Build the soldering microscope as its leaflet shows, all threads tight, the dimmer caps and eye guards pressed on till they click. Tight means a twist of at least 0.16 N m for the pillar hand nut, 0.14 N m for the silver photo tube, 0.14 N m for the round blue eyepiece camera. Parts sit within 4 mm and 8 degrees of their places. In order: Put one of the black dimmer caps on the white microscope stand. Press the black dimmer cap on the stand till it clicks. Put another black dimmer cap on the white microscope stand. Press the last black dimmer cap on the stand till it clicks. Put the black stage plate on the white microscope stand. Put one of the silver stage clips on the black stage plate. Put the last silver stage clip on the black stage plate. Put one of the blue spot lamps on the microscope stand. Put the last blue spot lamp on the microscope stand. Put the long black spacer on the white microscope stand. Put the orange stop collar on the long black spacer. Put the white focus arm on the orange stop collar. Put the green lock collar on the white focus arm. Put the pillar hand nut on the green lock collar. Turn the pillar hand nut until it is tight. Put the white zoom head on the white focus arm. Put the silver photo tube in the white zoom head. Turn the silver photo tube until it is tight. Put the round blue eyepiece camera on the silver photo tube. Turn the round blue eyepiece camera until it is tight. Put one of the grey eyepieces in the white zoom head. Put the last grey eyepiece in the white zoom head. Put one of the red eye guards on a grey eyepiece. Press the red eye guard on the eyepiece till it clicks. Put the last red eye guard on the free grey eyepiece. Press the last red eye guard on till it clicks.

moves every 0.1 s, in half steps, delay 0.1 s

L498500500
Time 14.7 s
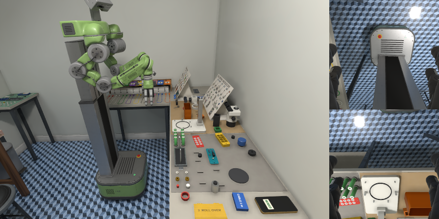C525 R470615532500600500501500600126t518426647i518574647m482574647r482426647e399580521 L458615592500600500499500400126t518574647i518426647m482426647r482574647e394579625

R511504485t500506500i500494500m500494500r500506500
R528514460500498500500t500512500i500489500m500489500r500511500
R548524440500496500500t500511500i500489500m500489500r500511500
R563532426t500509499i500489499m500489499r500510499
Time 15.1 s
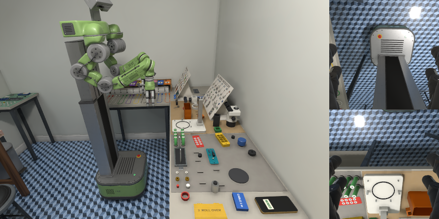C525 R474617527500600500500500600114t518435647i518565647m482565647r482435647e402581522 L458615592500600500499500400126t518574647i518426647m482426647r482574647e394579625

R572534418500496498500t500506500i500489500m500489500r500511500
R572536414498496498500t500505500i500489500m500489500r500511500e566514484
R565534408498494498500t500505500i500488500m500488500r500512500e562504480
R553532403498494498500t500507500i500489500m500489500r500511500
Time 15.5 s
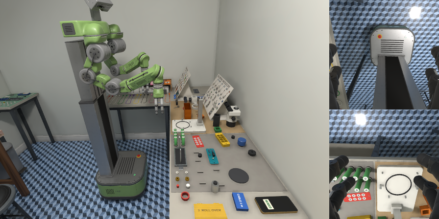C525 R489625509499600501497499600093t518443647i518552647m482552647r482448647e415584520 L458615592500600500499500400126t518574647i518426647m482426647r482574647e394579625

R546526398498492498500t500508500i500489500m500489500r500511500
R544520394498492498500t500508500i500488500m500488500r500512500
R544512392498492498500t500509500i500488500m500488500r500512500
R544506392498492498500t500509500i500488500m500488500r500512500
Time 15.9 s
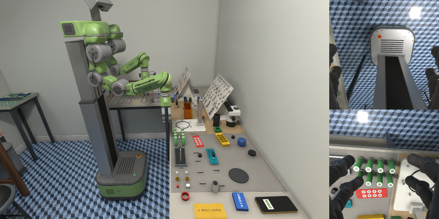C525 R500630487499600501491499600070t518453647i518538647m482538647r482461647e428584513 L458615592500600500499500400126t518574647i518426647m482426647r482574647e394579625

R544504394498492498500t500509500i500489500m500489500r500512500
R544506400498492498500t500511500i500495500m500495500r500505500
R540506415498492498500t500512500i500495500m500495500r500505500
R532506435t500512500
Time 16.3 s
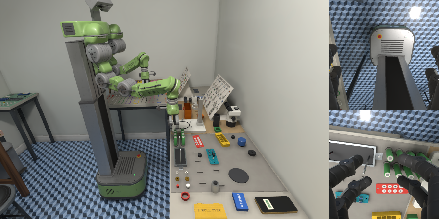C525 R510632465499600501485499599047t518465647i518528647m482528647r482472647e441580501 L458615592500600500499500400126t518574647i518426647m482426647r482574647e394579625

R520504462t500509497i500483495m500483495r500517495
R505500484496498498500t500502500i500499500m500499500r500501500
Rt500501500
R498496504498500498500
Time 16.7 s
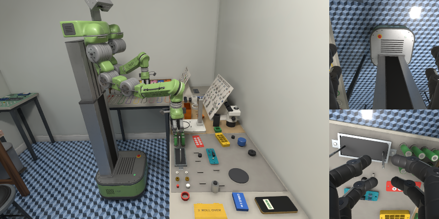C525 R513633458499600500483500599031t518474646i518522646m482522646r482478646e447578496 L458615592500600500499500400126t518574647i518426647m482426647r482574647e393579625

hold
B502497504
B506489514
B511478528
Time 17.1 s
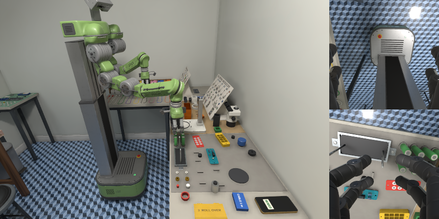C525 R514632458500600500483500599034t518475646i518525647m482525647r482475647e447578496 L458615592500600500500500400126t518574647i518426647m482426647r482574647e394579624

B517468542
R503506492 B523459553
B527452561
L504500496 B530447568
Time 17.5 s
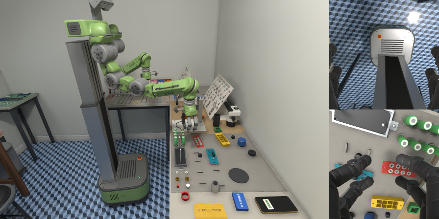C525 R536632463500600500470500595034t518475646i518525647m482525647r482475647e462578491 L463615588500600500513500401126t518574647i518426647m482426647r482574647e394579613

B532445572
B532446572
B530448569
B528452564
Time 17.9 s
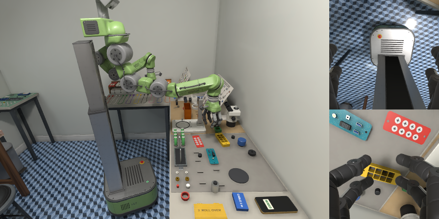C525 R570633474500600500451500587034t518475646i518525647m482525647r482475647e491578487 L472615581500600500534500406126t518574647i518426647m482426647r482574647e399579592

B524458555
B519466545
B513476532
B507486518
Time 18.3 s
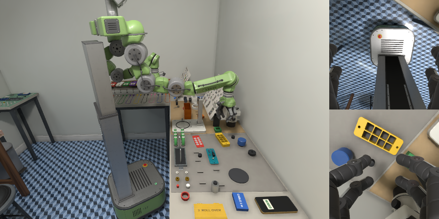C525 R595633489500600500437500578034t518475646i518525647m482525647r482475647e517578489 L480615578499600500548500413126t518574647i518426647m482426647r482574647e407579575

hold
hold
hold
hold
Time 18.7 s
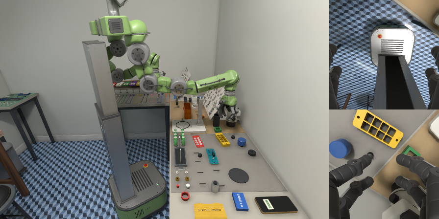C525 R594632490500600500436501577034t518475646i518525647m482525647r482475647e518578489 L479615579500600500549500413126t518574647i518426647m482426647r482574647e407579574

hold
hold
hold
hold
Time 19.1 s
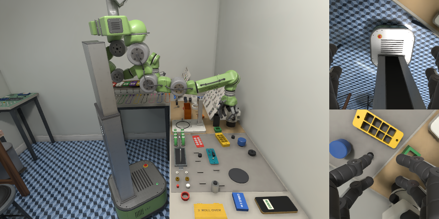C525 R595633490500600500436500577034t518475646i518525647m482525647r482475647e518578489 L480615578500600500549500413126t518574647i518426647m482426647r482574647e408579574

hold
hold
hold
R498508500e502508500 L500508500e502510500
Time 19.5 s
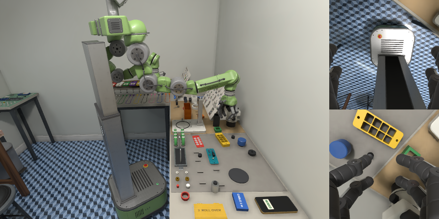C525 R595633490500600500436500577034t518475646i518525647m482525647r482475647e518578489 L480615578500600500549500413126t518574647i518426647m482426647r482574647e408579574

R500524500e502524500 L500524500e502526500
R498540500e502540500 L498540500e500540500
R498546500e500546500 L496548500e500548500
R498546500e500548500 L496548500e500548500
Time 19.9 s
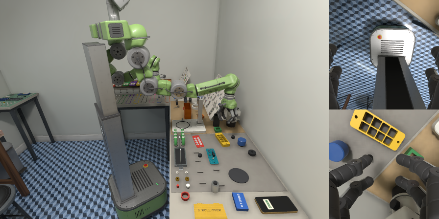C525 R595639490500600500436500577034t518475646i518525647m482525647r482475647e518583489 L480621578500600500549500413126t518574647i518426647m482426647r482574647e408584574

R498538500e502544500 L496540502e502540500
R498522500e502528500 L498524502e502526500
hold
L498500500
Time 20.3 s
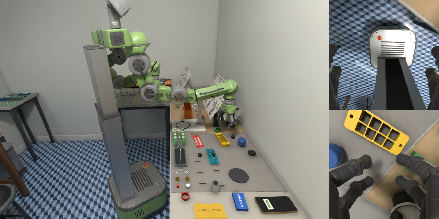C525 R595646490500600500436500577034t518475646i518525647m482525647r482475647e518592489 L480628578500600500549500413126t518574647i518426647m482426647r482574647e408592574

R496498502
hold
hold
R526506498
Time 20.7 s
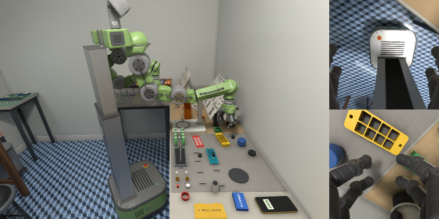C525 R595646490500600500436500577034t518475646i518525647m482525647r482475647e518592489 L480628578500600500549500413126t518574647i518426647m482426647r482574647e408593574

R553514497
R565516496
R561516496
R540522498
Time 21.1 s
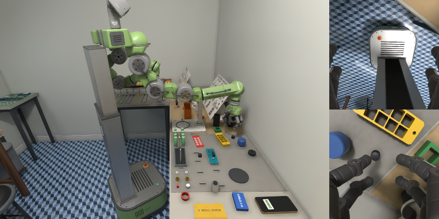C525 R606649489499600500436500577034t518475646i518525647m482525647r482475647e527588489 L480628578500600500549500413126t518574647i518426647m482426647r482574647e408593574

R518528498
R504520500
hold
hold
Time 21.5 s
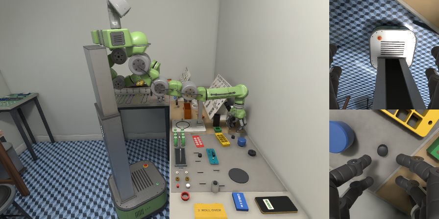C525 R610654489500600500436500577034t518475646i518525647m482525647r482475647e533585489 L480628578500600500549500413126t518574647i518426647m482426647r482574647e408593574

hold
R498498500
hold
R496496500
hold
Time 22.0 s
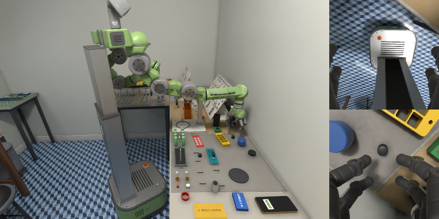C525 R611654489500600500436500577034t518475646i518525647m482525647r482475647e533585489 L480628578500600500549500413126t518574647i518426647m482426647r482574647e408593574

R496496500
hold
hold
hold
R502516502
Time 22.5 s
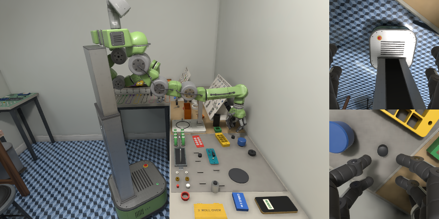C525 R610654489500600500436500577034t518475646i518525647m482525647r482475647e533585489 L480628578500600500549500413126t518574647i518426647m482426647r482574647e408593574

R506534503
R504546502
R502546502t500502501i500497500m500497500r500503500
R500540502t500504501i500495500m500495500r500505500
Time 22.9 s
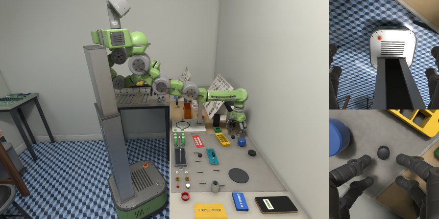C525 R611662489500600500436500577034t518475646i518525647m482525647r482475647e535585489 L480628578500600500549500413126t518574647i518426647m482426647r482574647e408593574

R498528500t500505500i500495500m500495500r500506500
R496514500t500506500i500495500m500495500r500506500
Rt500505498i500494498m500494498r500506498
R496498502t500502500i500498500m500498500r500502500
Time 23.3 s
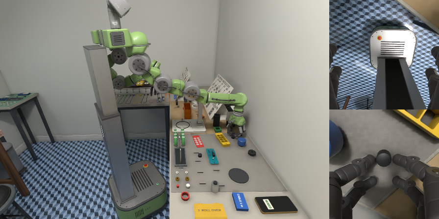C525 R612667489500600500436500577020t518482647i518518647m482518646r482483646e536586489 L480628578500600500549500413126t518574647i518426647m482426647r482574647e408593574

Rt500504499i500494498m500494498r500506498
Rt500509497i500487496m500488496r500512496
Rt500514494i500480492m500481492r500519492
R498498500m500485494
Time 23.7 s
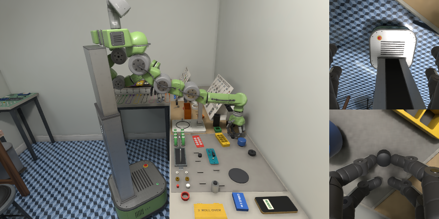C525 R612667489500600500436500577017t518484646i518516646m482510644r482491644e536586489 L480628578500600500549500413126t518574647i518426647m482426647r482574647e408593574

Rt500514495i500481492r500510496
hold
hold
R496474504
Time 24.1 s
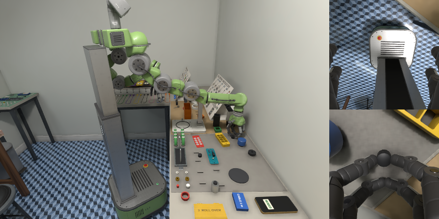C525 R612667489500600500436500577015t518485646i518516646m482506643r482495643e536586489 L480628578500600500549500413126t518574647i518426647m482426647r482574647e408593574

R489450511
R475434528502496496500
R459432546503494494500
R448428561503492492500
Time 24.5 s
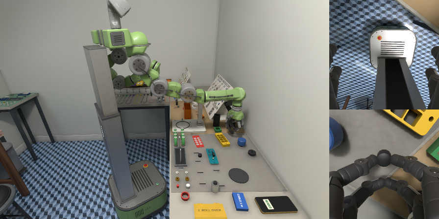C525 R609657493502600501435501576015t518485646i518516646m482506643r482495643e532588490 L480628578500600500549500413126t518574647i518426647m482426647r482574647e408593574

R441428573503490492500
R436428578503488492500
R436430580503488492500
R440430581501484492500
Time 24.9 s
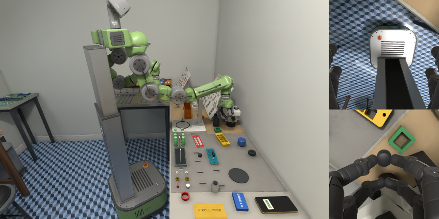C525 R597642508509600503430504571015t518485646i518516646m482506643r482495643e518594495 L480628578500600500549500413126t518574647i518426647m482426647r482574647e408593574

R444430581501476492500
R452428580498464496500
R463430575496452498500
R474446564494442501500
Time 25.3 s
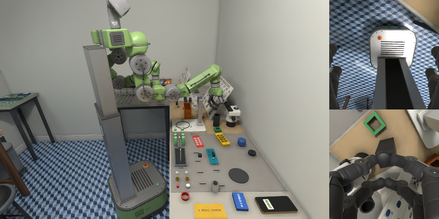C525 R586627525514599505417509555015t518485646i518516646m482506643r482495643e508592500 L480628578500600500549500413126t518574647i518426647m482426647r482574647e408593574

R477468552492438503500
R457494556496444504500
R427514565500452502500e455502512 Le500502500
R407528566502462500500
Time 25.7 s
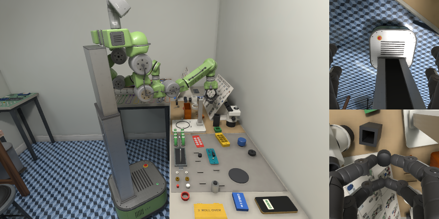C525 R579623538510599506402509516015t518485646i518516646m482506643r482495643e507586505 L480628578500600500549500413126t518574647i518426647m482426647r482574647e408593574

R402532563502472498500
R402536559504480498500
R402538557504482500500
R401542553504484500500
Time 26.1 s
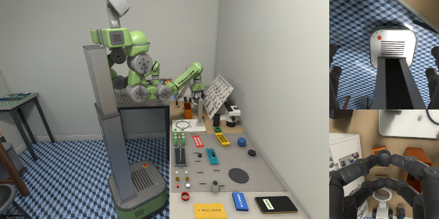C525 R558630551511599510401511496015t518485646i518516646m482506643r482495643e493592505 L480628578500600500549500413126t518574647i518426647m482426647r482574647e408593574

R399544545504484500500
R395544530504484500500
R392544512502484500500
R399542482500484502500
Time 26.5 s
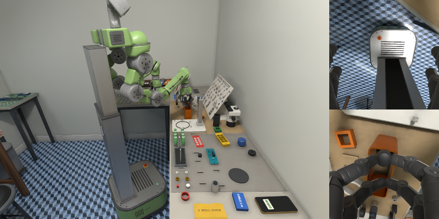C525 R536639560510599513402512484015t518485646i518516646m482506643r482495643e480600501 L480628579500600500549500413126t518574647i518426647m482426647r482574647e408593574

R412538453496486504500
R435530424493488505500
R451522401491490507500
R464518388491492507500
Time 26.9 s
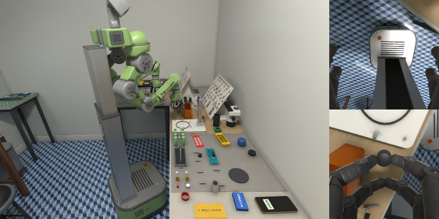C525 R519646548507599510404509474015t518485646i518516646m482506643r482495643e466604489 L480628578500600500549500413126t518574647i518426647m482426647r482574647e408593574

R473518385489494507500e440502454
R477522387489496507500
R478524397489496507500
R484528418491496505500
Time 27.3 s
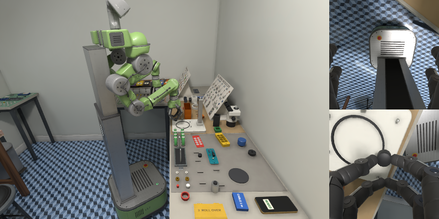C525 R513651525502600505405503469015t518485646i518516646m482506643r482495643e453603478 L480628578500600500549500413126t518574647i518426647m482426647r482574647e408593574

R489532445494498503500
R495522471
hold
R500500498498500500500
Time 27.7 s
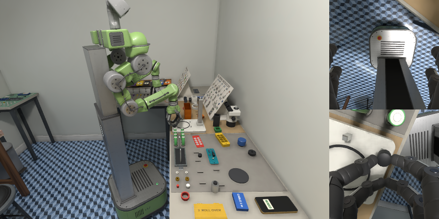C525 R511656515500600502405500468015t518485646i518516646m482506643r482495643e445602476 L480628578500600500549500413126t518574647i518426647m482426647r482574647e408593574

hold
R500500500
R502504500
R502508500
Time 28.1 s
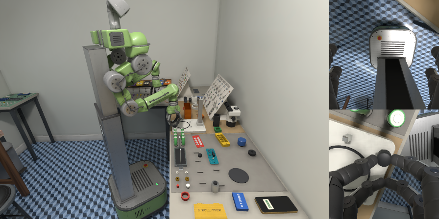C525 R511656515500600501405500468015t518485646i518516646m482506643r482495643e445602476 L480628578500600500549500413126t518574647i518426647m482426647r482574647e408593574

R502510500498500498500e502514500
R504510500
R504510500
R502510500
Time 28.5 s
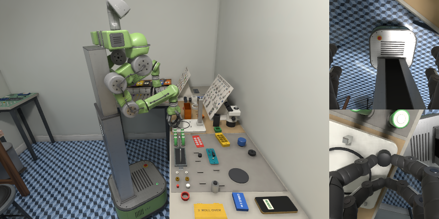C525 R512658515501600500405501468015t518485646i518516646m482506643r482495643e445604476 L480628578500600500549500413126t518574647i518426647m482426647r482574647e408593574

R500510500
R500510500
R500510498
R498510498
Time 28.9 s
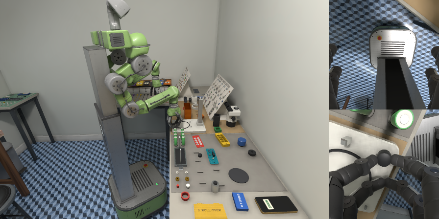C525 R512660515500600500405500468015t518485646i518516646m482506643r482495643e445605477 L480628578500600500549500413126t518574647i518426647m482426647r482574647e408593574

R498510500
R500510500
hold
R500500500
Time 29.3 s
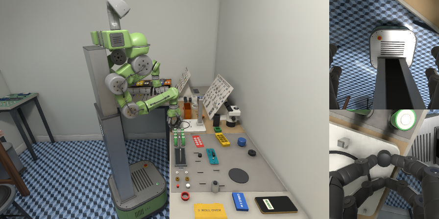C525 R512662515501600500405501468015t518485646i518516646m482506643r482495643e445606476 L480628578500600500549500413126t518574647i518426647m482426647r482574647e408593574

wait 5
Ri500482493r500508496
Rt500506497i500491497m500496498r500504498
Rt500499500i500499500m500500501r500500501
Ri500501500m500501500r500499500
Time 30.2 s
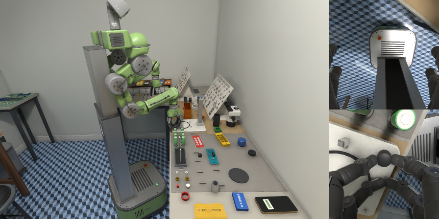C525 R512662515501600500405500468017t518484646i518517646m482507643r482494643e445606476 L480628578500600500549500413126t518574647i518426647m482426647r482574647e408593574

Rt500499500i500501500m500502500r500498500
Rt500498500i500502500
Rt500497500i500503500m500503500r500497500
Rt500494500i500506500m500509502r500490502
Rt500496500i500504500m500511503r500488503
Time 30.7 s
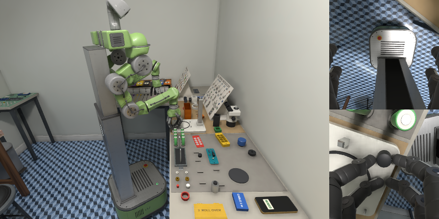C525 R512662515500600500405500468023t518481646i518520646m482510643r482491643e445606476 L480628578500600500549500413126t518574647i518426647m482426647r482574647e408593574

Rt500498500i500502500m500510502r500489502
Rm500507501r500493501
R498490500m500504501r500496501
R498476502e502500498
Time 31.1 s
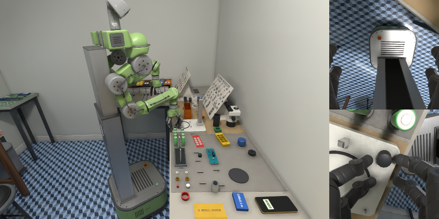C525 R512662515500600500405500468030t518477646i518523646m482521646r482479646e445606476 L480628578500600500549500413126t518574647i518426647m482426647r482574647e408593574

R498476502t500505500i500495500m500497501r500503501e504504500
Rr500504500e502504500
Rt500505500m500495500r500505500
Rt500505500i500495500m500495500r500505500
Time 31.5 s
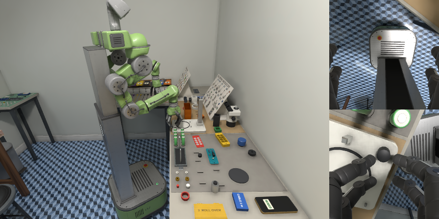C525 R512658515501600500405501468021t518482646i518519646m482519647r482481647e445606476 L480628578500600500549500413126t518574647i518426647m482426647r482574647e408593574

Rt500504500i500495500m500495500r500505500
Rt500504500m500495500r500505500
Rt500504500i500495500m500495500r500505500
Rt500504500i500495500m500495500r500505500
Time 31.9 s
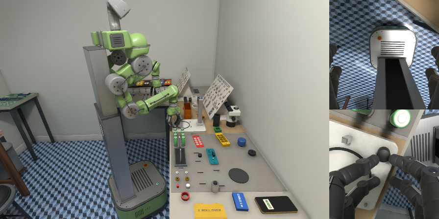C525 R512658515501600500405500468012t518487646i518514646m482514647r482487647e445606476 L480628578500600500549500413126t518574647i518426647m482426647r482574647e408593574

Rt500504500i500495500m500495500r500505500
Rt500504500i500495500m500495500r500505500
Rt500504500i500495500m500495500r500505500
Rt500504500i500495500m500495500r500505500
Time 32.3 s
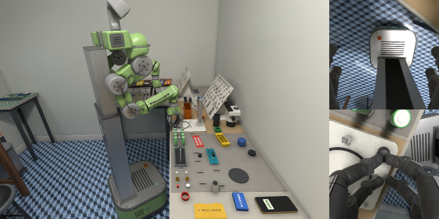C525 R512658515500600500405500468000t518492646i518508647m482508647r482493647e445606476 L480628578500600500549500413126t518574647i518426647m482426647r482574647e408593574

R500502500t500505498i500493497m500492497r500508497
R500508500t500517491i500475486m500474485r500525485
R500512500t500520488i500471482m500470481r500530481e500516500
R498514500t500513494i500481491m500480490r500520490e500518498
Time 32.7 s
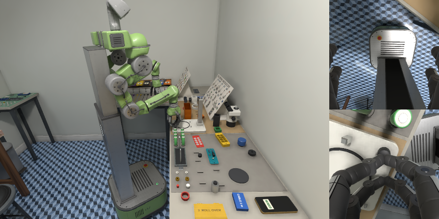C525 R512659515501600500405501468000t518495646i518505646m482505646r482495646e446606477 L480628578500600500549500413126t518574647i518426647m482426647r482574647e408593574

R498518500t500525485i500465476m500464474r500536475e498516498 Le500500500
R498524498t500534475i500455460m500453458r500546458e498516498
R498524498r500546458
hold
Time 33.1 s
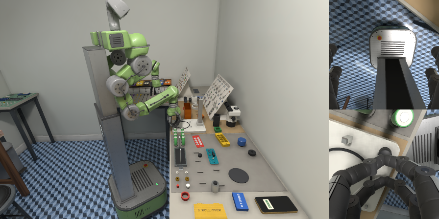C525 R512660515502600500405502468000t518496645i518505645m482505646r482496646e446609476 L479628578500600500549500413126t518574647i518426647m482426647r482574647e408593574

Ri500455461
hold
hold
R496506498
R496480498
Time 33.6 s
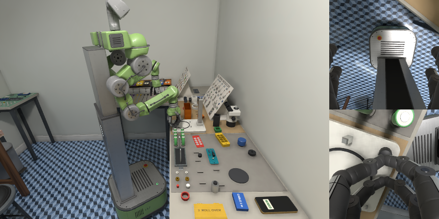C525 R512660515502600499405502468000t518496645i518505645m482504646r482496646e446609476 L479628578500600500549500413126t518574647i518426647m482426647r482574647e409593574

R509458509502502502500t500528480i500460468m500459465r500541466
R530446525502508500500t500509493i500481488m500481487r500519487
R548450545502512500500t500488501i500509500m500509499r500491499
R567450561502518500500t500482502i500518502m500518501r500482501
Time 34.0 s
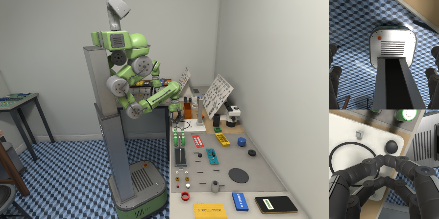C525 R516652518501600500404501472000t518494645i518505645m482505646r482495645e450607479 L480628578500600500549500413126t518574647i518426647m482426647r482574647e409593574

R582450572502522500500t500484502i500518502
R587452577502522500500e598462564 Le500502500
R587454575502522500500
R588456571502522500500m500502500
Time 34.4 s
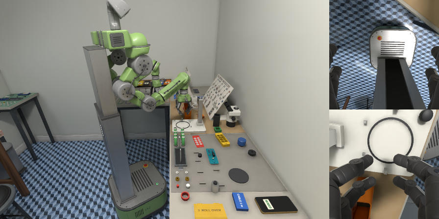C525 R533641534500600501401500486028t518477647i518522646m482522647r482479647e469603491 L480628578500600500549500413126t518574647i518426647m482426647r482574647e409593574

R595458559504520498500r500499500
R602458548506520497500
R608462524507516495500
R613466499507512495500
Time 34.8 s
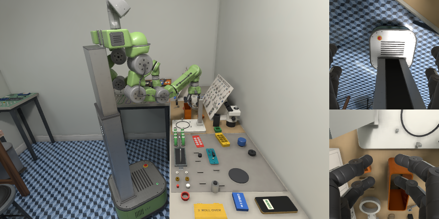C525 R557632546501600503400501502030t518477647i518523646m482523647r482477647e495594506 L480628579500600500549500413126t518574647i518426647m482426647r482574647e409594574

R611474468509508493500
R604482444509502491500
R594490423509498489500
R585494410509496489500
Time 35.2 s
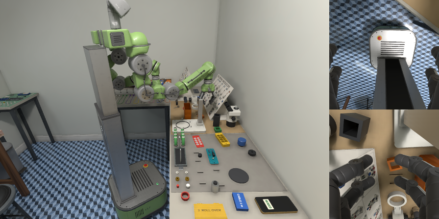C525 R577627539504600508400504505030t518477647i518523646m482523647r482477647e506591506 L480628579500600500549500413126t518574647i518426647m482426647r482574647e408594574

R574494401509498489500
R564492394509502489500
R549488388509510491500
R531482382511520491500
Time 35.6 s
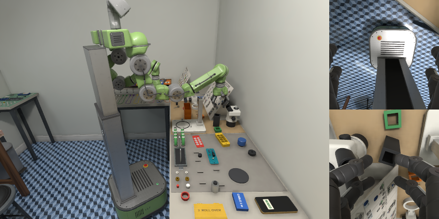C525 R593626517511598515401510506030t518477647i518523646m482523647r482477647e514591498 L480628578500600500549500413126t518574647i518426647m482426647r482574647e408594574

R505484380513526493500
R479490381513530495500
R454502389512528499500
R437516398510524501500
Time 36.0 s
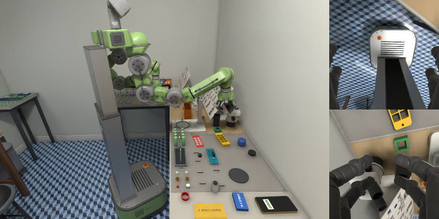C525 R593623492519596521404513526030t518477647i518523646m482523647r482477647e512593486 L480628578500600500549500413126t518574647i518426647m482426647r482574647e408594574

R428530407508520503500
R422540412508516505500
R417546420508512505500
R415550424506510505500
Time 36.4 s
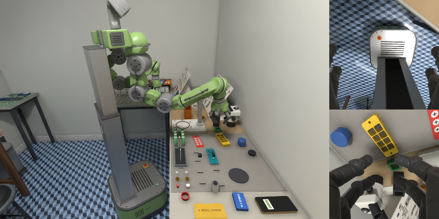C525 R578630472520594526409509540030t518477647i518523646m482523647r482477647e499599479 L480628578500600500549500413126t518574647i518426647m482426647r482574647e409594574

R414552428503508506500
R414554430503508506500
R416556432503508506500
R418558434503508506500
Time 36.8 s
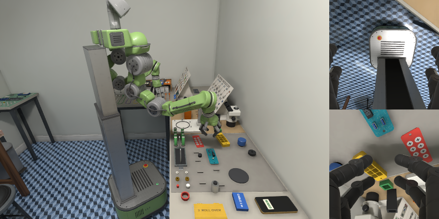C525 R560641457519594528412504547030t518477647i518523646m482523647r482477647e486604477 L480628578500600500549500413126t518574647i518426647m482426647r482574647e409594574

R431554445503506506500
R449550461502504504500
R470536477
hold
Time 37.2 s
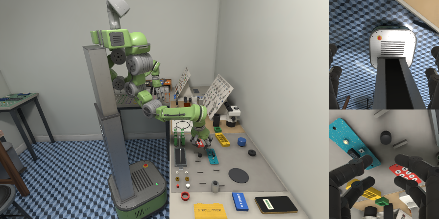C525 R547652446518594530414501550030t518477647i518523646m482523647r482477647e479607477 L480628578500600500549500413126t518574647i518426647m482426647r482574647e409594574

hold
hold
hold
hold
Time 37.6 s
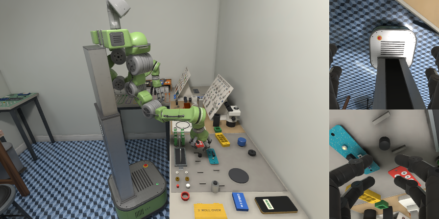C525 R547653446518594529413501550030t518477647i518523646m482523647r482477647e479608477 L480628578500600500549500413126t518574647i518426647m482426647r482574647e409594574

hold
R500500502
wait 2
R498502502
R499526506
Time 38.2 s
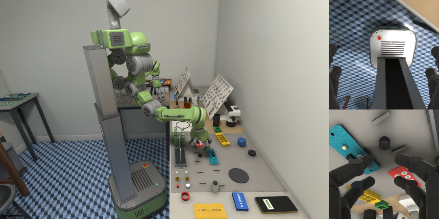C525 R547654446517594529413501550030t518477647i518523646m482523647r482477647e479608477 L480628578500600500549500413126t518574647i518426647m482426647r482574647e409594574

R499550510502502500500t500503500i500498500m500497500r500503500
R501556510t500505500i500496500m500495500r500505500
R503546510500500500500t500505500i500496500m500495500r500505500
R501526506i500496500
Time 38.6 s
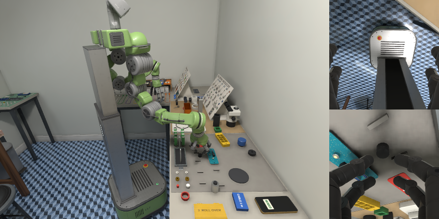C525 R547662447517594530414500551026t518479647i518521646m482521647r482479647e478611478 L480628578500600500549500413126t518574647i518426647m482426647r482574647e409594574

Rt500504499i500495499m500494498r500506498
Rt500501500i500499500m500499500r500501500
Rt500503499i500496499m500495499r500505499
Rt500508497i500489496m500490496r500510496
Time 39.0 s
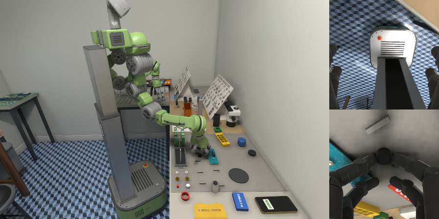C525 R548666448517594530414500550019t518483646i518518646m482515646r482485646e478612479 L480628578500600500549500413126t518574647i518426647m482426647r482574647e409594574

Rt500513495i500482493m500482493r500517493
Rt500513495i500482492m500485493r500515493
Rt500513495i500481493m500490496r500511496
Rt500513495i500481492m500491496
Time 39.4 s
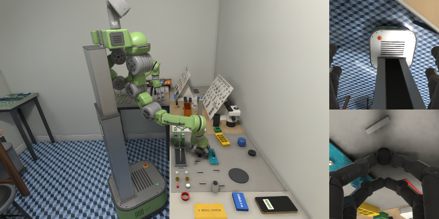C525 R548666448517594530414500550016t518485646i518516646m482506642r482494642e478612479 L480628578500600500549500413126t518574647i518426647m482426647r482574647e409594574

hold
hold
R502468502
R506436505498500498500
R513410511497498494500
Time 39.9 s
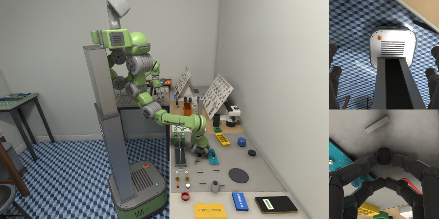C525 R548663448517594530414500551016t518485646i518516646m482506643r482495643e478612479 L480628578500600500549500413126t518574647i518426647m482426647r482574647e409594574

R520396518497498490500
R528386521497498488500
R532386521497498486500
R532388523497496486500
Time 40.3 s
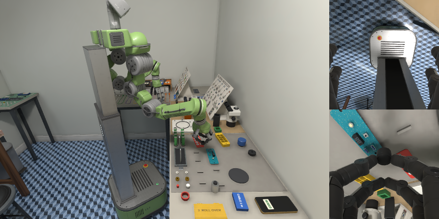C525 R552642451523593527414507550016t518485646i518516646m482506643r482495643e479607479 L480628578500600500549500413126t518574647i518426647m482426647r482574647e409594574

R532390523495496485500
R534390527495500485500
R533390531498502484500
R532392539500504480500
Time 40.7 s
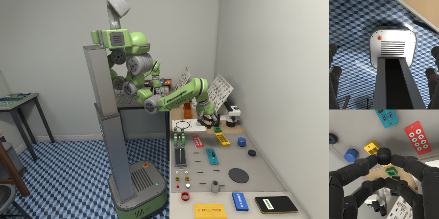C525 R560618456533591524414518548016t518485646i518516646m482506643r482495643e483599477 L480628578500600500549500413126t518574647i518426647m482426647r482574647e409594574

R532400545502508478500
R527418557506514478500
R521440570510516479500
R514464588511510485500
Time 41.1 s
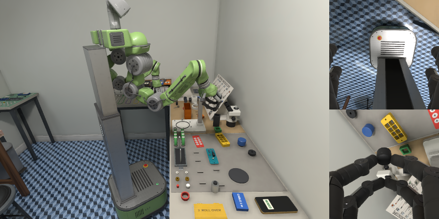C525 R567598466548585522421530553016t518485646i518516646m482506643r482495643e488597477 L480628578500600500549500413126t518574647i518426647m482426647r482574647e409594574

R504480603509502493500
R497492614504494498500
R493500618502490504500
R491506618501486508500
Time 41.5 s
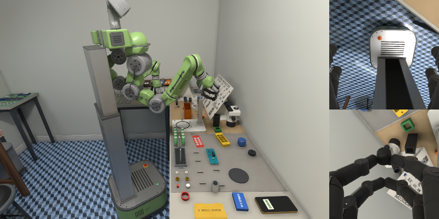C525 R570592487554580525425532558016t518485646i518516646m482506643r482495643e488601483 L480628578500600500549500413126t518574647i518426647m482426647r482574647e409594574

R491508618501482508500
R489510615499480510500
R485512615499480510500
R479518613499480512500
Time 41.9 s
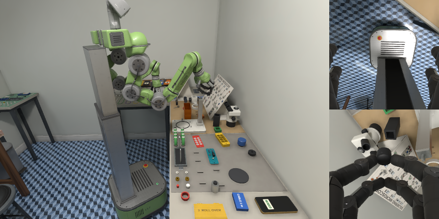C525 R568594512545584530417527548016t518485646i518516646m482506643r482495643e489600490 L480628578500600500549500413126t518574647i518426647m482426647r482574647e409594574

R473526612499480512500
R464536603501482512500e488498525 Le500502500
R453546592501484512500
R441558575501488512500
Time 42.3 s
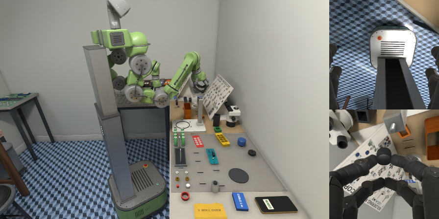C525 R562600536533588534409520536016t518485646i518516646m482506643r482495643e490599497 L480628578500600500549500413126t518574647i518426647m482426647r482574647e409594574

R432570558501492512500
R426580537501496512500
R420584519501498512500
R419584502499502512500
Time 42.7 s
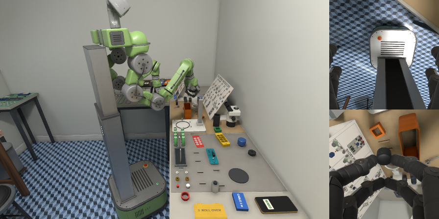C525 R548615550523590536405512530016t518485646i518516646m482506643r482495643e482606497 L480628578500600500549500413126t518574647i518426647m482426647r482574647e409594574

R418584492497504512500
R421586486497504510500
R421588486499504510500
R427586487499506510500
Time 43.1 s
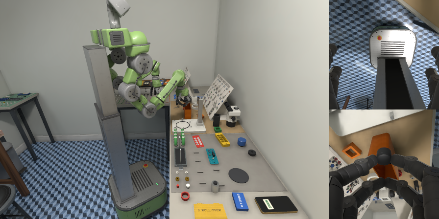C525 R531634549517593534406505532016t518485646i518516646m482506643r482495643e467615489 L480628578500600500549500413126t518574647i518426647m482426647r482574647e409594574

R433584488497506508500
R451572491497504506500
R466556495
R484530496500500502500
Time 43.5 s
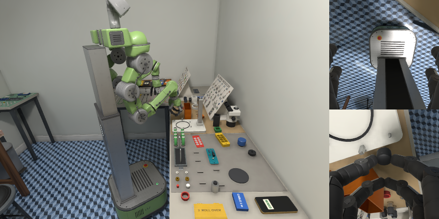C525 R517651547513594532407501536016t518485646i518516646m482506643r482495643e455618479 L480628578500600500549500413126t518574647i518426647m482426647r482574647e409594574

hold
R500500500
hold
R500500500
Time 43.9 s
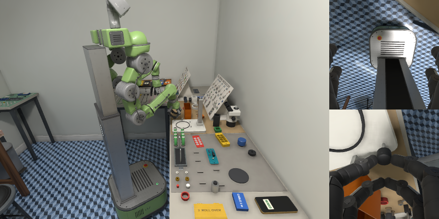C525 R515655546512594532407500536016t518485646i518516646m482506643r482495643e453618477 L480628578500600500549500413126t518574647i518426647m482426647r482574647e409594574

R498504500
R498508500
R500510500
R500510498
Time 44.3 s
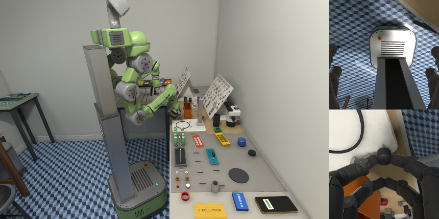C525 R515656546512594532407500536016t518485646i518516646m482506643r482495643e453618477 L480628578500600500549500413126t518574647i518426647m482426647r482574647e409594574

R500510498
R500510500
R498510500
R498510500
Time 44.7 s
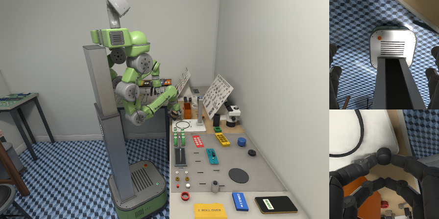C525 R516659546512594532407500536016t518485646i518516646m482506643r482495643e453619476 L480628578500600500549500413126t518574647i518426647m482426647r482574647e409594574

R500512500
R500510500
R498506500
hold
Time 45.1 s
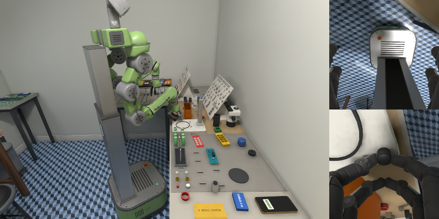C525 R516661546512594532407500536016t518485646i518516646m482506643r482495643e453619476 L480628578500600500549500413126t518574647i518426647m482426647r482574647e409594574

hold
R500500500
hold
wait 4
Rt500507498i500490497m500495498r500505498
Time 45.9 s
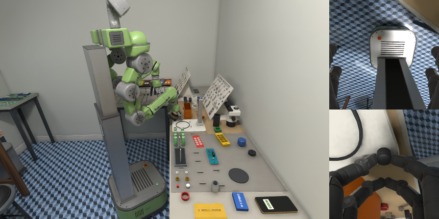C525 R516661546512594532407500536016t518484646i518516646m482506643r482495643e453619476 L480628578500600500549500413126t518574647i518426647m482426647r482574647e409594574

Rt500499500i500499500m500499500r500501500
Ri500501500m500501500r500499500
Rt500499500i500501500m500502500r500498500
Rt500498500i500502500m500502500r500498500
Rt500497500i500503500m500503500r500497500
Rt500494500i500506500m500509501r500489501
Rt500496500i500505500m500511502r500488502
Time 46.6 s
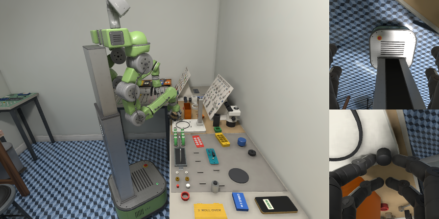C525 R516661546512594532407500536023t518480646i518520646m482510644r482491644e453619476 L480628578500600500549500413126t518574647i518426647m482426647r482574647e409594574

Rt500498500i500502500m500510502r500489502
Rm500507502
R498492500r500496501
R496478500
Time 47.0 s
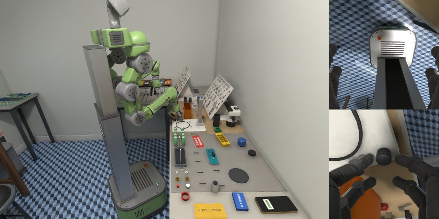C525 R516661546512594532407500536030t518477646i518523646m482521646r482479646e453619476 L480628578500600500549500413126t518574647i518426647m482426647r482574647e409594574

R496476500t500505500i500496501m500496501r500503501
R498486500
Rt500505500i500496500m500495500r500504500
Rt500505500i500494500m500494500r500505500
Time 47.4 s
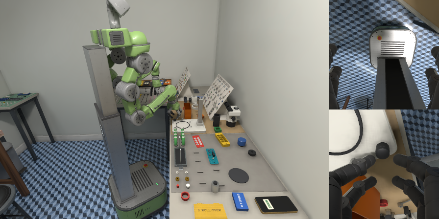C525 R515657546512594532407500536023t518482646i518520647m482519647r482481647e453618476 L480628578500600500549500413126t518574647i518426647m482426647r482574647e409594574

Rt500505500i500494500m500494500r500505500
Rt500505500i500495500m500494500r500505500
Rt500505500i500494500m500494500r500505500
Rt500505500i500494500m500494500r500505500
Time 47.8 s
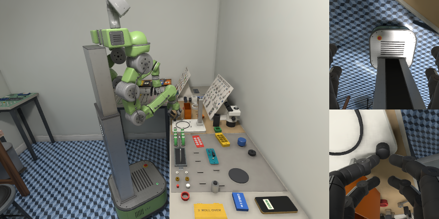C525 R515657546512594532407500536011t518488646i518514647m482512647r482486647e453618476 L480628578500600500549500413126t518574647i518426647m482426647r482574647e409594574

Rt500505500i500494500m500494500r500505500
Rt500505500i500494500m500494500r500505500
Rt500505500i500494500r500505500
Rt500501500i500498499m500498499r500501499
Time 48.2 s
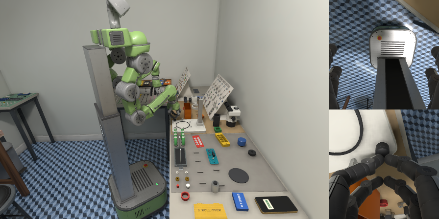C525 R515657546512594532407500536000t518494647i518508647m482506647r482491647e453618476 L480628578500600500549500413126t518574647i518426647m482426647r482574647e409594574

R500504500t500505497i500490495m500491495r500509496
R500510500t500502498i500494497m500494497r500505497
R500514498
R502518498t500504498i500491496m500492496r500508496
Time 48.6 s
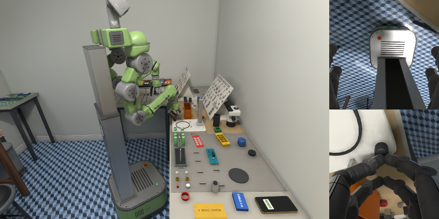C525 R515657546512594532407500536000t518495646i518507646m482505647r482492646e453618476 L480628578500600500549500413126t518574647i518426647m482426647r482574647e409594574

R502522498
R502528498r500508497
R502528496500500500500
R502528496
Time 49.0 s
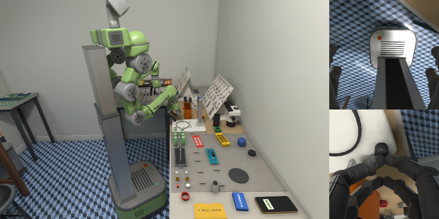C525 R515658547512594532407500536000t518496645i518508645m482504646r482492646e453619476 L479628578500600500549500413126t518574647i518426647m482426647r482574647e409594574

hold
hold
R502496496
R502468496494496503500
R502458498479488514500
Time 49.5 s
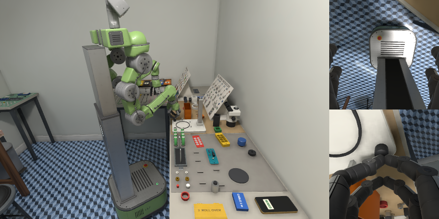C525 R515657546512595531407500536000t518495645i518507646m482504646r482492646e453619476 L480628578500600500549500413126t518574647i518426647m482426647r482574647e409594574

R500470496464482525500i500492497
R510486483459480532500t500491502i500505501m500506501r500495501
R523496466461480534500t500467504i500530503m500532503r500470503
R544498440473486528500t500457502i500547501m500549501r500454501
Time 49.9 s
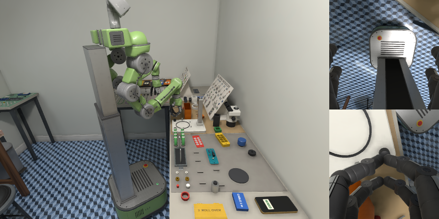C525 R516652542491599506404490525002t518490647i518508646m482507647r482490647e465614488 L480628578500600500549500413126t518574647i518426647m482426647r482574647e409594574

R560498415488492519500t500460498i500543499m500544499r500458499
R570500402499498512500t500478497
R572500400503500506500
R572498400506502503500
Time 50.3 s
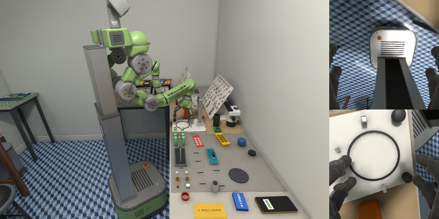C525 R529652525477597499405478522092t518446647i518554647m482554647r482446647e474603493 L480628578500600500549500413126t518574647i518426647m482426647r482574647e409594574

R572498402506504501500t500499500
R574498403508506501500
R576496401510506499500
R574496401510504497500
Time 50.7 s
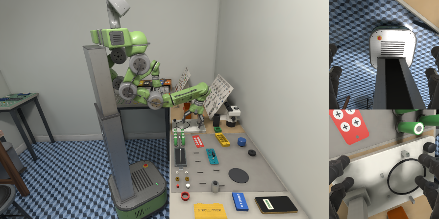C525 R546651502475597507406474524096t518444647i518556646m482556647r482444647e486599490 L480628578500600500549500413126t518574647i518426647m482426647r482574647e409594574

R572498400508504497500
R572496400508502497500
R570494400510500497500
R568494400511496495500
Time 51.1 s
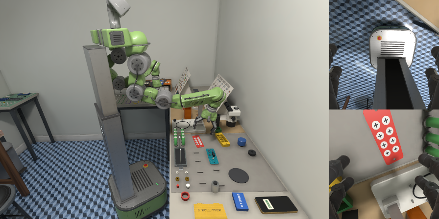C525 R560651483475596514407473523096t518444647i518556646m482556647r482444647e497596485 L480628578500600500549500413126t518574647i518426647m482426647r482574647e409594574

R564494398509492491500
R549490402505482486500
R531488408500474482500
R519490407492482481500
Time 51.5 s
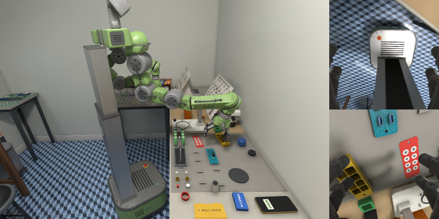C525 R572649460480596517403478510096t518444647i518556646m482556647r482444647e511591473 L480628578500600500549500413126t518574647i518426647m482426647r482574647e408594574

R516494399486498483500
R522498392483524486500
R529504388483546490500
R533506389485558493500
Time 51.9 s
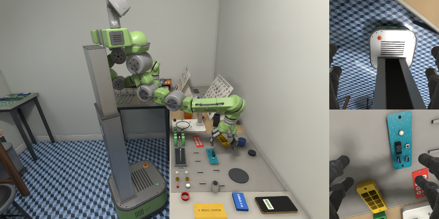C525 R576649440490599510403488521096t518444647i518556646m482556647r482444647e513591468 L480628578500600500549500413126t518574647i518426647m482426647r482574647e408594574

R532508395485562493500
R532510399487562493500e529466450
R531512407489560491500e529460450
R525516424491550491500
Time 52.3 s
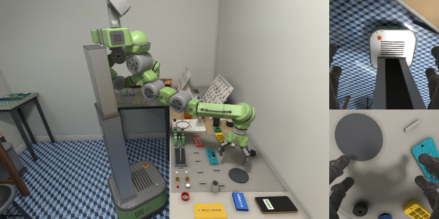C525 R584651417496600504421494561096t518444647i518556646m482556647r482444647e519588457 L480628578500600500549500413126t518574647i518426647m482426647r482574647e408594574

R517524445493538493500
R511514471494522495500
hold
R500498500
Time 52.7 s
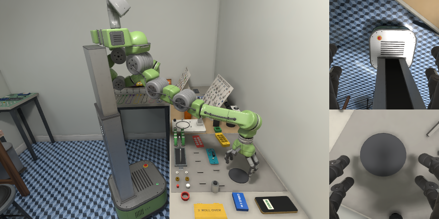C525 R587655407499600501437499577096t518444647i518556646m482556647r482444647e524583450 L480628578500600500549500413126t518574647i518426647m482426647r482574647e408594574

R498498502500500498500
hold
R498502502
R500524502
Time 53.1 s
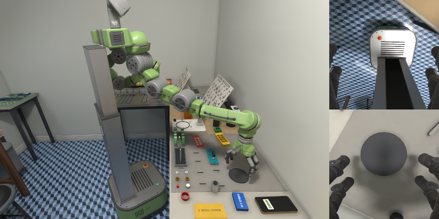C525 R587655407500600501437500577096t518444647i518556646m482556647r482444647e523584450 L480628578500600500549500413126t518574647i518426647m482426647r482574647e408594574

R500550504
R498558504
R498550502498500500500
R498532500
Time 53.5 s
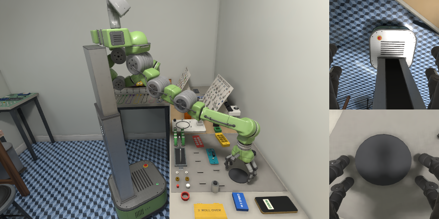C525 R587665407500600501437499577096t518444647i518556646m482556647r482444647e525585449 L480628578500600500549500413126t518574647i518426647m482426647r482574647e409594574

R498514500
R498502500
hold
hold
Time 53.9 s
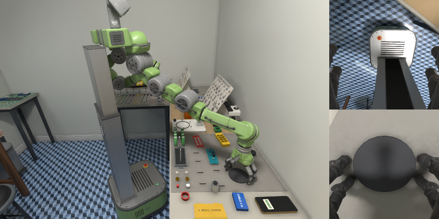C525 R588668407500600500437500577096t518444647i518556646m482556647r482444647e526584448 L480628578500600500549500413126t518574647i518426647m482426647r482574647e408594574

Rt500503500i500497500m500498500r500502500
Rt500506500i500494500m500495500r500505500
hold
Rt500503500i500494500m500494500r500505500
Ri500494501m500494501r500506501
Ri500494501m500494501
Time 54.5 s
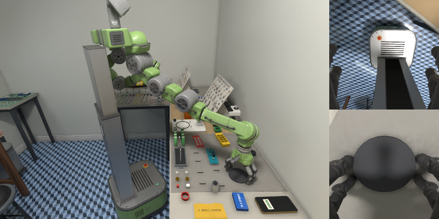C525 R588668407500600500437500577086t518450647i518551646m482553646r482448646e526584448 L480628578500600500549500413126t518574647i518426647m482426647r482574647e409594574

Rt500501500i500494501m500494501r500506501
Rt500502500m500495500r500505500
Rt500503500i500499500m500495500
Rt500498500m500495500r500504500
Rt500498500m500495500r500505500
hold
Rm500495500r500505500
Rm500495500r500501500
Rt500508500i500490500m500490500r500510500
Rm500490500
Rt500508500i500489500m500490500r500511500
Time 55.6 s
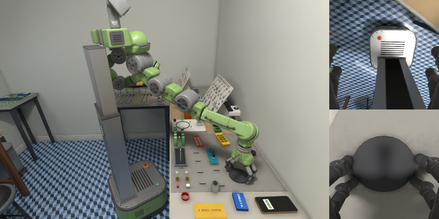C525 R588668407500600500437500577082t518451647i518549646m482546646r482453646e526584448 L480628578500600500549500413126t518574647i518426647m482426647r482574647e409594574

Rt500506500i500491500
Rm500490500
hold
hold
hold
R496500502
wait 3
Rt500507500i500490500m500489500r500509500
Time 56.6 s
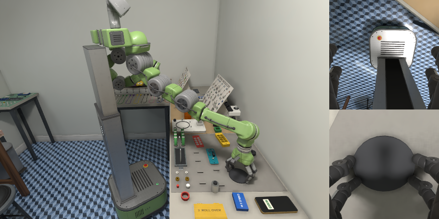C525 R588668407500600500437500577077t518453647i518546646m482544647r482456647e526584448 L480628578500600500549500413126t518574647i518426647m482426647r482574647e409594574

Rt500508499i500489499m500489499r500510499
Ri500489500m500488499r500512499
R496506502t500506500i500488500m500487499r500514499
Rt500507499i500486499m500486498r500515498
Rt500508499i500485499m500484498r500517498
Rt500509499i500483498m500483498r500518498
Rt500510499i500482498m500481497r500520497
Rt500511499i500480498m500480497r500521497
Rt500512499i500479498m500478497r500523497
Rt500513498i500477497m500477496r500524496
Rt500514499i500476497m500476496r500526496
Rt500515498i500474496m500474495r500527495
Rt500516498i500473496m500473495r500528495
Rt500517497i500471495m500471494r500530494
hold
Rt500519497i500469494m500469493r500533493
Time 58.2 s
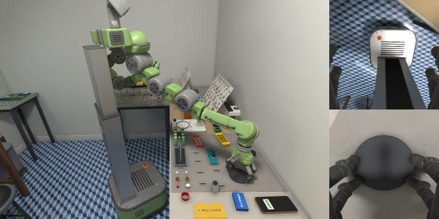C525 R588668407500600500437500577070t519458646i518544646m482542647r482457647e526584448 L480628578500600500549500413126t518574647i518426647m482426647r482574647e409594574

Rt500520497i500467494m500467493r500534493
Rt500521496i500466493m500466492r500535492
Rt500522496i500464492m500464491r500537491
Rt499523496i500463492m500463491r500538491
Rt499524495i500462491m500462490r500539490
Rt499525495i500460490m500461489r500540489
Rt499526494i500459489m500459488r500542488
R496500502
R498476504500498500500t499528494i500457488m500457487r500544487
R501444508500496500500t499529493i500456487m500456486r500545486
R506416527500490500500t499530493i500454486m500455485r500547485
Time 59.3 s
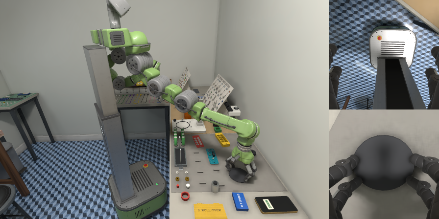C525 R588665407500600500436500577070t519458646i518544646m482542647r482457647e525585449 L480628578500600500549500413126t518574647i518426647m482426647r482574647e409594574

R499408552502486502500t499531492i500453485m500453484r500548484
R487420573502488504500
R476438588502492504500t499533492i500451484m500451483r500550483
R464458601t499534491i500450483m500450482r500551482
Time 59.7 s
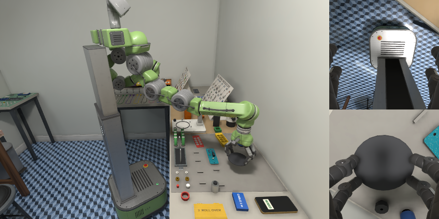C525 R587648419499600500430499571070t519458646i518544646m482542647r482457647e522586456 L480628578500600500549500413126t518574647i518426647m482426647r482574647e408594574

R456470608502502502500t499535490i500449482m500449481r500552481
R447480612502506502500i500447481m500448480r500553480
R445484611500508502500t499536489i500446480m500447479r500554479
R445486613500510502500t499537489i500445479m500446478r500555478
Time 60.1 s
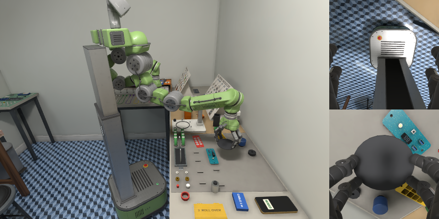C525 R578642442499600500431499573070t519458646i518544646m482542647r482457647e510592469 L480628578500600500549500413126t518574647i518426647m482426647r482574647e409594574

R447488614502508502500t499538488i500444478m500445477r500556477
R447488614502506502500t499539488m500444476r500557476
R449486614500506500500t499540487i500443476m500443475r500558475
R449484614
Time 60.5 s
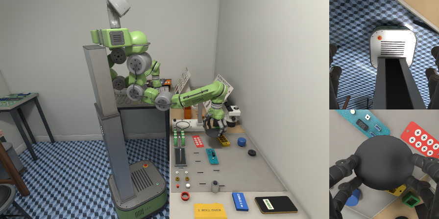C525 R567639465499600499435500576070t519458646i518544646m482542647r482457647e497597481 L480628578500600500549500413126t518574647i518426647m482426647r482574647e409594574

R449484614
R451482614
R451482614502498502500
R451484614502496502500
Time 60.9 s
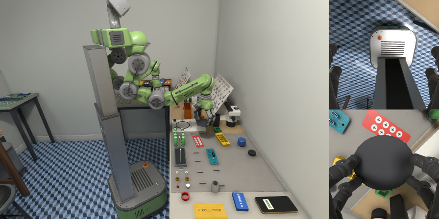C525 R557636489500600499436501577070t519458646i518544646m482542647r482457647e486598488 L480628578500600500549500413126t518574647i518426647m482426647r482574647e409594574

R451486614502494502500
R445496609500492502500
R440508603500492502500e467498509
R434528586502490500500e460510500
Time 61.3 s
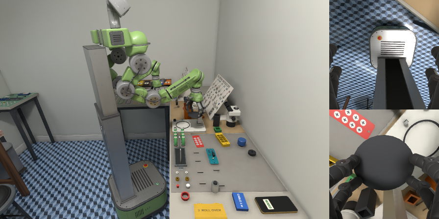C525 R547634513499600498432501574070t519458646i518544646m482542647r482457647e479597492 L480628578500600500549500413126t518574647i518426647m482426647r482574647e409594574

R431546566502490500500e455520490
R432568542502488500500
R439578524502488500500
R455576512502492500500
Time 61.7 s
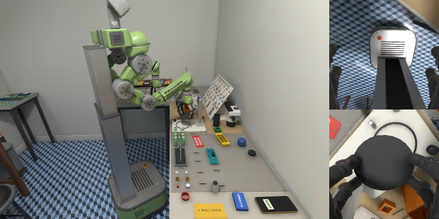C525 R531647526500600498426501567070t519458646i518544646m482542647r482457647e467604489 L480628578500600500549500413126t518574647i518426647m482426647r482574647e409594574

R473560507502496500500
R488532503502498500500
R496510502
R498500500
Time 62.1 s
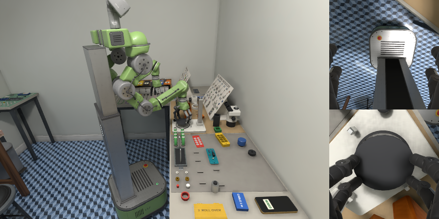C525 R528656527500600499425501566070t519458646i518544646m482542647r482457647e464608487 L480628578500600500549500413126t518574647i518426647m482426647r482574647e409594574

hold
hold
hold
R500500498
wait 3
R498500498
R498504498
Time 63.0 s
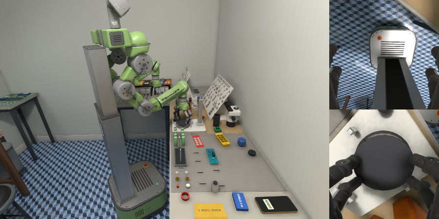C525 R528656527500600499425501566070t519458646i518544646m482542647r482457647e464608487 L480628578500600500549500413126t518574647i518426647m482426647r482574647e409594574

R500508500
R500510500
R500510500
R500510500
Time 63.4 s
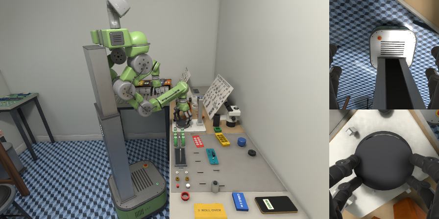C525 R528657526500600499425501566070t519458646i518544646m482542647r482457647e464609487 L480628578500600500549500413126t518574647i518426647m482426647r482574647e409594574

R500510500
R500510500
R500508500
R498508500
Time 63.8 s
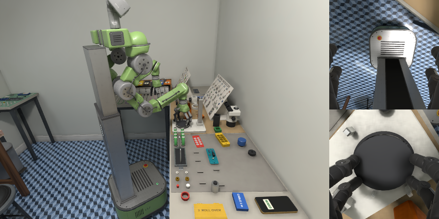C525 R528660526500600499425501566070t519458646i518544646m482542647r482457647e464610487 L480628578500600500549500413126t518574647i518426647m482426647r482574647e409594574

R498508500
R500510500
R500508500t499535490i500447481m500448480r500553480
Rt499517498i500469495m500470494r500531494
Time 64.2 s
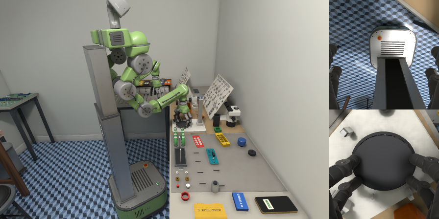C525 R528662527500600499425501566070t519458646i518544646m482542647r482457647e464611487 L480628578500600500549500413126t518574647i518426647m482426647r482574647e409594574

Rt499495501i500499501m500501501r500500501
Rt499487500i500511500m500513500r500489500
Rt499485500i500513500m500516500r500487500
Rt500490499m500518499r500488499
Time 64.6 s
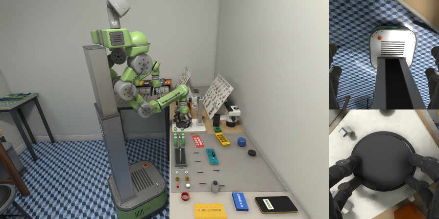C525 R528662527500600499425500566074t518455647i518544647m482542647r482455647e464611487 L480628578500600500549500413126t518574647i518426647m482426647r482574647e409594574

Rt500498500i500504499m500507499r500495499
Rm500500499r500500499
Rm500497500r500501500
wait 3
R500472498 L502512504502484496500
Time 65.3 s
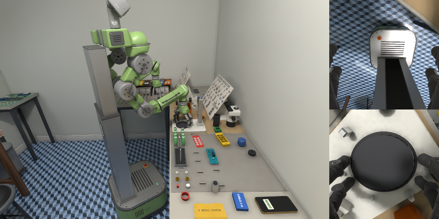C525 R528662527500600499425501566093t518446647i518555646m482555646r482445647e464611487 L480628578500600500549500413126t518574647i518426647m482426647r482574647e409594574

R504442498502506498500t500502500i500496500m500497500r500503500 L503530510505466494500t500497500i500503500m500503500r500497500
R520422496502520496500t500507500i500491500m500491500r500509500 L498554516505452490500t500492500i500509500m500509500r500491500
R537416493503536494500t500511500i500487500m500488500r500512500 L492574519505446488500t500488500i500512500m500512500r500488500
R553410493505550492500i500487500m500487500r500512500 L486590519505442486500t500489500i500511500m500511500r500489500e456564496
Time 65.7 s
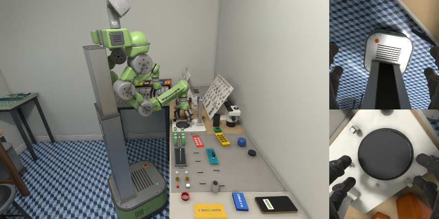C525 R530652526501600500429501571087t518448647i518551646m482552646r482448647e465608488 L480635580504600503567500426124t518570647i518430647m482430647r482570647e408602574

R561410494505558492500t500506500i500488500m500488500r500512500 L482602518503440486500t500492500i500511500m500511500r500489500
R567410492507560493500t500504500i500495500m500495500r500505500e544442520 L479608514502438484500t500494500i500511500m500511500r500489500e462530498
R573414493509558491500t500505500i500496500m500495500r500505500 L475610512502438484500t500495500i500511500m500511500r500489500
R581422498511550487500r500503500 L470610501502438482500t500494500i500511500m500511500r500489500
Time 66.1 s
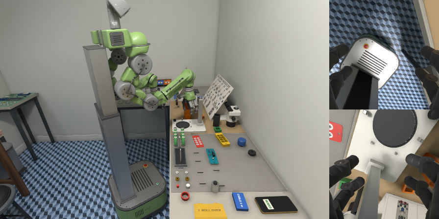C525 R543633525507600503463500593064t518458647i518537646m482538646r482462647e474600492 L478655585511599508592493461097t518558647i518445647m482445647r482555647e398615573

R590430505512540483500t500505500 L467610489500440480500t500493500i500511500m500511500r500489500
R597446511510522481500t500503500i500496500m500496500r500504500 L464606473500442478500t500492500i500511500m500511500r500489500
R601464512508508479500t500511498i500484497m500484497r500516497 L462602458500442478500t500492500i500512500m500512500r500488500
R595480497506502482500t500503500i500497500m500497500r500504500 L463588442500444476500t500491500i500512500m500512500r500488500
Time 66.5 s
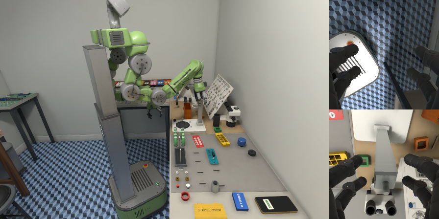C525 R563619526519598507491495599056t518463647i518535646m482535646r482465647e488595497 L473678583520597516598480504076t518550647i518458647m482458647r482542647e383616575

R583492476503500486500t500499500i500504501m500504501r500496501e548498501 L466574436500448474500t500491500i500512500m500512500r500488500e496498560
R572504445499504494500t500496501 L481544446499448472500t500491500i500512500m500512500r500488500e540504584
R562512416498508500500r500495500 L496512461499446470500t500488500i500506500m500506500r500494500e549510557
R552516398495510506500 L518476484495446467500t500488500i500506500m500506500r500494500e534508525
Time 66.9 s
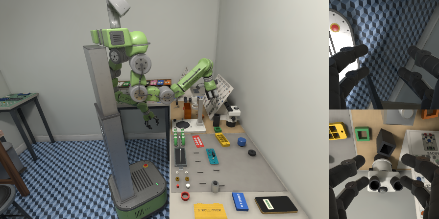C525 R583616519527596508494494600053t518465647i518534647m482534647r482466647e502594496 L468693571531591527580460545048t518537647i518473647m482473647r482527647e388617596

R540518391493510509500 L536448505491448467500t500487500e510504499
R530514396493506513500 L548428521489450467500t500492498i500515496m500515496r500485496e498502482
R519506407492500517500 L555418533489452467500t500498500i500501500m500501500r500499500e493502471
R502490436492486521500 L562416544489452467500t500499500e494506461
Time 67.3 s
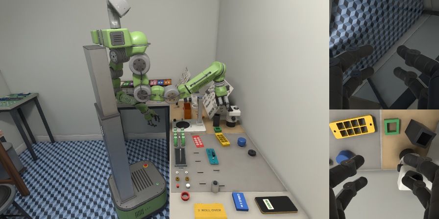C525 R592620496518598503500497600054t518465647i518535647m482535647r482465646e511589490 L476681573540585534546449572024t518523646i518482645m482482645r482518645e388617594

R487478467494474524500 L566422550487452465500
R490470483496476520500 L569432557483452464500
R501466486497484514500e524436496 L569440561481454464500i500499500m500499500r500501500e507508471
R505476490499492508500 L570450563479454464500e529514452
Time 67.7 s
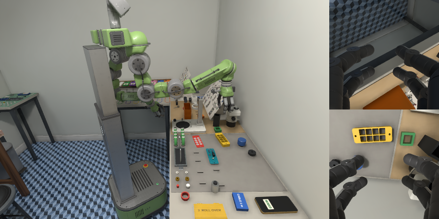C525 R590617489504600501486500599054t518465647i518535647m482535647r482465646e515579488 L489667582547579540510451586029t518523647i518478647m482478647r482522647e389619586

L570458563479454464500
L572466565477454464500
L570474567475456464500
R496498502 L568480569475458465500
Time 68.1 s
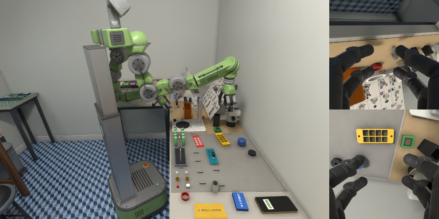C525 R591614488500600501483499599054t518465647i518535647m482535647r482465646e517574488 L505657596552573544468468589029t518523647i518478647m482478647r482522647e396622577

L566484567475460465500
L557494556481468472500
L544504542486478481500
L526506523493488489500
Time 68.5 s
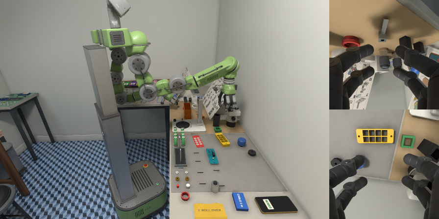C525 R591614488500600501483499599054t518465647i518535647m482535647r482465646e517574488 L519654610556568548439494579029t518523647i518478647m482478647r482522647e408624574

hold
L498500500500500498500
hold
hold
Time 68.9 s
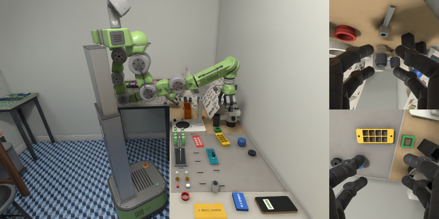C525 R591614488500600501483499599054t518465647i518535647m482535647r482465646e517574488 L523654613556567548435500576029t518523647i518478647m482478647r482522647e412625574

hold
hold
hold
R498498502
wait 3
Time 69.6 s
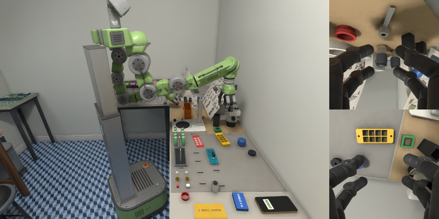C525 R591614488500600501483499599054t518465647i518535647m482535647r482465646e517574488 L523655613557567548435500576029t518523647i518478647m482478647r482522647e411625574

L507524509
L516546518t500497500i500503500m500503500r500497500
L520548518500502500500t500495500i500505500m500505500r500495500
L515538515t500495500i500505500m500505500r500495500
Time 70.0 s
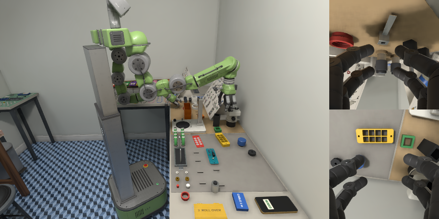C525 R591614488500600501483499599054t518465647i518535647m482535647r482465646e517574488 L525661615556567548435500576026t518521647i518479647m482479647r482521647e413625574

L507522509t500495500i500505500m500505500r500495500
Lt500498499i500504499m500504499r500496499
Lt500494498i500510497m500510497r500490497
Lt500496500i500505500m500504500r500496500
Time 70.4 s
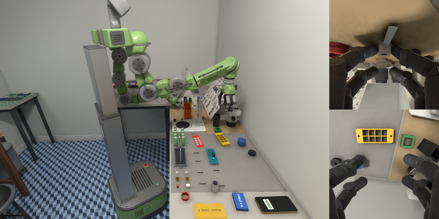C525 R591614488500600501483499599054t518465647i518535647m482535647r482465646e517574488 L527665616557567548436500577015t518516646i518484646m482485646r482515646e415626574

Lt500502501i500499501m500503501r500497501
Lm500502501r500498501
Lm500504501r500496501
Lm500505500r500495500
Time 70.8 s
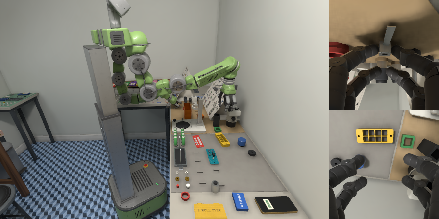C525 R591614488500600501483499599054t518465647i518535647m482535647r482465646e517574488 L527665616557567548436500577016t518517647i518485647m482490646r482510646e415625574

Lm500505500r500495500
Lt500496499i500506498m500505498r500495498
Lt500490497i500514495m500511495r500489495
Lt500495500i500505500m500503500r500497500
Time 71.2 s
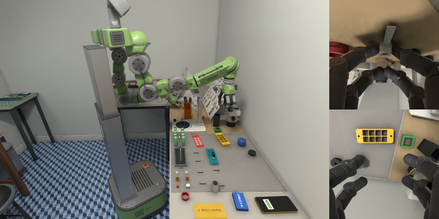C525 R591614488500600501483499599054t518465647i518535647m482535647r482465646e517574488 L527665616557567548436500577014t518516647i518486646m482493647r482507647e415626574

Lt500497499i500505499m500506498r500494498
Lt500492497i500513495m500513494r500487494
Lt500487494i500520490m500520489r500480489
Lt500487494m500520489r500480489
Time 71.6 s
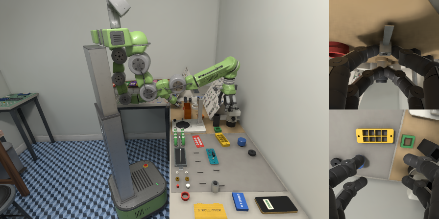C525 R591614488500600501483499599054t518465647i518535647m482535647r482465646e517574488 L527665616557567548436500577011t518515647i518487647m482494647r482506647e415625574

Lt500486494i500520490m500521489r500479489
Li500520491
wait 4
L496498500
hold
hold
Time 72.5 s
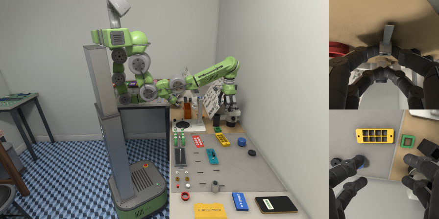C525 R591614488500600501483499599054t518465647i518535647m482535647r482465646e517574488 L527665616557567548436500577010t518514646i518488646m482495646r482505646e415625574

hold
L496472498
L495444489498502500500
L487434463498508502500
L478436432498514502500
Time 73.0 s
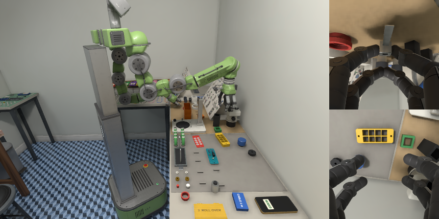C525 R591614488500600501483499599054t518465647i518535647m482535647r482465646e517574488 L527659615557567547436500577010t518514646i518488646m482495646r482505646e415625574

L479442408496518502500
L484452396496522502500
L497462387494526501500
L505472384494528499500
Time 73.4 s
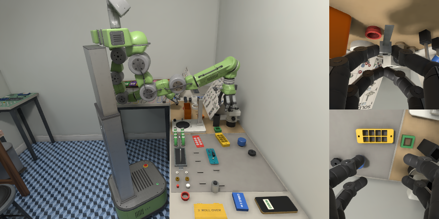C525 R591614488500600501483499599054t518465647i518535647m482535647r482465646e517574488 L523647597561569538446501584010t518514646i518488646m482495646r482505646e410624575

L511480383496530500500
L515488381496530502500
L519494379498532502500
L523498380500532502500
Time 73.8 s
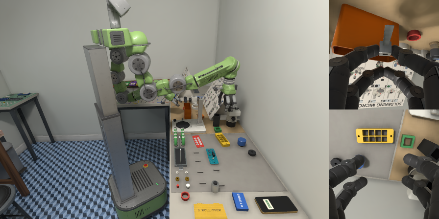C525 R591614488500600501483499599054t518465647i518535647m482535647r482465646e517574488 L525643572567570523464503593010t518514646i518488646m482495646r482505646e412624576

L535508387500530500500
L550518394498528498500
L563528408498526496500
L565536424499524494500
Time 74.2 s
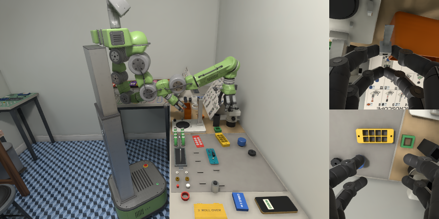C525 R591614488500600501483499599054t518465647i518535647m482535647r482465646e517574488 L533644548571570509484503599010t518514646i518488646m482495646r482505646e422624572

L551542447498518496500
L531544467498510496500
L513528485
hold
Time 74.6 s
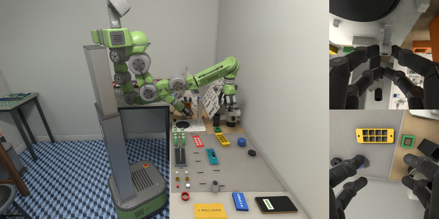C525 R591614488500600501483499599054t518465647i518535647m482535647r482465646e517574488 L545653535573568500497503600010t518514646i518488646m482495646r482505646e430624568

L498500500500502500500
hold
hold
hold
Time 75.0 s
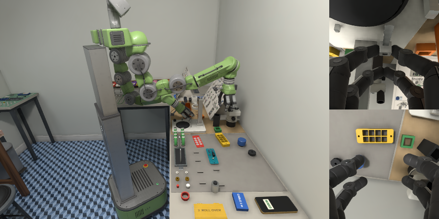C525 R591614488500600501483499599054t518465647i518535647m482535647r482465646e517574488 L545654534573568499498503600010t518514646i518488646m482495646r482505646e430624568

L498504500502500500500
L496508500
L496510500502500500500
L498510500502502500500
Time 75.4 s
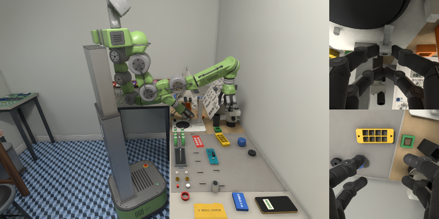C525 R591614488500600501483499599054t518465647i518535647m482535647r482465646e517574488 L545655534573568500498502600010t518514646i518488646m482495646r482505646e430624568

L498508500
L498508500502500500500
L498510500
L498510502
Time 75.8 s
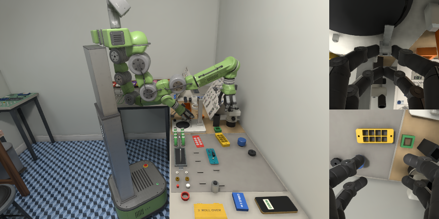C525 R591614488500600501483499599054t518465647i518535647m482535647r482465646e517574488 L545658534573568501498501600010t518514646i518488646m482495646r482505646e430624568

L498508502
L498508502
hold
hold
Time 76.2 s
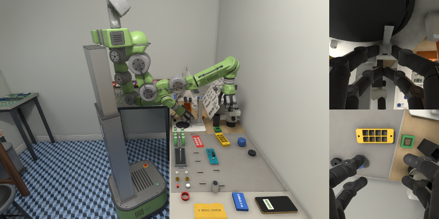C525 R591614488500600501483499599054t518465647i518535647m482535647r482465646e517574488 L545660534573568501498501600010t518514646i518488646m482495646r482505646e430624568

hold
Lt500493497i500510496m500511495r500489495
Lt500499500i500501500m500501500r500499500
Lt500501500i500499500m500499500r500501500
Lt500502500i500499500m500499500r500501500
L498500500t500502499i500498499m500498499r500502499
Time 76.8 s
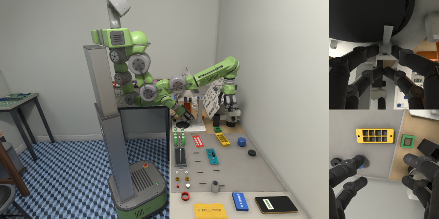C525 R591614488500600501483499599054t518465647i518535647m482535647r482465646e517574488 L545660534573568501498501600014t518516647i518486647m482493647r482507647e430624568

Lt500503499i500498499m500498499r500502499
Lt500507500i500492500m500488500r500512500
Li500494500m500487500r500513500
Lt500503500
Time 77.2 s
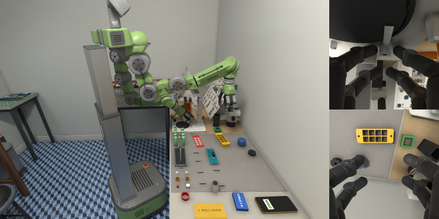C525 R591614488500600501483499599054t518465647i518535647m482535647r482465646e517574488 L545660534573568501498501600024t518521646i518481646m482487646r482513646e430624568

Lt500499500i500499500
L496484502
L496458502
L489444505502502502500m500499500r500501500
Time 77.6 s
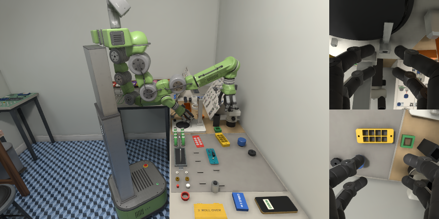C525 R591614488500600501483499599054t518465647i518535647m482535647r482465646e517574488 L545658534573568501498501600026t518521646i518479646m482479646r482521646e430624568

L477450512503504506500
L460458524505508513500
L442466539508514521500
L429472552511520527500
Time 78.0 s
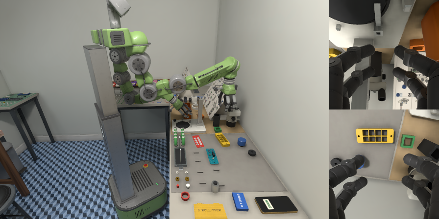C525 R591614488500600501483499599054t518465647i518535647m482535647r482465646e517574488 L537647539567575499505497600026t518521646i518479646m482478646r482522646e428623570

L420476561513524531500
L418478561511524533500
L418482557509524533500
L429486550507522529500
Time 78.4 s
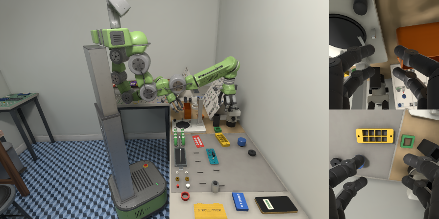C525 R591614488500600501483499599054t518465647i518535647m482535647r482465646e517574488 L520643551548588495524493597026t518521646i518479646m482478646r482522646e423622573

L442490541506518523500
L461492526502512516500
L481496512
hold
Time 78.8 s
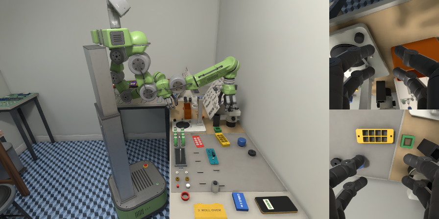C525 R591614488500600501483499599054t518465647i518535647m482535647r482465646e517574488 L511641557537592493534494594026t518521646i518479646m482478646r482522646e421620574

hold
hold
B500501496
B501504486
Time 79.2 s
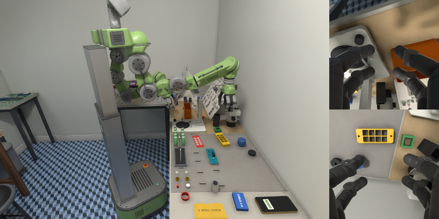C525 R591614488500600501483499599054t518465647i518535647m482535647r482465646e517574488 L511641557537593493534494594026t518521646i518479646m482478646r482522646e421620574

B502509471
B503513456
L498500504 B505516443
B506519434
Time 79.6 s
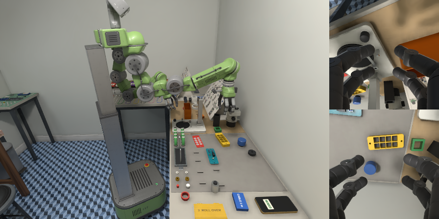C525 R586614476500600501493499600054t518465647i518535647m482535647r482465646e513574484 L513641552536593489543494590026t518521646i518479646m482478646r482522646e424620577

B506521428
B506521427
B506520430
B505518435
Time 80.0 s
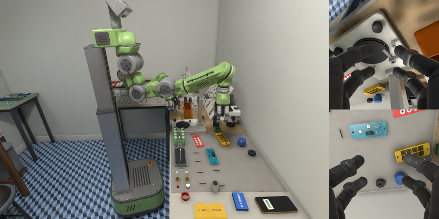C525 R571614452501600500514499599054t518465647i518535647m482535647r482465646e502574475 L516642542533593482561494579026t518521646i518479646m482478646r482522646e434620584

B504516444
B503512456
B502508470
B501504486
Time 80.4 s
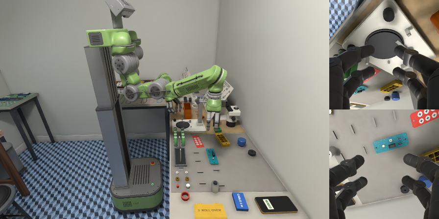C525 R557614436501600500529499596054t518465647i518535647m482535647r482465646e492574470 L517642534530593477572494569026t518521646i518479646m482478646r482522646e443620589

B501502493
B502503488
B504506476
B506509464
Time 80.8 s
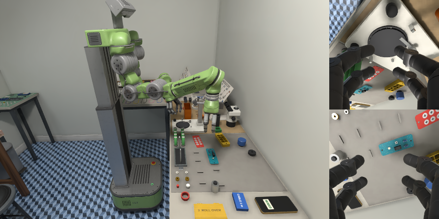C525 R554614432501600500533499595054t518465647i518535647m482535647r482465646e489574469 L517642532529593476575494566026t518521646i518479646m482478646r482522646e445620590

B508512454
B510514445
B511515437
B512516431
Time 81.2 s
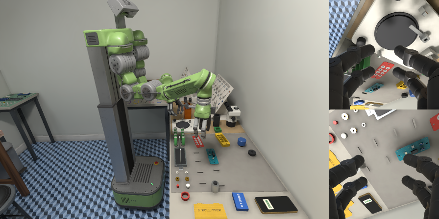C525 R540614420501600500546500589054t518465647i518535647m482535647r482465646e482574466 L518642524525593472583494555026t518521646i518479646m482478646r482522646e455620591

B513518426
B514519422
B514519419
B514519419
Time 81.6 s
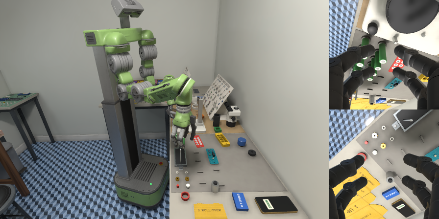C525 R516614405501600500564499576054t518465647i518535647m482535647r482465646e470574462 L517642511518593467594494535026t518521646i518479646m482478646r482522646e470620590

B514519421
B514518425
B513517429
R500498502500500502500 B512516435
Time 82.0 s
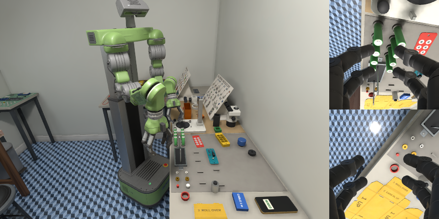C525 R488614395501600500580499560054t518465647i518535647m482535647r482465646e456574461 L514642498510593464599494513026t518521646i518479646m482478646r482522646e486620586

B510514442
B508512451
R498498504 B506510461
B505507471
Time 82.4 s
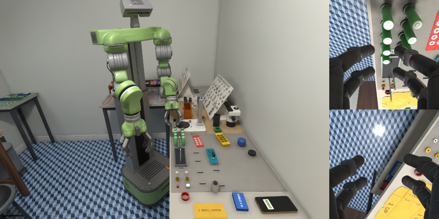C525 R467614392500600500589500546054t518465647i518535647m482535647r482465646e446574463 L510642489504593463600494496026t518521646i518479646m482478646r482522646e497620581

B503504482
hold
hold
hold
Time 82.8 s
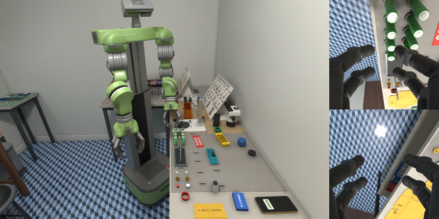C525 R461614392500600500591500542054t518465647i518535647m482535647r482465646e443574464 L508642487503593463599494492026t518521646i518479646m482478646r482522646e501620578

hold
hold
L503498506500498502500
L520494522501484506500
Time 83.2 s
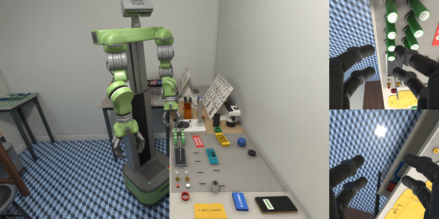C525 R461614392500600500591500542054t518465647i518535647m482535647r482465646e443574464 L508642487503593463599494492026t518521646i518479646m482478646r482522646e501620578

L539486536501468512500
L565470536500454516500
L586454528502446520500
L595442513500444520500
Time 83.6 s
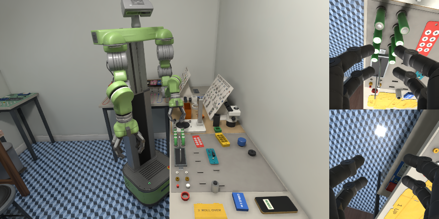C525 R461614392500600500591500542054t518465647i518535647m482535647r482465646e443574464 L518637493503593464598504518026t518521646i518479646m482478646r482522646e501619580

L600436499500444518500
L601432494498444516500
L601432494498444516500
L600440505498442516500
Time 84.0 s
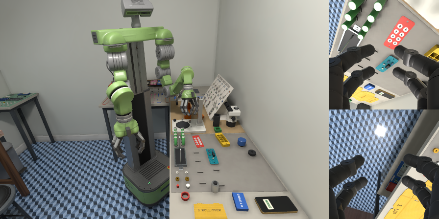C525 R461614392500600500591500542054t518465647i518535647m482535647r482465646e443574464 L542622493504594465578519559026t518521646i518479646m482478646r482522646e510612567

L599448517498440516500
L595460531498438516500
L590472543499438514500
L585484554499438514500
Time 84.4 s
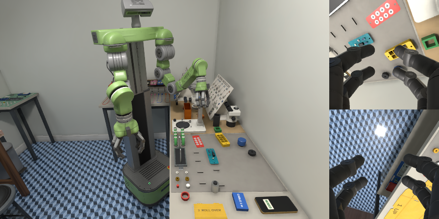C525 R461614392500600500591500542054t518465647i518535647m482535647r482465646e443574464 L561614497507594467547526584026t518521646i518479646m482478646r482522646e516605563

L580494564499438512500
L575502573499438512500
L573508581499438510500
L568514591501438510500
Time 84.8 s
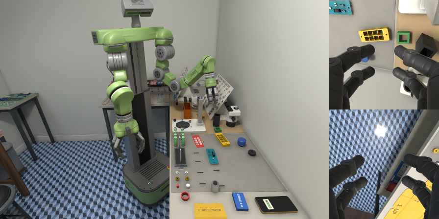C525 R461614392500600500591500542054t518465647i518535647m482535647r482465646e443574464 L580613513513595471496530595026t518521646i518479646m482478646r482522646e522601567

L561518598501438508500
L552518607501442508500
L544516611501446506500
L535514614503450506500
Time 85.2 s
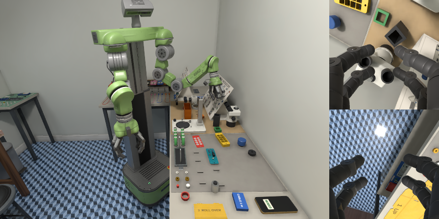C525 R462614392500600500591500542054t518465647i518535647m482535647r482465646e443574464 L591617532517596477459528587026t518521646i518479646m482478646r482522646e523602571

L529512615505454507500
L521510617506458505500
L515510618506460505500
L511508620508462505500
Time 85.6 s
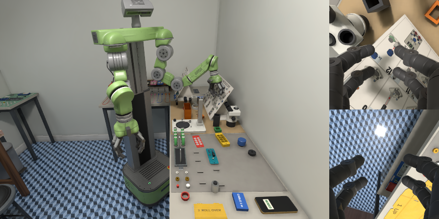C525 R462614392500600500591500542054t518465647i518535647m482535647r482465646e443574464 L597620557519597485431524568026t518521646i518479646m482478646r482522646e522602577

L507508619510466505500
L503508621510468503500
L499508620510470503500
L497506620510472503500
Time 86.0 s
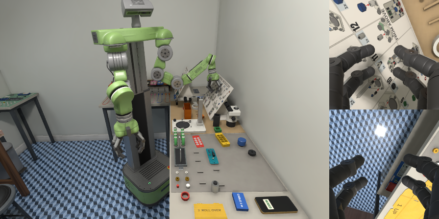C525 R462614392500600500591500542054t518465647i518535647m482535647r482465646e443574464 L598622583518598495415518550026t518521646i518479646m482478646r482522646e521601583

L495504618510474503500
L493506620512474503500
L493508620512474503500
L495510618510474503500
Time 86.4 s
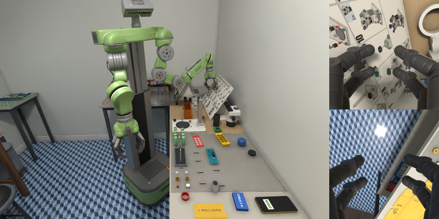C525 R462614392500600500591500542054t518465647i518535647m482535647r482465646e443574464 L597623608516599505406514533026t518521646i518479646m482478646r482522646e523600588

L497512618510472503500
L497516618508470503500
L499518618508468501500
L499522618508466501500
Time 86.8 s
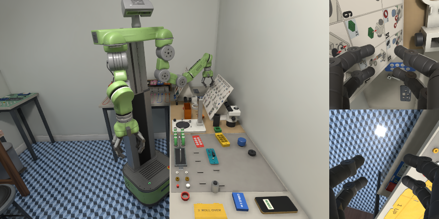C525 R462614392500600500591500542054t518465647i518535647m482535647r482465646e443574464 L596626634512598513401510512026t518521646i518479646m482478646r482522646e528601595

L501528617508466503500
L505534613506462505500
L508540611504458504500
L510550607502456504500
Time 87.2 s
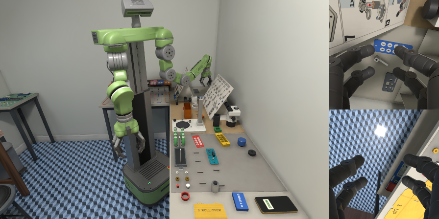C525 R462614392500600500591500542054t518465647i518535647m482535647r482465646e443574464 L597633658504598518401507485026t518521646i518479646m482478646r482522646e535603606

L514560602499454506500
L515566596501452506500
L514564586501456506500
L512558565502466504500
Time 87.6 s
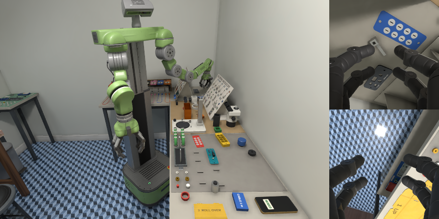C525 R462614393500600500591500542054t518465647i518535647m482535647r482465646e443574464 L599646680492598517412501452026t518521646i518479646m482478646r482522646e545599619

L508546543504478502500
L504526520
L502506504502498498500
hold
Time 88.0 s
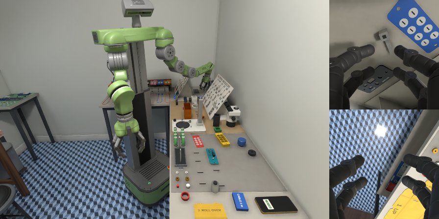C525 R462614393500600500591500542054t518465647i518535647m482535647r482465646e443574464 L600655688487598516420499440026t518521646i518479646m482478646r482522646e550592627

hold
hold
hold
hold
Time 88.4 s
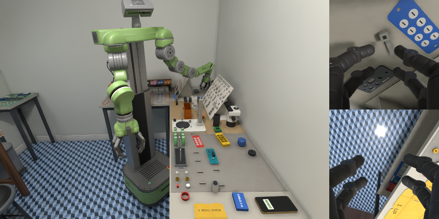C525 R462614392500600500591500542054t518465647i518535647m482535647r482465646e443574464 L600655688487598517420500440026t518521646i518479646m482478646r482522646e550592627

hold
Le498472498
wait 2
L496516500
L496534500
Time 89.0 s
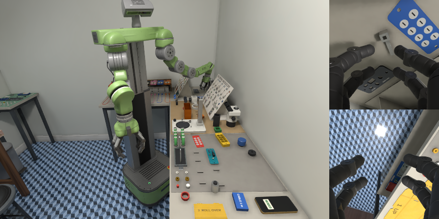C525 R462614392500600500591500542054t518465647i518535647m482535647r482465646e443574464 L600655688487598517420500440026t518521646i518479646m482478646r482522646e550593626

L496544502
L496542504t500498500i500502500m500502500r500498500
L496536504500500498500t500496500i500505500m500505500r500495500
L496528504
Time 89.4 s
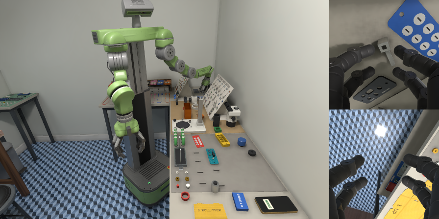C525 R462614393500600500591500542054t518465647i518535647m482535647r482465646e443574464 L600664688487598516420499440024t518520646i518480646m482479646r482521646e551593627

L496512502t500496500i500504500m500504500r500496500
L496502500t500497499i500505498m500505498r500495498
Lt500499500i500501500m500502500r500498500
Lt500497499i500505498m500505498r500495498
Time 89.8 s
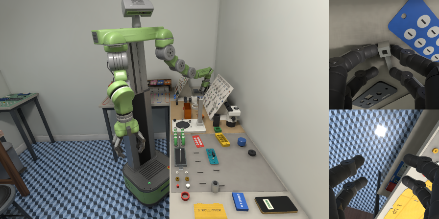C525 R462614393500600500591500542054t518465647i518535647m482535647r482465646e443574464 L600667688488598517420500440015t518516646i518485646m482485646r482515646e551593627

Lt500492497i500512496m500511496r500489496
Lt500487495i500519492m500517493r500483493
hold
Lt500487495i500517493m500510496r500490496
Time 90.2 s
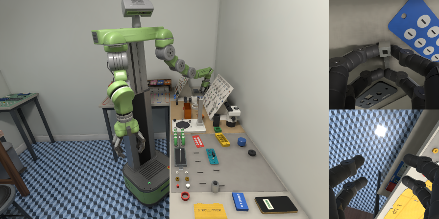C525 R462614393500600500591500542054t518465647i518535647m482535647r482465646e443574464 L600667688488598517420500440011t518514646i518487645m482494642r482506642e551593627

hold
Li500518493
hold
hold
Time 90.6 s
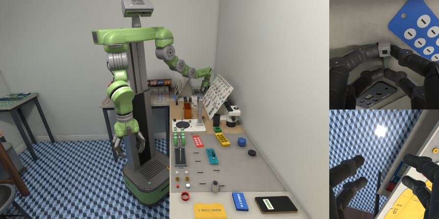C525 R462614393500600500591500542054t518465647i518535647m482535647r482465646e443574464 L600667688488598517420500440011t518514646i518487646m482494643r482506643e551593627

hold
hold
hold
L496498502
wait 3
L496470496500504500500
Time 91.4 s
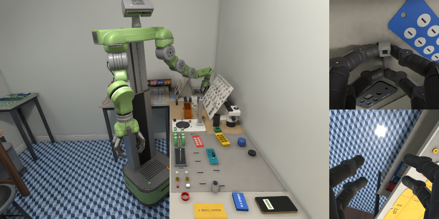C525 R462614393500600500591500542054t518465647i518535647m482535647r482465646e443574464 L599667689488598517420500440011t518514646i518487646m482494643r482506643e550593627

L495442487498508502500
L493420471496520504500
L488412455495534506500
L484406438493546507500
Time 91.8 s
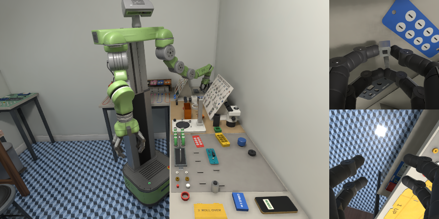C525 R462614393500600500591500542054t518465647i518535647m482535647r482465646e443574464 L599657686488598516416498447011t518514646i518487646m482494643r482506643e548596625

L483406428491552509500
L487410422489556509500
L490420417489560509500
L494434413489562505500
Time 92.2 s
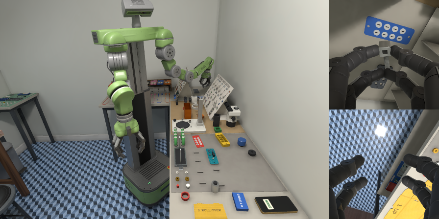C525 R462614392500600500591500542054t518465647i518535647m482535647r482465646e443574464 L596638671489598516402492481011t518514646i518487646m482494643r482506643e544598616

L499446409492562501500
L501456408492564499500
L503464406494564499500
L505470406496564498500
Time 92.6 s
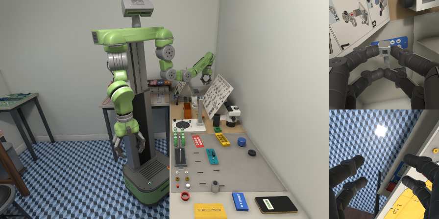C525 R462614392500600500591500542054t518465647i518535647m482535647r482465646e443574464 L596626652495599515404492527011t518514646i518487646m482494643r482506643e538594606

L507474406496564496500
L509478404499564494500
L511482405501564494500
L511486405501564492500
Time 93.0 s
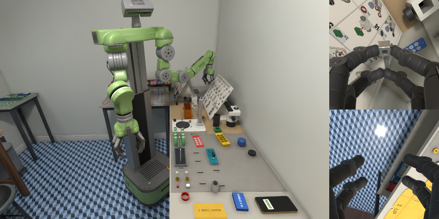C525 R462614392500600500591500542054t518465647i518535647m482535647r482465646e443574464 L598620630507599514430495571011t518514646i518487646m482494643r482506643e530594594

L511490405503564492500
L507492402507564493500
L503494402507562495500
L499496400508562497500
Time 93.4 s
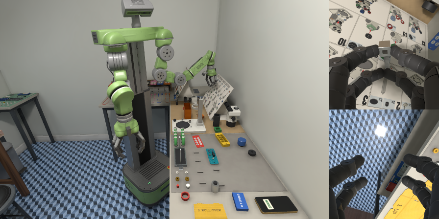C525 R462614392500600500591500542054t518465647i518535647m482535647r482465646e443574464 L600618611517598512465494593011t518514646i518487646m482494643r482506643e525596588

L496498395508562499500
L492502393510562501500
L490504393510562501500
L486506390510562503500
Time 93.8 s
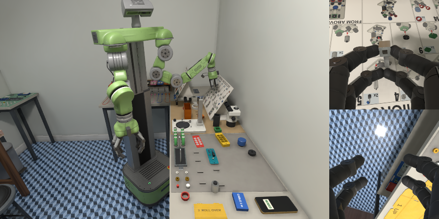C525 R462614392500600500591500542054t518465647i518535647m482535647r482465646e443574464 L600618589523597510510487599011t518514646i518487646m482494643r482506643e520597582

L484506396508558505500
L488504437504536504500
L494500479
L498500502498502500500
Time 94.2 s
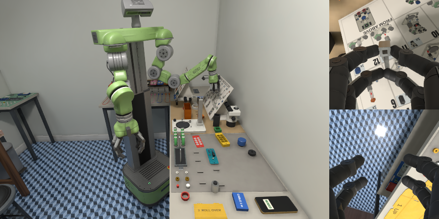C525 R462614392500600500591500542054t518465647i518535647m482535647r482465646e443574464 L597619568524597508546482587011t518514646i518487646m482494643r482506643e517597579

L500500504
hold
Le496480502
Le494482501
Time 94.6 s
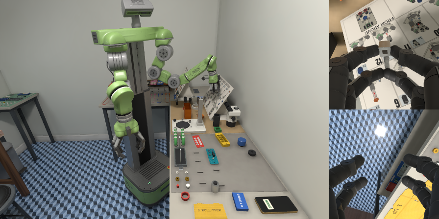C525 R462614392500600500591500542054t518465647i518535647m482535647r482465646e443574464 L597619568524597507547482586011t518514646i518487646m482494643r482506643e517597579

hold
hold
L490504455504524502500
L481510408509550507500
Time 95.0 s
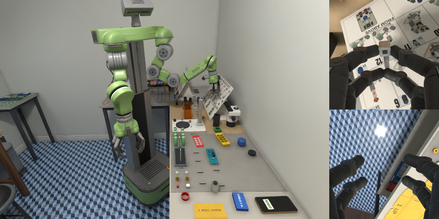C525 R462614392500600500591500542054t518465647i518535647m482535647r482465646e443573464 L597619568524597507547482586011t518514646i518487646m482494643r482506643e516595579

L473512387509560509500e510500475
L469514387507560509500e513502473
Re500502498 L467516386505558511500e511494471
L466514388505558511500
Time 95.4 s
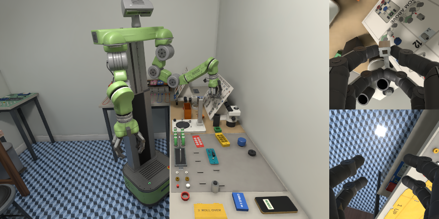C525 R462614392500600500591500542054t518465647i518535647m482535647r482465646e443574464 L592622546521598504577481560011t518514646i518487646m482494643r482506643e517594574

L464516390503556512500
L460518392501556512500
L460520394499558512500
L458522396499562512500
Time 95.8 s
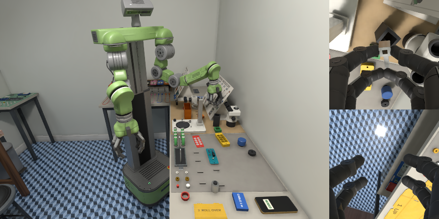C525 R461614392500600500591500542054t518465647i518535647m482535647r482465646e443574464 L584626522513599501596487523011t518514646i518487646m482494643r482506643e520592567

L455522399499562512500
L455522407497562512500
L453522419497564512500
L452524433495564510500
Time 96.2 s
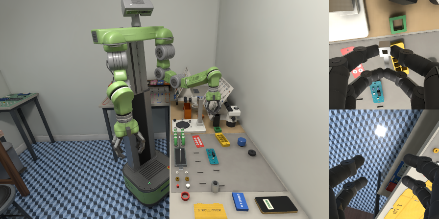C525 R462614392500600500591500542054t518465647i518535647m482535647r482465646e443574464 L575631501504600498598496479011t518514646i518487646m482494643r482506643e523591557

L453524447495564510500
L451524461495564508500
L450526481495564508500
L447528503495562508500
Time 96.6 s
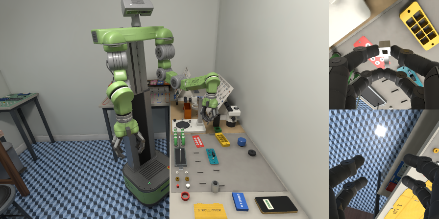C525 R461614392500600500591500542054t518465647i518535647m482535647r482465646e443574464 L565636488496600496577501436011t518514646i518487646m482494643r482506643e523590552

L447528531495562506500
L445528555495562506500
L442530577497562506500
L443534591499562506500e453518570
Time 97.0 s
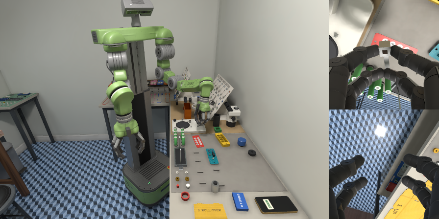C525 R461614392500600500591500542054t518465647i518535647m482535647r482465646e443574464 L553643493490599497540501409011t518514646i518487646m482494643r482506643e517593558

L445538595499560506500e453524572
L449540590499554506500e456520566
L461540569500542504500
L476538544500528504500
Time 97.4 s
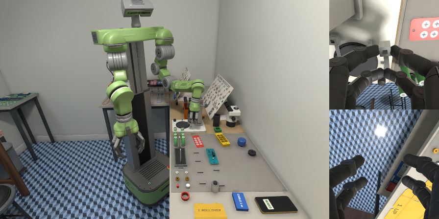C525 R461614392500600500591500542054t518465647i518535647m482535647r482465646e443574464 L541650512486599501498501400011t518514646i518487646m482494643r482506643e506597574

L488526523502514502500
hold
hold
hold
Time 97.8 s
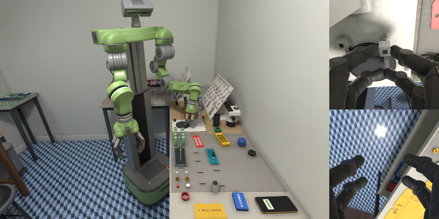C525 R461614392500600500591500542054t518465647i518535647m482535647r482465646e443574464 L538656518484599503484501401011t518514646i518487646m482494643r482506643e503598579

hold
hold
L502500504
hold
hold
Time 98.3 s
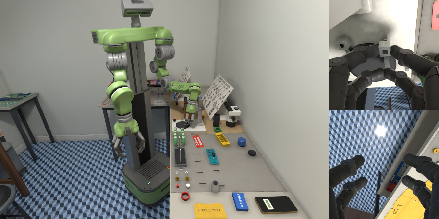C525 R461614392500600500591500542054t518465647i518535647m482535647r482465646e443574464 L538656518484599504485501401011t518514646i518487646m482494643r482506643e503598579

hold
L500502502
L500506502
L502508502500500502500
L502508500
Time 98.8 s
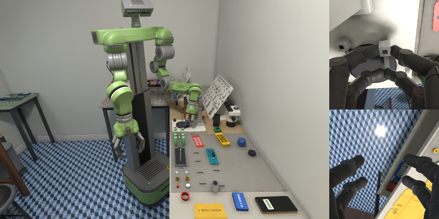C525 R461614392500600500591500542054t518465647i518535647m482535647r482465646e443574464 L538657518484599504485501401011t518514646i518487646m482494643r482506643e503598579

L502510500
L500510502
L500510502
L500510502
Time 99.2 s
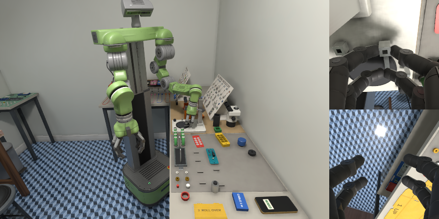C525 R461614392500600500591500542054t518465647i518535647m482535647r482465646e443574464 L538659518483599504485501401011t518514646i518487646m482494643r482506643e504600578

L500510502
L500510502
L500508502
hold
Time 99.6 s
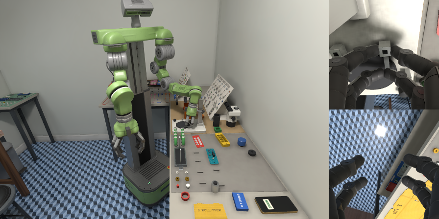C525 R461614392500600500591500542054t518465647i518535647m482535647r482465646e443574464 L538662518483599504485501401011t518514646i518487646m482494643r482506643e503600578

hold
hold
Lt500494498i500509497m500505498r500495498
Lt499500500i500501500m500501500r500499500
Lt500501500i500499500m500499500r500501500
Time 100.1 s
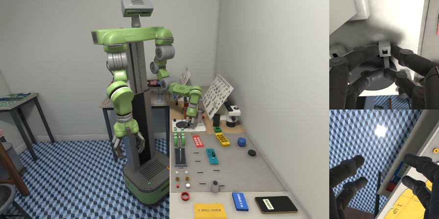C525 R461614392500600500591500542054t518465647i518535647m482535647r482465646e443574464 L538662518484599504485501401012t518515646i518487646m482494643r482506643e503601578

Lt500501500i500499500m500498500r500502500
Lt501502500i500498500m500498500r500502500
Lt500502500i500497500m500497500r500503500
Lt500506500i500493500m500491502r500509502
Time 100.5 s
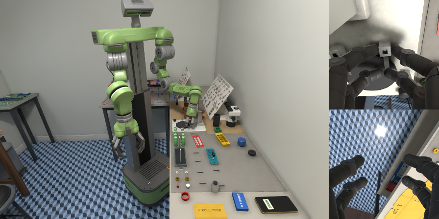C525 R461614392500600500591500542054t518465647i518535647m482535647r482465646e443574464 L538662518484599504485501401016t518517646i518485646m482492643r482508643e503601578

Lt500504500i500494500m500489502r500511502
Lm500490502r500510502
hold
L500484502m500496501r500504501
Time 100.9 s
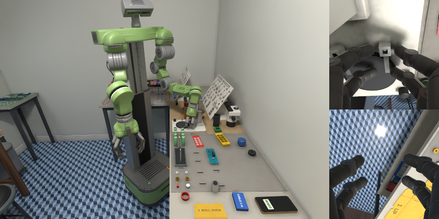C525 R461614392500600500591500542054t518465647i518535647m482535647r482465646e443574464 L538662518484599504485501401026t518521646i518479646m482481645r482519645e503601578

L502460500500498500500
L511440491500490496500t500506500i500494500m500493501r500507501
L523434474501478492500t500512500i500489500m500488500r500512500e516486475
L536430455499464488500t500516500i500484500m500484500r500516500e526490460
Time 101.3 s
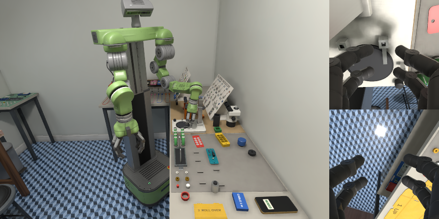C525 R461614392500600500591500542054t518465647i518535647m482535647r482465646e443574464 L541651515486599503493502400037t518527646i518474647m482474646r482526646e505597576

L550426438498452484500t500515500i500485500m500485500r500515500e535486447
Re500498498 L559424433498444482500t500509500e538484441
L564428438496440480500r500506500e538478441
L568432456496440480500
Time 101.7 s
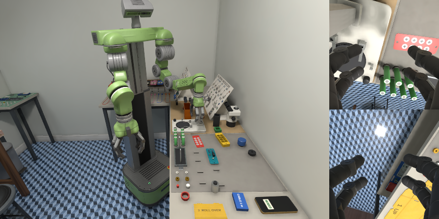C525 R462614392500600500591500542054t518465647i518535647m482535647r482465646e443574464 L551637503497600498526499404064t518541646i518460647m482460646r482540646e511595567

L575436477496440482500
L580442502494438481500i500499500m500499500
L584448520494438481500
L591452537494438479500
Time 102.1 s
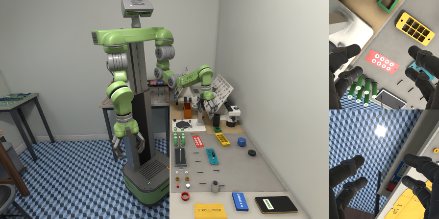C525 R461614392500600500591500542054t518465647i518535647m482535647r482465646e443574464 L568624499512599497566490425066t518541647i518459647m482459646r482541646e517590559

L594456551494440479500
L592460563494440481500
L590462571492442481500
L585464576492444481500
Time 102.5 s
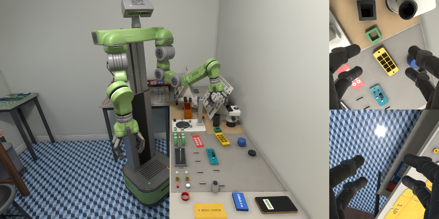C525 R461614392500600500591500542054t518465647i518535647m482535647r482465646e443574464 L588615509526597501589477462066t518541647i518459647m482459646r482541646e523589558

L581466582492446481500
L576462588490448481500
L568460591490450481500
L561458596490450481500
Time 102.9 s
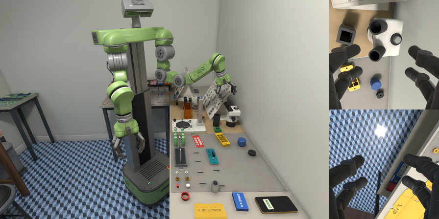C525 R462614392500600500591500542054t518465647i518535647m482535647r482465646e443574464 L606607527537593506593463501066t518541647i518459647m482459646r482541646e529590561

L553458601488452481500
L544458605488454483500
L538456606488456483500
L530454607487458485500
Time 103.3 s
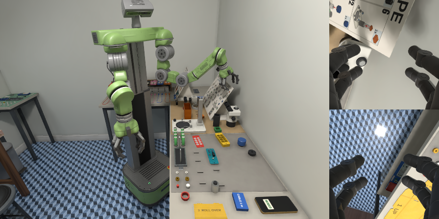C525 R462614392500600500591500542054t518465647i518535647m482535647r482465646e443574464 L617598549545588512581454536066t518541647i518459647m482459646r482541646e533590566

L522454611489460485500
L515454612489460485500
L509456613489462485500
L501458615487462485500
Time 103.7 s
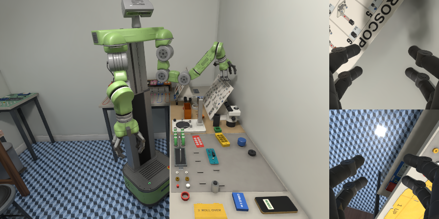C525 R462614392500600500591500542054t518465647i518535647m482535647r482465646e443574464 L622589572550585519561450562066t518541647i518459647m482459646r482541646e536589573

L493460616486460483500
L479468615486458481500
L463476613484458480500
L444490601482458480500
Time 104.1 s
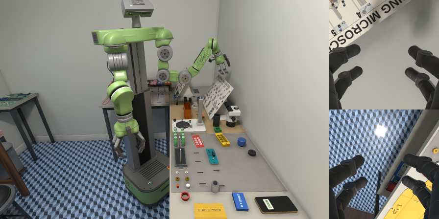C525 R462614392500600500591500542054t518465647i518535647m482535647r482465646e443574464 L620581597555580525533452582066t518541647i518459647m482459646r482541646e537590581

L422506585480458480500
L405522567478462482500
L395532550478464482500
L395534544478464482500
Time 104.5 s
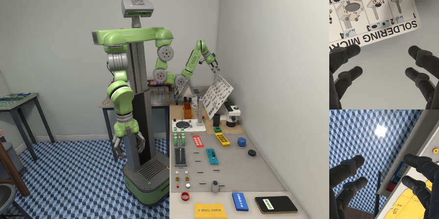C525 R462614392500600500591500542054t518465647i518535647m482535647r482465646e443574464 L603583614559576528501464593066t518541647i518459647m482459646r482541646e527598587

L405528545476462480500
L432518544476466482500e446528497
L466506537479472484500
L489498527487482489500
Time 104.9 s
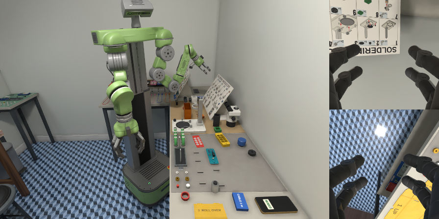C525 R461614392500600500591500542054t518465647i518535647m482535647r482465646e443574464 L586587623562572531473483595066t518541647i518459647m482459646r482541646e512609587

L499498514494492495500
hold
hold
hold
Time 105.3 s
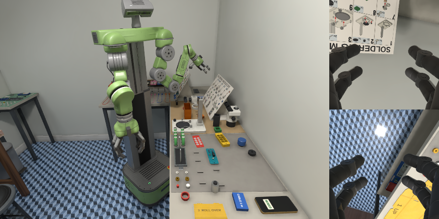C525 R462614392500600500591500542054t518465647i518535647m482535647r482465646e443574464 L585587625563571532467488593066t518541647i518459647m482459646r482541646e512610588

hold
hold
B498500506
B495499516
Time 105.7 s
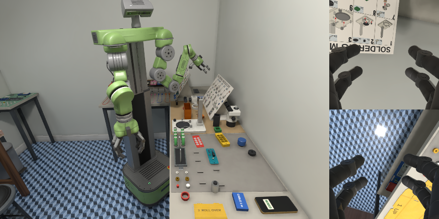C525 R462614392500600500591500542054t518465647i518535647m482535647r482465646e443574464 L585587625563571532467488593066t518541647i518459647m482459646r482541646e512609588

B491499528
B488498539
B485497549
B482497558
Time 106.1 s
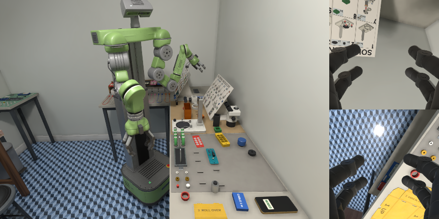C525 R474614396500600500587500550054t518465647i518535647m482535647r482465646e447574465 L576587640560571538458488590066t518541647i518459647m482459646r482541646e507609595

B479497565
B477496572
B476495576
B476495579
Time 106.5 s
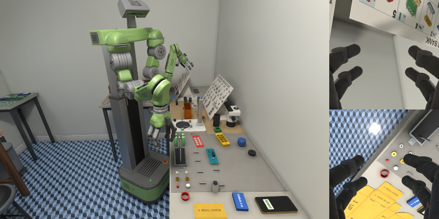C525 R499614409500600500575500566054t518465647i518535647m482535647r482465646e458574471 L550587668551571549441488580066t518541647i518459647m482459646r482541646e493609609

L496498500 B476495580
B476495579
B476495577
B477496573
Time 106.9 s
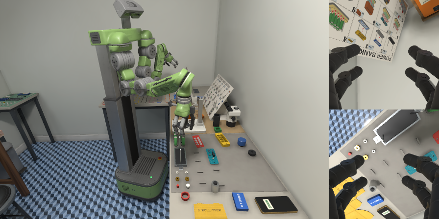C525 R524614430500600500557500582054t518465647i518535647m482535647r482465646e471574481 L513587694538571559424488564066t518541647i518459647m482459646r482541646e472609623

B479496566
B482497558
B485497550
B488498541
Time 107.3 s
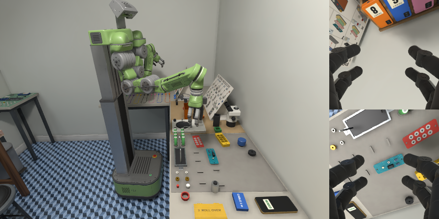C525 R540614451500600500541500591054t518465647i518535647m482535647r482465646e479574491 L480587708527571565413488548066t518541647i518459647m482459646r482541646e451609631

B491499530
B494500518
B498500507
hold
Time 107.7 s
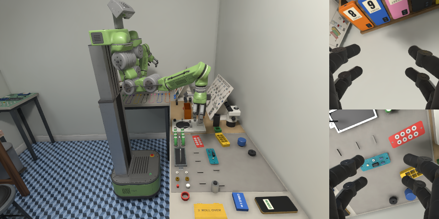C525 R546614461500600500533500594054t518465647i518535647m482535647r482465646e482574497 L465587712521571567410488541066t518541647i518459647m482459646r482541646e441609633

hold
hold
hold
hold
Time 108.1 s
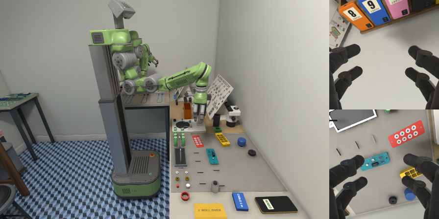C525 R547614461500600500533500594054t518465647i518535647m482535647r482465646e482574497 L466587711521571567410488541066t518541647i518459647m482459646r482541646e441609633

R491508531500490498500
R486520563498478498500
R482538589498470496500e455538552
R479548598497466492500e442546557
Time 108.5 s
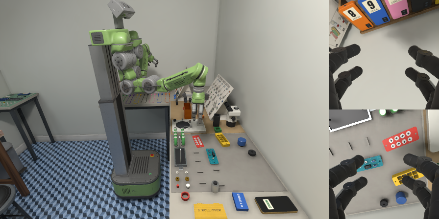C525 R545617469501600499524501597054t518465647i518535647m482535647r482465646e479577501 L466587711521571567410488541066t518541647i518459647m482459646r482541646e441609633

R476558602497462490500
R474558602497462490500
R476554606497462494500
R479546611496464496500
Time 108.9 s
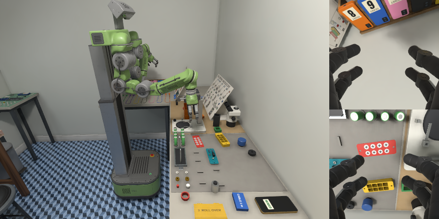C525 R540629491509600497496503600054t518465647i518535647m482535647r482465646e466588513 L466587712521571567410488541066t518541647i518459647m482459646r482541646e441610634

R485534613498466498500
R487524617500468500500
R489514617502470502500
R491508620504470504500
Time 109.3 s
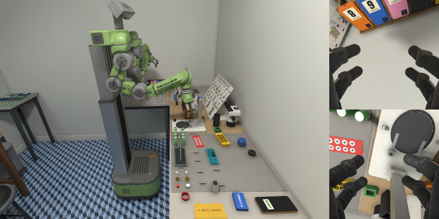C525 R537636516511599498472505596054t518465647i518535647m482535647r482465646e457594521 L466587712521571567410488541066t518541647i518459647m482459646r482541646e441610634

R493506620504468504500
R491504618502466502500
R489504619502464500500
R489506619504462500500
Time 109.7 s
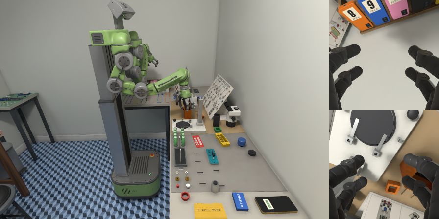C525 R536637541509600500450504586054t518465647i518535647m482535647r482465646e457595526 L466587712521571567410488541066t518541647i518459647m482459646r482541646e441610634

R487506619504460498500
R487504619504458496500
R485504619503456494500
R483506619502454496500
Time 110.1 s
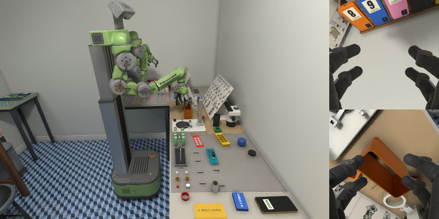C525 R533639567510599504426504567054t518465647i518535647m482535647r482465646e459596532 L466587712521571567410488541066t518541647i518459647m482459646r482541646e441610634

R483506617500456496500
R481504617500458498500
R479504619498460500500
R479502619496462502500
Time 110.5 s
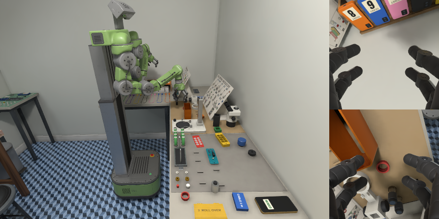C525 R529640593510599506409506541054t518465647i518535647m482535647r482465646e463596541 L466587712521571567410488541066t518541647i518459647m482459646r482541646e441610634

R477502616496464504500e529466571
R475502616495468506500e529460577
R473504614495470508500e528460583
R474510606493472507500e528464583 Le500498502
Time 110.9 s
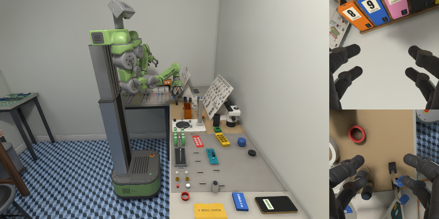C525 R524642618505600503401504516054t518465647i518535647m482535647r482465646e469589557 L466587712521571567410488541066t518541647i518459647m482459646r482541646e441609633

R480516582495478506500
R487518557498484504500
R493512527
R499502506502498500500
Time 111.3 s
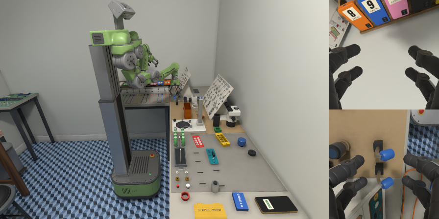C525 R520646635500600499400500501054t518465647i518535647m482535647r482465646e474583572 L466587712521571567410488541066t518541647i518459647m482459646r482541646e441609633

hold
hold
hold
hold
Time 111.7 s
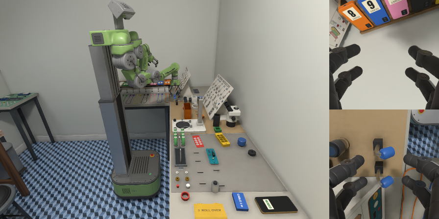C525 R520646635500600500400500501054t518465647i518535647m482535647r482465646e474583572 L466587712521571567410488541066t518541647i518459647m482459646r482541646e441609633

hold
R498498496
hold
hold
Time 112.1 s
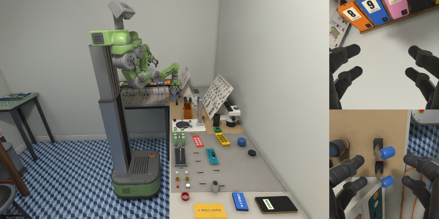C525 R520646635500600500400500501054t518465647i518535647m482535647r482465646e474583572 L466587712521571567410488541066t518541647i518459647m482459646r482541646e441609633

hold
hold
R500522498500502500500
R500544498
R498554498502502500500
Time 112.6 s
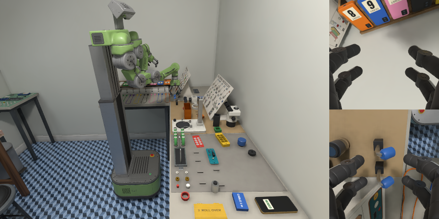C525 R520647635500600500400500501054t518465647i518535647m482535647r482465646e474584572 L466587712521571567410488541066t518541647i518459647m482459646r482541646e441609633

R498554498502502500500
R498552498
R498546498
R498534498
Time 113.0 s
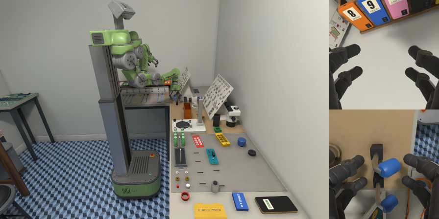C525 R520659634500600500400500502054t518465647i518535647m482535647r482465646e475588573 L466587712521571567410488541066t518541647i518459647m482459646r482541646e441609633

R500520498t500502500i500497500m500498500r500502501
R500508498t500505499i500492499m500492499r500507499
R502502498t500502500i500498500m500497500r500502500
R504498498t500503499i500496499m500496499r500504499
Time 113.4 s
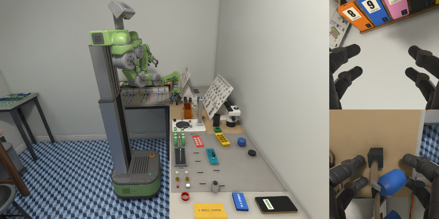C525 R521665634500600500400500502050t518467647i518533647m482533647r482467647e475590573 L466587712521571567410488541066t518541647i518459647m482459646r482541646e441609633

R504498498t500509499i500489498m500489498r500511498
R504498498t500504500i500497500m500497500r500503500
R504498498t500504499i500493499m500493499r500506499
R504498496t500500501i500501501m500501501r500499501
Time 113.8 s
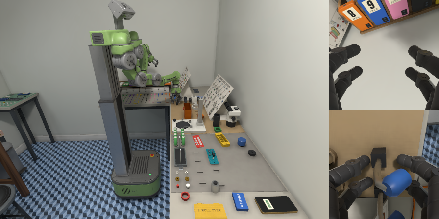C525 R522665635500600500400500502034t518474646i518524645m482524646r482476645e476589573 L466587712521571567410488541066t518541647i518459647m482459646r482541646e441609633

R504498496t500503500i500496500m500495500r500504500
R504498498t500509498i500488497m500488497r500512497
R502500498t500502501i500499501m500499501r500501501
R500498498t500504499i500494499m500494499r500505499
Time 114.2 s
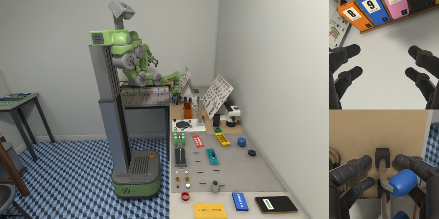C525 R523665634500600500400500502027t518477646i518521645m482520646r482479645e477588574 L466587712521571567410488541066t518541647i518459647m482459646r482541646e441609633

Rt500497501i500506502m500506502r500495502
R498498498t500501501i500500501m500499501r500500501
Rt500502501i500498501m500497501r500502501
Rt500504501
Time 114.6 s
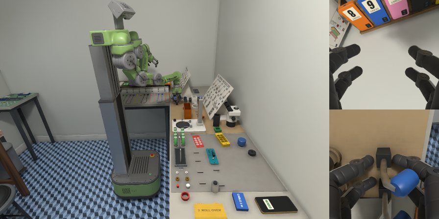C525 R523665634500600500400500502026t518478646i518520646m482520646r482480646e477588574 L466587712521571567410488541066t518541647i518459647m482459646r482541646e441609633

Rt500505500i500495500m500495500r500504500
Rt500505500i500495500m500495500r500504500
Rt500506500i500499500m500495500r500504501
Rt500500499i500501500m500495500r500504501
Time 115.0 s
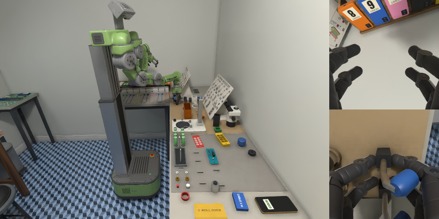C525 R523665634500600500400500502017t518483647i518516647m482513647r482485646e477588574 L466587712521571567410488541066t518541647i518459647m482459646r482541646e441609633

Rt500500499m500495500r500505500
Rm500495500r500506500
Rm500495500r500506500
Rm500496500r500506500
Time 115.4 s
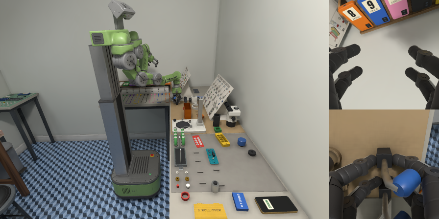C525 R523665634500600500400500502019t518483647i518518647m482508647r482489647e477588574 L466587712521571567410488541066t518541647i518459647m482459646r482541646e441609633

Rt500503499i500495498m500496498r500504498
Rt500510496i500485494m500487493r500513493
Rt500516493i500476489m500478487r500522487
Rt500518492i500474488m500476485r500524485
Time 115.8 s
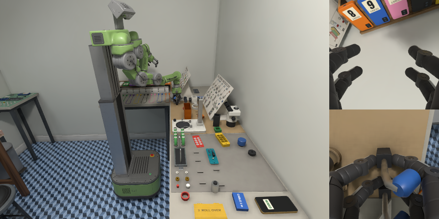C525 R523665634500600500400500502016t518484646i518516646m482505646r482493646e477588574 L466587712521571567410488541066t518541647i518459647m482459646r482541646e441609633

Rr500524486
hold
hold
Rr500523487
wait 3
R497466494
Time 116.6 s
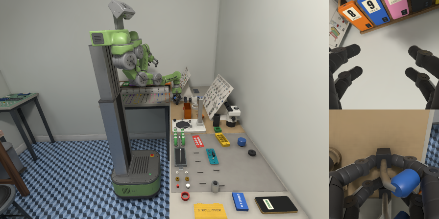C525 R523665634500600500400500502014t518485646i518515646m482504645r482494645e477588574 L466587712521571567410488541066t518541647i518459647m482459646r482541646e441609633

R497438488
R496430476500498500500
R494438457500492500500
R489456431498478500500
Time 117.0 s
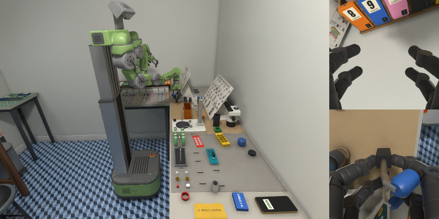C525 R523654631500600501400500501014t518485646i518515646m482504645r482494645e476588571 L466587712521571567410488541066t518541647i518459647m482459646r482541646e441609633

R483472406498464500500e468512431
R483486388498454502500
R485492380498446500500
R487498378498442500500
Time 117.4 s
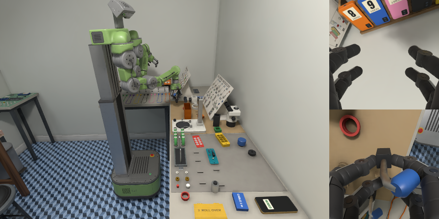C525 R520648611500600501403501474014t518485646i518515646m482504645r482494645e469590556 L466587712521571567410488542066t518541647i518459647m482459646r482541646e441609633

R491496379498438500500
R496496377496438502500
R500496377496436502500e462510438
R502496378498436500500e463520444
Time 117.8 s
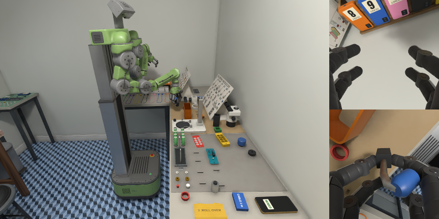C525 R519647586501600500424501435014t518485646i518515646m482504645r482494645e459592540 L466587712521571567410488541066t518541647i518459647m482459646r482541646e441609633

R502498378498436500500e463520450
R505496380496436500500e468512461
R509496384496436500500
R514498397496440500500
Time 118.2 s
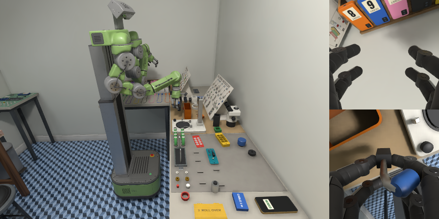C525 R520647561501600500461501408014t518485646i518515646m482504645r482494645e451596529 L466587712521571567410488541066t518541647i518459647m482459646r482541646e441609633

R516504413496448500500
R514518439498462500500
R510530463498476500500
R504522482
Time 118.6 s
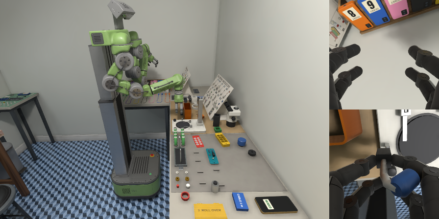C525 R523649545501600500494500400014t518485646i518515646m482504645r482494645e449594525 L466587712521571567410488541066t518541647i518459647m482459646r482541646e441609633

hold
hold
hold
Rt500518492i500476490
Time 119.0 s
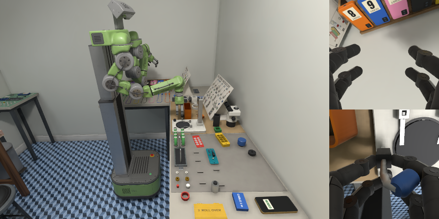C525 R524651544501600499496499400014t518485646i518515646m482504645r482494645e449595525 L466587712521571567410488541066t518541647i518459647m482459646r482541646e441609633

R498500498500498500500
hold
R500500500500500500500
hold
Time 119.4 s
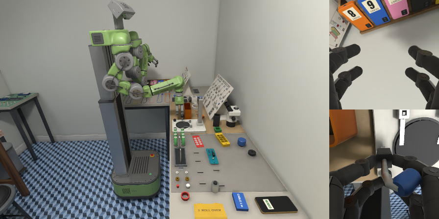C525 R524651543501600499497499400014t518486646i518516646m482504645r482494645e449595525 L466587712521571567410488541066t518541647i518459647m482459646r482541646e441609633

hold
hold
R498502500
R496506500
R496508500498500500500i500475488
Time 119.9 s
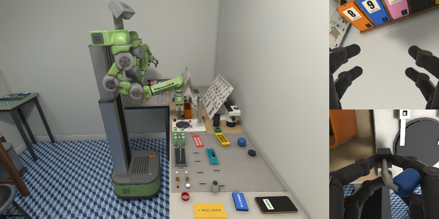C525 R524652544501600499497499400014t518486646i518516646m482504645r482494645e449595525 L466587712521571567410488541066t518541647i518459647m482459646r482541646e441609633

R498510502
R498510502498498500500
R498510500
R498510498
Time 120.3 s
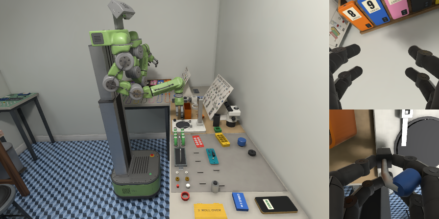C525 R523655544501600498498498400014t518486646i518516646m482504645r482494645e449596525 L466587712521571567410488541066t518541647i518459647m482459646r482541646e441609633

R500510498
R500510498
R498510500
R498510500
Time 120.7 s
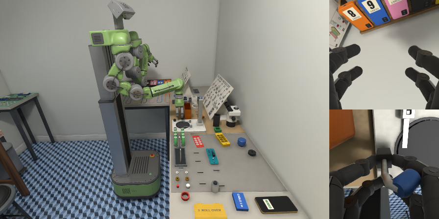C525 R524657544501600498498498400014t518486646i518516646m482504645r482494645e449597525 L466587712521571567410488541066t518541647i518459647m482459646r482541646e441609633

R498510500
R498510500
R498510500
R498508500
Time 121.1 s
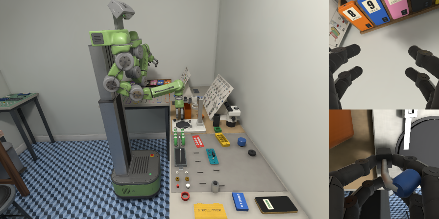C525 R524659544501600497498497400014t518486646i518516646m482504645r482494645e449598525 L466587712521571567410488541066t518541647i518459647m482459646r482541646e441609633

hold
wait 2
Rt500509496i500487495m500488494r500512494
Rt500501500i500499500m500499500r500501500
Rt500499500i500501500m500501500r500499500
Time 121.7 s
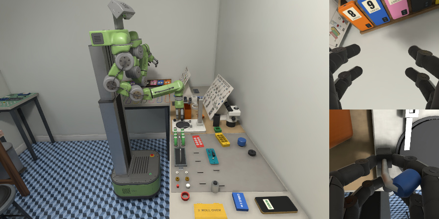C525 R524660544501600498498498400014t518486646i518516646m482504645r482494646e448599525 L466587712521571567410488541066t518541647i518459647m482459646r482541646e441609633

Rt500498500i500501500m500501500r500499500
Rt500498499i500501499m500502499r500499499
Rt500497500i500502500r500498500
Rt500493500i500507499m500512500r500488500
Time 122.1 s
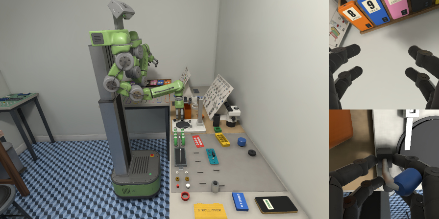C525 R523660544501600498498498400019t518483646i518519647m482507646r482492646e448599525 L466587712521571567410488541066t518541647i518459647m482459646r482541646e441609633

Ri500507500m500515501r500487501
Rt500497500i500503500
Ri500499500r500494500
R488496499
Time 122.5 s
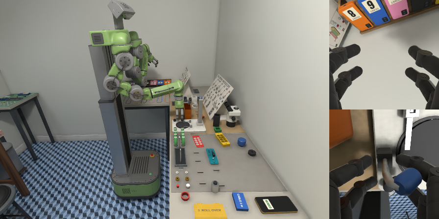C525 R523660544501600498498498400032t518477646i518525646m482519646r482480646e448599525 L466587712521571567410488541066t518541647i518459647m482459646r482541646e441609633

R468486499
R462470498r500499500
R476448500
R492432499
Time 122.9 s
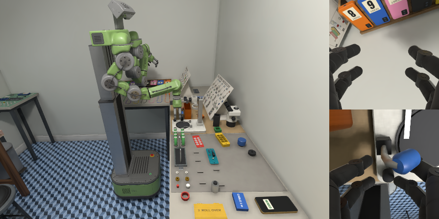C525 R519657544501600498498498400030t518477646i518523646m482522646r482478646e444598524 L466587712521571567410488541066t518541647i518459647m482459646r482541646e441610633

R498428502
R499438514500500500500i500498500m500498500r500502500
R498456538500496498500t500505499i500491498m500491498r500508498
R500472566502492496500t500501500i500498500m500497500r500502500
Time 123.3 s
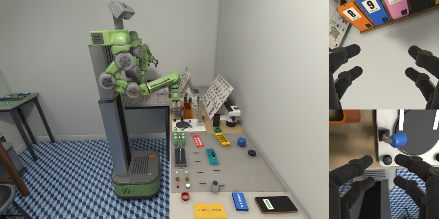C525 R518643545502600498498498400029t518477646i518522646m482522646r482478646e444592524 L466587712521571567410488541066t518541647i518459647m482459646r482541646e441610633

R499488592502490496500i500502501m500502501r500498501
R498498610502488496500i500504501m500505501
R497504618502490496500
R499504620502492498500i500501500r500499500
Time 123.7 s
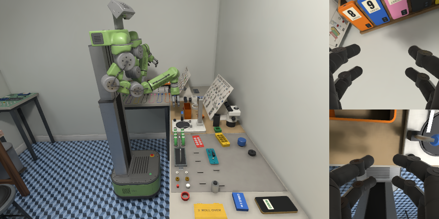C525 R518639564505600499505498400026t518479646i518521647m482520647r482479647e449593528 L466587712521571567410488541066t518541647i518459647m482459646r482541646e441609633

R499504620
R497504620502496500500
R495504618502496498500
R495504618502496496500
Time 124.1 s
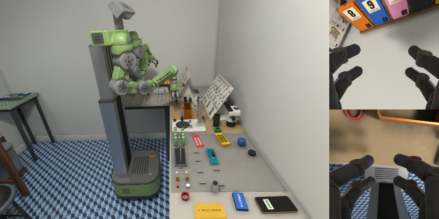C525 R517640589505600499509498400027t518478646i518522647m482522647r482478647e458593540 L466587712521571567410488541066t518541647i518459647m482459646r482541646e441609633

R497504618502496496500
R499504620504496496500
R499504620504498496500
R499504616505498494500
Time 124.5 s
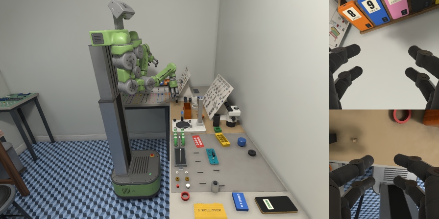C525 R517642615507600499512498401027t518478646i518522647m482522647r482478647e465591556 L466587712521571567410488541066t518541647i518459647m482459646r482541646e441610633

R501506613
R501512595
R502522566504500496500
R501522536
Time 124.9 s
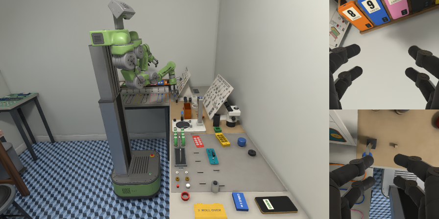C525 R517643639509600499513498401027t518478646i518522647m482522647r482478647e470585574 L466587712521571567410488541066t518541647i518459647m482459646r482541646e441609633

R501512512504500498500
hold
hold
hold
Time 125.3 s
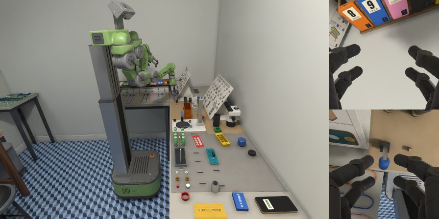C525 R518646644510599501513500401027t518478646i518522647m482522647r482478647e471584577 L466587712521571567410488541066t518541647i518459647m482459646r482541646e441609633

hold
R500524498
R502550496500498500500
R504566496
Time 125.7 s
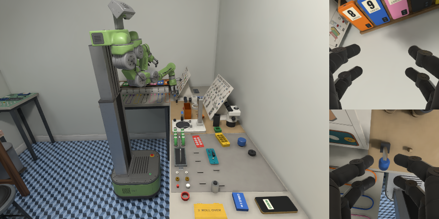C525 R518648644510599501513500401027t518478646i518522647m482522647r482478647e471585577 L466587712521571567410488541066t518541647i518459647m482459646r482541646e441609633

R504566498502498498500t500501501i500497500m500497500r500503500
R502560498t500504501i500495500m500495500r500505500
R500544498i500495500m500495500r500505500
R498522498t500501500i500498500m500498500r500502500
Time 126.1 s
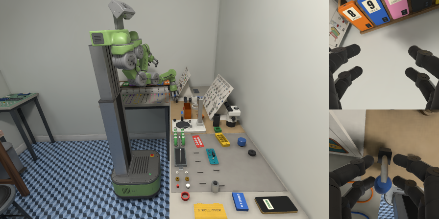C525 R519662644510599501514500401024t518480647i518520647m482520647r482480647e472589578 L466587712521571567410488541066t518541647i518459647m482459646r482541646e441609633

R498506498t500506498i500491497m500492497r500508497
Rt500511496i500484494m500485494r500515494
Rt500511496i500484494m500485494r500515494
Rt500515493i500477489m500483492r500517492
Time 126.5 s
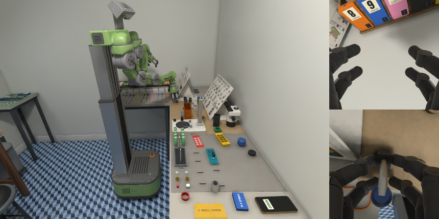C525 R519665644511599502514500401016t518484646i518516646m482511644r482489644e472590578 L466587712521571567410488541066t518541647i518459647m482459646r482541646e441609633

Rt500516492i500475488m500486493r500514493
Rt501518493i500474488m500485493r500515493
Rt501517493
hold
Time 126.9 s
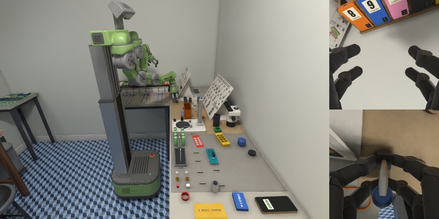C525 R519665644511599502514500401014t518485646i518515646m482505642r482494642e472590578 L466587712521571567410488541066t518541647i518459647m482459646r482541646e441609633

hold
R498470498
R499446494500502500500
R494444475500506500500
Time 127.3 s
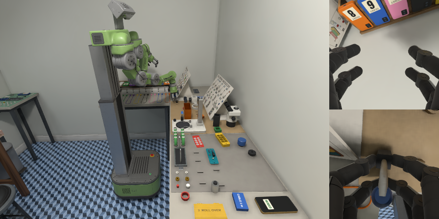C525 R519663644511599502514500401014t519485646i518516646m482505642r482495642e472590577 L466587712521571567410488541066t518541647i518459647m482459646r482541646e441609633

R489456451500510502500
R483468420500514502500
R480474398498520502500
R479482383498526504500
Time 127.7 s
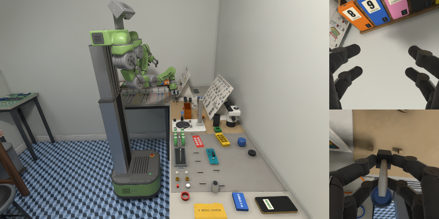C525 R517653635510599502508501400014t519485646i518515646m482505642r482495642e468593568 L466587712521571567410488541066t518541647i518459647m482459646r482541646e441609633

R479486380498530504500
R483488378498536504500
R487488378498544504500
R492488377498550502500
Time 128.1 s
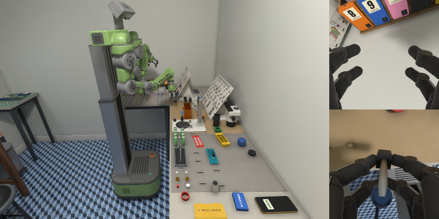C525 R514650610509600500486501401014t519485646i518515646m482505642r482495642e460599550 L466587712521571567410488541066t518541647i518459647m482459646r482541646e441609633

R494490377498556502500
R496490375500558502500
R498488377500556502500
R498488377498552500500
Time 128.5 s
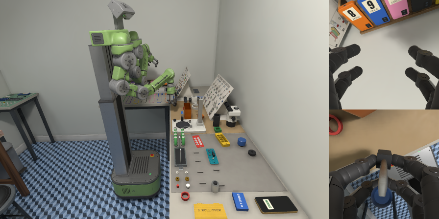C525 R513647584507600498450502414014t519485646i518515646m482505642r482495642e452602535 L466587712521571567410488541066t518541647i518459647m482459646r482541646e441609633

R498486377496546498500t499517492i501474487
R496486377496542498500i501474487
R496486377498540498500i501474488
R502488378498538498500i501474488
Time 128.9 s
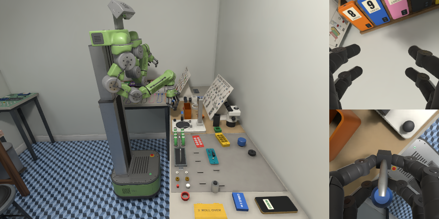C525 R512644558508600496423503436014t518485646i518515646m482505642r482495642e443602525 L466587712521571567410488541066t518541647i518459647m482459646r482541646e441609633

R508490378496538498500i501474488
R521498381496538500500i501474488
R537508385498542502500i501474488e522496502
R552522398496544504500i501474488e550498503
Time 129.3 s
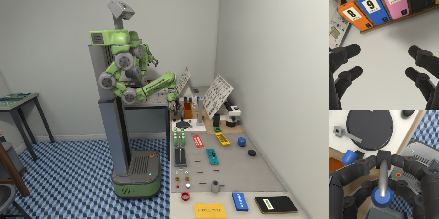C525 R514642533508599493409504459014t518485646i518515646m482505642r482495642e438602522 L466587712521571567410488541066t518541647i518459647m482459646r482541646e441609633

R558532413495540506500
R548540438496530504500
R530540463498520502500
R512528481498510500500
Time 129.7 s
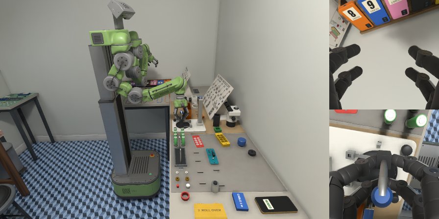C525 R525648515502600491401500486014t518485646i518515646m482505642r482495642e449602522 L466587712521571567410488541066t518541647i518459647m482459646r482541646e441609633

hold
hold
hold
R500500500
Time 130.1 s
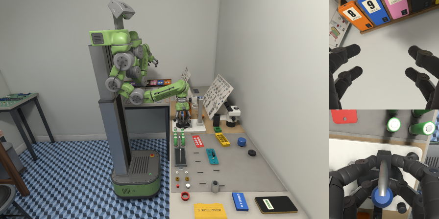C525 R527652513501599490400500490014t518485646i518515646m482505642r482495642e451604522 L466587712521571567410488541066t518541647i518459647m482459646r482541646e441609633

R500504500
R500508500500502498500
R500510498
R500510498498502500500
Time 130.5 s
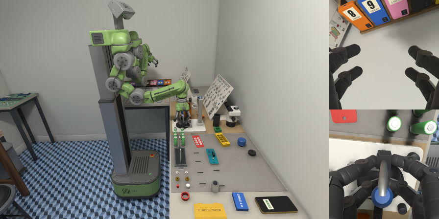C525 R527653513502599490400501491014t518485646i518515646m482505642r482495642e450605522 L466587712521571567410488541066t518541647i518459647m482459646r482541646e441609633

R500510500
R500510500500502500500
R498510500
R498510500
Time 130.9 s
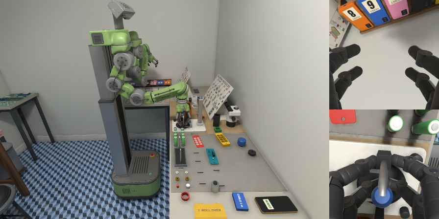C525 R527655513501599489400500492014t518485646i518515646m482505642r482495642e451606522 L466587712521571567410488541066t518541647i518459647m482459646r482541646e441609633

R498510500
R498510498
R498510498
R498510500
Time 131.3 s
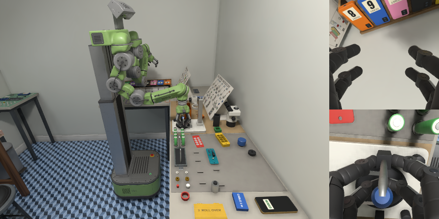C525 R527658513501599489400500492014t518485646i518515646m482505642r482495642e450607522 L466587712521571567410488541066t518541647i518459647m482459646r482541646e441609633

R500510500
R500508500
R498506500
hold
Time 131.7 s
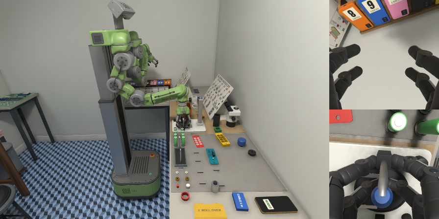C525 R528660513501599489400500492014t518485646i518515646m482505642r482495642e450608522 L466587712521571567410488541066t518541647i518459647m482459646r482541646e441609633

hold
hold
Rt500509497i500486495m500492497r500508497
Rt500501500i500499500m500499500r500501500
Rt500499500i500501500m500501500r500499500
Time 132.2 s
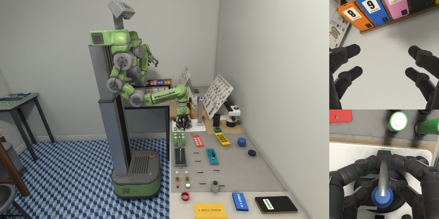C525 R528660513501599489400500492015t518485646i518516646m482506643r482494643e450608522 L466587712521571567410488541066t518541647i518459647m482459646r482541646e441609633

Rt500499500i500501500m500501500r500499500
Rt500498499i500501499m500502499r500498499
Rt500498499i500502499m500502499r500498499
Rt500494500i500506500m500510502r500490502
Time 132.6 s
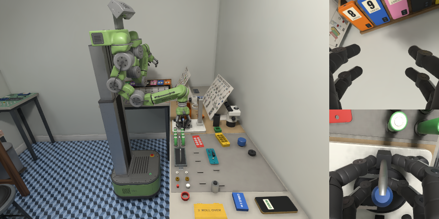C525 R527660513501599489400500492020t518482646i518518646m482508643r482492643e450608522 L466587712521571567410488541066t518541647i518459647m482459646r482541646e441609633

Rt501496500i500505500m500512503r500489503
Ri500503500m500511503r500489503
Rt501499500i500501500m500507502r500493502
R498484498m500504501
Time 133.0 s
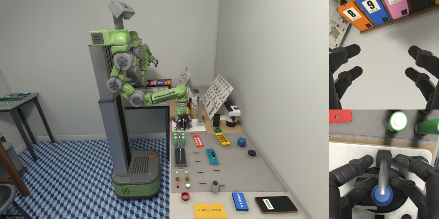C525 R527660513501599489400500492029t518478646i518523646m482519646r482481646e450608522 L466587712521571567410488541066t518541647i518459647m482459646r482541646e441609633

R498456498
R498430502500502496500t500494500i500506500m500507500r500492500
R497418510501504492500t500488500i500512500m500513500r500487500
R498410522502512482500t500487500i500513500m500514500r500486500
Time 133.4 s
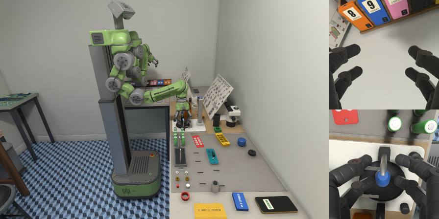C525 R528650513504599489400503493035t519474646i518525646m482525646r482475646e450605522 L466587712521571567410488541066t518541647i518459647m482459646r482541646e441609633

R499404536503520468500
R503402549506528458500
R513404553508534457500
R529410555512538461500
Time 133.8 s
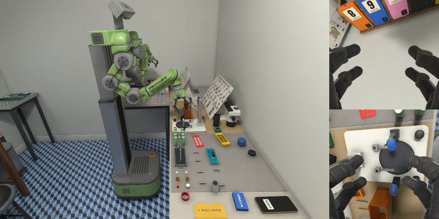C525 R529629522526596490404527510057t519464646i518536646m482536646r482464646e444603523 L466587712521571567410488541066t518541647i518459647m482459646r482541646e441609633

R547416553517540469500
R564422550520544476500
R574430547522546482500
R580436542526546484500
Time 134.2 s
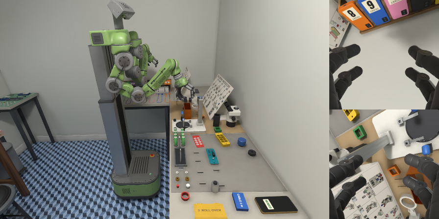C525 R540612533543590490420543542057t519463646i518536646m482536646r482464646e451602525 L466587712521571567410488541066t518541647i518459647m482459646r482541646e441609633

R587442536525546486500
R594458525525548486500
R603474512526550484500
R607496494526548482500
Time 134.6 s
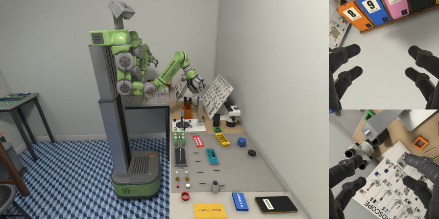C525 R560601540548587489445539574057t519463646i518536646m482536646r482464646e471597531 L466587712521571567410488541066t518541647i518459647m482459646r482541646e441609633

R605518478524544482500
R592540466524546484500
R574558465525550488500
R549570470527552493500
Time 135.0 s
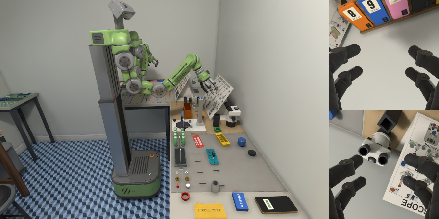C525 R582606536552584486479528594057t519463646i518536646m482536646r482464646e486597532 L466587712521571567410488541066t518541647i518459647m482459646r482541646e441609633

R524576476527552494500
R506582480526552498500
R493584485526552500500
R493578487522544500500
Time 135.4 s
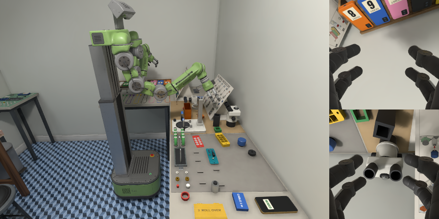C525 R587622532548586483517510598057t519463646i518536646m482536646r482464646e489601531 L466587712521571567410488541066t518541647i518459647m482459646r482541646e441609633

R497566490516532500500
R499544494508518501500
R498520496
hold
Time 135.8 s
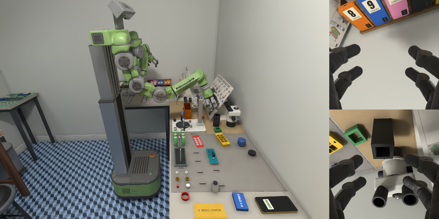C525 R587635530544588482537500593057t519463646i518536646m482536646r482464646e487605530 L466587712521571567410488541066t518541647i518459647m482459646r482541646e441609633

hold
hold
R502520496502502500500
R509544495
R513558493
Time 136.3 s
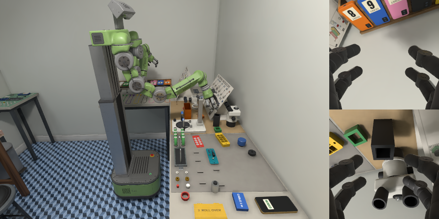C525 R587638530543588482538500593057t519463646i518536646m482536646r482464646e487606530 L466587712521571567410488541066t518541647i518459647m482459646r482541646e441609633

R515560491t500502500i500498500m500497500r500503500
R511550491t500505500i500495500m500495500r500505500
R507538495
R502518496t500504500i500495500m500495500r500505500
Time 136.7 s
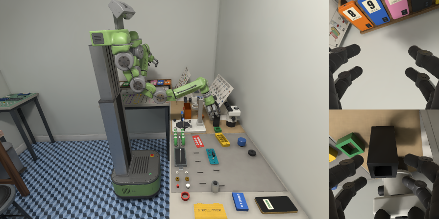C525 R590649529543589482538500593054t519465646i518535646m482534646r482466646e488607529 L466587712521571567410488541066t518541647i518459647m482459646r482541646e441609633

Rt500504500i500496500m500495500r500505500
Rt500502500m500497500r500503500
R498498500t500508499i500488498m500488498r500512498
Rt500516496i500477493m500477493r500524493
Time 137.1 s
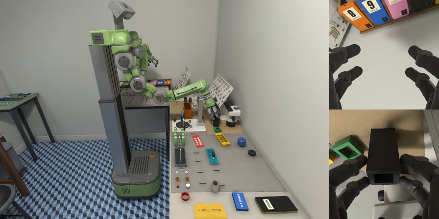C525 R590651528543588482538500593044t519470646i518530646m482529646r482471646e488608529 L466587712521571567410488541066t518541647i518459647m482459646r482541646e441609633

Rt500523492i500468488m500468487r500533487
hold
hold
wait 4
R498464502
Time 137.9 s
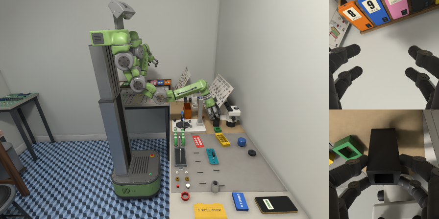C525 R591651528543588482538500593038t519473646i518527646m482527646r482473646e488608529 L466587712521571567410488541066t518541647i518459647m482459646r482541646e441609633

R496430504500498500500
R495402514500496500500
R490388521500494500500
R488378525500492500500
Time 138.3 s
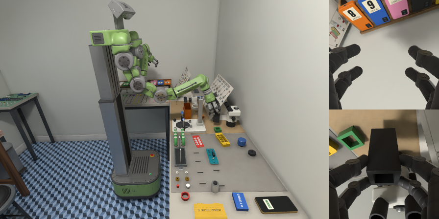C525 R590639530544588483536500593038t519473646i518527646m482527646r482473646e489605530 L466587712521571567410488541066t518541647i518459647m482459646r482541646e441609633

R482380522500490500500
R469384505502488502500
R459390484502484502500
R451400467500480500500
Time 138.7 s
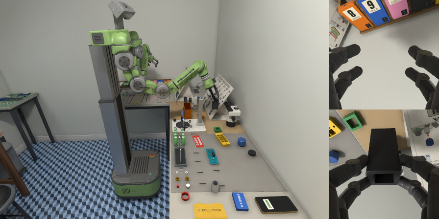C525 R586614534545588487529499596038t519473646i518527646m482527646r482473646e492598531 L466587712521571567410488541066t518541647i518459647m482459646r482541646e441609633

R447412461500478500500
R443424466500476500500
R438434476498478500500
R427440485498482502500
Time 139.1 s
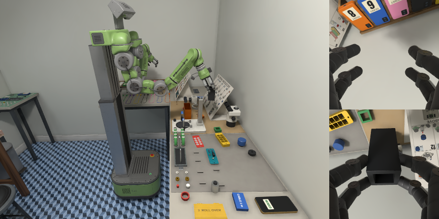C525 R576595527547588494514499599038t519473646i518527646m482527646r482473646e489592526 L466587712521571567410488541066t518541647i518459647m482459646r482541646e441609633

R423446491500486502500
R434470494500492500500
R452496493500494500500
R474506496
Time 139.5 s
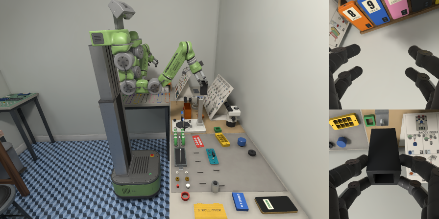C525 R561585525548588499504499600038t519473646i518527646m482527646r482473646e480588524 L466587712521571567410488541066t518541647i518459647m482459646r482541646e441609633

hold
hold
hold
hold
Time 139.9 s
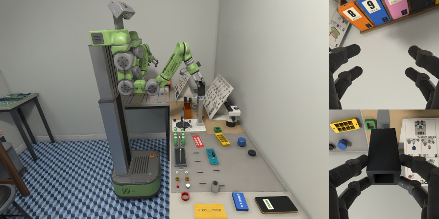C525 R558586525548588500502499600038t519473646i518527646m482527646r482473646e478589524 L466587712521571567410488541066t518541647i518459647m482459646r482541646e441609633

R496498500
R496500500
R496502500
hold
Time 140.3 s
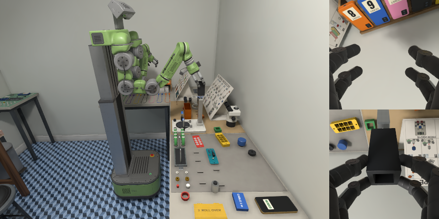C525 R558586525548588500502499600038t519473646i518527646m482527646r482473646e477589524 L466587712521571567410488541066t518541647i518459647m482459646r482541646e441609633

hold
hold
R498500498
R498504498
R498508500
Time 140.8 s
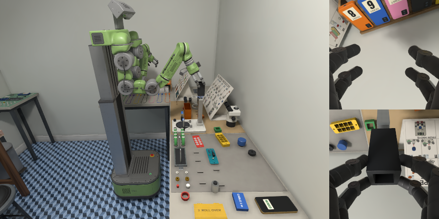C525 R558587525548588500502499600038t519473646i518527646m482527646r482473646e477589524 L466587712521571567410488541066t518541647i518459647m482459646r482541646e441609633

R498510500e494504501
R498510500498500502500e492502501
R498508500e494502501
R498510500e494504501
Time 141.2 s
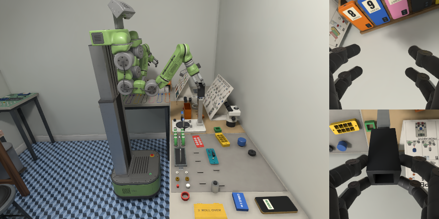C525 R558589525547588499502500600038t519473646i518527646m482527646r482473646e476590524 L466587712521571567410488541066t518541647i518459647m482459646r482541646e441609633

R498508500e494504499
R498508500e494504499
R498508498e494504499
R498510498e492504499
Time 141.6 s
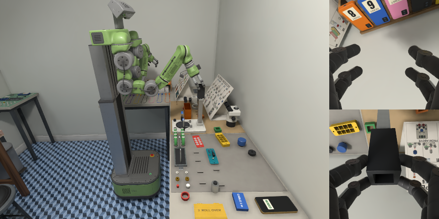C525 R558591525547588499502500600038t519473646i518527646m482527646r482473646e475591524 L466587712521571567410488541066t518541647i518459647m482459646r482541646e441609633

R498510498e492504499
R498510500e494504499
R498508500e496506500
R496508500e496508500
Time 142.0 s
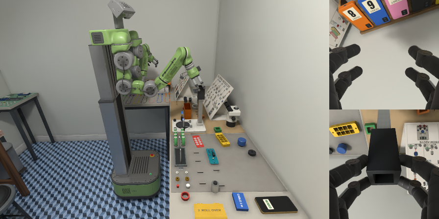C525 R559594525547588499502501600038t519473646i518527646m482527646r482473646e474592524 L466587712521571567410488541066t518541647i518459647m482459646r482541646e441609633

R496508500e496508500
R498506498e498506500
Re500504500
hold
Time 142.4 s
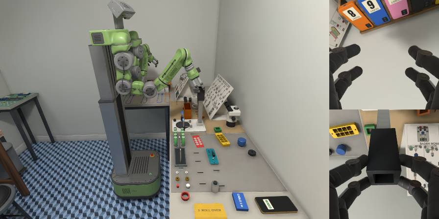C525 R558596525547588499502500600038t519473646i518527646m482527646r482473646e473593524 L466587712521571567410488541066t518541647i518459647m482459646r482541646e441609633

hold
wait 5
R498518498
R498540498
R498560498
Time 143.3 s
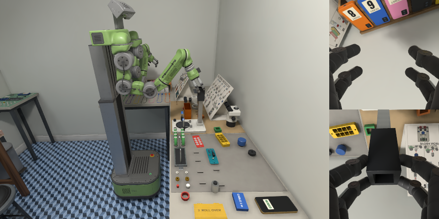C525 R559597525547588499502500600038t519473646i518527646m482527646r482473646e473594524 L466587712521571567410488541066t518541647i518459647m482459646r482541646e441609633

R498570498
R498574500
R498572500
R498572498
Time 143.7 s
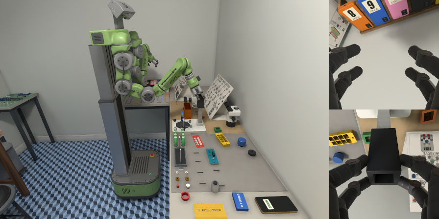C525 R559612525547588499502500600038t519473646i518527646m482527646r482473646e469604524 L466587712521571567410488541066t518541647i518459647m482459646r482541646e441609633

R498572498
R498574498
R498572500
R498566500
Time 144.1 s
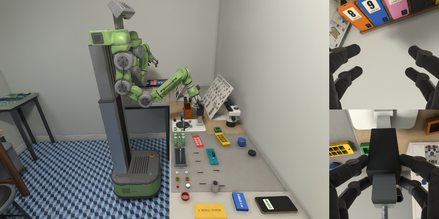C525 R559630525547588499502500600038t519473646i518527646m482527646r482473646e462613523 L466587712521571567410488541066t518541647i518459647m482459646r482541646e441609633

R498556500
R498540498
R498524498t500516495i500476492m500477492r500524492
Rt500505499i500492498m500492498r500509498
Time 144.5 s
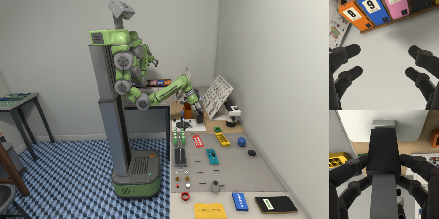C525 R559640525547588499502500600038t519473646i518527646m482527646r482473646e459615523 L466587712521571567410488541066t518541647i518459647m482459646r482541646e441609633

Rt500499500i500501500m500501500r500499500
Rt500499500i500501500m500501500r500499500
R498498500t500498500i500501500m500501500r500499500
Rt500498500i500502500m500502500r500498500
Rt500495500i500505500m500505500r500495500
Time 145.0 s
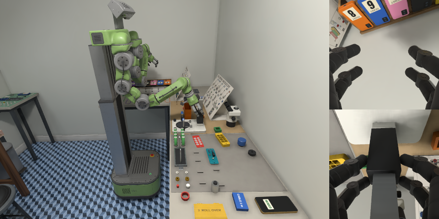C525 R559641525547588499502500600043t519470646i518529646m482529646r482471646e458616523 L466587712521571567410488541066t518541647i518459647m482459646r482541646e441609633

Rr500494500
Rr500496500
hold
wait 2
R484472498i500501501m500501501
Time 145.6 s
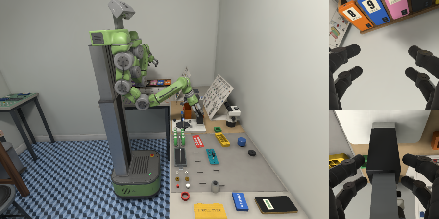C525 R559641525547588499502500600052t519466646i518534646m482534646r482466646e458616523 L466587712521571567410488541066t518541647i518459647m482459646r482541646e441609633

R466444501502504500500i500499500m500499500r500501500
R447426505502512502500i500500501m500500501
R435426512504524504500
R436436522505538507500
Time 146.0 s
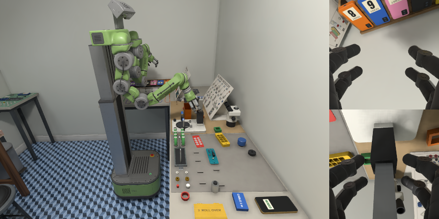C525 R552632526546588497506500600052t519466646i518534646m482534646r482466646e456614523 L466587712521571567410488541066t518541647i518459647m482459646r482541646e441609633

R450452535505550507500
R493478558505558507500e530468527 Le500502500
R535498574506560505500
R565512578504562500500
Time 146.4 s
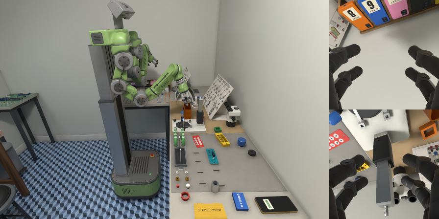C525 R543622533540590486539497592052t519466646i518534647m482534647r482466646e457609527 L465587712521571567410488541066t518541647i518459647m482459646r482541646e441610633

R577520576502562498500
R578522564500562498500
R573528551496562496500
R556548547494556495500
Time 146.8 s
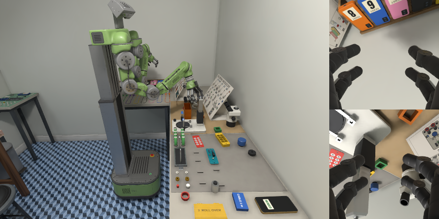C525 R559626548530591470576497565052t519466646i518534647m482534647r482466646e476602539 L466587712521571567410488541066t518541647i518459647m482459646r482541646e441609633

R539572550492550497500 L496498498
R522590548492542499500
R510594541494532499500
R502584526496520500500
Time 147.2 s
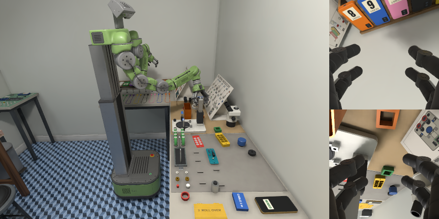C525 R568640558516588455595499532052t519466646i518534647m482534647r482466646e491596551 L466587712521571567410488541066t518541647i518459647m482459646r482541646e441609633

R499564512498512498500
R498536502
hold
R498500498502500500500
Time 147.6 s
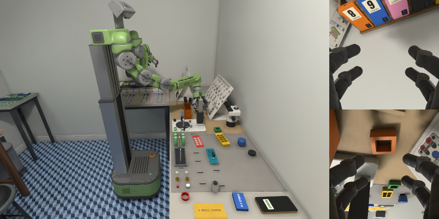C525 R569653562511586451598500521052t519466646i518534647m482534647r482466646e495594555 L466587712521571567410488541066t518541647i518459647m482459646r482541646e441609633

hold
hold
R501526490
R502552482t500502500i500496499m500496499r500503500
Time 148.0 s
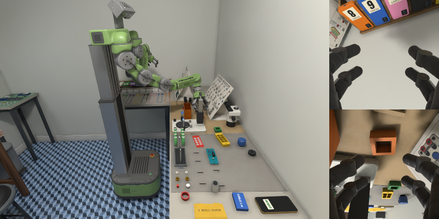C525 R569653562510587451598500521052t519466646i518534647m482534647r482466646e495594555 L466587712521571567410488541066t518541647i518459647m482459646r482541646e441609633

R502556480t500504500i500494499m500494499r500505500
R502544484502498500500
R499526490t500504500i500497500m500497500r500504500
Rt500503500i500495499m500495499r500506499
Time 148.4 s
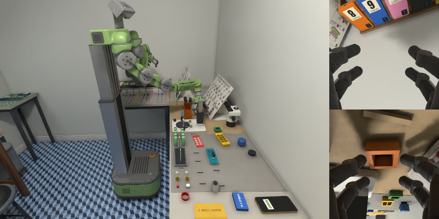C525 R569664559510587451598500521045t519469646i518529646m482530646r482470646e496594554 L466587712521571567410488541066t518541647i518459647m482459646r482541646e441609633

Rt500512498i500483496m500483496r500517496
Rt500519494i500472490m500473490r500527490
Rt500527489i500463483m500466484r500533484
Rt499524490i500466485m500480490r500520490
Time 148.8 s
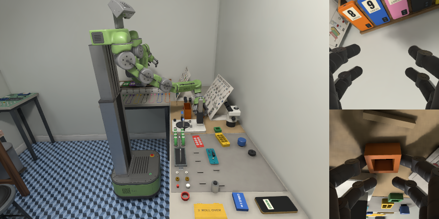C525 R569666558510587452598500522038t519472646i518526646m482514643r482486643e496595553 L466587712521571567410488541066t518541647i518459647m482459646r482541646e441609633

Rt499523493i500469488m500492498r500508498
Rt500518495i500474492m500498501r500503501
Rt500515497i500478494m500501502r500499502
Rt500511498i500482496m500504503r500495503
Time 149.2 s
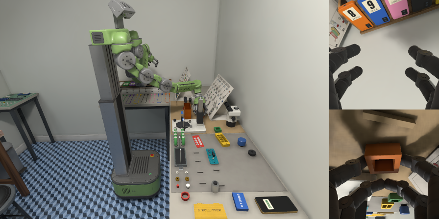C525 R569666558510587452598500522038t518473646i518527646m482506640r482494640e496595553 L466587712521571567410488541066t518541647i518459647m482459646r482541646e441609633

R498494498t500508498i500488497m500509503r500491503
R500470498500498500500t500506498i500490498m500510503r500490503
R505444494500496500500t500506499i500492499m500509503r500491503
R515420487504486502500t500505499i500493499m500507502r500493502
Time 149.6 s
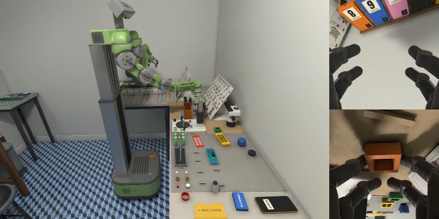C525 R569663558511587452597500522039t518472647i518527647m482513643r482486644e495595553 L466587712521571567410488541066t518541647i518459647m482459646r482541646e441609633

R524408478506474505500
R531400471508462505500t500504499i500493499m500503501
R531400467508456505500t500505499i499493498
R526398462508450505500t500506499i499490498m500499500r500501500
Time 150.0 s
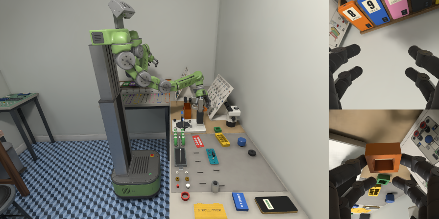C525 R575645555517589458592501539040t518472647i518528647m482520645r482480646e494596549 L466587712521571567410488541066t518541647i518459647m482459646r482541646e441609633

R518398460506446505500i499490497m500497499r500502499
R508398457504444502500t500507498i499490497
R498400456502442500500t500506499i499491498m500499500r500501500
R487406451500442496500i499492498m500501500r500499500
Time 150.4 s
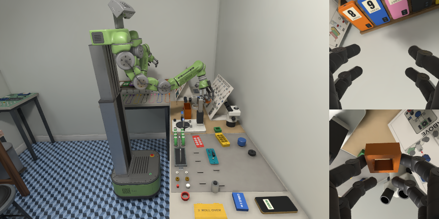C525 R580623547529591472570500571039t518472647i518527647m482518645r482481645e493594541 L466587712521571567410488541066t518541647i518459647m482459646r482541646e441609633

R477410448501442494500i499492498
R461420440499442494500i499493498
R448434439495446491500t500505499i499493499m500502501r500499501
R437456442495454491500i499493499
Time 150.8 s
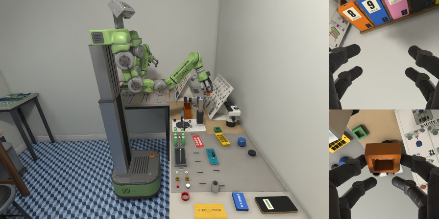C525 R575604537542590487534497594040t518472647i518527647m482519645r482480645e488594532 L466587712521571567410488541066t518541647i518459647m482459646r482541646e441609633

R438478450495464493500i499493498m500501500
R453504463496474496500i499493498
R472522479498484498500t500504499i499494499m500501500r500499500
R487520491498494500500i499494499r500498500
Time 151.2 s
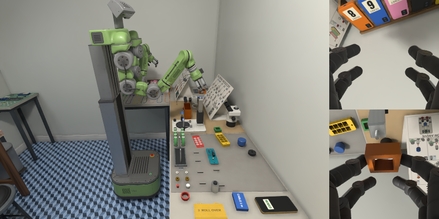C525 R564598527550587498506499600040t518472647i518528647m482520646r482480646e478598525 L466587712521571567410488541066t518541647i518459647m482459646r482541646e441609633

Ri499494499r500499500
Rt500505499i499492499m500499500
Rt500506498i499491498m500498499r500502499
R496500500i498490497r500503499
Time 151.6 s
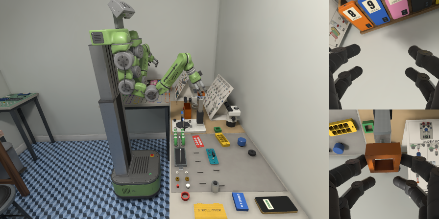C525 R562601526550587498503500600040t518472647i518528647m482521646r482478646e475600524 L466587712521571567410488541066t518541647i518459647m482459646r482541646e441609633

R496504498i498491498
R498508498t500507499i498490498m500498500r500503500
R498510498t500510498i498486497m500495499r500505499
R498510498i498486496m500494498r500505498
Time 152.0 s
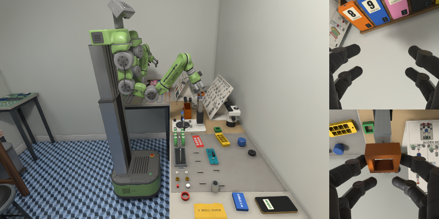C525 R562602526550587498503500600040t518472647i518527647m482519645r482481645e475601524 L466587712521571567410488541066t518541647i518459647m482459646r482541646e441609633

R496510498500500498500t500508498i498488497m500498499r500502499
R496510500t500506499i498490498m500502501r500498501
R496508500t500505499i498492498m500505502r500495502
R496508498i498493499m500505502r500495502
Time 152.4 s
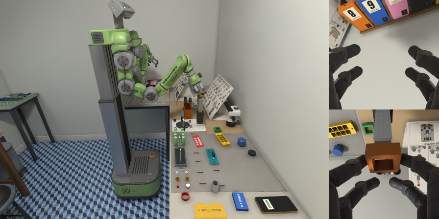C525 R562604525551586498503500600039t518472647i518527647m482515644r482485644e474602524 L466587712521571567410488541066t518541647i518459647m482459646r482541646e441609633

R498510498t500504499i498494499m500504501r500496501
R498510498i498495499m500503501r500497501
R498508500t500503499i499495498m500503500r500497500
R496508500i499495498
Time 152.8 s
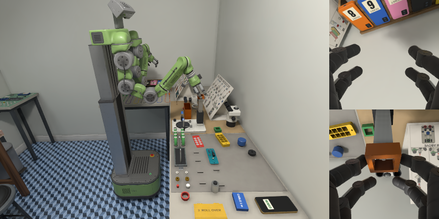C525 R562607525551586498503500600040t518472647i518528647m482520646r482479646e473604524 L466587712521571567410488541066t518541647i518459647m482459646r482541646e441609633

R496510500i499495499m500502500
R498510498t500507498i499490498m500496499r500504499
R498508498t500511497i499485496m500491497r500509497
R498508500t500514496i499480494m500486496r500514496
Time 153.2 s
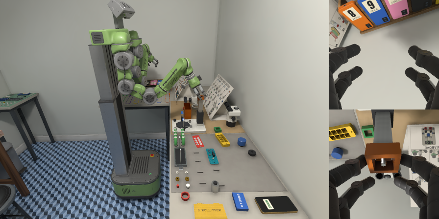C525 R562609525551586498503500600040t518472647i518528647m482522646r482478646e472605524 L466587712521571567410488541066t518541647i518459647m482459646r482541646e441609633

R498506500i499480495m500490497r500510497
Rt500511497i499483495m500497499r500503499
Rt500508498i499487497m500504502r500496502
Rt500507499i499490498m500507503r500493503
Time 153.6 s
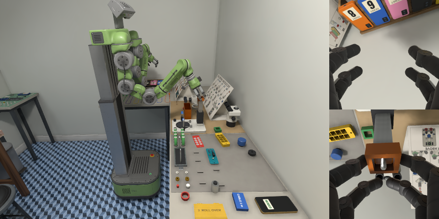C525 R562610525551586498503500600039t518472647i518527647m482510642r482490642e471606524 L466587712521571567410488541066t518541647i518459647m482459646r482541646e441609633

R498500500t500505499i498492498m500508503r500491503
R498518500t500505499i498493499m500507502
R498540498t500504499i498494499m500505501r500495501
R498560498i499495499m500504501r500496501
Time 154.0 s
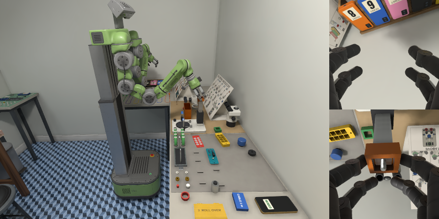C525 R562612525551586498503500600040t518472647i518527647m482518645r482481645e471607524 L466587712521571567410488541066t518541647i518459647m482459646r482541646e441609633

R498570500i499495498
R496568500500502498500i499493498m500501500r500499500
R496560500t500506499i499491498m500498499r500502499
R498542500t500508498i499489497m500495498r500505498
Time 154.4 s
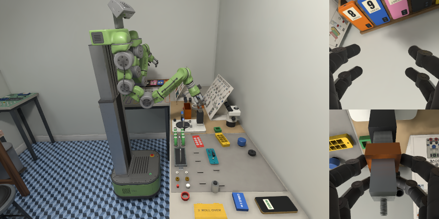C525 R562627525551586498504500600040t518472647i518528647m482522646r482478646e464614524 L466587712521571567410488541066t518541647i518459647m482459646r482541646e441609633

R498526500t500506499i499491498m500496499r500504499
Rt500502499i500497499m500500501r500500501
Rt500499500i500501500m500504501r500496501
R498498500t500498500i500502500m500505501r500495501
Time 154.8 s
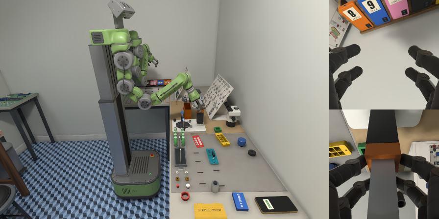C525 R562632525551586498504500600040t518472647i518527647m482518645r482482645e462615523 L466587712521571567410488541066t518541647i518459647m482459646r482541646e441609633

Rt500498500i500502500m500505500r500495500
Rt500498500i500503500m500504500r500496500
R498498498t500495500i500506500m500508500r500492500
Rm500510501r500490501
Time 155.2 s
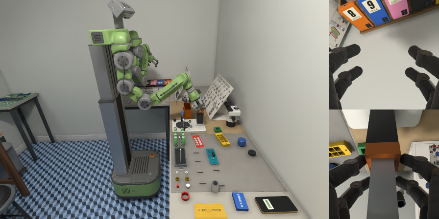C525 R562632525551586498504500600045t518469647i518530647m482524646r482476646e462615523 L466587712521571567410488541066t518541647i518459647m482459646r482541646e441609633

Rt500497500
Ri500501500
Rm500503500
Rr500499500
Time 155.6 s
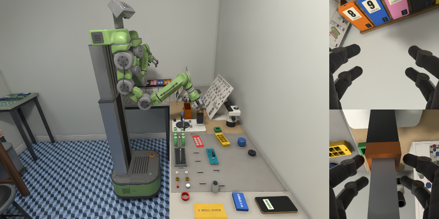C525 R562632525551586498504500600054t518465647i518535647m482533647r482467647e462615523 L466587712521571567410488541066t518541647i518459647m482459646r482541646e441609633

hold
hold
R482472500 L524502500499508508500
R466442501t500499500i500501500m500501500r500498500 L552502507498518518500
R464416501502500504500 L574492527502526524500
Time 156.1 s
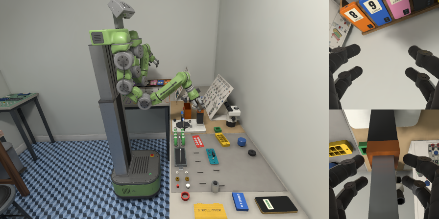C525 R560628525551586498504500600054t518465647i518535647m482535647r482466647e462615523 L470587712521572566412484545066t518541647i518459647m482459646r482541646e442609634

R472404499503502508500m500501500 L588482547505534529500
R485404493503506512500i500501500 L595474561507538531500
R494418481503506514500 L594470567507538531500
R500442454504506516500 L599468562505538529500
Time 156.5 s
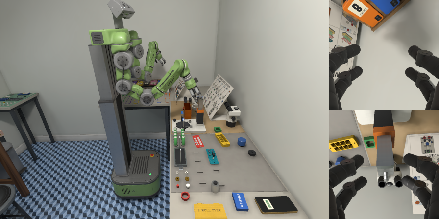C525 R555610525546589498507498600055t518464647i518535647m482535647r482465647e467607523 L488584722521575563431465564066t518541647i518459647m482459646r482541646e451602644

R501466426504508516500 L604470550506534525500
R499490400504510516500 L610474530502528520500
R499510383504510516500 L614480509498522516500
R498524377504510518500 L616488489495514512500
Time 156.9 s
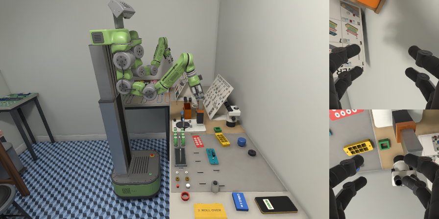C525 R555604508535594499513496599055t518464647i518536647m482535647r482465647e474595518 L512579732520578559455454577066t518541647i518459647m482459646r482541646e465590656

R493534381502512520500 L617496473491506507500
R488550390502516520500 L614502459488500503500
R483566400502518520500 L609506450486496501500
R478580414502516520500 L604510442486494499500
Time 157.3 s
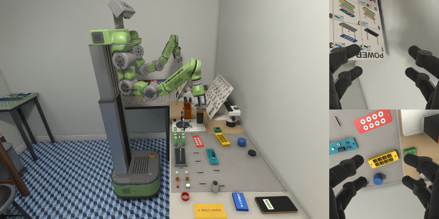C525 R553614484520598500523496597055t518464647i518536647m482535647r482465647e478591508 L536579725517584552460458581066t518541647i518459647m482459646r482541646e480580658

R477588423502512518500 L599512435484492498500
R476594431500508516500 L595516431484492498500
R478590438501506514500 L591520426486492499500
R481572446499504512500 L586526420486496501500
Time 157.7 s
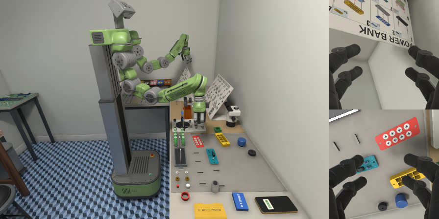C525 R549633468506600501531497595056t518464647i518536647m482535647r482464647e480596501 L558583711514589543455467583066t518541647i518459647m482459646r482541646e493573654

R486548456499504510500 L580530417486498503500
R490524475 L572534414486500503500
L567538412487502505500
L559540407487504505500
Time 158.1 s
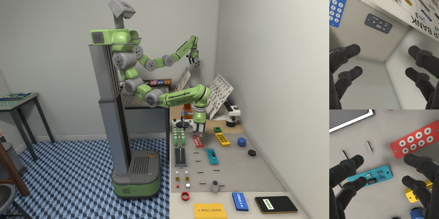C525 R546642460500600501533499594056t518464647i518536647m482535647r482464647e481598497 L575590693510593534455474585066t518541647i518459647m482459646r482541646e504568648

L553544407489506505500
L547548402489510505500
L542550399489512505500
L534554399489512507500
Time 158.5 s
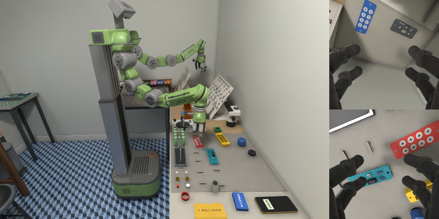C525 R546642460501600500533499594056t518464647i518536647m482535647r482464647e481598497 L587600672507596526460479589066t518541647i518459647m482459646r482541646e511567640

L528558400489514507500
L519562403487516507500
L507566406487518507500
L488570418487518505500
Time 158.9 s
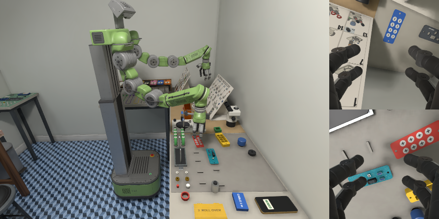C525 R546642460500600500533499594056t518464647i518536647m482535647r482464647e481598497 L593614650503598518471484594066t518541647i518459647m482459646r482541646e515567631

L466574434485520505500
L439572462485520505500
L421566488486518503500
L409564505488516503500
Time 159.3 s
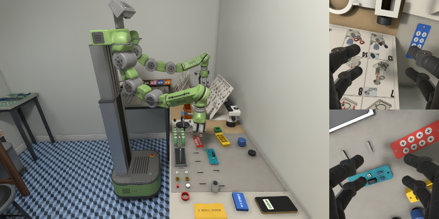C525 R546642460500600501533499594056t518464647i518536647m482535647r482464647e481598497 L584629638501600508486492599066t518541647i518459647m482459646r482541646e510580627

L409564511488516503500
L427558511492512503500
L451548509494508503500
L475528506
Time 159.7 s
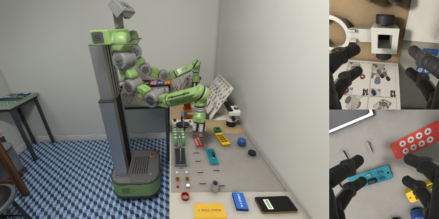C525 R546642460501600500533499594056t518464647i518536647m482535647r482464647e481598497 L568642639501600501496499600066t518541647i518459647m482459646r482541646e494597629

hold
L498500502
hold
hold
hold
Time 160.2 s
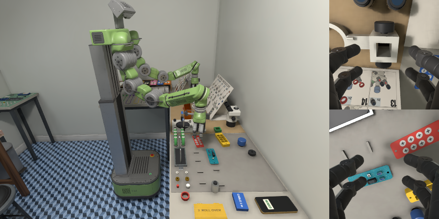C525 R546642460500600500533499594056t518464647i518536647m482535647r482464647e481598497 L566645640500600500497500600066t518541647i518459647m482459646r482541646e492600629

R498498502
R498498504
hold
hold
hold
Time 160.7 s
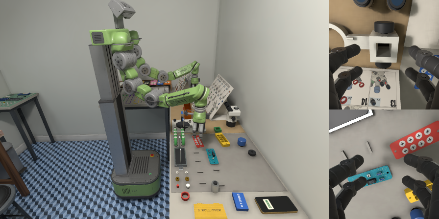C525 R546642460501600500533499594056t518464647i518536647m482535647r482464647e481599497 L566645640500600500497500600066t518541647i518459647m482459646r482541646e492599629

L498526502500500498500
L500554502t500497500i500503500m500503500r500497500
L498560502t500495500i500505500m500505500r500495500
L498546502t500495500m500505500
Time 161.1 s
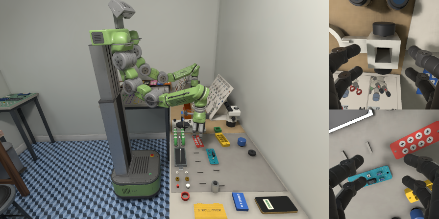C525 R546642460501600500533499594056t518464647i518536647m482535647r482464647e481599497 L566652640500600500497500600064t518540647i518460647m482460646r482540646e491602629

L498526500t500495500i500505500m500505500r500495500
L498508500t500499500i500501500m500501500r500499500
Lt500491499i500514498m500514498r500486498
Lt500481495i500528493m500528493r500473493
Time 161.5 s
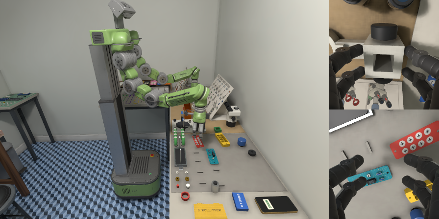C525 R546642460501600500533499594056t518464647i518536647m482535647r482464647e481598497 L566657640500600500496500600055t518535647i518464647m482464646r482536646e490604629

Lt500471490i500542484m500542484r500459484
Lt500462483i500552472m500552472r500449473
hold
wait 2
L500470498500502500500
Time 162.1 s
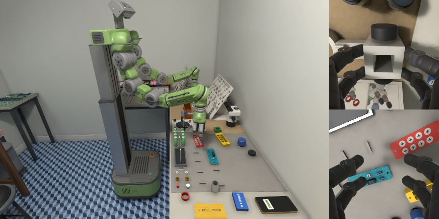C525 R546642460501600500533499594056t518464647i518536647m482535647r482464647e481598497 L566657640500600500497500600047t518531646i518468646m482468646r482531646e490604629

L501442488500504500500
L508424463500514498500
L512420437500522500500
L516418415500530502500
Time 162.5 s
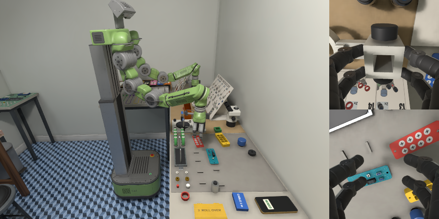C525 R546642461500600500533500594056t518464647i518536647m482535647r482464647e481598497 L568646635501600500504500600047t518531646i518468646m482468646r482531646e491601628

L519420403498534502500
R498498500 L514428399498538500500
L508432396498542500500
Re504500498 L498438393500544502500e515448451
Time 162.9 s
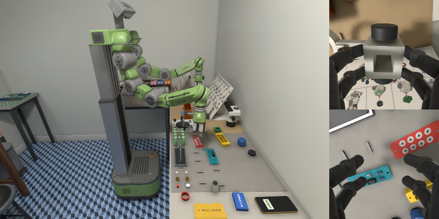C525 R546642460500600500533499594056t518464647i518536647m482535647r482464647e481598497 L571631614500600501529499596047t518531646i518468646m482468646r482531646e497592619

L494438391500544500500
L490440391498544500500
L490444393498546502500
L490444393498546502500
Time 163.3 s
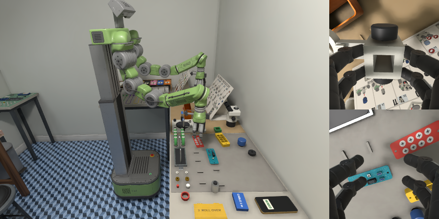C525 R546642460500600500533499594056t518464647i518536647m482535647r482464647e481599497 L570619591500600501559499581047t518531646i518468646m482468646r482531646e499582608

L490444393498546500500
L492442393498544500500
L492440393498544500500
L490440393498546500500
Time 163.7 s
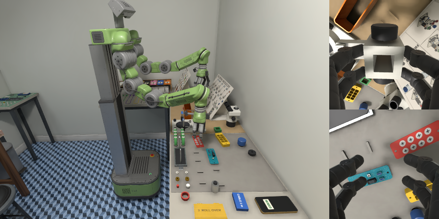C525 R546642460500600500533499594056t518464647i518536647m482535647r482464647e481599497 L569608567500600501582500557047t518531646i518468646m482468646r482531646e501571596

L488442394498546500500
L480444394498546502500
L472444397498546500500
L463452404498542500500
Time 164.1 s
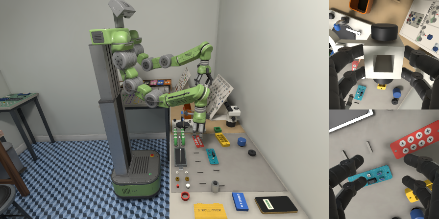C525 R546642460500600500533499594056t518464647i518536647m482535647r482464647e481599497 L567597544499600501597501525047t518531646i518468646m482468646r482531646e503557583

L460464416498538500500
L466486438498530500500
L476506462498518500500
L487510485498508500500
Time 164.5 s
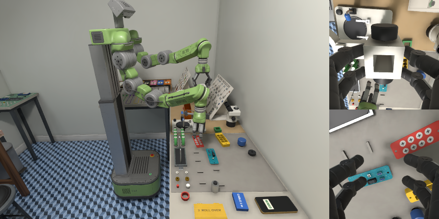C525 R546642460501600501533499594056t518464647i518536647m482535647r482464647e481599497 L560592527500600501600500500047t518531645i518468646m482468646r482531646e501549573

hold
hold
hold
hold
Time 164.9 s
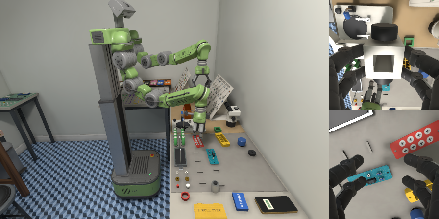C525 R546642460500600500533499594056t518464647i518536647m482535647r482464647e481599497 L559593525500600500600500498047t518531645i518468646m482468646r482531646e500550572

hold
L493494505
hold
hold
hold
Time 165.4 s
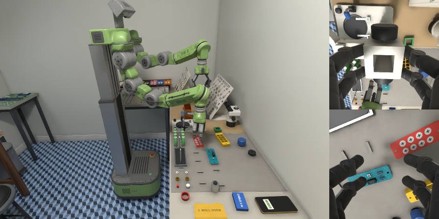C525 R546642460500600501533499594056t518464647i518536647m482535647r482464647e481599497 L559593525500600500600500498047t518531645i518468646m482468646r482531646e500551572

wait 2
L496498504
L496504504
L496506504
L496506504498500502500
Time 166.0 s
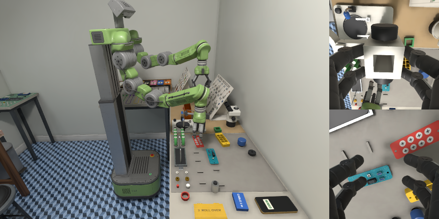C525 R546642460501600501533499594056t518464647i518536647m482535647r482464647e481599497 L559594525500600500600500498047t518531645i518468646m482468646r482531646e500551572

L496506504
L495506506
L496504504
L498504504
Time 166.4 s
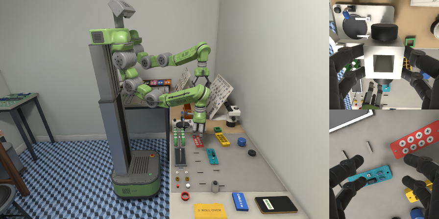C525 R546642460500600501533499594056t518464647i518536647m482535647r482464647e481599497 L559597526500600499600500498047t518531645i518468646m482468646r482531646e500553572

L496506504500502502500
L496506504
L496506504t500464485i500552472m500552472
L498504504
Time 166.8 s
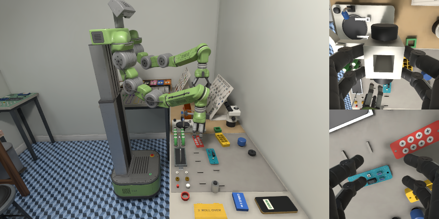C525 R546642460500600501533499594056t518464647i518536647m482535647r482464647e481599497 L559599525499600499600501497047t518531646i518468646m482468646r482531646e500555572

L496506504
L496506504
L494506503
L496504504
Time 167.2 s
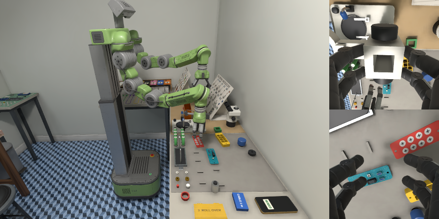C525 R546642460500600501533499594056t518464647i518536647m482535647r482464647e481599497 L559601525499600499600501497047t518531646i518468646m482468646r482531646e500556572

Le498482504
Re504502498 L495500506e498480504
Le500484502
hold
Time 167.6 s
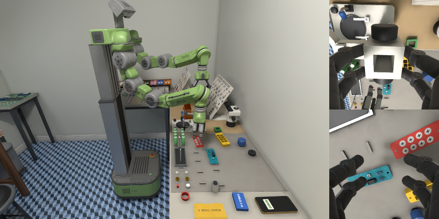C525 R546642460500600501533499594056t518464647i518536647m482535647r482464647e481599497 L559602525499600499600501497047t518531646i518468646m482468646r482531646e500555573

L495496506
L495510506
L495528506
L495548506
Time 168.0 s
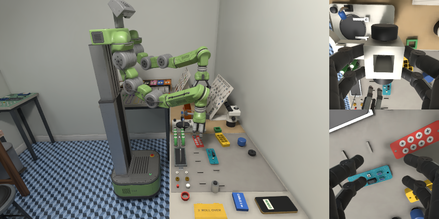C525 R546642460501600501533499594056t518464647i518536647m482535647r482464647e481599497 L559604525499600499600501497047t518531646i518468646m482468646r482531645e500556573

L495556506
L495554506500500500500
L495544506
L495530506
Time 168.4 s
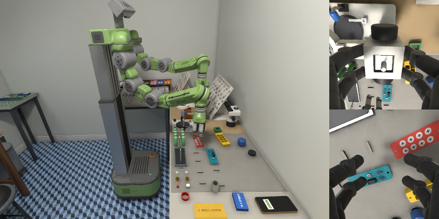C525 R546642460500600501533499594056t518464647i518536647m482535647r482464647e481599497 L559616525499600499600501498047t518531646i518468646m482468646r482531646e499563573

L495518506t500472490i500542482m500542482r500460483
L495508506t500490498i500516497m500516497r500485497
Lt500501500i500500501m500500501r500500501
L495498506500500500500t500501500i500499500m500499500r500501500
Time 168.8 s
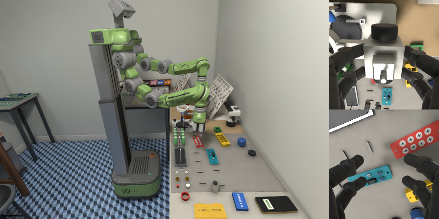C525 R546642460501600501533499594056t518464647i518536647m482535647r482464647e481599497 L559620525499600499600501498048t518532646i518467647m482467647r482532646e499566573

Lt500501500i500499500m500499500r500501500
Lt500502499i500499499m500499499r500501499
Lt500505500i500495500m500495500r500505500
Lt500506501r500506500
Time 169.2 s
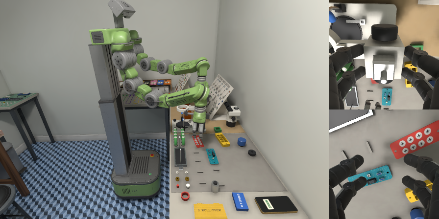C525 R546642460501600500533499594056t518464647i518536647m482535647r482464647e481599497 L559619526499600499600501498055t518535645i518464647m482464647r482535646e499566574

Lt500504501
hold
Lr500501500
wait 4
L498498502
hold
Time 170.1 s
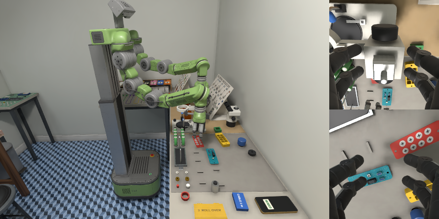C525 R546642460501600501533499594056t518464647i518536647m482535647r482464647e481599497 L559619526499600499600501498062t518539646i518461647m482461647r482540646e499566573

hold
hold
L496474504
L495452508t500497500i500503500m500503500r500497500
L496452524500498500500t500495500i500505500m500505500r500492500
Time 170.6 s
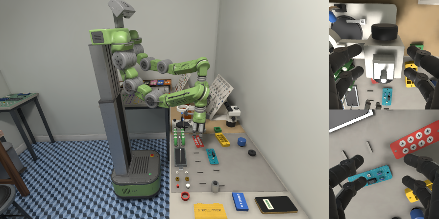C525 R546642460500600501533499594056t518464647i518536647m482535647r482464647e481599497 L559616525499600499600501498062t518539646i518461647m482461647r482539646e499564573

L492470545500494500500t500495500r500495500
L489490571500492500500t500495500i500505500m500505500r500495500
L489506591500492500500t500495500i500505500m500505500r500495500
L488518605502490500500t500499500i500502499m500501499r500499500
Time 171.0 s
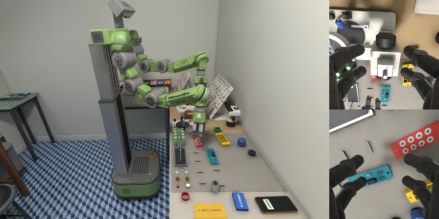C525 R546642460500600501533499594056t518464647i518536647m482535647r482464647e481599497 L559611534500600499600500501052t518534647i518465647m482465647r482534646e497566579

L488526609502488500500t500491498i500515497m500514497r500486497
L486534609500486500500t500498500i500503500m500503500r500498500
L486538609500486500500t500492499i500511498m500511498r500489498
L488540609502486500500t500503501i500496501m500496501r500504501
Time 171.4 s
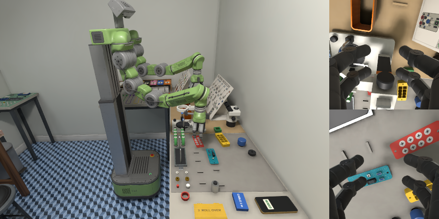C525 R546642460500600501533499594056t518464647i518536647m482535647r482464647e481599497 L557616556501600498600499510036t518527646i518475645m482474645r482525645e491577592

L488540609502486500500i500496501r500504501
L488540609502486500500
L488538607502486502500
L488538605502488502500
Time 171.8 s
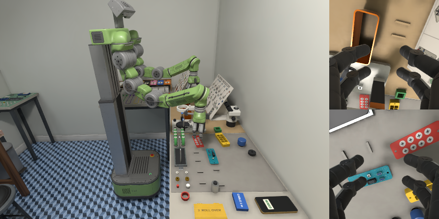C525 R546642460500600501533499594056t518464647i518536647m482535647r482464647e481599497 L554625579501600499598499520041t518529646i518472647m482471646r482528646e484586604

L488540605502488502500
L490540606502488502500
L492540606502490500500
L494538602502492500500
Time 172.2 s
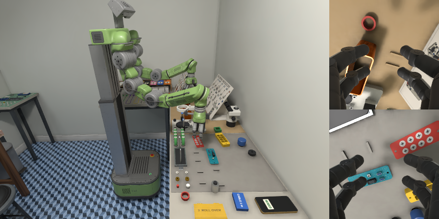C525 R546642460501600501533499594056t518464647i518536647m482535647r482464647e481599497 L552633601500600499596500529042t518530647i518471647m482471646r482529646e479592614

L493536594500492500500
L493528578500494500500
L495518558502496500500
L497508532
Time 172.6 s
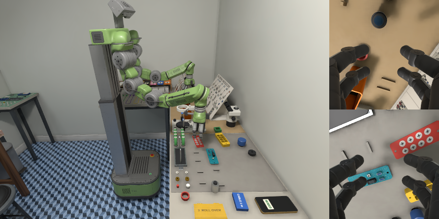C525 R546642460501600501533499594056t518464647i518536647m482535647r482464647e481599497 L551641620500600499594501534042t518530647i518471647m482471646r482529646e476597621

hold
hold
hold
hold
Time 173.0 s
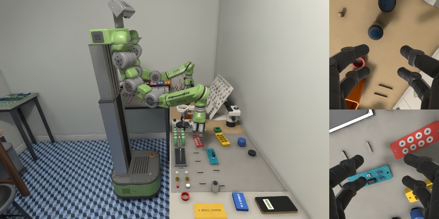C525 R546642460501600500533499594056t518464647i518536647m482535647r482464647e481599497 L551642624500600500594500535042t518530647i518471647m482471646r482529646e476597622

hold
L500498500
hold
hold
hold
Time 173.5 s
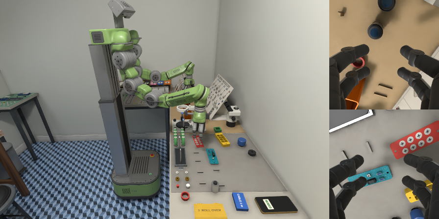C525 R546642460501600500533499594056t518464647i518536647m482535647r482464647e481599497 L551642624500600500594500535042t518530647i518471647m482471646r482529646e476597622

B499498502
B497491509
B495481519
B492470529
L497496492500498498500 B489461537
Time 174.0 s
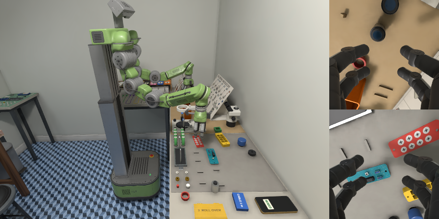C525 R548642461500600500531500595056t518464647i518536647m482535647r482464647e482599495 L549643625500600499593501537042t518530647i518471647m482471646r482529646e474597620

B487453544
B487446551
B486442555
B485440558
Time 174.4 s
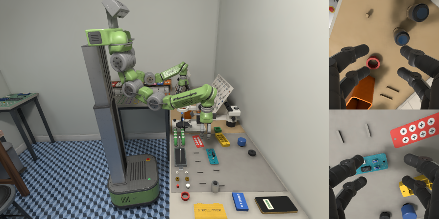C525 R556642458501600500519499598056t518464647i518536647m482535647r482464647e487599485 L536642621501600499587500549042t518530647i518471647m482471646r482529646e462597607

B485439559
B486440558
B486443555
B486447551
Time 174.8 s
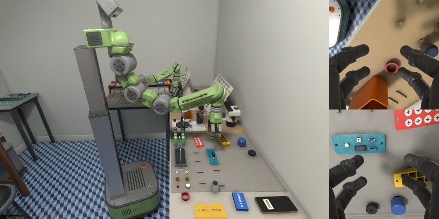C525 R569642458500600501501499600056t518464647i518536647m482535647r482464647e495599472 L521642615501600500577500564042t518530647i518471647m482471646r482529646e450597589

B488453545
B490461538
B492470529
B494480520
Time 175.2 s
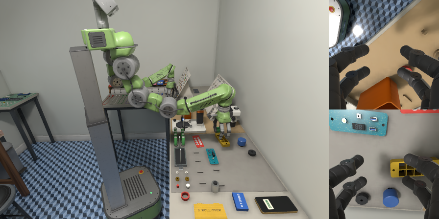C525 R578642458500600501488499599056t518464647i518536647m482535647r482464647e504599463 L510642607501600500568500574042t518530647i518471647m482471646r482529646e443597572

B497491509
B497494507
B493486514
B488472527
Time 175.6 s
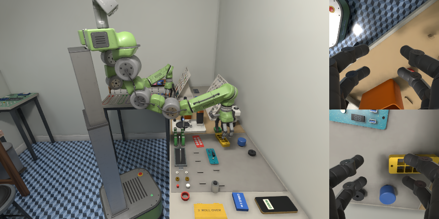C525 R581642460500600501484499599056t518464647i518536647m482535647r482464647e506599461 L506642606501600500565500576042t518530647i518471647m482471646r482529646e441597568

B483459538
B479450546
B477446550
B478447550
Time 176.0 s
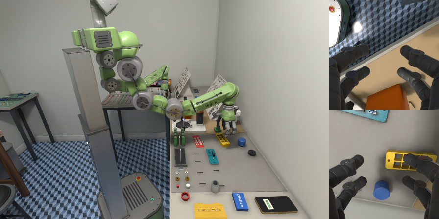C525 R585642461500600500473500596056t518464647i518536647m482535647r482464647e511599453 L496642598501600499556500583043t518530647i518471647m482471646r482529646e435597553

B480452547
B483461539
R497498510498500500500 B488472529
B493484516
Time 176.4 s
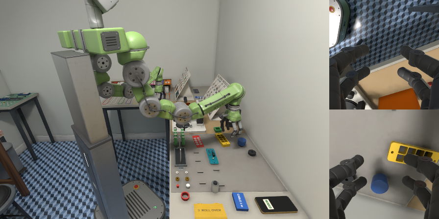C525 R592642461500600501460499592056t518464647i518536647m482535647r482464647e519599445 L485642585500600500544500590043t518530647i518471647m482471646r482529646e430597533

hold
hold
hold
hold
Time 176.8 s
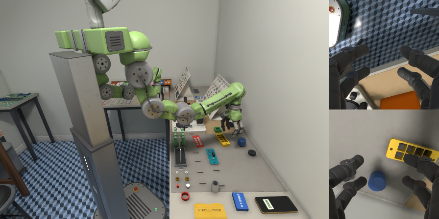C525 R593642463500600500458500591056t518464647i518536647m482535647r482464647e521599444 L482642583501600500542500591043t518530647i518471647m482471646r482529646e429597529

R499498494
hold
hold
hold
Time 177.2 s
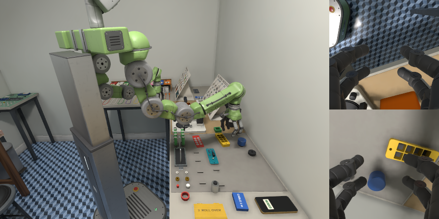C525 R593642463500600500458500591056t518464647i518536647m482535647r482464647e521599443 L482642583501600500542500591043t518530647i518471647m482471646r482529646e429597529

hold
R487504527500482500500
R479512554500462500500
R473520578500448498500
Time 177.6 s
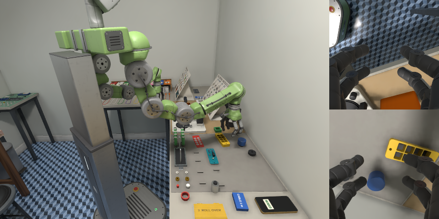C525 R592643466500600500450500587056t518464647i518536647m482535647r482464647e520599446 L482642583501600500542500591043t518530647i518471647m482471646r482529646e429597529

R471524592500440496500
R471526594500436496500
R474526588500434498500
R478524580500434500500
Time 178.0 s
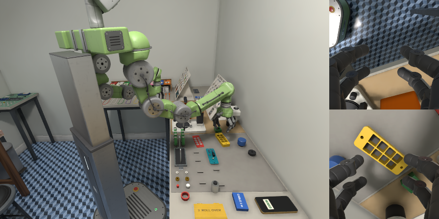C525 R587648483501600500421501561056t518464647i518536647m482535647r482464647e517601451 L482642583501600500542500591043t518530647i518471647m482471646r482529646e429597529

R487520577500436500500
R503508579500438500500
R517500576500444500500
R520506560500458500500
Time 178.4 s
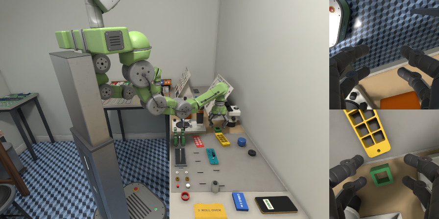C525 R585652500501600500402501518056t518464647i518536647m482535647r482464647e519598460 L482642583501600500542500591043t518530647i518471647m482471646r482529646e429597529

R518516540500474500500
R508512517502488500500
R502502502
hold
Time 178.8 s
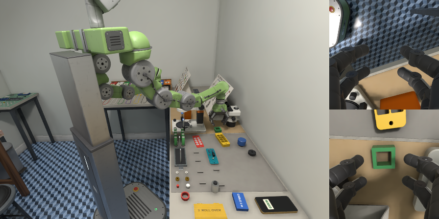C525 R589655510500600499400500495056t518464647i518536647m482535647r482464647e525592467 L482642583501600500542500591043t518530647i518471647m482471646r482529646e429597529

hold
hold
hold
R500498500
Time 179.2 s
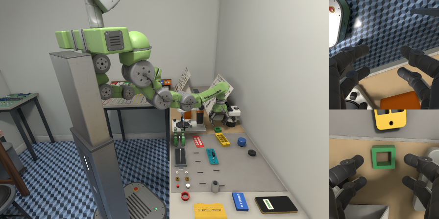C525 R589655510500600500400500496056t518464647i518536647m482535647r482464647e524592466 L482642583501600500542500591043t518530647i518471647m482471646r482529646e429597529

R500498498
R500498498
hold
hold
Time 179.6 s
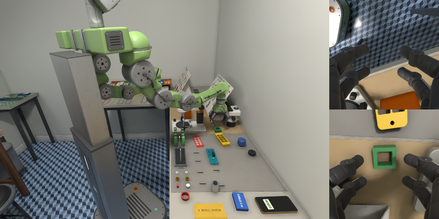C525 R589655510500600500400500496056t518464647i518536647m482535647r482464647e525592466 L482642583501600500542500591043t518530647i518471647m482471646r482529646e429597529

hold
R496526498500498500500
R494554495t500503500i500497500m500497500r500503500
R494560495t500506500i500495500m500495500r500505500
R498546498i500495500m500495500r500505500
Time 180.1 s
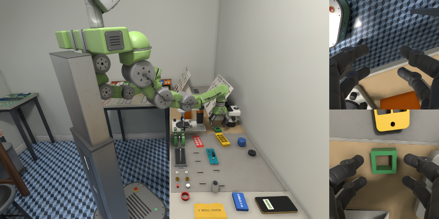C525 R589662509500600500400500495053t518466647i518535647m482534647r482466647e525593466 L482642583501600500542500591043t518530647i518471647m482471646r482529646e429597529

R498526498t500505500i500495500m500495500r500505500
Rt500504499i500495499m500495499r500505499
Rt500510498i500486497m500486497r500514497
R496498500t500501500i500496500m500496500r500504500
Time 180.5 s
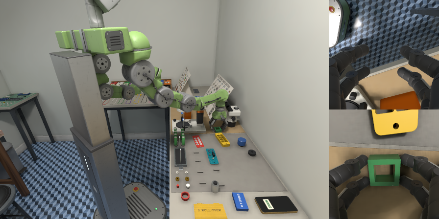C525 R589667509500600500400500495043t518471647i518530647m482529647r482471647e525594466 L482642583501600500542500591043t518530647i518471647m482471646r482529646e429597529

Rt500505499i500493499m500493499r500507499
Rt500513496i500483495m500483495r500517495
Rt500520493i500474490m500474490r500527490
Ri500473490m500474490r500527490
Ri500474491m500474491
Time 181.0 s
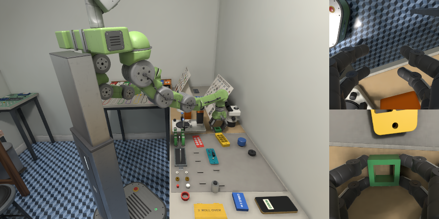C525 R589667509500600500400500495038t518473646i518527646m482527646r482473646e525594466 L482642583501600500542500591043t518530647i518471647m482471646r482529646e429597529

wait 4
R496496498
hold
hold
hold
R496470496
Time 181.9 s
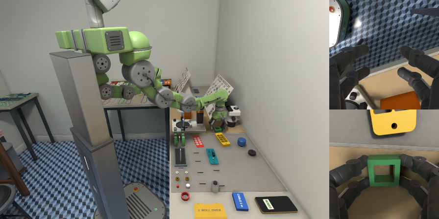C525 R588667509500600500400500495038t518473646i518527646m482527646r482473646e525594466 L482642583501600500542500591043t518530647i518471647m482471646r482529646e429597529

R493440491
R480418476
R468408461498498502500
R460402456
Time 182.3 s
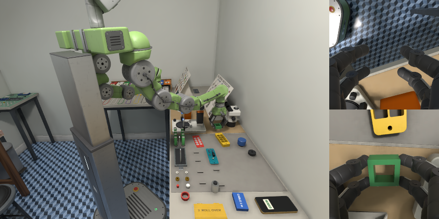C525 R587657507500600500400500495038t518473646i518527646m482527646r482473646e522595464 L482642583500600500542500591043t518530647i518471647m482471646r482529646e429597529

R462400460
R474400481500502502500
R491398509
R506400539500502500500
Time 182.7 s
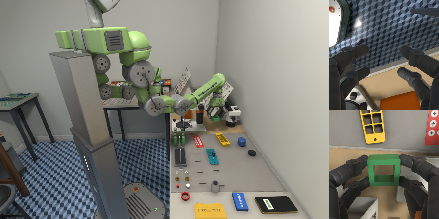C525 R580636500501600500400501495038t518473646i518527646m482527646r482473646e517593459 L482642583501600500542500591043t518530647i518471647m482471646r482529646e429597529

R514404560
R511410573500502500500e531412551 Le502502502
R505412579502504498500e523414552 Le502504502
R482424583502506498500
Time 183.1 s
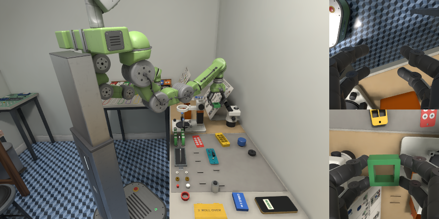C525 R583614514501600500400501496038t518473646i518527646m482527646r482473646e523572470 L482642583500600500542500591043t518530647i518471647m482471646r482529646e429598529

R460436579502506498500
R444450559502506498500
R433462532502504500500
R424478501498502504500
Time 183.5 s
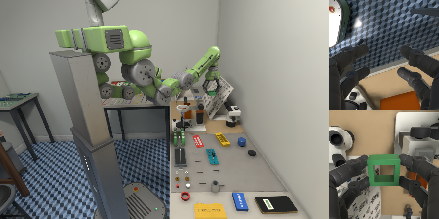C525 R576603528502600501400502500038t518473646i518527646m482527646r482473646e521566477 L482642583501600500542500591043t518530647i518471647m482471646r482529646e429598529

R423488481
R440508476498500504500
R462522482
R483520490
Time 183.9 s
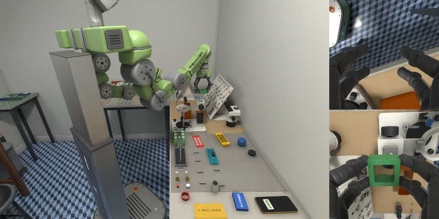C525 R561600526501600500400501501038t518473646i518527646m482527646r482473646e512566473 L482642583501600500542500591043t518530647i518471647m482471646r482529646e429598529

hold
hold
hold
hold
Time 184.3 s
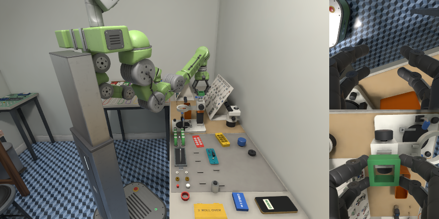C525 R559603526500600500400500501038t518473646i518527646m482527646r482473646e510568472 L482642583501600500542500591043t518530647i518471647m482471646r482529646e429598529

hold
hold
R498500496
hold
hold
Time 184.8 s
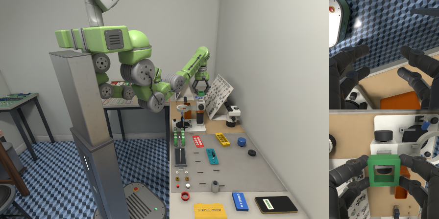C525 R559603525499600500400499501038t518473646i518527646m482527646r482473646e510568472 L482642583501600500542500591043t518530647i518471647m482471646r482529646e429598529

hold
R498500498
R498504498
R498508498
R498510500
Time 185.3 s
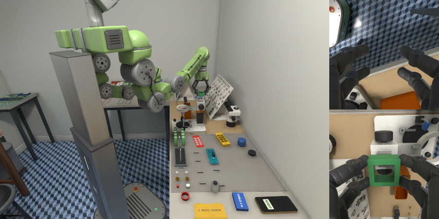C525 R559604525500600500400500501038t518473646i518527646m482527646r482473646e510568472 L482642583501600500542500591043t518530647i518471647m482471646r482529646e429598529

R498508500e502502500
R498508500e500500500
R498508498500498498500e500502500
R496510498e498506500
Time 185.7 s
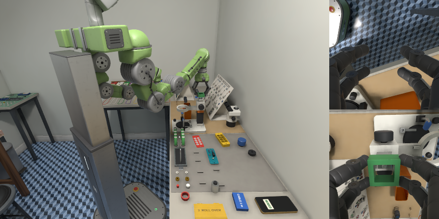C525 R560606526499600500400499501038t518473646i518527646m482527646r482473646e510569472 L482642583501600500542500591043t518530647i518471647m482471646r482529646e429597529

R498508498e500502500
R498510498
R498508498
R498510498
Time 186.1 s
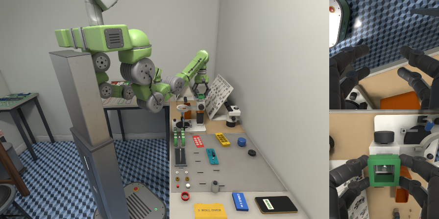C525 R559608525500600499400500500038t518473646i518527646m482527646r482473646e510570472 L482642583501600500542500591043t518530647i518471647m482471646r482529646e429597529

R498508500
R498508498
R498508498
R498510498
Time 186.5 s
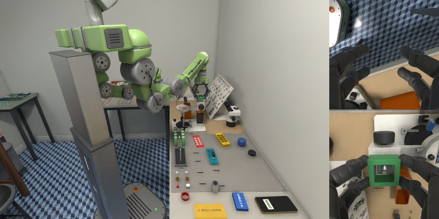C525 R559611526500600500400500500038t518473646i518527646m482527646r482473646e509572472 L482642583501600500542500591043t518530647i518471647m482471646r482529646e429597529

R498510498
R498510498
R498508498
R498508498
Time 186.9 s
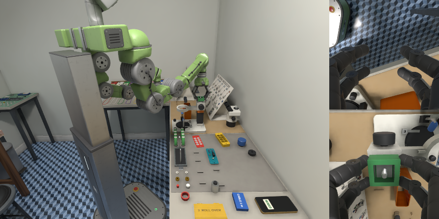C525 R559613526500600499400500500038t518473646i518527646m482527646r482473646e509574471 L482642583501600500542500591043t518530647i518471647m482471646r482529646e429597529

R498506498
hold
hold
hold
hold
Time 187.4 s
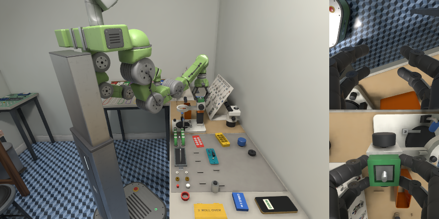C525 R559615526500600499400500500038t518473646i518527646m482527646r482473646e509575471 L482642583501600500542500591043t518530647i518471647m482471646r482529646e429597529

hold
R498498500
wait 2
Rt500514496i500480494m500481494r500520494
Rt500505499i500493499m500493499r500507499
Rt500499500i500501500m500501500r500499500
Rt500499500i500501500m500501500r500499500
Rt500498500i500501500m500501500r500498500
Rt500498500i500502500m500502500r500498500
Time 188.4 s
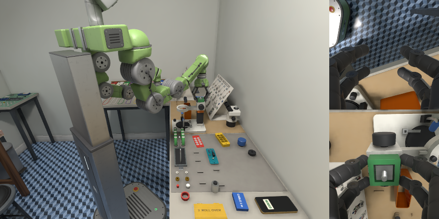C525 R559615526500600500400500500042t518472646i518529647m482529646r482471647e509575471 L482642583501600500542500591043t518530647i518471647m482471646r482529646e429597529

Rt500495500i500505500m500505500r500495500
hold
hold
hold
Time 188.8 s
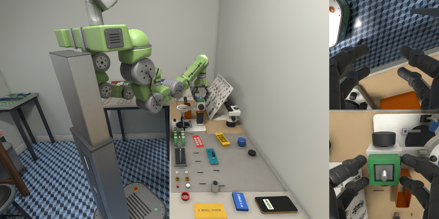C525 R559615526500600500400500500050t518467646i518533647m482533646r482467647e509575472 L482642583501600500542500591043t518530647i518471647m482471646r482529646e429597529

R498494498t500499500m500501500
R500474498e504474502 Le502502502
R503452494t500503500i500497500m500497500r500503500
R514446483502504498500t500503500i500496500r500504500
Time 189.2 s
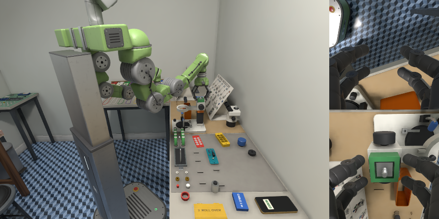C525 R560610526500600500400500500052t518466646i518534647m482534646r482466647e509570471 L482642583501600500542500591043t518530647i518471647m482471646r482529646e429598529

R527456470502508498500t500508499i500488498m500488498r500512498
R549468452502514498500t500501500i500499500m500499500r500501500e522474480 Le502502502
R566482436502518496500t500508499i500490498m500490498r500510498e529488473
R572502422502520496500t500499501i500503501m500503501r500497501e527498466 Le504504502
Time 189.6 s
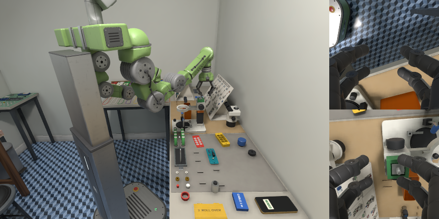C525 R567603519502600501400502508040t518471646i518527646m482527646r482473646e512566469 L482642583501600500542500591043t518530647i518471647m482471646r482529646e429598529

R566518416502522498500e526504462
R558530413500522500500
R551540412500520498500
R542550414500518498500
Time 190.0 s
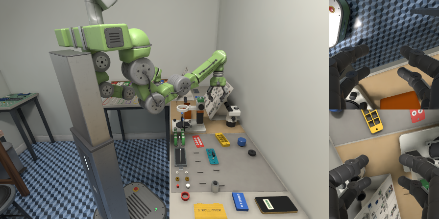C525 R582608501503600502403502523042t518471647i518529647m482529646r482471647e517567461 L482642583501600500542500591043t518530647i518471647m482471646r482529646e430598529

R538556415500518498500
R542558420500524500500
R545560424498532502500
R549556428498536504500
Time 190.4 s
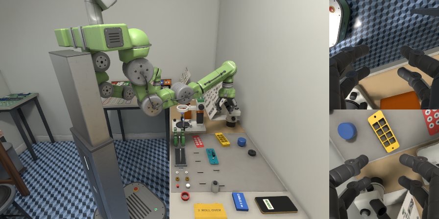C525 R591620483503600502408502539043t518471647i518529647m482529647r482471647e520575453 L482642583501600500542500591043t518530647i518471647m482471646r482529646e430598529

R548552436498538504500 Le500492500
R541538448498532502500
R528524458500522500500
R512510477500512500500
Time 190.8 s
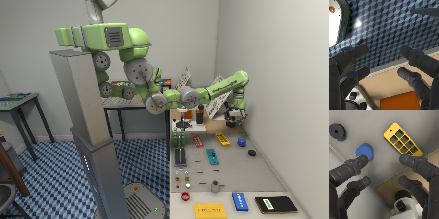C525 R601630471500600500420500560043t518471647i518529647m482529647r482471647e527579448 L482642583500600500542500591043t518530647i518471647m482471646r482529646e429597529

R503502492
R498496500
hold
R496500500e502502502 L498500500e504502502
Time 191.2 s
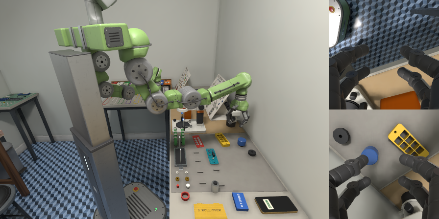C525 R602631469500600500422500563043t518471647i518529647m482529647r482471647e529579447 L482642583501600500542500591043t518530647i518471647m482471646r482529646e429597529

R498508500e502510502 L498508500e504510502
R498524500e502522502 L498524498e502524502
R498538500e500532502 L498540500e500534500
R496538500e500536502 L498540500e500536500
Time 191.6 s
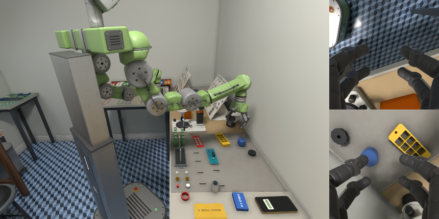C525 R602635469500600500422500563043t518471647i518529647m482529647r482471647e529582447 L482646583501600500542500591043t518530647i518471647m482471646r482529646e429600529

R496532500e500534502 L498534500e502532502
R498528500e502530502 L496528500e502530502
R498528500e502530502 L496528500e502530502
R498526500e502530502 L498528500e502530502
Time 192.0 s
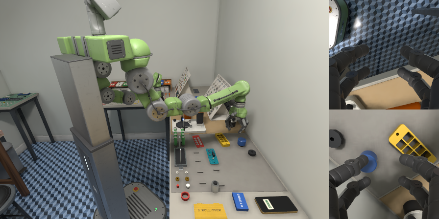C525 R602643469500600500422500563043t518471647i518529647m482529647r482471647e529589447 L482654583501600500542500591043t518530647i518471647m482471646r482529646e429607529

R498516500e504524502 L498518500e504526504
Re504512502 Le504514504
R496498500
hold
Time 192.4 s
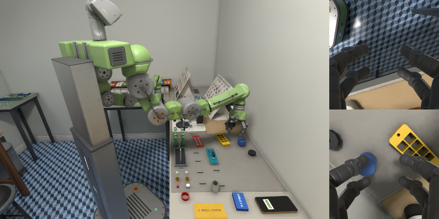C525 R602646469500600500422500563043t518471647i518529647m482529647r482471647e529594447 L482657583501600500542500591043t518530647i518471647m482471646r482529646e429612529

hold
R517504473500508500500
R537508445500518500500
R553512425500524500500
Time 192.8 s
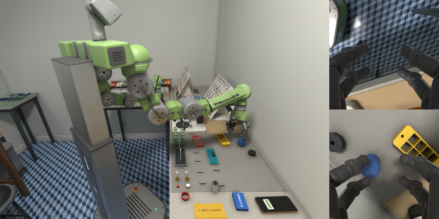C525 R605647465500600500425500566043t518471647i518529647m482529647r482471647e530594447 L482657583501600500542500591043t518530647i518471647m482471646r482529646e429612529

R558514417500528498500
R554512423500526498500
R544512436500522498500
R528518456500514498500
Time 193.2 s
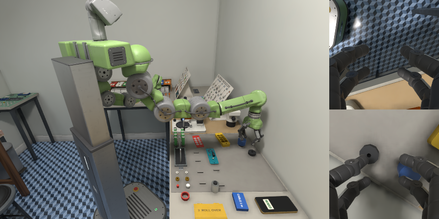C525 R617650449499600500438499579043t518471647i518529647m482529647r482471647e539591440 L482657583501600500542500591043t518530647i518471647m482471646r482529646e429612529

R514526475500508498500
R505518490
R500504498
hold
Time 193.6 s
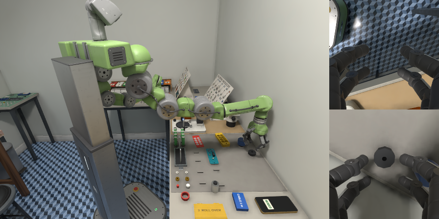C525 R620654444500600500443499582043t518471647i518529647m482529647r482471647e543589437 L482657583501600500542500591043t518530647i518471647m482471646r482529646e429612529

R496498500
hold
hold
R496498502
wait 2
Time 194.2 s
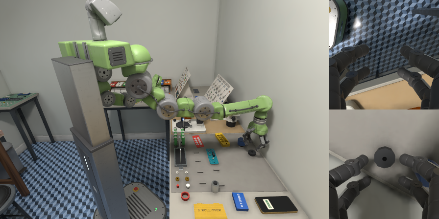C525 R620654444500600500443500582043t518471647i518529647m482529647r482471647e543590437 L482657583501600500542500591043t518530647i518471647m482471646r482529646e429612529

hold
R494526499
R494552499t500504500i500497500m500497500r500503500
R494558499t500506500i500495500m500495500r500505500
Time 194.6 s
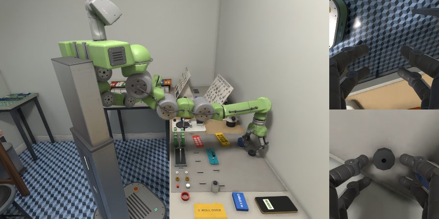C525 R620660444500600500443500582042t518472647i518529647m482529647r482471647e543592437 L482657583501600500542500591043t518530647i518471647m482471646r482529646e429612529

R496546500t500506500i500495500r500505500
R496526500t500505500i500495500m500495500r500505500
Ri500495500m500495500r500505500
Rt500504499i500496499m500496499r500504499
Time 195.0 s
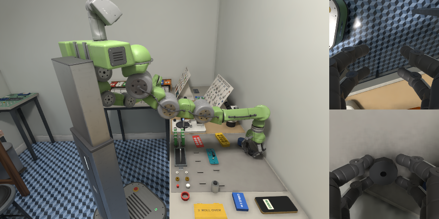C525 R620667444500600500443500582028t518479647i518523647m482523646r482477647e543594437 L482657583500600500542500591043t518530647i518471647m482471646r482529646e429612529

Rt500509497i500489497m500489497r500511497
Rt500505500i500496500m500496500r500504500
Rt500499501i500501501m500501501r500499501
Rt500505498i500492497m500492497r500507497
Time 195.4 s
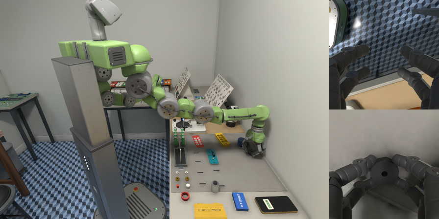C525 R620667444500600500443500582021t518482647i518519646m482519646r482481646e543594437 L482657583501600500542500591043t518530647i518471647m482471646r482529646e429612529

Rt500513494i500482492m500482492r500518492
Rt500517492i500476489m500476489r500524489
hold
Ri500479491m500478491r500521491
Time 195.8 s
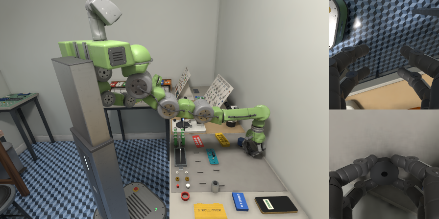C525 R620667444500600500443500582016t519484645i518516645m482517645r482484645e543594437 L482657583500600500542500591043t518530647i518471647m482471646r482529646e429612529

hold
hold
R496468500498502500500m500479491
R494442497498504500500
R489434489500514500500
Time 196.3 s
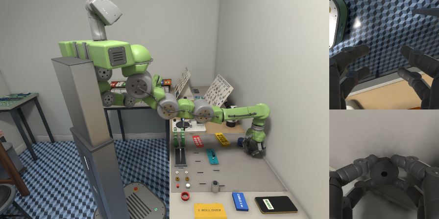C525 R620663444500600500444500583016t519484645i518516645m482517645r482484645e543593437 L482657583500600500542500591043t518530647i518471647m482471646r482529646e429612529

R482440476500524500500
R476438462500536500500
R470434453500546500500
R470440457500544500500
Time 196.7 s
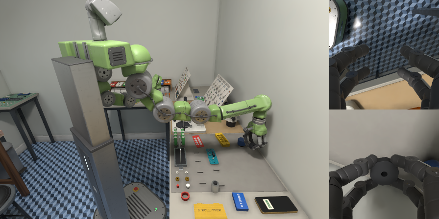C525 R616650438501600500462501592016t519484645i518516645m482517645r482484645e539593435 L482657583500600500542500591043t518530647i518471647m482471646r482529646e429612529

R475450465500536502500
R486470481500520502500
R495488493
hold
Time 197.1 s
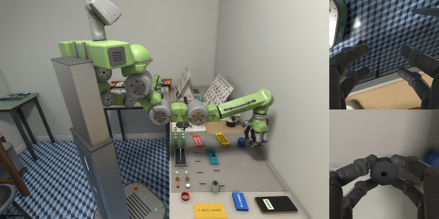C525 R612642432501600500482500598016t519484645i518516645m482517645r482484645e536593431 L482657583501600500542500591043t518530647i518471647m482471646r482529646e429612529

hold
R496496500
R496488500e500482502 L496490500
R496476500e500468502 L496476500
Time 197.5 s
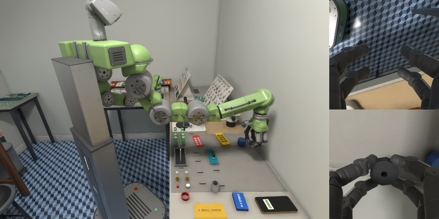C525 R612641432500600500482500598016t519484645i518516645m482517645r482484645e536593431 L482657583500600500542500591043t518530647i518471647m482471646r482529646e429612529

R498460500e502458502 L498462500
R496450500e502452502 L498452500e502454502
R496440500e502442502 L498440500e502444502
R496436500e502440502 L496436500e502440502
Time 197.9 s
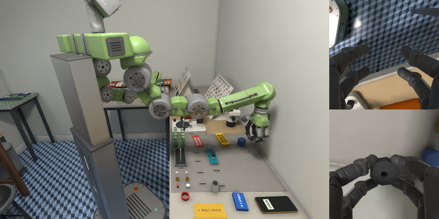C525 R612631432500600500482500598016t519484645i518516645m482517645r482484645e536581431 L482646583501600500542500591043t518530647i518471647m482471646r482529646e429602529

R498436500e504442502 L496438500e502444502
R498444500e504448502 L496448500e502450502
R496450500e502452502 L498454500e502454502
R496454500e502456502 L498456500e502456502
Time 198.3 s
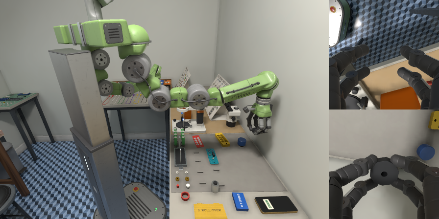C525 R613620432500600500482500598016t519484645i518516645m482517645r482484645e536572431 L482636583501600500542500591043t518530647i518471647m482471646r482529646e430593529

R496462500e502460502 L498462500e502460500
R498474500e502470502 L496476500e500470500
hold
hold
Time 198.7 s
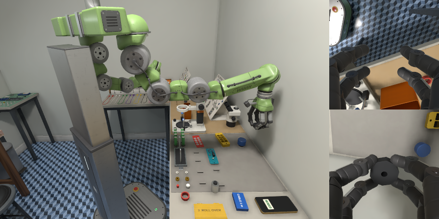C525 R613614432500600499482501598016t519484645i518516645m482517645r482484645e536564431 L482629583500600500542500591043t518530647i518471647m482471646r482529646e429585529

R496498502
hold
L498498500
R493496505500494500500
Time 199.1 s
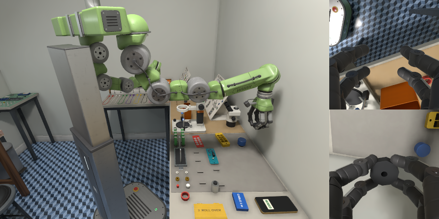C525 R613614432500600500482500598016t519484645i518516645m482517645r482484645e536564431 L482629583500600500542500591043t518530647i518471647m482471646r482529646e429584529

R486494517500480500500
R481492532500462500500
R476490546500448500500
R473488552500438500500i501479491m501479491r501521491
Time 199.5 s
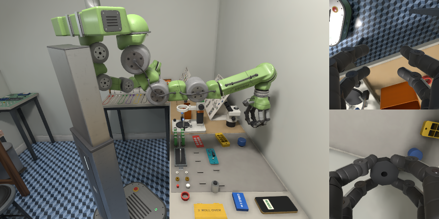C525 R610613437500600500463500593016t519484645i518516645m482517645r482484645e534564433 L482629583500600500542500591043t518530647i518471647m482471646r482529646e429584529

R471488555500436500500i501479491m501479491r501521491
R471490555500436500500i501479491m501479491r501521491
R471490553500434502500i501479491m501479491r501521491
R471488553500434502500i501479491m501479491r501521491
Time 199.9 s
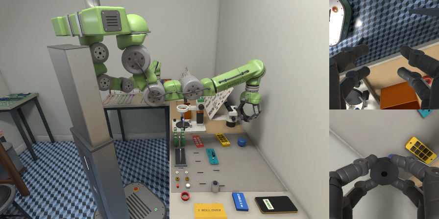C525 R605611449501600500424501566016t519484645i518516645m482517645r482484645e529563438 L482629583500600500542500591043t518530647i518471647m482471646r482529646e429584529

R471488553500436500500i501479491m501479491r501521491
R469490553500436500500i502479491m502479491r502521491
R469488553500436500500i502479491m502479491r502521491
R469488553500434500500t499515493i502479491m502479491r502521491
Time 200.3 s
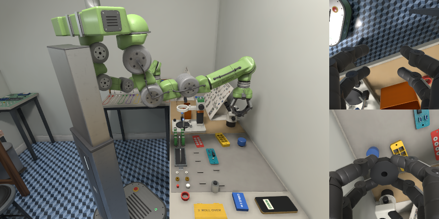C525 R599609460501600499403501523016t519484645i518516645m482517645r482484645e525562443 L482629583500600500542500591043t518530647i518471647m482471646r482529646e429584529

R467490551500434502500i502479491m502479491r502521491
R467490549500436502500i502479491m502479491r502521491
R469488549500436500500i502479491m502479491r502521491
R467490551500434500500i502479491m502479491r502521491
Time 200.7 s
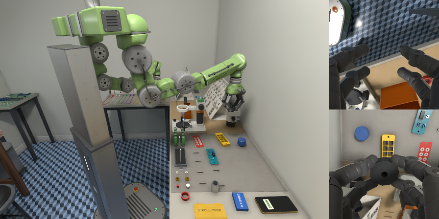C525 R593608471500600499403500475016t519484645i518516645m482517645r482484645e521559447 L482629583500600500542500591043t518530647i518471647m482471646r482529646e429584529

R467490551500436502500i502479491m502479491r502521491
R469490551500436502500i502479491m502479491r502521491
R469490551500436500500i502479491m502479491r502521491
R469490551502434500500i502479491m502479491r502521491e490502521 Le502498502
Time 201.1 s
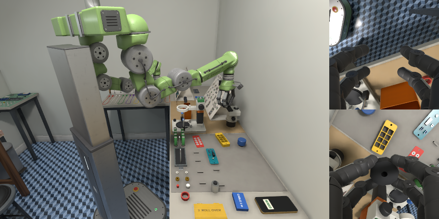C525 R587606483500600499426499433016t519484645i518516645m482517645r482484645e517557451 L482629583501600500542500591043t518530647i518471647m482471646r482529646e429584529

R469490549502436502500i502479491m502479491r502521491e494502522
R471490550500436502500i502479491m502479491r502521491e494496524
R471490550500436500500i502479491m502479491r502521491e494496524
R469490549500436500500i502479491m502479491r502521491e494496524
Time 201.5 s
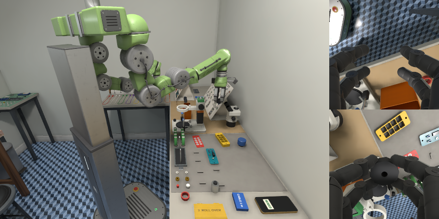C525 R581604494500600499466499406016t519484645i518516645m482517645r482484645e515556455 L482629583501600500542500591043t518530647i518471647m482471646r482529646e429584529

R469488549500434500500i502479491m502479491r502521491e494494524
R469488549500434500500i502479491m502479491r502521491e496494526
R469490549502436502500i502479491m502479491r502521491e496494524
R469490549502436502500i502479491m502479491r502521491e496496526
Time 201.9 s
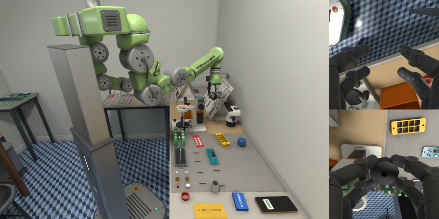C525 R574602505501600499513499401016t519484645i518516645m482517645r482484645e513555460 L482629583501600500542500591043t518530647i518471647m482471646r482529646e429584529

R467488547500436500500i502479492m502479491r502521492e494494526
R465488547500434500500i502479492m502479491r502521492e492494525
R463488547500434500500i502479491m502479491r502521491e492494525
R461490547500436500500i502479491m502478491r502521491e492494525
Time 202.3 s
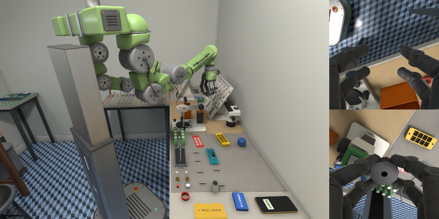C525 R568600515500600499558499419016t519484645i518516645m482517645r482484645e511554465 L482629583501600500542500591043t518530647i518471647m482471646r482529646e429584529

R464492545500438500500i502479491m502478491r502521491
R468502539502446502500i502479491m502478491r502521491
R475514530502458502500i502479491m502478491r502521491
R484520517500472500500i502479491m502478491r502521491
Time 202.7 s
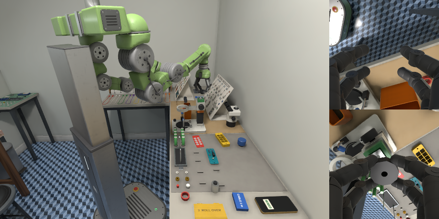C525 R561600525500600499587499450016t519484645i518516645m482517645r482484645e509552469 L482629583501600500542500591043t518530647i518471647m482471646r482529646e429584529

R491512505i502479491m502478491r502521491
R496502500i502479491m502478490r502521491
R498498498502500500500t499515494i502479491m502478490r502521491
Ri502479491m502478490r502521491
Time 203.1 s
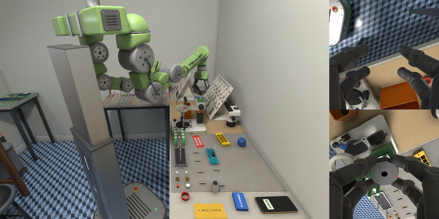C525 R559602526501600499591499458016t519484645i518516645m482517645r482484645e508553470 L482629583501600500542500591043t518530647i518471647m482471646r482529646e429584529

Ri502479491m502478490r502521491
Ri502479490m502478490r502521490
Ri502479491m502478490r502521491
R500498498i502479491m502478490r502521491
R500498496i502479491m502478490r502521491
Ri502479491m502478490r502521491
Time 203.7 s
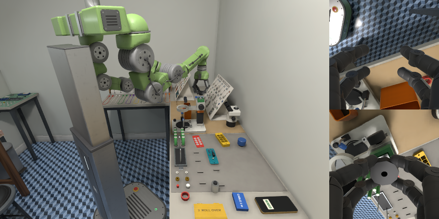C525 R560603526500600499591499458016t519484645i518516645m482517645r482484645e508554470 L482629583501600500542500591043t518530647i518471647m482471646r482529646e429584529

Ri502479491m502478490r502521491
Ri502479491m502478490r502521491
Ri503479491m502478490r503521491
R498502498498500500500i503479491m503478490r503521491
R496506498496500502500i503479491m503478490r503521491
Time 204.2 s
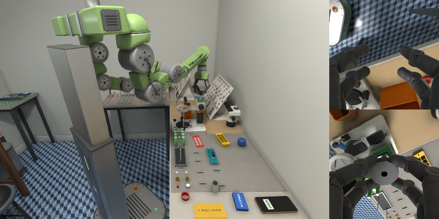C525 R560603526500600499591499458016t519484645i518516645m482517645r482484645e508553470 L482629583501600500542500591043t518530647i518471647m482471646r482529646e429584529

R496508498496500502500i503479491m503478490r503521491e505506511
R498508498496500500500i503479491m503478490r503521491e505514509 Le504500502
R498508498i503479491m503478490r503521491
R498506498i503479491m503478490r503521491
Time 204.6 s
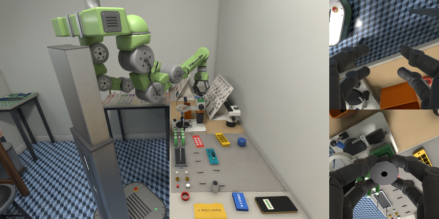C525 R560605526500600496591499458016t519484645i518516645m482517645r482484645e509555471 L482629583501600500542500591043t518530647i518471647m482471646r482529646e429584529

R496508496i503479491m503478490r503521491
R496508496i503479491m503478490r503521491
R498510498i503479491m503478490r503521491
R498510498i503479491m503478490r503521491
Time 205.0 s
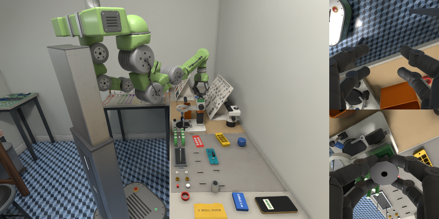C525 R559606526500600496591498458016t519484645i518516645m482517645r482484645e508556471 L482629583501600500542500591043t518530647i518471647m482471646r482529646e429584529

R498508498i503479491m503478490r503521491
R498508498i503479491m503478490r503521491
R498498498i503479491m503478490r503521491
Ri503479491m503478490r503521491
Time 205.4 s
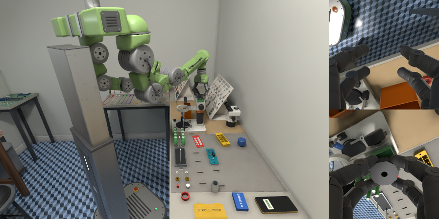C525 R559608526500600496591498458016t519484645i518516645m482517645r482484645e508558471 L482629583501600500542500591043t518530647i518471647m482471646r482529646e429584529

Ri503479491m503478490r503521491
Ri503479491m503478490r503521491
Ri503479491m503478490r503521491
Ri503479491m503478490r503521491
R500498498498502500500i503479491m503478490r503521491
R500498500498534500500i503479491m503478490r503521491
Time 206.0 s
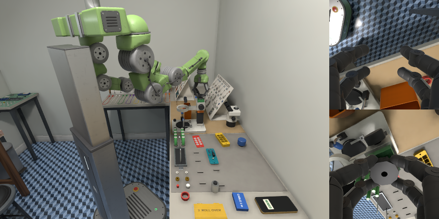C525 R559608526500600496591498458016t519484645i518516645m482517645r482484645e508558471 L482629583501600500542500591043t518530647i518471647m482471646r482529646e429584529

R498498500498580498500i503480491m503478490r503521490
R498498498500608496500i503480491m503478489r503521490
R498498498499616494500i503480491m503478489r503521490
R498498498499618494500i503479491m503478490r503521491
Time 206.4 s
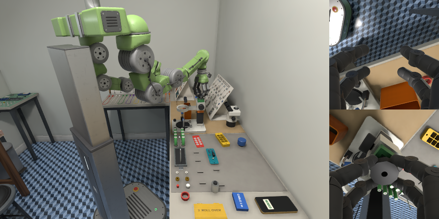C525 R559608526499600496552497414016t519484645i518516645m482517645r482484645e509560472 L482629583501600500542500591043t518530647i518471647m482471646r482529646e429584529

R498498500499618494500i503479491m503478490r503521491
R498498500499618494500i503479491m503478490r503520491
R498498500499616494500i503479491m503477490r503520491e506506505
R498498500501616494500i503479490m503478489r503520491e504500502
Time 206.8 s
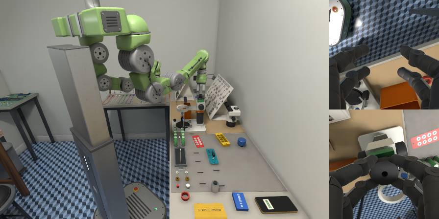C525 R559608526500600495468496405016t519485645i518517645m482517645r482484645e510565473 L482629583501600500542500591043t518530647i518471647m482471646r482529646e429584529

R498498500501618494500i503478490m503477489r503520491e504500502
R498498500498618496500i503478490m503477489r503520491e504500504
R498498500498616496500i503478490m503478490r503520491e504496502
R498498500499616494500i503479490m503478490r503520491e504498502
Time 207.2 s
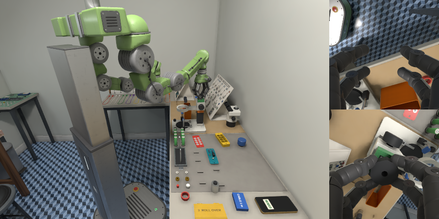C525 R559608526499600496407498463016t519484646i518517646m482517645r482484645e510565473 L482629583501600500542500591043t518530647i518471647m482471646r482529646e429584529

R498498500499618494500i503478490m503478490r503520491e502498502
R498498500499616494500i503478490m503478490r503520491e504498504
R498498500499616494500i503479491m503479491r503520492e504498504
R498498500499616494500t498515493i503479491m503479491r503520492e504498504
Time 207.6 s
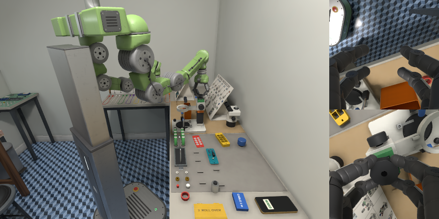C525 R559608526500600496411501546016t519484646i518516645m482516644r482484645e510565473 L482629583501600500542500591043t518530647i518471647m482471646r482529646e429584529

R500498500498618496500i503479490m503479491r503520491e504496504
R500498500498618496500i503480491m503479491r503521491e504496504
R500498500499618494500t499516493i503480491m503479491r503521491e504498504
R500498500499616494500i503480491m503479491r503521491e502498502
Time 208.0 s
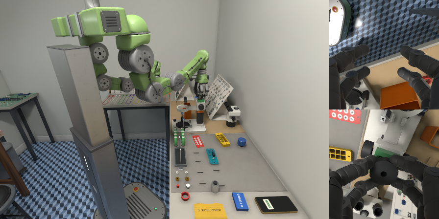C525 R559608526499600496477504597016t518483646i518516645m482516644r482483645e510565473 L482629583501600500542500591043t518530647i518471647m482471646r482529646e429584529

R500498500499616494500i503481491m503480491r503521490e502498502
R500498500498618496500i503481491m503480491r503522490e502496502
R500498498501618494500i503481492m503480492r503522491e504498502
R500498498501618494500i503481492m503480491r503522490
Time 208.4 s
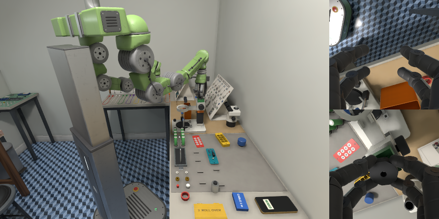C525 R559608526499600495559504580016t518483646i518515645m482516645r482483645e510565473 L482629583501600500542500591043t518530647i518471647m482471646r482529646e429584529

R498498498499616494500i503481492m503480491r503522490e504510504
R498498498499616494500i503481492m503479491r503522490
R498498498501616494500t499515493i503483493m503481492r503520491
R498498498500586496500t500507497i501492497m501491497r501509497
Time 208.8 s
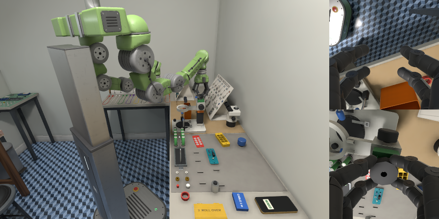C525 R559608526500600496600501508016t518484646i518515645m482517645r482483646e510568473 L482629583501600500542500591043t518530647i518471647m482471646r482529646e429584529

R498498500498544498500t500499500i500499500m500500499r500499500
R498498500498516500500t500499500i500501500m500501500
Rt500498500i500501500m500501500r500498500
Rt500498500i500502500m500501500r500498500
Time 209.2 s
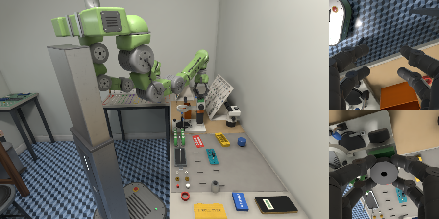C525 R559608526499600496597500476020t518482646i518517645m482519645r482482646e511570474 L482629583501600500542500591043t518530647i518471647m482471646r482529646e429584529

Rt500496500i500503500m500503500r500496500
Rt500493500i500507500m500507500r500494500
R498500498500494500500t500495501i500508501m500508501r500494501
R498498498500456502500i500505501m500505501
R498498498502410504500m500501501r500499500
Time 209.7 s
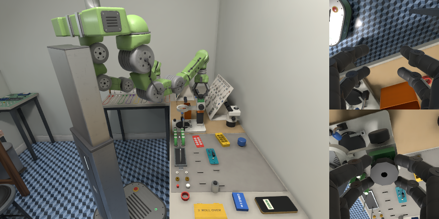C525 R559608526499600495598500478032t518475646i518523645m482525646r482476646e511570474 L482629583501600500542500591043t518530647i518471647m482471646r482529646e429584529

R498498498502386504500
R498500496502380504500
R498498498499380506500
R498498498499380506500
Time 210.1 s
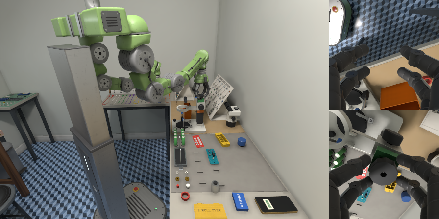C525 R559608526500600496586502551035t518475647i518526646m482526647r482475646e510567473 L482629583501600500542500591043t518530647i518471647m482471646r482529646e429584529

R498498500501380506500
R498500498501380506500
R498498498502380504500
R498498498502380504500
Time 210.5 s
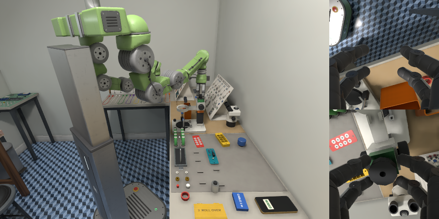C525 R559608526499600496515505599035t518475647i518526646m482526647r482475646e509562472 L482629583501600500542500591043t518530647i518471647m482471646r482529646e429584529

R498498498500380504500e498470500 Le502502502
R498498498500380504500e500480500
R498498498501380506500
R498500498499380506500e504500502
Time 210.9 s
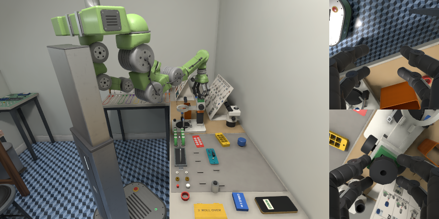C525 R559608526500600496433503574035t518475647i518526646m482526647r482475646e508558472 L482629583501600500542500591043t518530647i518471647m482471646r482529646e429584529

R500496498500380504500e504504504
R498498498500380504500e502504502
R498496498501380506500e502498502
R496500498501380506500
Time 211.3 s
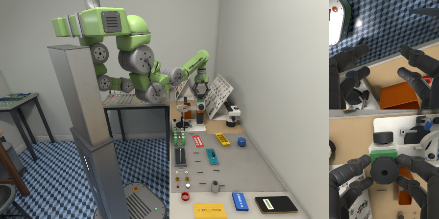C525 R560608526500600495400500495035t518475647i518526646m482526647r482475646e508558472 L482629583501600500542500591043t518530647i518471647m482471646r482529646e429585529

R498500498501380506500e502498502
R498500498500378504500e504504504 Le502494502
R500498498500378504500e502506504
R498498498501380506500
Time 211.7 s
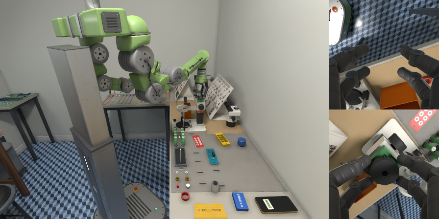C525 R559608526499600495441496419035t518475647i518526646m482526647r482475646e508557472 L482629583501600500542500591043t518530647i518471647m482471646r482529646e429584529

R498500498501380506500e502498500
R498498498502380504500e502502502
R498498498502380504500e502502502
R498496498502380504500t500503500i500499500m500498500r500501500e502500502
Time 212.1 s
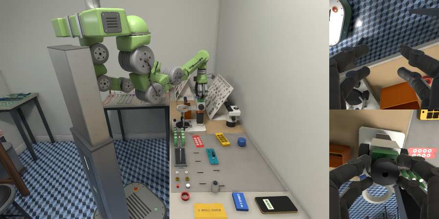C525 R559609526499600496526496403035t518475647i518526646m482526647r482475646e508557471 L482629583501600500542500591043t518530647i518471647m482471646r482529646e429584529

R498498498499378506500t500506500i500496500m500495500r500504500e502496502
R498498498499384506500e504496504
R498498498500424504500i500496500m500495500r500504500
Ri500499500m500499500r500501500
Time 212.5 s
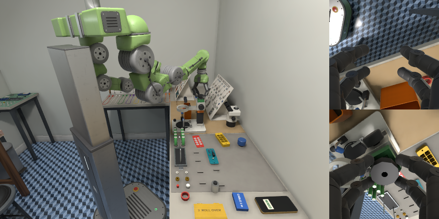C525 R559608526499600495591499458027t519480647i518523646m482522647r482478646e509557472 L482629583501600500542500591043t518530647i518471647m482471646r482529646e429584529

R498498498502496500500t500506498i500494498m500493498r500507498
Rt500510496i500488496m500488495r500512496
Rt500505498i500494498m500493497r500507498
R500498498500506498500t500505498i500496499m500492497
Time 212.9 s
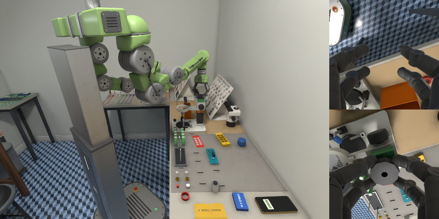C525 R559608526499600496595500470019t519483646i518518645m482519646r482481645e508557471 L482629583501600500542500591043t518530647i518471647m482471646r482529646e429584529

R500498498498544498500i500495499m500492498r500506499
R498498498498590496500t500506498m500491498r500507498
R498498498501614494500t500507498i500493498m500490497r500509497
R498498498501620494500m500489496
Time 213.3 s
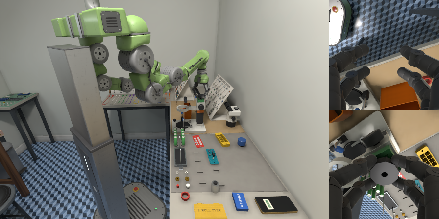C525 R559608526499600495581498441019t519483646i518518645m482519646r482482646e509558472 L482629583501600500542500591043t518530647i518471647m482471646r482529646e429584529

R498498498501620494500t500505498m500490497r500507498
R498498498499620494500t499504499i500495499m500493498r500504499
R498498498499620494500t499502499i500497499m500495498r500502499
R498498500500622496500i500498500m500496499r500501500e505510507
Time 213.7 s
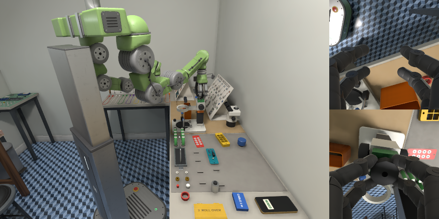C525 R559608526500600496506496400019t519484646i518518645m482519646r482482645e509564472 L482629583501600500542500591043t518530647i518471647m482471646r482529646e429584529

R498498500500620496500t500501499i500499499m500497499r500500501e502500504
R498498498499620494500t500502499m500495499e502496502
R496498500499620494500t500503499i500497498r500502499e502498504
R498498500499622494500t500505499i500494498m500492498r500505498e502500504
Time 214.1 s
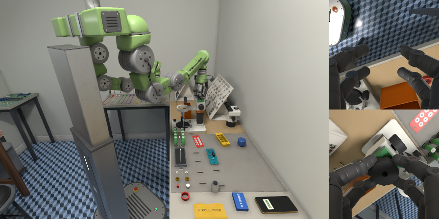C525 R560608526499600496426497433020t519483646i518519646m482519646r482481646e510565473 L482629583501600500542500591043t518530647i518471647m482471646r482529646e429584529

R498498500499620494500t500506498m500492497r500506498e502500504
R498498500501620494500i500494498e502500504
R498498500501620494500t499504499i500495499m500494498r500504499e504500500
R498498500500620496500i500496499m500496499r500503499e502498504
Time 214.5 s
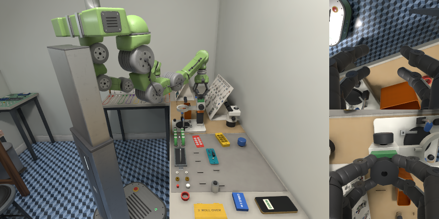C525 R559609526500600496401500515019t519483646i518518645m482518645r482482645e509565473 L482629583501600500542500591043t518530647i518471647m482471646r482529646e429584529

R498498500498620496500t499503499i500497499r500502499e502496504
R500498500499622494500t500503499i500499500m500498500r500501500e502496504
R500498500499622494500t500502499i500501500m500499500r500501500e500498502
R498498498501620494500r500501500
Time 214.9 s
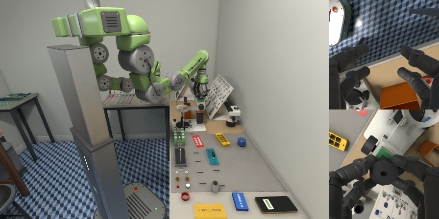C525 R559609526500600495459504591020t519482647i518518645m482518646r482481646e509565473 L482629583501600500542500591043t518530647i518471647m482471646r482529646e429584529

R500500498501620494500e506508503
R500500500501620494500t499504499i500499500r500502499e504500502
R498498498501620494500t499505498i500497499m500497499r500504498e504496502
R498498498500620496500t499507498i500496499m500495499r500506498e504498502
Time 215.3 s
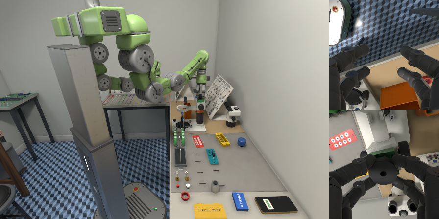C525 R559609526500600496535504594021t519481647i518518645m482518646r482480646e510566473 L482629583501600500542500591043t518530647i518471647m482471646r482529646e429584529

R498498500500620496500t500506498
R498498500499622494500t500506498i500495499m500494498r500506498e505512507
R498498500499622494500t500505498r500505498
R498498498501616494500t500504499i500497499m500496499r500504499
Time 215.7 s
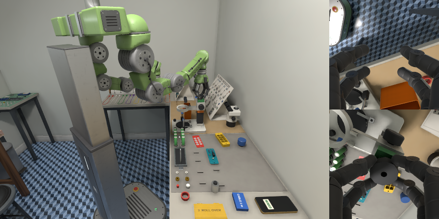C525 R559609526499600496595502532019t519483646i518518645m482518646r482481646e510567473 L482629583501600500542500591043t518530647i518471647m482471646r482529646e429584529

R498498498500580496500t500501500i500499500m500498500r500501500
R500498498500538498500t500499500i500501500m500501500r500499500
R500498498500512500500t500498500i500501500r500498500
Rt500498500i500502500m500502500r500498500
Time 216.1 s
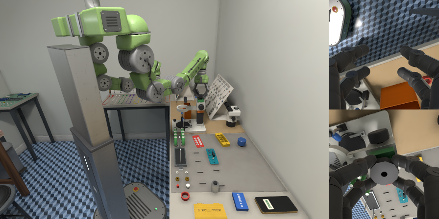C525 R559609526499600496596499474020t519482646i518518646m482519647r482481646e511570474 L482629583501600500542500591043t518530647i518471647m482471646r482529646e429584529

R498500500t500498500i500503500m500503500r500497500
Rt500495500i500505500m500505500r500495500
Rt500495500r500494500
R498498498500486500500i500503501
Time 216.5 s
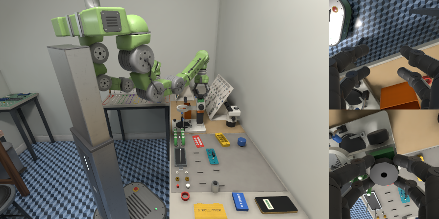C525 R559609526499600496596500473027t519479646i518521646m482522646r482478646e511571474 L482629583501600500542500591043t518530647i518471647m482471646r482529646e429584529

R498498498500442502500i500502501r500499501
R496498498500400504500t500499500m500501500
R496498498500382504500
R498498498502380504500
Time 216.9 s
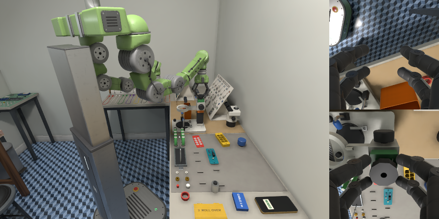C525 R559609526499600496599501511034t519475646i518525646m482525646r482474647e510569474 L482629583501600500542500591043t518530647i518471647m482471646r482529646e429584529

R498498496501380506500
R500498496499380506500
R498498498499380506500
R498498500501380506500
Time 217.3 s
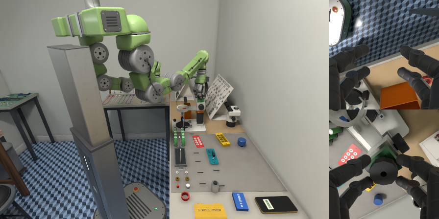C525 R559609526500600496554504584034t519475646i518525646m482525646r482474647e509565473 L482629583501600500542500591043t518530647i518471647m482471646r482529646e429584529

R498498498502380504500
R498498498502380504500
R498498498500380504500i500501500
R498498498500380504500
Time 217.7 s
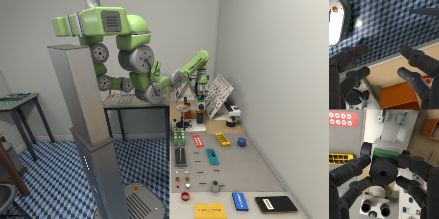C525 R559609526500600496468504595034t519475646i518525646m482525646r482474647e509561472 L482629583501600500542500591043t518530647i518471647m482471646r482529646e429584529

R498500498499380506500
R498500498499380506500e504492502
R498498498501380506500e504502502
R498498498501380506500e502504502
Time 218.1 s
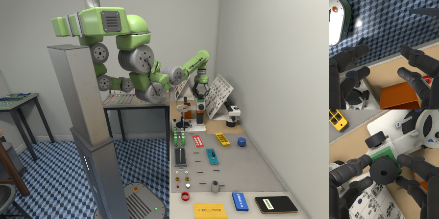C525 R559609526499600495407501536035t519475646i518526646m482525646r482474647e508557472 L482629583501600500542500591043t518530647i518471647m482471646r482529646e429584529

R498498498502380504500e502500502
R498498498500380504500e502500502
R498498498500380504500e502502504
R498498498501380506500e504500502
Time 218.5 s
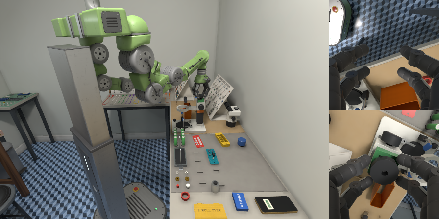C525 R559609526499600495413497450035t519475646i518526646m482525646r482474647e508557471 L482629583501600500542500591043t518530647i518471647m482471646r482529646e429584529

R498500498501378506500e502498502
R498498498502378504500e502498502
R498500498502380504500e502502502
R498498498500380504500e504502504
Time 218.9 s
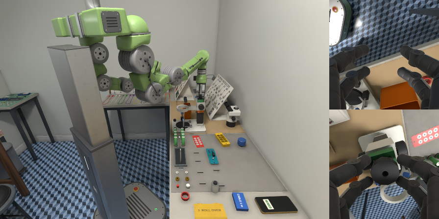C525 R559609526499600496484496401035t519475646i518526646m482525646r482474647e508557471 L482629583501600500542500591043t518530647i518471647m482471646r482529646e429584529

R498498498500380504500e504500504
R498498498501380506500t500503500i500496500m500496500r500504500e504500502
R498500498501380506500t500504500i500495500m500495500r500506500
R498498498502394504500t500504500e502498502 Le502498502
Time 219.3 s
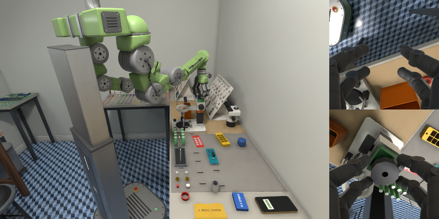C525 R559609526500600496566497425034t519475646i518525646m482525646r482475647e508558471 L482629583501600500542500591043t518530647i518471647m482471646r482529646e429584529

R498496498500438502500t499500500i500499500m500499500r500502499
Rt500504499i500493498m500493498r500508497
R500498498500498500500t500510496i500484494m500484494r500517493
Rt500517493i500476489m500476489r500525489
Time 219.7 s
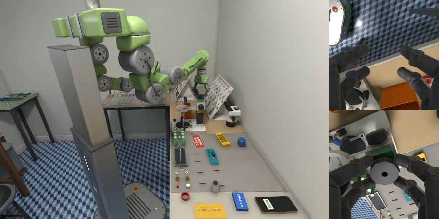C525 R559609526500600495594499466026t518479646i518521646m482521646r482480646e508557471 L482629583501600500542500591043t518530647i518471647m482471646r482529646e429584529

R498498498500514500500t500513494i500480491m500478490r500523490
R498496500500556498500t500507498i500489496m500486495r500516495
R498496500501598494500
R498496498501616494500t500508497i500487495m500484494r500517493
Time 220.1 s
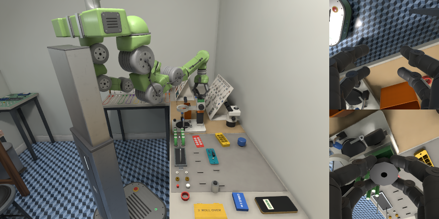C525 R559609526499600495587498450017t519483644i518516644m482518645r482482645e509558472 L482629583501600500542500591043t518530647i518471647m482471646r482529646e429584529

R498498500501618494500t500510496i500484493m500481492r500520492
R498498500499616494500t499511495i500482492m500480491r500521491
R498498498499616494500t499510496r500520492
R498498500501618494500m500481492r500519492
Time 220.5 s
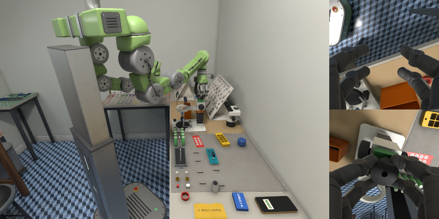C525 R559609526500600496519496402017t519483645i518517645m482518645r482483645e509563472 L482629583501600500542500591043t518530647i518471647m482471646r482529646e429584529

R498496500501618494500e504506504
R498496500498616496500i500483493r500518493
R498498500499616494500t500509496e506498505
R498496500499618494500e502498502
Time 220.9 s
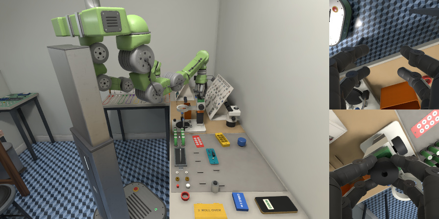C525 R559609526499600496438496421017t519483645i518517645m482518645r482483645e510566473 L482629583501600500542500591043t518530647i518471647m482471646r482529646e429584529

R498496500499618494500e504496502
R498498500499618494500e504498504
R498496500499616494500m500483493r500517493e504496504
R498496500499616494500e504496504
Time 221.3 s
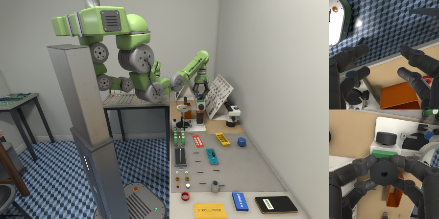C525 R559609526499600496400500507018t519483645i518517645m482517644r482483645e510566472 L482629583501600500542500591043t518530647i518471647m482471646r482529646e429583529

R500496500499618494500e506498505
R500496500498618496500t499510496i500482492m500482493r500519492e506498505
R500496500498616496500e506494505
R500496500499616494500e504494504
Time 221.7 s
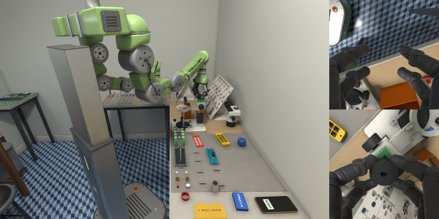C525 R559609526499600496432502573017t519483645i518516645m482517644r482483645e510567473 L482629583501600500542500591043t518530647i518471647m482471646r482529646e429584529

R500496498499618494500e504498504
R500496498498618496500t499511495i501484493m501484494e504496504
R498496498498616496500e506496505
R498496498499616494500e504496502
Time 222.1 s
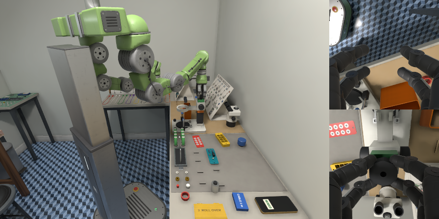C525 R559609526499600496511504599017t519482645i518515644m482516644r482483645e510566473 L482629583501600500542500591043t518530647i518471647m482471646r482529646e429584529

R498496498499618494500e502498502
R498496498501618494500e504500504
R498496498500616496500
R498496498500616496500t499512495i501483493m501483493r501521491
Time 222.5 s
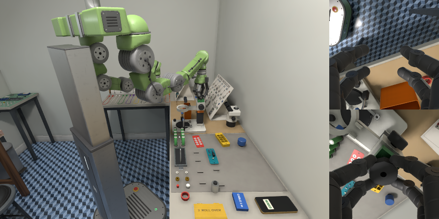C525 R559609526500600496583503556017t519483645i518515644m482517645r482482645e510567473 L482629583501600500542500591043t518530647i518471647m482471646r482529646e429584529

R498496500498606496500t500508497i500489496m500488496r500514495
R498496500498566496500t500502499i500497499m500497499r500503499
R498496500500528498500t500499500i500501500m500501500r500499500
R498498500500508500500t500498500i500501500m500501500r500499500
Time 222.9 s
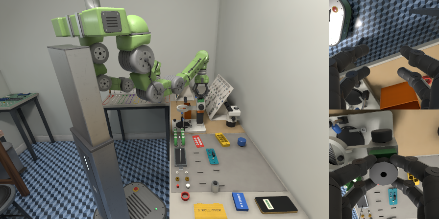C525 R559609526500600496599500489018t519482645i518516645m482517645r482482646e510570474 L482629583501600500542500591043t518530647i518471647m482471646r482529646e429584529

Rt500498500i500501500m500502500r500499500
Rt500498500i500502500m500502500r500498500
Rt500498500i500502500m500502500
Ri500502499r500498499
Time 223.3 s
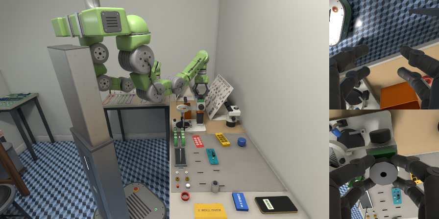C525 R560609526499600496599500485023t519480645i518518645m482520645r482480646e511570474 L482629583501600500542500591043t518530647i518471647m482471646r482529646e429584529

R496498498500478500500i500501500
R498498498500432502500
R498498498500394504500
R498500498501380506500e498472496 Le502502502
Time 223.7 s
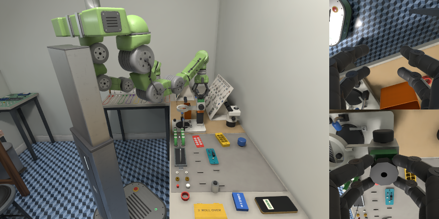C525 R559609526500600496600501507026t519478645i518520645m482521645r482478645e510569474 L482629583501600500542500591043t518530647i518471647m482471646r482529646e429584529

R496500498501380506500m500500499r500501500
R498498498501380506500
R498498498499380506500i500502500m500501500r500500501
R498498498500380504500t500499501m500502501r500498501
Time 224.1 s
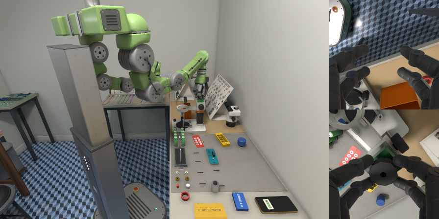C525 R559609526499600496558504582026t519478645i518520645m482521645r482478645e509564472 L482629583501600500542500591043t518530647i518471647m482471646r482529646e429584529

R498498498502380504500
R498498498501380506500t499499501i500502501
R498498498499380506500t499498500i500502501m500502500r500499500
R498498498500380504500t500498500i500503501m500502500
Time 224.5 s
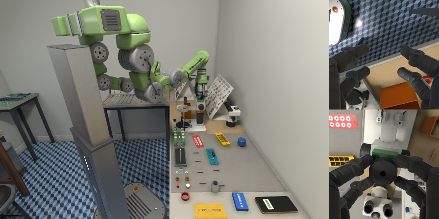C525 R559609526499600496462504593029t519477646i518522645m482523646r482476646e509559472 L482629583501600500542500591043t518530647i518471647m482471646r482529646e429584529

R498498498502380504500m500502501e502494500
R498498498501380506500t500499501r500499501e504504502
R500498498499380506500m500501501
R500498498500380504500e502496502
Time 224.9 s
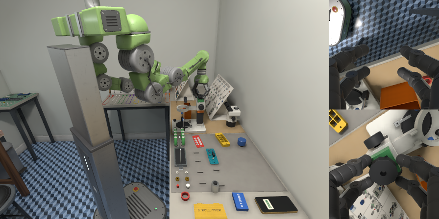C525 R559609526499600496408501540033t519475646i518525646m482525646r482475646e508558471 L482629583501600500542500591043t518530647i518471647m482471646r482529646e429584529

R498498498502380504500e502502502
R496500498501380506500e502506502
R498498498501380506500e504500502
R498500498500378504500e502498502
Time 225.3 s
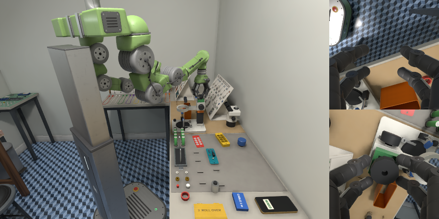C525 R559609526499600496411497455034t518475647i518525646m482525647r482475647e508558471 L482629583501600500542500591043t518530647i518471647m482471646r482529646e429585529

R498498498502378504500e502498502
R498498498501380506500e502502502
R498498498499380506500e504498502
R498498498500380504500e502498502
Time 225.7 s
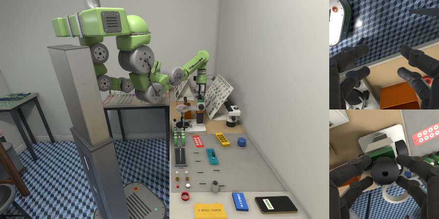C525 R559609526499600496479496402034t518475647i518525646m482525647r482475647e509558471 L482629583501600500542500591043t518530647i518471647m482471646r482529646e429585529

R498498498502380504500e502502502
R498500498501380506500e502500500
R498498498501378506500t500505500i500496501m500495500r500506500e502498502
R498498498502380504500
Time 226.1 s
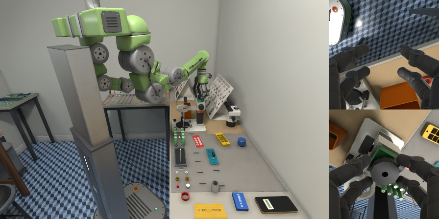C525 R559609526499600495563497422034t518475647i518525646m482525647r482475647e508557471 L482629583501600500542500591043t518530647i518471647m482471646r482529646e429585529

R498500496500402504500t500505500m500495500e502498502
R498498498500448502500t500502499i500497499m500497499r500503499 Le502496502
Rt500506497i500490496m500490496r500511495
Rt500509496i500486494m500486494r500516493
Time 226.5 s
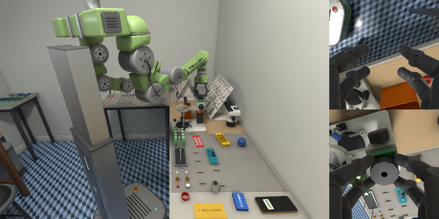C525 R559609526500600495598499478025t518480647i518521647m482520647r482479647e508557471 L482629583501600500542500591043t518530647i518471647m482471646r482529646e429585529

Rt500506498i500491497m500490497r500511496
R500496498500522498500t500507497i500489496m500487495r500513495
R498496498500568496500t500508497i500488496m500486495r500515495
R498496498500606496500
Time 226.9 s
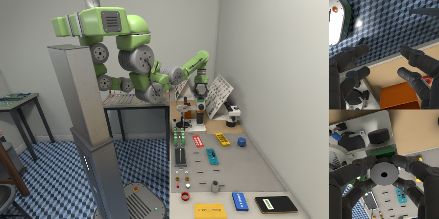C525 R559609526500600495596499473019t519482645i518517645m482518645r482482645e508557471 L482629583501600500542500591043t518530647i518471647m482471646r482529646e429584529

R498496500500620496500t500510497i500486495m500484494r500517494
R498496498499620494500t500511496i500484494m500482493r500518493
R498496498499620494500i500482493m500480492r500519492
R498496498501622494500t499510496i500485494m500483494r500516494
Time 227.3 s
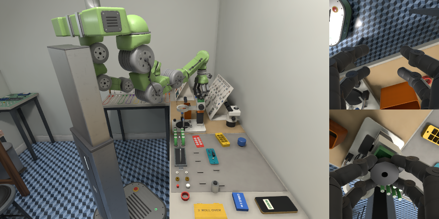C525 R559609526499600496546496411018t519484645i518517645m482518645r482483645e509562472 L482629583501600500542500591043t518530647i518471647m482471646r482529646e429584529

R498496498501620494500t499508497i500487495m500486495r500514495
R498496500499620494500t499507497i500488495m500487495r500512495e505510507
R498496500499620494500t500506498i500490496m500488496r500511496e505498507
R498496498499620494500m500489496r500510497e504498504
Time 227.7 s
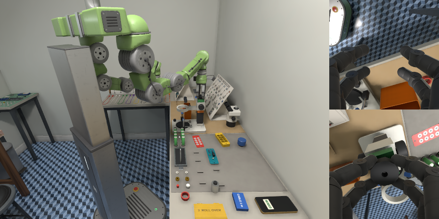C525 R559609526499600496460496408018t519483645i518517645m482518645r482483645e510566472 L482629583501600500542500591043t518530647i518471647m482471646r482529646e429584529

R498496498499620494500t500505498i500490496r500509497e504498504
R498498500499620494500i500491496m500490496e504498504
R498498500499620494500t499505498i500492497m500491497r500508498e502496504
R498498500499620494500e502496504
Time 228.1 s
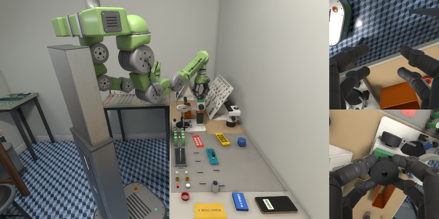C525 R559609526500600496404498473019t519483645i518518645m482518645r482483645e510566472 L482629583501600500542500591043t518530647i518471647m482471646r482529646e429584529

R498498500498620496500i500491497r500509497e504496504
R498498500498622496500e502498504
R498498500499622494500e504498504
R498498500499620494500e500498504
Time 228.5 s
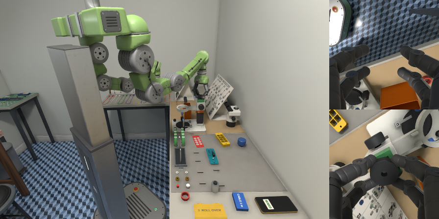C525 R559609526499600496426502567019t519483646i518517645m482518645r482483646e509566473 L482629583501600500542500591043t518530647i518471647m482471646r482529646e429584529

R498498500499620494500e504498504
R500498500500620496500e504498504
R500498498500620496500e504498502
R498498498499620494500t500507497r500511496e502498504
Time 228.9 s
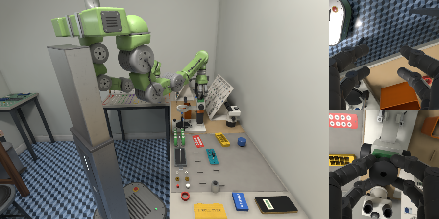C525 R559609526499600496504504600019t519482646i518517645m482517645r482482646e510566473 L482629583501600500542500591043t518530647i518471647m482471646r482529646e429584529

R498498498499622494500e502498504
R498498498501620494500e502498502
R498498498500620496500t499508497i500491497m500490497r500513496
R498496498500622496500t499509497i501490496m501489496r501514495
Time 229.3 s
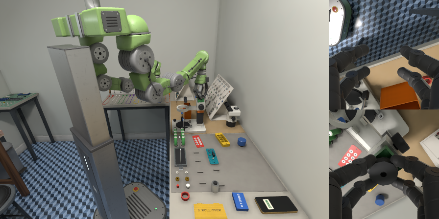C525 R559609526500600496573503568018t519482645i518517645m482517645r482482646e509566473 L482629583501600500542500591043t518530647i518471647m482471646r482529646e429584529

R498496500499622494500
R498498500498600496500t500505498i500494498m500493498r500508497
R498496500500558498500t501500500i500499500m500499500r500501500
R498496500500524498500t500499500i500501500m500501500r500499500
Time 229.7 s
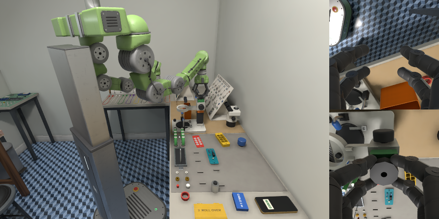C525 R559609526499600496600500491018t519483645i518517645m482518645r482482646e510570474 L482629583501600500542500591043t518530647i518471647m482471646r482529646e429584529

Rt500498500i500501500m500501500r500498500
R498498500t500498500i500502500m500502500r500498500
Rt500497500i500503500m500502500r500497500
Rt500497500i500504500m500503500r500496500
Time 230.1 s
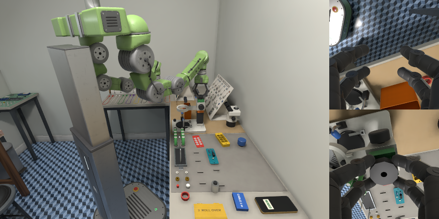C525 R559609526500600496598499481024t519479646i518519645m482521646r482480646e510571474 L482629583501600500542500591043t518530647i518471647m482471646r482529646e429584529

R498498498500498500500i500504500
R498498498500472502500i500502500r500497500
R498498498500436504500r500499500
R498500496500414504500t500499500i500501500m500501500r500499500
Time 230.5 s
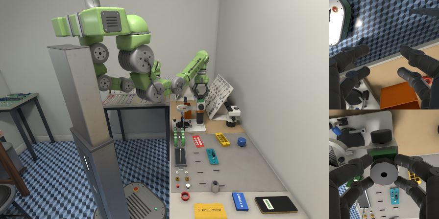C525 R559609526499600495600500495029t519477646i518522645m482523646r482476646e510570474 L482629583501600500542500591043t518530647i518471647m482471646r482529646e429584529

R498498498502408504500t499498501i500502501m500502500r500499500
R498498498502406504500e496480496 Le502502502
R498500498502406504500i500501501m500500501r500501500
R498500498500408504500t500504500i500496500m500496500r500504500
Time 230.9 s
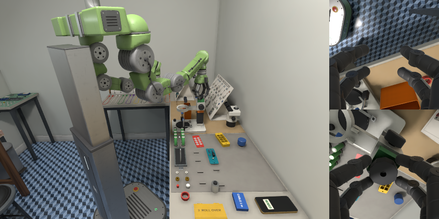C525 R559609526499600496580503559033t518475646i518524646m482524646r482475646e510567473 L482629583501600500542500591043t518530647i518471647m482471646r482529646e429584529

R498500498500408504500m500496500
R498498498500434502500t500505500i500495500m500495500r500504500
R498498498500472500500t500499500i500496500m500496500r500505500
R498498498500494500500i500496500m500499500r500501500
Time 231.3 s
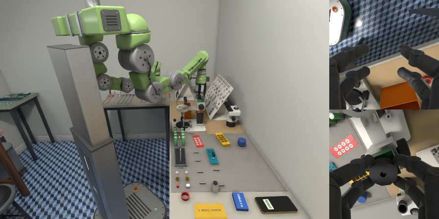C525 R559609526500600495538504592025t519480647i518520646m482520646r482478647e509564472 L482629583501600500542500591043t518530647i518471647m482471646r482529646e429584529

R500498498t500502499i500498499m500498499r500503499
Rt500511497i500488495m500487495r500514495
Rt500517494i500478491m500478491r500524490
Rt500519493i500475489m500475489r500527488
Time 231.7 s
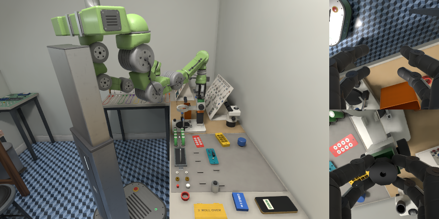C525 R559609526499600495537505593021t519481646i518518646m482518646r482480646e509564472 L482629583501600500542500591043t518530647i518471647m482471646r482529646e429584529

hold
Rr500525489
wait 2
R498496498500528498500
R498496498500552498500
R498496498500550498500
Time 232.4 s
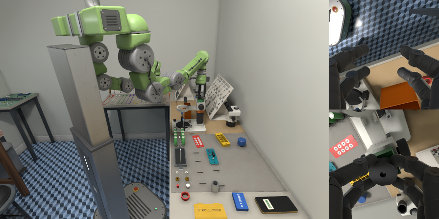C525 R559610526500600495544504590017t520484646i518517645m482518646r482480646e509564472 L482629583501600500542500591043t518530647i518471647m482471646r482529646e429584529

R498496496500538498500
R498496496500532498500
R498496498500530498500e502498502 Le502502502
R498496498500530498500
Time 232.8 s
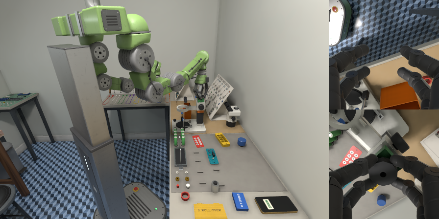C525 R559610526499600496571504570016t520484645i518516645m482516645r482481646e510566473 L482629583501600500542500591043t518530647i518471647m482471646r482529646e429585529

R498496498500528498500
R498496498500522498500
R498496498500516498500
R498496498500512500500
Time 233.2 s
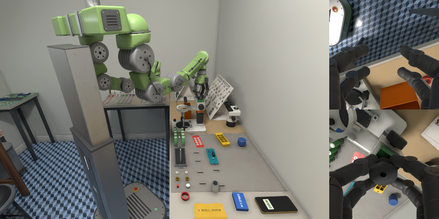C525 R559610526500600496581503559015t520484645i518515645m482516645r482482646e510567473 L482629583501600500542500591043t518530647i518471647m482471646r482529646e429585529

R498498498500498500500
hold
hold
hold
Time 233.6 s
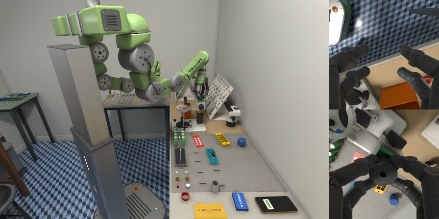C525 R559610526500600496581503558015t520484645i518515645m482516645r482482646e510567473 L482629583501600500542500591043t518530647i518471647m482471646r482529646e429585529

hold
R498498498500508500500
R498498498500516500500
R498498498500520498500
R498498498500522498500
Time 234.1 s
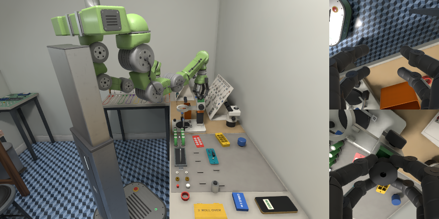C525 R559610526499600496584503554015t519484645i518515645m482516645r482482646e510567473 L482629583501600500542500591043t518530647i518471647m482471646r482529646e429585529

R498498498500522498500
R498498498500522498500
R498498498500516500500i500481491r500521490
hold
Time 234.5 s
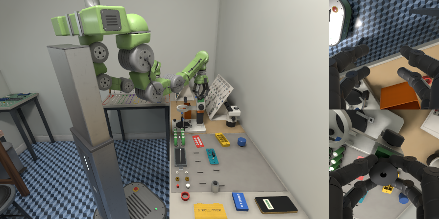C525 R559610526500600496590502543014t519484645i518514645m482516645r482483645e510568473 L482629583501600500542500591043t518530647i518471647m482471646r482529646e429585529

hold
Rt500508497i500490496m500489496r500511496
Rt500501500i500499500m500499500r500501500
Rt500499500i500501500m500501500r500499500
Rt500499500i500502500m500501500r500499500
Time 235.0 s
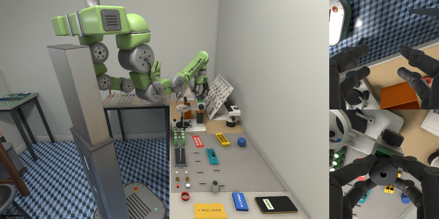C525 R559610526499600496591502541016t519483646i518515645m482517646r482482646e510568473 L482629583501600500542500591043t518530647i518471647m482471646r482529646e429585529

Rt500498500i500502500m500501500r500499500
R498498498t500498500i500502500m500502500r500498500
Rt499493500i500508500m500507500r500493500
Rt499492500i500510501m500508501r500492500
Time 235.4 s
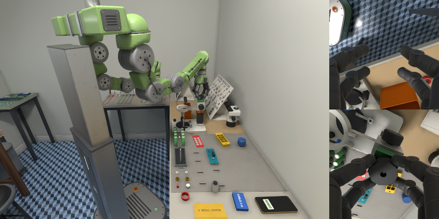C525 R559609526499600496592502540022t519480646i518518645m482519646r482480646e510568473 L482629583501600500542500591043t518530647i518471647m482471646r482529646e429585529

Rt499495500m500506501r500493500
Ri500504501r500498501
R498484498
R498460496
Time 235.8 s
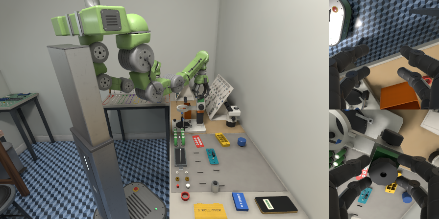C525 R559609526499600496592502540037t518474646i518527646m482526647r482473646e510568473 L482629583501600500542500591043t518530647i518471647m482471646r482529646e429585529

R505450486500498498500t500493501i500506500m500507500r500494500
R519460470500492498500t500488501i500512500m500512500r500488500
R535476445500486498500t500483500i500516500m500517500r500483500
R550490422502482498500t500482500i500518500m500518500r500482500
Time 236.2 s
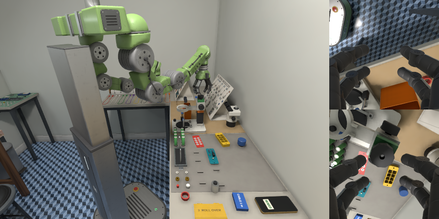C525 R562601522501600496590501543053t518465647i518534647m482534647r482466647e510563472 L482629583501600500542500591043t518530647i518471647m482471646r482529646e429585529

R559500407502478500500t500482500i500519500m500519500r500482500
R562500399500474500500t500483500i500519500m500519500r500482500
R560498395500472500500t500482500i500519500m500519500r500481500
R556494395500472500500t500485500i500517499m500517499r500482499
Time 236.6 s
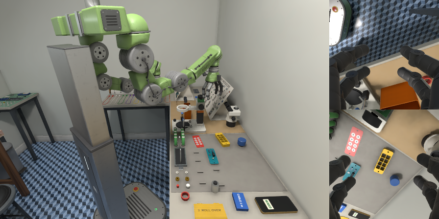C525 R575600502501600498581500558099t518443647i518557647m482557647r482444647e514562462 L482629583501600500542500591043t518530647i518471647m482471646r482529646e429585529

R556494397498472500500t500488499
R558496399498472502500
R560498397498470502500t500498500i500502500m500502500
R558500397500468502500
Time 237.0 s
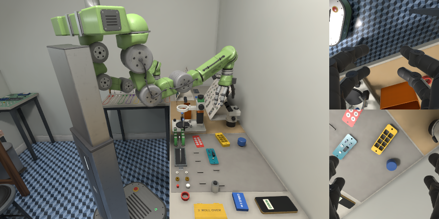C525 R588600480501600498567501574126t518428646i518571646m482570646r482429647e519560453 L482629583501600500542500591043t518530647i518471647m482471646r482529646e429585529

R550504396500468500500t500501500
R542508396500468498500
R533506409500472498500
R525502428498478498500
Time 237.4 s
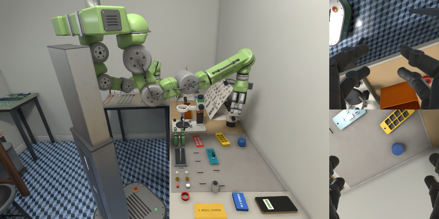C525 R599601458500600499548501588126t518429646i518571646m482571647r482429646e525558444 L482629583501600500542500591043t518530647i518471647m482471646r482529646e429585529

R516500455498486498500
R506498482
hold
hold
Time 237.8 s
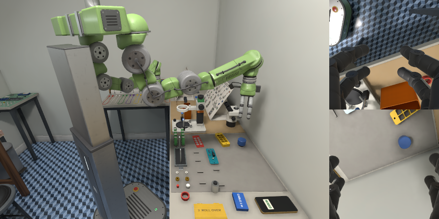C525 R602602450501600499540501592126t518429646i518571646m482571647r482429646e527558439 L482629583501600500542500591043t518530647i518471647m482471646r482529646e429585529

hold
hold
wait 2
R496498502
hold
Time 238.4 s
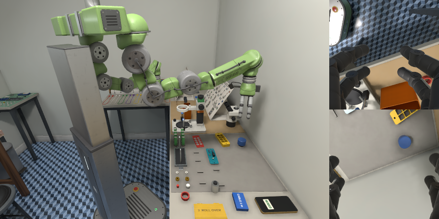C525 R602602450501600499540501592126t518429646i518571646m482571647r482429646e527558439 L482629583501600500542500591043t518530647i518471647m482471646r482529646e429585529

hold
hold
B502503500
B506512500
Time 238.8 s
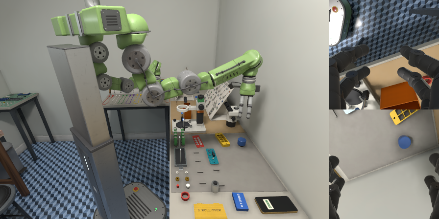C525 R602602451501600498540501592126t518429646i518571646m482571647r482429646e527558439 L482629583501600500542500591043t518530647i518471647m482471646r482529646e429585529

B512524500
B518536500
B524546500
B527553500
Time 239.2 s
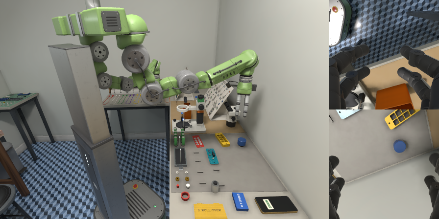C525 R599602459501600499540500591126t518429646i518571646m482571647r482429646e524558449 L480629591500600501542499591043t518530647i518471647m482471646r482529646e426585539

B529555499
B528554499
B526550499
B521543500
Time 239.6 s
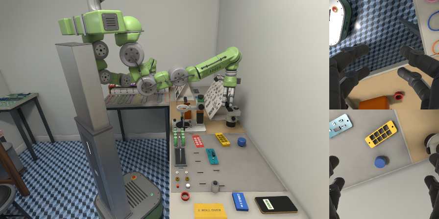C525 R591601486502600498540501591126t518429646i518571646m482571647r482429646e516558474 L471630619501600499542500591043t518530647i518471647m482471646r482529646e419585564

B516533500
B511521500
B506509500
B506504500
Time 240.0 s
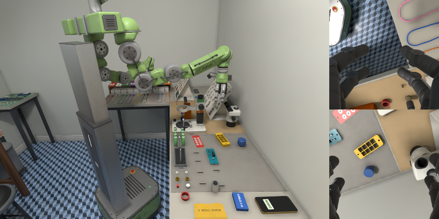C525 R585601502502600498541501591126t518429646i518571646m482571647r482429646e511558490 L466629635501600499542500591043t518530647i518471647m482471646r482529646e414585580

B513506500
B525512500
B534518500
B542523500
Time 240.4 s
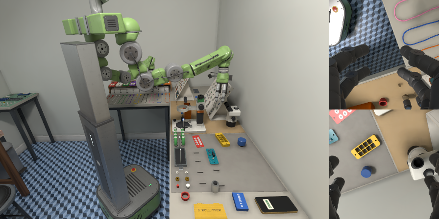C525 R588602504501600500541500591126t518429646i518571646m482571647r482429646e513558495 L469628637501600501542499591043t518530647i518471647m482471646r482529646e416585585

B547526501
B549527501
B548525500
B546523499
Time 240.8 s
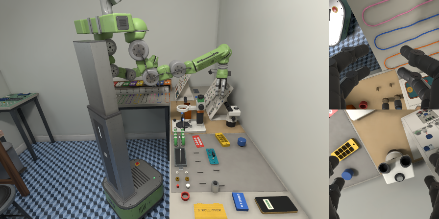C525 R594602529501600498540501592126t518429646i518571646m482571647r482429646e519558517 L475630662500600499542500591043t518530647i518471647m482471646r482529646e422585607

B541521500
B533518500
B525514500
B515508500
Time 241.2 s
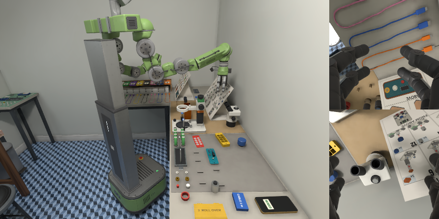C525 R601602547501600498540501591126t518429646i518571646m482571647r482429646e525558535 L481629679500600500542500591043t518530647i518471647m482471646r482529646e428585625

hold
hold
hold
hold
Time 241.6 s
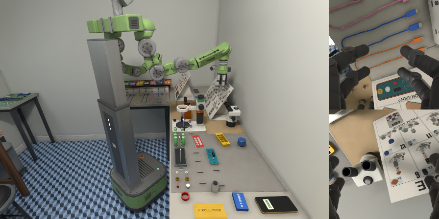C525 R601601550502600498540501591126t518429646i518571646m482571647r482429646e526558539 L482629683501600500542500591043t518530647i518471647m482471646r482529646e429585629

hold
hold
hold
hold
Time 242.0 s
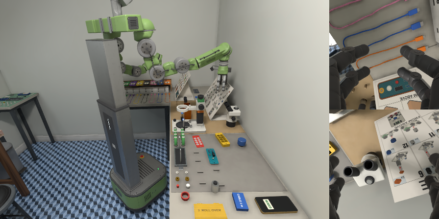C525 R602602550501600499540501591126t518429646i518571646m482571647r482429646e527558539 L482629683500600500542500591043t518530647i518471647m482471646r482529646e430585629

hold
hold
R497504470500496500500
R498508442500492500500
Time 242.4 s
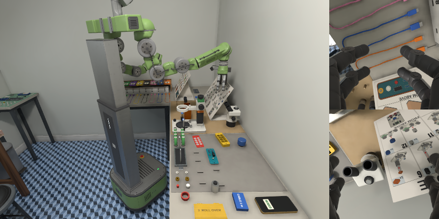C525 R602601550501600499540501591126t518429646i518571646m482571647r482429646e527558539 L482629683501600500542500591043t518530647i518471647m482471646r482529646e430585629

R501502422500488498500
R510490413500486498500
R530480412500482500500
R548480418500478502500
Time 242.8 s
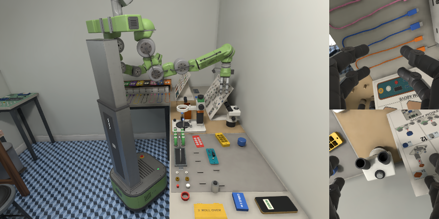C525 R603602535502600499533500594126t518429646i518571646m482571647r482429646e526558533 L482629683501600500542500591043t518530647i518471647m482471646r482529646e430585629

R555504429500476502500
R552536443500478500500
R548566464500482498500
R542582484500486496500
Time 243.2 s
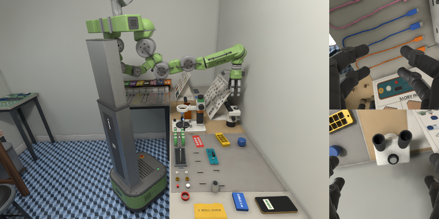C525 R614604520500600500517500599126t518429646i518571646m482571647r482429646e537552526 L482629683501600500542500591043t518530647i518471647m482471646r482529646e430585629

R528578497498490496500
R516562504498494498500
R505534507
hold
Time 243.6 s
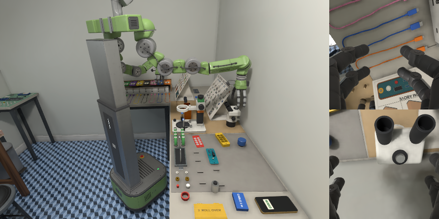C525 R621619518500600500509500600126t518429646i518571646m482571647r482429646e544556524 L482629683501600500542500591043t518530647i518471647m482471646r482529646e430585629

R496500502
R496498502500500498500e502498500
Re502496500
hold
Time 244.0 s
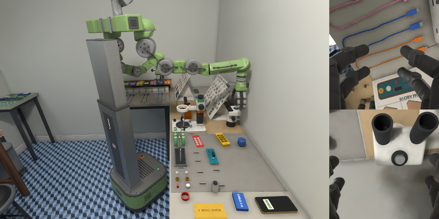C525 R622621518501600500509500600126t518429646i518571646m482571647r482429646e544557525 L482629683501600500542500591043t518530647i518471647m482471646r482529646e430585629

R496504502
R496524504
R495546508
R495546512
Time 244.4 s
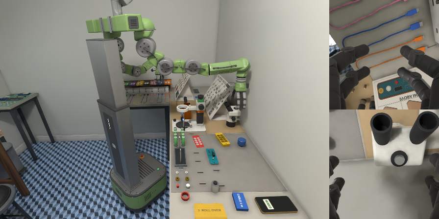C525 R622623518501600500509500600126t518429646i518571646m482571647r482429646e543558525 L482629683501600500542500591043t518530647i518471647m482471646r482529646e430584629

R499534514
R499524514
R498520516
R496520516
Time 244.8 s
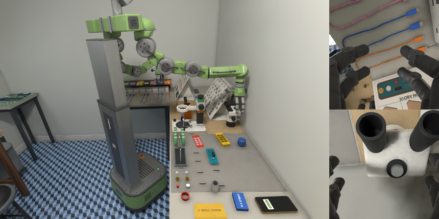C525 R622632521501600500509500600126t518429646i518571646m482571647r482429646e544561526 L482629683501600500542500591043t518530647i518471647m482471646r482529646e430584629

R497520514
R497520508
R498520504t500503500i500497500m500497500r500503500
R498512504t500506502i500491503m500491503r500509503
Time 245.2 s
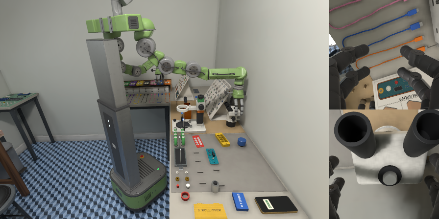C525 R622637524501600500509500600126t518429646i518571646m482571647r482429646e544563527 L482629683501600500542500591043t518530647i518471647m482471646r482529646e430584629

R495502506t500502500i500498500m500498500r500502500
R495496508t500503501i500494501m500494501r500506501
R495496508t500514503i500477503m500478503r500522503
R497498506t500502499i500498499m500499499r500502499
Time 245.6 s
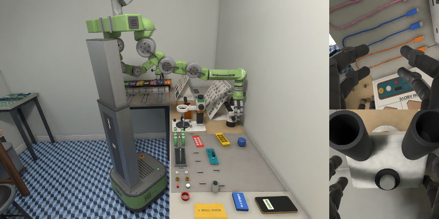C525 R622639525501600500509500600117t518433647i518566648m482566648r482434648e545563528 L482629683501600500542500591043t518530647i518471647m482471646r482529646e430584629

R498498504t500500498i500506498m500506498r500497498
R496498502t500505500i500489501m500489501r500512501
Rt500523502i500465500m500465500r500535500
Rt500529500i500454496m500454496r500544496
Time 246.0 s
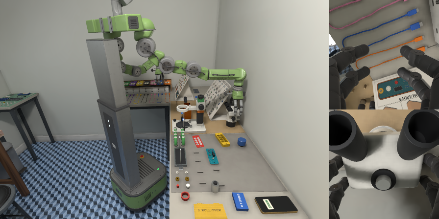C525 R622639526502600500509500600101t518441648i518558648m482558649r482442648e545563528 L482629683501600500542500591043t518530647i518471647m482471646r482529646e430584629

Rt500543495i500438485m500437485r500564485
Rm500438485
hold
hold
hold
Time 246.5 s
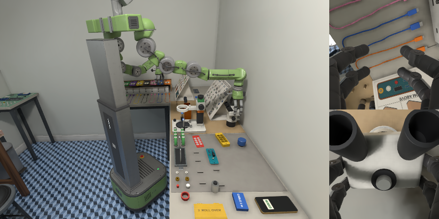C525 R622639526502600500509500600097t518443648i518556648m482556648r482443648e545563528 L482629683500600500542500591043t518530647i518471647m482471646r482529646e429584629

R489482487
R483468472
R478452460
R470440459
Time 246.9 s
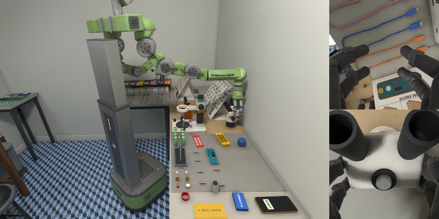C525 R620637522501600500509500600097t518443648i518556648m482556648r482443648e542565527 L483629683500600500542500591043t518530647i518471647m482471646r482529646e429584629

R459428464
R462424476
R485432493e494470495 Le504502502
R506448505e518464502
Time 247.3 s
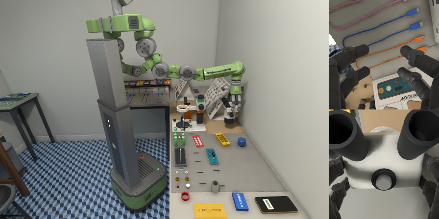C525 R613623516502600500509500600097t518443648i518556648m482556648r482443648e535565524 L482629683501600500542500591043t518530647i518471647m482471646r482529646e429585629

R511466507e518472502
Re510486501
hold
hold
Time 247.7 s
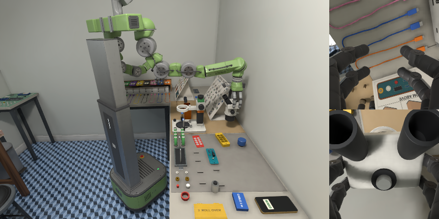C525 R615621517501600500509500600097t518443648i518556648m482556648r482443648e536562524 L483629683500600500542500591043t518530647i518471647m482471646r482529646e430585629

hold
hold
R496490502
hold
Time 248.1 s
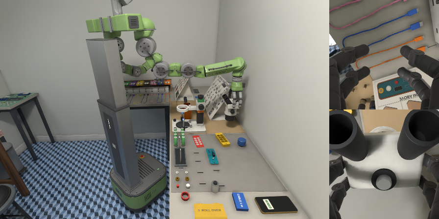C525 R615620516502600500509500600097t518443648i518556648m482556648r482443648e536562524 L482629683501600500542500591043t518530647i518471647m482471646r482529646e429585629

R496490502
hold
hold
hold
B498499500
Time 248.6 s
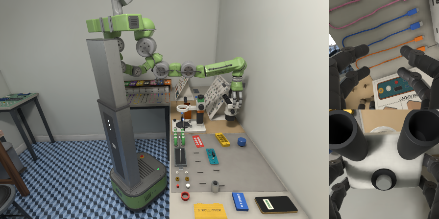C525 R615620517502600500509500600097t518443648i518556648m482556648r482443648e536562524 L483629683500600500542500591043t518530647i518471647m482471646r482529646e429585629

B491497500
B481495500
B470492500
R489488491502500500500 B460488500
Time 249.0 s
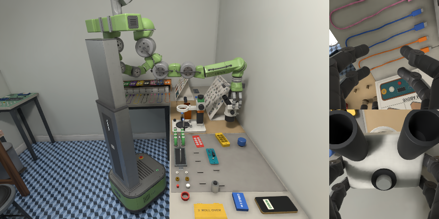C525 R613620513502600499509501600097t518443648i518556648m482556648r482443648e534562521 L481630679500600499542500591043t518530647i518471647m482471646r482529646e427585626

B452485500
R492490495 B446484500
B441483499
B437482499
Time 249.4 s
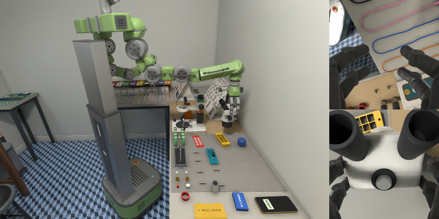C525 R601620492502600500509500600097t518443648i518556648m482556648r482443648e524562503 L469629659501600500542500591043t518530647i518471647m482471646r482529646e417585608

B435481500
B434481500
B435481500
B438481500
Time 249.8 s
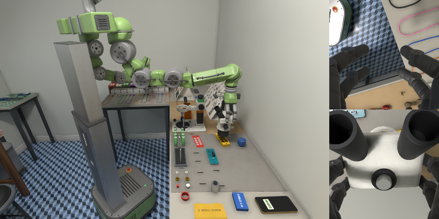C525 R585620464502600500509500600097t518443648i518556648m482556648r482443648e507562472 L453629631500600500542500591043t518530647i518471647m482471646r482529646e400585577

B443483500
B449485500
B457487500
B466490500
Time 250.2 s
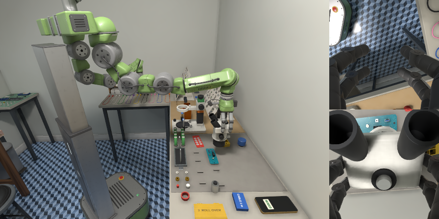C525 R574620443502600500509499600097t518443648i518556648m482556648r482443648e496562452 L442629610501600500542500591043t518530647i518471647m482471646r482529646e389585557

B475493500
B485496500
hold
hold
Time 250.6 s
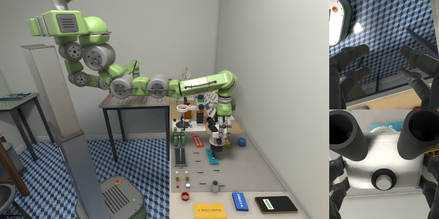C525 R570620437502600500509500600097t518443648i518556648m482556648r482443648e492562445 L438629603501600500542500591043t518530647i518471647m482471646r482529646e386585550

hold
hold
hold
hold
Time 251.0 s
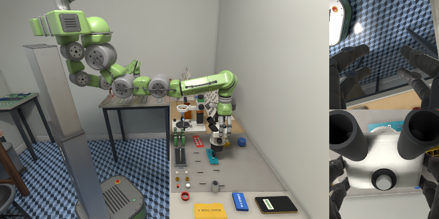C525 R571620438501600500509500600097t518443648i518556648m482556648r482443648e492562445 L439630604500600500542500591043t518530647i518471647m482471646r482529646e385585550

hold
hold
hold
hold
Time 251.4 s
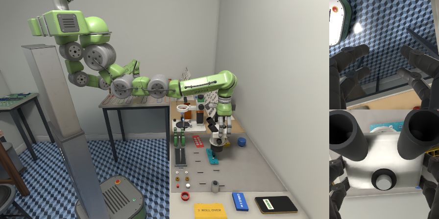C525 R570620437502600500509500600097t518443648i518556648m482556648r482443648e492562445 L438629603501600500542500591043t518530647i518471647m482471646r482529646e385585550

R485482527
R471468551500498500500
R461456575500496500500
R455450588500494500500
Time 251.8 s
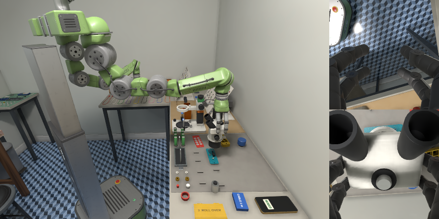C525 R568617444502600500508500600097t518443648i518556648m482556648r482443648e490563447 L439629604500600500542500591043t518530647i518471647m482471646r482529646e385585550

R455446596500494500500
R457448596500494500500
R457450596500494500500
R457454596502494500500
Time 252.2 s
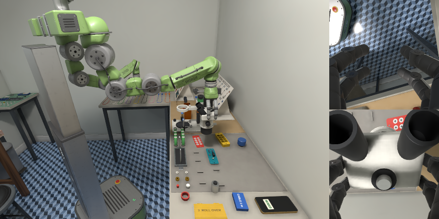C525 R559607464504600499504500600097t518443648i518556648m482556648r482443648e483563456 L438629604500600500542500591043t518530647i518471647m482471646r482529646e385585550

R455454598502494498500
R455452598
R456452600
R458454601e492472543
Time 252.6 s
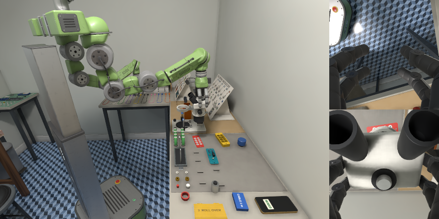C525 R551599485505600500501500600097t518443648i518556648m482556648r482443648e477561464 L438629604500600500542500591043t518530647i518471647m482471646r482529646e385585550

R458456601e490468543 Le502498502
R457458598500500502500
R453464598500500504500
R451470596
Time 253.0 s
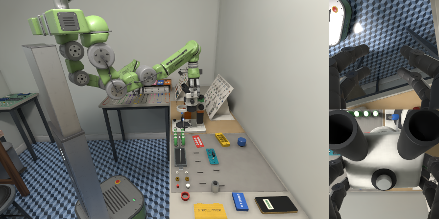C525 R543591506505600499501501600097t518443648i518556648m482556648r482443648e474555473 L438629604500600500542500591043t518530647i518471647m482471646r482529646e385584550

R449480588500502502500
R453494574500502502500
R463510551e490498523 Le504502502
R477520528502502502500e493504511
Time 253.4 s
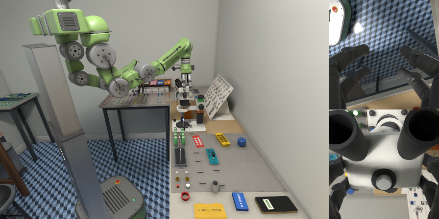C525 R533590524503600499502501600097t518443648i518556648m482556648r482443648e472553482 L438629604500600500542500591043t518530647i518471647m482471646r482529646e385585550

R489514511e499504506
Re504500502
hold
hold
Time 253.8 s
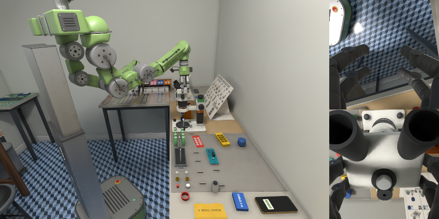C525 R532593527503600499503501600097t518443648i518556648m482556648r482443648e470554483 L438629604501600500542500591043t518530647i518471647m482471646r482529646e385585550

hold
hold
R496494498
R498496496
hold
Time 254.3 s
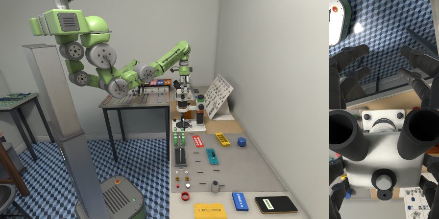C525 R532594527503600499503501600097t518443648i518556648m482556648r482443648e470555483 L438629604501600500542500591043t518530647i518471647m482471646r482529646e385585550

hold
hold
hold
R494496497
R494500497500500502500
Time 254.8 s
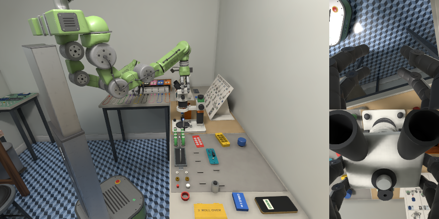C525 R532594526503600499503501600097t518443648i518556648m482556648r482443648e470555483 L438629604501600500542500591043t518530647i518471647m482471646r482529646e385585550

R496504498
R496504498
R496504498
R496504498
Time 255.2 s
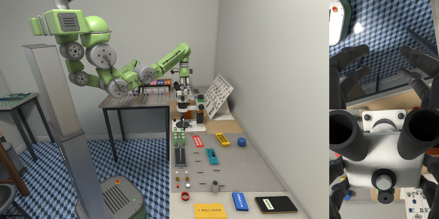C525 R532596526502600499503501600097t518443648i518556648m482556648r482443648e470556483 L438629604500600500542500591043t518530647i518471647m482471646r482529646e385585550

R496504498
R496502500
R496498500
hold
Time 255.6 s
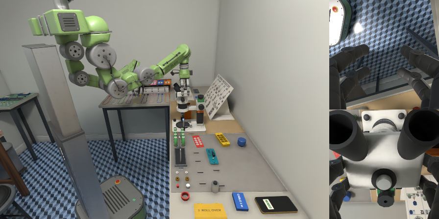C525 R532598526502600499503501600097t518443648i518556648m482556648r482443648e470558483 L438629604501600500542500591043t518530647i518471647m482471646r482529646e385585550

hold
R496510498500498502500
R496526498e504516500
R498534498502500502500e500520498
R498530498e498516498
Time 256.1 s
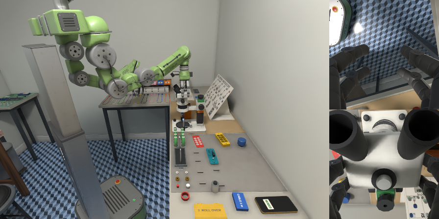C525 R532602526502600499502501600097t518443648i518556648m482556648r482443648e470560483 L438629604501600500542500591043t518530647i518471647m482471646r482529646e385585550

R496520498
R496514500500500500500t500531499i500452493m500451493r500549493
Rt500511501i500483501m500483501r500517501
Rt500499500i500501500m500501500r500499500
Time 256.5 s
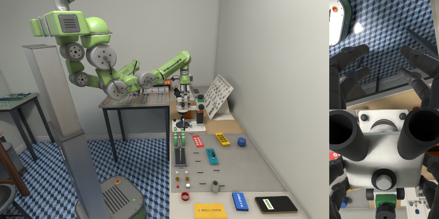C525 R532608526502600500502500600097t518443648i518556648m482556648r482443648e470564482 L438629604500600500542500591043t518530647i518471647m482471646r482529646e385586550

R496496498t500499500i500501500m500501500r500499500
Rt500499500i500501500m500501500r500499500
Rt500498500i500501501m500501501r500499501
Rt500496500i500503501m500503501r500497501
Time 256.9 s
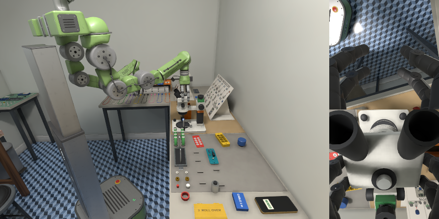C525 R532608526501600500502500600103t518440648i518559648m482559648r482441648e470564482 L438629604501600500542500591043t518530647i518471647m482471646r482529646e385586550

hold
Rt500496499i500503499m500503499r500498499
Rt500498499
Ri500501498m500501498r500499498
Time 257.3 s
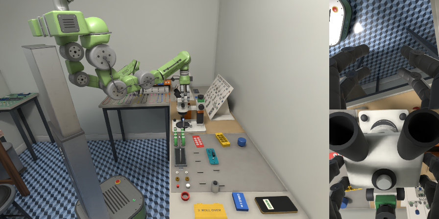C525 R532608526501600500502500600110t518436648i518562649m482562649r482438649e470564482 L438629604501600500542500591043t518530647i518471647m482471646r482529646e386586550

Ri500501499m500501499r500498499
Ri500502499m500501499
hold
Rm500501499
Rt500501500
R500500498
hold
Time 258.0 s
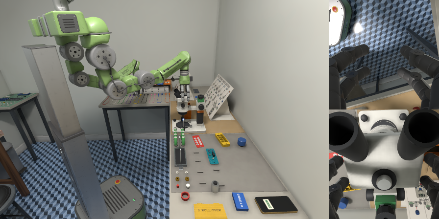C525 R532608526501600500502500600113t518435647i518564647m482564647r482436647e470564482 L438629604501600500542500591043t518530647i518471647m482471646r482529646e386586550

hold
hold
R496472498
R501448494t500503500i500498500m500497500r500502500
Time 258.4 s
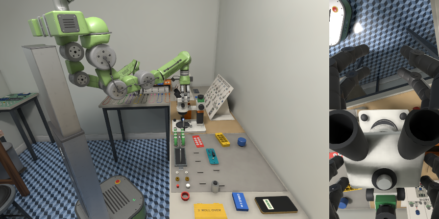C525 R532608526501600500502500600113t518436647i518564647m482564646r482436647e470564482 L438629604501600500542500591043t518530647i518471647m482471646r482529646e386586550

R514444475t500508500i500493500m500491500r500507500
R531454453t500512500i500489500m500487500r500511500
R547466426i500489500m500487500r500511500
R559478407t500506500i500489500m500488500r500511500
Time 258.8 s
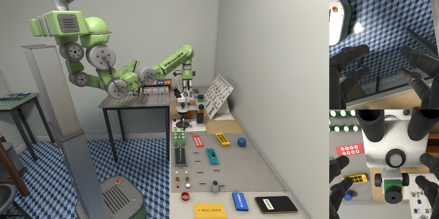C525 R537598519501600500502500600095t518446647i518556647m482554646r482444647e472557480 L438629604501600500542500591043t518530647i518471647m482471646r482529646e386586550

R556496395t500504500i500489500m500487500r500511500
R547510388t500504500i500489500m500488500r500511500
R535524387t500506500i500489500m500488500r500511500e511508453
R527534388t500508500i500489500m500488500r500511500
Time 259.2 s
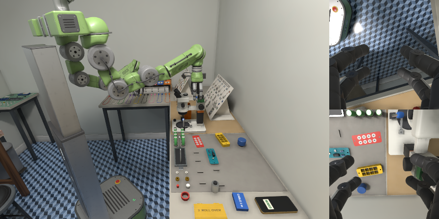C525 R548598497501600500502500600076t518451647i518543647m482540646r482457647e477555472 L438629604501600500542500591043t518530647i518471647m482471646r482529646e386586550

R521542387t500509500i500488500m500488500r500512500
R517546389t500509500i500488500m500495500r500512500
R514548391t500511500i500495500m500495500r500505500
R512552391500498500500t500512500i500494500m500496500r500506500
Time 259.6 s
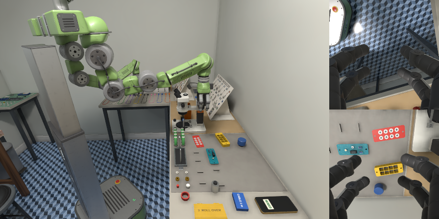C525 R553607473501600500502500600052t518462647i518530647m482529647r482471647e478560461 L438629604501600500542500591043t518530647i518471647m482471646r482529646e385585550

R510550390t500505500i500498499m500499500r500503499
R508550390t500509498i500481495m500484496r500518495
R506550390498500500500t500503500i500498500m500499500r500502500
R504550390t500508498i500492498m500492498r500508498
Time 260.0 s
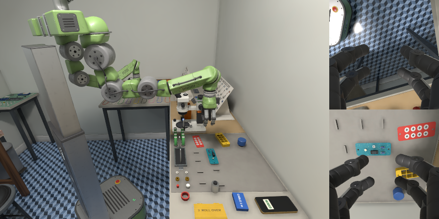C525 R556620446500600501501499600028t518474646i518518645m482519645r482482645e479566449 L438629604501600500542500591043t518530647i518471647m482471646r482529646e386585550

R504548390t500501501i500507502m500506502r500493502e510510457
R502548390e510506455
R498548389
R492548391
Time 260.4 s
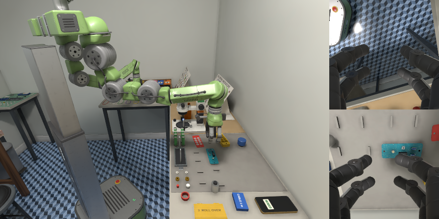C525 R557631423500600501501499600033t518475647i518524647m482524647r482476646e481568439 L438629604501600500542500591043t518530647i518471647m482471646r482529646e386585550

R488546390
R484544390m500501500
R482544392
R481546400
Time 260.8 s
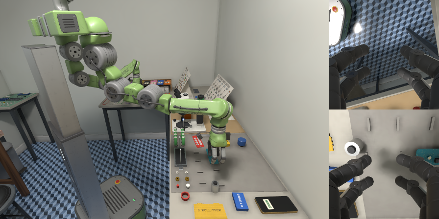C525 R555640402500600500501499600034t518475647i518525647m482525647r482475647e483570431 L438629604501600500542500591043t518530647i518471647m482471646r482529646e386585550

R485544424
R489538451
R494522477
hold
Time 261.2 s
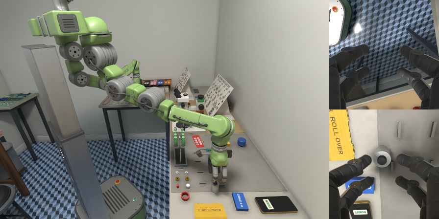C525 R552650387500600501501499600034t518475647i518525647m482525647r482475647e485570422 L438629604501600500542500591043t518530647i518471647m482471646r482529646e386585550

hold
R496496502500500500500
hold
R498502500
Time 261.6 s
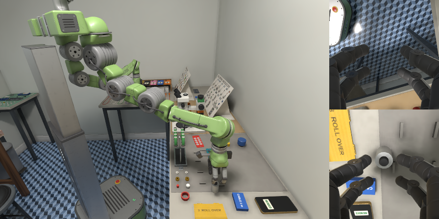C525 R552650387500600500501500600034t518475647i518525647m482525647r482475647e485570422 L438629604501600500542500591043t518530647i518471647m482471646r482529646e386585550

R498526500
R498550502t500503500i500497500m500497500r500503500
R496556502t500506500i500495500m500495500r500505500
R498546502500500500500i500495500m500495500r500505500
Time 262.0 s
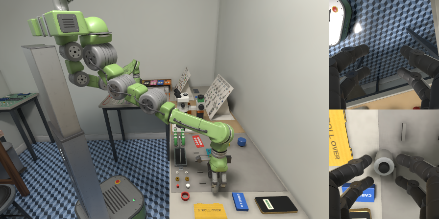C525 R552657387500600500501500600031t518477647i518524647m482524647r482476647e486571421 L438629604501600500542500591043t518530647i518471647m482471646r482529646e386585550

R496526502t500506500i500495500m500495500r500505500
Rt500505500i500495500m500495500r500505500e502504500
R496498500t500501500i500499500m500498500r500501500
Rt500504498i500494498m500493498r500506498
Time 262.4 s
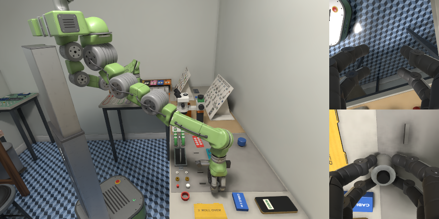C525 R552662387500600500501500600018t518484647i518518647m482518647r482483647e488572420 L438629604501600500542500591043t518530647i518471647m482471646r482529646e386586550

Rt500509496i500487495m500487495r500513495
Rt500513495i500481493m500481493r500519493
Rt500508497i500489496m500488495r500512496
Ri500491497
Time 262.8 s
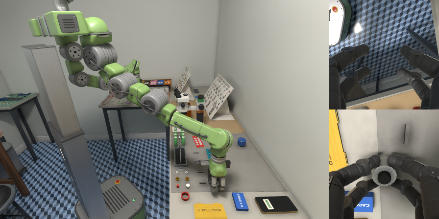C525 R552663387500600500501500600008t518488645i518512645m482514645r482486645e488572420 L438629604501600500542500591043t518530647i518471647m482471646r482529646e386586550

Ri500492497
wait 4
R498496502
hold
hold
hold
R498472504500496500500
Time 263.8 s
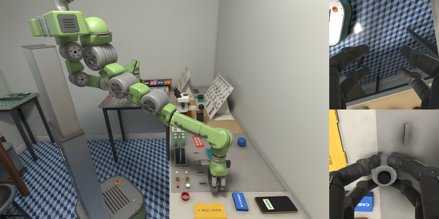C525 R552662388500600500501500600008t519488645i518512645m482514645r482486646e488572420 L438629604501600500542500591043t518530647i518471647m482471646r482529646e386586550

R499448514500490500500
R503436536500474500500i500491496m500488495r500513495e481508528
R504438563500458500500t500508497i500489495m500486494r500515494e484508539 Le502500500
R510442581500444500500t500510496i500487494m500484493r500517493
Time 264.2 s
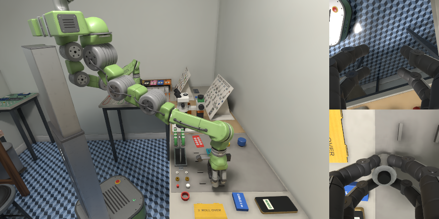C525 R553654391500600500492500600008t519488645i518512645m482514645r482486646e485573424 L438629604500600500542500591043t518530647i518471647m482471646r482529646e386585550

R512446589500436500500i500486494m500483492r500517492
R510450589500434500500r500517492
R508452587500434500500t499509496i500486494m500483493r500517493
R506454587502434500500
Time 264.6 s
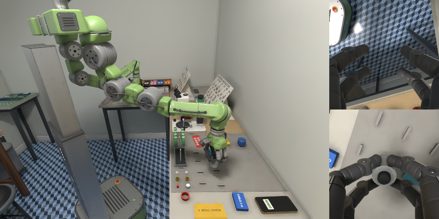C525 R556643409500600499450501586006t519490645i518511644m482513645r482487645e482573433 L438629604500600500542500591043t518530647i518471647m482471646r482529646e386586550

R502454585502434500500
R498456584500434502500
R496456582500436502500
R496458580500436500500
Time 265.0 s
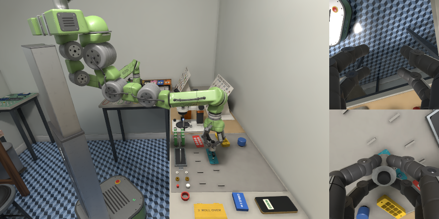C525 R557632430500600499412500547005t519490645i518511644m482513645r482486645e480569444 L438629604500600500542500591043t518530647i518471647m482471646r482529646e386586550

R494458580502434500500
R491458577500434500500
R489458577500434500500
R489458577500434500500
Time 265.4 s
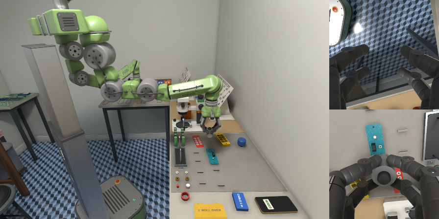C525 R556624447501600499400501501005t519490645i518511644m482513645r482486645e478565451 L438629604500600500542500591043t518530647i518471647m482471646r482529646e386586550

R489458577500436500500
R489458577502436498500
R487458575502434498500
R485458575500434498500
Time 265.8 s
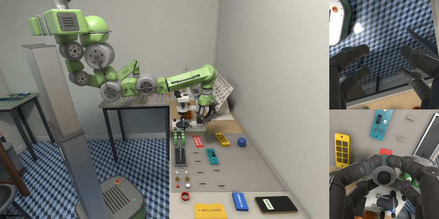C525 R554616461502600500409501459005t519490645i518511644m482513645r482486645e476562455 L438629604500600500542500591043t518530647i518471647m482471646r482529646e386586550

R485456575498434498500e495486530
R485456575500436496500
R485456575500436496500e498494516 Le500492500
R481456575498434496500
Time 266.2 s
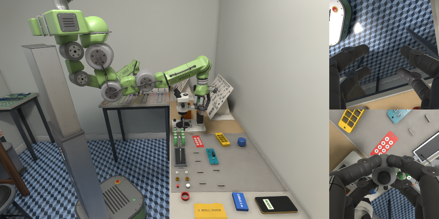C525 R552608477504600500438503421005t519490645i518511644m482513645r482486645e475558461 L438629604500600500542500591043t518530647i518471647m482471646r482529646e386586550

R479458574498434496500
R477460574498434498500
R475462574496436498500e501482532
R471464576496436500500e503490536
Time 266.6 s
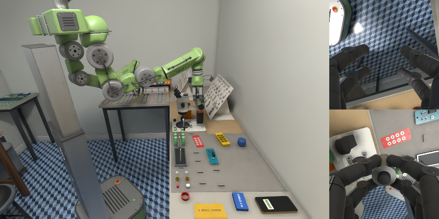C525 R548598496506600501489502401005t519490645i518511644m482513645r482486645e473553469 L438629604501600500542500591043t518530647i518471647m482471646r482529646e385585550

R467466577496434502500e503486536
R465466577496434502500e499476536 Le502500502
R461470575496436504500e498476538
R457476572495438506500e498480538 Le502502502
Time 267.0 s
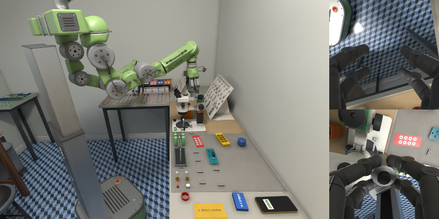C525 R542592510505600500531499405005t519490645i518511644m482513645r482486645e473551475 L438629604501600500542500591043t518530647i518471647m482471646r482529646e385585550

R459486568497442506500e499486536
R467502553497452506500
R478512536500466504500
R488512517
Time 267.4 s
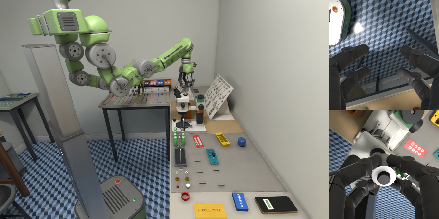C525 R534590525502600499567498426005t519490645i518511644m482513645r482486645e472547482 L438629604501600500542500591043t518530647i518471647m482471646r482529646e385585550

R494504503502496500500
hold
hold
R498498498
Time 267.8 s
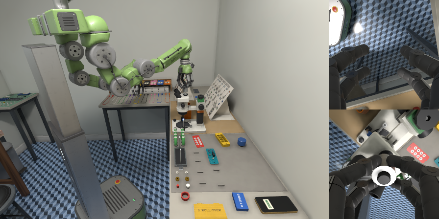C525 R533591527501600499572499431005t519490645i518511644m482513645r482486645e471548483 L438629604501600500542500591043t518530647i518471647m482471646r482529646e385585550

hold
hold
R498500498
hold
hold
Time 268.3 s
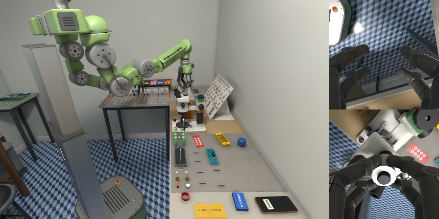C525 R533592527501600499572499431005t519490645i518511644m482513645r482486645e471548483 L438629604501600500542500591043t518530647i518471647m482471646r482529646e385585550

hold
R498500498
R500502496
R501506494500500502500
R500506496
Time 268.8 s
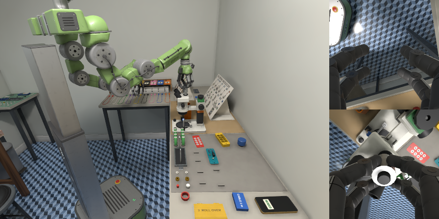C525 R533592527501600499572499431005t519490645i518511644m482513645r482486645e472549483 L438629604501600500542500591043t518530647i518471647m482471646r482529646e385585550

R500508496500500502500
R498508498
R498508498
R496506498
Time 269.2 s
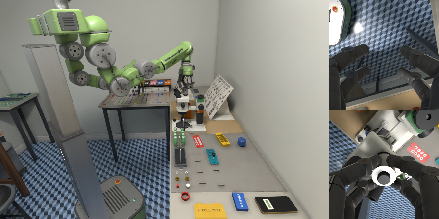C525 R534594526499600499572500430005t519490645i518511644m482513645r482486645e472549483 L438629604501600500542500591043t518530647i518471647m482471646r482529646e385585550

R496506498
R498508500
R498506500
R498498498
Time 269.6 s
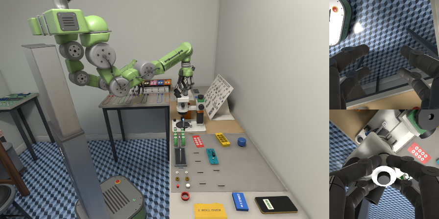C525 R533596526499600499572500431005t519490645i518511644m482513645r482486646e472550483 L438629604501600500542500591043t518530647i518471647m482471646r482529646e385585550

hold
hold
hold
hold
hold
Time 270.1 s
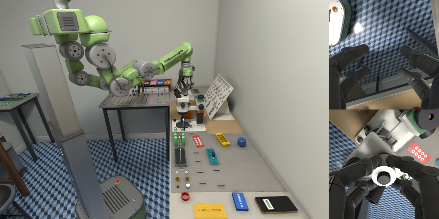C525 R533596526499600499572500431005t519490645i518511644m482513645r482486646e472550483 L438629604501600500542500591043t518530647i518471647m482471646r482529646e386585550

R498498498500546500500
R498498498500592500500
R498498498500612498500
R498498498498614498500e506512505
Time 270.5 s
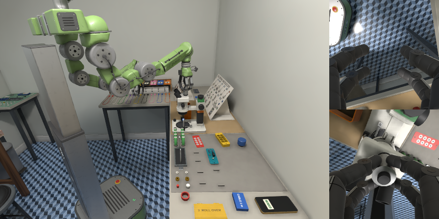C525 R533596526499600499536500407005t519490645i518511644m482513646r482486646e473552483 L438629604501600500542500591043t518530647i518471647m482471646r482529646e385585550

R498498498498614500500e506502503
R498498498500612500500e504498502
R498498498498614498500e502500500
R496498498498614498500e500500502
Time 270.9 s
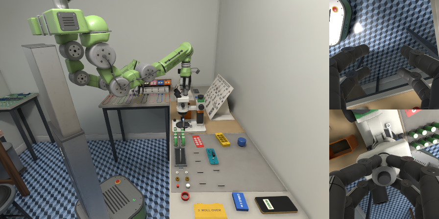C525 R533596526499600500455499410005t519490645i518511644m482513646r482486646e473554483 L438629604501600500542500591043t518530647i518471647m482471646r482529646e385585550

R496498498498614498500e504500502
R498498498498614498500e502498502
R496498498498614498500e502498502
R496498498500614498500e502500502
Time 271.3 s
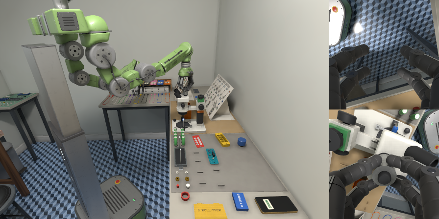C525 R533596526499600499404499473005t519490645i518511645m482513646r482487645e473554483 L438629604501600500542500591043t518530647i518471647m482471646r482529646e385585550

R498498500500614500500e504498502
R498498500498614500500e504498504
R498498500498614500500e504500504
R498498500498614500500e504500502
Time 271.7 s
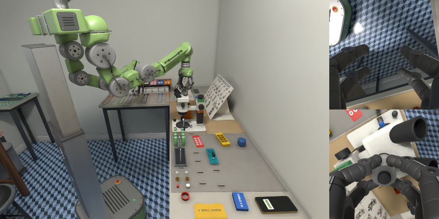C525 R533596526499600499416500554005t519490645i518511645m482513646r482487645e473554483 L438629604501600500542500591043t518530647i518471647m482471646r482529646e385585550

R498498500498614500500e504498502
R498498500498614498500e502496502
R498498500500614498500e502498502
R498498500500614500500e504500502
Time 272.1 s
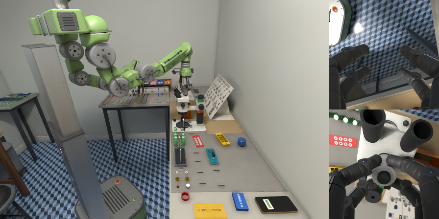C525 R533596526500600499484501599005t519490645i518511645m482513646r482487645e473554484 L438629604501600500542500591043t518530647i518471647m482471646r482529646e385585550

R498498498500614500500e506500503
R500498500498614500500e504498502
R500498500498614500500e504498502
R500498498500614498500e504500502
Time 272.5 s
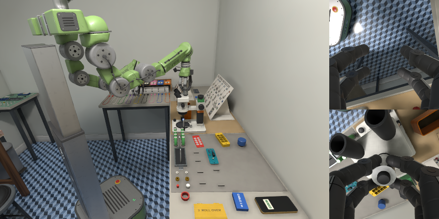C525 R533596526499600498562502578005t519490645i518510644m482513645r482486646e473554484 L438629604501600500542500591043t518530647i518471647m482471646r482529646e386585550

R500498498500614498500e502500500
R500498498500614498500
R500498498500614500500
R498500498500606500500m500484493r500517493
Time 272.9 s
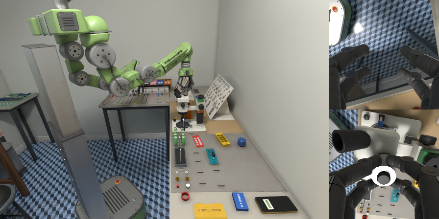C525 R533596526500600499600501506005t519490645i518510644m482513645r482486646e473555484 L438629604501600500542500591043t518530647i518471647m482471646r482529646e385585550

R498500498500572498500t499504498i500492497m500489495r500511495
R498498498500534498500t499496500i500503500m500500499r500501499
R498498498500510500500t499490502i500510502m500507501r500494501
Rt500490502i500511502m500508501r500493501
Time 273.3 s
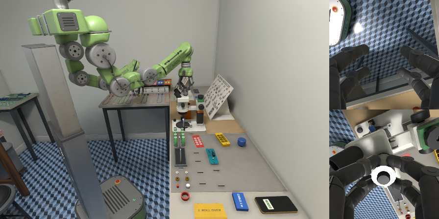C525 R533596526500600499593500462008t519487645i518511644m482514645r482485646e474559484 L438629604501600500542500591043t518530647i518471647m482471646r482529646e386585550

Rt500491502i500511503m500508502r500493501
R496500498500500500500t500497500i500505501m500504501
Ri500501500m500501500r500499500
R498498500500492500500t500501500
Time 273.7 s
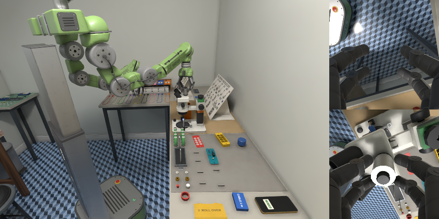C525 R533596526499600499592500462029t518478647i518522647m482522647r482478647e474559484 L438629604501600500542500591043t518530647i518471647m482471646r482529646e386585550

R498498500500450500500t500501500i500499500r500501500
R496498498502406500500e494478497 Le502502502
R496498496502384502500
R496498498500380502500
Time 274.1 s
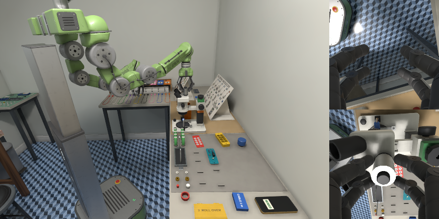C525 R533596526499600499600501507027t518479647i518521647m482521647r482479647e473557484 L438629604501600500542500591043t518530647i518471647m482471646r482529646e386586550

R498498498500380500500
R498498500502380500500
R498498498502380502500
R498498498500380502500e502490502
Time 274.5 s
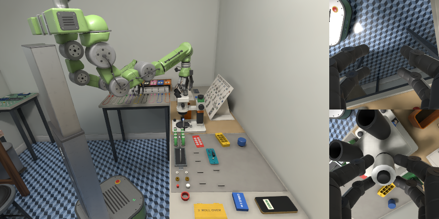C525 R533596526499600499558501582026t518479647i518521647m482521647r482479647e472552483 L438629604501600500542500591043t518530647i518471647m482471646r482529646e386586550

R498498498500380500500e502502502
R496500500502380500500
R496498500502380502500e502496502
R498498498500380502500e504500504
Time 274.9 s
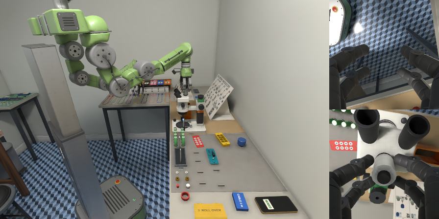C525 R533596526499600499473500596026t518479647i518521647m482521647r482479647e472550483 L438629604501600500542500591043t518530647i518471647m482471646r482529646e386586550

R498498498500380500500e504502504
R498498498502380500500e502500502
R498498498502380500500e502500502
R498498498500378500500e504500504
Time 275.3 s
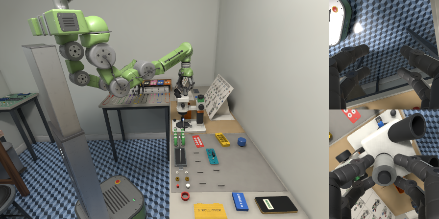C525 R533596526499600499408499540026t518479647i518521647m482521647r482479647e472550483 L438629604501600500542500591043t518530647i518471647m482471646r482529646e386586550

R496498500500378500500e504498504
R496498500500380500500e504498504
R498498498502380500500e504502502
R498498498502380502500e506504503
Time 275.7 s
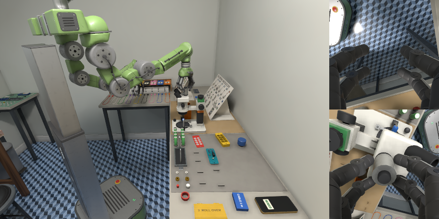C525 R533596526499600499417499445026t518479647i518521647m482521647r482479647e472550483 L438629604501600500542500591043t518530647i518471647m482471646r482529646e386586550

R498498498500380502500
R498498498500380500500e502498502 Le502498502
R496498500502378500500e502504502
R496500500502378502500e504508502 Le502496502
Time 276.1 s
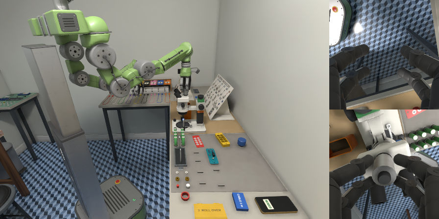C525 R533596526499600499479499402026t518479647i518521647m482521647r482479647e472550483 L438629604500600500542500591043t518530647i518471647m482471646r482529646e386586550

R498498498500380500500e504500502
R498498498500380500500t500503500i500497500m500497500r500503500e502496502
R498498498502380502500t500505500i500494500m500495500r500505500e502496500
R498498498502388502500t500505500r500505500
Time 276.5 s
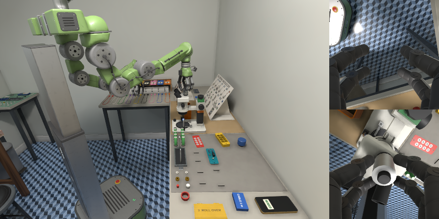C525 R533596526499600499563499422024t518481647i518520647m482520647r482480647e472550483 L438629604501600500542500591043t518530647i518471647m482471646r482529646e386585550

R498500498502428500500t500504500i500495500m500495500r500505500
Rt500503499i500495498m500495498r500505498
R496498498500496500500t500509496i500486494m500486494r500514494
Rt500512495i500482492m500483493r500518492
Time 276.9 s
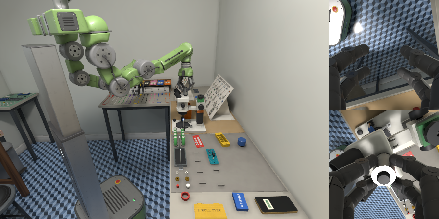C525 R533596526499600499590500456013t518485646i518514646m482515646r482485646e472549482 L438629604501600500542500591043t518530647i518471647m482471646r482529646e385585550

Ri500484493m500486494r500515494
Rm500486494r500515494
Rt499508496i500486494m500487495r500513494
R496494500t499507497i500487495m500489496r500512495
R496492500t499506497i500488495r500511495
Ri500489495m500490495
Ri500488495m500489495
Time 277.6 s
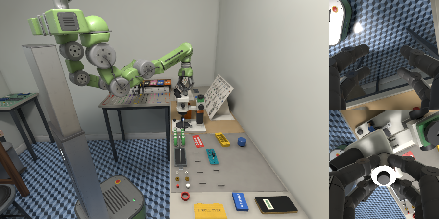C525 R533596526499600499590501456009t519487645i518512646m482513645r482487645e471549483 L438629604501600500542500591043t518530647i518471647m482471646r482529646e385585550

Rt500508496i500486493m500487494r500513494
Rt500511495i500483492m500484493r500517492
R496494498500526500500
R496494498500574498500t499511495i500482491m500483492r500518491
R498494498498608498500i500483492r500518492
R498494500498618498500m500485493r500517492
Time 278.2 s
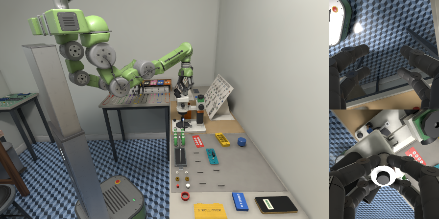C525 R533596526499600499576500435007t519488645i518511645m482512645r482487645e472550483 L438629604501600500542500591043t518530647i518471647m482471646r482529646e385585550

R496494500500620498500t499510496i500484492
R496494498500620498500e508508505
R496494498500620500500e506496503
R496494498498622500500e506494505
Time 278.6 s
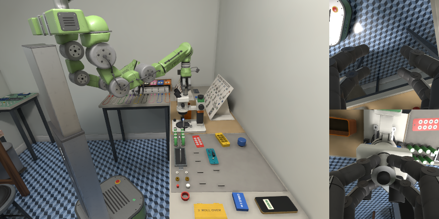C525 R533596526499600499499499400007t519488645i518512645m482512645r482488645e472554483 L438629604500600500542500591043t518530647i518471647m482471646r482529646e385585550

R496494498498622498500t499509496i500485493m500486494r500515493e506496505
R496494500498620498500e506496505
R496494500500620498500e506494503
R496494498500620498500t499508496i500486493m500487494r500514494e506494503
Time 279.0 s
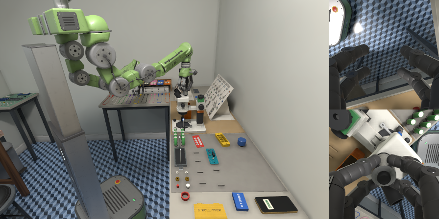C525 R533596526499600499422499438008t519488645i518512645m482512645r482488645e472554483 L438629604501600500542500591043t518530647i518471647m482471646r482529646e385585550

R496494498498622500500e508498505
R498494498498622500500m500488494e508498505
R498494500498622500500m500487494e504496504
R496494498498620498500e506496503
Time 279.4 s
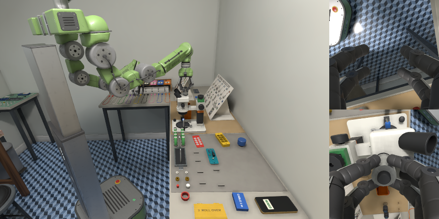C525 R533596526499600499402499522008t519488645i518512645m482512645r482488645e473555483 L438629604501600500542500591043t518530647i518471647m482471646r482529646e385585550

R496494498498620498500t499509496i500484492m500485493r500516493e504496502
R496494498500620500500e506496503
R496492498500620500500e506496503
R496494498500622500500e506496503
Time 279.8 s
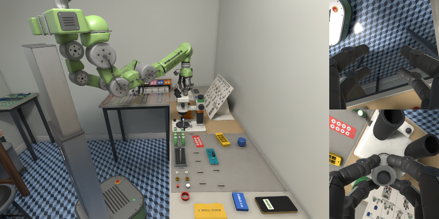C525 R533596526499600499465500594008t519488645i518512645m482512645r482488645e472555483 L438629604501600500542500591043t518530647i518471647m482471646r482529646e385585550

R496494498498622500500e504494504
R496494498498622500500e504494504
R496494500500620498500e504496502
R496494500500620498500e506498503
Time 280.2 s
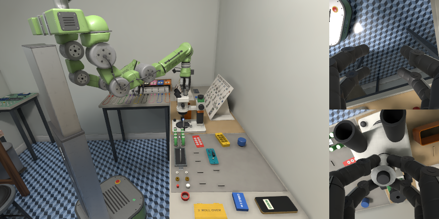C525 R533596526499600499541501591008t519488645i518512645m482512645r482488645e473554483 L438629604500600500542500591043t518530647i518471647m482471646r482529646e385585550

R496494498500622500500e506498503
R496494498500622500500
R496494498500620498500e508512505
R496494500500620498500
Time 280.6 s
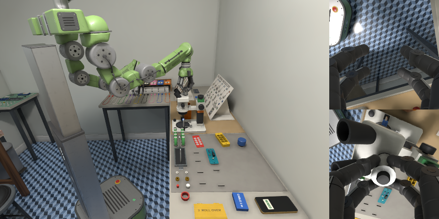C525 R533596526499600499597501526008t519488645i518512645m482512645r482488645e473555483 L438629604501600500542500591043t518530647i518471647m482471646r482529646e385585550

R496494500500596500500t499508497i500487494m500488495r500514494
R496494498500554500500t499501499i500496498m500496498r500505498
R496494498500520500500t499494501i500506501m500506501r500495501
Rt499492501i500509501m500509502r500492501
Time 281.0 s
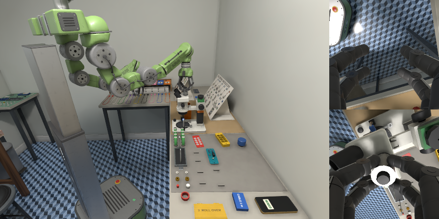C525 R533596526499600499592501460008t519488645i518512645m482512645r482487645e474559484 L438629604501600500542500591043t518530647i518471647m482471646r482529646e385585550

Rt500491501i500510501m500509501r500491501
R496498498500500500500t500495501i500507501m500507501
Ri500502500m500502500r500498500
R498500500500474500500t500501500
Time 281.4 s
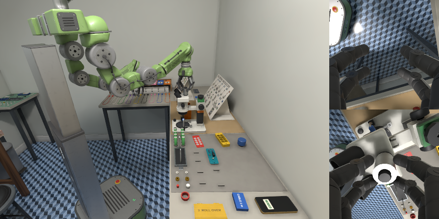C525 R533596526499600500591501458028t518478646i518522647m482522646r482478647e474558484 L438629604501600500542500591043t518530647i518471647m482471646r482529646e385585550

R498500500500426500500t500501500i500499500m500499500
R498500498500392500500
R496498498500380500500e496470498 Le502502502
R496496498500380502500
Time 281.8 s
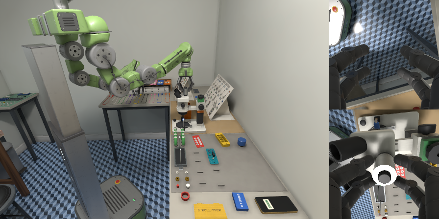C525 R533596526499600499600501503027t518479647i518521646m482521646r482479646e473556484 L438629604501600500542500591043t518530647i518471647m482471646r482529646e386585550

R498498498502380502500
R498500498502380500500
R498498500502380500500e500492500
R498498500500380500500e504498504
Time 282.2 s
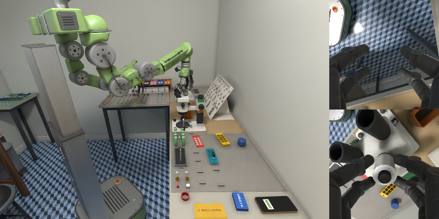C525 R533596526499600499561501579026t518479647i518521647m482521646r482479646e472551483 L438629604501600500542500591043t518530647i518471647m482471646r482529646e386586550

R498498498500380500500
R496498498500380502500e504496502
R496498498500380502500e506502505
R498498498500380500500e504502504
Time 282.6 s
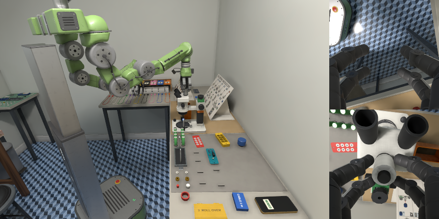C525 R533596526499600499477501597026t518479647i518521647m482521646r482479646e472550483 L438629604501600500542500591043t518530647i518471647m482471646r482529646e386586550

R498496500502380500500e504500502
R498498500502378502500e504500502
R498498498500380502500e504498502
R498498498500380500500e502500502
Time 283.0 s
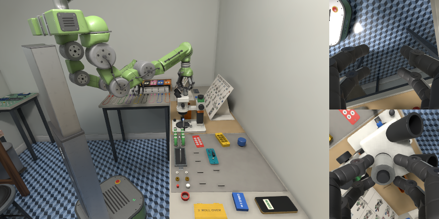C525 R533596526499600499410499544026t518479647i518521647m482521646r482479646e472550483 L438629604501600500542500591043t518530647i518471647m482471646r482529646e386586550

R498498498502378500500e502502502
R496498498502378500500e502500502
R496498498500380500500e502500502
R498500500500380500500e504500504
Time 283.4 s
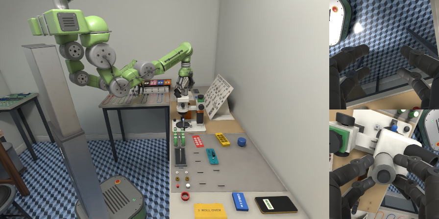C525 R533596526499600499409499458026t518479647i518521647m482521646r482479646e472550483 L438629604501600500542500591043t518530647i518471647m482471646r482529646e386586550

R498500500500380502500e504500504
R498498498502380502500e504500502
R498498498502378500500e502500500
R498498498502378500500e502500502
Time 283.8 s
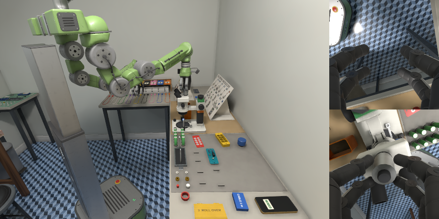C525 R533596526499600499475499403026t518479647i518521647m482521646r482479646e472550483 L438629604501600500542500591043t518530647i518471647m482471646r482529646e386586550

R496498498500380500500e504500502
R496498498500380502500t500505500i500495500m500496500r500504500e504498502
R498498500502380502500
R498498500502406500500t500505500i500495500m500496500r500504500
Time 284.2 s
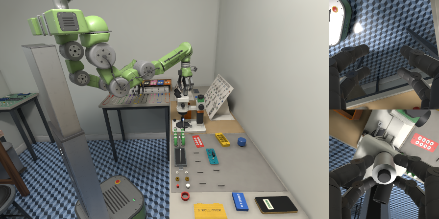C525 R533596526499600499568500427022t518481647i518519647m482520646r482480646e472549483 L438629604501600500542500591043t518530647i518471647m482471646r482529646e386586550

R498498498500452500500t500503500i500496500m500496500r500504500
Rt500502499i500496499m500497499r500503499
Rt500509496i500486494m500487495r500513495
Rt500511495i500484493m500485494r500515494
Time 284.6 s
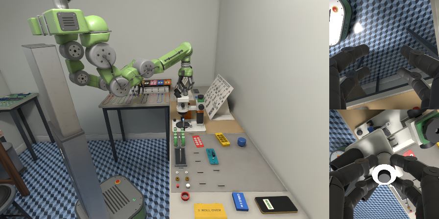C525 R533596526499600499588500452016t518485647i518516647m482516646r482484646e471548483 L438629604501600500542500591043t518530647i518471647m482471646r482529646e386586550

Rt500511495i500483493m500485494r500515494
Rt500511496i500483493m500486494r500514494
R496498500i500484493r500513494
Rt499509496i500485493m500487494
Ri500486494m500488495r500511495
hold
Rt500507497i500488495m500490496r500509496
R496498498500508500500t500506497m500491496
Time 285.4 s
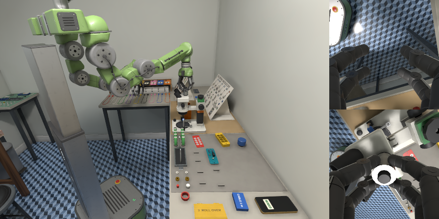C525 R533596526499600499588500452009t519488645i518513645m482512645r482488645e471548483 L438629604501600500542500591043t518530647i518471647m482471646r482529646e386586550

R496498498500550500500
R496498498500594498500t499508497i500487495m500489496r500510496
R496498498500616498500t499510496i500484493m500486494r500514494
R496498500500620498500t499513495i500480491m500482492r500517492
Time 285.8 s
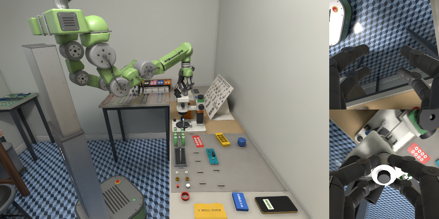C525 R533596526499600499566500425009t519488645i518513645m482512645r482488645e472550483 L438629604501600500542500591043t518530647i518471647m482471646r482529646e386586550

R496498500498620500500t499513494i500480490m500482491r500518491
R496498500498620500500i500481491m500483492r500517492e508510505
R496498498498622498500t499511495i500482492m500485493r500515493e504500502
R496498498498622498500t499510495i500483492r500514494e502498500
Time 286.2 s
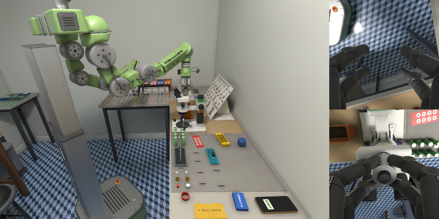C525 R533596526499600499473499404008t519489645i518512645m482512645r482489644e473554483 L438629604501600500542500591043t518530647i518471647m482471646r482529646e386586550

R496498498500620498500t499510496i500484493m500486494e504498502
R496498498500620498500r500513494e504498502
R496498498498620498500e504500504
R496498498498622500500e504500504
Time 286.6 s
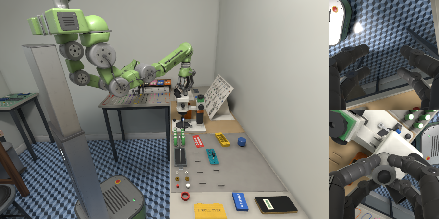C525 R533596526500600499408499461008t519488645i518512645m482512645r482488644e472555483 L438629604501600500542500591043t518530647i518471647m482471646r482529646e386586550

R496498498500620500500i501485493m501487494e504498502
R498498498500620500500t499510496m501488495r501513495e504498502
R496498498498620500500t499509496i501486494r501512495e504498504
R496498498498622500500m501489495e504498504
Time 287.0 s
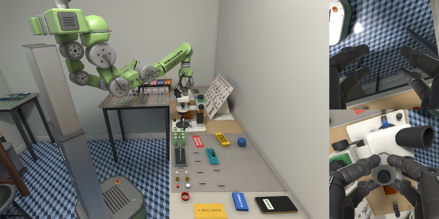C525 R533596526499600500407499536008t519488645i518512645m482512645r482488644e472555483 L438629604501600500542500591043t518530647i518471647m482471646r482529646e386586550

R496498498498622500500e504498504
R496498498498620500500r501511496e504498502
R496498498498620498500e504498502
R496498498500622498500e504500502
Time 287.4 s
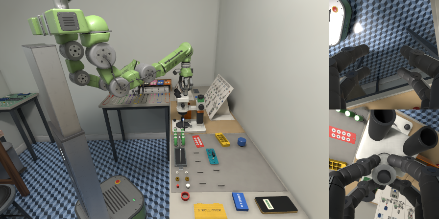C525 R533596526499600499480501598009t519488645i518512646m482512644r482488644e472554483 L438629604501600500542500591043t518530647i518471647m482471646r482529646e386586550

R496498498500622500500e504500502
R496498498500622500500e504498502
R496498500500620500500e504498502
R496498500500620498500e506500503
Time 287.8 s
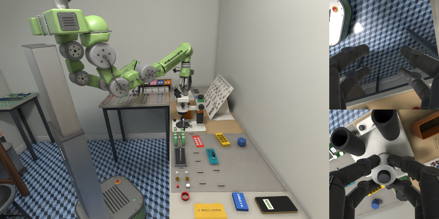C525 R533596526499600499555501584009t519488645i518512646m482512644r482488644e473554483 L438629604501600500542500591043t518530647i518471647m482471646r482529646e386586550

R496498498500620498500e502502504
R496498498498622500500
R496498500500622500500
R498498500500614498500t500506497i501490496m501492497r501508497
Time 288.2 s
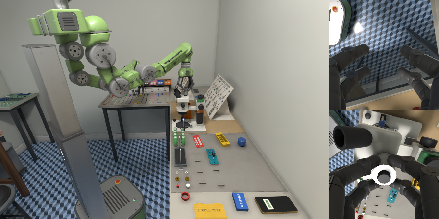C525 R533596526499600499599501511009t519488645i518512646m482512645r482488645e473555484 L438629604501600500542500591043t518530647i518471647m482471646r482529646e386586550

R496498498500576498500t500502499i500496499m500497499r500503499
R496498498500534500500t500499500i500501500m500501500r500499500
R496498500500510500500i500501500m500501500r500499500
Rt500498500i500502500m500502500r500498500
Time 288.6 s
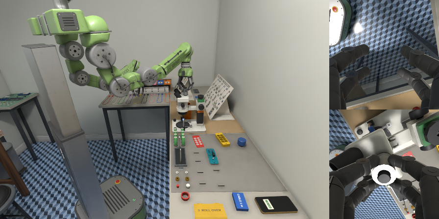C525 R533596526499600499589500455011t519487645i518514646m482513645r482487645e474559484 L438629604501600500542500591043t518530647i518471647m482471646r482529646e386586550

Rt500497500i500502500m500502500r500497500
R498500498t500496500i500504500m500504500r500495500
hold
R498498498500492500500i500503500m500503500
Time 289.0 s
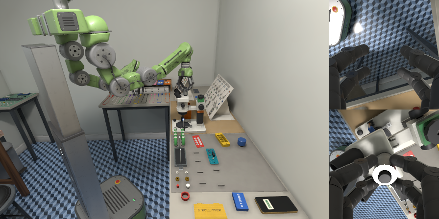C525 R533596526499600499589500454016t519484646i518516646m482516645r482485645e474559484 L438629604501600500542500591043t518530647i518471647m482471646r482529646e386586550

R498498498500454500500m500501500r500501500
R498498498500410502500t500498501i500502500m500501501r500499501
R498498498500388502500t499497501m500501501r500498501
R498496500502386500500t499501501i500499501r500499502e496472498 Le502502502
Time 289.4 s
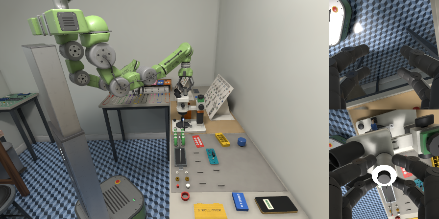C525 R533596526499600499599501486021t519482646i518519646m482519645r482483645e473558484 L438629604501600500542500591043t518530647i518471647m482471646r482529646e386586550

R496498500502384500500t500504500i500496501m500497501r500502501
R496498498500392500500r500504500
R496500498500432500500t500505500i500495500m500496500r500505500
Rt500504500i500494500m500495500r500505500
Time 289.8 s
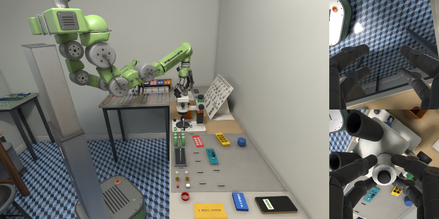C525 R533596526500600499577501564017t519484646i518517647m482518647r482483646e472553483 L438629604501600500542500591043t518530647i518471647m482471646r482529646e386586550

Rt500504500i500494500m500499500r500504500
R498498498500500500500t500503499i500494498m500495498r500505498
Rt500511495i500483492m500483493r500516493
Rt500515492i500478488m500478489r500522489
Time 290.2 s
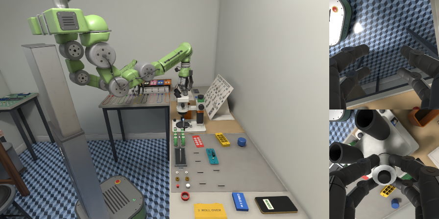C525 R533596526500600499570501572009t519488646i518513647m482515646r482487646e472552483 L438629604501600500542500591043t518530647i518471647m482471646r482529646e386586550

Rt500513493m500479490
Ri500480490m500481491
Rt499511495r500519491
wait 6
R498494498500516500500
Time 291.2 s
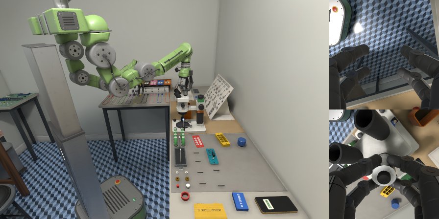C525 R533596526500600499570501572006t519490645i518512646m482513645r482488646e472552483 L438629604501600500542500591043t518530647i518471647m482471646r482529646e386586550

R498494498500530500500
R498496498500532500500
R496496498500530500500
R496496498500528500500
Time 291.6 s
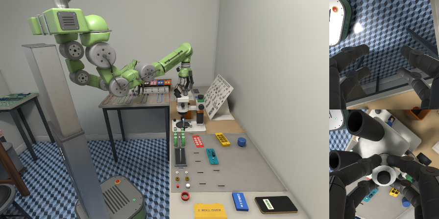C525 R533596526499600499582501557006t519490645i518511646m482513645r482488645e472553483 L438629604501600500542500591043t518530647i518471647m482471646r482529646e386586550

R498496498500528500500t499514494i500478489m500479490r500522490
R498496498500528500500t499516492i500475487m500476488r500524487
R496496498500528498500t499518491i500473485m500473486r500527486
R496496498500528498500
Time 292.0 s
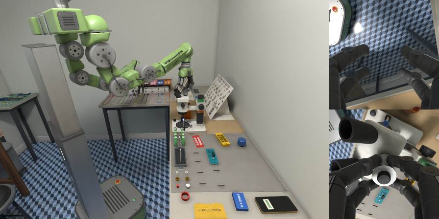C525 R533596526499600499593501537005t519490645i518511646m482512645r482488645e473555483 L438629604501600500542500591043t518530647i518471647m482471646r482529646e386586550

R496496498500526500500
R498494498500520500500
R498496498500514500500
R496496498500512500500
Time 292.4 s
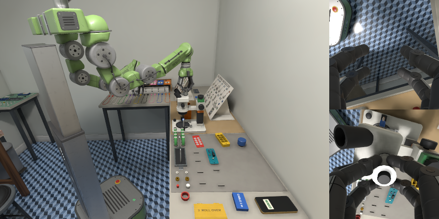C525 R533596526499600499597501524005t519490645i518511646m482512645r482489646e473556483 L438629604501600500542500591043t518530647i518471647m482471646r482529646e386586550

R496496498500510500500
R496496498500510500500
R496496498500510500500
R496496498500510500500
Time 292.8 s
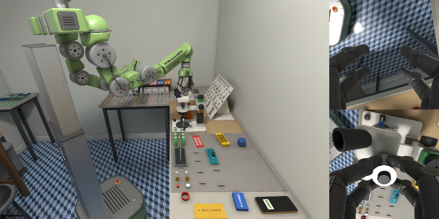C525 R533596526499600499599501517005t519490645i518511646m482512645r482489646e473556484 L438629604501600500542500591043t518530647i518471647m482471646r482529646e386586550

R496496498500510500500
R496498498500500500500
hold
hold
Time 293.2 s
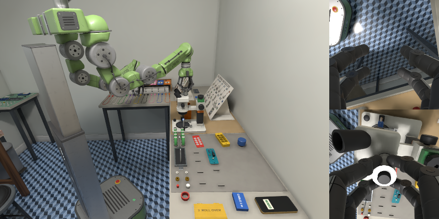C525 R533596526499600500599501516005t519491645i518511646m482512645r482489646e473557484 L438629604501600500542500591043t518530647i518471647m482471646r482529646e386586550

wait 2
Rt499515492i500476487m500477488r500523488
Rt500506497i500490496m500490496r500510496
Rt500499500i500501500m500500501r500499500
Rt500499500m500501500
Rt500498500i500501500m500501500r500498500
Rt500498500i500502500m500501499r500498500
Rt499495500i500505500m500504500r500495500
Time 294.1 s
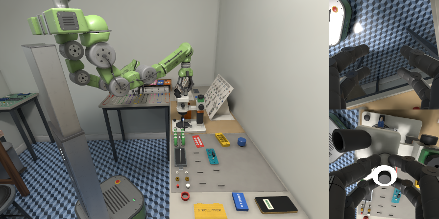C525 R533596526499600499599501515010t520488645i518514646m482515646r482486646e473557484 L438629604501600500542500591043t518530647i518471647m482471646r482529646e386586550

Rt499490501i500509500m500508500r500491500
Ri500510500m500510501r500490501
Rr500494501
R498496500i500502500m500501500r500499500
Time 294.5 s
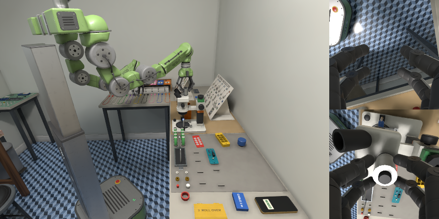C525 R533596526499600499599501515027t519479646i518522646m482523646r482478646e473557484 L438629604501600500542500591043t518530647i518471647m482471646r482529646e386586550

R498476500i500499500m500498500r500501500
R498452498t500497500i500501500m500501500r500498500e502456502 Le502502502
R501448486500496500500t500491500i500507500m500507500r500492500e502450496 Le502504502
R507462471500490500500t500488500i500512500m500511500r500488500e503464488 Le502504502
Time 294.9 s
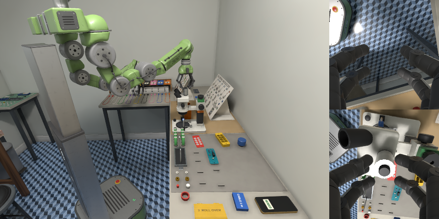C525 R533590526499600500599501515031t519476646i518524646m482524646r482477646e473552484 L438629604501600500542500591043t518530647i518471647m482471646r482529646e386586550

R517488449500484500500
R525510428500478500500
R528530412500472500500
R529544404500468500500m500501500
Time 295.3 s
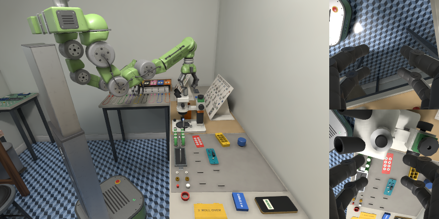C525 R538590512499600500595501532053t519466646i518535646m482534646r482466646e474550476 L438629604501600500542500591043t518530647i518471647m482471646r482529646e386587550

R525552402500466500500
R521556404500466500500
R521554402500466500500e498522460 Le502502502
R522550400498466500500e498516460
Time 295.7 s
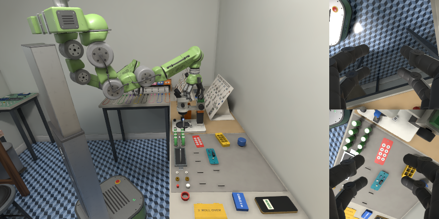C525 R543601493499600500586501552053t519466646i518535646m482534646r482466646e473555469 L438629604501600500542500591043t518530647i518471647m482471646r482529646e386587550

R522542398498464498500e502514460
R520536395500464498500e504512460
R520532393500464500500
R516530391500464500500
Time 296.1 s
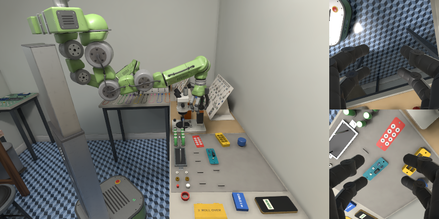C525 R548610471499600500569500572053t519466646i518535646m482534646r482466646e473558460 L438629604501600500542500591043t518530647i518471647m482471646r482529646e386587550

R514524393498466498500
R508522398498468498500
R506518416498472500500e509512471
R506514436500478500500
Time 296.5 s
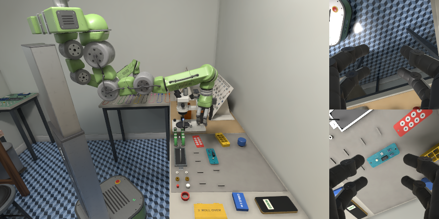C525 R551616449499600500549500587053t519466646i518535646m482534646r482466646e474559451 L438629604501600500542500591043t518530647i518471647m482471646r482529646e386587550

R503508464500488500500
R499500488
hold
R496496502498500498500
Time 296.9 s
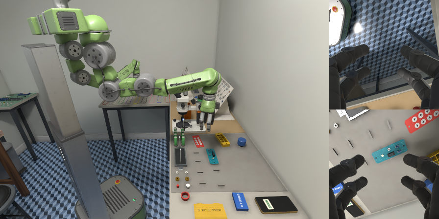C525 R553617442499600500542500591053t519466646i518535646m482534646r482466646e476561448 L438629604501600500542500591043t518530647i518471647m482471646r482529646e386588551

hold
hold
hold
hold
R498500502
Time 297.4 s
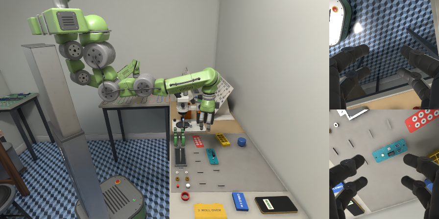C525 R552617443500600500542500591053t519466646i518535646m482534646r482466646e475561448 L438629604501600500542500591043t518530647i518471647m482471646r482529646e386588551

hold
R498500502
hold
hold
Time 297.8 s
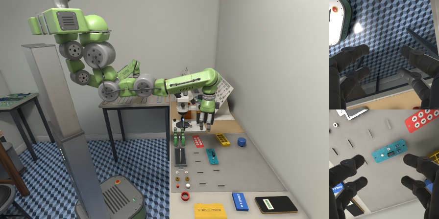C525 R553618443500600500542500591053t519466646i518535646m482534646r482466646e476561448 L438629604501600500542500591043t518530647i518471647m482471646r482529646e386588551

hold
B501500500
B506500500
B513501500
B521502500
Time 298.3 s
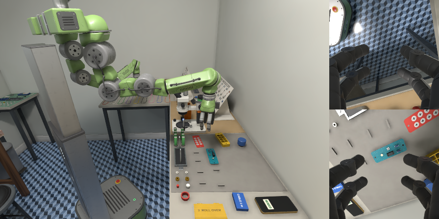C525 R553618443500600500542500591053t519466646i518535646m482534646r482466646e476561449 L439629604501600500542500591043t518530647i518471647m482471646r482529646e387588551

R501500506 B529502500
B536502500
B542503501
B546504501
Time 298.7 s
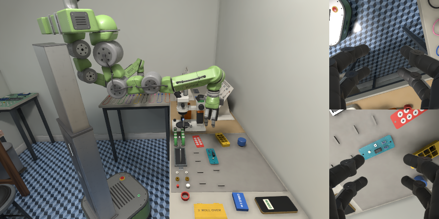C525 R564618456500600500542500591053t519466646i518535646m482534646r482466646e487561461 L449629617501600500542500591043t518530647i518471647m482471646r482529646e397588563

B550504500
B553503500
B555503500
B555504500
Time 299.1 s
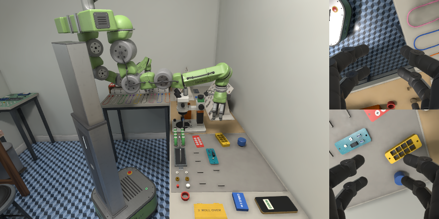C525 R577618470500600500542500591053t519466646i518535646m482534646r482466646e498561473 L462629631501600500542500591043t518530647i518471647m482471646r482529646e408588576

B555504500
B553504501
B549503501
B545503500
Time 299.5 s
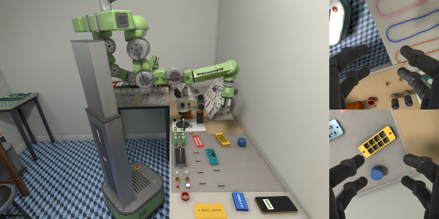C525 R592618488500600500542501591053t519466646i518535646m482534646r482466646e513561491 L478629649500600500542500591043t518530647i518471647m482471646r482529646e424588593

B540503500
B535503500
B527502500
B520501500
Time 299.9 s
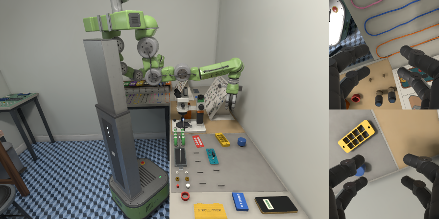C525 R603618501500600500542501591053t519466646i518535646m482534646r482466646e525561504 L488629661500600500542500591043t518530647i518471647m482471646r482529646e435588606

B512500500
hold
hold
hold
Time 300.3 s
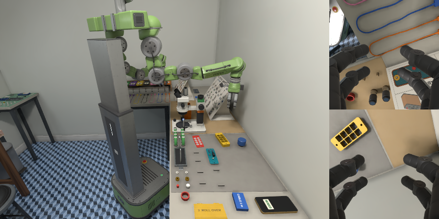C525 R606618504500600499542501591053t519466646i518535646m482534646r482466646e529561508 L492629664500600500542500591043t518530647i518471647m482471646r482529646e439588610

hold
hold
hold
hold
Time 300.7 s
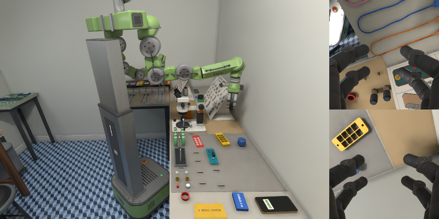C525 R606618503500600500542500591053t519466646i518535646m482534646r482466646e529561508 L491629664501600500542500591043t518530647i518471647m482471646r482529646e439588611

hold
hold
hold
R496500496500498500500
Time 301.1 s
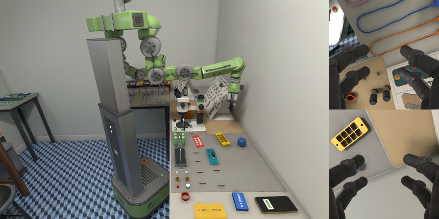C525 R606618503500600500542500591053t519466646i518535646m482534646r482466646e529561508 L491629664501600500542500591043t518530647i518471647m482471646r482529646e439588611

R502518476500492500500
R509538453500484500500
R515556429500478500500
R516564415500472498500
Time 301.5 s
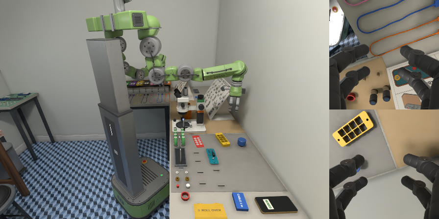C525 R608625494499600500532501595053t519466646i518535646m482534646r482466646e532563505 L491629664501600500542500591043t518530647i518471647m482471646r482529646e439588611

R517570409500470498500e528526460 Le502498502
R517568409500470498500
R516566413500472498500
R516562421500474498500
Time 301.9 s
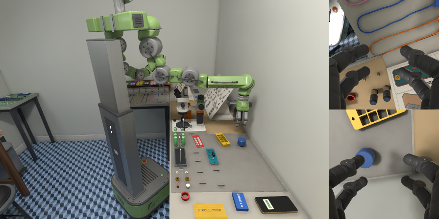C525 R612640475499600501511499599053t519466646i518535646m482534646r482466646e539566495 L491629664501600500542500591043t518530647i518471647m482471646r482529646e439588611

R509558443498480498500
R505546466498488496500
R499528486
Re502512498 Le502498500
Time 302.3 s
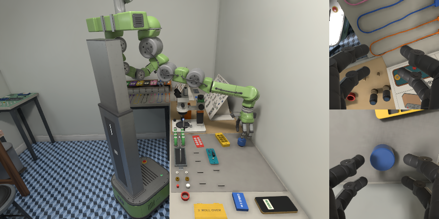C525 R614650467500600501501499600053t519466646i518535646m482534646r482466646e543567491 L491629664500600500542500591043t518530647i518471647m482471646r482529646e439588611

hold
R496498500
R498500500
R498516500
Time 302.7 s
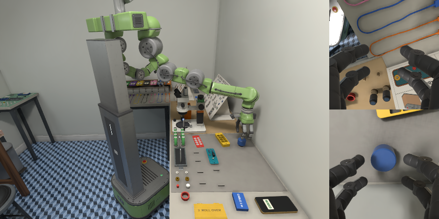C525 R614651467501600500501500600053t519466646i518535646m482534646r482466646e543568490 L491629664501600500542500591043t518530647i518471647m482471646r482529646e439587611

R498530500498500500500
R496542500
R498542500t500502500i500498500m500498500r500503500
R498536500500500500500t500508500i500492500m500495500r500505500
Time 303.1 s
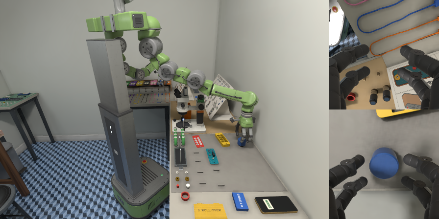C525 R614658467500600500501500600053t519466646i518535646m482534646r482466646e544569490 L491629664501600500542500591043t518530647i518471647m482471646r482529646e439587611

R498526500t500510500i500490500
R496514500t500505500i500496500m500495500r500505500
Rt500503500i500496500m500495500r500505500
Ri500497500m500495500r500505500
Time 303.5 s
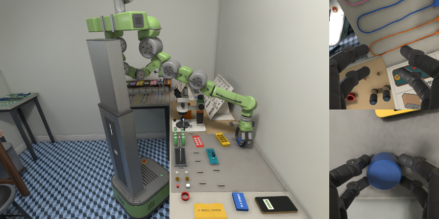C525 R614664466500600500501500600038t519474646i518527646m482529646r482471647e547569489 L491629664501600500542500591043t518530647i518471647m482471646r482529646e439587611

Rt500502500m500497500
Rt500509498i500487497m500488497r500512497
Rt500517494i500477492m500479492r500521492
Rt500515495i500480493m500481493r500519493
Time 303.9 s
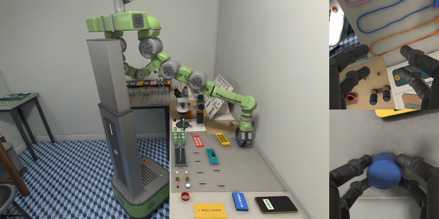C525 R614663466500600500501500600031t519477646i518523646m482523646r482477646e547570489 L491629664501600500542500591043t518530647i518471647m482471646r482529646e439587611

Rm500483494r500517494
hold
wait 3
R496494502
hold
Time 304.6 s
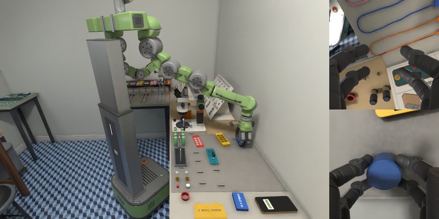C525 R614663466500600500501500600029t519478646i518523646m482523645r482478645e547570489 L491629664501600500542500591043t518530647i518471647m482471646r482529646e439587611

hold
hold
R496474500 L478510524506492497500
R496450500 L457524550511482493500
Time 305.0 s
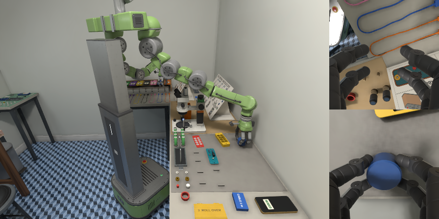C525 R614663467500600500501500600029t519478646i518523646m482523645r482478645e546570489 L491629664501600500541499591043t518530647i518471647m482471646r482529646e439587611

R496442502t499514495i500480493m500482494r500518494 L441534571515474489500
R494450503t499516494i500477491m500479493r500520493 L434538582517472488500
R496468502t499518493i500474489m500477491r500523491 L432538584519470488500
Rt500519492i500473488m500475490r500524490 L436536578517472488500
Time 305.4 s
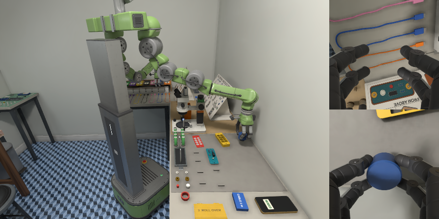C525 R614652467501600500501500600029t519478646i518522646m482522645r482478645e543569491 L479637680507599512523487596043t518530647i518471647m482471646r482529646e433593611

L448532563515476489500
Ri500474489 L459524548513482491500
L475512528509490495500
hold
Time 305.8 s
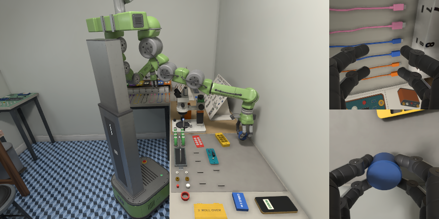C525 R614652467500600500501500600028t519478645i518522645m482522645r482478645e543569491 L469643693511597522507477597043t518530647i518471647m482471646r482529646e427597612

hold
hold
hold
hold
R498498500
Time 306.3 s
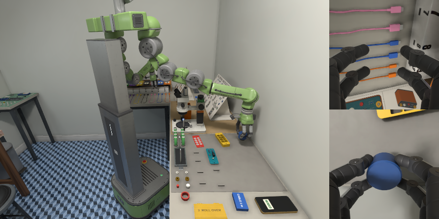C525 R614652467500600500501500600028t519478645i518522645m482522645r482478645e543569491 L469643694512597523506476597043t518530647i518471647m482471646r482529646e427597612

hold
R498498500
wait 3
B497500494
B493500484
B488500472
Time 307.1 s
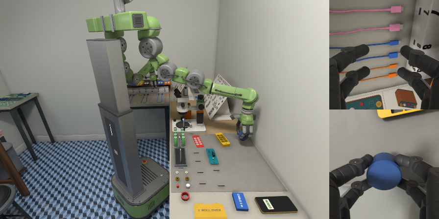C525 R614652466500600499502501600028t519478645i518522645m482522645r482478645e543569490 L470643693512597523507476597043t518530647i518471647m482471646r482529646e427597611

B483500461
B477500450
B473500441
B471501434
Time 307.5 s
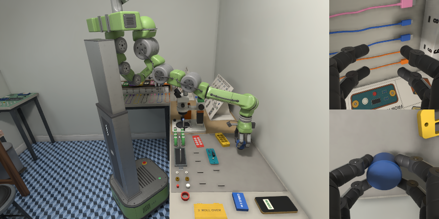C525 R600652441500600499513501599028t519478645i518522645m482522645r482478645e532569473 L482643684514597522517476596043t518530647i518471647m482471646r482529646e430597607

B468501428
B466501424
B465501421
B465502420
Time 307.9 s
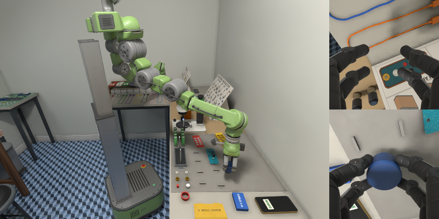C525 R567652399500600500533500594028t519478645i518522645m482522645r482478645e507569445 L502643661518597518537476590043t518530647i518471647m482471646r482529646e436597597

B465502421
Rt499519493i501473489m501476491r501524491 B466501424
B469501429
B472501435
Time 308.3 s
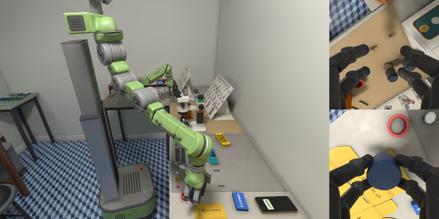C525 R515652359500600500556500583028t519478646i518522645m482522645r482478645e465569416 L520643628523597513559476577043t518530647i518471647m482471646r482529646e440597582

L500502504498500500500 B475501443
L500502504 B479500452
B483500463
B488500474
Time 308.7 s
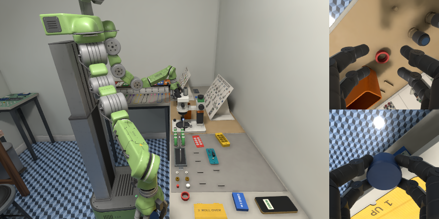C525 R482652342500600500568500573028t519478646i518522646m482522645r482478645e445569408 L526643608524597509569476568043t518530647i518471647m482471646r482529646e440597576

B493500485
hold
hold
hold
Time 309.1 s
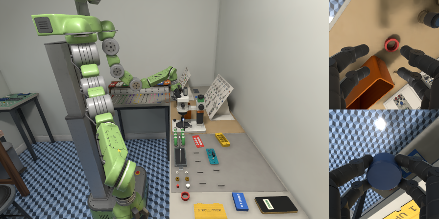C525 R469652337500600500572500570028t519478646i518522646m482522645r482478645e436569405 L527643600525597508573476564043t518530647i518471647m482471646r482529646e440597573

Ri501473488m501476490r501524490
Ri501473488m501476490r501524490
Ri501473489m501476491r501524491
Ri501473489m501476491r501524491
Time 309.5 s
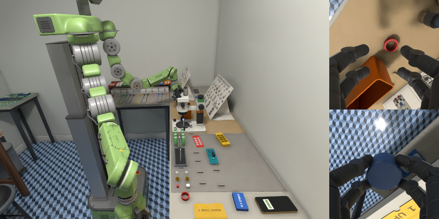C525 R470652338500600500572500570028t519478646i518522645m482522645r482478645e436569405 L528643601524597508573476564043t518530647i518471647m482471646r482529646e440597573

Ri501473489m501476491r501524491
Ri501473488m501476490r501524490
Ri501473488m501476490r501524490
R499496506500498500500i501473488m501476490r501524490
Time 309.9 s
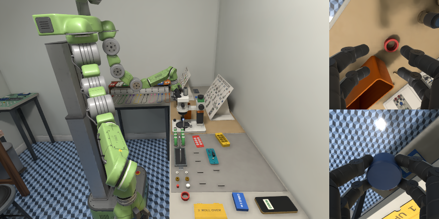C525 R469652338500600500572500570028t519478646i518522645m482522645r482478645e436569405 L527643601525597508573476564043t518530647i518471647m482471646r482529646e440597573

R506490525500484500500i501473489m501476491r501523491
R516482548500468500500i501473489m501476491r501523491
R527476573500452498500i501473488m501476490r501524490
R536472590500442498500i501473488m501476490r501524490
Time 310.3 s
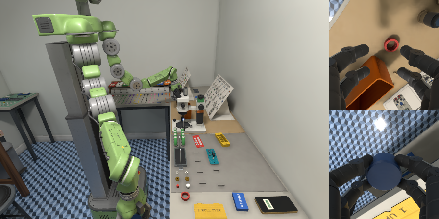C525 R471651342500600500563500578028t519478646i518522645m482522645r482478645e436571409 L527643600525597508573476564043t518530647i518471647m482471646r482529646e440597573

R541472598498438500500i501473488m501476490r501524490
R545474599498436500500i501473489m501476491r501523491
R547476601500434500500i501473489m501476491r501523491
R547476599500434500500i501473488m501476490r501523490
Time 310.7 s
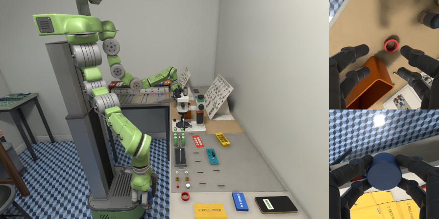C525 R480645362501600498523502597028t519478646i518522645m482522645r482478645e435574425 L527643601524597508573476564043t518530647i518471647m482471646r482529646e440597573

R545476599500434500500i501473488m501476490r501524490e499492554 Le502502500
R545474599500434500500i501473488m501476490r501523490e497490550
R543474598500434500500i501473489m501476491r501523491e498488546 Le502498500
R541472598502436500500i501473489m501476491r501523491
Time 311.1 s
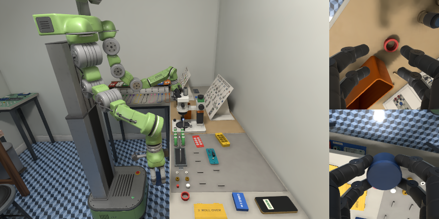C525 R490640383502600497475503597028t519478646i518522645m482522645r482478645e434574438 L527643601525597508573476564043t518530647i518471647m482471646r482529646e440597573

R539470596502436500500i501473489m501476491r501523491
R539468596500436500500i501473488m501476490r501523490e503500534
R539468596500434500500i501473488m501476490r501523490e505508531
R537468596502434500500i501473489m501476491r501523491e507510527 Le504498500
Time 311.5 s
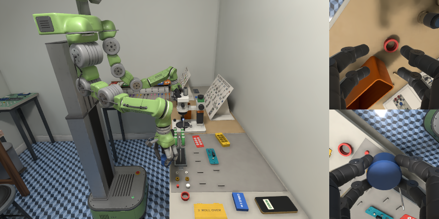C525 R499634403502600498433503574028t519478646i518522645m482522645r482478645e433572447 L527643601525597508573476564043t518530647i518471647m482471646r482529646e440598573

R535466594502436500500i501473488m501476490r501523491e512504525
R535466592500436500500t499519492i501473488m501476490r501523491e514498523
R534466592500436500500i501473488m501476490r501523491e518494522
R534462592502436500500i501473489m501476491r501523491e520490520
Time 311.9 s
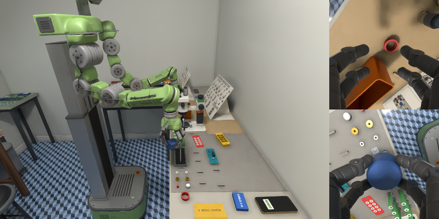C525 R507627424502600499406503534028t519478646i518522645m482522645r482479645e434573453 L527643601524597508573476564043t518530647i518471647m482471646r482529646e440598573

R534462590502434500500i501473489m501476491r501523491e524490520
R534462588500434498500i501473488m501476490r501523491e526486521
R532462587500436498500i501473488m501476490r501523491e526484523
R530458585500436498500i501473488m501476490r501523491e530482523
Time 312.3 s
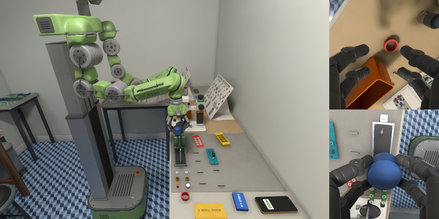C525 R515620443503600500401503486028t519478646i518522645m482522645r482479645e439571458 L527643601525597508573476564043t518530647i518471647m482471646r482529646e440598573

R530458585500436498500i501473488m501476490r501523491
R530456583500436498500i501473488m501476490r502523491
R530456583500434498500i501473488m501476490r502523491
R528456583500434496500i501473488m501476490r502523491
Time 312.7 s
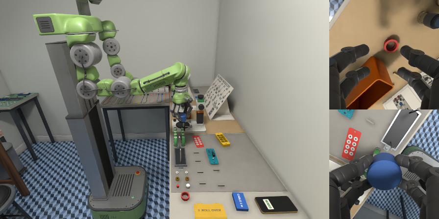C525 R522611462504600500418503442028t519478646i518522645m482522645r482479645e445566463 L527643601525597508573476564043t518530647i518471647m482471646r482529646e440598573

R526454583498436496500i501473488m501476490r502523491
R526452583498436496500i501473488m501476490r502523491
R522452584498436498500i501473488m501476490r502523491
R520452588498434498500i501473488m501476490r502523491
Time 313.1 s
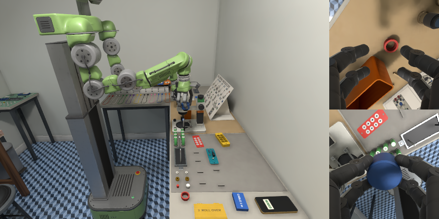C525 R529602480505600501455503411028t519478646i518522645m482522645r482479645e451558469 L527643601525597508573476564043t518530647i518471647m482471646r482529646e440598573

R516450590498436498500i501473488m501476490r502523491e534464539
R512448589498436500500i501473488m501476490r502523491e538470544
R507444593498436500500i501473488m502476490r502523491e536466548
R503444597498436502500i501473488m502476490r502523491e531458549 Le502498500
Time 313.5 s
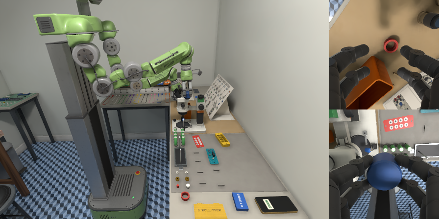C525 R533592499505600501502501400028t519478646i518522645m482522645r482479645e458550478 L527643601525597508573476564043t518530647i518471647m482471646r482529646e440598573

R497448596498436502500i501473488m502476490r502523491e531460551
R495456590500440502500i501473488m502476490r502523491e527466551
R495476572500452502500i501473488m502476490r502523491e518474540 Le504500500
R497496550500466500500i501473488m502476490r502523491e513488527
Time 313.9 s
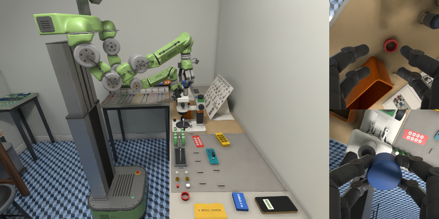C525 R533581520502600501546500411028t519478646i518522645m482522645r482479645e464541489 L527643601525597508573476564043t518530647i518471647m482471646r482529646e440597573

R498504526502482500500i501473488m502476490r502523491e509498515
R497500506502494500500i501473488m502476490r502523491e504500504
R496498496i501473488m502476490r502523491e504502500
Ri501473488m502476490r502523491
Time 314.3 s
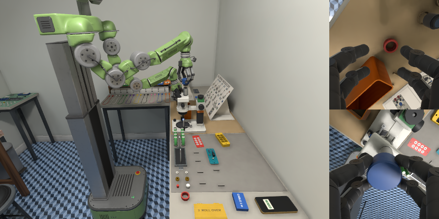C525 R533581527501600501560500420028t519478646i518522645m482522645r482479645e466539493 L528643601525597508573476564043t518530647i518471647m482471646r482529646e440598573

Ri501473488m502476490r502523491
Ri501473488m502476490r502523491
Ri501473488m502476491r502523491
R496498496i501473488m502476491r502523491
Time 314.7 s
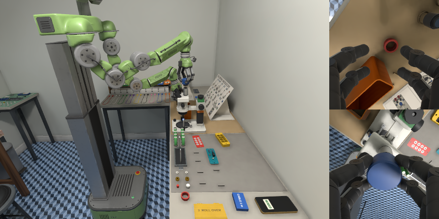C525 R533581527501600501560500420028t519478646i518522645m482522645r482479645e466540493 L527643601525597508573476564043t518530647i518471647m482471646r482529646e440598573

R497498494i501473488m502476490r502523491
R497498494i501473488m502476490r502523491
Ri501473488m502476490r502523491
Ri501473488m502476491r502523491
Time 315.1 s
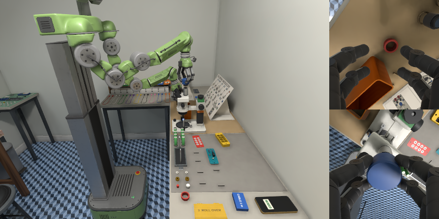C525 R533581527501600501560500420028t519478646i518522645m482522645r482479645e465540493 L527643601525597508573476564043t518530647i518471647m482471646r482529646e440598573

Ri501473488m502476491r502523491
R496500498i501473488m502476490r502523491
R496504496i501473488m502476490r502523491
R496506496i501473488m502476490r502523491
R496508496i501473488m502476491r502523491
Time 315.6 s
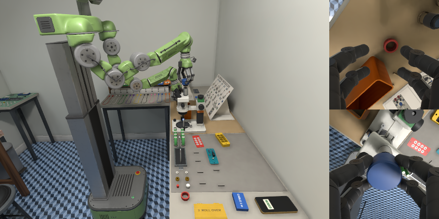C525 R533582526501600501560500420028t519478646i518522645m482522645r482479645e465540492 L527643601525597508573476564043t518530647i518471647m482471646r482529646e440598573

R496508496i501473488m502476491r502523491
R496508498i501473488m502476491r502523491
R496508498i501473488m502476490r502523491
R496508498i501473488m502476490r502523491
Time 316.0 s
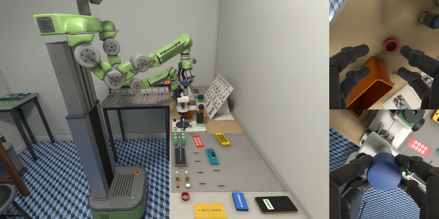C525 R533584526501600501560500420028t519478646i518522645m482522645r482479645e465542492 L527643601525597508573476564043t518530647i518471647m482471646r482529646e440598573

R496508498i501473488m502476491r502523491
R498508498i501473488m502476491r502523491
R498506498i501473488m502476491r502523491
R496498498i501473488m502476490r502523491
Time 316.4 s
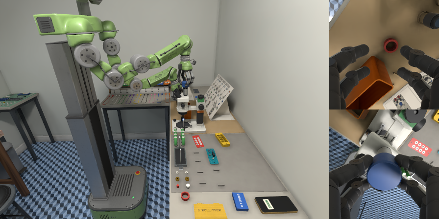C525 R533586526501600501560500420028t519478646i518522645m482522645r482479645e465543492 L527643601525597508573476564043t518530647i518471647m482471646r482529646e440598573

Ri501473488m502476490r502523491
Ri501473488m502476490r502523491
Ri501473488m502476491r502523491
Ri501473488m502476491r502523491
Ri501473488m502476491r502523491
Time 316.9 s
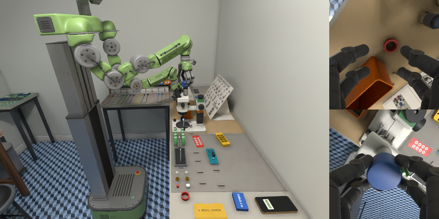C525 R533586526501600501560500420028t519478646i518522645m482522645r482479645e465543492 L527643601525597508573476564043t518530647i518471647m482471646r482529646e440598573

R498498498500514500500i501473488m502476490r502523491
R498498498500556500500i501473488m502476490r502523491
R496498498502594500500i501473488m502476491r502523491
R496498498502610500500i501473488m502476491r502523491
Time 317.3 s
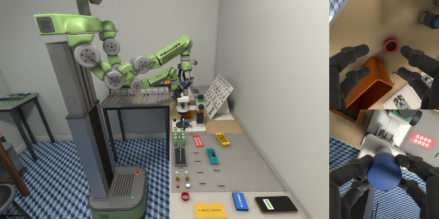C525 R533586526501600501536500407028t519478646i518522645m482522645r482479645e465544492 L527643601525597508573476564043t518530647i518471647m482471646r482529646e440598573

R496498498502612502500i501473488m502476491r502523491e508508503
R496498498502614502500i501473488m502476491r502523491e506500503
R496498498502614500500i501473488m502476490r502523491e504498500
R496498498502614500500i501473488m502476490r502523491e504500500
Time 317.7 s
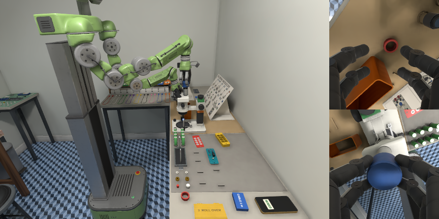C525 R533586526501600501456501410028t519478646i518522645m482522645r482479645e466547493 L528643601525597508573477564043t518530647i518471647m482471646r482529646e440598573

R496498500502614500500i501473488m502476490r502523491e504498502
R496498500502614502500i501473488m502476491r502523491e504496502
R496498500502614502500i501473488m502476490r502523491e506498501
R496498498502614500500i501473488m502476490r502523491e504498500
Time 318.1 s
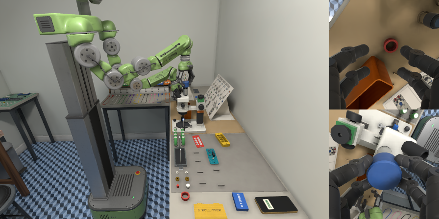C525 R533586526501600501404501473028t519478646i518522645m482522645r482478645e466547493 L527643601525597508573476564043t518530647i518471647m482471646r482529646e440598573

R496498500502614500500i501473488m502476490r502523491e504500500
R496498500502614502500i501473488m502476490r502523491e506500501
R496498498502614502500i501473488m502476491r502523491e506500501
R496498498502614500500i501473488m502476491r502523491e504498500
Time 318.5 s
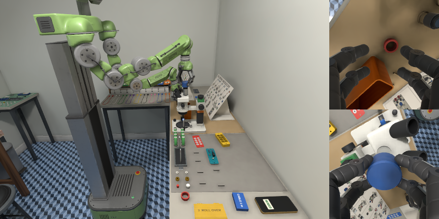C525 R533586526501600500422501562028t519478646i518522645m482522645r482478645e466547493 L527643601525597508573476564043t518530647i518471647m482471646r482529646e440598573

R496498500502614500500i501473488m502476490r502523491e504500500
R496498500502614500500i501473488m502476490r502523491e506498501
R496498498504614500500i501473488m502476490r502523491e506500499
R496498498504614500500i501473488m502476490r502523491e504500498
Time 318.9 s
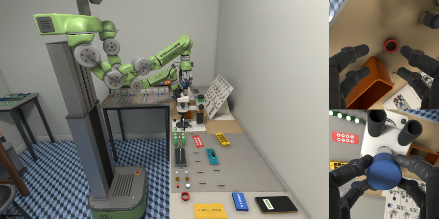C525 R533586526501600500483500599028t519478646i518522645m482522645r482478645e466547493 L527643601525597508573476564043t518530647i518471647m482471646r482529646e440598573

R496498498502614500500i501473488m502476490r502523491e506500501
R498498500502614500500i501473488m502476490r502523491e506498501
R498498500504614500500i501473488m502476490r502523491e506500499
R496498498504614500500i501473488m502476490r502523491e504500498
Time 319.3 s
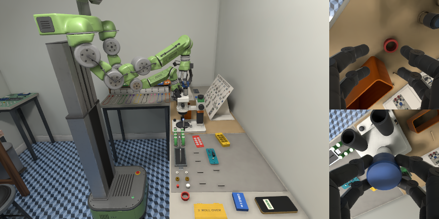C525 R533586526501600500562499578028t519478646i518522645m482522645r482478645e466546493 L527643601525597508573476564043t518530647i518471647m482471646r482529646e440598573

R496498498502612500500i501473488m502476490r502523491e504502498
R498498498502614500500i501473488m502476490r502523491e504502500
R496498498502614500500i501473488m502476490r502523491
R496498498502614500500i501473488m502476491r502523491
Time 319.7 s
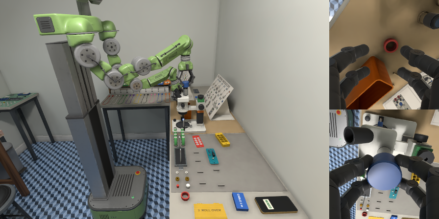C525 R533586526501600501600499506028t519478646i518522645m482522645r482478645e466547493 L527643601525597508573476564043t518530647i518471647m482471646r482529646e440598573

R496498498502602500500t499513495i501482493m501484495r501515495
R496498498502564500500t500503499i500495499m500496499r500504499
R496498498500526500500t500499500i500501500m500501500r500499500
R496498498500508500500t500499500i500501500m500501500r500499500
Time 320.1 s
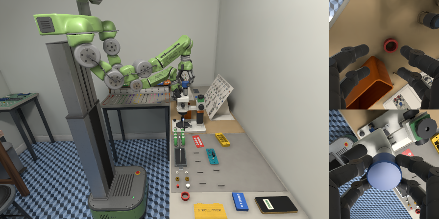C525 R533586526501600501586500449030t519477646i518523646m482523646r482478646e467550493 L527643601525597508573476564043t518530647i518471647m482471646r482529646e440598573

Rt500498500i500501500m500501500r500498500
Rt500498500i500501500m500502500r500498500
Rt500496500i500503500m500503500r500496500
Rt500497500i500503500m500503500
R498500498500478498500r500498500e498490498 Le504500500
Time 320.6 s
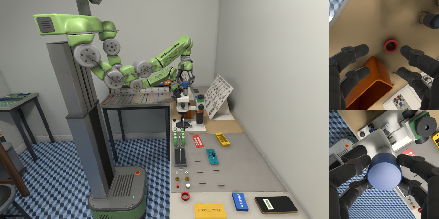C525 R533586526501600501585500447036t519474646i518526646m482526646r482475646e467550493 L527643601525597508573476564043t518530647i518471647m482471646r482529646e440598573

R498498498500432498500t500499500i500502500r500498500
R496498498498398500500t500499500m500501500
R496498498498386500500t500498501m500501501r500498501
R496498498500384498500i500501501
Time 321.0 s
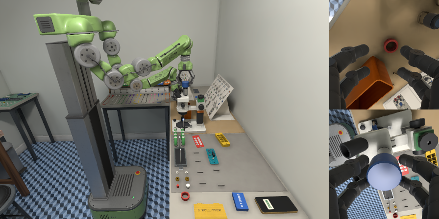C525 R533586526501600501599499488041t519472646i518529646m482528646r482472646e466547493 L527643601525597508573476564043t518530647i518471647m482471646r482529646e440598573

R496498498500382498500
R496498498498382500500m500501500
R498498498498384500500e500488500
R498498498498384498500e502500500
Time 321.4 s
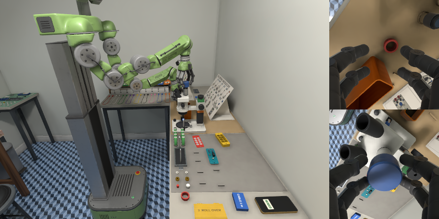C525 R533586526501600501574499567044t519470647i518530647m482530647r482470647e465543492 L527643601525597508573476564043t518530647i518471647m482471646r482529646e440598573

R498498496498384498500e502504500
R496498498498384500500e502498500
R496500498498384500500e504498500
R496498498498382500500e502500500
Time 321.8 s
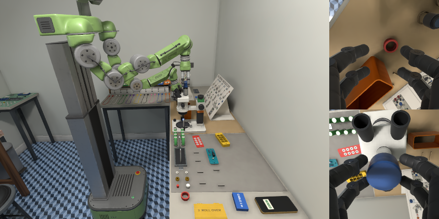C525 R533586526501600501498499600044t519470647i518530647m482530647r482470647e465543492 L527643601525597508573476564043t518530647i518471647m482471646r482529646e440598573

R496498498498382500500e502502500
R498498498500382498500e504500500
R498498498500382498500e502498500
R496498498498384500500e502498500
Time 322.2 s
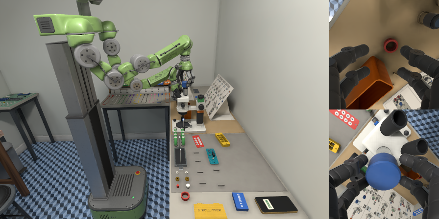C525 R533586526501600501422500563044t519470647i518530647m482530647r482470647e465543492 L527643601525597508573476564043t518530647i518471647m482471646r482529646e440598573

R496498498498384500500e502500502
R498500498498382498500e502502500
R498498498498382498500e502502500
R496498498498382500500e502500500
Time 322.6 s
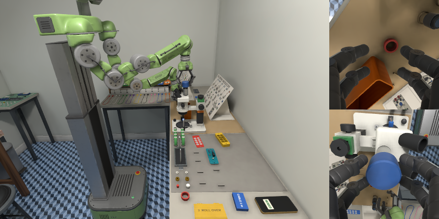C525 R533586526501600501402501482044t519470647i518530647m482530647r482470647e465543492 L527643601525597508573476564043t518530647i518471647m482471646r482529646e440598573

R496498498498384500500e502500500
R496498496500384498500e500500500
R498498496500384498500e500500500
R498498496498382500500e504502500
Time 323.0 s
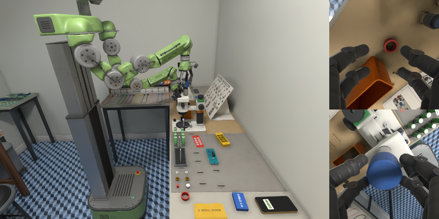C525 R533586526501600501450501414044t519470647i518530647m482530647r482470647e465543492 L527643601525597508573476564043t518530647i518471647m482471646r482529646e440598573

R496500498498382500500e504502502
R496498500500382500500t500505500i500494500m500495500r500505500e502498500
R498498498500382498500
R498498498498404498500t500506500i500494500m500495500r500505500e500494500
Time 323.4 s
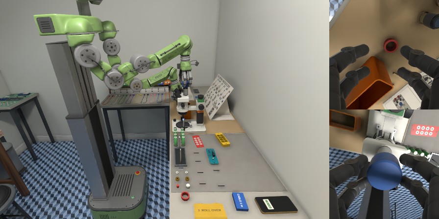C525 R533586526501600501543501410039t519473647i518527647m482528647r482473647e465542492 L527643601525597508573476564043t518530647i518471647m482471646r482529646e440598573

R496500498498450500500t500502499i500497499
R496498498500486500500t500507498i500489497m500490497r500511497
Rt500510497i500484495m500486496r500515496
Rt500510497i500483495m500485496r500516495
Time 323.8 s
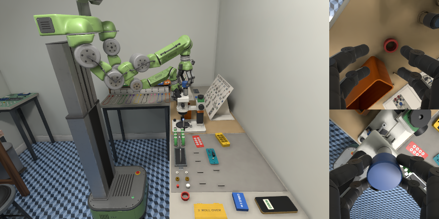C525 R533586526501600500570500429032t519477646i518524647m482524646r482476647e465542492 L527643601525597508573476564043t518530647i518471647m482471646r482529646e440598573

R496498498500522500500t500507498i500488496m500490497r500511496
R496498498502566500500t499505498i500490497m500493498r500509497
R496498498502602500500t499504499i500492498m500494499r500507498
R496498498502616500500
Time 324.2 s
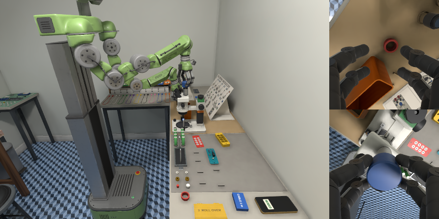C525 R533586526501600501553500415030t519478646i518523647m482523646r482477646e465543492 L527643601525597508573476564043t518530647i518471647m482471646r482529646e440598573

R496498498502618500500t500505499i500490497m500493498r500508498e506512503
R496498498502618502500t500506498i500489497m500491497r500509497
R496498498502616502500r500510497e508502501
R496498498502616500500i500490497m500492498r500509497e504498500
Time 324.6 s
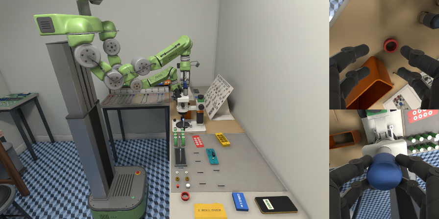C525 R533586526501600501471501404030t519477646i518523646m482523646r482477646e466547493 L527643601525597508573476564043t518530647i518471647m482471646r482529646e440598573

R496498498502618500500r500510497e502498500
R496498498502618500500e504498500
R496498498502618500500t500507498i500489497m500491498r500511497e506498501
R496498498502616502500e506498501
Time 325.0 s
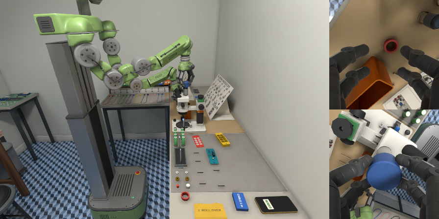C525 R533586526501600501408502460030t519477646i518523646m482523646r482477646e466547493 L527643601524597508573477564043t518530647i518471647m482471646r482529646e440598573

R496498498502616502500m500491497e506500501
R496498498502618500500e504500500
R496498498502618500500e504498500
R496498498502616500500e504496500
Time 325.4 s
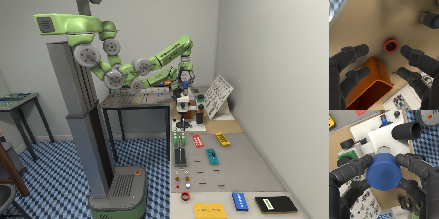C525 R533586526501600501410501544030t519477646i518523646m482523646r482477646e466547493 L528643601525597508573476564043t518530647i518471647m482471646r482529646e440598573

R496498498502618500500e506498501
R496498498502618500500e506498501
R496498498502618502500e506498501
R496498498502618500500e506500501
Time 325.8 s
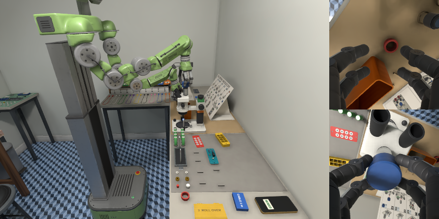C525 R533586526502600500475500597030t519477646i518523646m482523646r482477646e466547493 L527643601524597508573477564043t518530647i518471647m482471646r482529646e440598573

R496498498502616500500e504502500
R496498498502616500500e504502500
R496498498504618500500e504500498
R496498498502618500500e504500498
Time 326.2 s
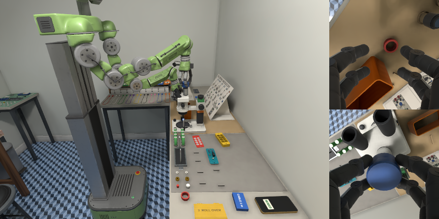C525 R533586526501600500557499582030t519477646i518523646m482523646r482477646e466547493 L527643601525597508573476564043t518530647i518471647m482471646r482529646e440598573

R496498498502618500500e504500500
R496498498502616500500e504502500
R496498498502616500500
R496498498502618500500
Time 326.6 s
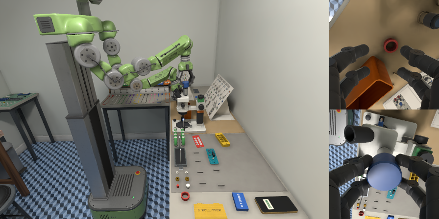C525 R533586526501600501599499511030t519478646i518523647m482523646r482477646e466547493 L527643601525597508573476564043t518530647i518471647m482471646r482529646e440598573

R496498498502598500500t500503499i500494498m500495499r500505498
R496498498502558500500t500501500i500499500m500499500r500501500
R496498498500522500500t500499500i500501500m500501500r500499500
R496498498500506500500t500498500i500501500m500502500r500499500
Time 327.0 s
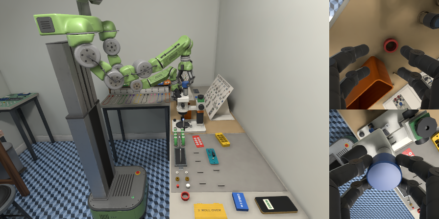C525 R533586526501600501584500446031t519477646i518524647m482524646r482477646e467551493 L528643601525597508573476564043t518530647i518471647m482471646r482529646e440598573

Rt500498500i500502500m500502500r500498500
Rt500497500i500502500m500502500r500497500
Rt500496500i500505500m500505500r500495500
R498498498500498500500t500496500
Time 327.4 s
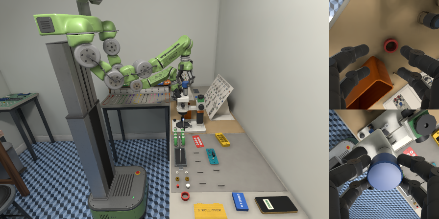C525 R533586526501600501583500444037t519474646i518527647m482527646r482474647e467551493 L527643601525597508573476564043t518530647i518471647m482471646r482529646e440598573

R498498498500464500500i500503500m500502500r500497500
R496498498498416498500e494480497 Le504500500
R496498498498388498500t500499500
R496498498500380498500
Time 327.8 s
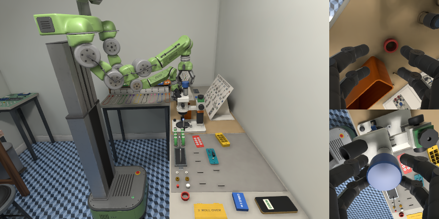C525 R533586526501600500598499480044t519471646i518530647m482530646r482471647e467549493 L528643601525597508573476564043t518530647i518471647m482471646r482529646e440598573

R496498498500380500500
R496498496498380500500
R498498498498380498500
R498498498498380498500e500490500
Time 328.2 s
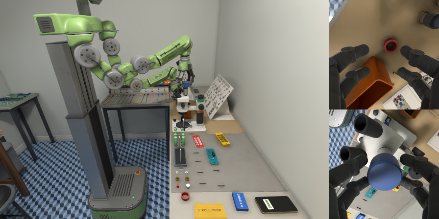C525 R533586526501600501577499563044t519470646i518530647m482530646r482470647e465544492 L527643601525597508573476564043t518530647i518471647m482471646r482529646e440598573

R496498498498380500500e502498500
R496498498498380500500e504502500
R498498498498380500500e502500500
R498498498498380500500e504500500
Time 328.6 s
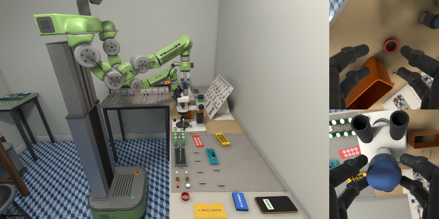C525 R533586526501600501500499600044t519470646i518530647m482530646r482470647e465543492 L527643601525597508573476564043t518530647i518471647m482471646r482529646e440598573

R496498498500380500500e504500500
R496500498500380498500e502502500
R498498498498378498500e500500500
R496498498498378498500e502500502
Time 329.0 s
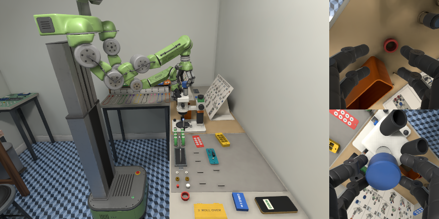C525 R533586526501600501422500563044t519470646i518530647m482530646r482470647e465543492 L527643601525597508573476564043t518530647i518471647m482471646r482529646e440599573

R496498498498380500500e504498500
R496498496498380500500e504500500
R498498496498380498500e504500500
R498500498500380498500e502502500
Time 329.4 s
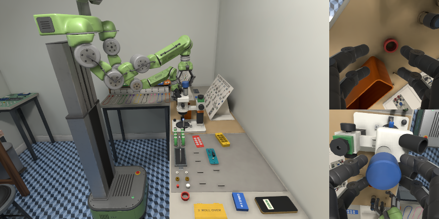C525 R533586526501600501402501480044t519470646i518530647m482530646r482470647e465543492 L527643601525597508573476564043t518530647i518471647m482471646r482529646e440598573

R496498498500380498500e502500500
R496498498498380498500e502500500
R496498498498380498500e504500502
R498498498498380500500e506498503
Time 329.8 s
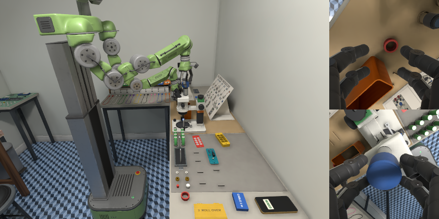C525 R533586526501600501454501411044t519470646i518530647m482530646r482470647e465543492 L527643601525597508573476564043t518530647i518471647m482471646r482529646e440598573

R498498498498378500500e504500500
R498498498498378498500i500498500m500499500r500501500e502500500
R496500498500380498500t500504500i500494500m500495500r500505500
R496498498500382500500e500490498
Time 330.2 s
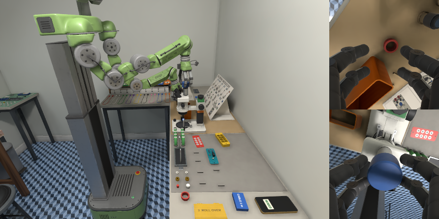C525 R533586526502600501540500408043t519470646i518529647m482529646r482471647e465543492 L528643601525597508573476564043t518530647i518471647m482471646r482529646e440598573

R496498496498414500500t500504500i500495500m500495500r500505500
R496498498500462500500t499500500i500498499m500499500r500501500
R496498498500492500500t500505499i500490497m500492498r500508498
Rt500512496i500480493m500482494r500518494
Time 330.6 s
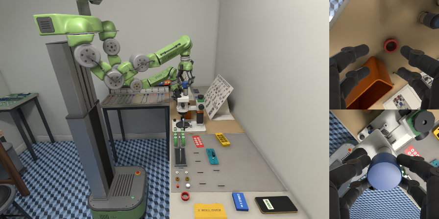C525 R533586526501600501579500438035t518474646i518525647m482525646r482475647e465541492 L527643601525597508573476564043t518530647i518471647m482471646r482529646e440598573

Rt500519493i500471488m500472489r500528488
R496498500502536500500m500475490r500526489
R496498500502584500500t500515495i500475490m500477491r500524490
R496498498502612500500t500514495i500476490m500478491r500523491
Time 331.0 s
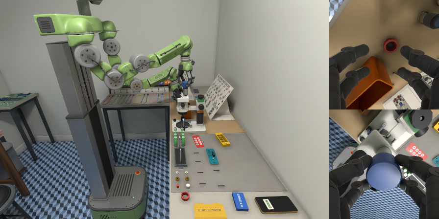C525 R533586526501600501566500425029t519477645i518522646m482522645r482478646e465542492 L528643601525597508573476564043t518530647i518471647m482471646r482529646e440598573

R496496498502620500500t500513495i500477491m500479492r500522491
R498496498502620500500t499513496i500478492m500480493r500521492
R498498498502620500500m500481493e510508503
R496498498502620502500t499512496e506498501
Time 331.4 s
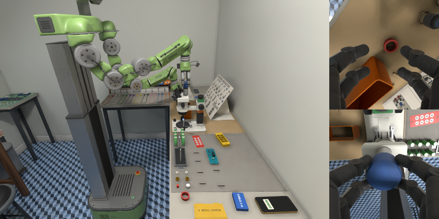C525 R533586526501600501485501401029t519477645i518522646m482522645r482478646e466547493 L527643601525597508573476564043t518530647i518471647m482471646r482529646e440598573

R496498498502620502500t500512496i500479492r500520493e506496501
R498498498502620500500m500482494e504496500
R496498498502620500500i500480493r500519493e504496500
R496498498502622500500e502494500 Le502500500
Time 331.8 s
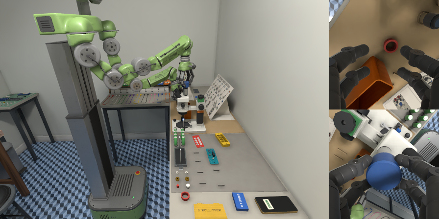C525 R533586526501600501414502449029t519477646i518522646m482522646r482478646e466547493 L527643601525597508573476564043t518530647i518471647m482471646r482529646e440598573

R498498498502622502500e506496501
R496498498502620502500e506498501
R496498498502620500500e506500501
R496498498502620500500t500511496i500481493m500483494e504500500
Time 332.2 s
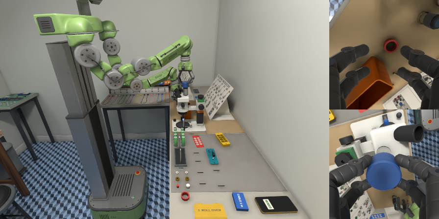C525 R533586526501600501406501535029t519477646i518522646m482522646r482478646e466547493 L528643601525597508573476564043t518530647i518471647m482471646r482529646e440598573

R496498498502622500500r500518493e504498500
R496498498502622502500e504498500
R496498498502620502500t499512496i500480493m500482493r500519493e504498500
R496498498502620500500i500479492r500520492e506500499
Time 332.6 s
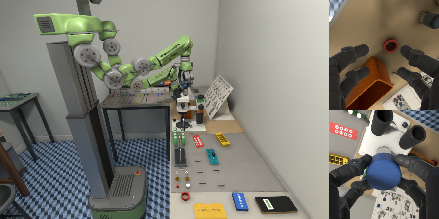C525 R533586526501600500468500595029t519477645i518522646m482522646r482478646e466547493 L528643601525597508573476564043t518530647i518471647m482471646r482529646e440598573

R496498498502620500500m500481493r500521492e502500498
R494498497502620500500e502500498
R496498498502622500500t500513496e502500498
R496498498502622500500e504502500
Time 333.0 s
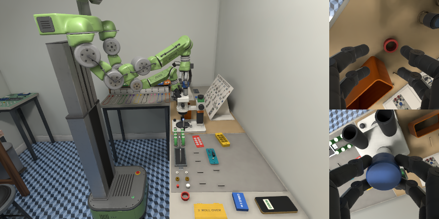C525 R533586526501600500553499585029t518477645i518522646m482522646r482478646e466546493 L528643601525597508573476564043t518530647i518471647m482471646r482529646e440598573

R496498498504620500500e504502498
R496498498504620500500e502500498
R496498498502620500500t500512496m501482493r501520493
R496498500502622500500
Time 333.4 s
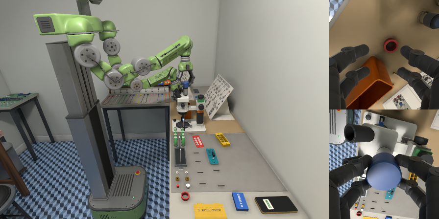C525 R533587526501600501599499512029t519477646i518522646m482522646r482478646e466547493 L528643601525597508573476564043t518530647i518471647m482471646r482529646e440598573

R496498500502620500500t499510497i500482494m500484494r500517494
R496498498502588500500t500505499i500492498m500493498r500508498
R496498498500546500500t500499500i500500501m500500501r500500501
R496498500500516500500i500501500m500501500r500499500
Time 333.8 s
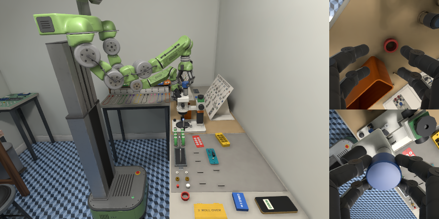C525 R533586526501600501582499443030t519476646i518523646m482522646r482477646e467551493 L527643601525597508573476564043t518530647i518471647m482471646r482529646e440598573

Rt500498500i500501500m500501500r500499500
Rt500498500i500501499m500501499r500498499
Rt500497500i500503500m500503500r500496500
Rt500498500i500503500
R496498496500496500500i500502500m500502500r500498500
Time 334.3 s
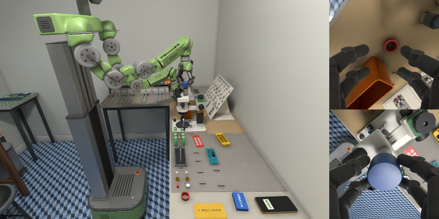C525 R533586526501600501580500440038t519473646i518527646m482527646r482473646e467551494 L527643601525597508573476564043t518530647i518471647m482471646r482529646e440598573

R496498496500464500500
R498498496500426500500r500499500
R496498498500406500500t500499500i500502500m500502500r500498500
R496498498500402498500t500498500
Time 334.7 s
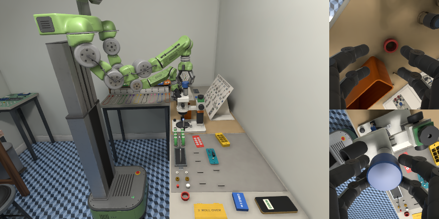C525 R533586526501600501598499481040t519472646i518528646m482528646r482472646e467549493 L527643601525597508573476564043t518530647i518471647m482471646r482529646e440598573

R496500498498402498500e494478497 Le504500500
R498498498498402498500t500501501i500498501m500499501r500501501
R498496498498402500500t500504501i500495501m500496501r500504501
R496498498500406500500i500495500
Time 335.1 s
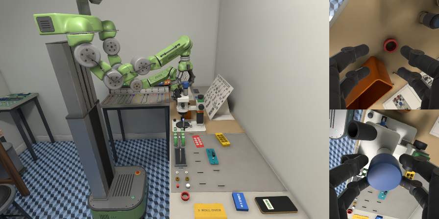C525 R533586526501600501590498543041t519472646i518528647m482529647r482472646e466546493 L528643601525597508573476564043t518530647i518471647m482471646r482529646e440598573

R496498498500438500500t500505500i500494500m500495500r500505500
Rt500506500i500494500m500494500r500506500
Ri500499500m500499500r500506500
R496498498500500500500t499506498i500489497m500490497r500510497
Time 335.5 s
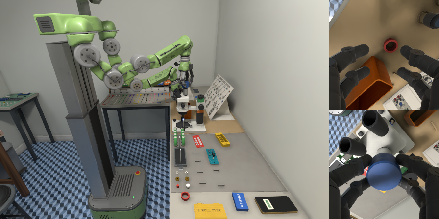C525 R533586526501600501569499572031t519477647i518524648m482525647r482476647e465543492 L528643601525597508573476564043t518530647i518471647m482471646r482529646e440598573

Rt499514495i500478492m500478492r500521492
Rt500520491i500468485m500468486r500530486
hold
Ri500471487
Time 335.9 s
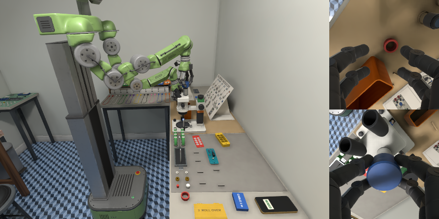C525 R533587526501600501569499572027t519479646i518522646m482523646r482478646e465543492 L528643601525597508573476564043t518530647i518471647m482471646r482529646e440598573

Rm500471487
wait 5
R494494497
hold
hold
hold
R496496498502534500500
R496496498502566500500
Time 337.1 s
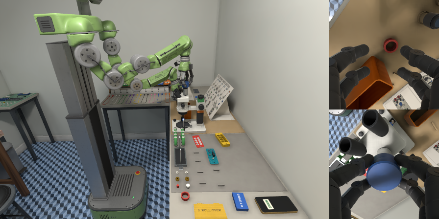C525 R533586526501600501571499571026t520479646i518521646m482522646r482478646e465544492 L528643601525597508573476564043t518530647i518471647m482471646r482529646e440598573

R496496498500562500500
R496496498500540500500
R496496498500530500500
R496496498502528500500
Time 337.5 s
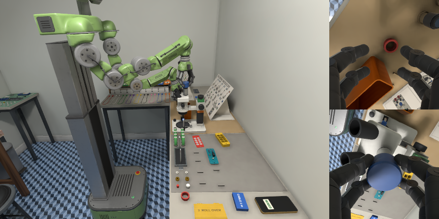C525 R533587526501600501592499538026t520480646i518521646m482522646r482478646e466546493 L528643601525597508573476564043t518530647i518471647m482471646r482529646e440598573

R496496498502528500500
R496496498500528500500e504496500 Le504500500
R496494498500528500500
R496494498500528500500
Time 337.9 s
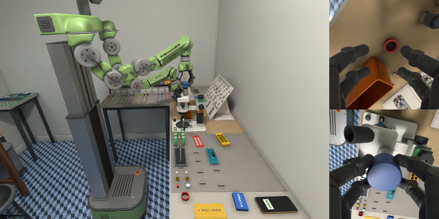C525 R533587526501600501598499519026t520480646i518521646m482523646r482478646e466547493 L528643601525597508573476564043t518530647i518471647m482471646r482529646e440599573

R496496498502528500500
R496494498502528500500e502498500
R494496495500530500500
R496498498500496500500
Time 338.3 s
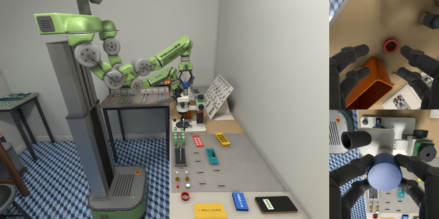C525 R533586527501600501600499501026t519480646i518521646m482523646r482479646e466547493 L528643601524597508573477564043t518530647i518471647m482471646r482529646e440598573

R494498495t499518493i501472487m501471487r501527488
R494498495
hold
hold
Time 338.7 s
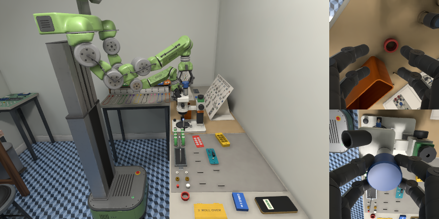C525 R533587526501600501600499506025t520480646i518521646m482522646r482479646e466547493 L527643601525597508573476564043t518530647i518471647m482471646r482529646e440598573

R496498498500510500500
R496498498500518500500
R496498498500522500500
R496498498500522500500
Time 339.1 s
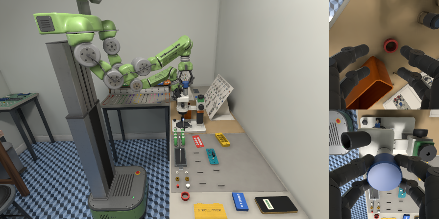C525 R533586527501600501600499500026t519480646i518521646m482522646r482479646e466547493 L527643601525597508573477564043t518530647i518471647m482471646r482529646e440598573

R496498496500498500500
hold
R496498496
hold
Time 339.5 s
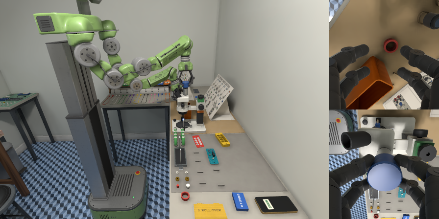C525 R533586527501600501600499502025t519480646i518521646m482523646r482478646e466547493 L527643601525597508573476564043t518530647i518471647m482471646r482529646e440598573

Rt499517493i501472487m501471488r501528488
Rt499513495i501478491m501478492r501521492
Rt500504499i500492498m500492498r500508498
Rt500499500i500501500m500501500r500499500
Rt500499500i500501500m500501500
Rt500498500i500502500m500501500r500499500
Rt500498500i500502500m500501500r500499500
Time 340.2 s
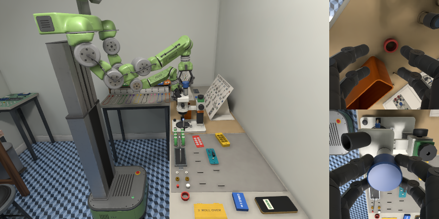C525 R533586527501600501600499500029t519478646i518523647m482525646r482476646e466547493 L527643601525597508573476564043t518530647i518471647m482471646r482529646e440598573

Rt500494500i500506500m500505500r500495500
Rt499492500i500508500m500508500r500493500
Rt499494500
Ri500503500m500502500r500497500
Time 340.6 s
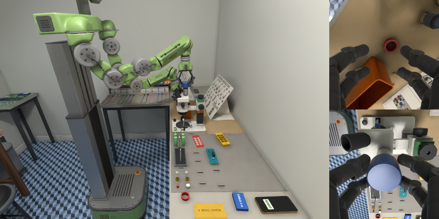C525 R533586526501600501600499499040t519472646i518528647m482529647r482471647e466548493 L527643601525597508573476564043t518530647i518471647m482471646r482529646e440598573

R496494498m500499500 L498498502500498502500
R497472494 L504504522495494510500
R497452488500498498500t500502500i500497500m500498500r500503500 L510512545492488519500
R499456470500488496500i500496499m500496499r500504499 L511514553492486521500
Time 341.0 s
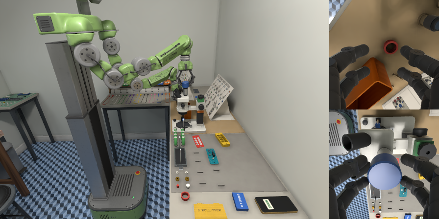C525 R533584526501600501600499499046t518470646i518531647m482531647r482469647e466546493 L528644603521597507572480566043t518530647i518471647m482471646r482529646e442597574

R503472448501478494500t500509498i500486497m500487497r500514497 L508512547492488519500
R504494416501468490500t500501500i500498500m500498500r500502500 L504504526495492512500
R504512394501460486500t500508499i500489498m500489498r500511498
R499532383499454490500t500497502i500505502m500505502r500495502e472538439
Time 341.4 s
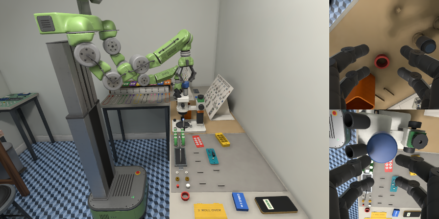C525 R534578516506600502599493514031t518475645i518523645m482523645r482477645e463544487 L530647613508600502568493573043t518530647i518471647m482471646r482529646e453590581

R493544383495452493500t500497501i500505501m500504501r500495501e471532445
R490554389492454497500e471532449
R488560396492454499500e474532455
R488562398492454501500e474530457
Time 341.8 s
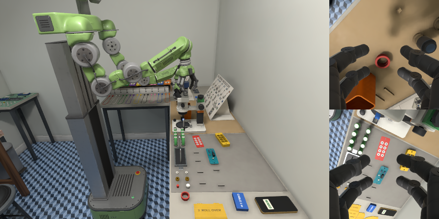C525 R534589489511599503586489550039t518473647i518527646m482527646r482473646e454554472 L529647612508600502568493573043t518530647i518471647m482471646r482529646e453590581

R484564398492454501500
R478562395492454501500e475538464 Le502496500
R472558395490454499500
R470556395490454499500e471540467 Le502496500
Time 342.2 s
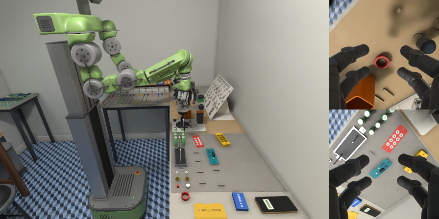C525 R531601470510599502567492574040t518472647i518528647m482528646r482472646e450560465 L530647612508600502568493573043t518530647i518471647m482471646r482529646e453590581

R468554394490454499500e469536469
R466552394490454499500e469528471
R462548394488454499500e468526473 L498498500
R460548396488454499500e470534475 Le502500500
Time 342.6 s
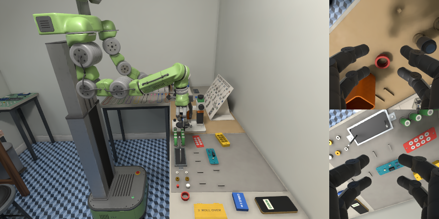C525 R524612448511599499538497593040t518472647i518528647m482528646r482472646e442567459 L529647612508600502568493573043t518530647i518471647m482471646r482529646e453590581

R460548396490454499500
R460550396492456501500
R460552396492458503500
R461552398494458503500
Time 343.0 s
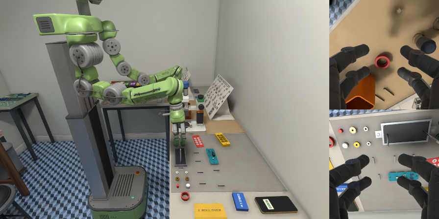C525 R516623425512599497505503600040t518472647i518528647m482528646r482472646e436573453 L529647612508600502568493573043t518530647i518471647m482471646r482529646e453590581

R463556398495460506500
R463558398495462508500
R463558400497464508500
R463560402499466510500
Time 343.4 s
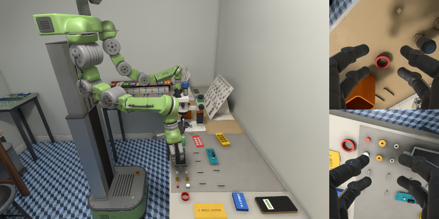C525 R508635403509600497475505597040t518472647i518528647m482528646r482472646e437575445 L529647612508600502568493573043t518530647i518471647m482471646r482529646e453590581

R465560402501466510500
R469556405501466508500
R470552409499468506500
R477540425500472504500
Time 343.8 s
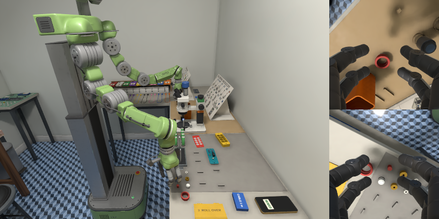C525 R501649382503600500451501587040t518472647i518528647m482528646r482472646e442575433 L529647612508600502568493573043t518530647i518471647m482471646r482529646e453590581

R483526444500478504500
R491510471498488502500
hold
hold
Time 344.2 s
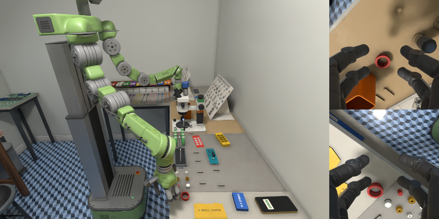C525 R497655370500600501438499578040t518472647i518528647m482528646r482472646e445573423 L529646612508600502568493573043t518530647i518471647m482471646r482529646e453590581

hold
hold
hold
R500500502
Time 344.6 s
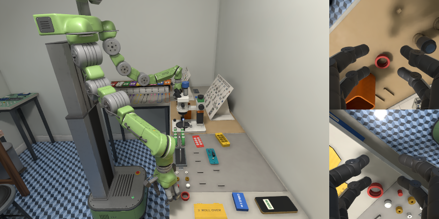C525 R497655370500600500438500578040t518472647i518528647m482528646r482472646e445573424 L529647612508600502568493573043t518530647i518471647m482471646r482529646e453590581

R502502504
hold
hold
hold
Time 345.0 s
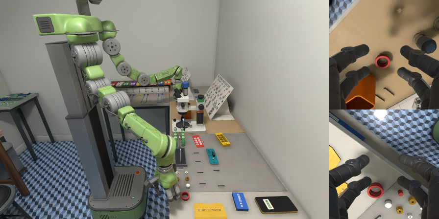C525 R498656370500600500438500578040t518472647i518528647m482528646r482472646e446573424 L529647612508600502568493573043t518530647i518471647m482471646r482529646e453590581

B504503500
B514509500
B527516500
B535521500
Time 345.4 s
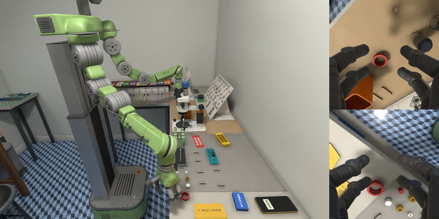C525 R500655372501600501438500578040t518472647i518528647m482528646r482472646e448573425 L532645614508600503568492573043t518530647i518471647m482471646r482529646e456590583

B535522500
B529518500
R496498500 B516510500
hold
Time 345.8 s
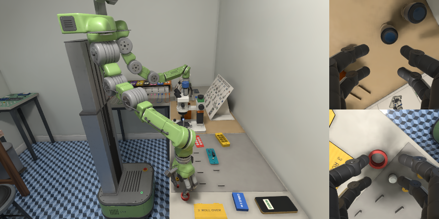C525 R517656382499600500438500578040t518472647i518528647m482528646r482472646e462573434 L549648624507600502568494573043t518530647i518471647m482471646r482529646e470590591

hold
hold
hold
hold
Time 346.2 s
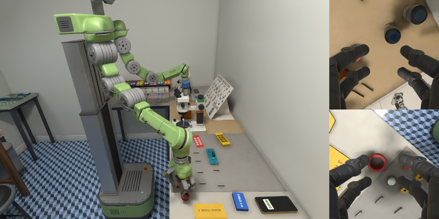C525 R513655380501600501438500578040t518472647i518528647m482528646r482472646e462573435 L545645622508600503568492573043t518530647i518471647m482471646r482529646e470590592

hold
hold
hold
hold
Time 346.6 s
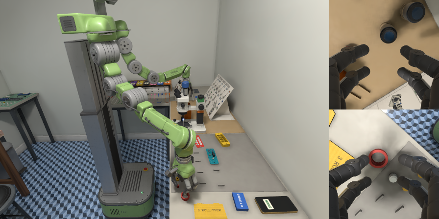C525 R516656381499600500438500578040t518472647i518528647m482528646r482472646e463573434 L548647623507600502568493573043t518530647i518471647m482471646r482529646e471590592

hold
R498498500 L501490514497496508500
L507488527495492514500
L508500525497494512500
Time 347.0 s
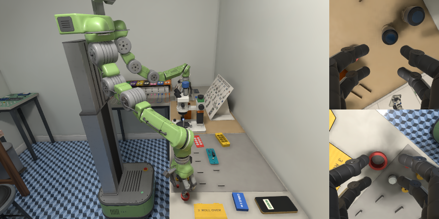C525 R515655381500600500438500578040t518472647i518528647m482528646r482472646e463573434 L547645624504600501567496574043t518530647i518471647m482471646r482529646e472589593

L501520512
L496516504500498502500
hold
hold
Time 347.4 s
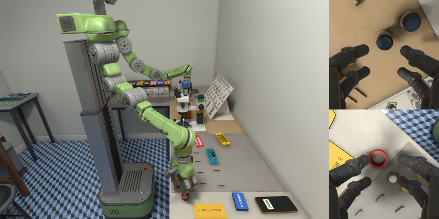C525 R515655381500600500438500578040t518472647i518528647m482528646r482472646e463573434 L548648627500600500565500576043t518530647i518471647m482471646r482529646e476585596

L498498500
L500502502
L504518502
L504536502
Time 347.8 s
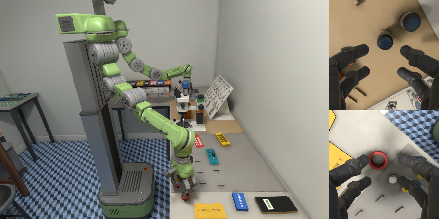C525 R515655381500600500438500578040t518472647i518528647m482528646r482472646e463573434 L548648627500600500565500576043t518530647i518471647m482471646r482529646e477585596

L502544500498500498500
L500544500t500497500i500503500m500502500r500498500
L498538500t500495500i500505500m500504500r500495500
L498528502t500495500i500505500m500504500
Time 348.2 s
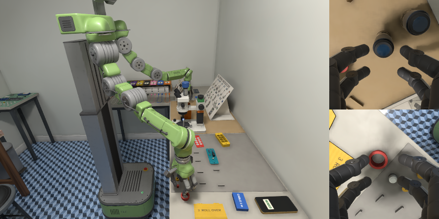C525 R515655381500600500438500578040t518472647i518528647m482528646r482472646e463573434 L548658627500600499565500576040t518528647i518472647m482471646r482528646e478585596

L496516500t500495500i500505500m500504500r500496500
Lt500496500m500504500r500496500
Lt500498500i500503499m500502500r500498500
Lt500495498i500508497m500507498r500492498
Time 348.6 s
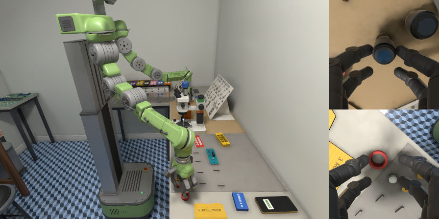C525 R515655381500600500438500578040t518472647i518528647m482528646r482472646e463573434 L548661627501600499565500576029t518522647i518477647m482476646r482523646e478585596

Lt500491497i500514495m500513496r500487496
Lt500489496i500517495m500515495r500485495
Li500516495
Lt500488496i500517495m500507498r500493498
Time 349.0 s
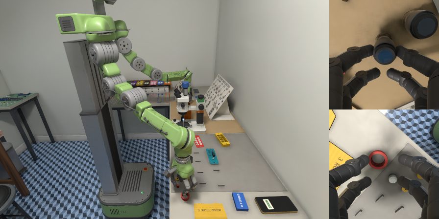C525 R515655381500600500438500578040t518472647i518528647m482528646r482472646e463573434 L548661627501600499565500576025t518521646i518480646m482489642r482510642e478585596

hold
Lr500498500
L498494502m500501500r500499500
L500468502
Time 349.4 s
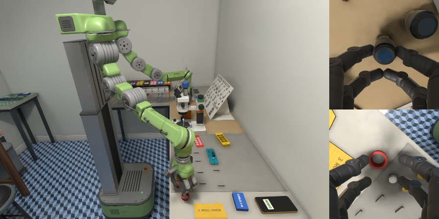C525 R515655381500600500438500578040t518472647i518528647m482528646r482472646e463573434 L548661627501600499565500576025t518521646i518480646m482493642r482507642e478585596

L498440498
L492426483500502498500
L485420466501502494500
L479416444501504490500
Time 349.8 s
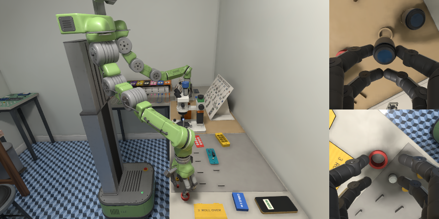C525 R515655381500600500438500578040t518472647i518528647m482528646r482472646e463573434 L548649625502600500565499576025t518521646i518480646m482492642r482507642e476586595

L473414427499504488500
L468418417499504488500
L464420412499504486500
L462426410499506486500
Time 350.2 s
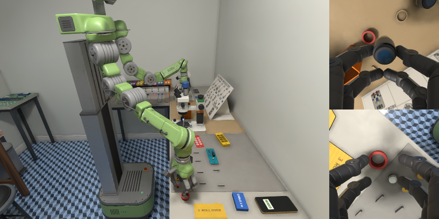C525 R515656381500600500438500578040t518472647i518528647m482528646r482472646e463573434 L541629607514599501567490574025t518521646i518480646m482492642r482507642e463592585

L459430408497506486500
L457434405498506484500
L455436405500506484500
L453438405500506484500
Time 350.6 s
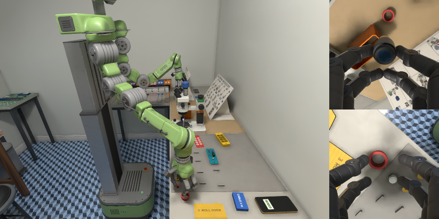C525 R515656381500600500438500578040t518472647i518528647m482528646r482472646e463573434 L534616590525597500568483571025t518521646i518480646m482492642r482507642e454593579

Re502502500 L451440405500506484500e446494473
L449442405500506484500
L449442405500506484500
L447444407500506482500
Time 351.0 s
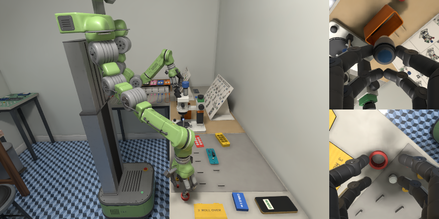C525 R515656381500600500438500578040t518472647i518528647m482528646r482472646e463573434 L524603569537593500568473568025t518521646i518480646m482492642r482507642e442593573

L447444407502506482500
L449446405502504482500
L451446403502506482500
L459452408502506482500
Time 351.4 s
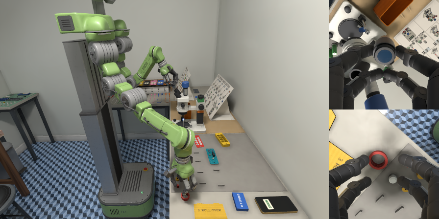C525 R515656381500600500438500578040t518472647i518528647m482528646r482472646e463573434 L514591549550587500565463566025t518521646i518480646m482492642r482507642e434592570

L468462417500506482500
L484484434499504486500
L500504456501502492500
L504508480500502496500
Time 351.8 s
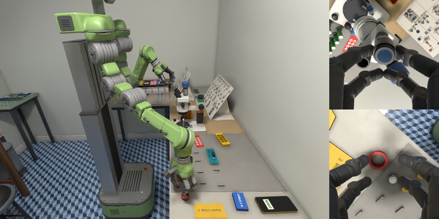C525 R515656381500600500438500578040t518472647i518528647m482528646r482472646e463573434 L509585532559581500563454563025t518521646i518480646m482492642r482507642e433592567

hold
hold
hold
hold
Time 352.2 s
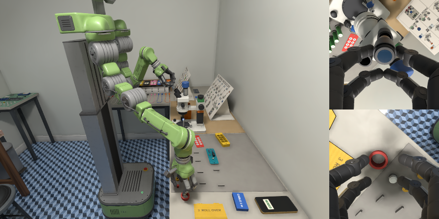C525 R515656381500600500438500578040t518472647i518528647m482528646r482472646e463573434 L510586531560580499563454563025t518521646i518480646m482492642r482507642e434593566

hold
L498500502
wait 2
L498498504
hold
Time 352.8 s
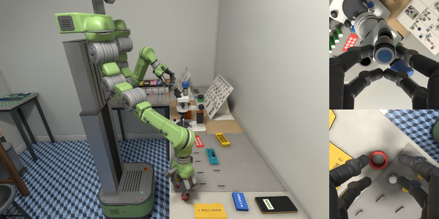C525 R515656381500600500438500578040t518472647i518528647m482528646r482472646e463573434 L510586531560580499563454563025t518521646i518480646m482492642r482507642e434593566

hold
L502502504
L506506505498500502500
L506506505
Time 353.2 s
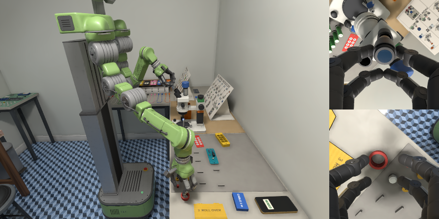C525 R515656381500600500438500578040t518472647i518528647m482528646r482472646e463573434 L510586531560580499563454563025t518521646i518480646m482492642r482507642e434593566

L506506505498502502500
L506508505
L506508505
L504508502
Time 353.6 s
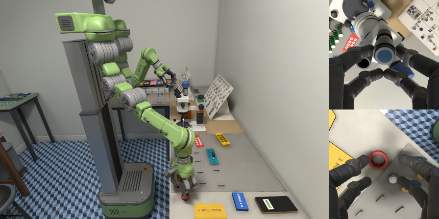C525 R515656381500600500438500578040t518472647i518528647m482528646r482472646e463573434 L512588532559581497564456563025t518521646i518480646m482492642r482507642e435595566

L504506500
L504508502
L504508502
L504508502
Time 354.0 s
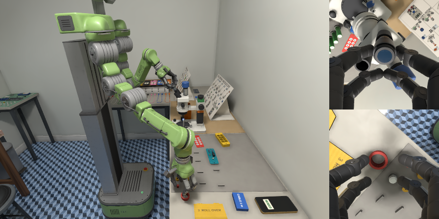C525 R515656381500600500438500578040t518472647i518528647m482528646r482472646e463573434 L513590531559581497564456563025t518521646i518480646m482492642r482507642e435595566

L504508502
L504508502
L504508502
L506508503
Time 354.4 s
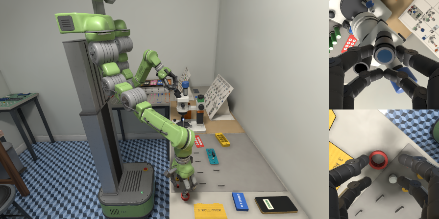C525 R515656381500600500438500578040t518472647i518528647m482528646r482472646e463573434 L515592531559581497564456563025t518521646i518480646m482492642r482507642e435596566

L504506502
L502504502
hold
hold
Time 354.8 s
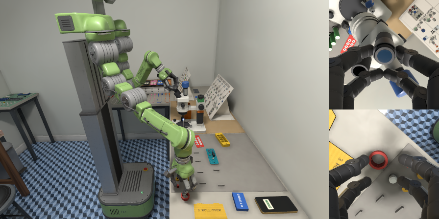C525 R515656381500600500438500578040t518472647i518528647m482528646r482472646e463573434 L516593531559581497564456563025t518521646i518480646m482492642r482507642e435597566

hold
Lt500494499i500509498
Lt500499500i500501500m500501500r500499500
Lt500501500i500499500m500499500r500501500
Lt500502499i500499499m500498500r500502500
Lt500502499i500498499m500497500r500503500
Lt500503500i500498500m500496500r500504500
Lt500505500i500494500m500487502r500514502
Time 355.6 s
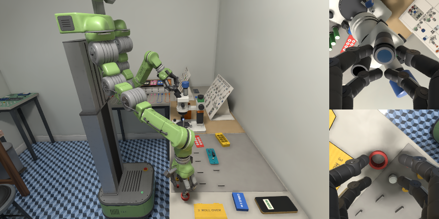C525 R515656381500600500438500578040t518472647i518528647m482528646r482472646e463573434 L516593531559581497564456563031t518524646i518477646m482490642r482509642e435597566

Lt500504501m500486504r500515504
Li500497501m500487504r500514504
Li500499500m500492502r500509502
L490488503m500495501r500505501
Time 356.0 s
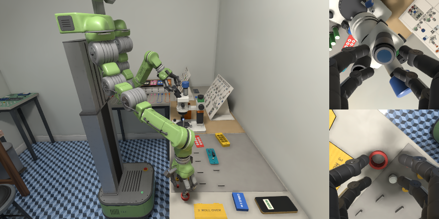C525 R515656381500600500438500578040t518472647i518528647m482528646r482472646e463573434 L516593531559581497564456563040t518528647i518472647m482476646r482524646e435597566

L474466504
L471450511502502502500t500499500
L483444527503506506500
L502452544507510509500
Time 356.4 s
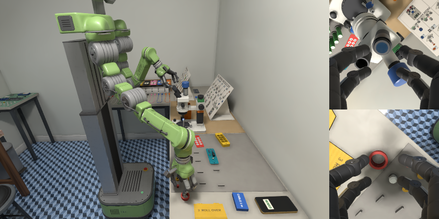C525 R515656381500600500438500578040t518472647i518528647m482528646r482472646e463573434 L512586533558581497565456561039t518528647i518472646m482473646r482527646e435594566

L520464562509512511500
L535486576507510515500
L544510587503504514500
L547532593499496512500
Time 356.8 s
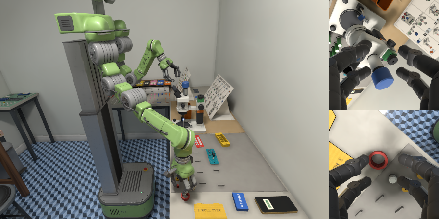C525 R515656381500600500438500578040t518472647i518528647m482528646r482472646e463573434 L517581546550587497574460554039t518527647i518472646m482473646r482527646e438585567

L549544593499492512500
L548552591497490512500
L546558591497490510500
L546562589497488510500
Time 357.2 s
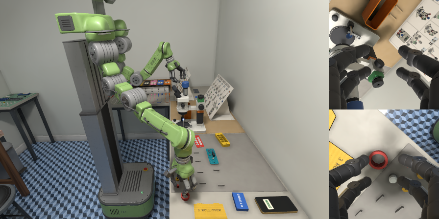C525 R515656381500600500438500578040t518472647i518528647m482528646r482472646e463573434 L529593568540591497574469560039t518527647i518472646m482473646r482527646e447587572

L548562587497488510500
L548562587499488510500
L548564585499490510500
L548566583501490510500
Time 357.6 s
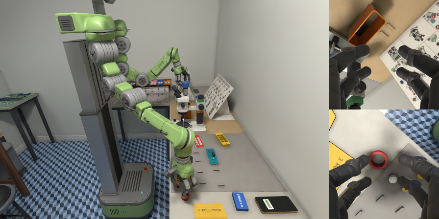C525 R515656381500600500438500578040t518472647i518528647m482528646r482472646e463573434 L538605584533594498572476565039t518527647i518472646m482473646r482527646e454590576

L551566581501490512500i500501500
L549566581501492512500
L546568583501492512500
L538568586501492512500
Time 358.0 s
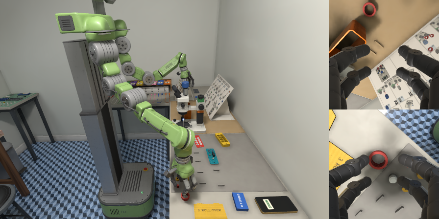C525 R515656381500600500438500578040t518472647i518528647m482528646r482472646e463573434 L550621604522597500570484570038t518527647i518473646m482473646r482527646e467589585

L528566589501494512500
L513564594501494514500
L497560596500492516500
L483556597500492516500
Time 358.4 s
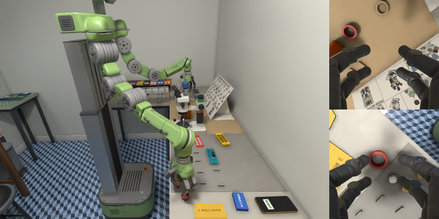C525 R515656381500600500438500578040t518472647i518528647m482528646r482472646e463573434 L554633621512599499568492573038t518527647i518473646m482473646r482527646e474585592

L475554592501494514500
L475550576501496512500
L481546554503496510500
L489534529
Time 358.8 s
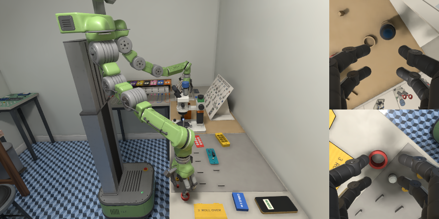C525 R515655381500600500438500578040t518472647i518528647m482528646r482472646e463573434 L549645639502600499565500576038t518527647i518473646m482473646r482527646e479579602

L495516510
hold
hold
L498498500
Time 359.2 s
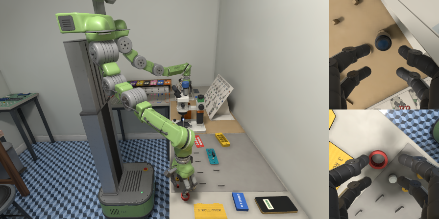C525 R515655381500600500438500578040t518472647i518528647m482528646r482472646e463573434 L548648641500600500565500576038t518527647i518473646m482473646r482527646e480578604

L498514500
L500540498
L500556496t500495500i500505500m500504500r500496500
L500552498500500500500
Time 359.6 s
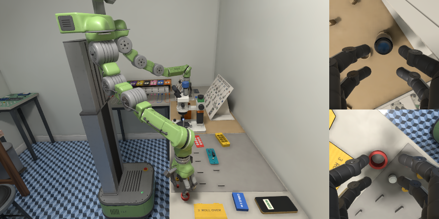C525 R515655381500600500438500578040t518472647i518528647m482528646r482472646e463573434 L548654641500600500565500576038t518527647i518473646m482473646r482527646e481578604

L498536498t500495500m500504500r500496500
L498514500t500498500
Lt500495498i500508498m500507498r500493498
L496498500t500491497i500514496m500513496r500487496
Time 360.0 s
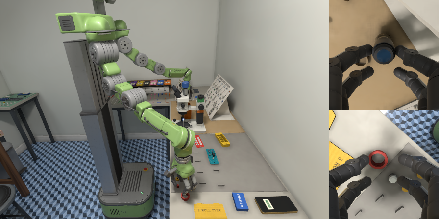C525 R515655381500600500438500578040t518472647i518528647m482528646r482472646e463573434 L549661641500600500565500576029t518522647i518477646m482477646r482523646e483576605

Lt500489496i500517494m500515495r500485495
L498498500
Lt500487496i500517494m500507498r500493498
Li500516495
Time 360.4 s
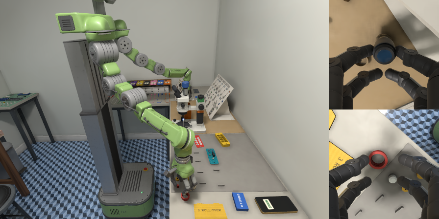C525 R515655381500600500438500578040t518472647i518528647m482528646r482472646e463573434 L548661641500600500565500576025t518521646i518479646m482491641r482508642e483576605

hold
Lm500501500
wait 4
L498498498
hold
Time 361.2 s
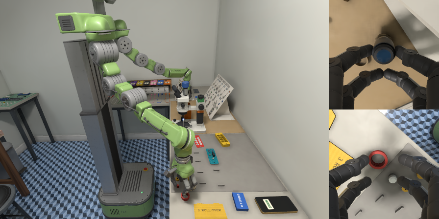C525 R515655381500600500438500578040t518472647i518528647m482528646r482472646e463573434 L549661641500600500565500576025t518520646i518479646m482493642r482507642e483576605

hold
L496498500
L496492500
L496468500t500489496r500499500
L496444498
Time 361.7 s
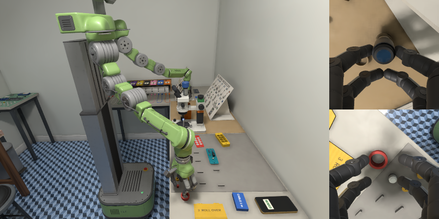C525 R515655381500600500438500578040t518472647i518528647m482528646r482472646e463573434 L549660641500600500565500576025t518520646i518479646m482493642r482507642e483576605

L496434484498502498500
L493436463498502496500
L490434435501504492500m500500501r500500499
L488432414501506490500
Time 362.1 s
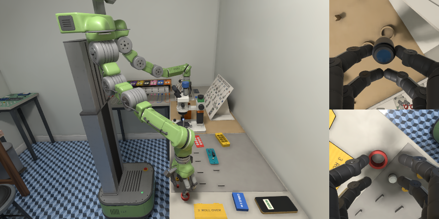C525 R515655381500600500438500578040t518472647i518528647m482528646r482472646e463573434 L548646635503600500566498576025t518520646i518479646m482493642r482507642e476583598

L487430402499506488500
L486432396499506488500t500490497i500516495r500500501
L484434396499506488500m500501499
L484434398499506488500i500517494
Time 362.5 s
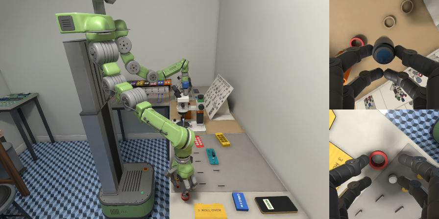C525 R515655381500600500438500578040t518472647i518528647m482528646r482472646e463573434 L546633617511599501568492573025t518520646i518479646m482492643r482507641e469588590

L481432400499506486500i500515495m500500499
L477430399500506484500t500490497i500514496m500498501r500501501
L471428403498506482500t500491497i500513496m500497501r500502501
L465426408498504482500t500492497i500512496m500497501r500503500
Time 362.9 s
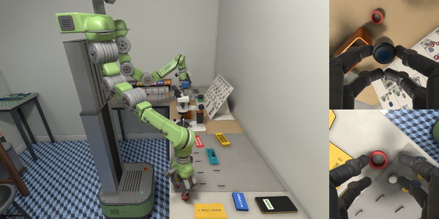C525 R515656381500600500438500578040t518472647i518528647m482528646r482472646e463573434 L542617593524597501570482570025t518520647i518479646m482492642r482508643e458591579

L456424413498504480500m500497501r500503501
L451422419496504478500i500511497
L447422423494502477500t500490496i500515495m500502499r500498499
L443424422494502477500t500488496i500517494m500505498r500495498
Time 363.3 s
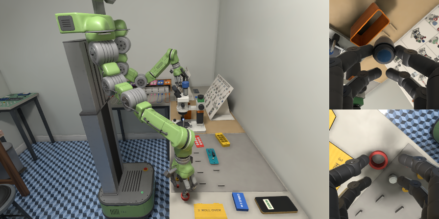C525 R515656381500600500438500578040t518472647i518528647m482528646r482472646e463573434 L533600575540592499567472568026t518520646i518479647m482489643r482511644e447592573

L441426420494502479500
L439428420494502483500i500518494
L439432418495502485500t500489496i500517494
L440436416495502487500t500490497i500516495m500499500r500501500
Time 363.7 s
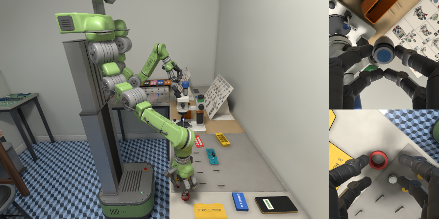C525 R515656381500600500438500578040t518472647i518528647m482528646r482472646e463573434 L522586560552586495564465569025t518520646i518479646m482493642r482507642e440591571

L440442410495502489500t500491497i500515495m500498501
L443452406495504489500i500514495r500502501
L453474403501506494500t500491497i500513496m500498501r500502501
L467498402504506496500
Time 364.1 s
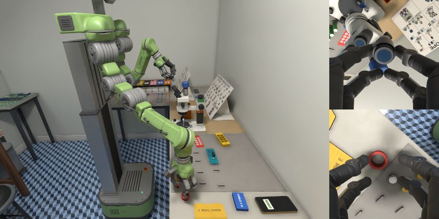C525 R515656381500600500438500578040t518472647i518528647m482528646r482472646e463573434 L510574540559580492561461569025t518520647i518479646m482491642r482508642e435586568

L487528406508506501500
L502550418512506503500
L512554441510506503500
L515546465506504503500i500514495m500501500r500499500
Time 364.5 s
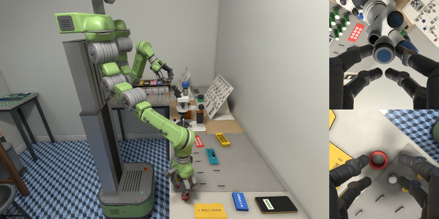C525 R515656381500600500438500578040t518472647i518528647m482528646r482472646e463573434 L507580519559581496564456563025t518520647i518479646m482490643r482509643e437588559

L511528487
hold
hold
hold
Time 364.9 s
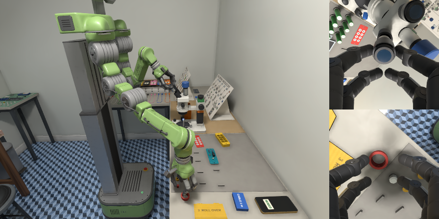C525 R515656381500600500438500578040t518472647i518528647m482528646r482472646e463573435 L509585516558581497565456561025t518520647i518479646m482491643r482509643e438590558

Lt500492497i500513496m500498500r500502500
Li500512496
hold
Lt500490496i500515495m500501499r500499499
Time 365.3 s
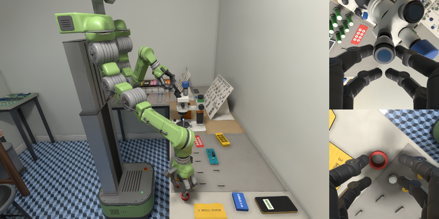C525 R515656381500600500438500578040t518472647i518528647m482528646r482472646e463573434 L509585516558581497565456561025t518520646i518479646m482490643r482510643e438590558

L498500504t500488496i500517494m500504498r500496498
hold
hold
L498498502
L500500502
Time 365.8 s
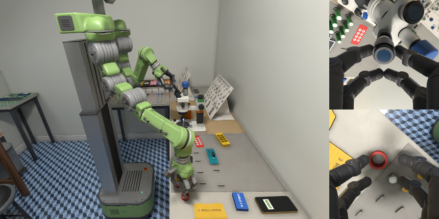C525 R515656381500600500438500578040t518472647i518528647m482528646r482472646e463573434 L509585516558581497565456561025t518520646i518479646m482492641r482507641e438590558

L502504500
L504506500
L506508503
L506508503
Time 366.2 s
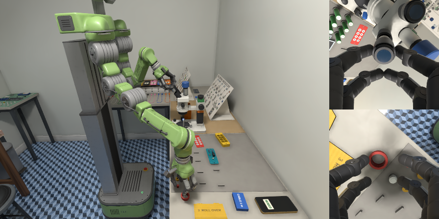C525 R515656381500600500438500578040t518472647i518528647m482528646r482472646e463573434 L510586516558581497565456561025t518520646i518479646m482493641r482507641e438591558

L504508502500500498500
L504506500
L504508502
L504508502
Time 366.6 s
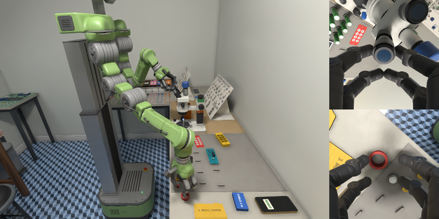C525 R515656381500600500438500578040t518472647i518528647m482528646r482472646e463573434 L512588516558581497565455561025t518520646i518479646m482493641r482507641e439592558

L504508502
L504506502
L504506502
L504508502
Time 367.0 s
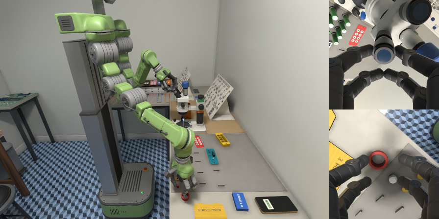C525 R515656381500600500438500578040t518472647i518528647m482528646r482472646e463573434 L513590516559581497565455561025t518520646i518479646m482493641r482507641e439593558

L504508502
L504508502
L504508500
L504504500
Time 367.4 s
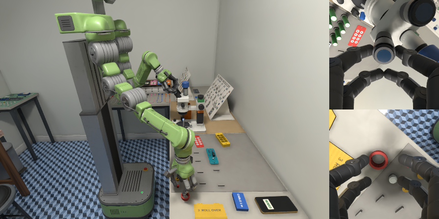C525 R515656381500600500438500578040t518472647i518528647m482528646r482472646e463573434 L515592516558581497565455561025t518520646i518479646m482493641r482507641e439594558

L500502502
hold
hold
hold
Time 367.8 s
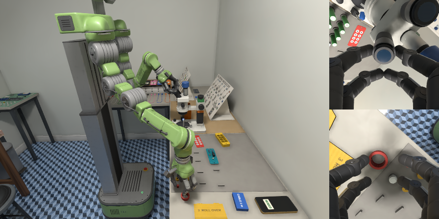C525 R515656381500600500438500578040t518472647i518528647m482528646r482472646e463573434 L515593515559581497565455561027t518521647i518478647m482493641r482507641e439595558

Lt500494498i500509497
Lt500501500i500501500m500501500r500499500
Li500499500m500499500r500501500
Lt500501500i500499500m500498500r500502500
Lt500502500i500498500m500497500r500503500
Lt500503500i500498500m500496501r500504501
Lt500506500i500493500m500488503r500513503
Li500495500m500486504r500515504
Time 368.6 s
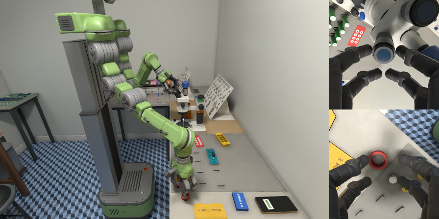C525 R515656381500600500438500578040t518472647i518528647m482528646r482472646e463573434 L515593515559581497565455561032t518524647i518475647m482489642r482511642e439595558

Lt500503500i500498500m500487504r500513504
Lm500491502r500508502
L490486503m500495501r500505501
L475466506
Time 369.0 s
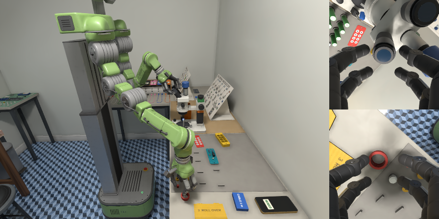C525 R515656381500600500438500578040t518472647i518528647m482528646r482472646e463573434 L515593515558581497565455561040t518528647i518472647m482475646r482525646e439595558

L468452519m500498501
L468450539498500502500
L477454568498502502500m500499500
L487458597498502502500
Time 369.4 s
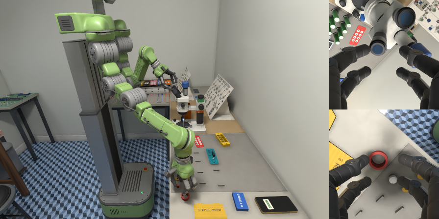C525 R515656381500600500438500578040t518472647i518528647m482528646r482472646e463573434 L509583521558581496566456562040t518528647i518472647m482472647r482527646e437590560

L506472611500502504500
L528492611501504506500
L548516603505506509500
L564536592507506511500
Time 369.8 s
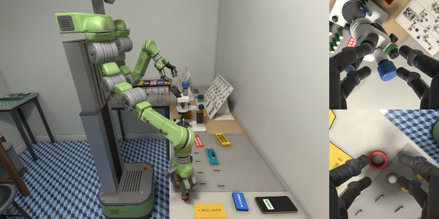C525 R515655381500600500438500578040t518472647i518528647m482528646r482472646e463573434 L512579543555583493569459559040t518528647i518472647m482472646r482527646e434588568

L568548587509504511500
L566554589509504513500
L555558594507504515500
L543560598504502516500
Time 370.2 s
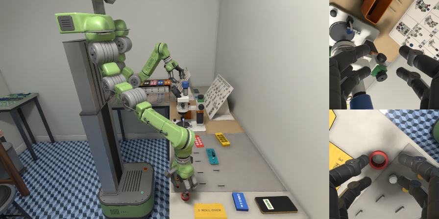C525 R515656381500600500438500578040t518472647i518528647m482528646r482472646e463573434 L526590562546589496575463554040t518528647i518472647m482472646r482527646e442589570

L531562601504500520500
L524562603504500522500
L520564602504500522500
L517570600504500522500
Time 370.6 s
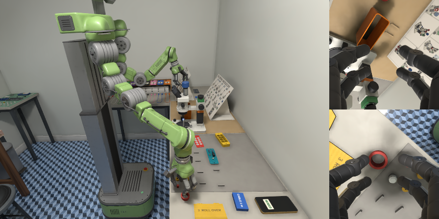C525 R515655381500600500438500578040t518472647i518528647m482528646r482472646e463573434 L533603583532595497581474553040t518528647i518472647m482472646r482527646e450589576

L515580592504500522500
L517590580504500522500
L517602558504502522500
L517612534504502520500
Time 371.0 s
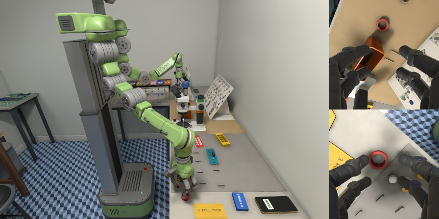C525 R515655381500600500438500578040t518472647i518528647m482528646r482472646e463573434 L537624603513599499585490552040t518528647i518472647m482472646r482527646e459589583

L517618514502504516500
L514616501503504512500
L511602495503502510500
L509582493501502506500
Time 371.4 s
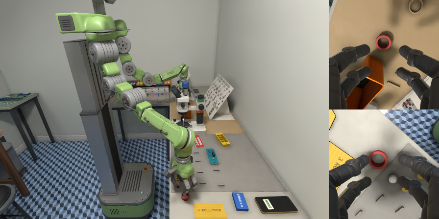C525 R515656381500600500438500578040t518472647i518528647m482528646r482472646e463573434 L539645604502600499587498550040t518528647i518472647m482472646r482527646e463591584

L505554494
L500524498
Le504478500
L498498500500500500500
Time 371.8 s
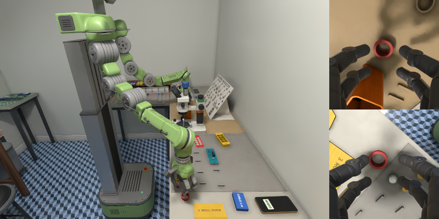C525 R515656381500600500438500578040t518472647i518528647m482528646r482472646e463573434 L540655604500600500587500549040t518528647i518472647m482472646r482527646e465593584

hold
hold
L498518500
L498536500
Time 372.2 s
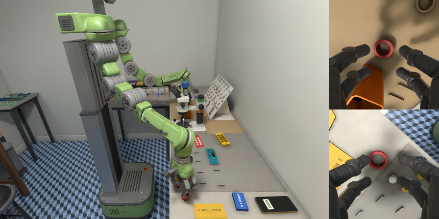C525 R515656381500600500438500578040t518472647i518528647m482528646r482472646e463573434 L540655604500600500587500549040t518528647i518472647m482472646r482527646e465593584

L498546500502500500500
L498546502t500497500i500503500m500502500r500498500
L498538502t500495500i500505500m500505500r500496500
L496528502t500495500i500505500
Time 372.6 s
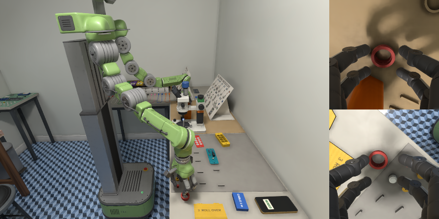C525 R515656381500600500438500578040t518472647i518528647m482528646r482472646e463573434 L540665604499600500587500549037t518527647i518474647m482473646r482527646e466594584

L498514500t500495500i500505500m500505500r500496500
Lt500495500i500505500m500505500r500496500
Lr500496500
Lt500497499i500504498m500503499
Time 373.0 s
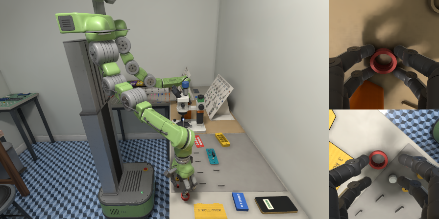C525 R515656381500600500438500578040t518472647i518528647m482528646r482472646e463573434 L540668603500600500587500549023t518519647i518480647m482480646r482521646e466594584

Lt500494498i500510497m500509498r500491498
Lt500495500i500505500m500504500r500497500
Lt500501500i500499500m500499500r500501500
Lt500498499i500504499m500504499r500495499
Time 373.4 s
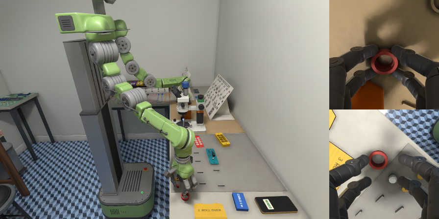C525 R515656381500600500438500578040t518472647i518528647m482528646r482472646e463573434 L540668603500600501587500549018t518517647i518483646m482482646r482519646e466594584

Lt500493497i500510496m500510496r500489496
Lt500490496i500513495m500514495r500486495
Lm500512495
Lt500493497
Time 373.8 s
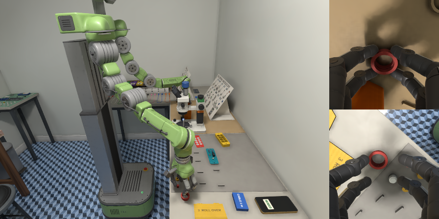C525 R515656381500600500438500578040t518472647i518528647m482528646r482472646e463573434 L540668603500600501587500549016t519516645i518484645m482484645r482517646e466594584

Lm500511496
hold
L498494502
L498470504
L497440506500500498500
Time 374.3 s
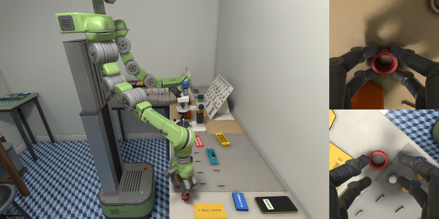C525 R515656381500600500438500578040t518472647i518528647m482528646r482472646e463573434 L540667603500600500587500549015t519516645i518484645m482484645r482517646e466594584

L497410510499500492500
L495394514499498490500
L493386509499498488500
L494386497497498486500
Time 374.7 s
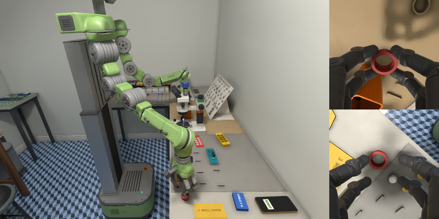C525 R515656381500600500438500578040t518472647i518528647m482528646r482472646e463573434 L540650605505600500587496550015t519516645i518484645m482484645r482517646e463594584

L494390475497496486500
L494396453497492488500
L494404435497492488500
L495408427497492490500
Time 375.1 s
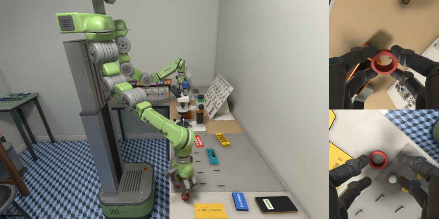C525 R515655381500600500438500578040t518472647i518528647m482528646r482472646e463573434 L539627600516599500584487553015t519516645i518484645m482484645r482517646e459591582

L489412421497494490500
L481416420497494488500
L469422421495494485500
L457424422496496484500
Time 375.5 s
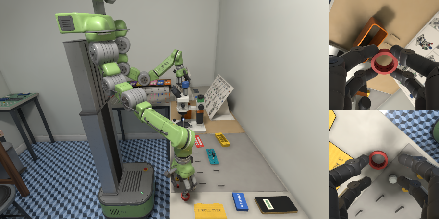C525 R515656381500600500438500578040t518472647i518528647m482528646r482472646e463573434 L537608584525597500580480557015t519516645i518484645m482484645r482517646e456588577

L443430424498498482500
L430436429498500482500
L424444429498500480500
L423450426498502480500
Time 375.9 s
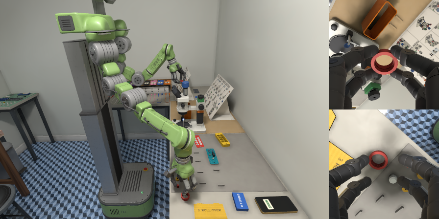C525 R515656381500600500438500578040t518472647i518528647m482528646r482472646e463573434 L525592566540592499574469559015t519516645i518484645m482484645r482517646e442587571

L425458421498500480500
L432468413498500482500
L444484410498498484500
L460500416495498485500t499493498i501512495m501511496r501488496
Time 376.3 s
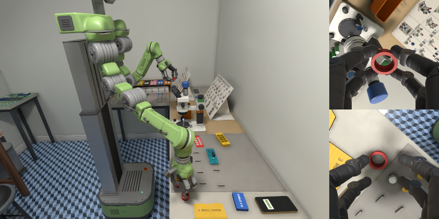C525 R515655381500600500438500578040t518472647i518528647m482528646r482472646e463573434 L512584551552585498569459560015t519516645i518484645m482484645r482517646e433589570

L480514436497500490500
L498522460499500494500
L502516482
hold
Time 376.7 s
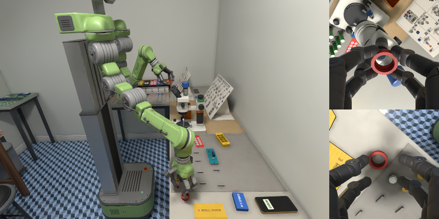C525 R515656381500600500438500578040t518472647i518528647m482528646r482472646e463573434 L507586536559581498565454561015t518516646i518485645m482484645r482517646e431594568

hold
L498498502498500500500
L498500502
L498500502
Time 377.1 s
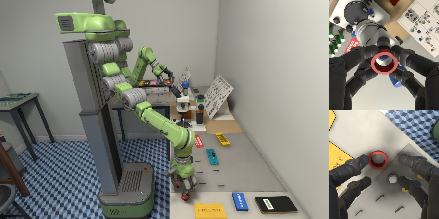C525 R515655381500600500438500578040t518472647i518528647m482528646r482472646e463573434 L507586536559581497564455561015t518516646i518485645m482484645r482517646e431595568

hold
L500502502500500498500
L502506502
L504508502500500498500
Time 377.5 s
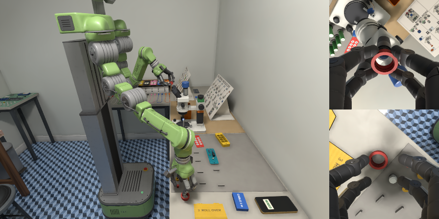C525 R515656381500600500438500578040t518472647i518528647m482528646r482472646e463573434 L508587535560580497564454562015t518516646i518485645m482484645r482517646e431596568

L504508502500500496500
L504508500
L504508500
L504508502i501511496m501510497r501488496
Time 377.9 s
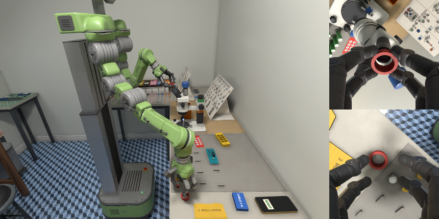C525 R515656381500600500438500578040t518472647i518528647m482528646r482472646e463573434 L509589535561579498563453561015t518516646i518485645m482484645r482517646e431597568

L504508502
L504508502
L504508502
Li501512496m501511496r501488496
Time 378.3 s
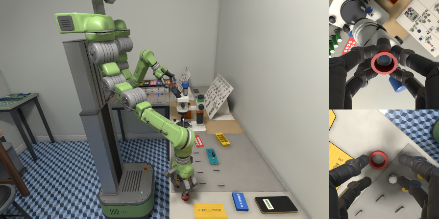C525 R515656381500600500438500578040t518472647i518528647m482528646r482472646e463573434 L510590535561579497563453561015t518516646i518485645m482484646r482517646e431598568

L498498502
hold
L500500502
hold
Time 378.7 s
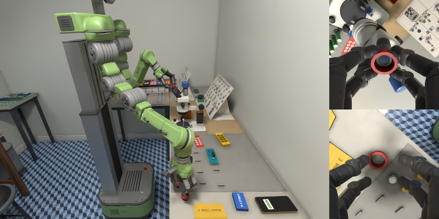C525 R515656381500600500438500578040t518472647i518528647m482528646r482472646e463573434 L510591535561579497563453561015t518516646i518485645m482484645r482517646e431598568

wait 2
Lt500494498i501510496m501509497r501490496
Lt500497499i500504499m500504499r500496499
Lt500501500i500499500m500499500r500501500
Lt500501500i500499500r500501500
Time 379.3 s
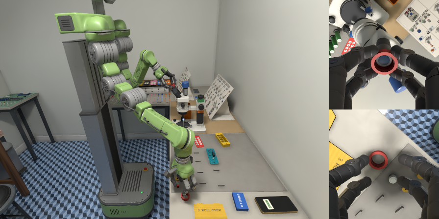C525 R515656381500600500438500578040t518472647i518528647m482528646r482472646e463573434 L510591535561579498563453561016t519516646i518484645m482484646r482517646e431598568

Lt500502500i500498500m500498500r500501500
Lt500502500i500498500m500498500r500502500
Lt500505500i500495500m500495500r500504500
Lt500506500i500494500m500494500r500506500
Lr500504500
Li500497501m500498501
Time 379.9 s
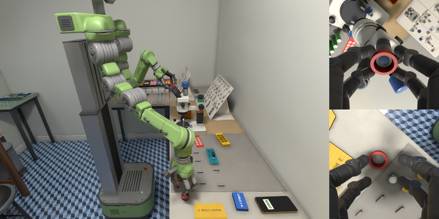C525 R515656381500600500438500578040t518472647i518528647m482528646r482472646e463573434 L511591535561579498563453561027t519522646i518479646m482478646r482522646e431598568

L496498502m500499501
L490488503
L482476504
L484480504
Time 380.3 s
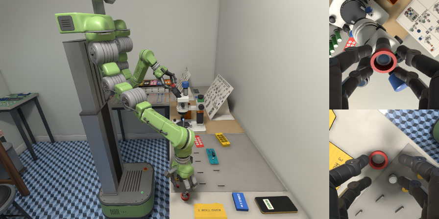C525 R515656381500600500438500578040t518472647i518528647m482528646r482472646e463573434 L509589535561579498563453562033t519525646i518476647m482475647r482524646e431598568

L492490503
hold
Li500502500m500502500r500499501
Lt500494501i500507500m500507500r500494501
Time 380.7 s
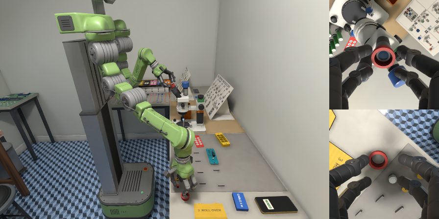C525 R515656381500600500438500578040t518472647i518528647m482528646r482472646e463573434 L508587535561579498563453561033t519525646i518476647m482475647r482524646e431596569

Lt500489500i500512500m500512500r500489500
Lt500489500i500512500m500512500r500487500
Lt500497499i500505498m500505498r500494498
Lt500487495i500520491m500520491r500479491
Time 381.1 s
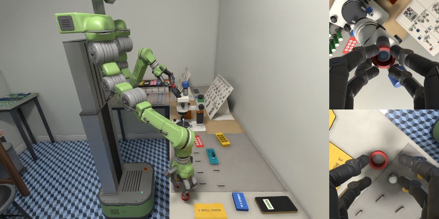C525 R515656381500600500438500578040t518472647i518528647m482528646r482472646e463573434 L508587535561579498563453561011t519514646i518487647m482487647r482514647e431596569

Lt500497500i500502500m500502500r500498500
Lt500492497i500511496m500511496r500489496
Lt500504502i500494504m500495503r500505503
Lt500500501i500499501m500501500r500499500
Lt500500501i500499501
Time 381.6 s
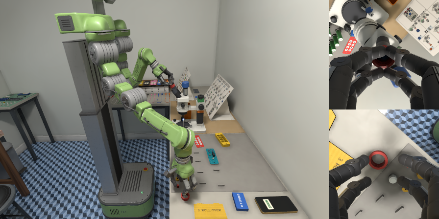C525 R515656381500600500438500578040t518472647i518528647m482528646r482472646e463573434 L508587535561579498563453561000t519510645i518494645m482492645r482508645e431596569

L502504502t500501501i500498501m500499501r500501501
L506510503t500501501i500497502m500497502r500503502
L508512503i500497501r500503501
L510518501i500496502
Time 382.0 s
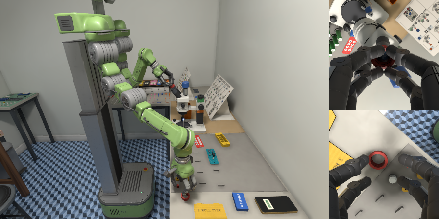C525 R515655381500600500438500578040t518472647i518528647m482528646r482472646e463573434 L508588535562579497563453562001t519509646i518493645m482492646r482508646e431597568

L516524502m500496502r500503501
L520528502t500502501i500495502
L522532500i500494502m500495502r500503501
L526538500i500493503m500494502
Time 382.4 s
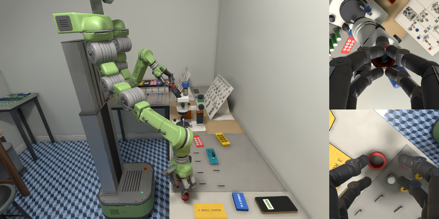C525 R514655381500600500438500578040t518472647i518528647m482528646r482472646e463573434 L509588536563578498562452562001t519510645i518493645m482492645r482509646e431598568

L528538501502500504500t500502502
L526538500t500501501i500498502m500500501r500498500
Lt500495498i500507498m500508497r500490496
Lt500489496i500515494m500517493r500482492
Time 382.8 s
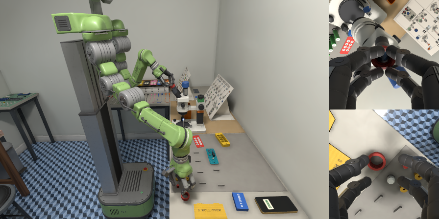C525 R514655381501600500438500578040t518472647i518528647m482528646r482472646e463573434 L509588536563577498561451562001t519510645i518493644m482492645r482509645e432598568

R510502501 Lt500484493i500521489m500523488r500476487
R518494498 L510520499t500484492i500522487m500523486r500475486
R531484493500498502500 L496498500t500485493i500521488m500522487r500476487
R529494495e515500491 L482478504t500490496i500515493m500516491r500481491
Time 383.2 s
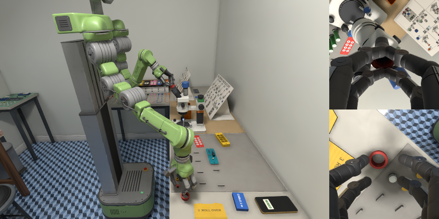C525 R516654380500600500438500578040t518472647i518528647m482528646r482472646e464573434 L509588535562578499562451562000t518506643i518496643m482496643r482506644e432598568

R512510497 L465464509496498504500t500494498i500509496m500511495r500487495
R496512500500498500500e502508496 L454478518491494505500t500493497i500511495m500512494r500486493e472470523
R492500501e502502498 L455504528487488509500t500504502i500494503m500494503r500504502
Re502500500 L469516525489488507500
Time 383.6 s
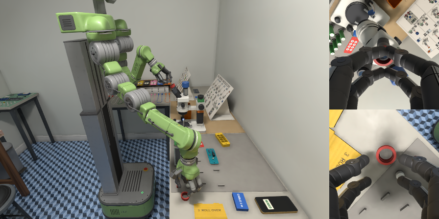C525 R520656379499600501436499577040t518472647i518528647m482528646r482472646e467573432 L503585538559581497562457565000t518507644i518496643m482496644r482507645e428593571

Re502502498 Lt500503502e489498509
L502504504m500497501
hold
hold
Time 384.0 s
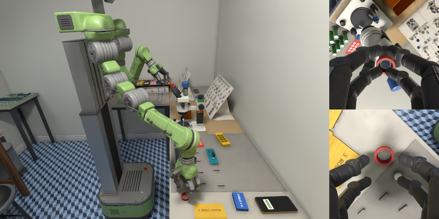C525 R519656380499600500436499577040t518472647i518528647m482528646r482472646e467573432 L500587540557582497560460569004t518511647i518490646m482490647r482510646e424592574

hold
hold
R492480503 L483502512493494505500
R488470503498500498500 L472510521489486511500
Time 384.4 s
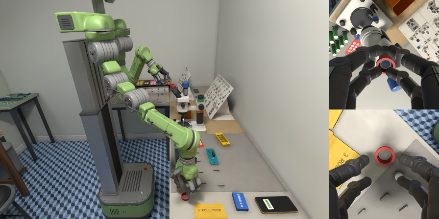C525 R519655380499600501436499577040t518472647i518528647m482528646r482472646e467573432 L500587540557582497560461570004t518511647i518490646m482490647r482510646e424593574

R488488503 L469524529485482513500e464492525
R492512503 L473540534485480513500e454496524
R498514502 L474560540482478516500
R498506502 L472574546482476518500
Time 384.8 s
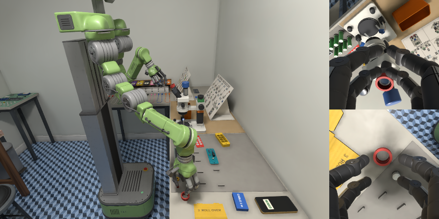C525 R517654380500600500436500577040t518472647i518528647m482528646r482472646e464574434 L494593546549587495553475581004t518511647i518490646m482490647r482510646e417591578

L467576549484476517500e435514510
Re500500500 L465574547489478515500e425502509
Re500496500 L468562539491482513500e438498500
L475546530493488509500
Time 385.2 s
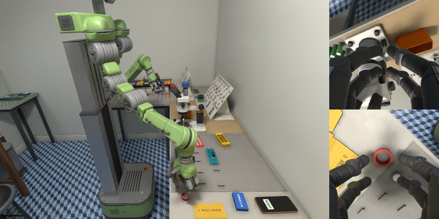C525 R517655380500600500436500577040t518472647i518528647m482528646r482472646e464575434 L488609556539592493541490591004t518511647i518490646m482490647r482510646e404595581

L486526517495494506500
hold
hold
hold
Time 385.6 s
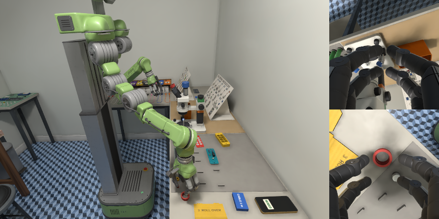C525 R517655380500600500436500577040t518472647i518528647m482528646r482472646e464574433 L485614558537593491537494593004t518511647i518490646m482490647r482510646e398595580

hold
hold
L496500504
R496496502 L496500504
hold
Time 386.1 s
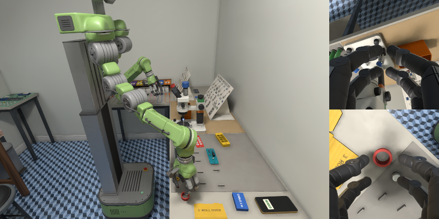C525 R517655380500600500436500577040t518472647i518528647m482528646r482472646e464574433 L485614558537593492537494593004t518511647i518490646m482490647r482510646e398595580

hold
hold
R502516502
R504536500
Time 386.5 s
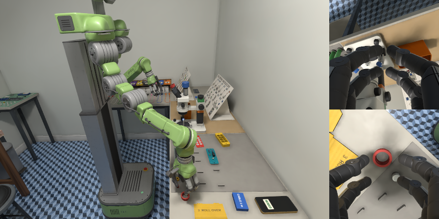C525 R517655379500600500436500577040t518472647i518528647m482528646r482472646e464574434 L485614558536593492537494593004t518511647i518490646m482490647r482510646e398595580

R504546500
R502546500t500503500i500497500m500498500r500503500
R500540502t500505500i500495500m500495500r500505500
R498530502t500505500
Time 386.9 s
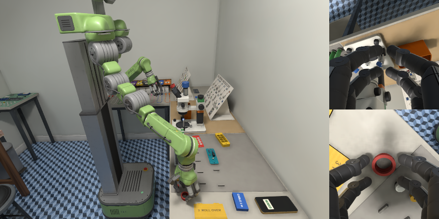C525 R518665379500600500436500577037t518474647i518527646m482527646r482473646e467576431 L485614558536593492537494593004t518511647i518490646m482490647r482510646e398595580

R496516502t500505500i500495500m500495500r500505500
Rt500504500i500495500m500495500r500505500
R498498502t500502500i500498500m500498500r500502500 L498500504
Rt500505498i500492498m500493498r500507498
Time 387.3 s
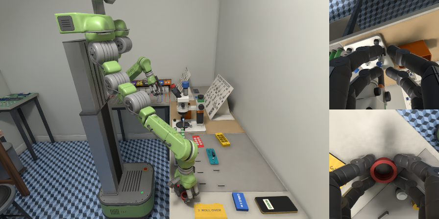C525 R518668379500600500436500577024t518480647i518520646m482520646r482479646e468576430 L485614559537593492537494593004t518511647i518490646m482490647r482510646e397595580

Rt500504500i500496500m500496500r500504500 L498500502
Rt500504500i500496500
Rt500501500i500498500m500499500r500502500
Rt500504498i500492497m500492497r500508497
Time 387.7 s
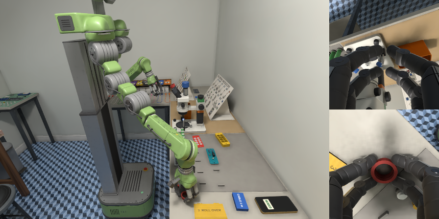C525 R518668379500600500436500577020t519482646i518518647m482518646r482482647e468576430 L485614559536593492537494593004t518511647i518490646m482490647r482510646e397595580

Rt500508496i500486494m500487494r500513494
Rm500487495r500513495
hold
Ri500489496
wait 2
R499470506
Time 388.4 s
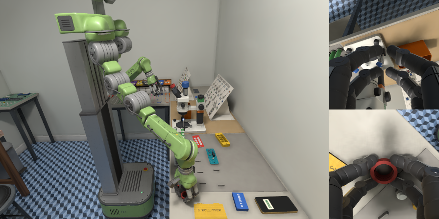C525 R518668379500600500436500577016t519484645i518516645m482516645r482484645e468576430 L485614559536593492537494593004t518511647i518490646m482490647r482510646e397595580

R503440512500500498500
R509418531501498494500
R515408552501494492500
R522404566499492492500
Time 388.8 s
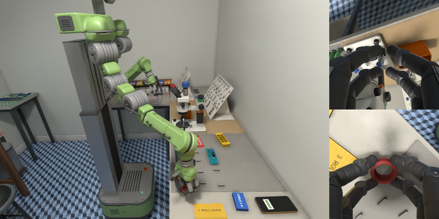C525 R519658382502600500436501577016t519484645i518516645m482516645r482484645e464577435 L485614558536593492537494593004t518511647i518490646m482490647r482510646e397595580

R525402575499492492500
R524406581501492490500
R522408582501492488500
R520410586501492488500
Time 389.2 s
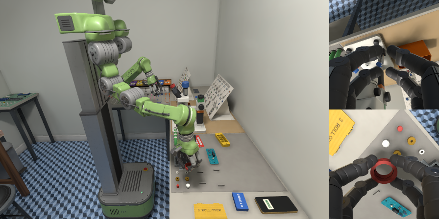C525 R525636399510599499431508572016t519484645i518516645m482516645r482484645e457576449 L485614559536593492537494593004t518511647i518490646m482490647r482510646e397595580

R518412590499490488500
R515416594499488488500
R513420596499488488500
R511424599499490488500
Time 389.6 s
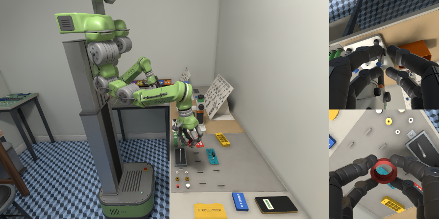C525 R529620415519598498428515568016t519484645i518516645m482516645r482484645e453575456 L485614559536593492537494593004t518511647i518490646m482490647r482510646e397595580

R506426601499490488500
R502430605499488488500
R498434608497488486500
R492438610498488484500
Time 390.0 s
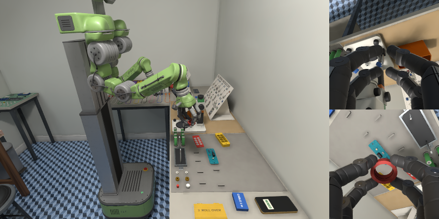C525 R531604437528596498425523562016t519484645i518516645m482516645r482484645e447573465 L485614559536593492537494593004t518511647i518490646m482490647r482510646e397595580

R485442611498488484500
R481446613498490484500
R477452614498490484500
R471458614498490484500
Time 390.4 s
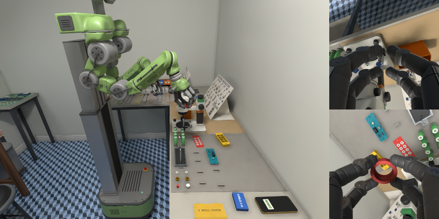C525 R529592460539592497424534555016t519484645i518516645m482516645r482484645e439574472 L485614559536593492537494593004t518511647i518490646m482490647r482510646e397595580

R465464613495490485500
R459472615495490487500
R455480616495490487500
R449488614495490489500
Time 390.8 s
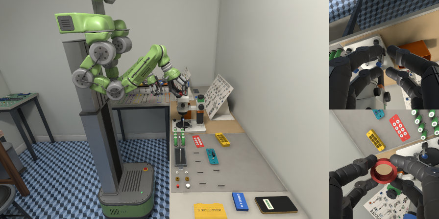C525 R522584484550587496425545548016t519484645i518516645m482516645r482484645e431575475 L485614559536593492537494593004t518511647i518490646m482490647r482510646e397595580

R443496611495492491500
R444504607495492491500
R451510598497492492500
R469518577498492496500
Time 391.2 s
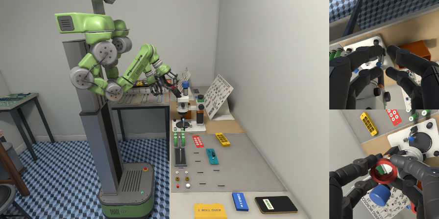C525 R511582507556582495426553541016t519484645i518516645m482516645r482484645e426577475 L485614559537593492537494593004t518511647i518490646m482490647r482510646e397595580

R485524553498494498500
R495518528
hold
hold
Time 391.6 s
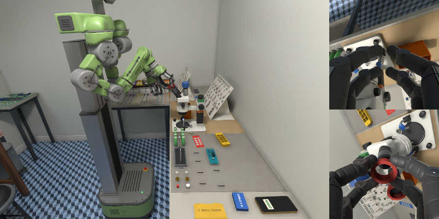C525 R507586519559581496426556537016t519484645i518516645m482516645r482484645e426579476 L485614559537593492537494593004t518511647i518490646m482490647r482510646e397595580

hold
hold
R500500498i501489496m501490497r501512496
R502502496
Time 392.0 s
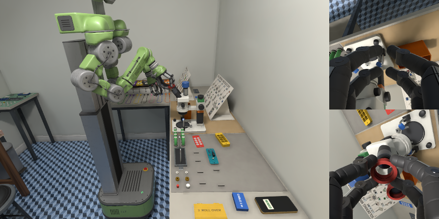C525 R507586519559581496426556537016t519484645i518516645m482516645r482484645e426579476 L485614559537593492537494593004t518511647i518490646m482490647r482510646e397595580

hold
hold
hold
R500502500
R500504500
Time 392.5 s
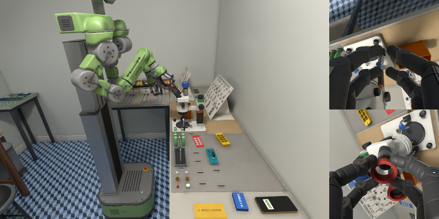C525 R507586519559581496426556537016t519484645i518516645m482516645r482484645e426579476 L485614559537593491537494593004t518511647i518490646m482490647r482510646e397595580

R502506498502498500500
R504508498
R504510498
R504508498
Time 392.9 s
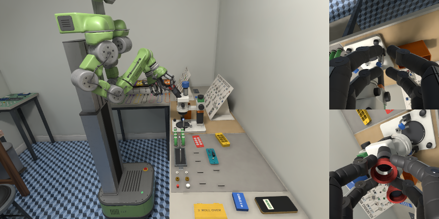C525 R508588519559581498425555537016t519484645i518516645m482516645r482484645e426580476 L485614559537593491537494593004t518511647i518490646m482490647r482510646e397595580

R504508498
R504508500
R504508500
R504506500
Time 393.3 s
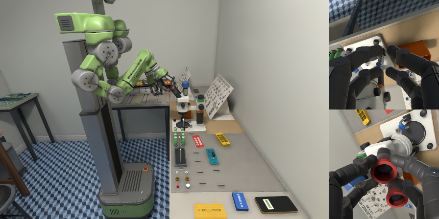C525 R509590519559581498425555537016t519484645i518516645m482516645r482484645e426581476 L485614559537593491537494593004t518511647i518490646m482490647r482510646e397595580

R504504498i501489496m501489496r501512495
R502502498
hold
hold
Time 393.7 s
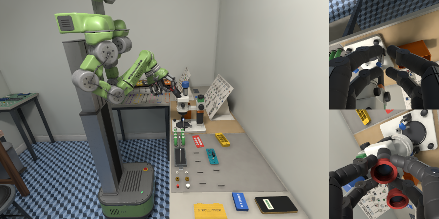C525 R510590519559581498425555537016t519484645i518516645m482516645r482484645e426582476 L485614559537593491537494593004t518511647i518490646m482490647r482510646e397595580

Rt499505498i501492497m501492497r501509497
Rt500502499i500497499m500497499r500503499
Rt500499500i500501500m500501500r500499500
Rt500499500i500501500m500501500r500499500
Rt500498500i500502500m500502500r500499500
Rt500498500i500502500m500502500r500498500
Rt500496500i500504500m500504500r500497500
Rt500497500r500496500
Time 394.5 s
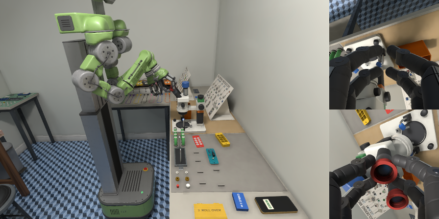C525 R510591519559581498425555537022t519481645i518519646m482519646r482481646e426582476 L485614559537593491537494593004t518511647i518490646m482490647r482510646e397595580

Ri500503500r500498500
Rt500499501i500502501m500502501r500498501
R496498500t500498501i500502501m500502501r500498501
R488486501i500502501m500502501
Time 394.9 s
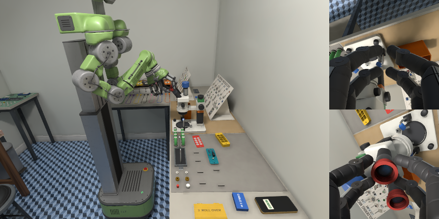C525 R510591519559581498425555537029t519478646i518522646m482522646r482478646e426582476 L485614559537593491537494593004t518511647i518490646m482490647r482510646e397595580

R482474502
R486478503t500499500i500501500m500501500r500499500
hold
Rr500499500
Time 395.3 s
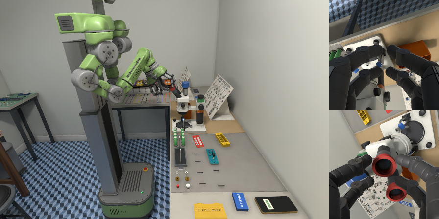C525 R507587519559581498425555537032t519476646i518524647m482524647r482476647e426580476 L485614559537593491537494593004t518511647i518490646m482490647r482510646e397595580

Rt500502500i500497500m500497500r500503500
Rt500508500i500492500m500492500r500508500
Rt500511500i500488500m500488500r500512500
Rt500511500i500489500m500489500r500511500
Rt500509497i500486495m500486495r500514495
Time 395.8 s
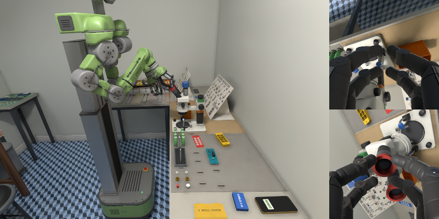C525 R507587519559581498425555537015t519485646i518516647m482516647r482484647e426580476 L485614559537593491537494593004t518511647i518490646m482490647r482510646e397595580

Rt500501500i500498500m500498500r500502500
Rt500505498i500492497m500492497r500508497
Rt500515494i500480490m500480490r500520490
Rt500499500i500500501m500500501r500500501
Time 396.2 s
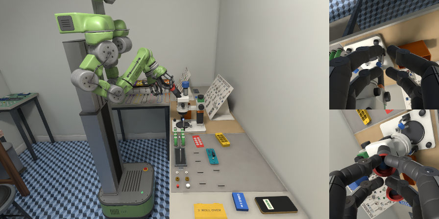C525 R507587519559581498425555537000t519491645i518506644m482507645r482493645e426580476 L485614559537593491537494593004t518511647i518490646m482490647r482510646e397595580

Rt500501500i500498500m500497499r500503499
R500500500t500496502i500506503m500505502r500495502
R504506498t500498502
R508510499
R508512499
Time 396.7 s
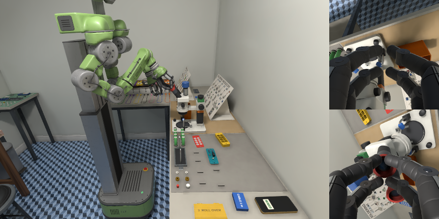C525 R508588519559581498425555537003t519490646i518509646m482509646r482491646e426580476 L485614559537593491537494593004t518511647i518490646m482490647r482510646e397595580

R512520499r500499501
R516524500m500502501
R520530500i500503501
R524534500t499499501i500504502m500503502
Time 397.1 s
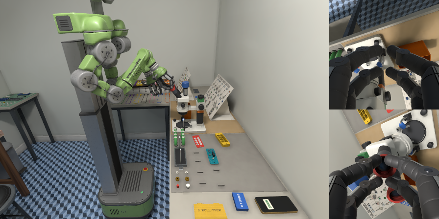C525 R508588519560580498426556537003t519490646i518508645m482509645r482490646e427581476 L484614559537593492537494593004t518511647i518490646m482490647r482510646e397595580

R524538500
R526540500i500504502
Rm500503503r500498502
Rt499498502i500505503
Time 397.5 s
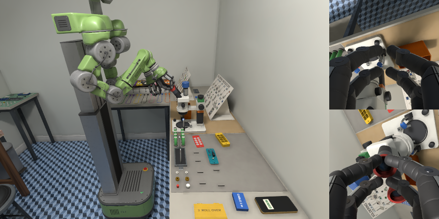C525 R508588519561580498427557538003t519490646i518509645m482509645r482490646e427582477 L483614559537592492537493593004t518511647i518490646m482490647r482510646e398595579

hold
R522536502i500506503m500504503
R508516503r500497502
R492494501t499497502m500504503
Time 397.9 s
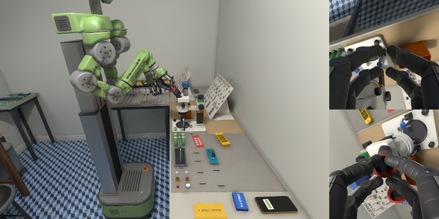C525 R508588519560580498427557537003t519490646i518509646m482509646r482490646e427582477 L484614559537593492537494593004t518511647i518490646m482490647r482510646e398595579

R474476500502502504500i500506503m500505503
R461468492508504505500t500497500i500505501m500505502r500497501
R452490481515510507500t501494499i500505499m500506499r500493499
R451520469521518512500t501489499i500509498m500510498r500489499
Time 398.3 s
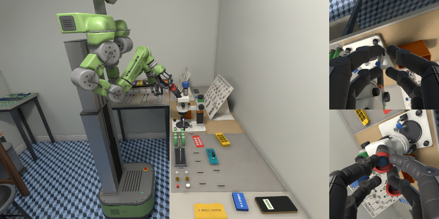C525 R502585518556583500425551543015t518486648i518516648m482515649r482486648e424579473 L486614559536593491537494593004t518511647i518490646m482490647r482510646e398595580

R448540459528528519500t500485499i500513499m500515498r500485499
R446550455536534523500t500483499i500517499m500518499r500482499
R442552450536536527500t500485500i500516500m500516500r500484500
R436548450534536527500r500489500
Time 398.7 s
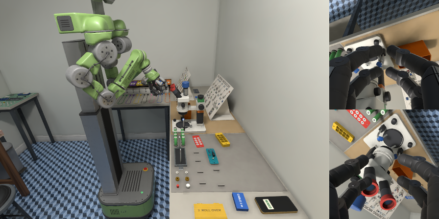C525 R491593510546588508431530566045t518469647i518530647m482530647r482470647e417583467 L484614559537593491537494593004t518511647i518490646m482490647r482510646e397595580

R442538456526530525500
R451528467518522520500
R471516483509512511500
hold
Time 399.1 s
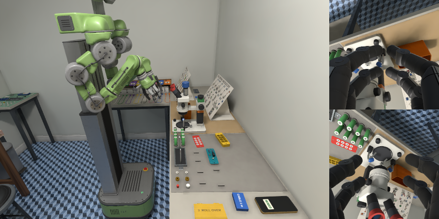C525 R480600502535592516442507581060t518462647i518538647m482537647r482463647e404586463 L485614559537593491537494593004t518511647i518490646m482490647r482510646e397595579

R500502500
hold
Lt500503500i500497500m500497500r500503500
Lt500508500i500491500m500492500r500509500
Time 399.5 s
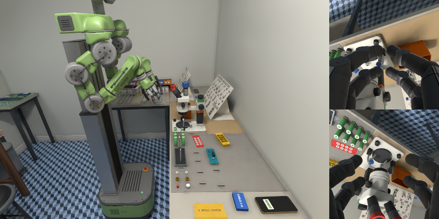C525 R479600502534593516443507582060t518462647i518538647m482537647r482462647e402586462 L485614559537593492537494593004t518511647i518490646m482489647r482510646e397595580

Lt500513500i500486500m500486500r500514500
Lt500516500i500483500m500483500r500517500
Lt500512500i500487500r500513500
Lt500507500m500492500
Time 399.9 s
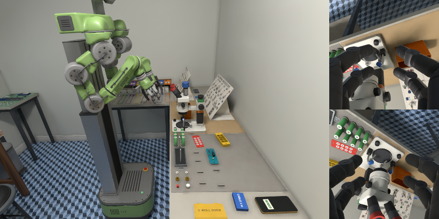C525 R479600502534593516443507582060t518462647i518538647m482537647r482462647e402586462 L485614559537593492537494593038t518528647i518473646m482473647r482527646e397595580

hold
hold
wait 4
L502500498
hold
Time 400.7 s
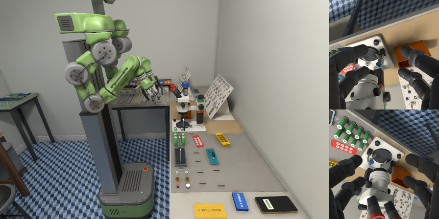C525 R479600502534593516443507582060t518462647i518538647m482537647r482462647e402586462 L485614559537593492537494593044t518530647i518470646m482470647r482530646e397595580

L502500498
hold
hold
hold
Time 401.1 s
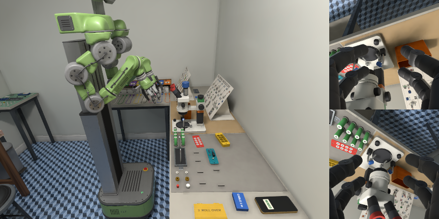C525 R479600502534593516443507582060t518462647i518538647m482537647r482462647e402586462 L485614558537593492537494593044t518530647i518470646m482470647r482530646e398595580

hold
hold
hold
hold
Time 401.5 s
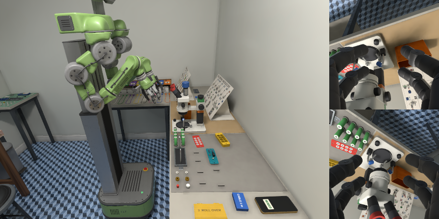C525 R479600502534593516443507582060t518462647i518538647m482537647r482462647e402586462 L485614558537593492537494593044t518530647i518470646m482470647r482530646e398595580

hold
hold
hold
hold
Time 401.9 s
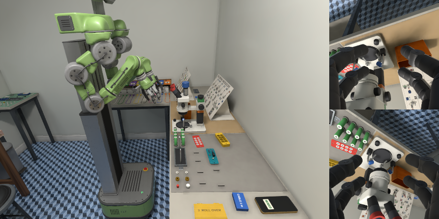C525 R479600502534593516443507582060t518462647i518538647m482537647r482462647e402586462 L485614558537593492537494593044t518530647i518470646m482470647r482530646e398595580

done
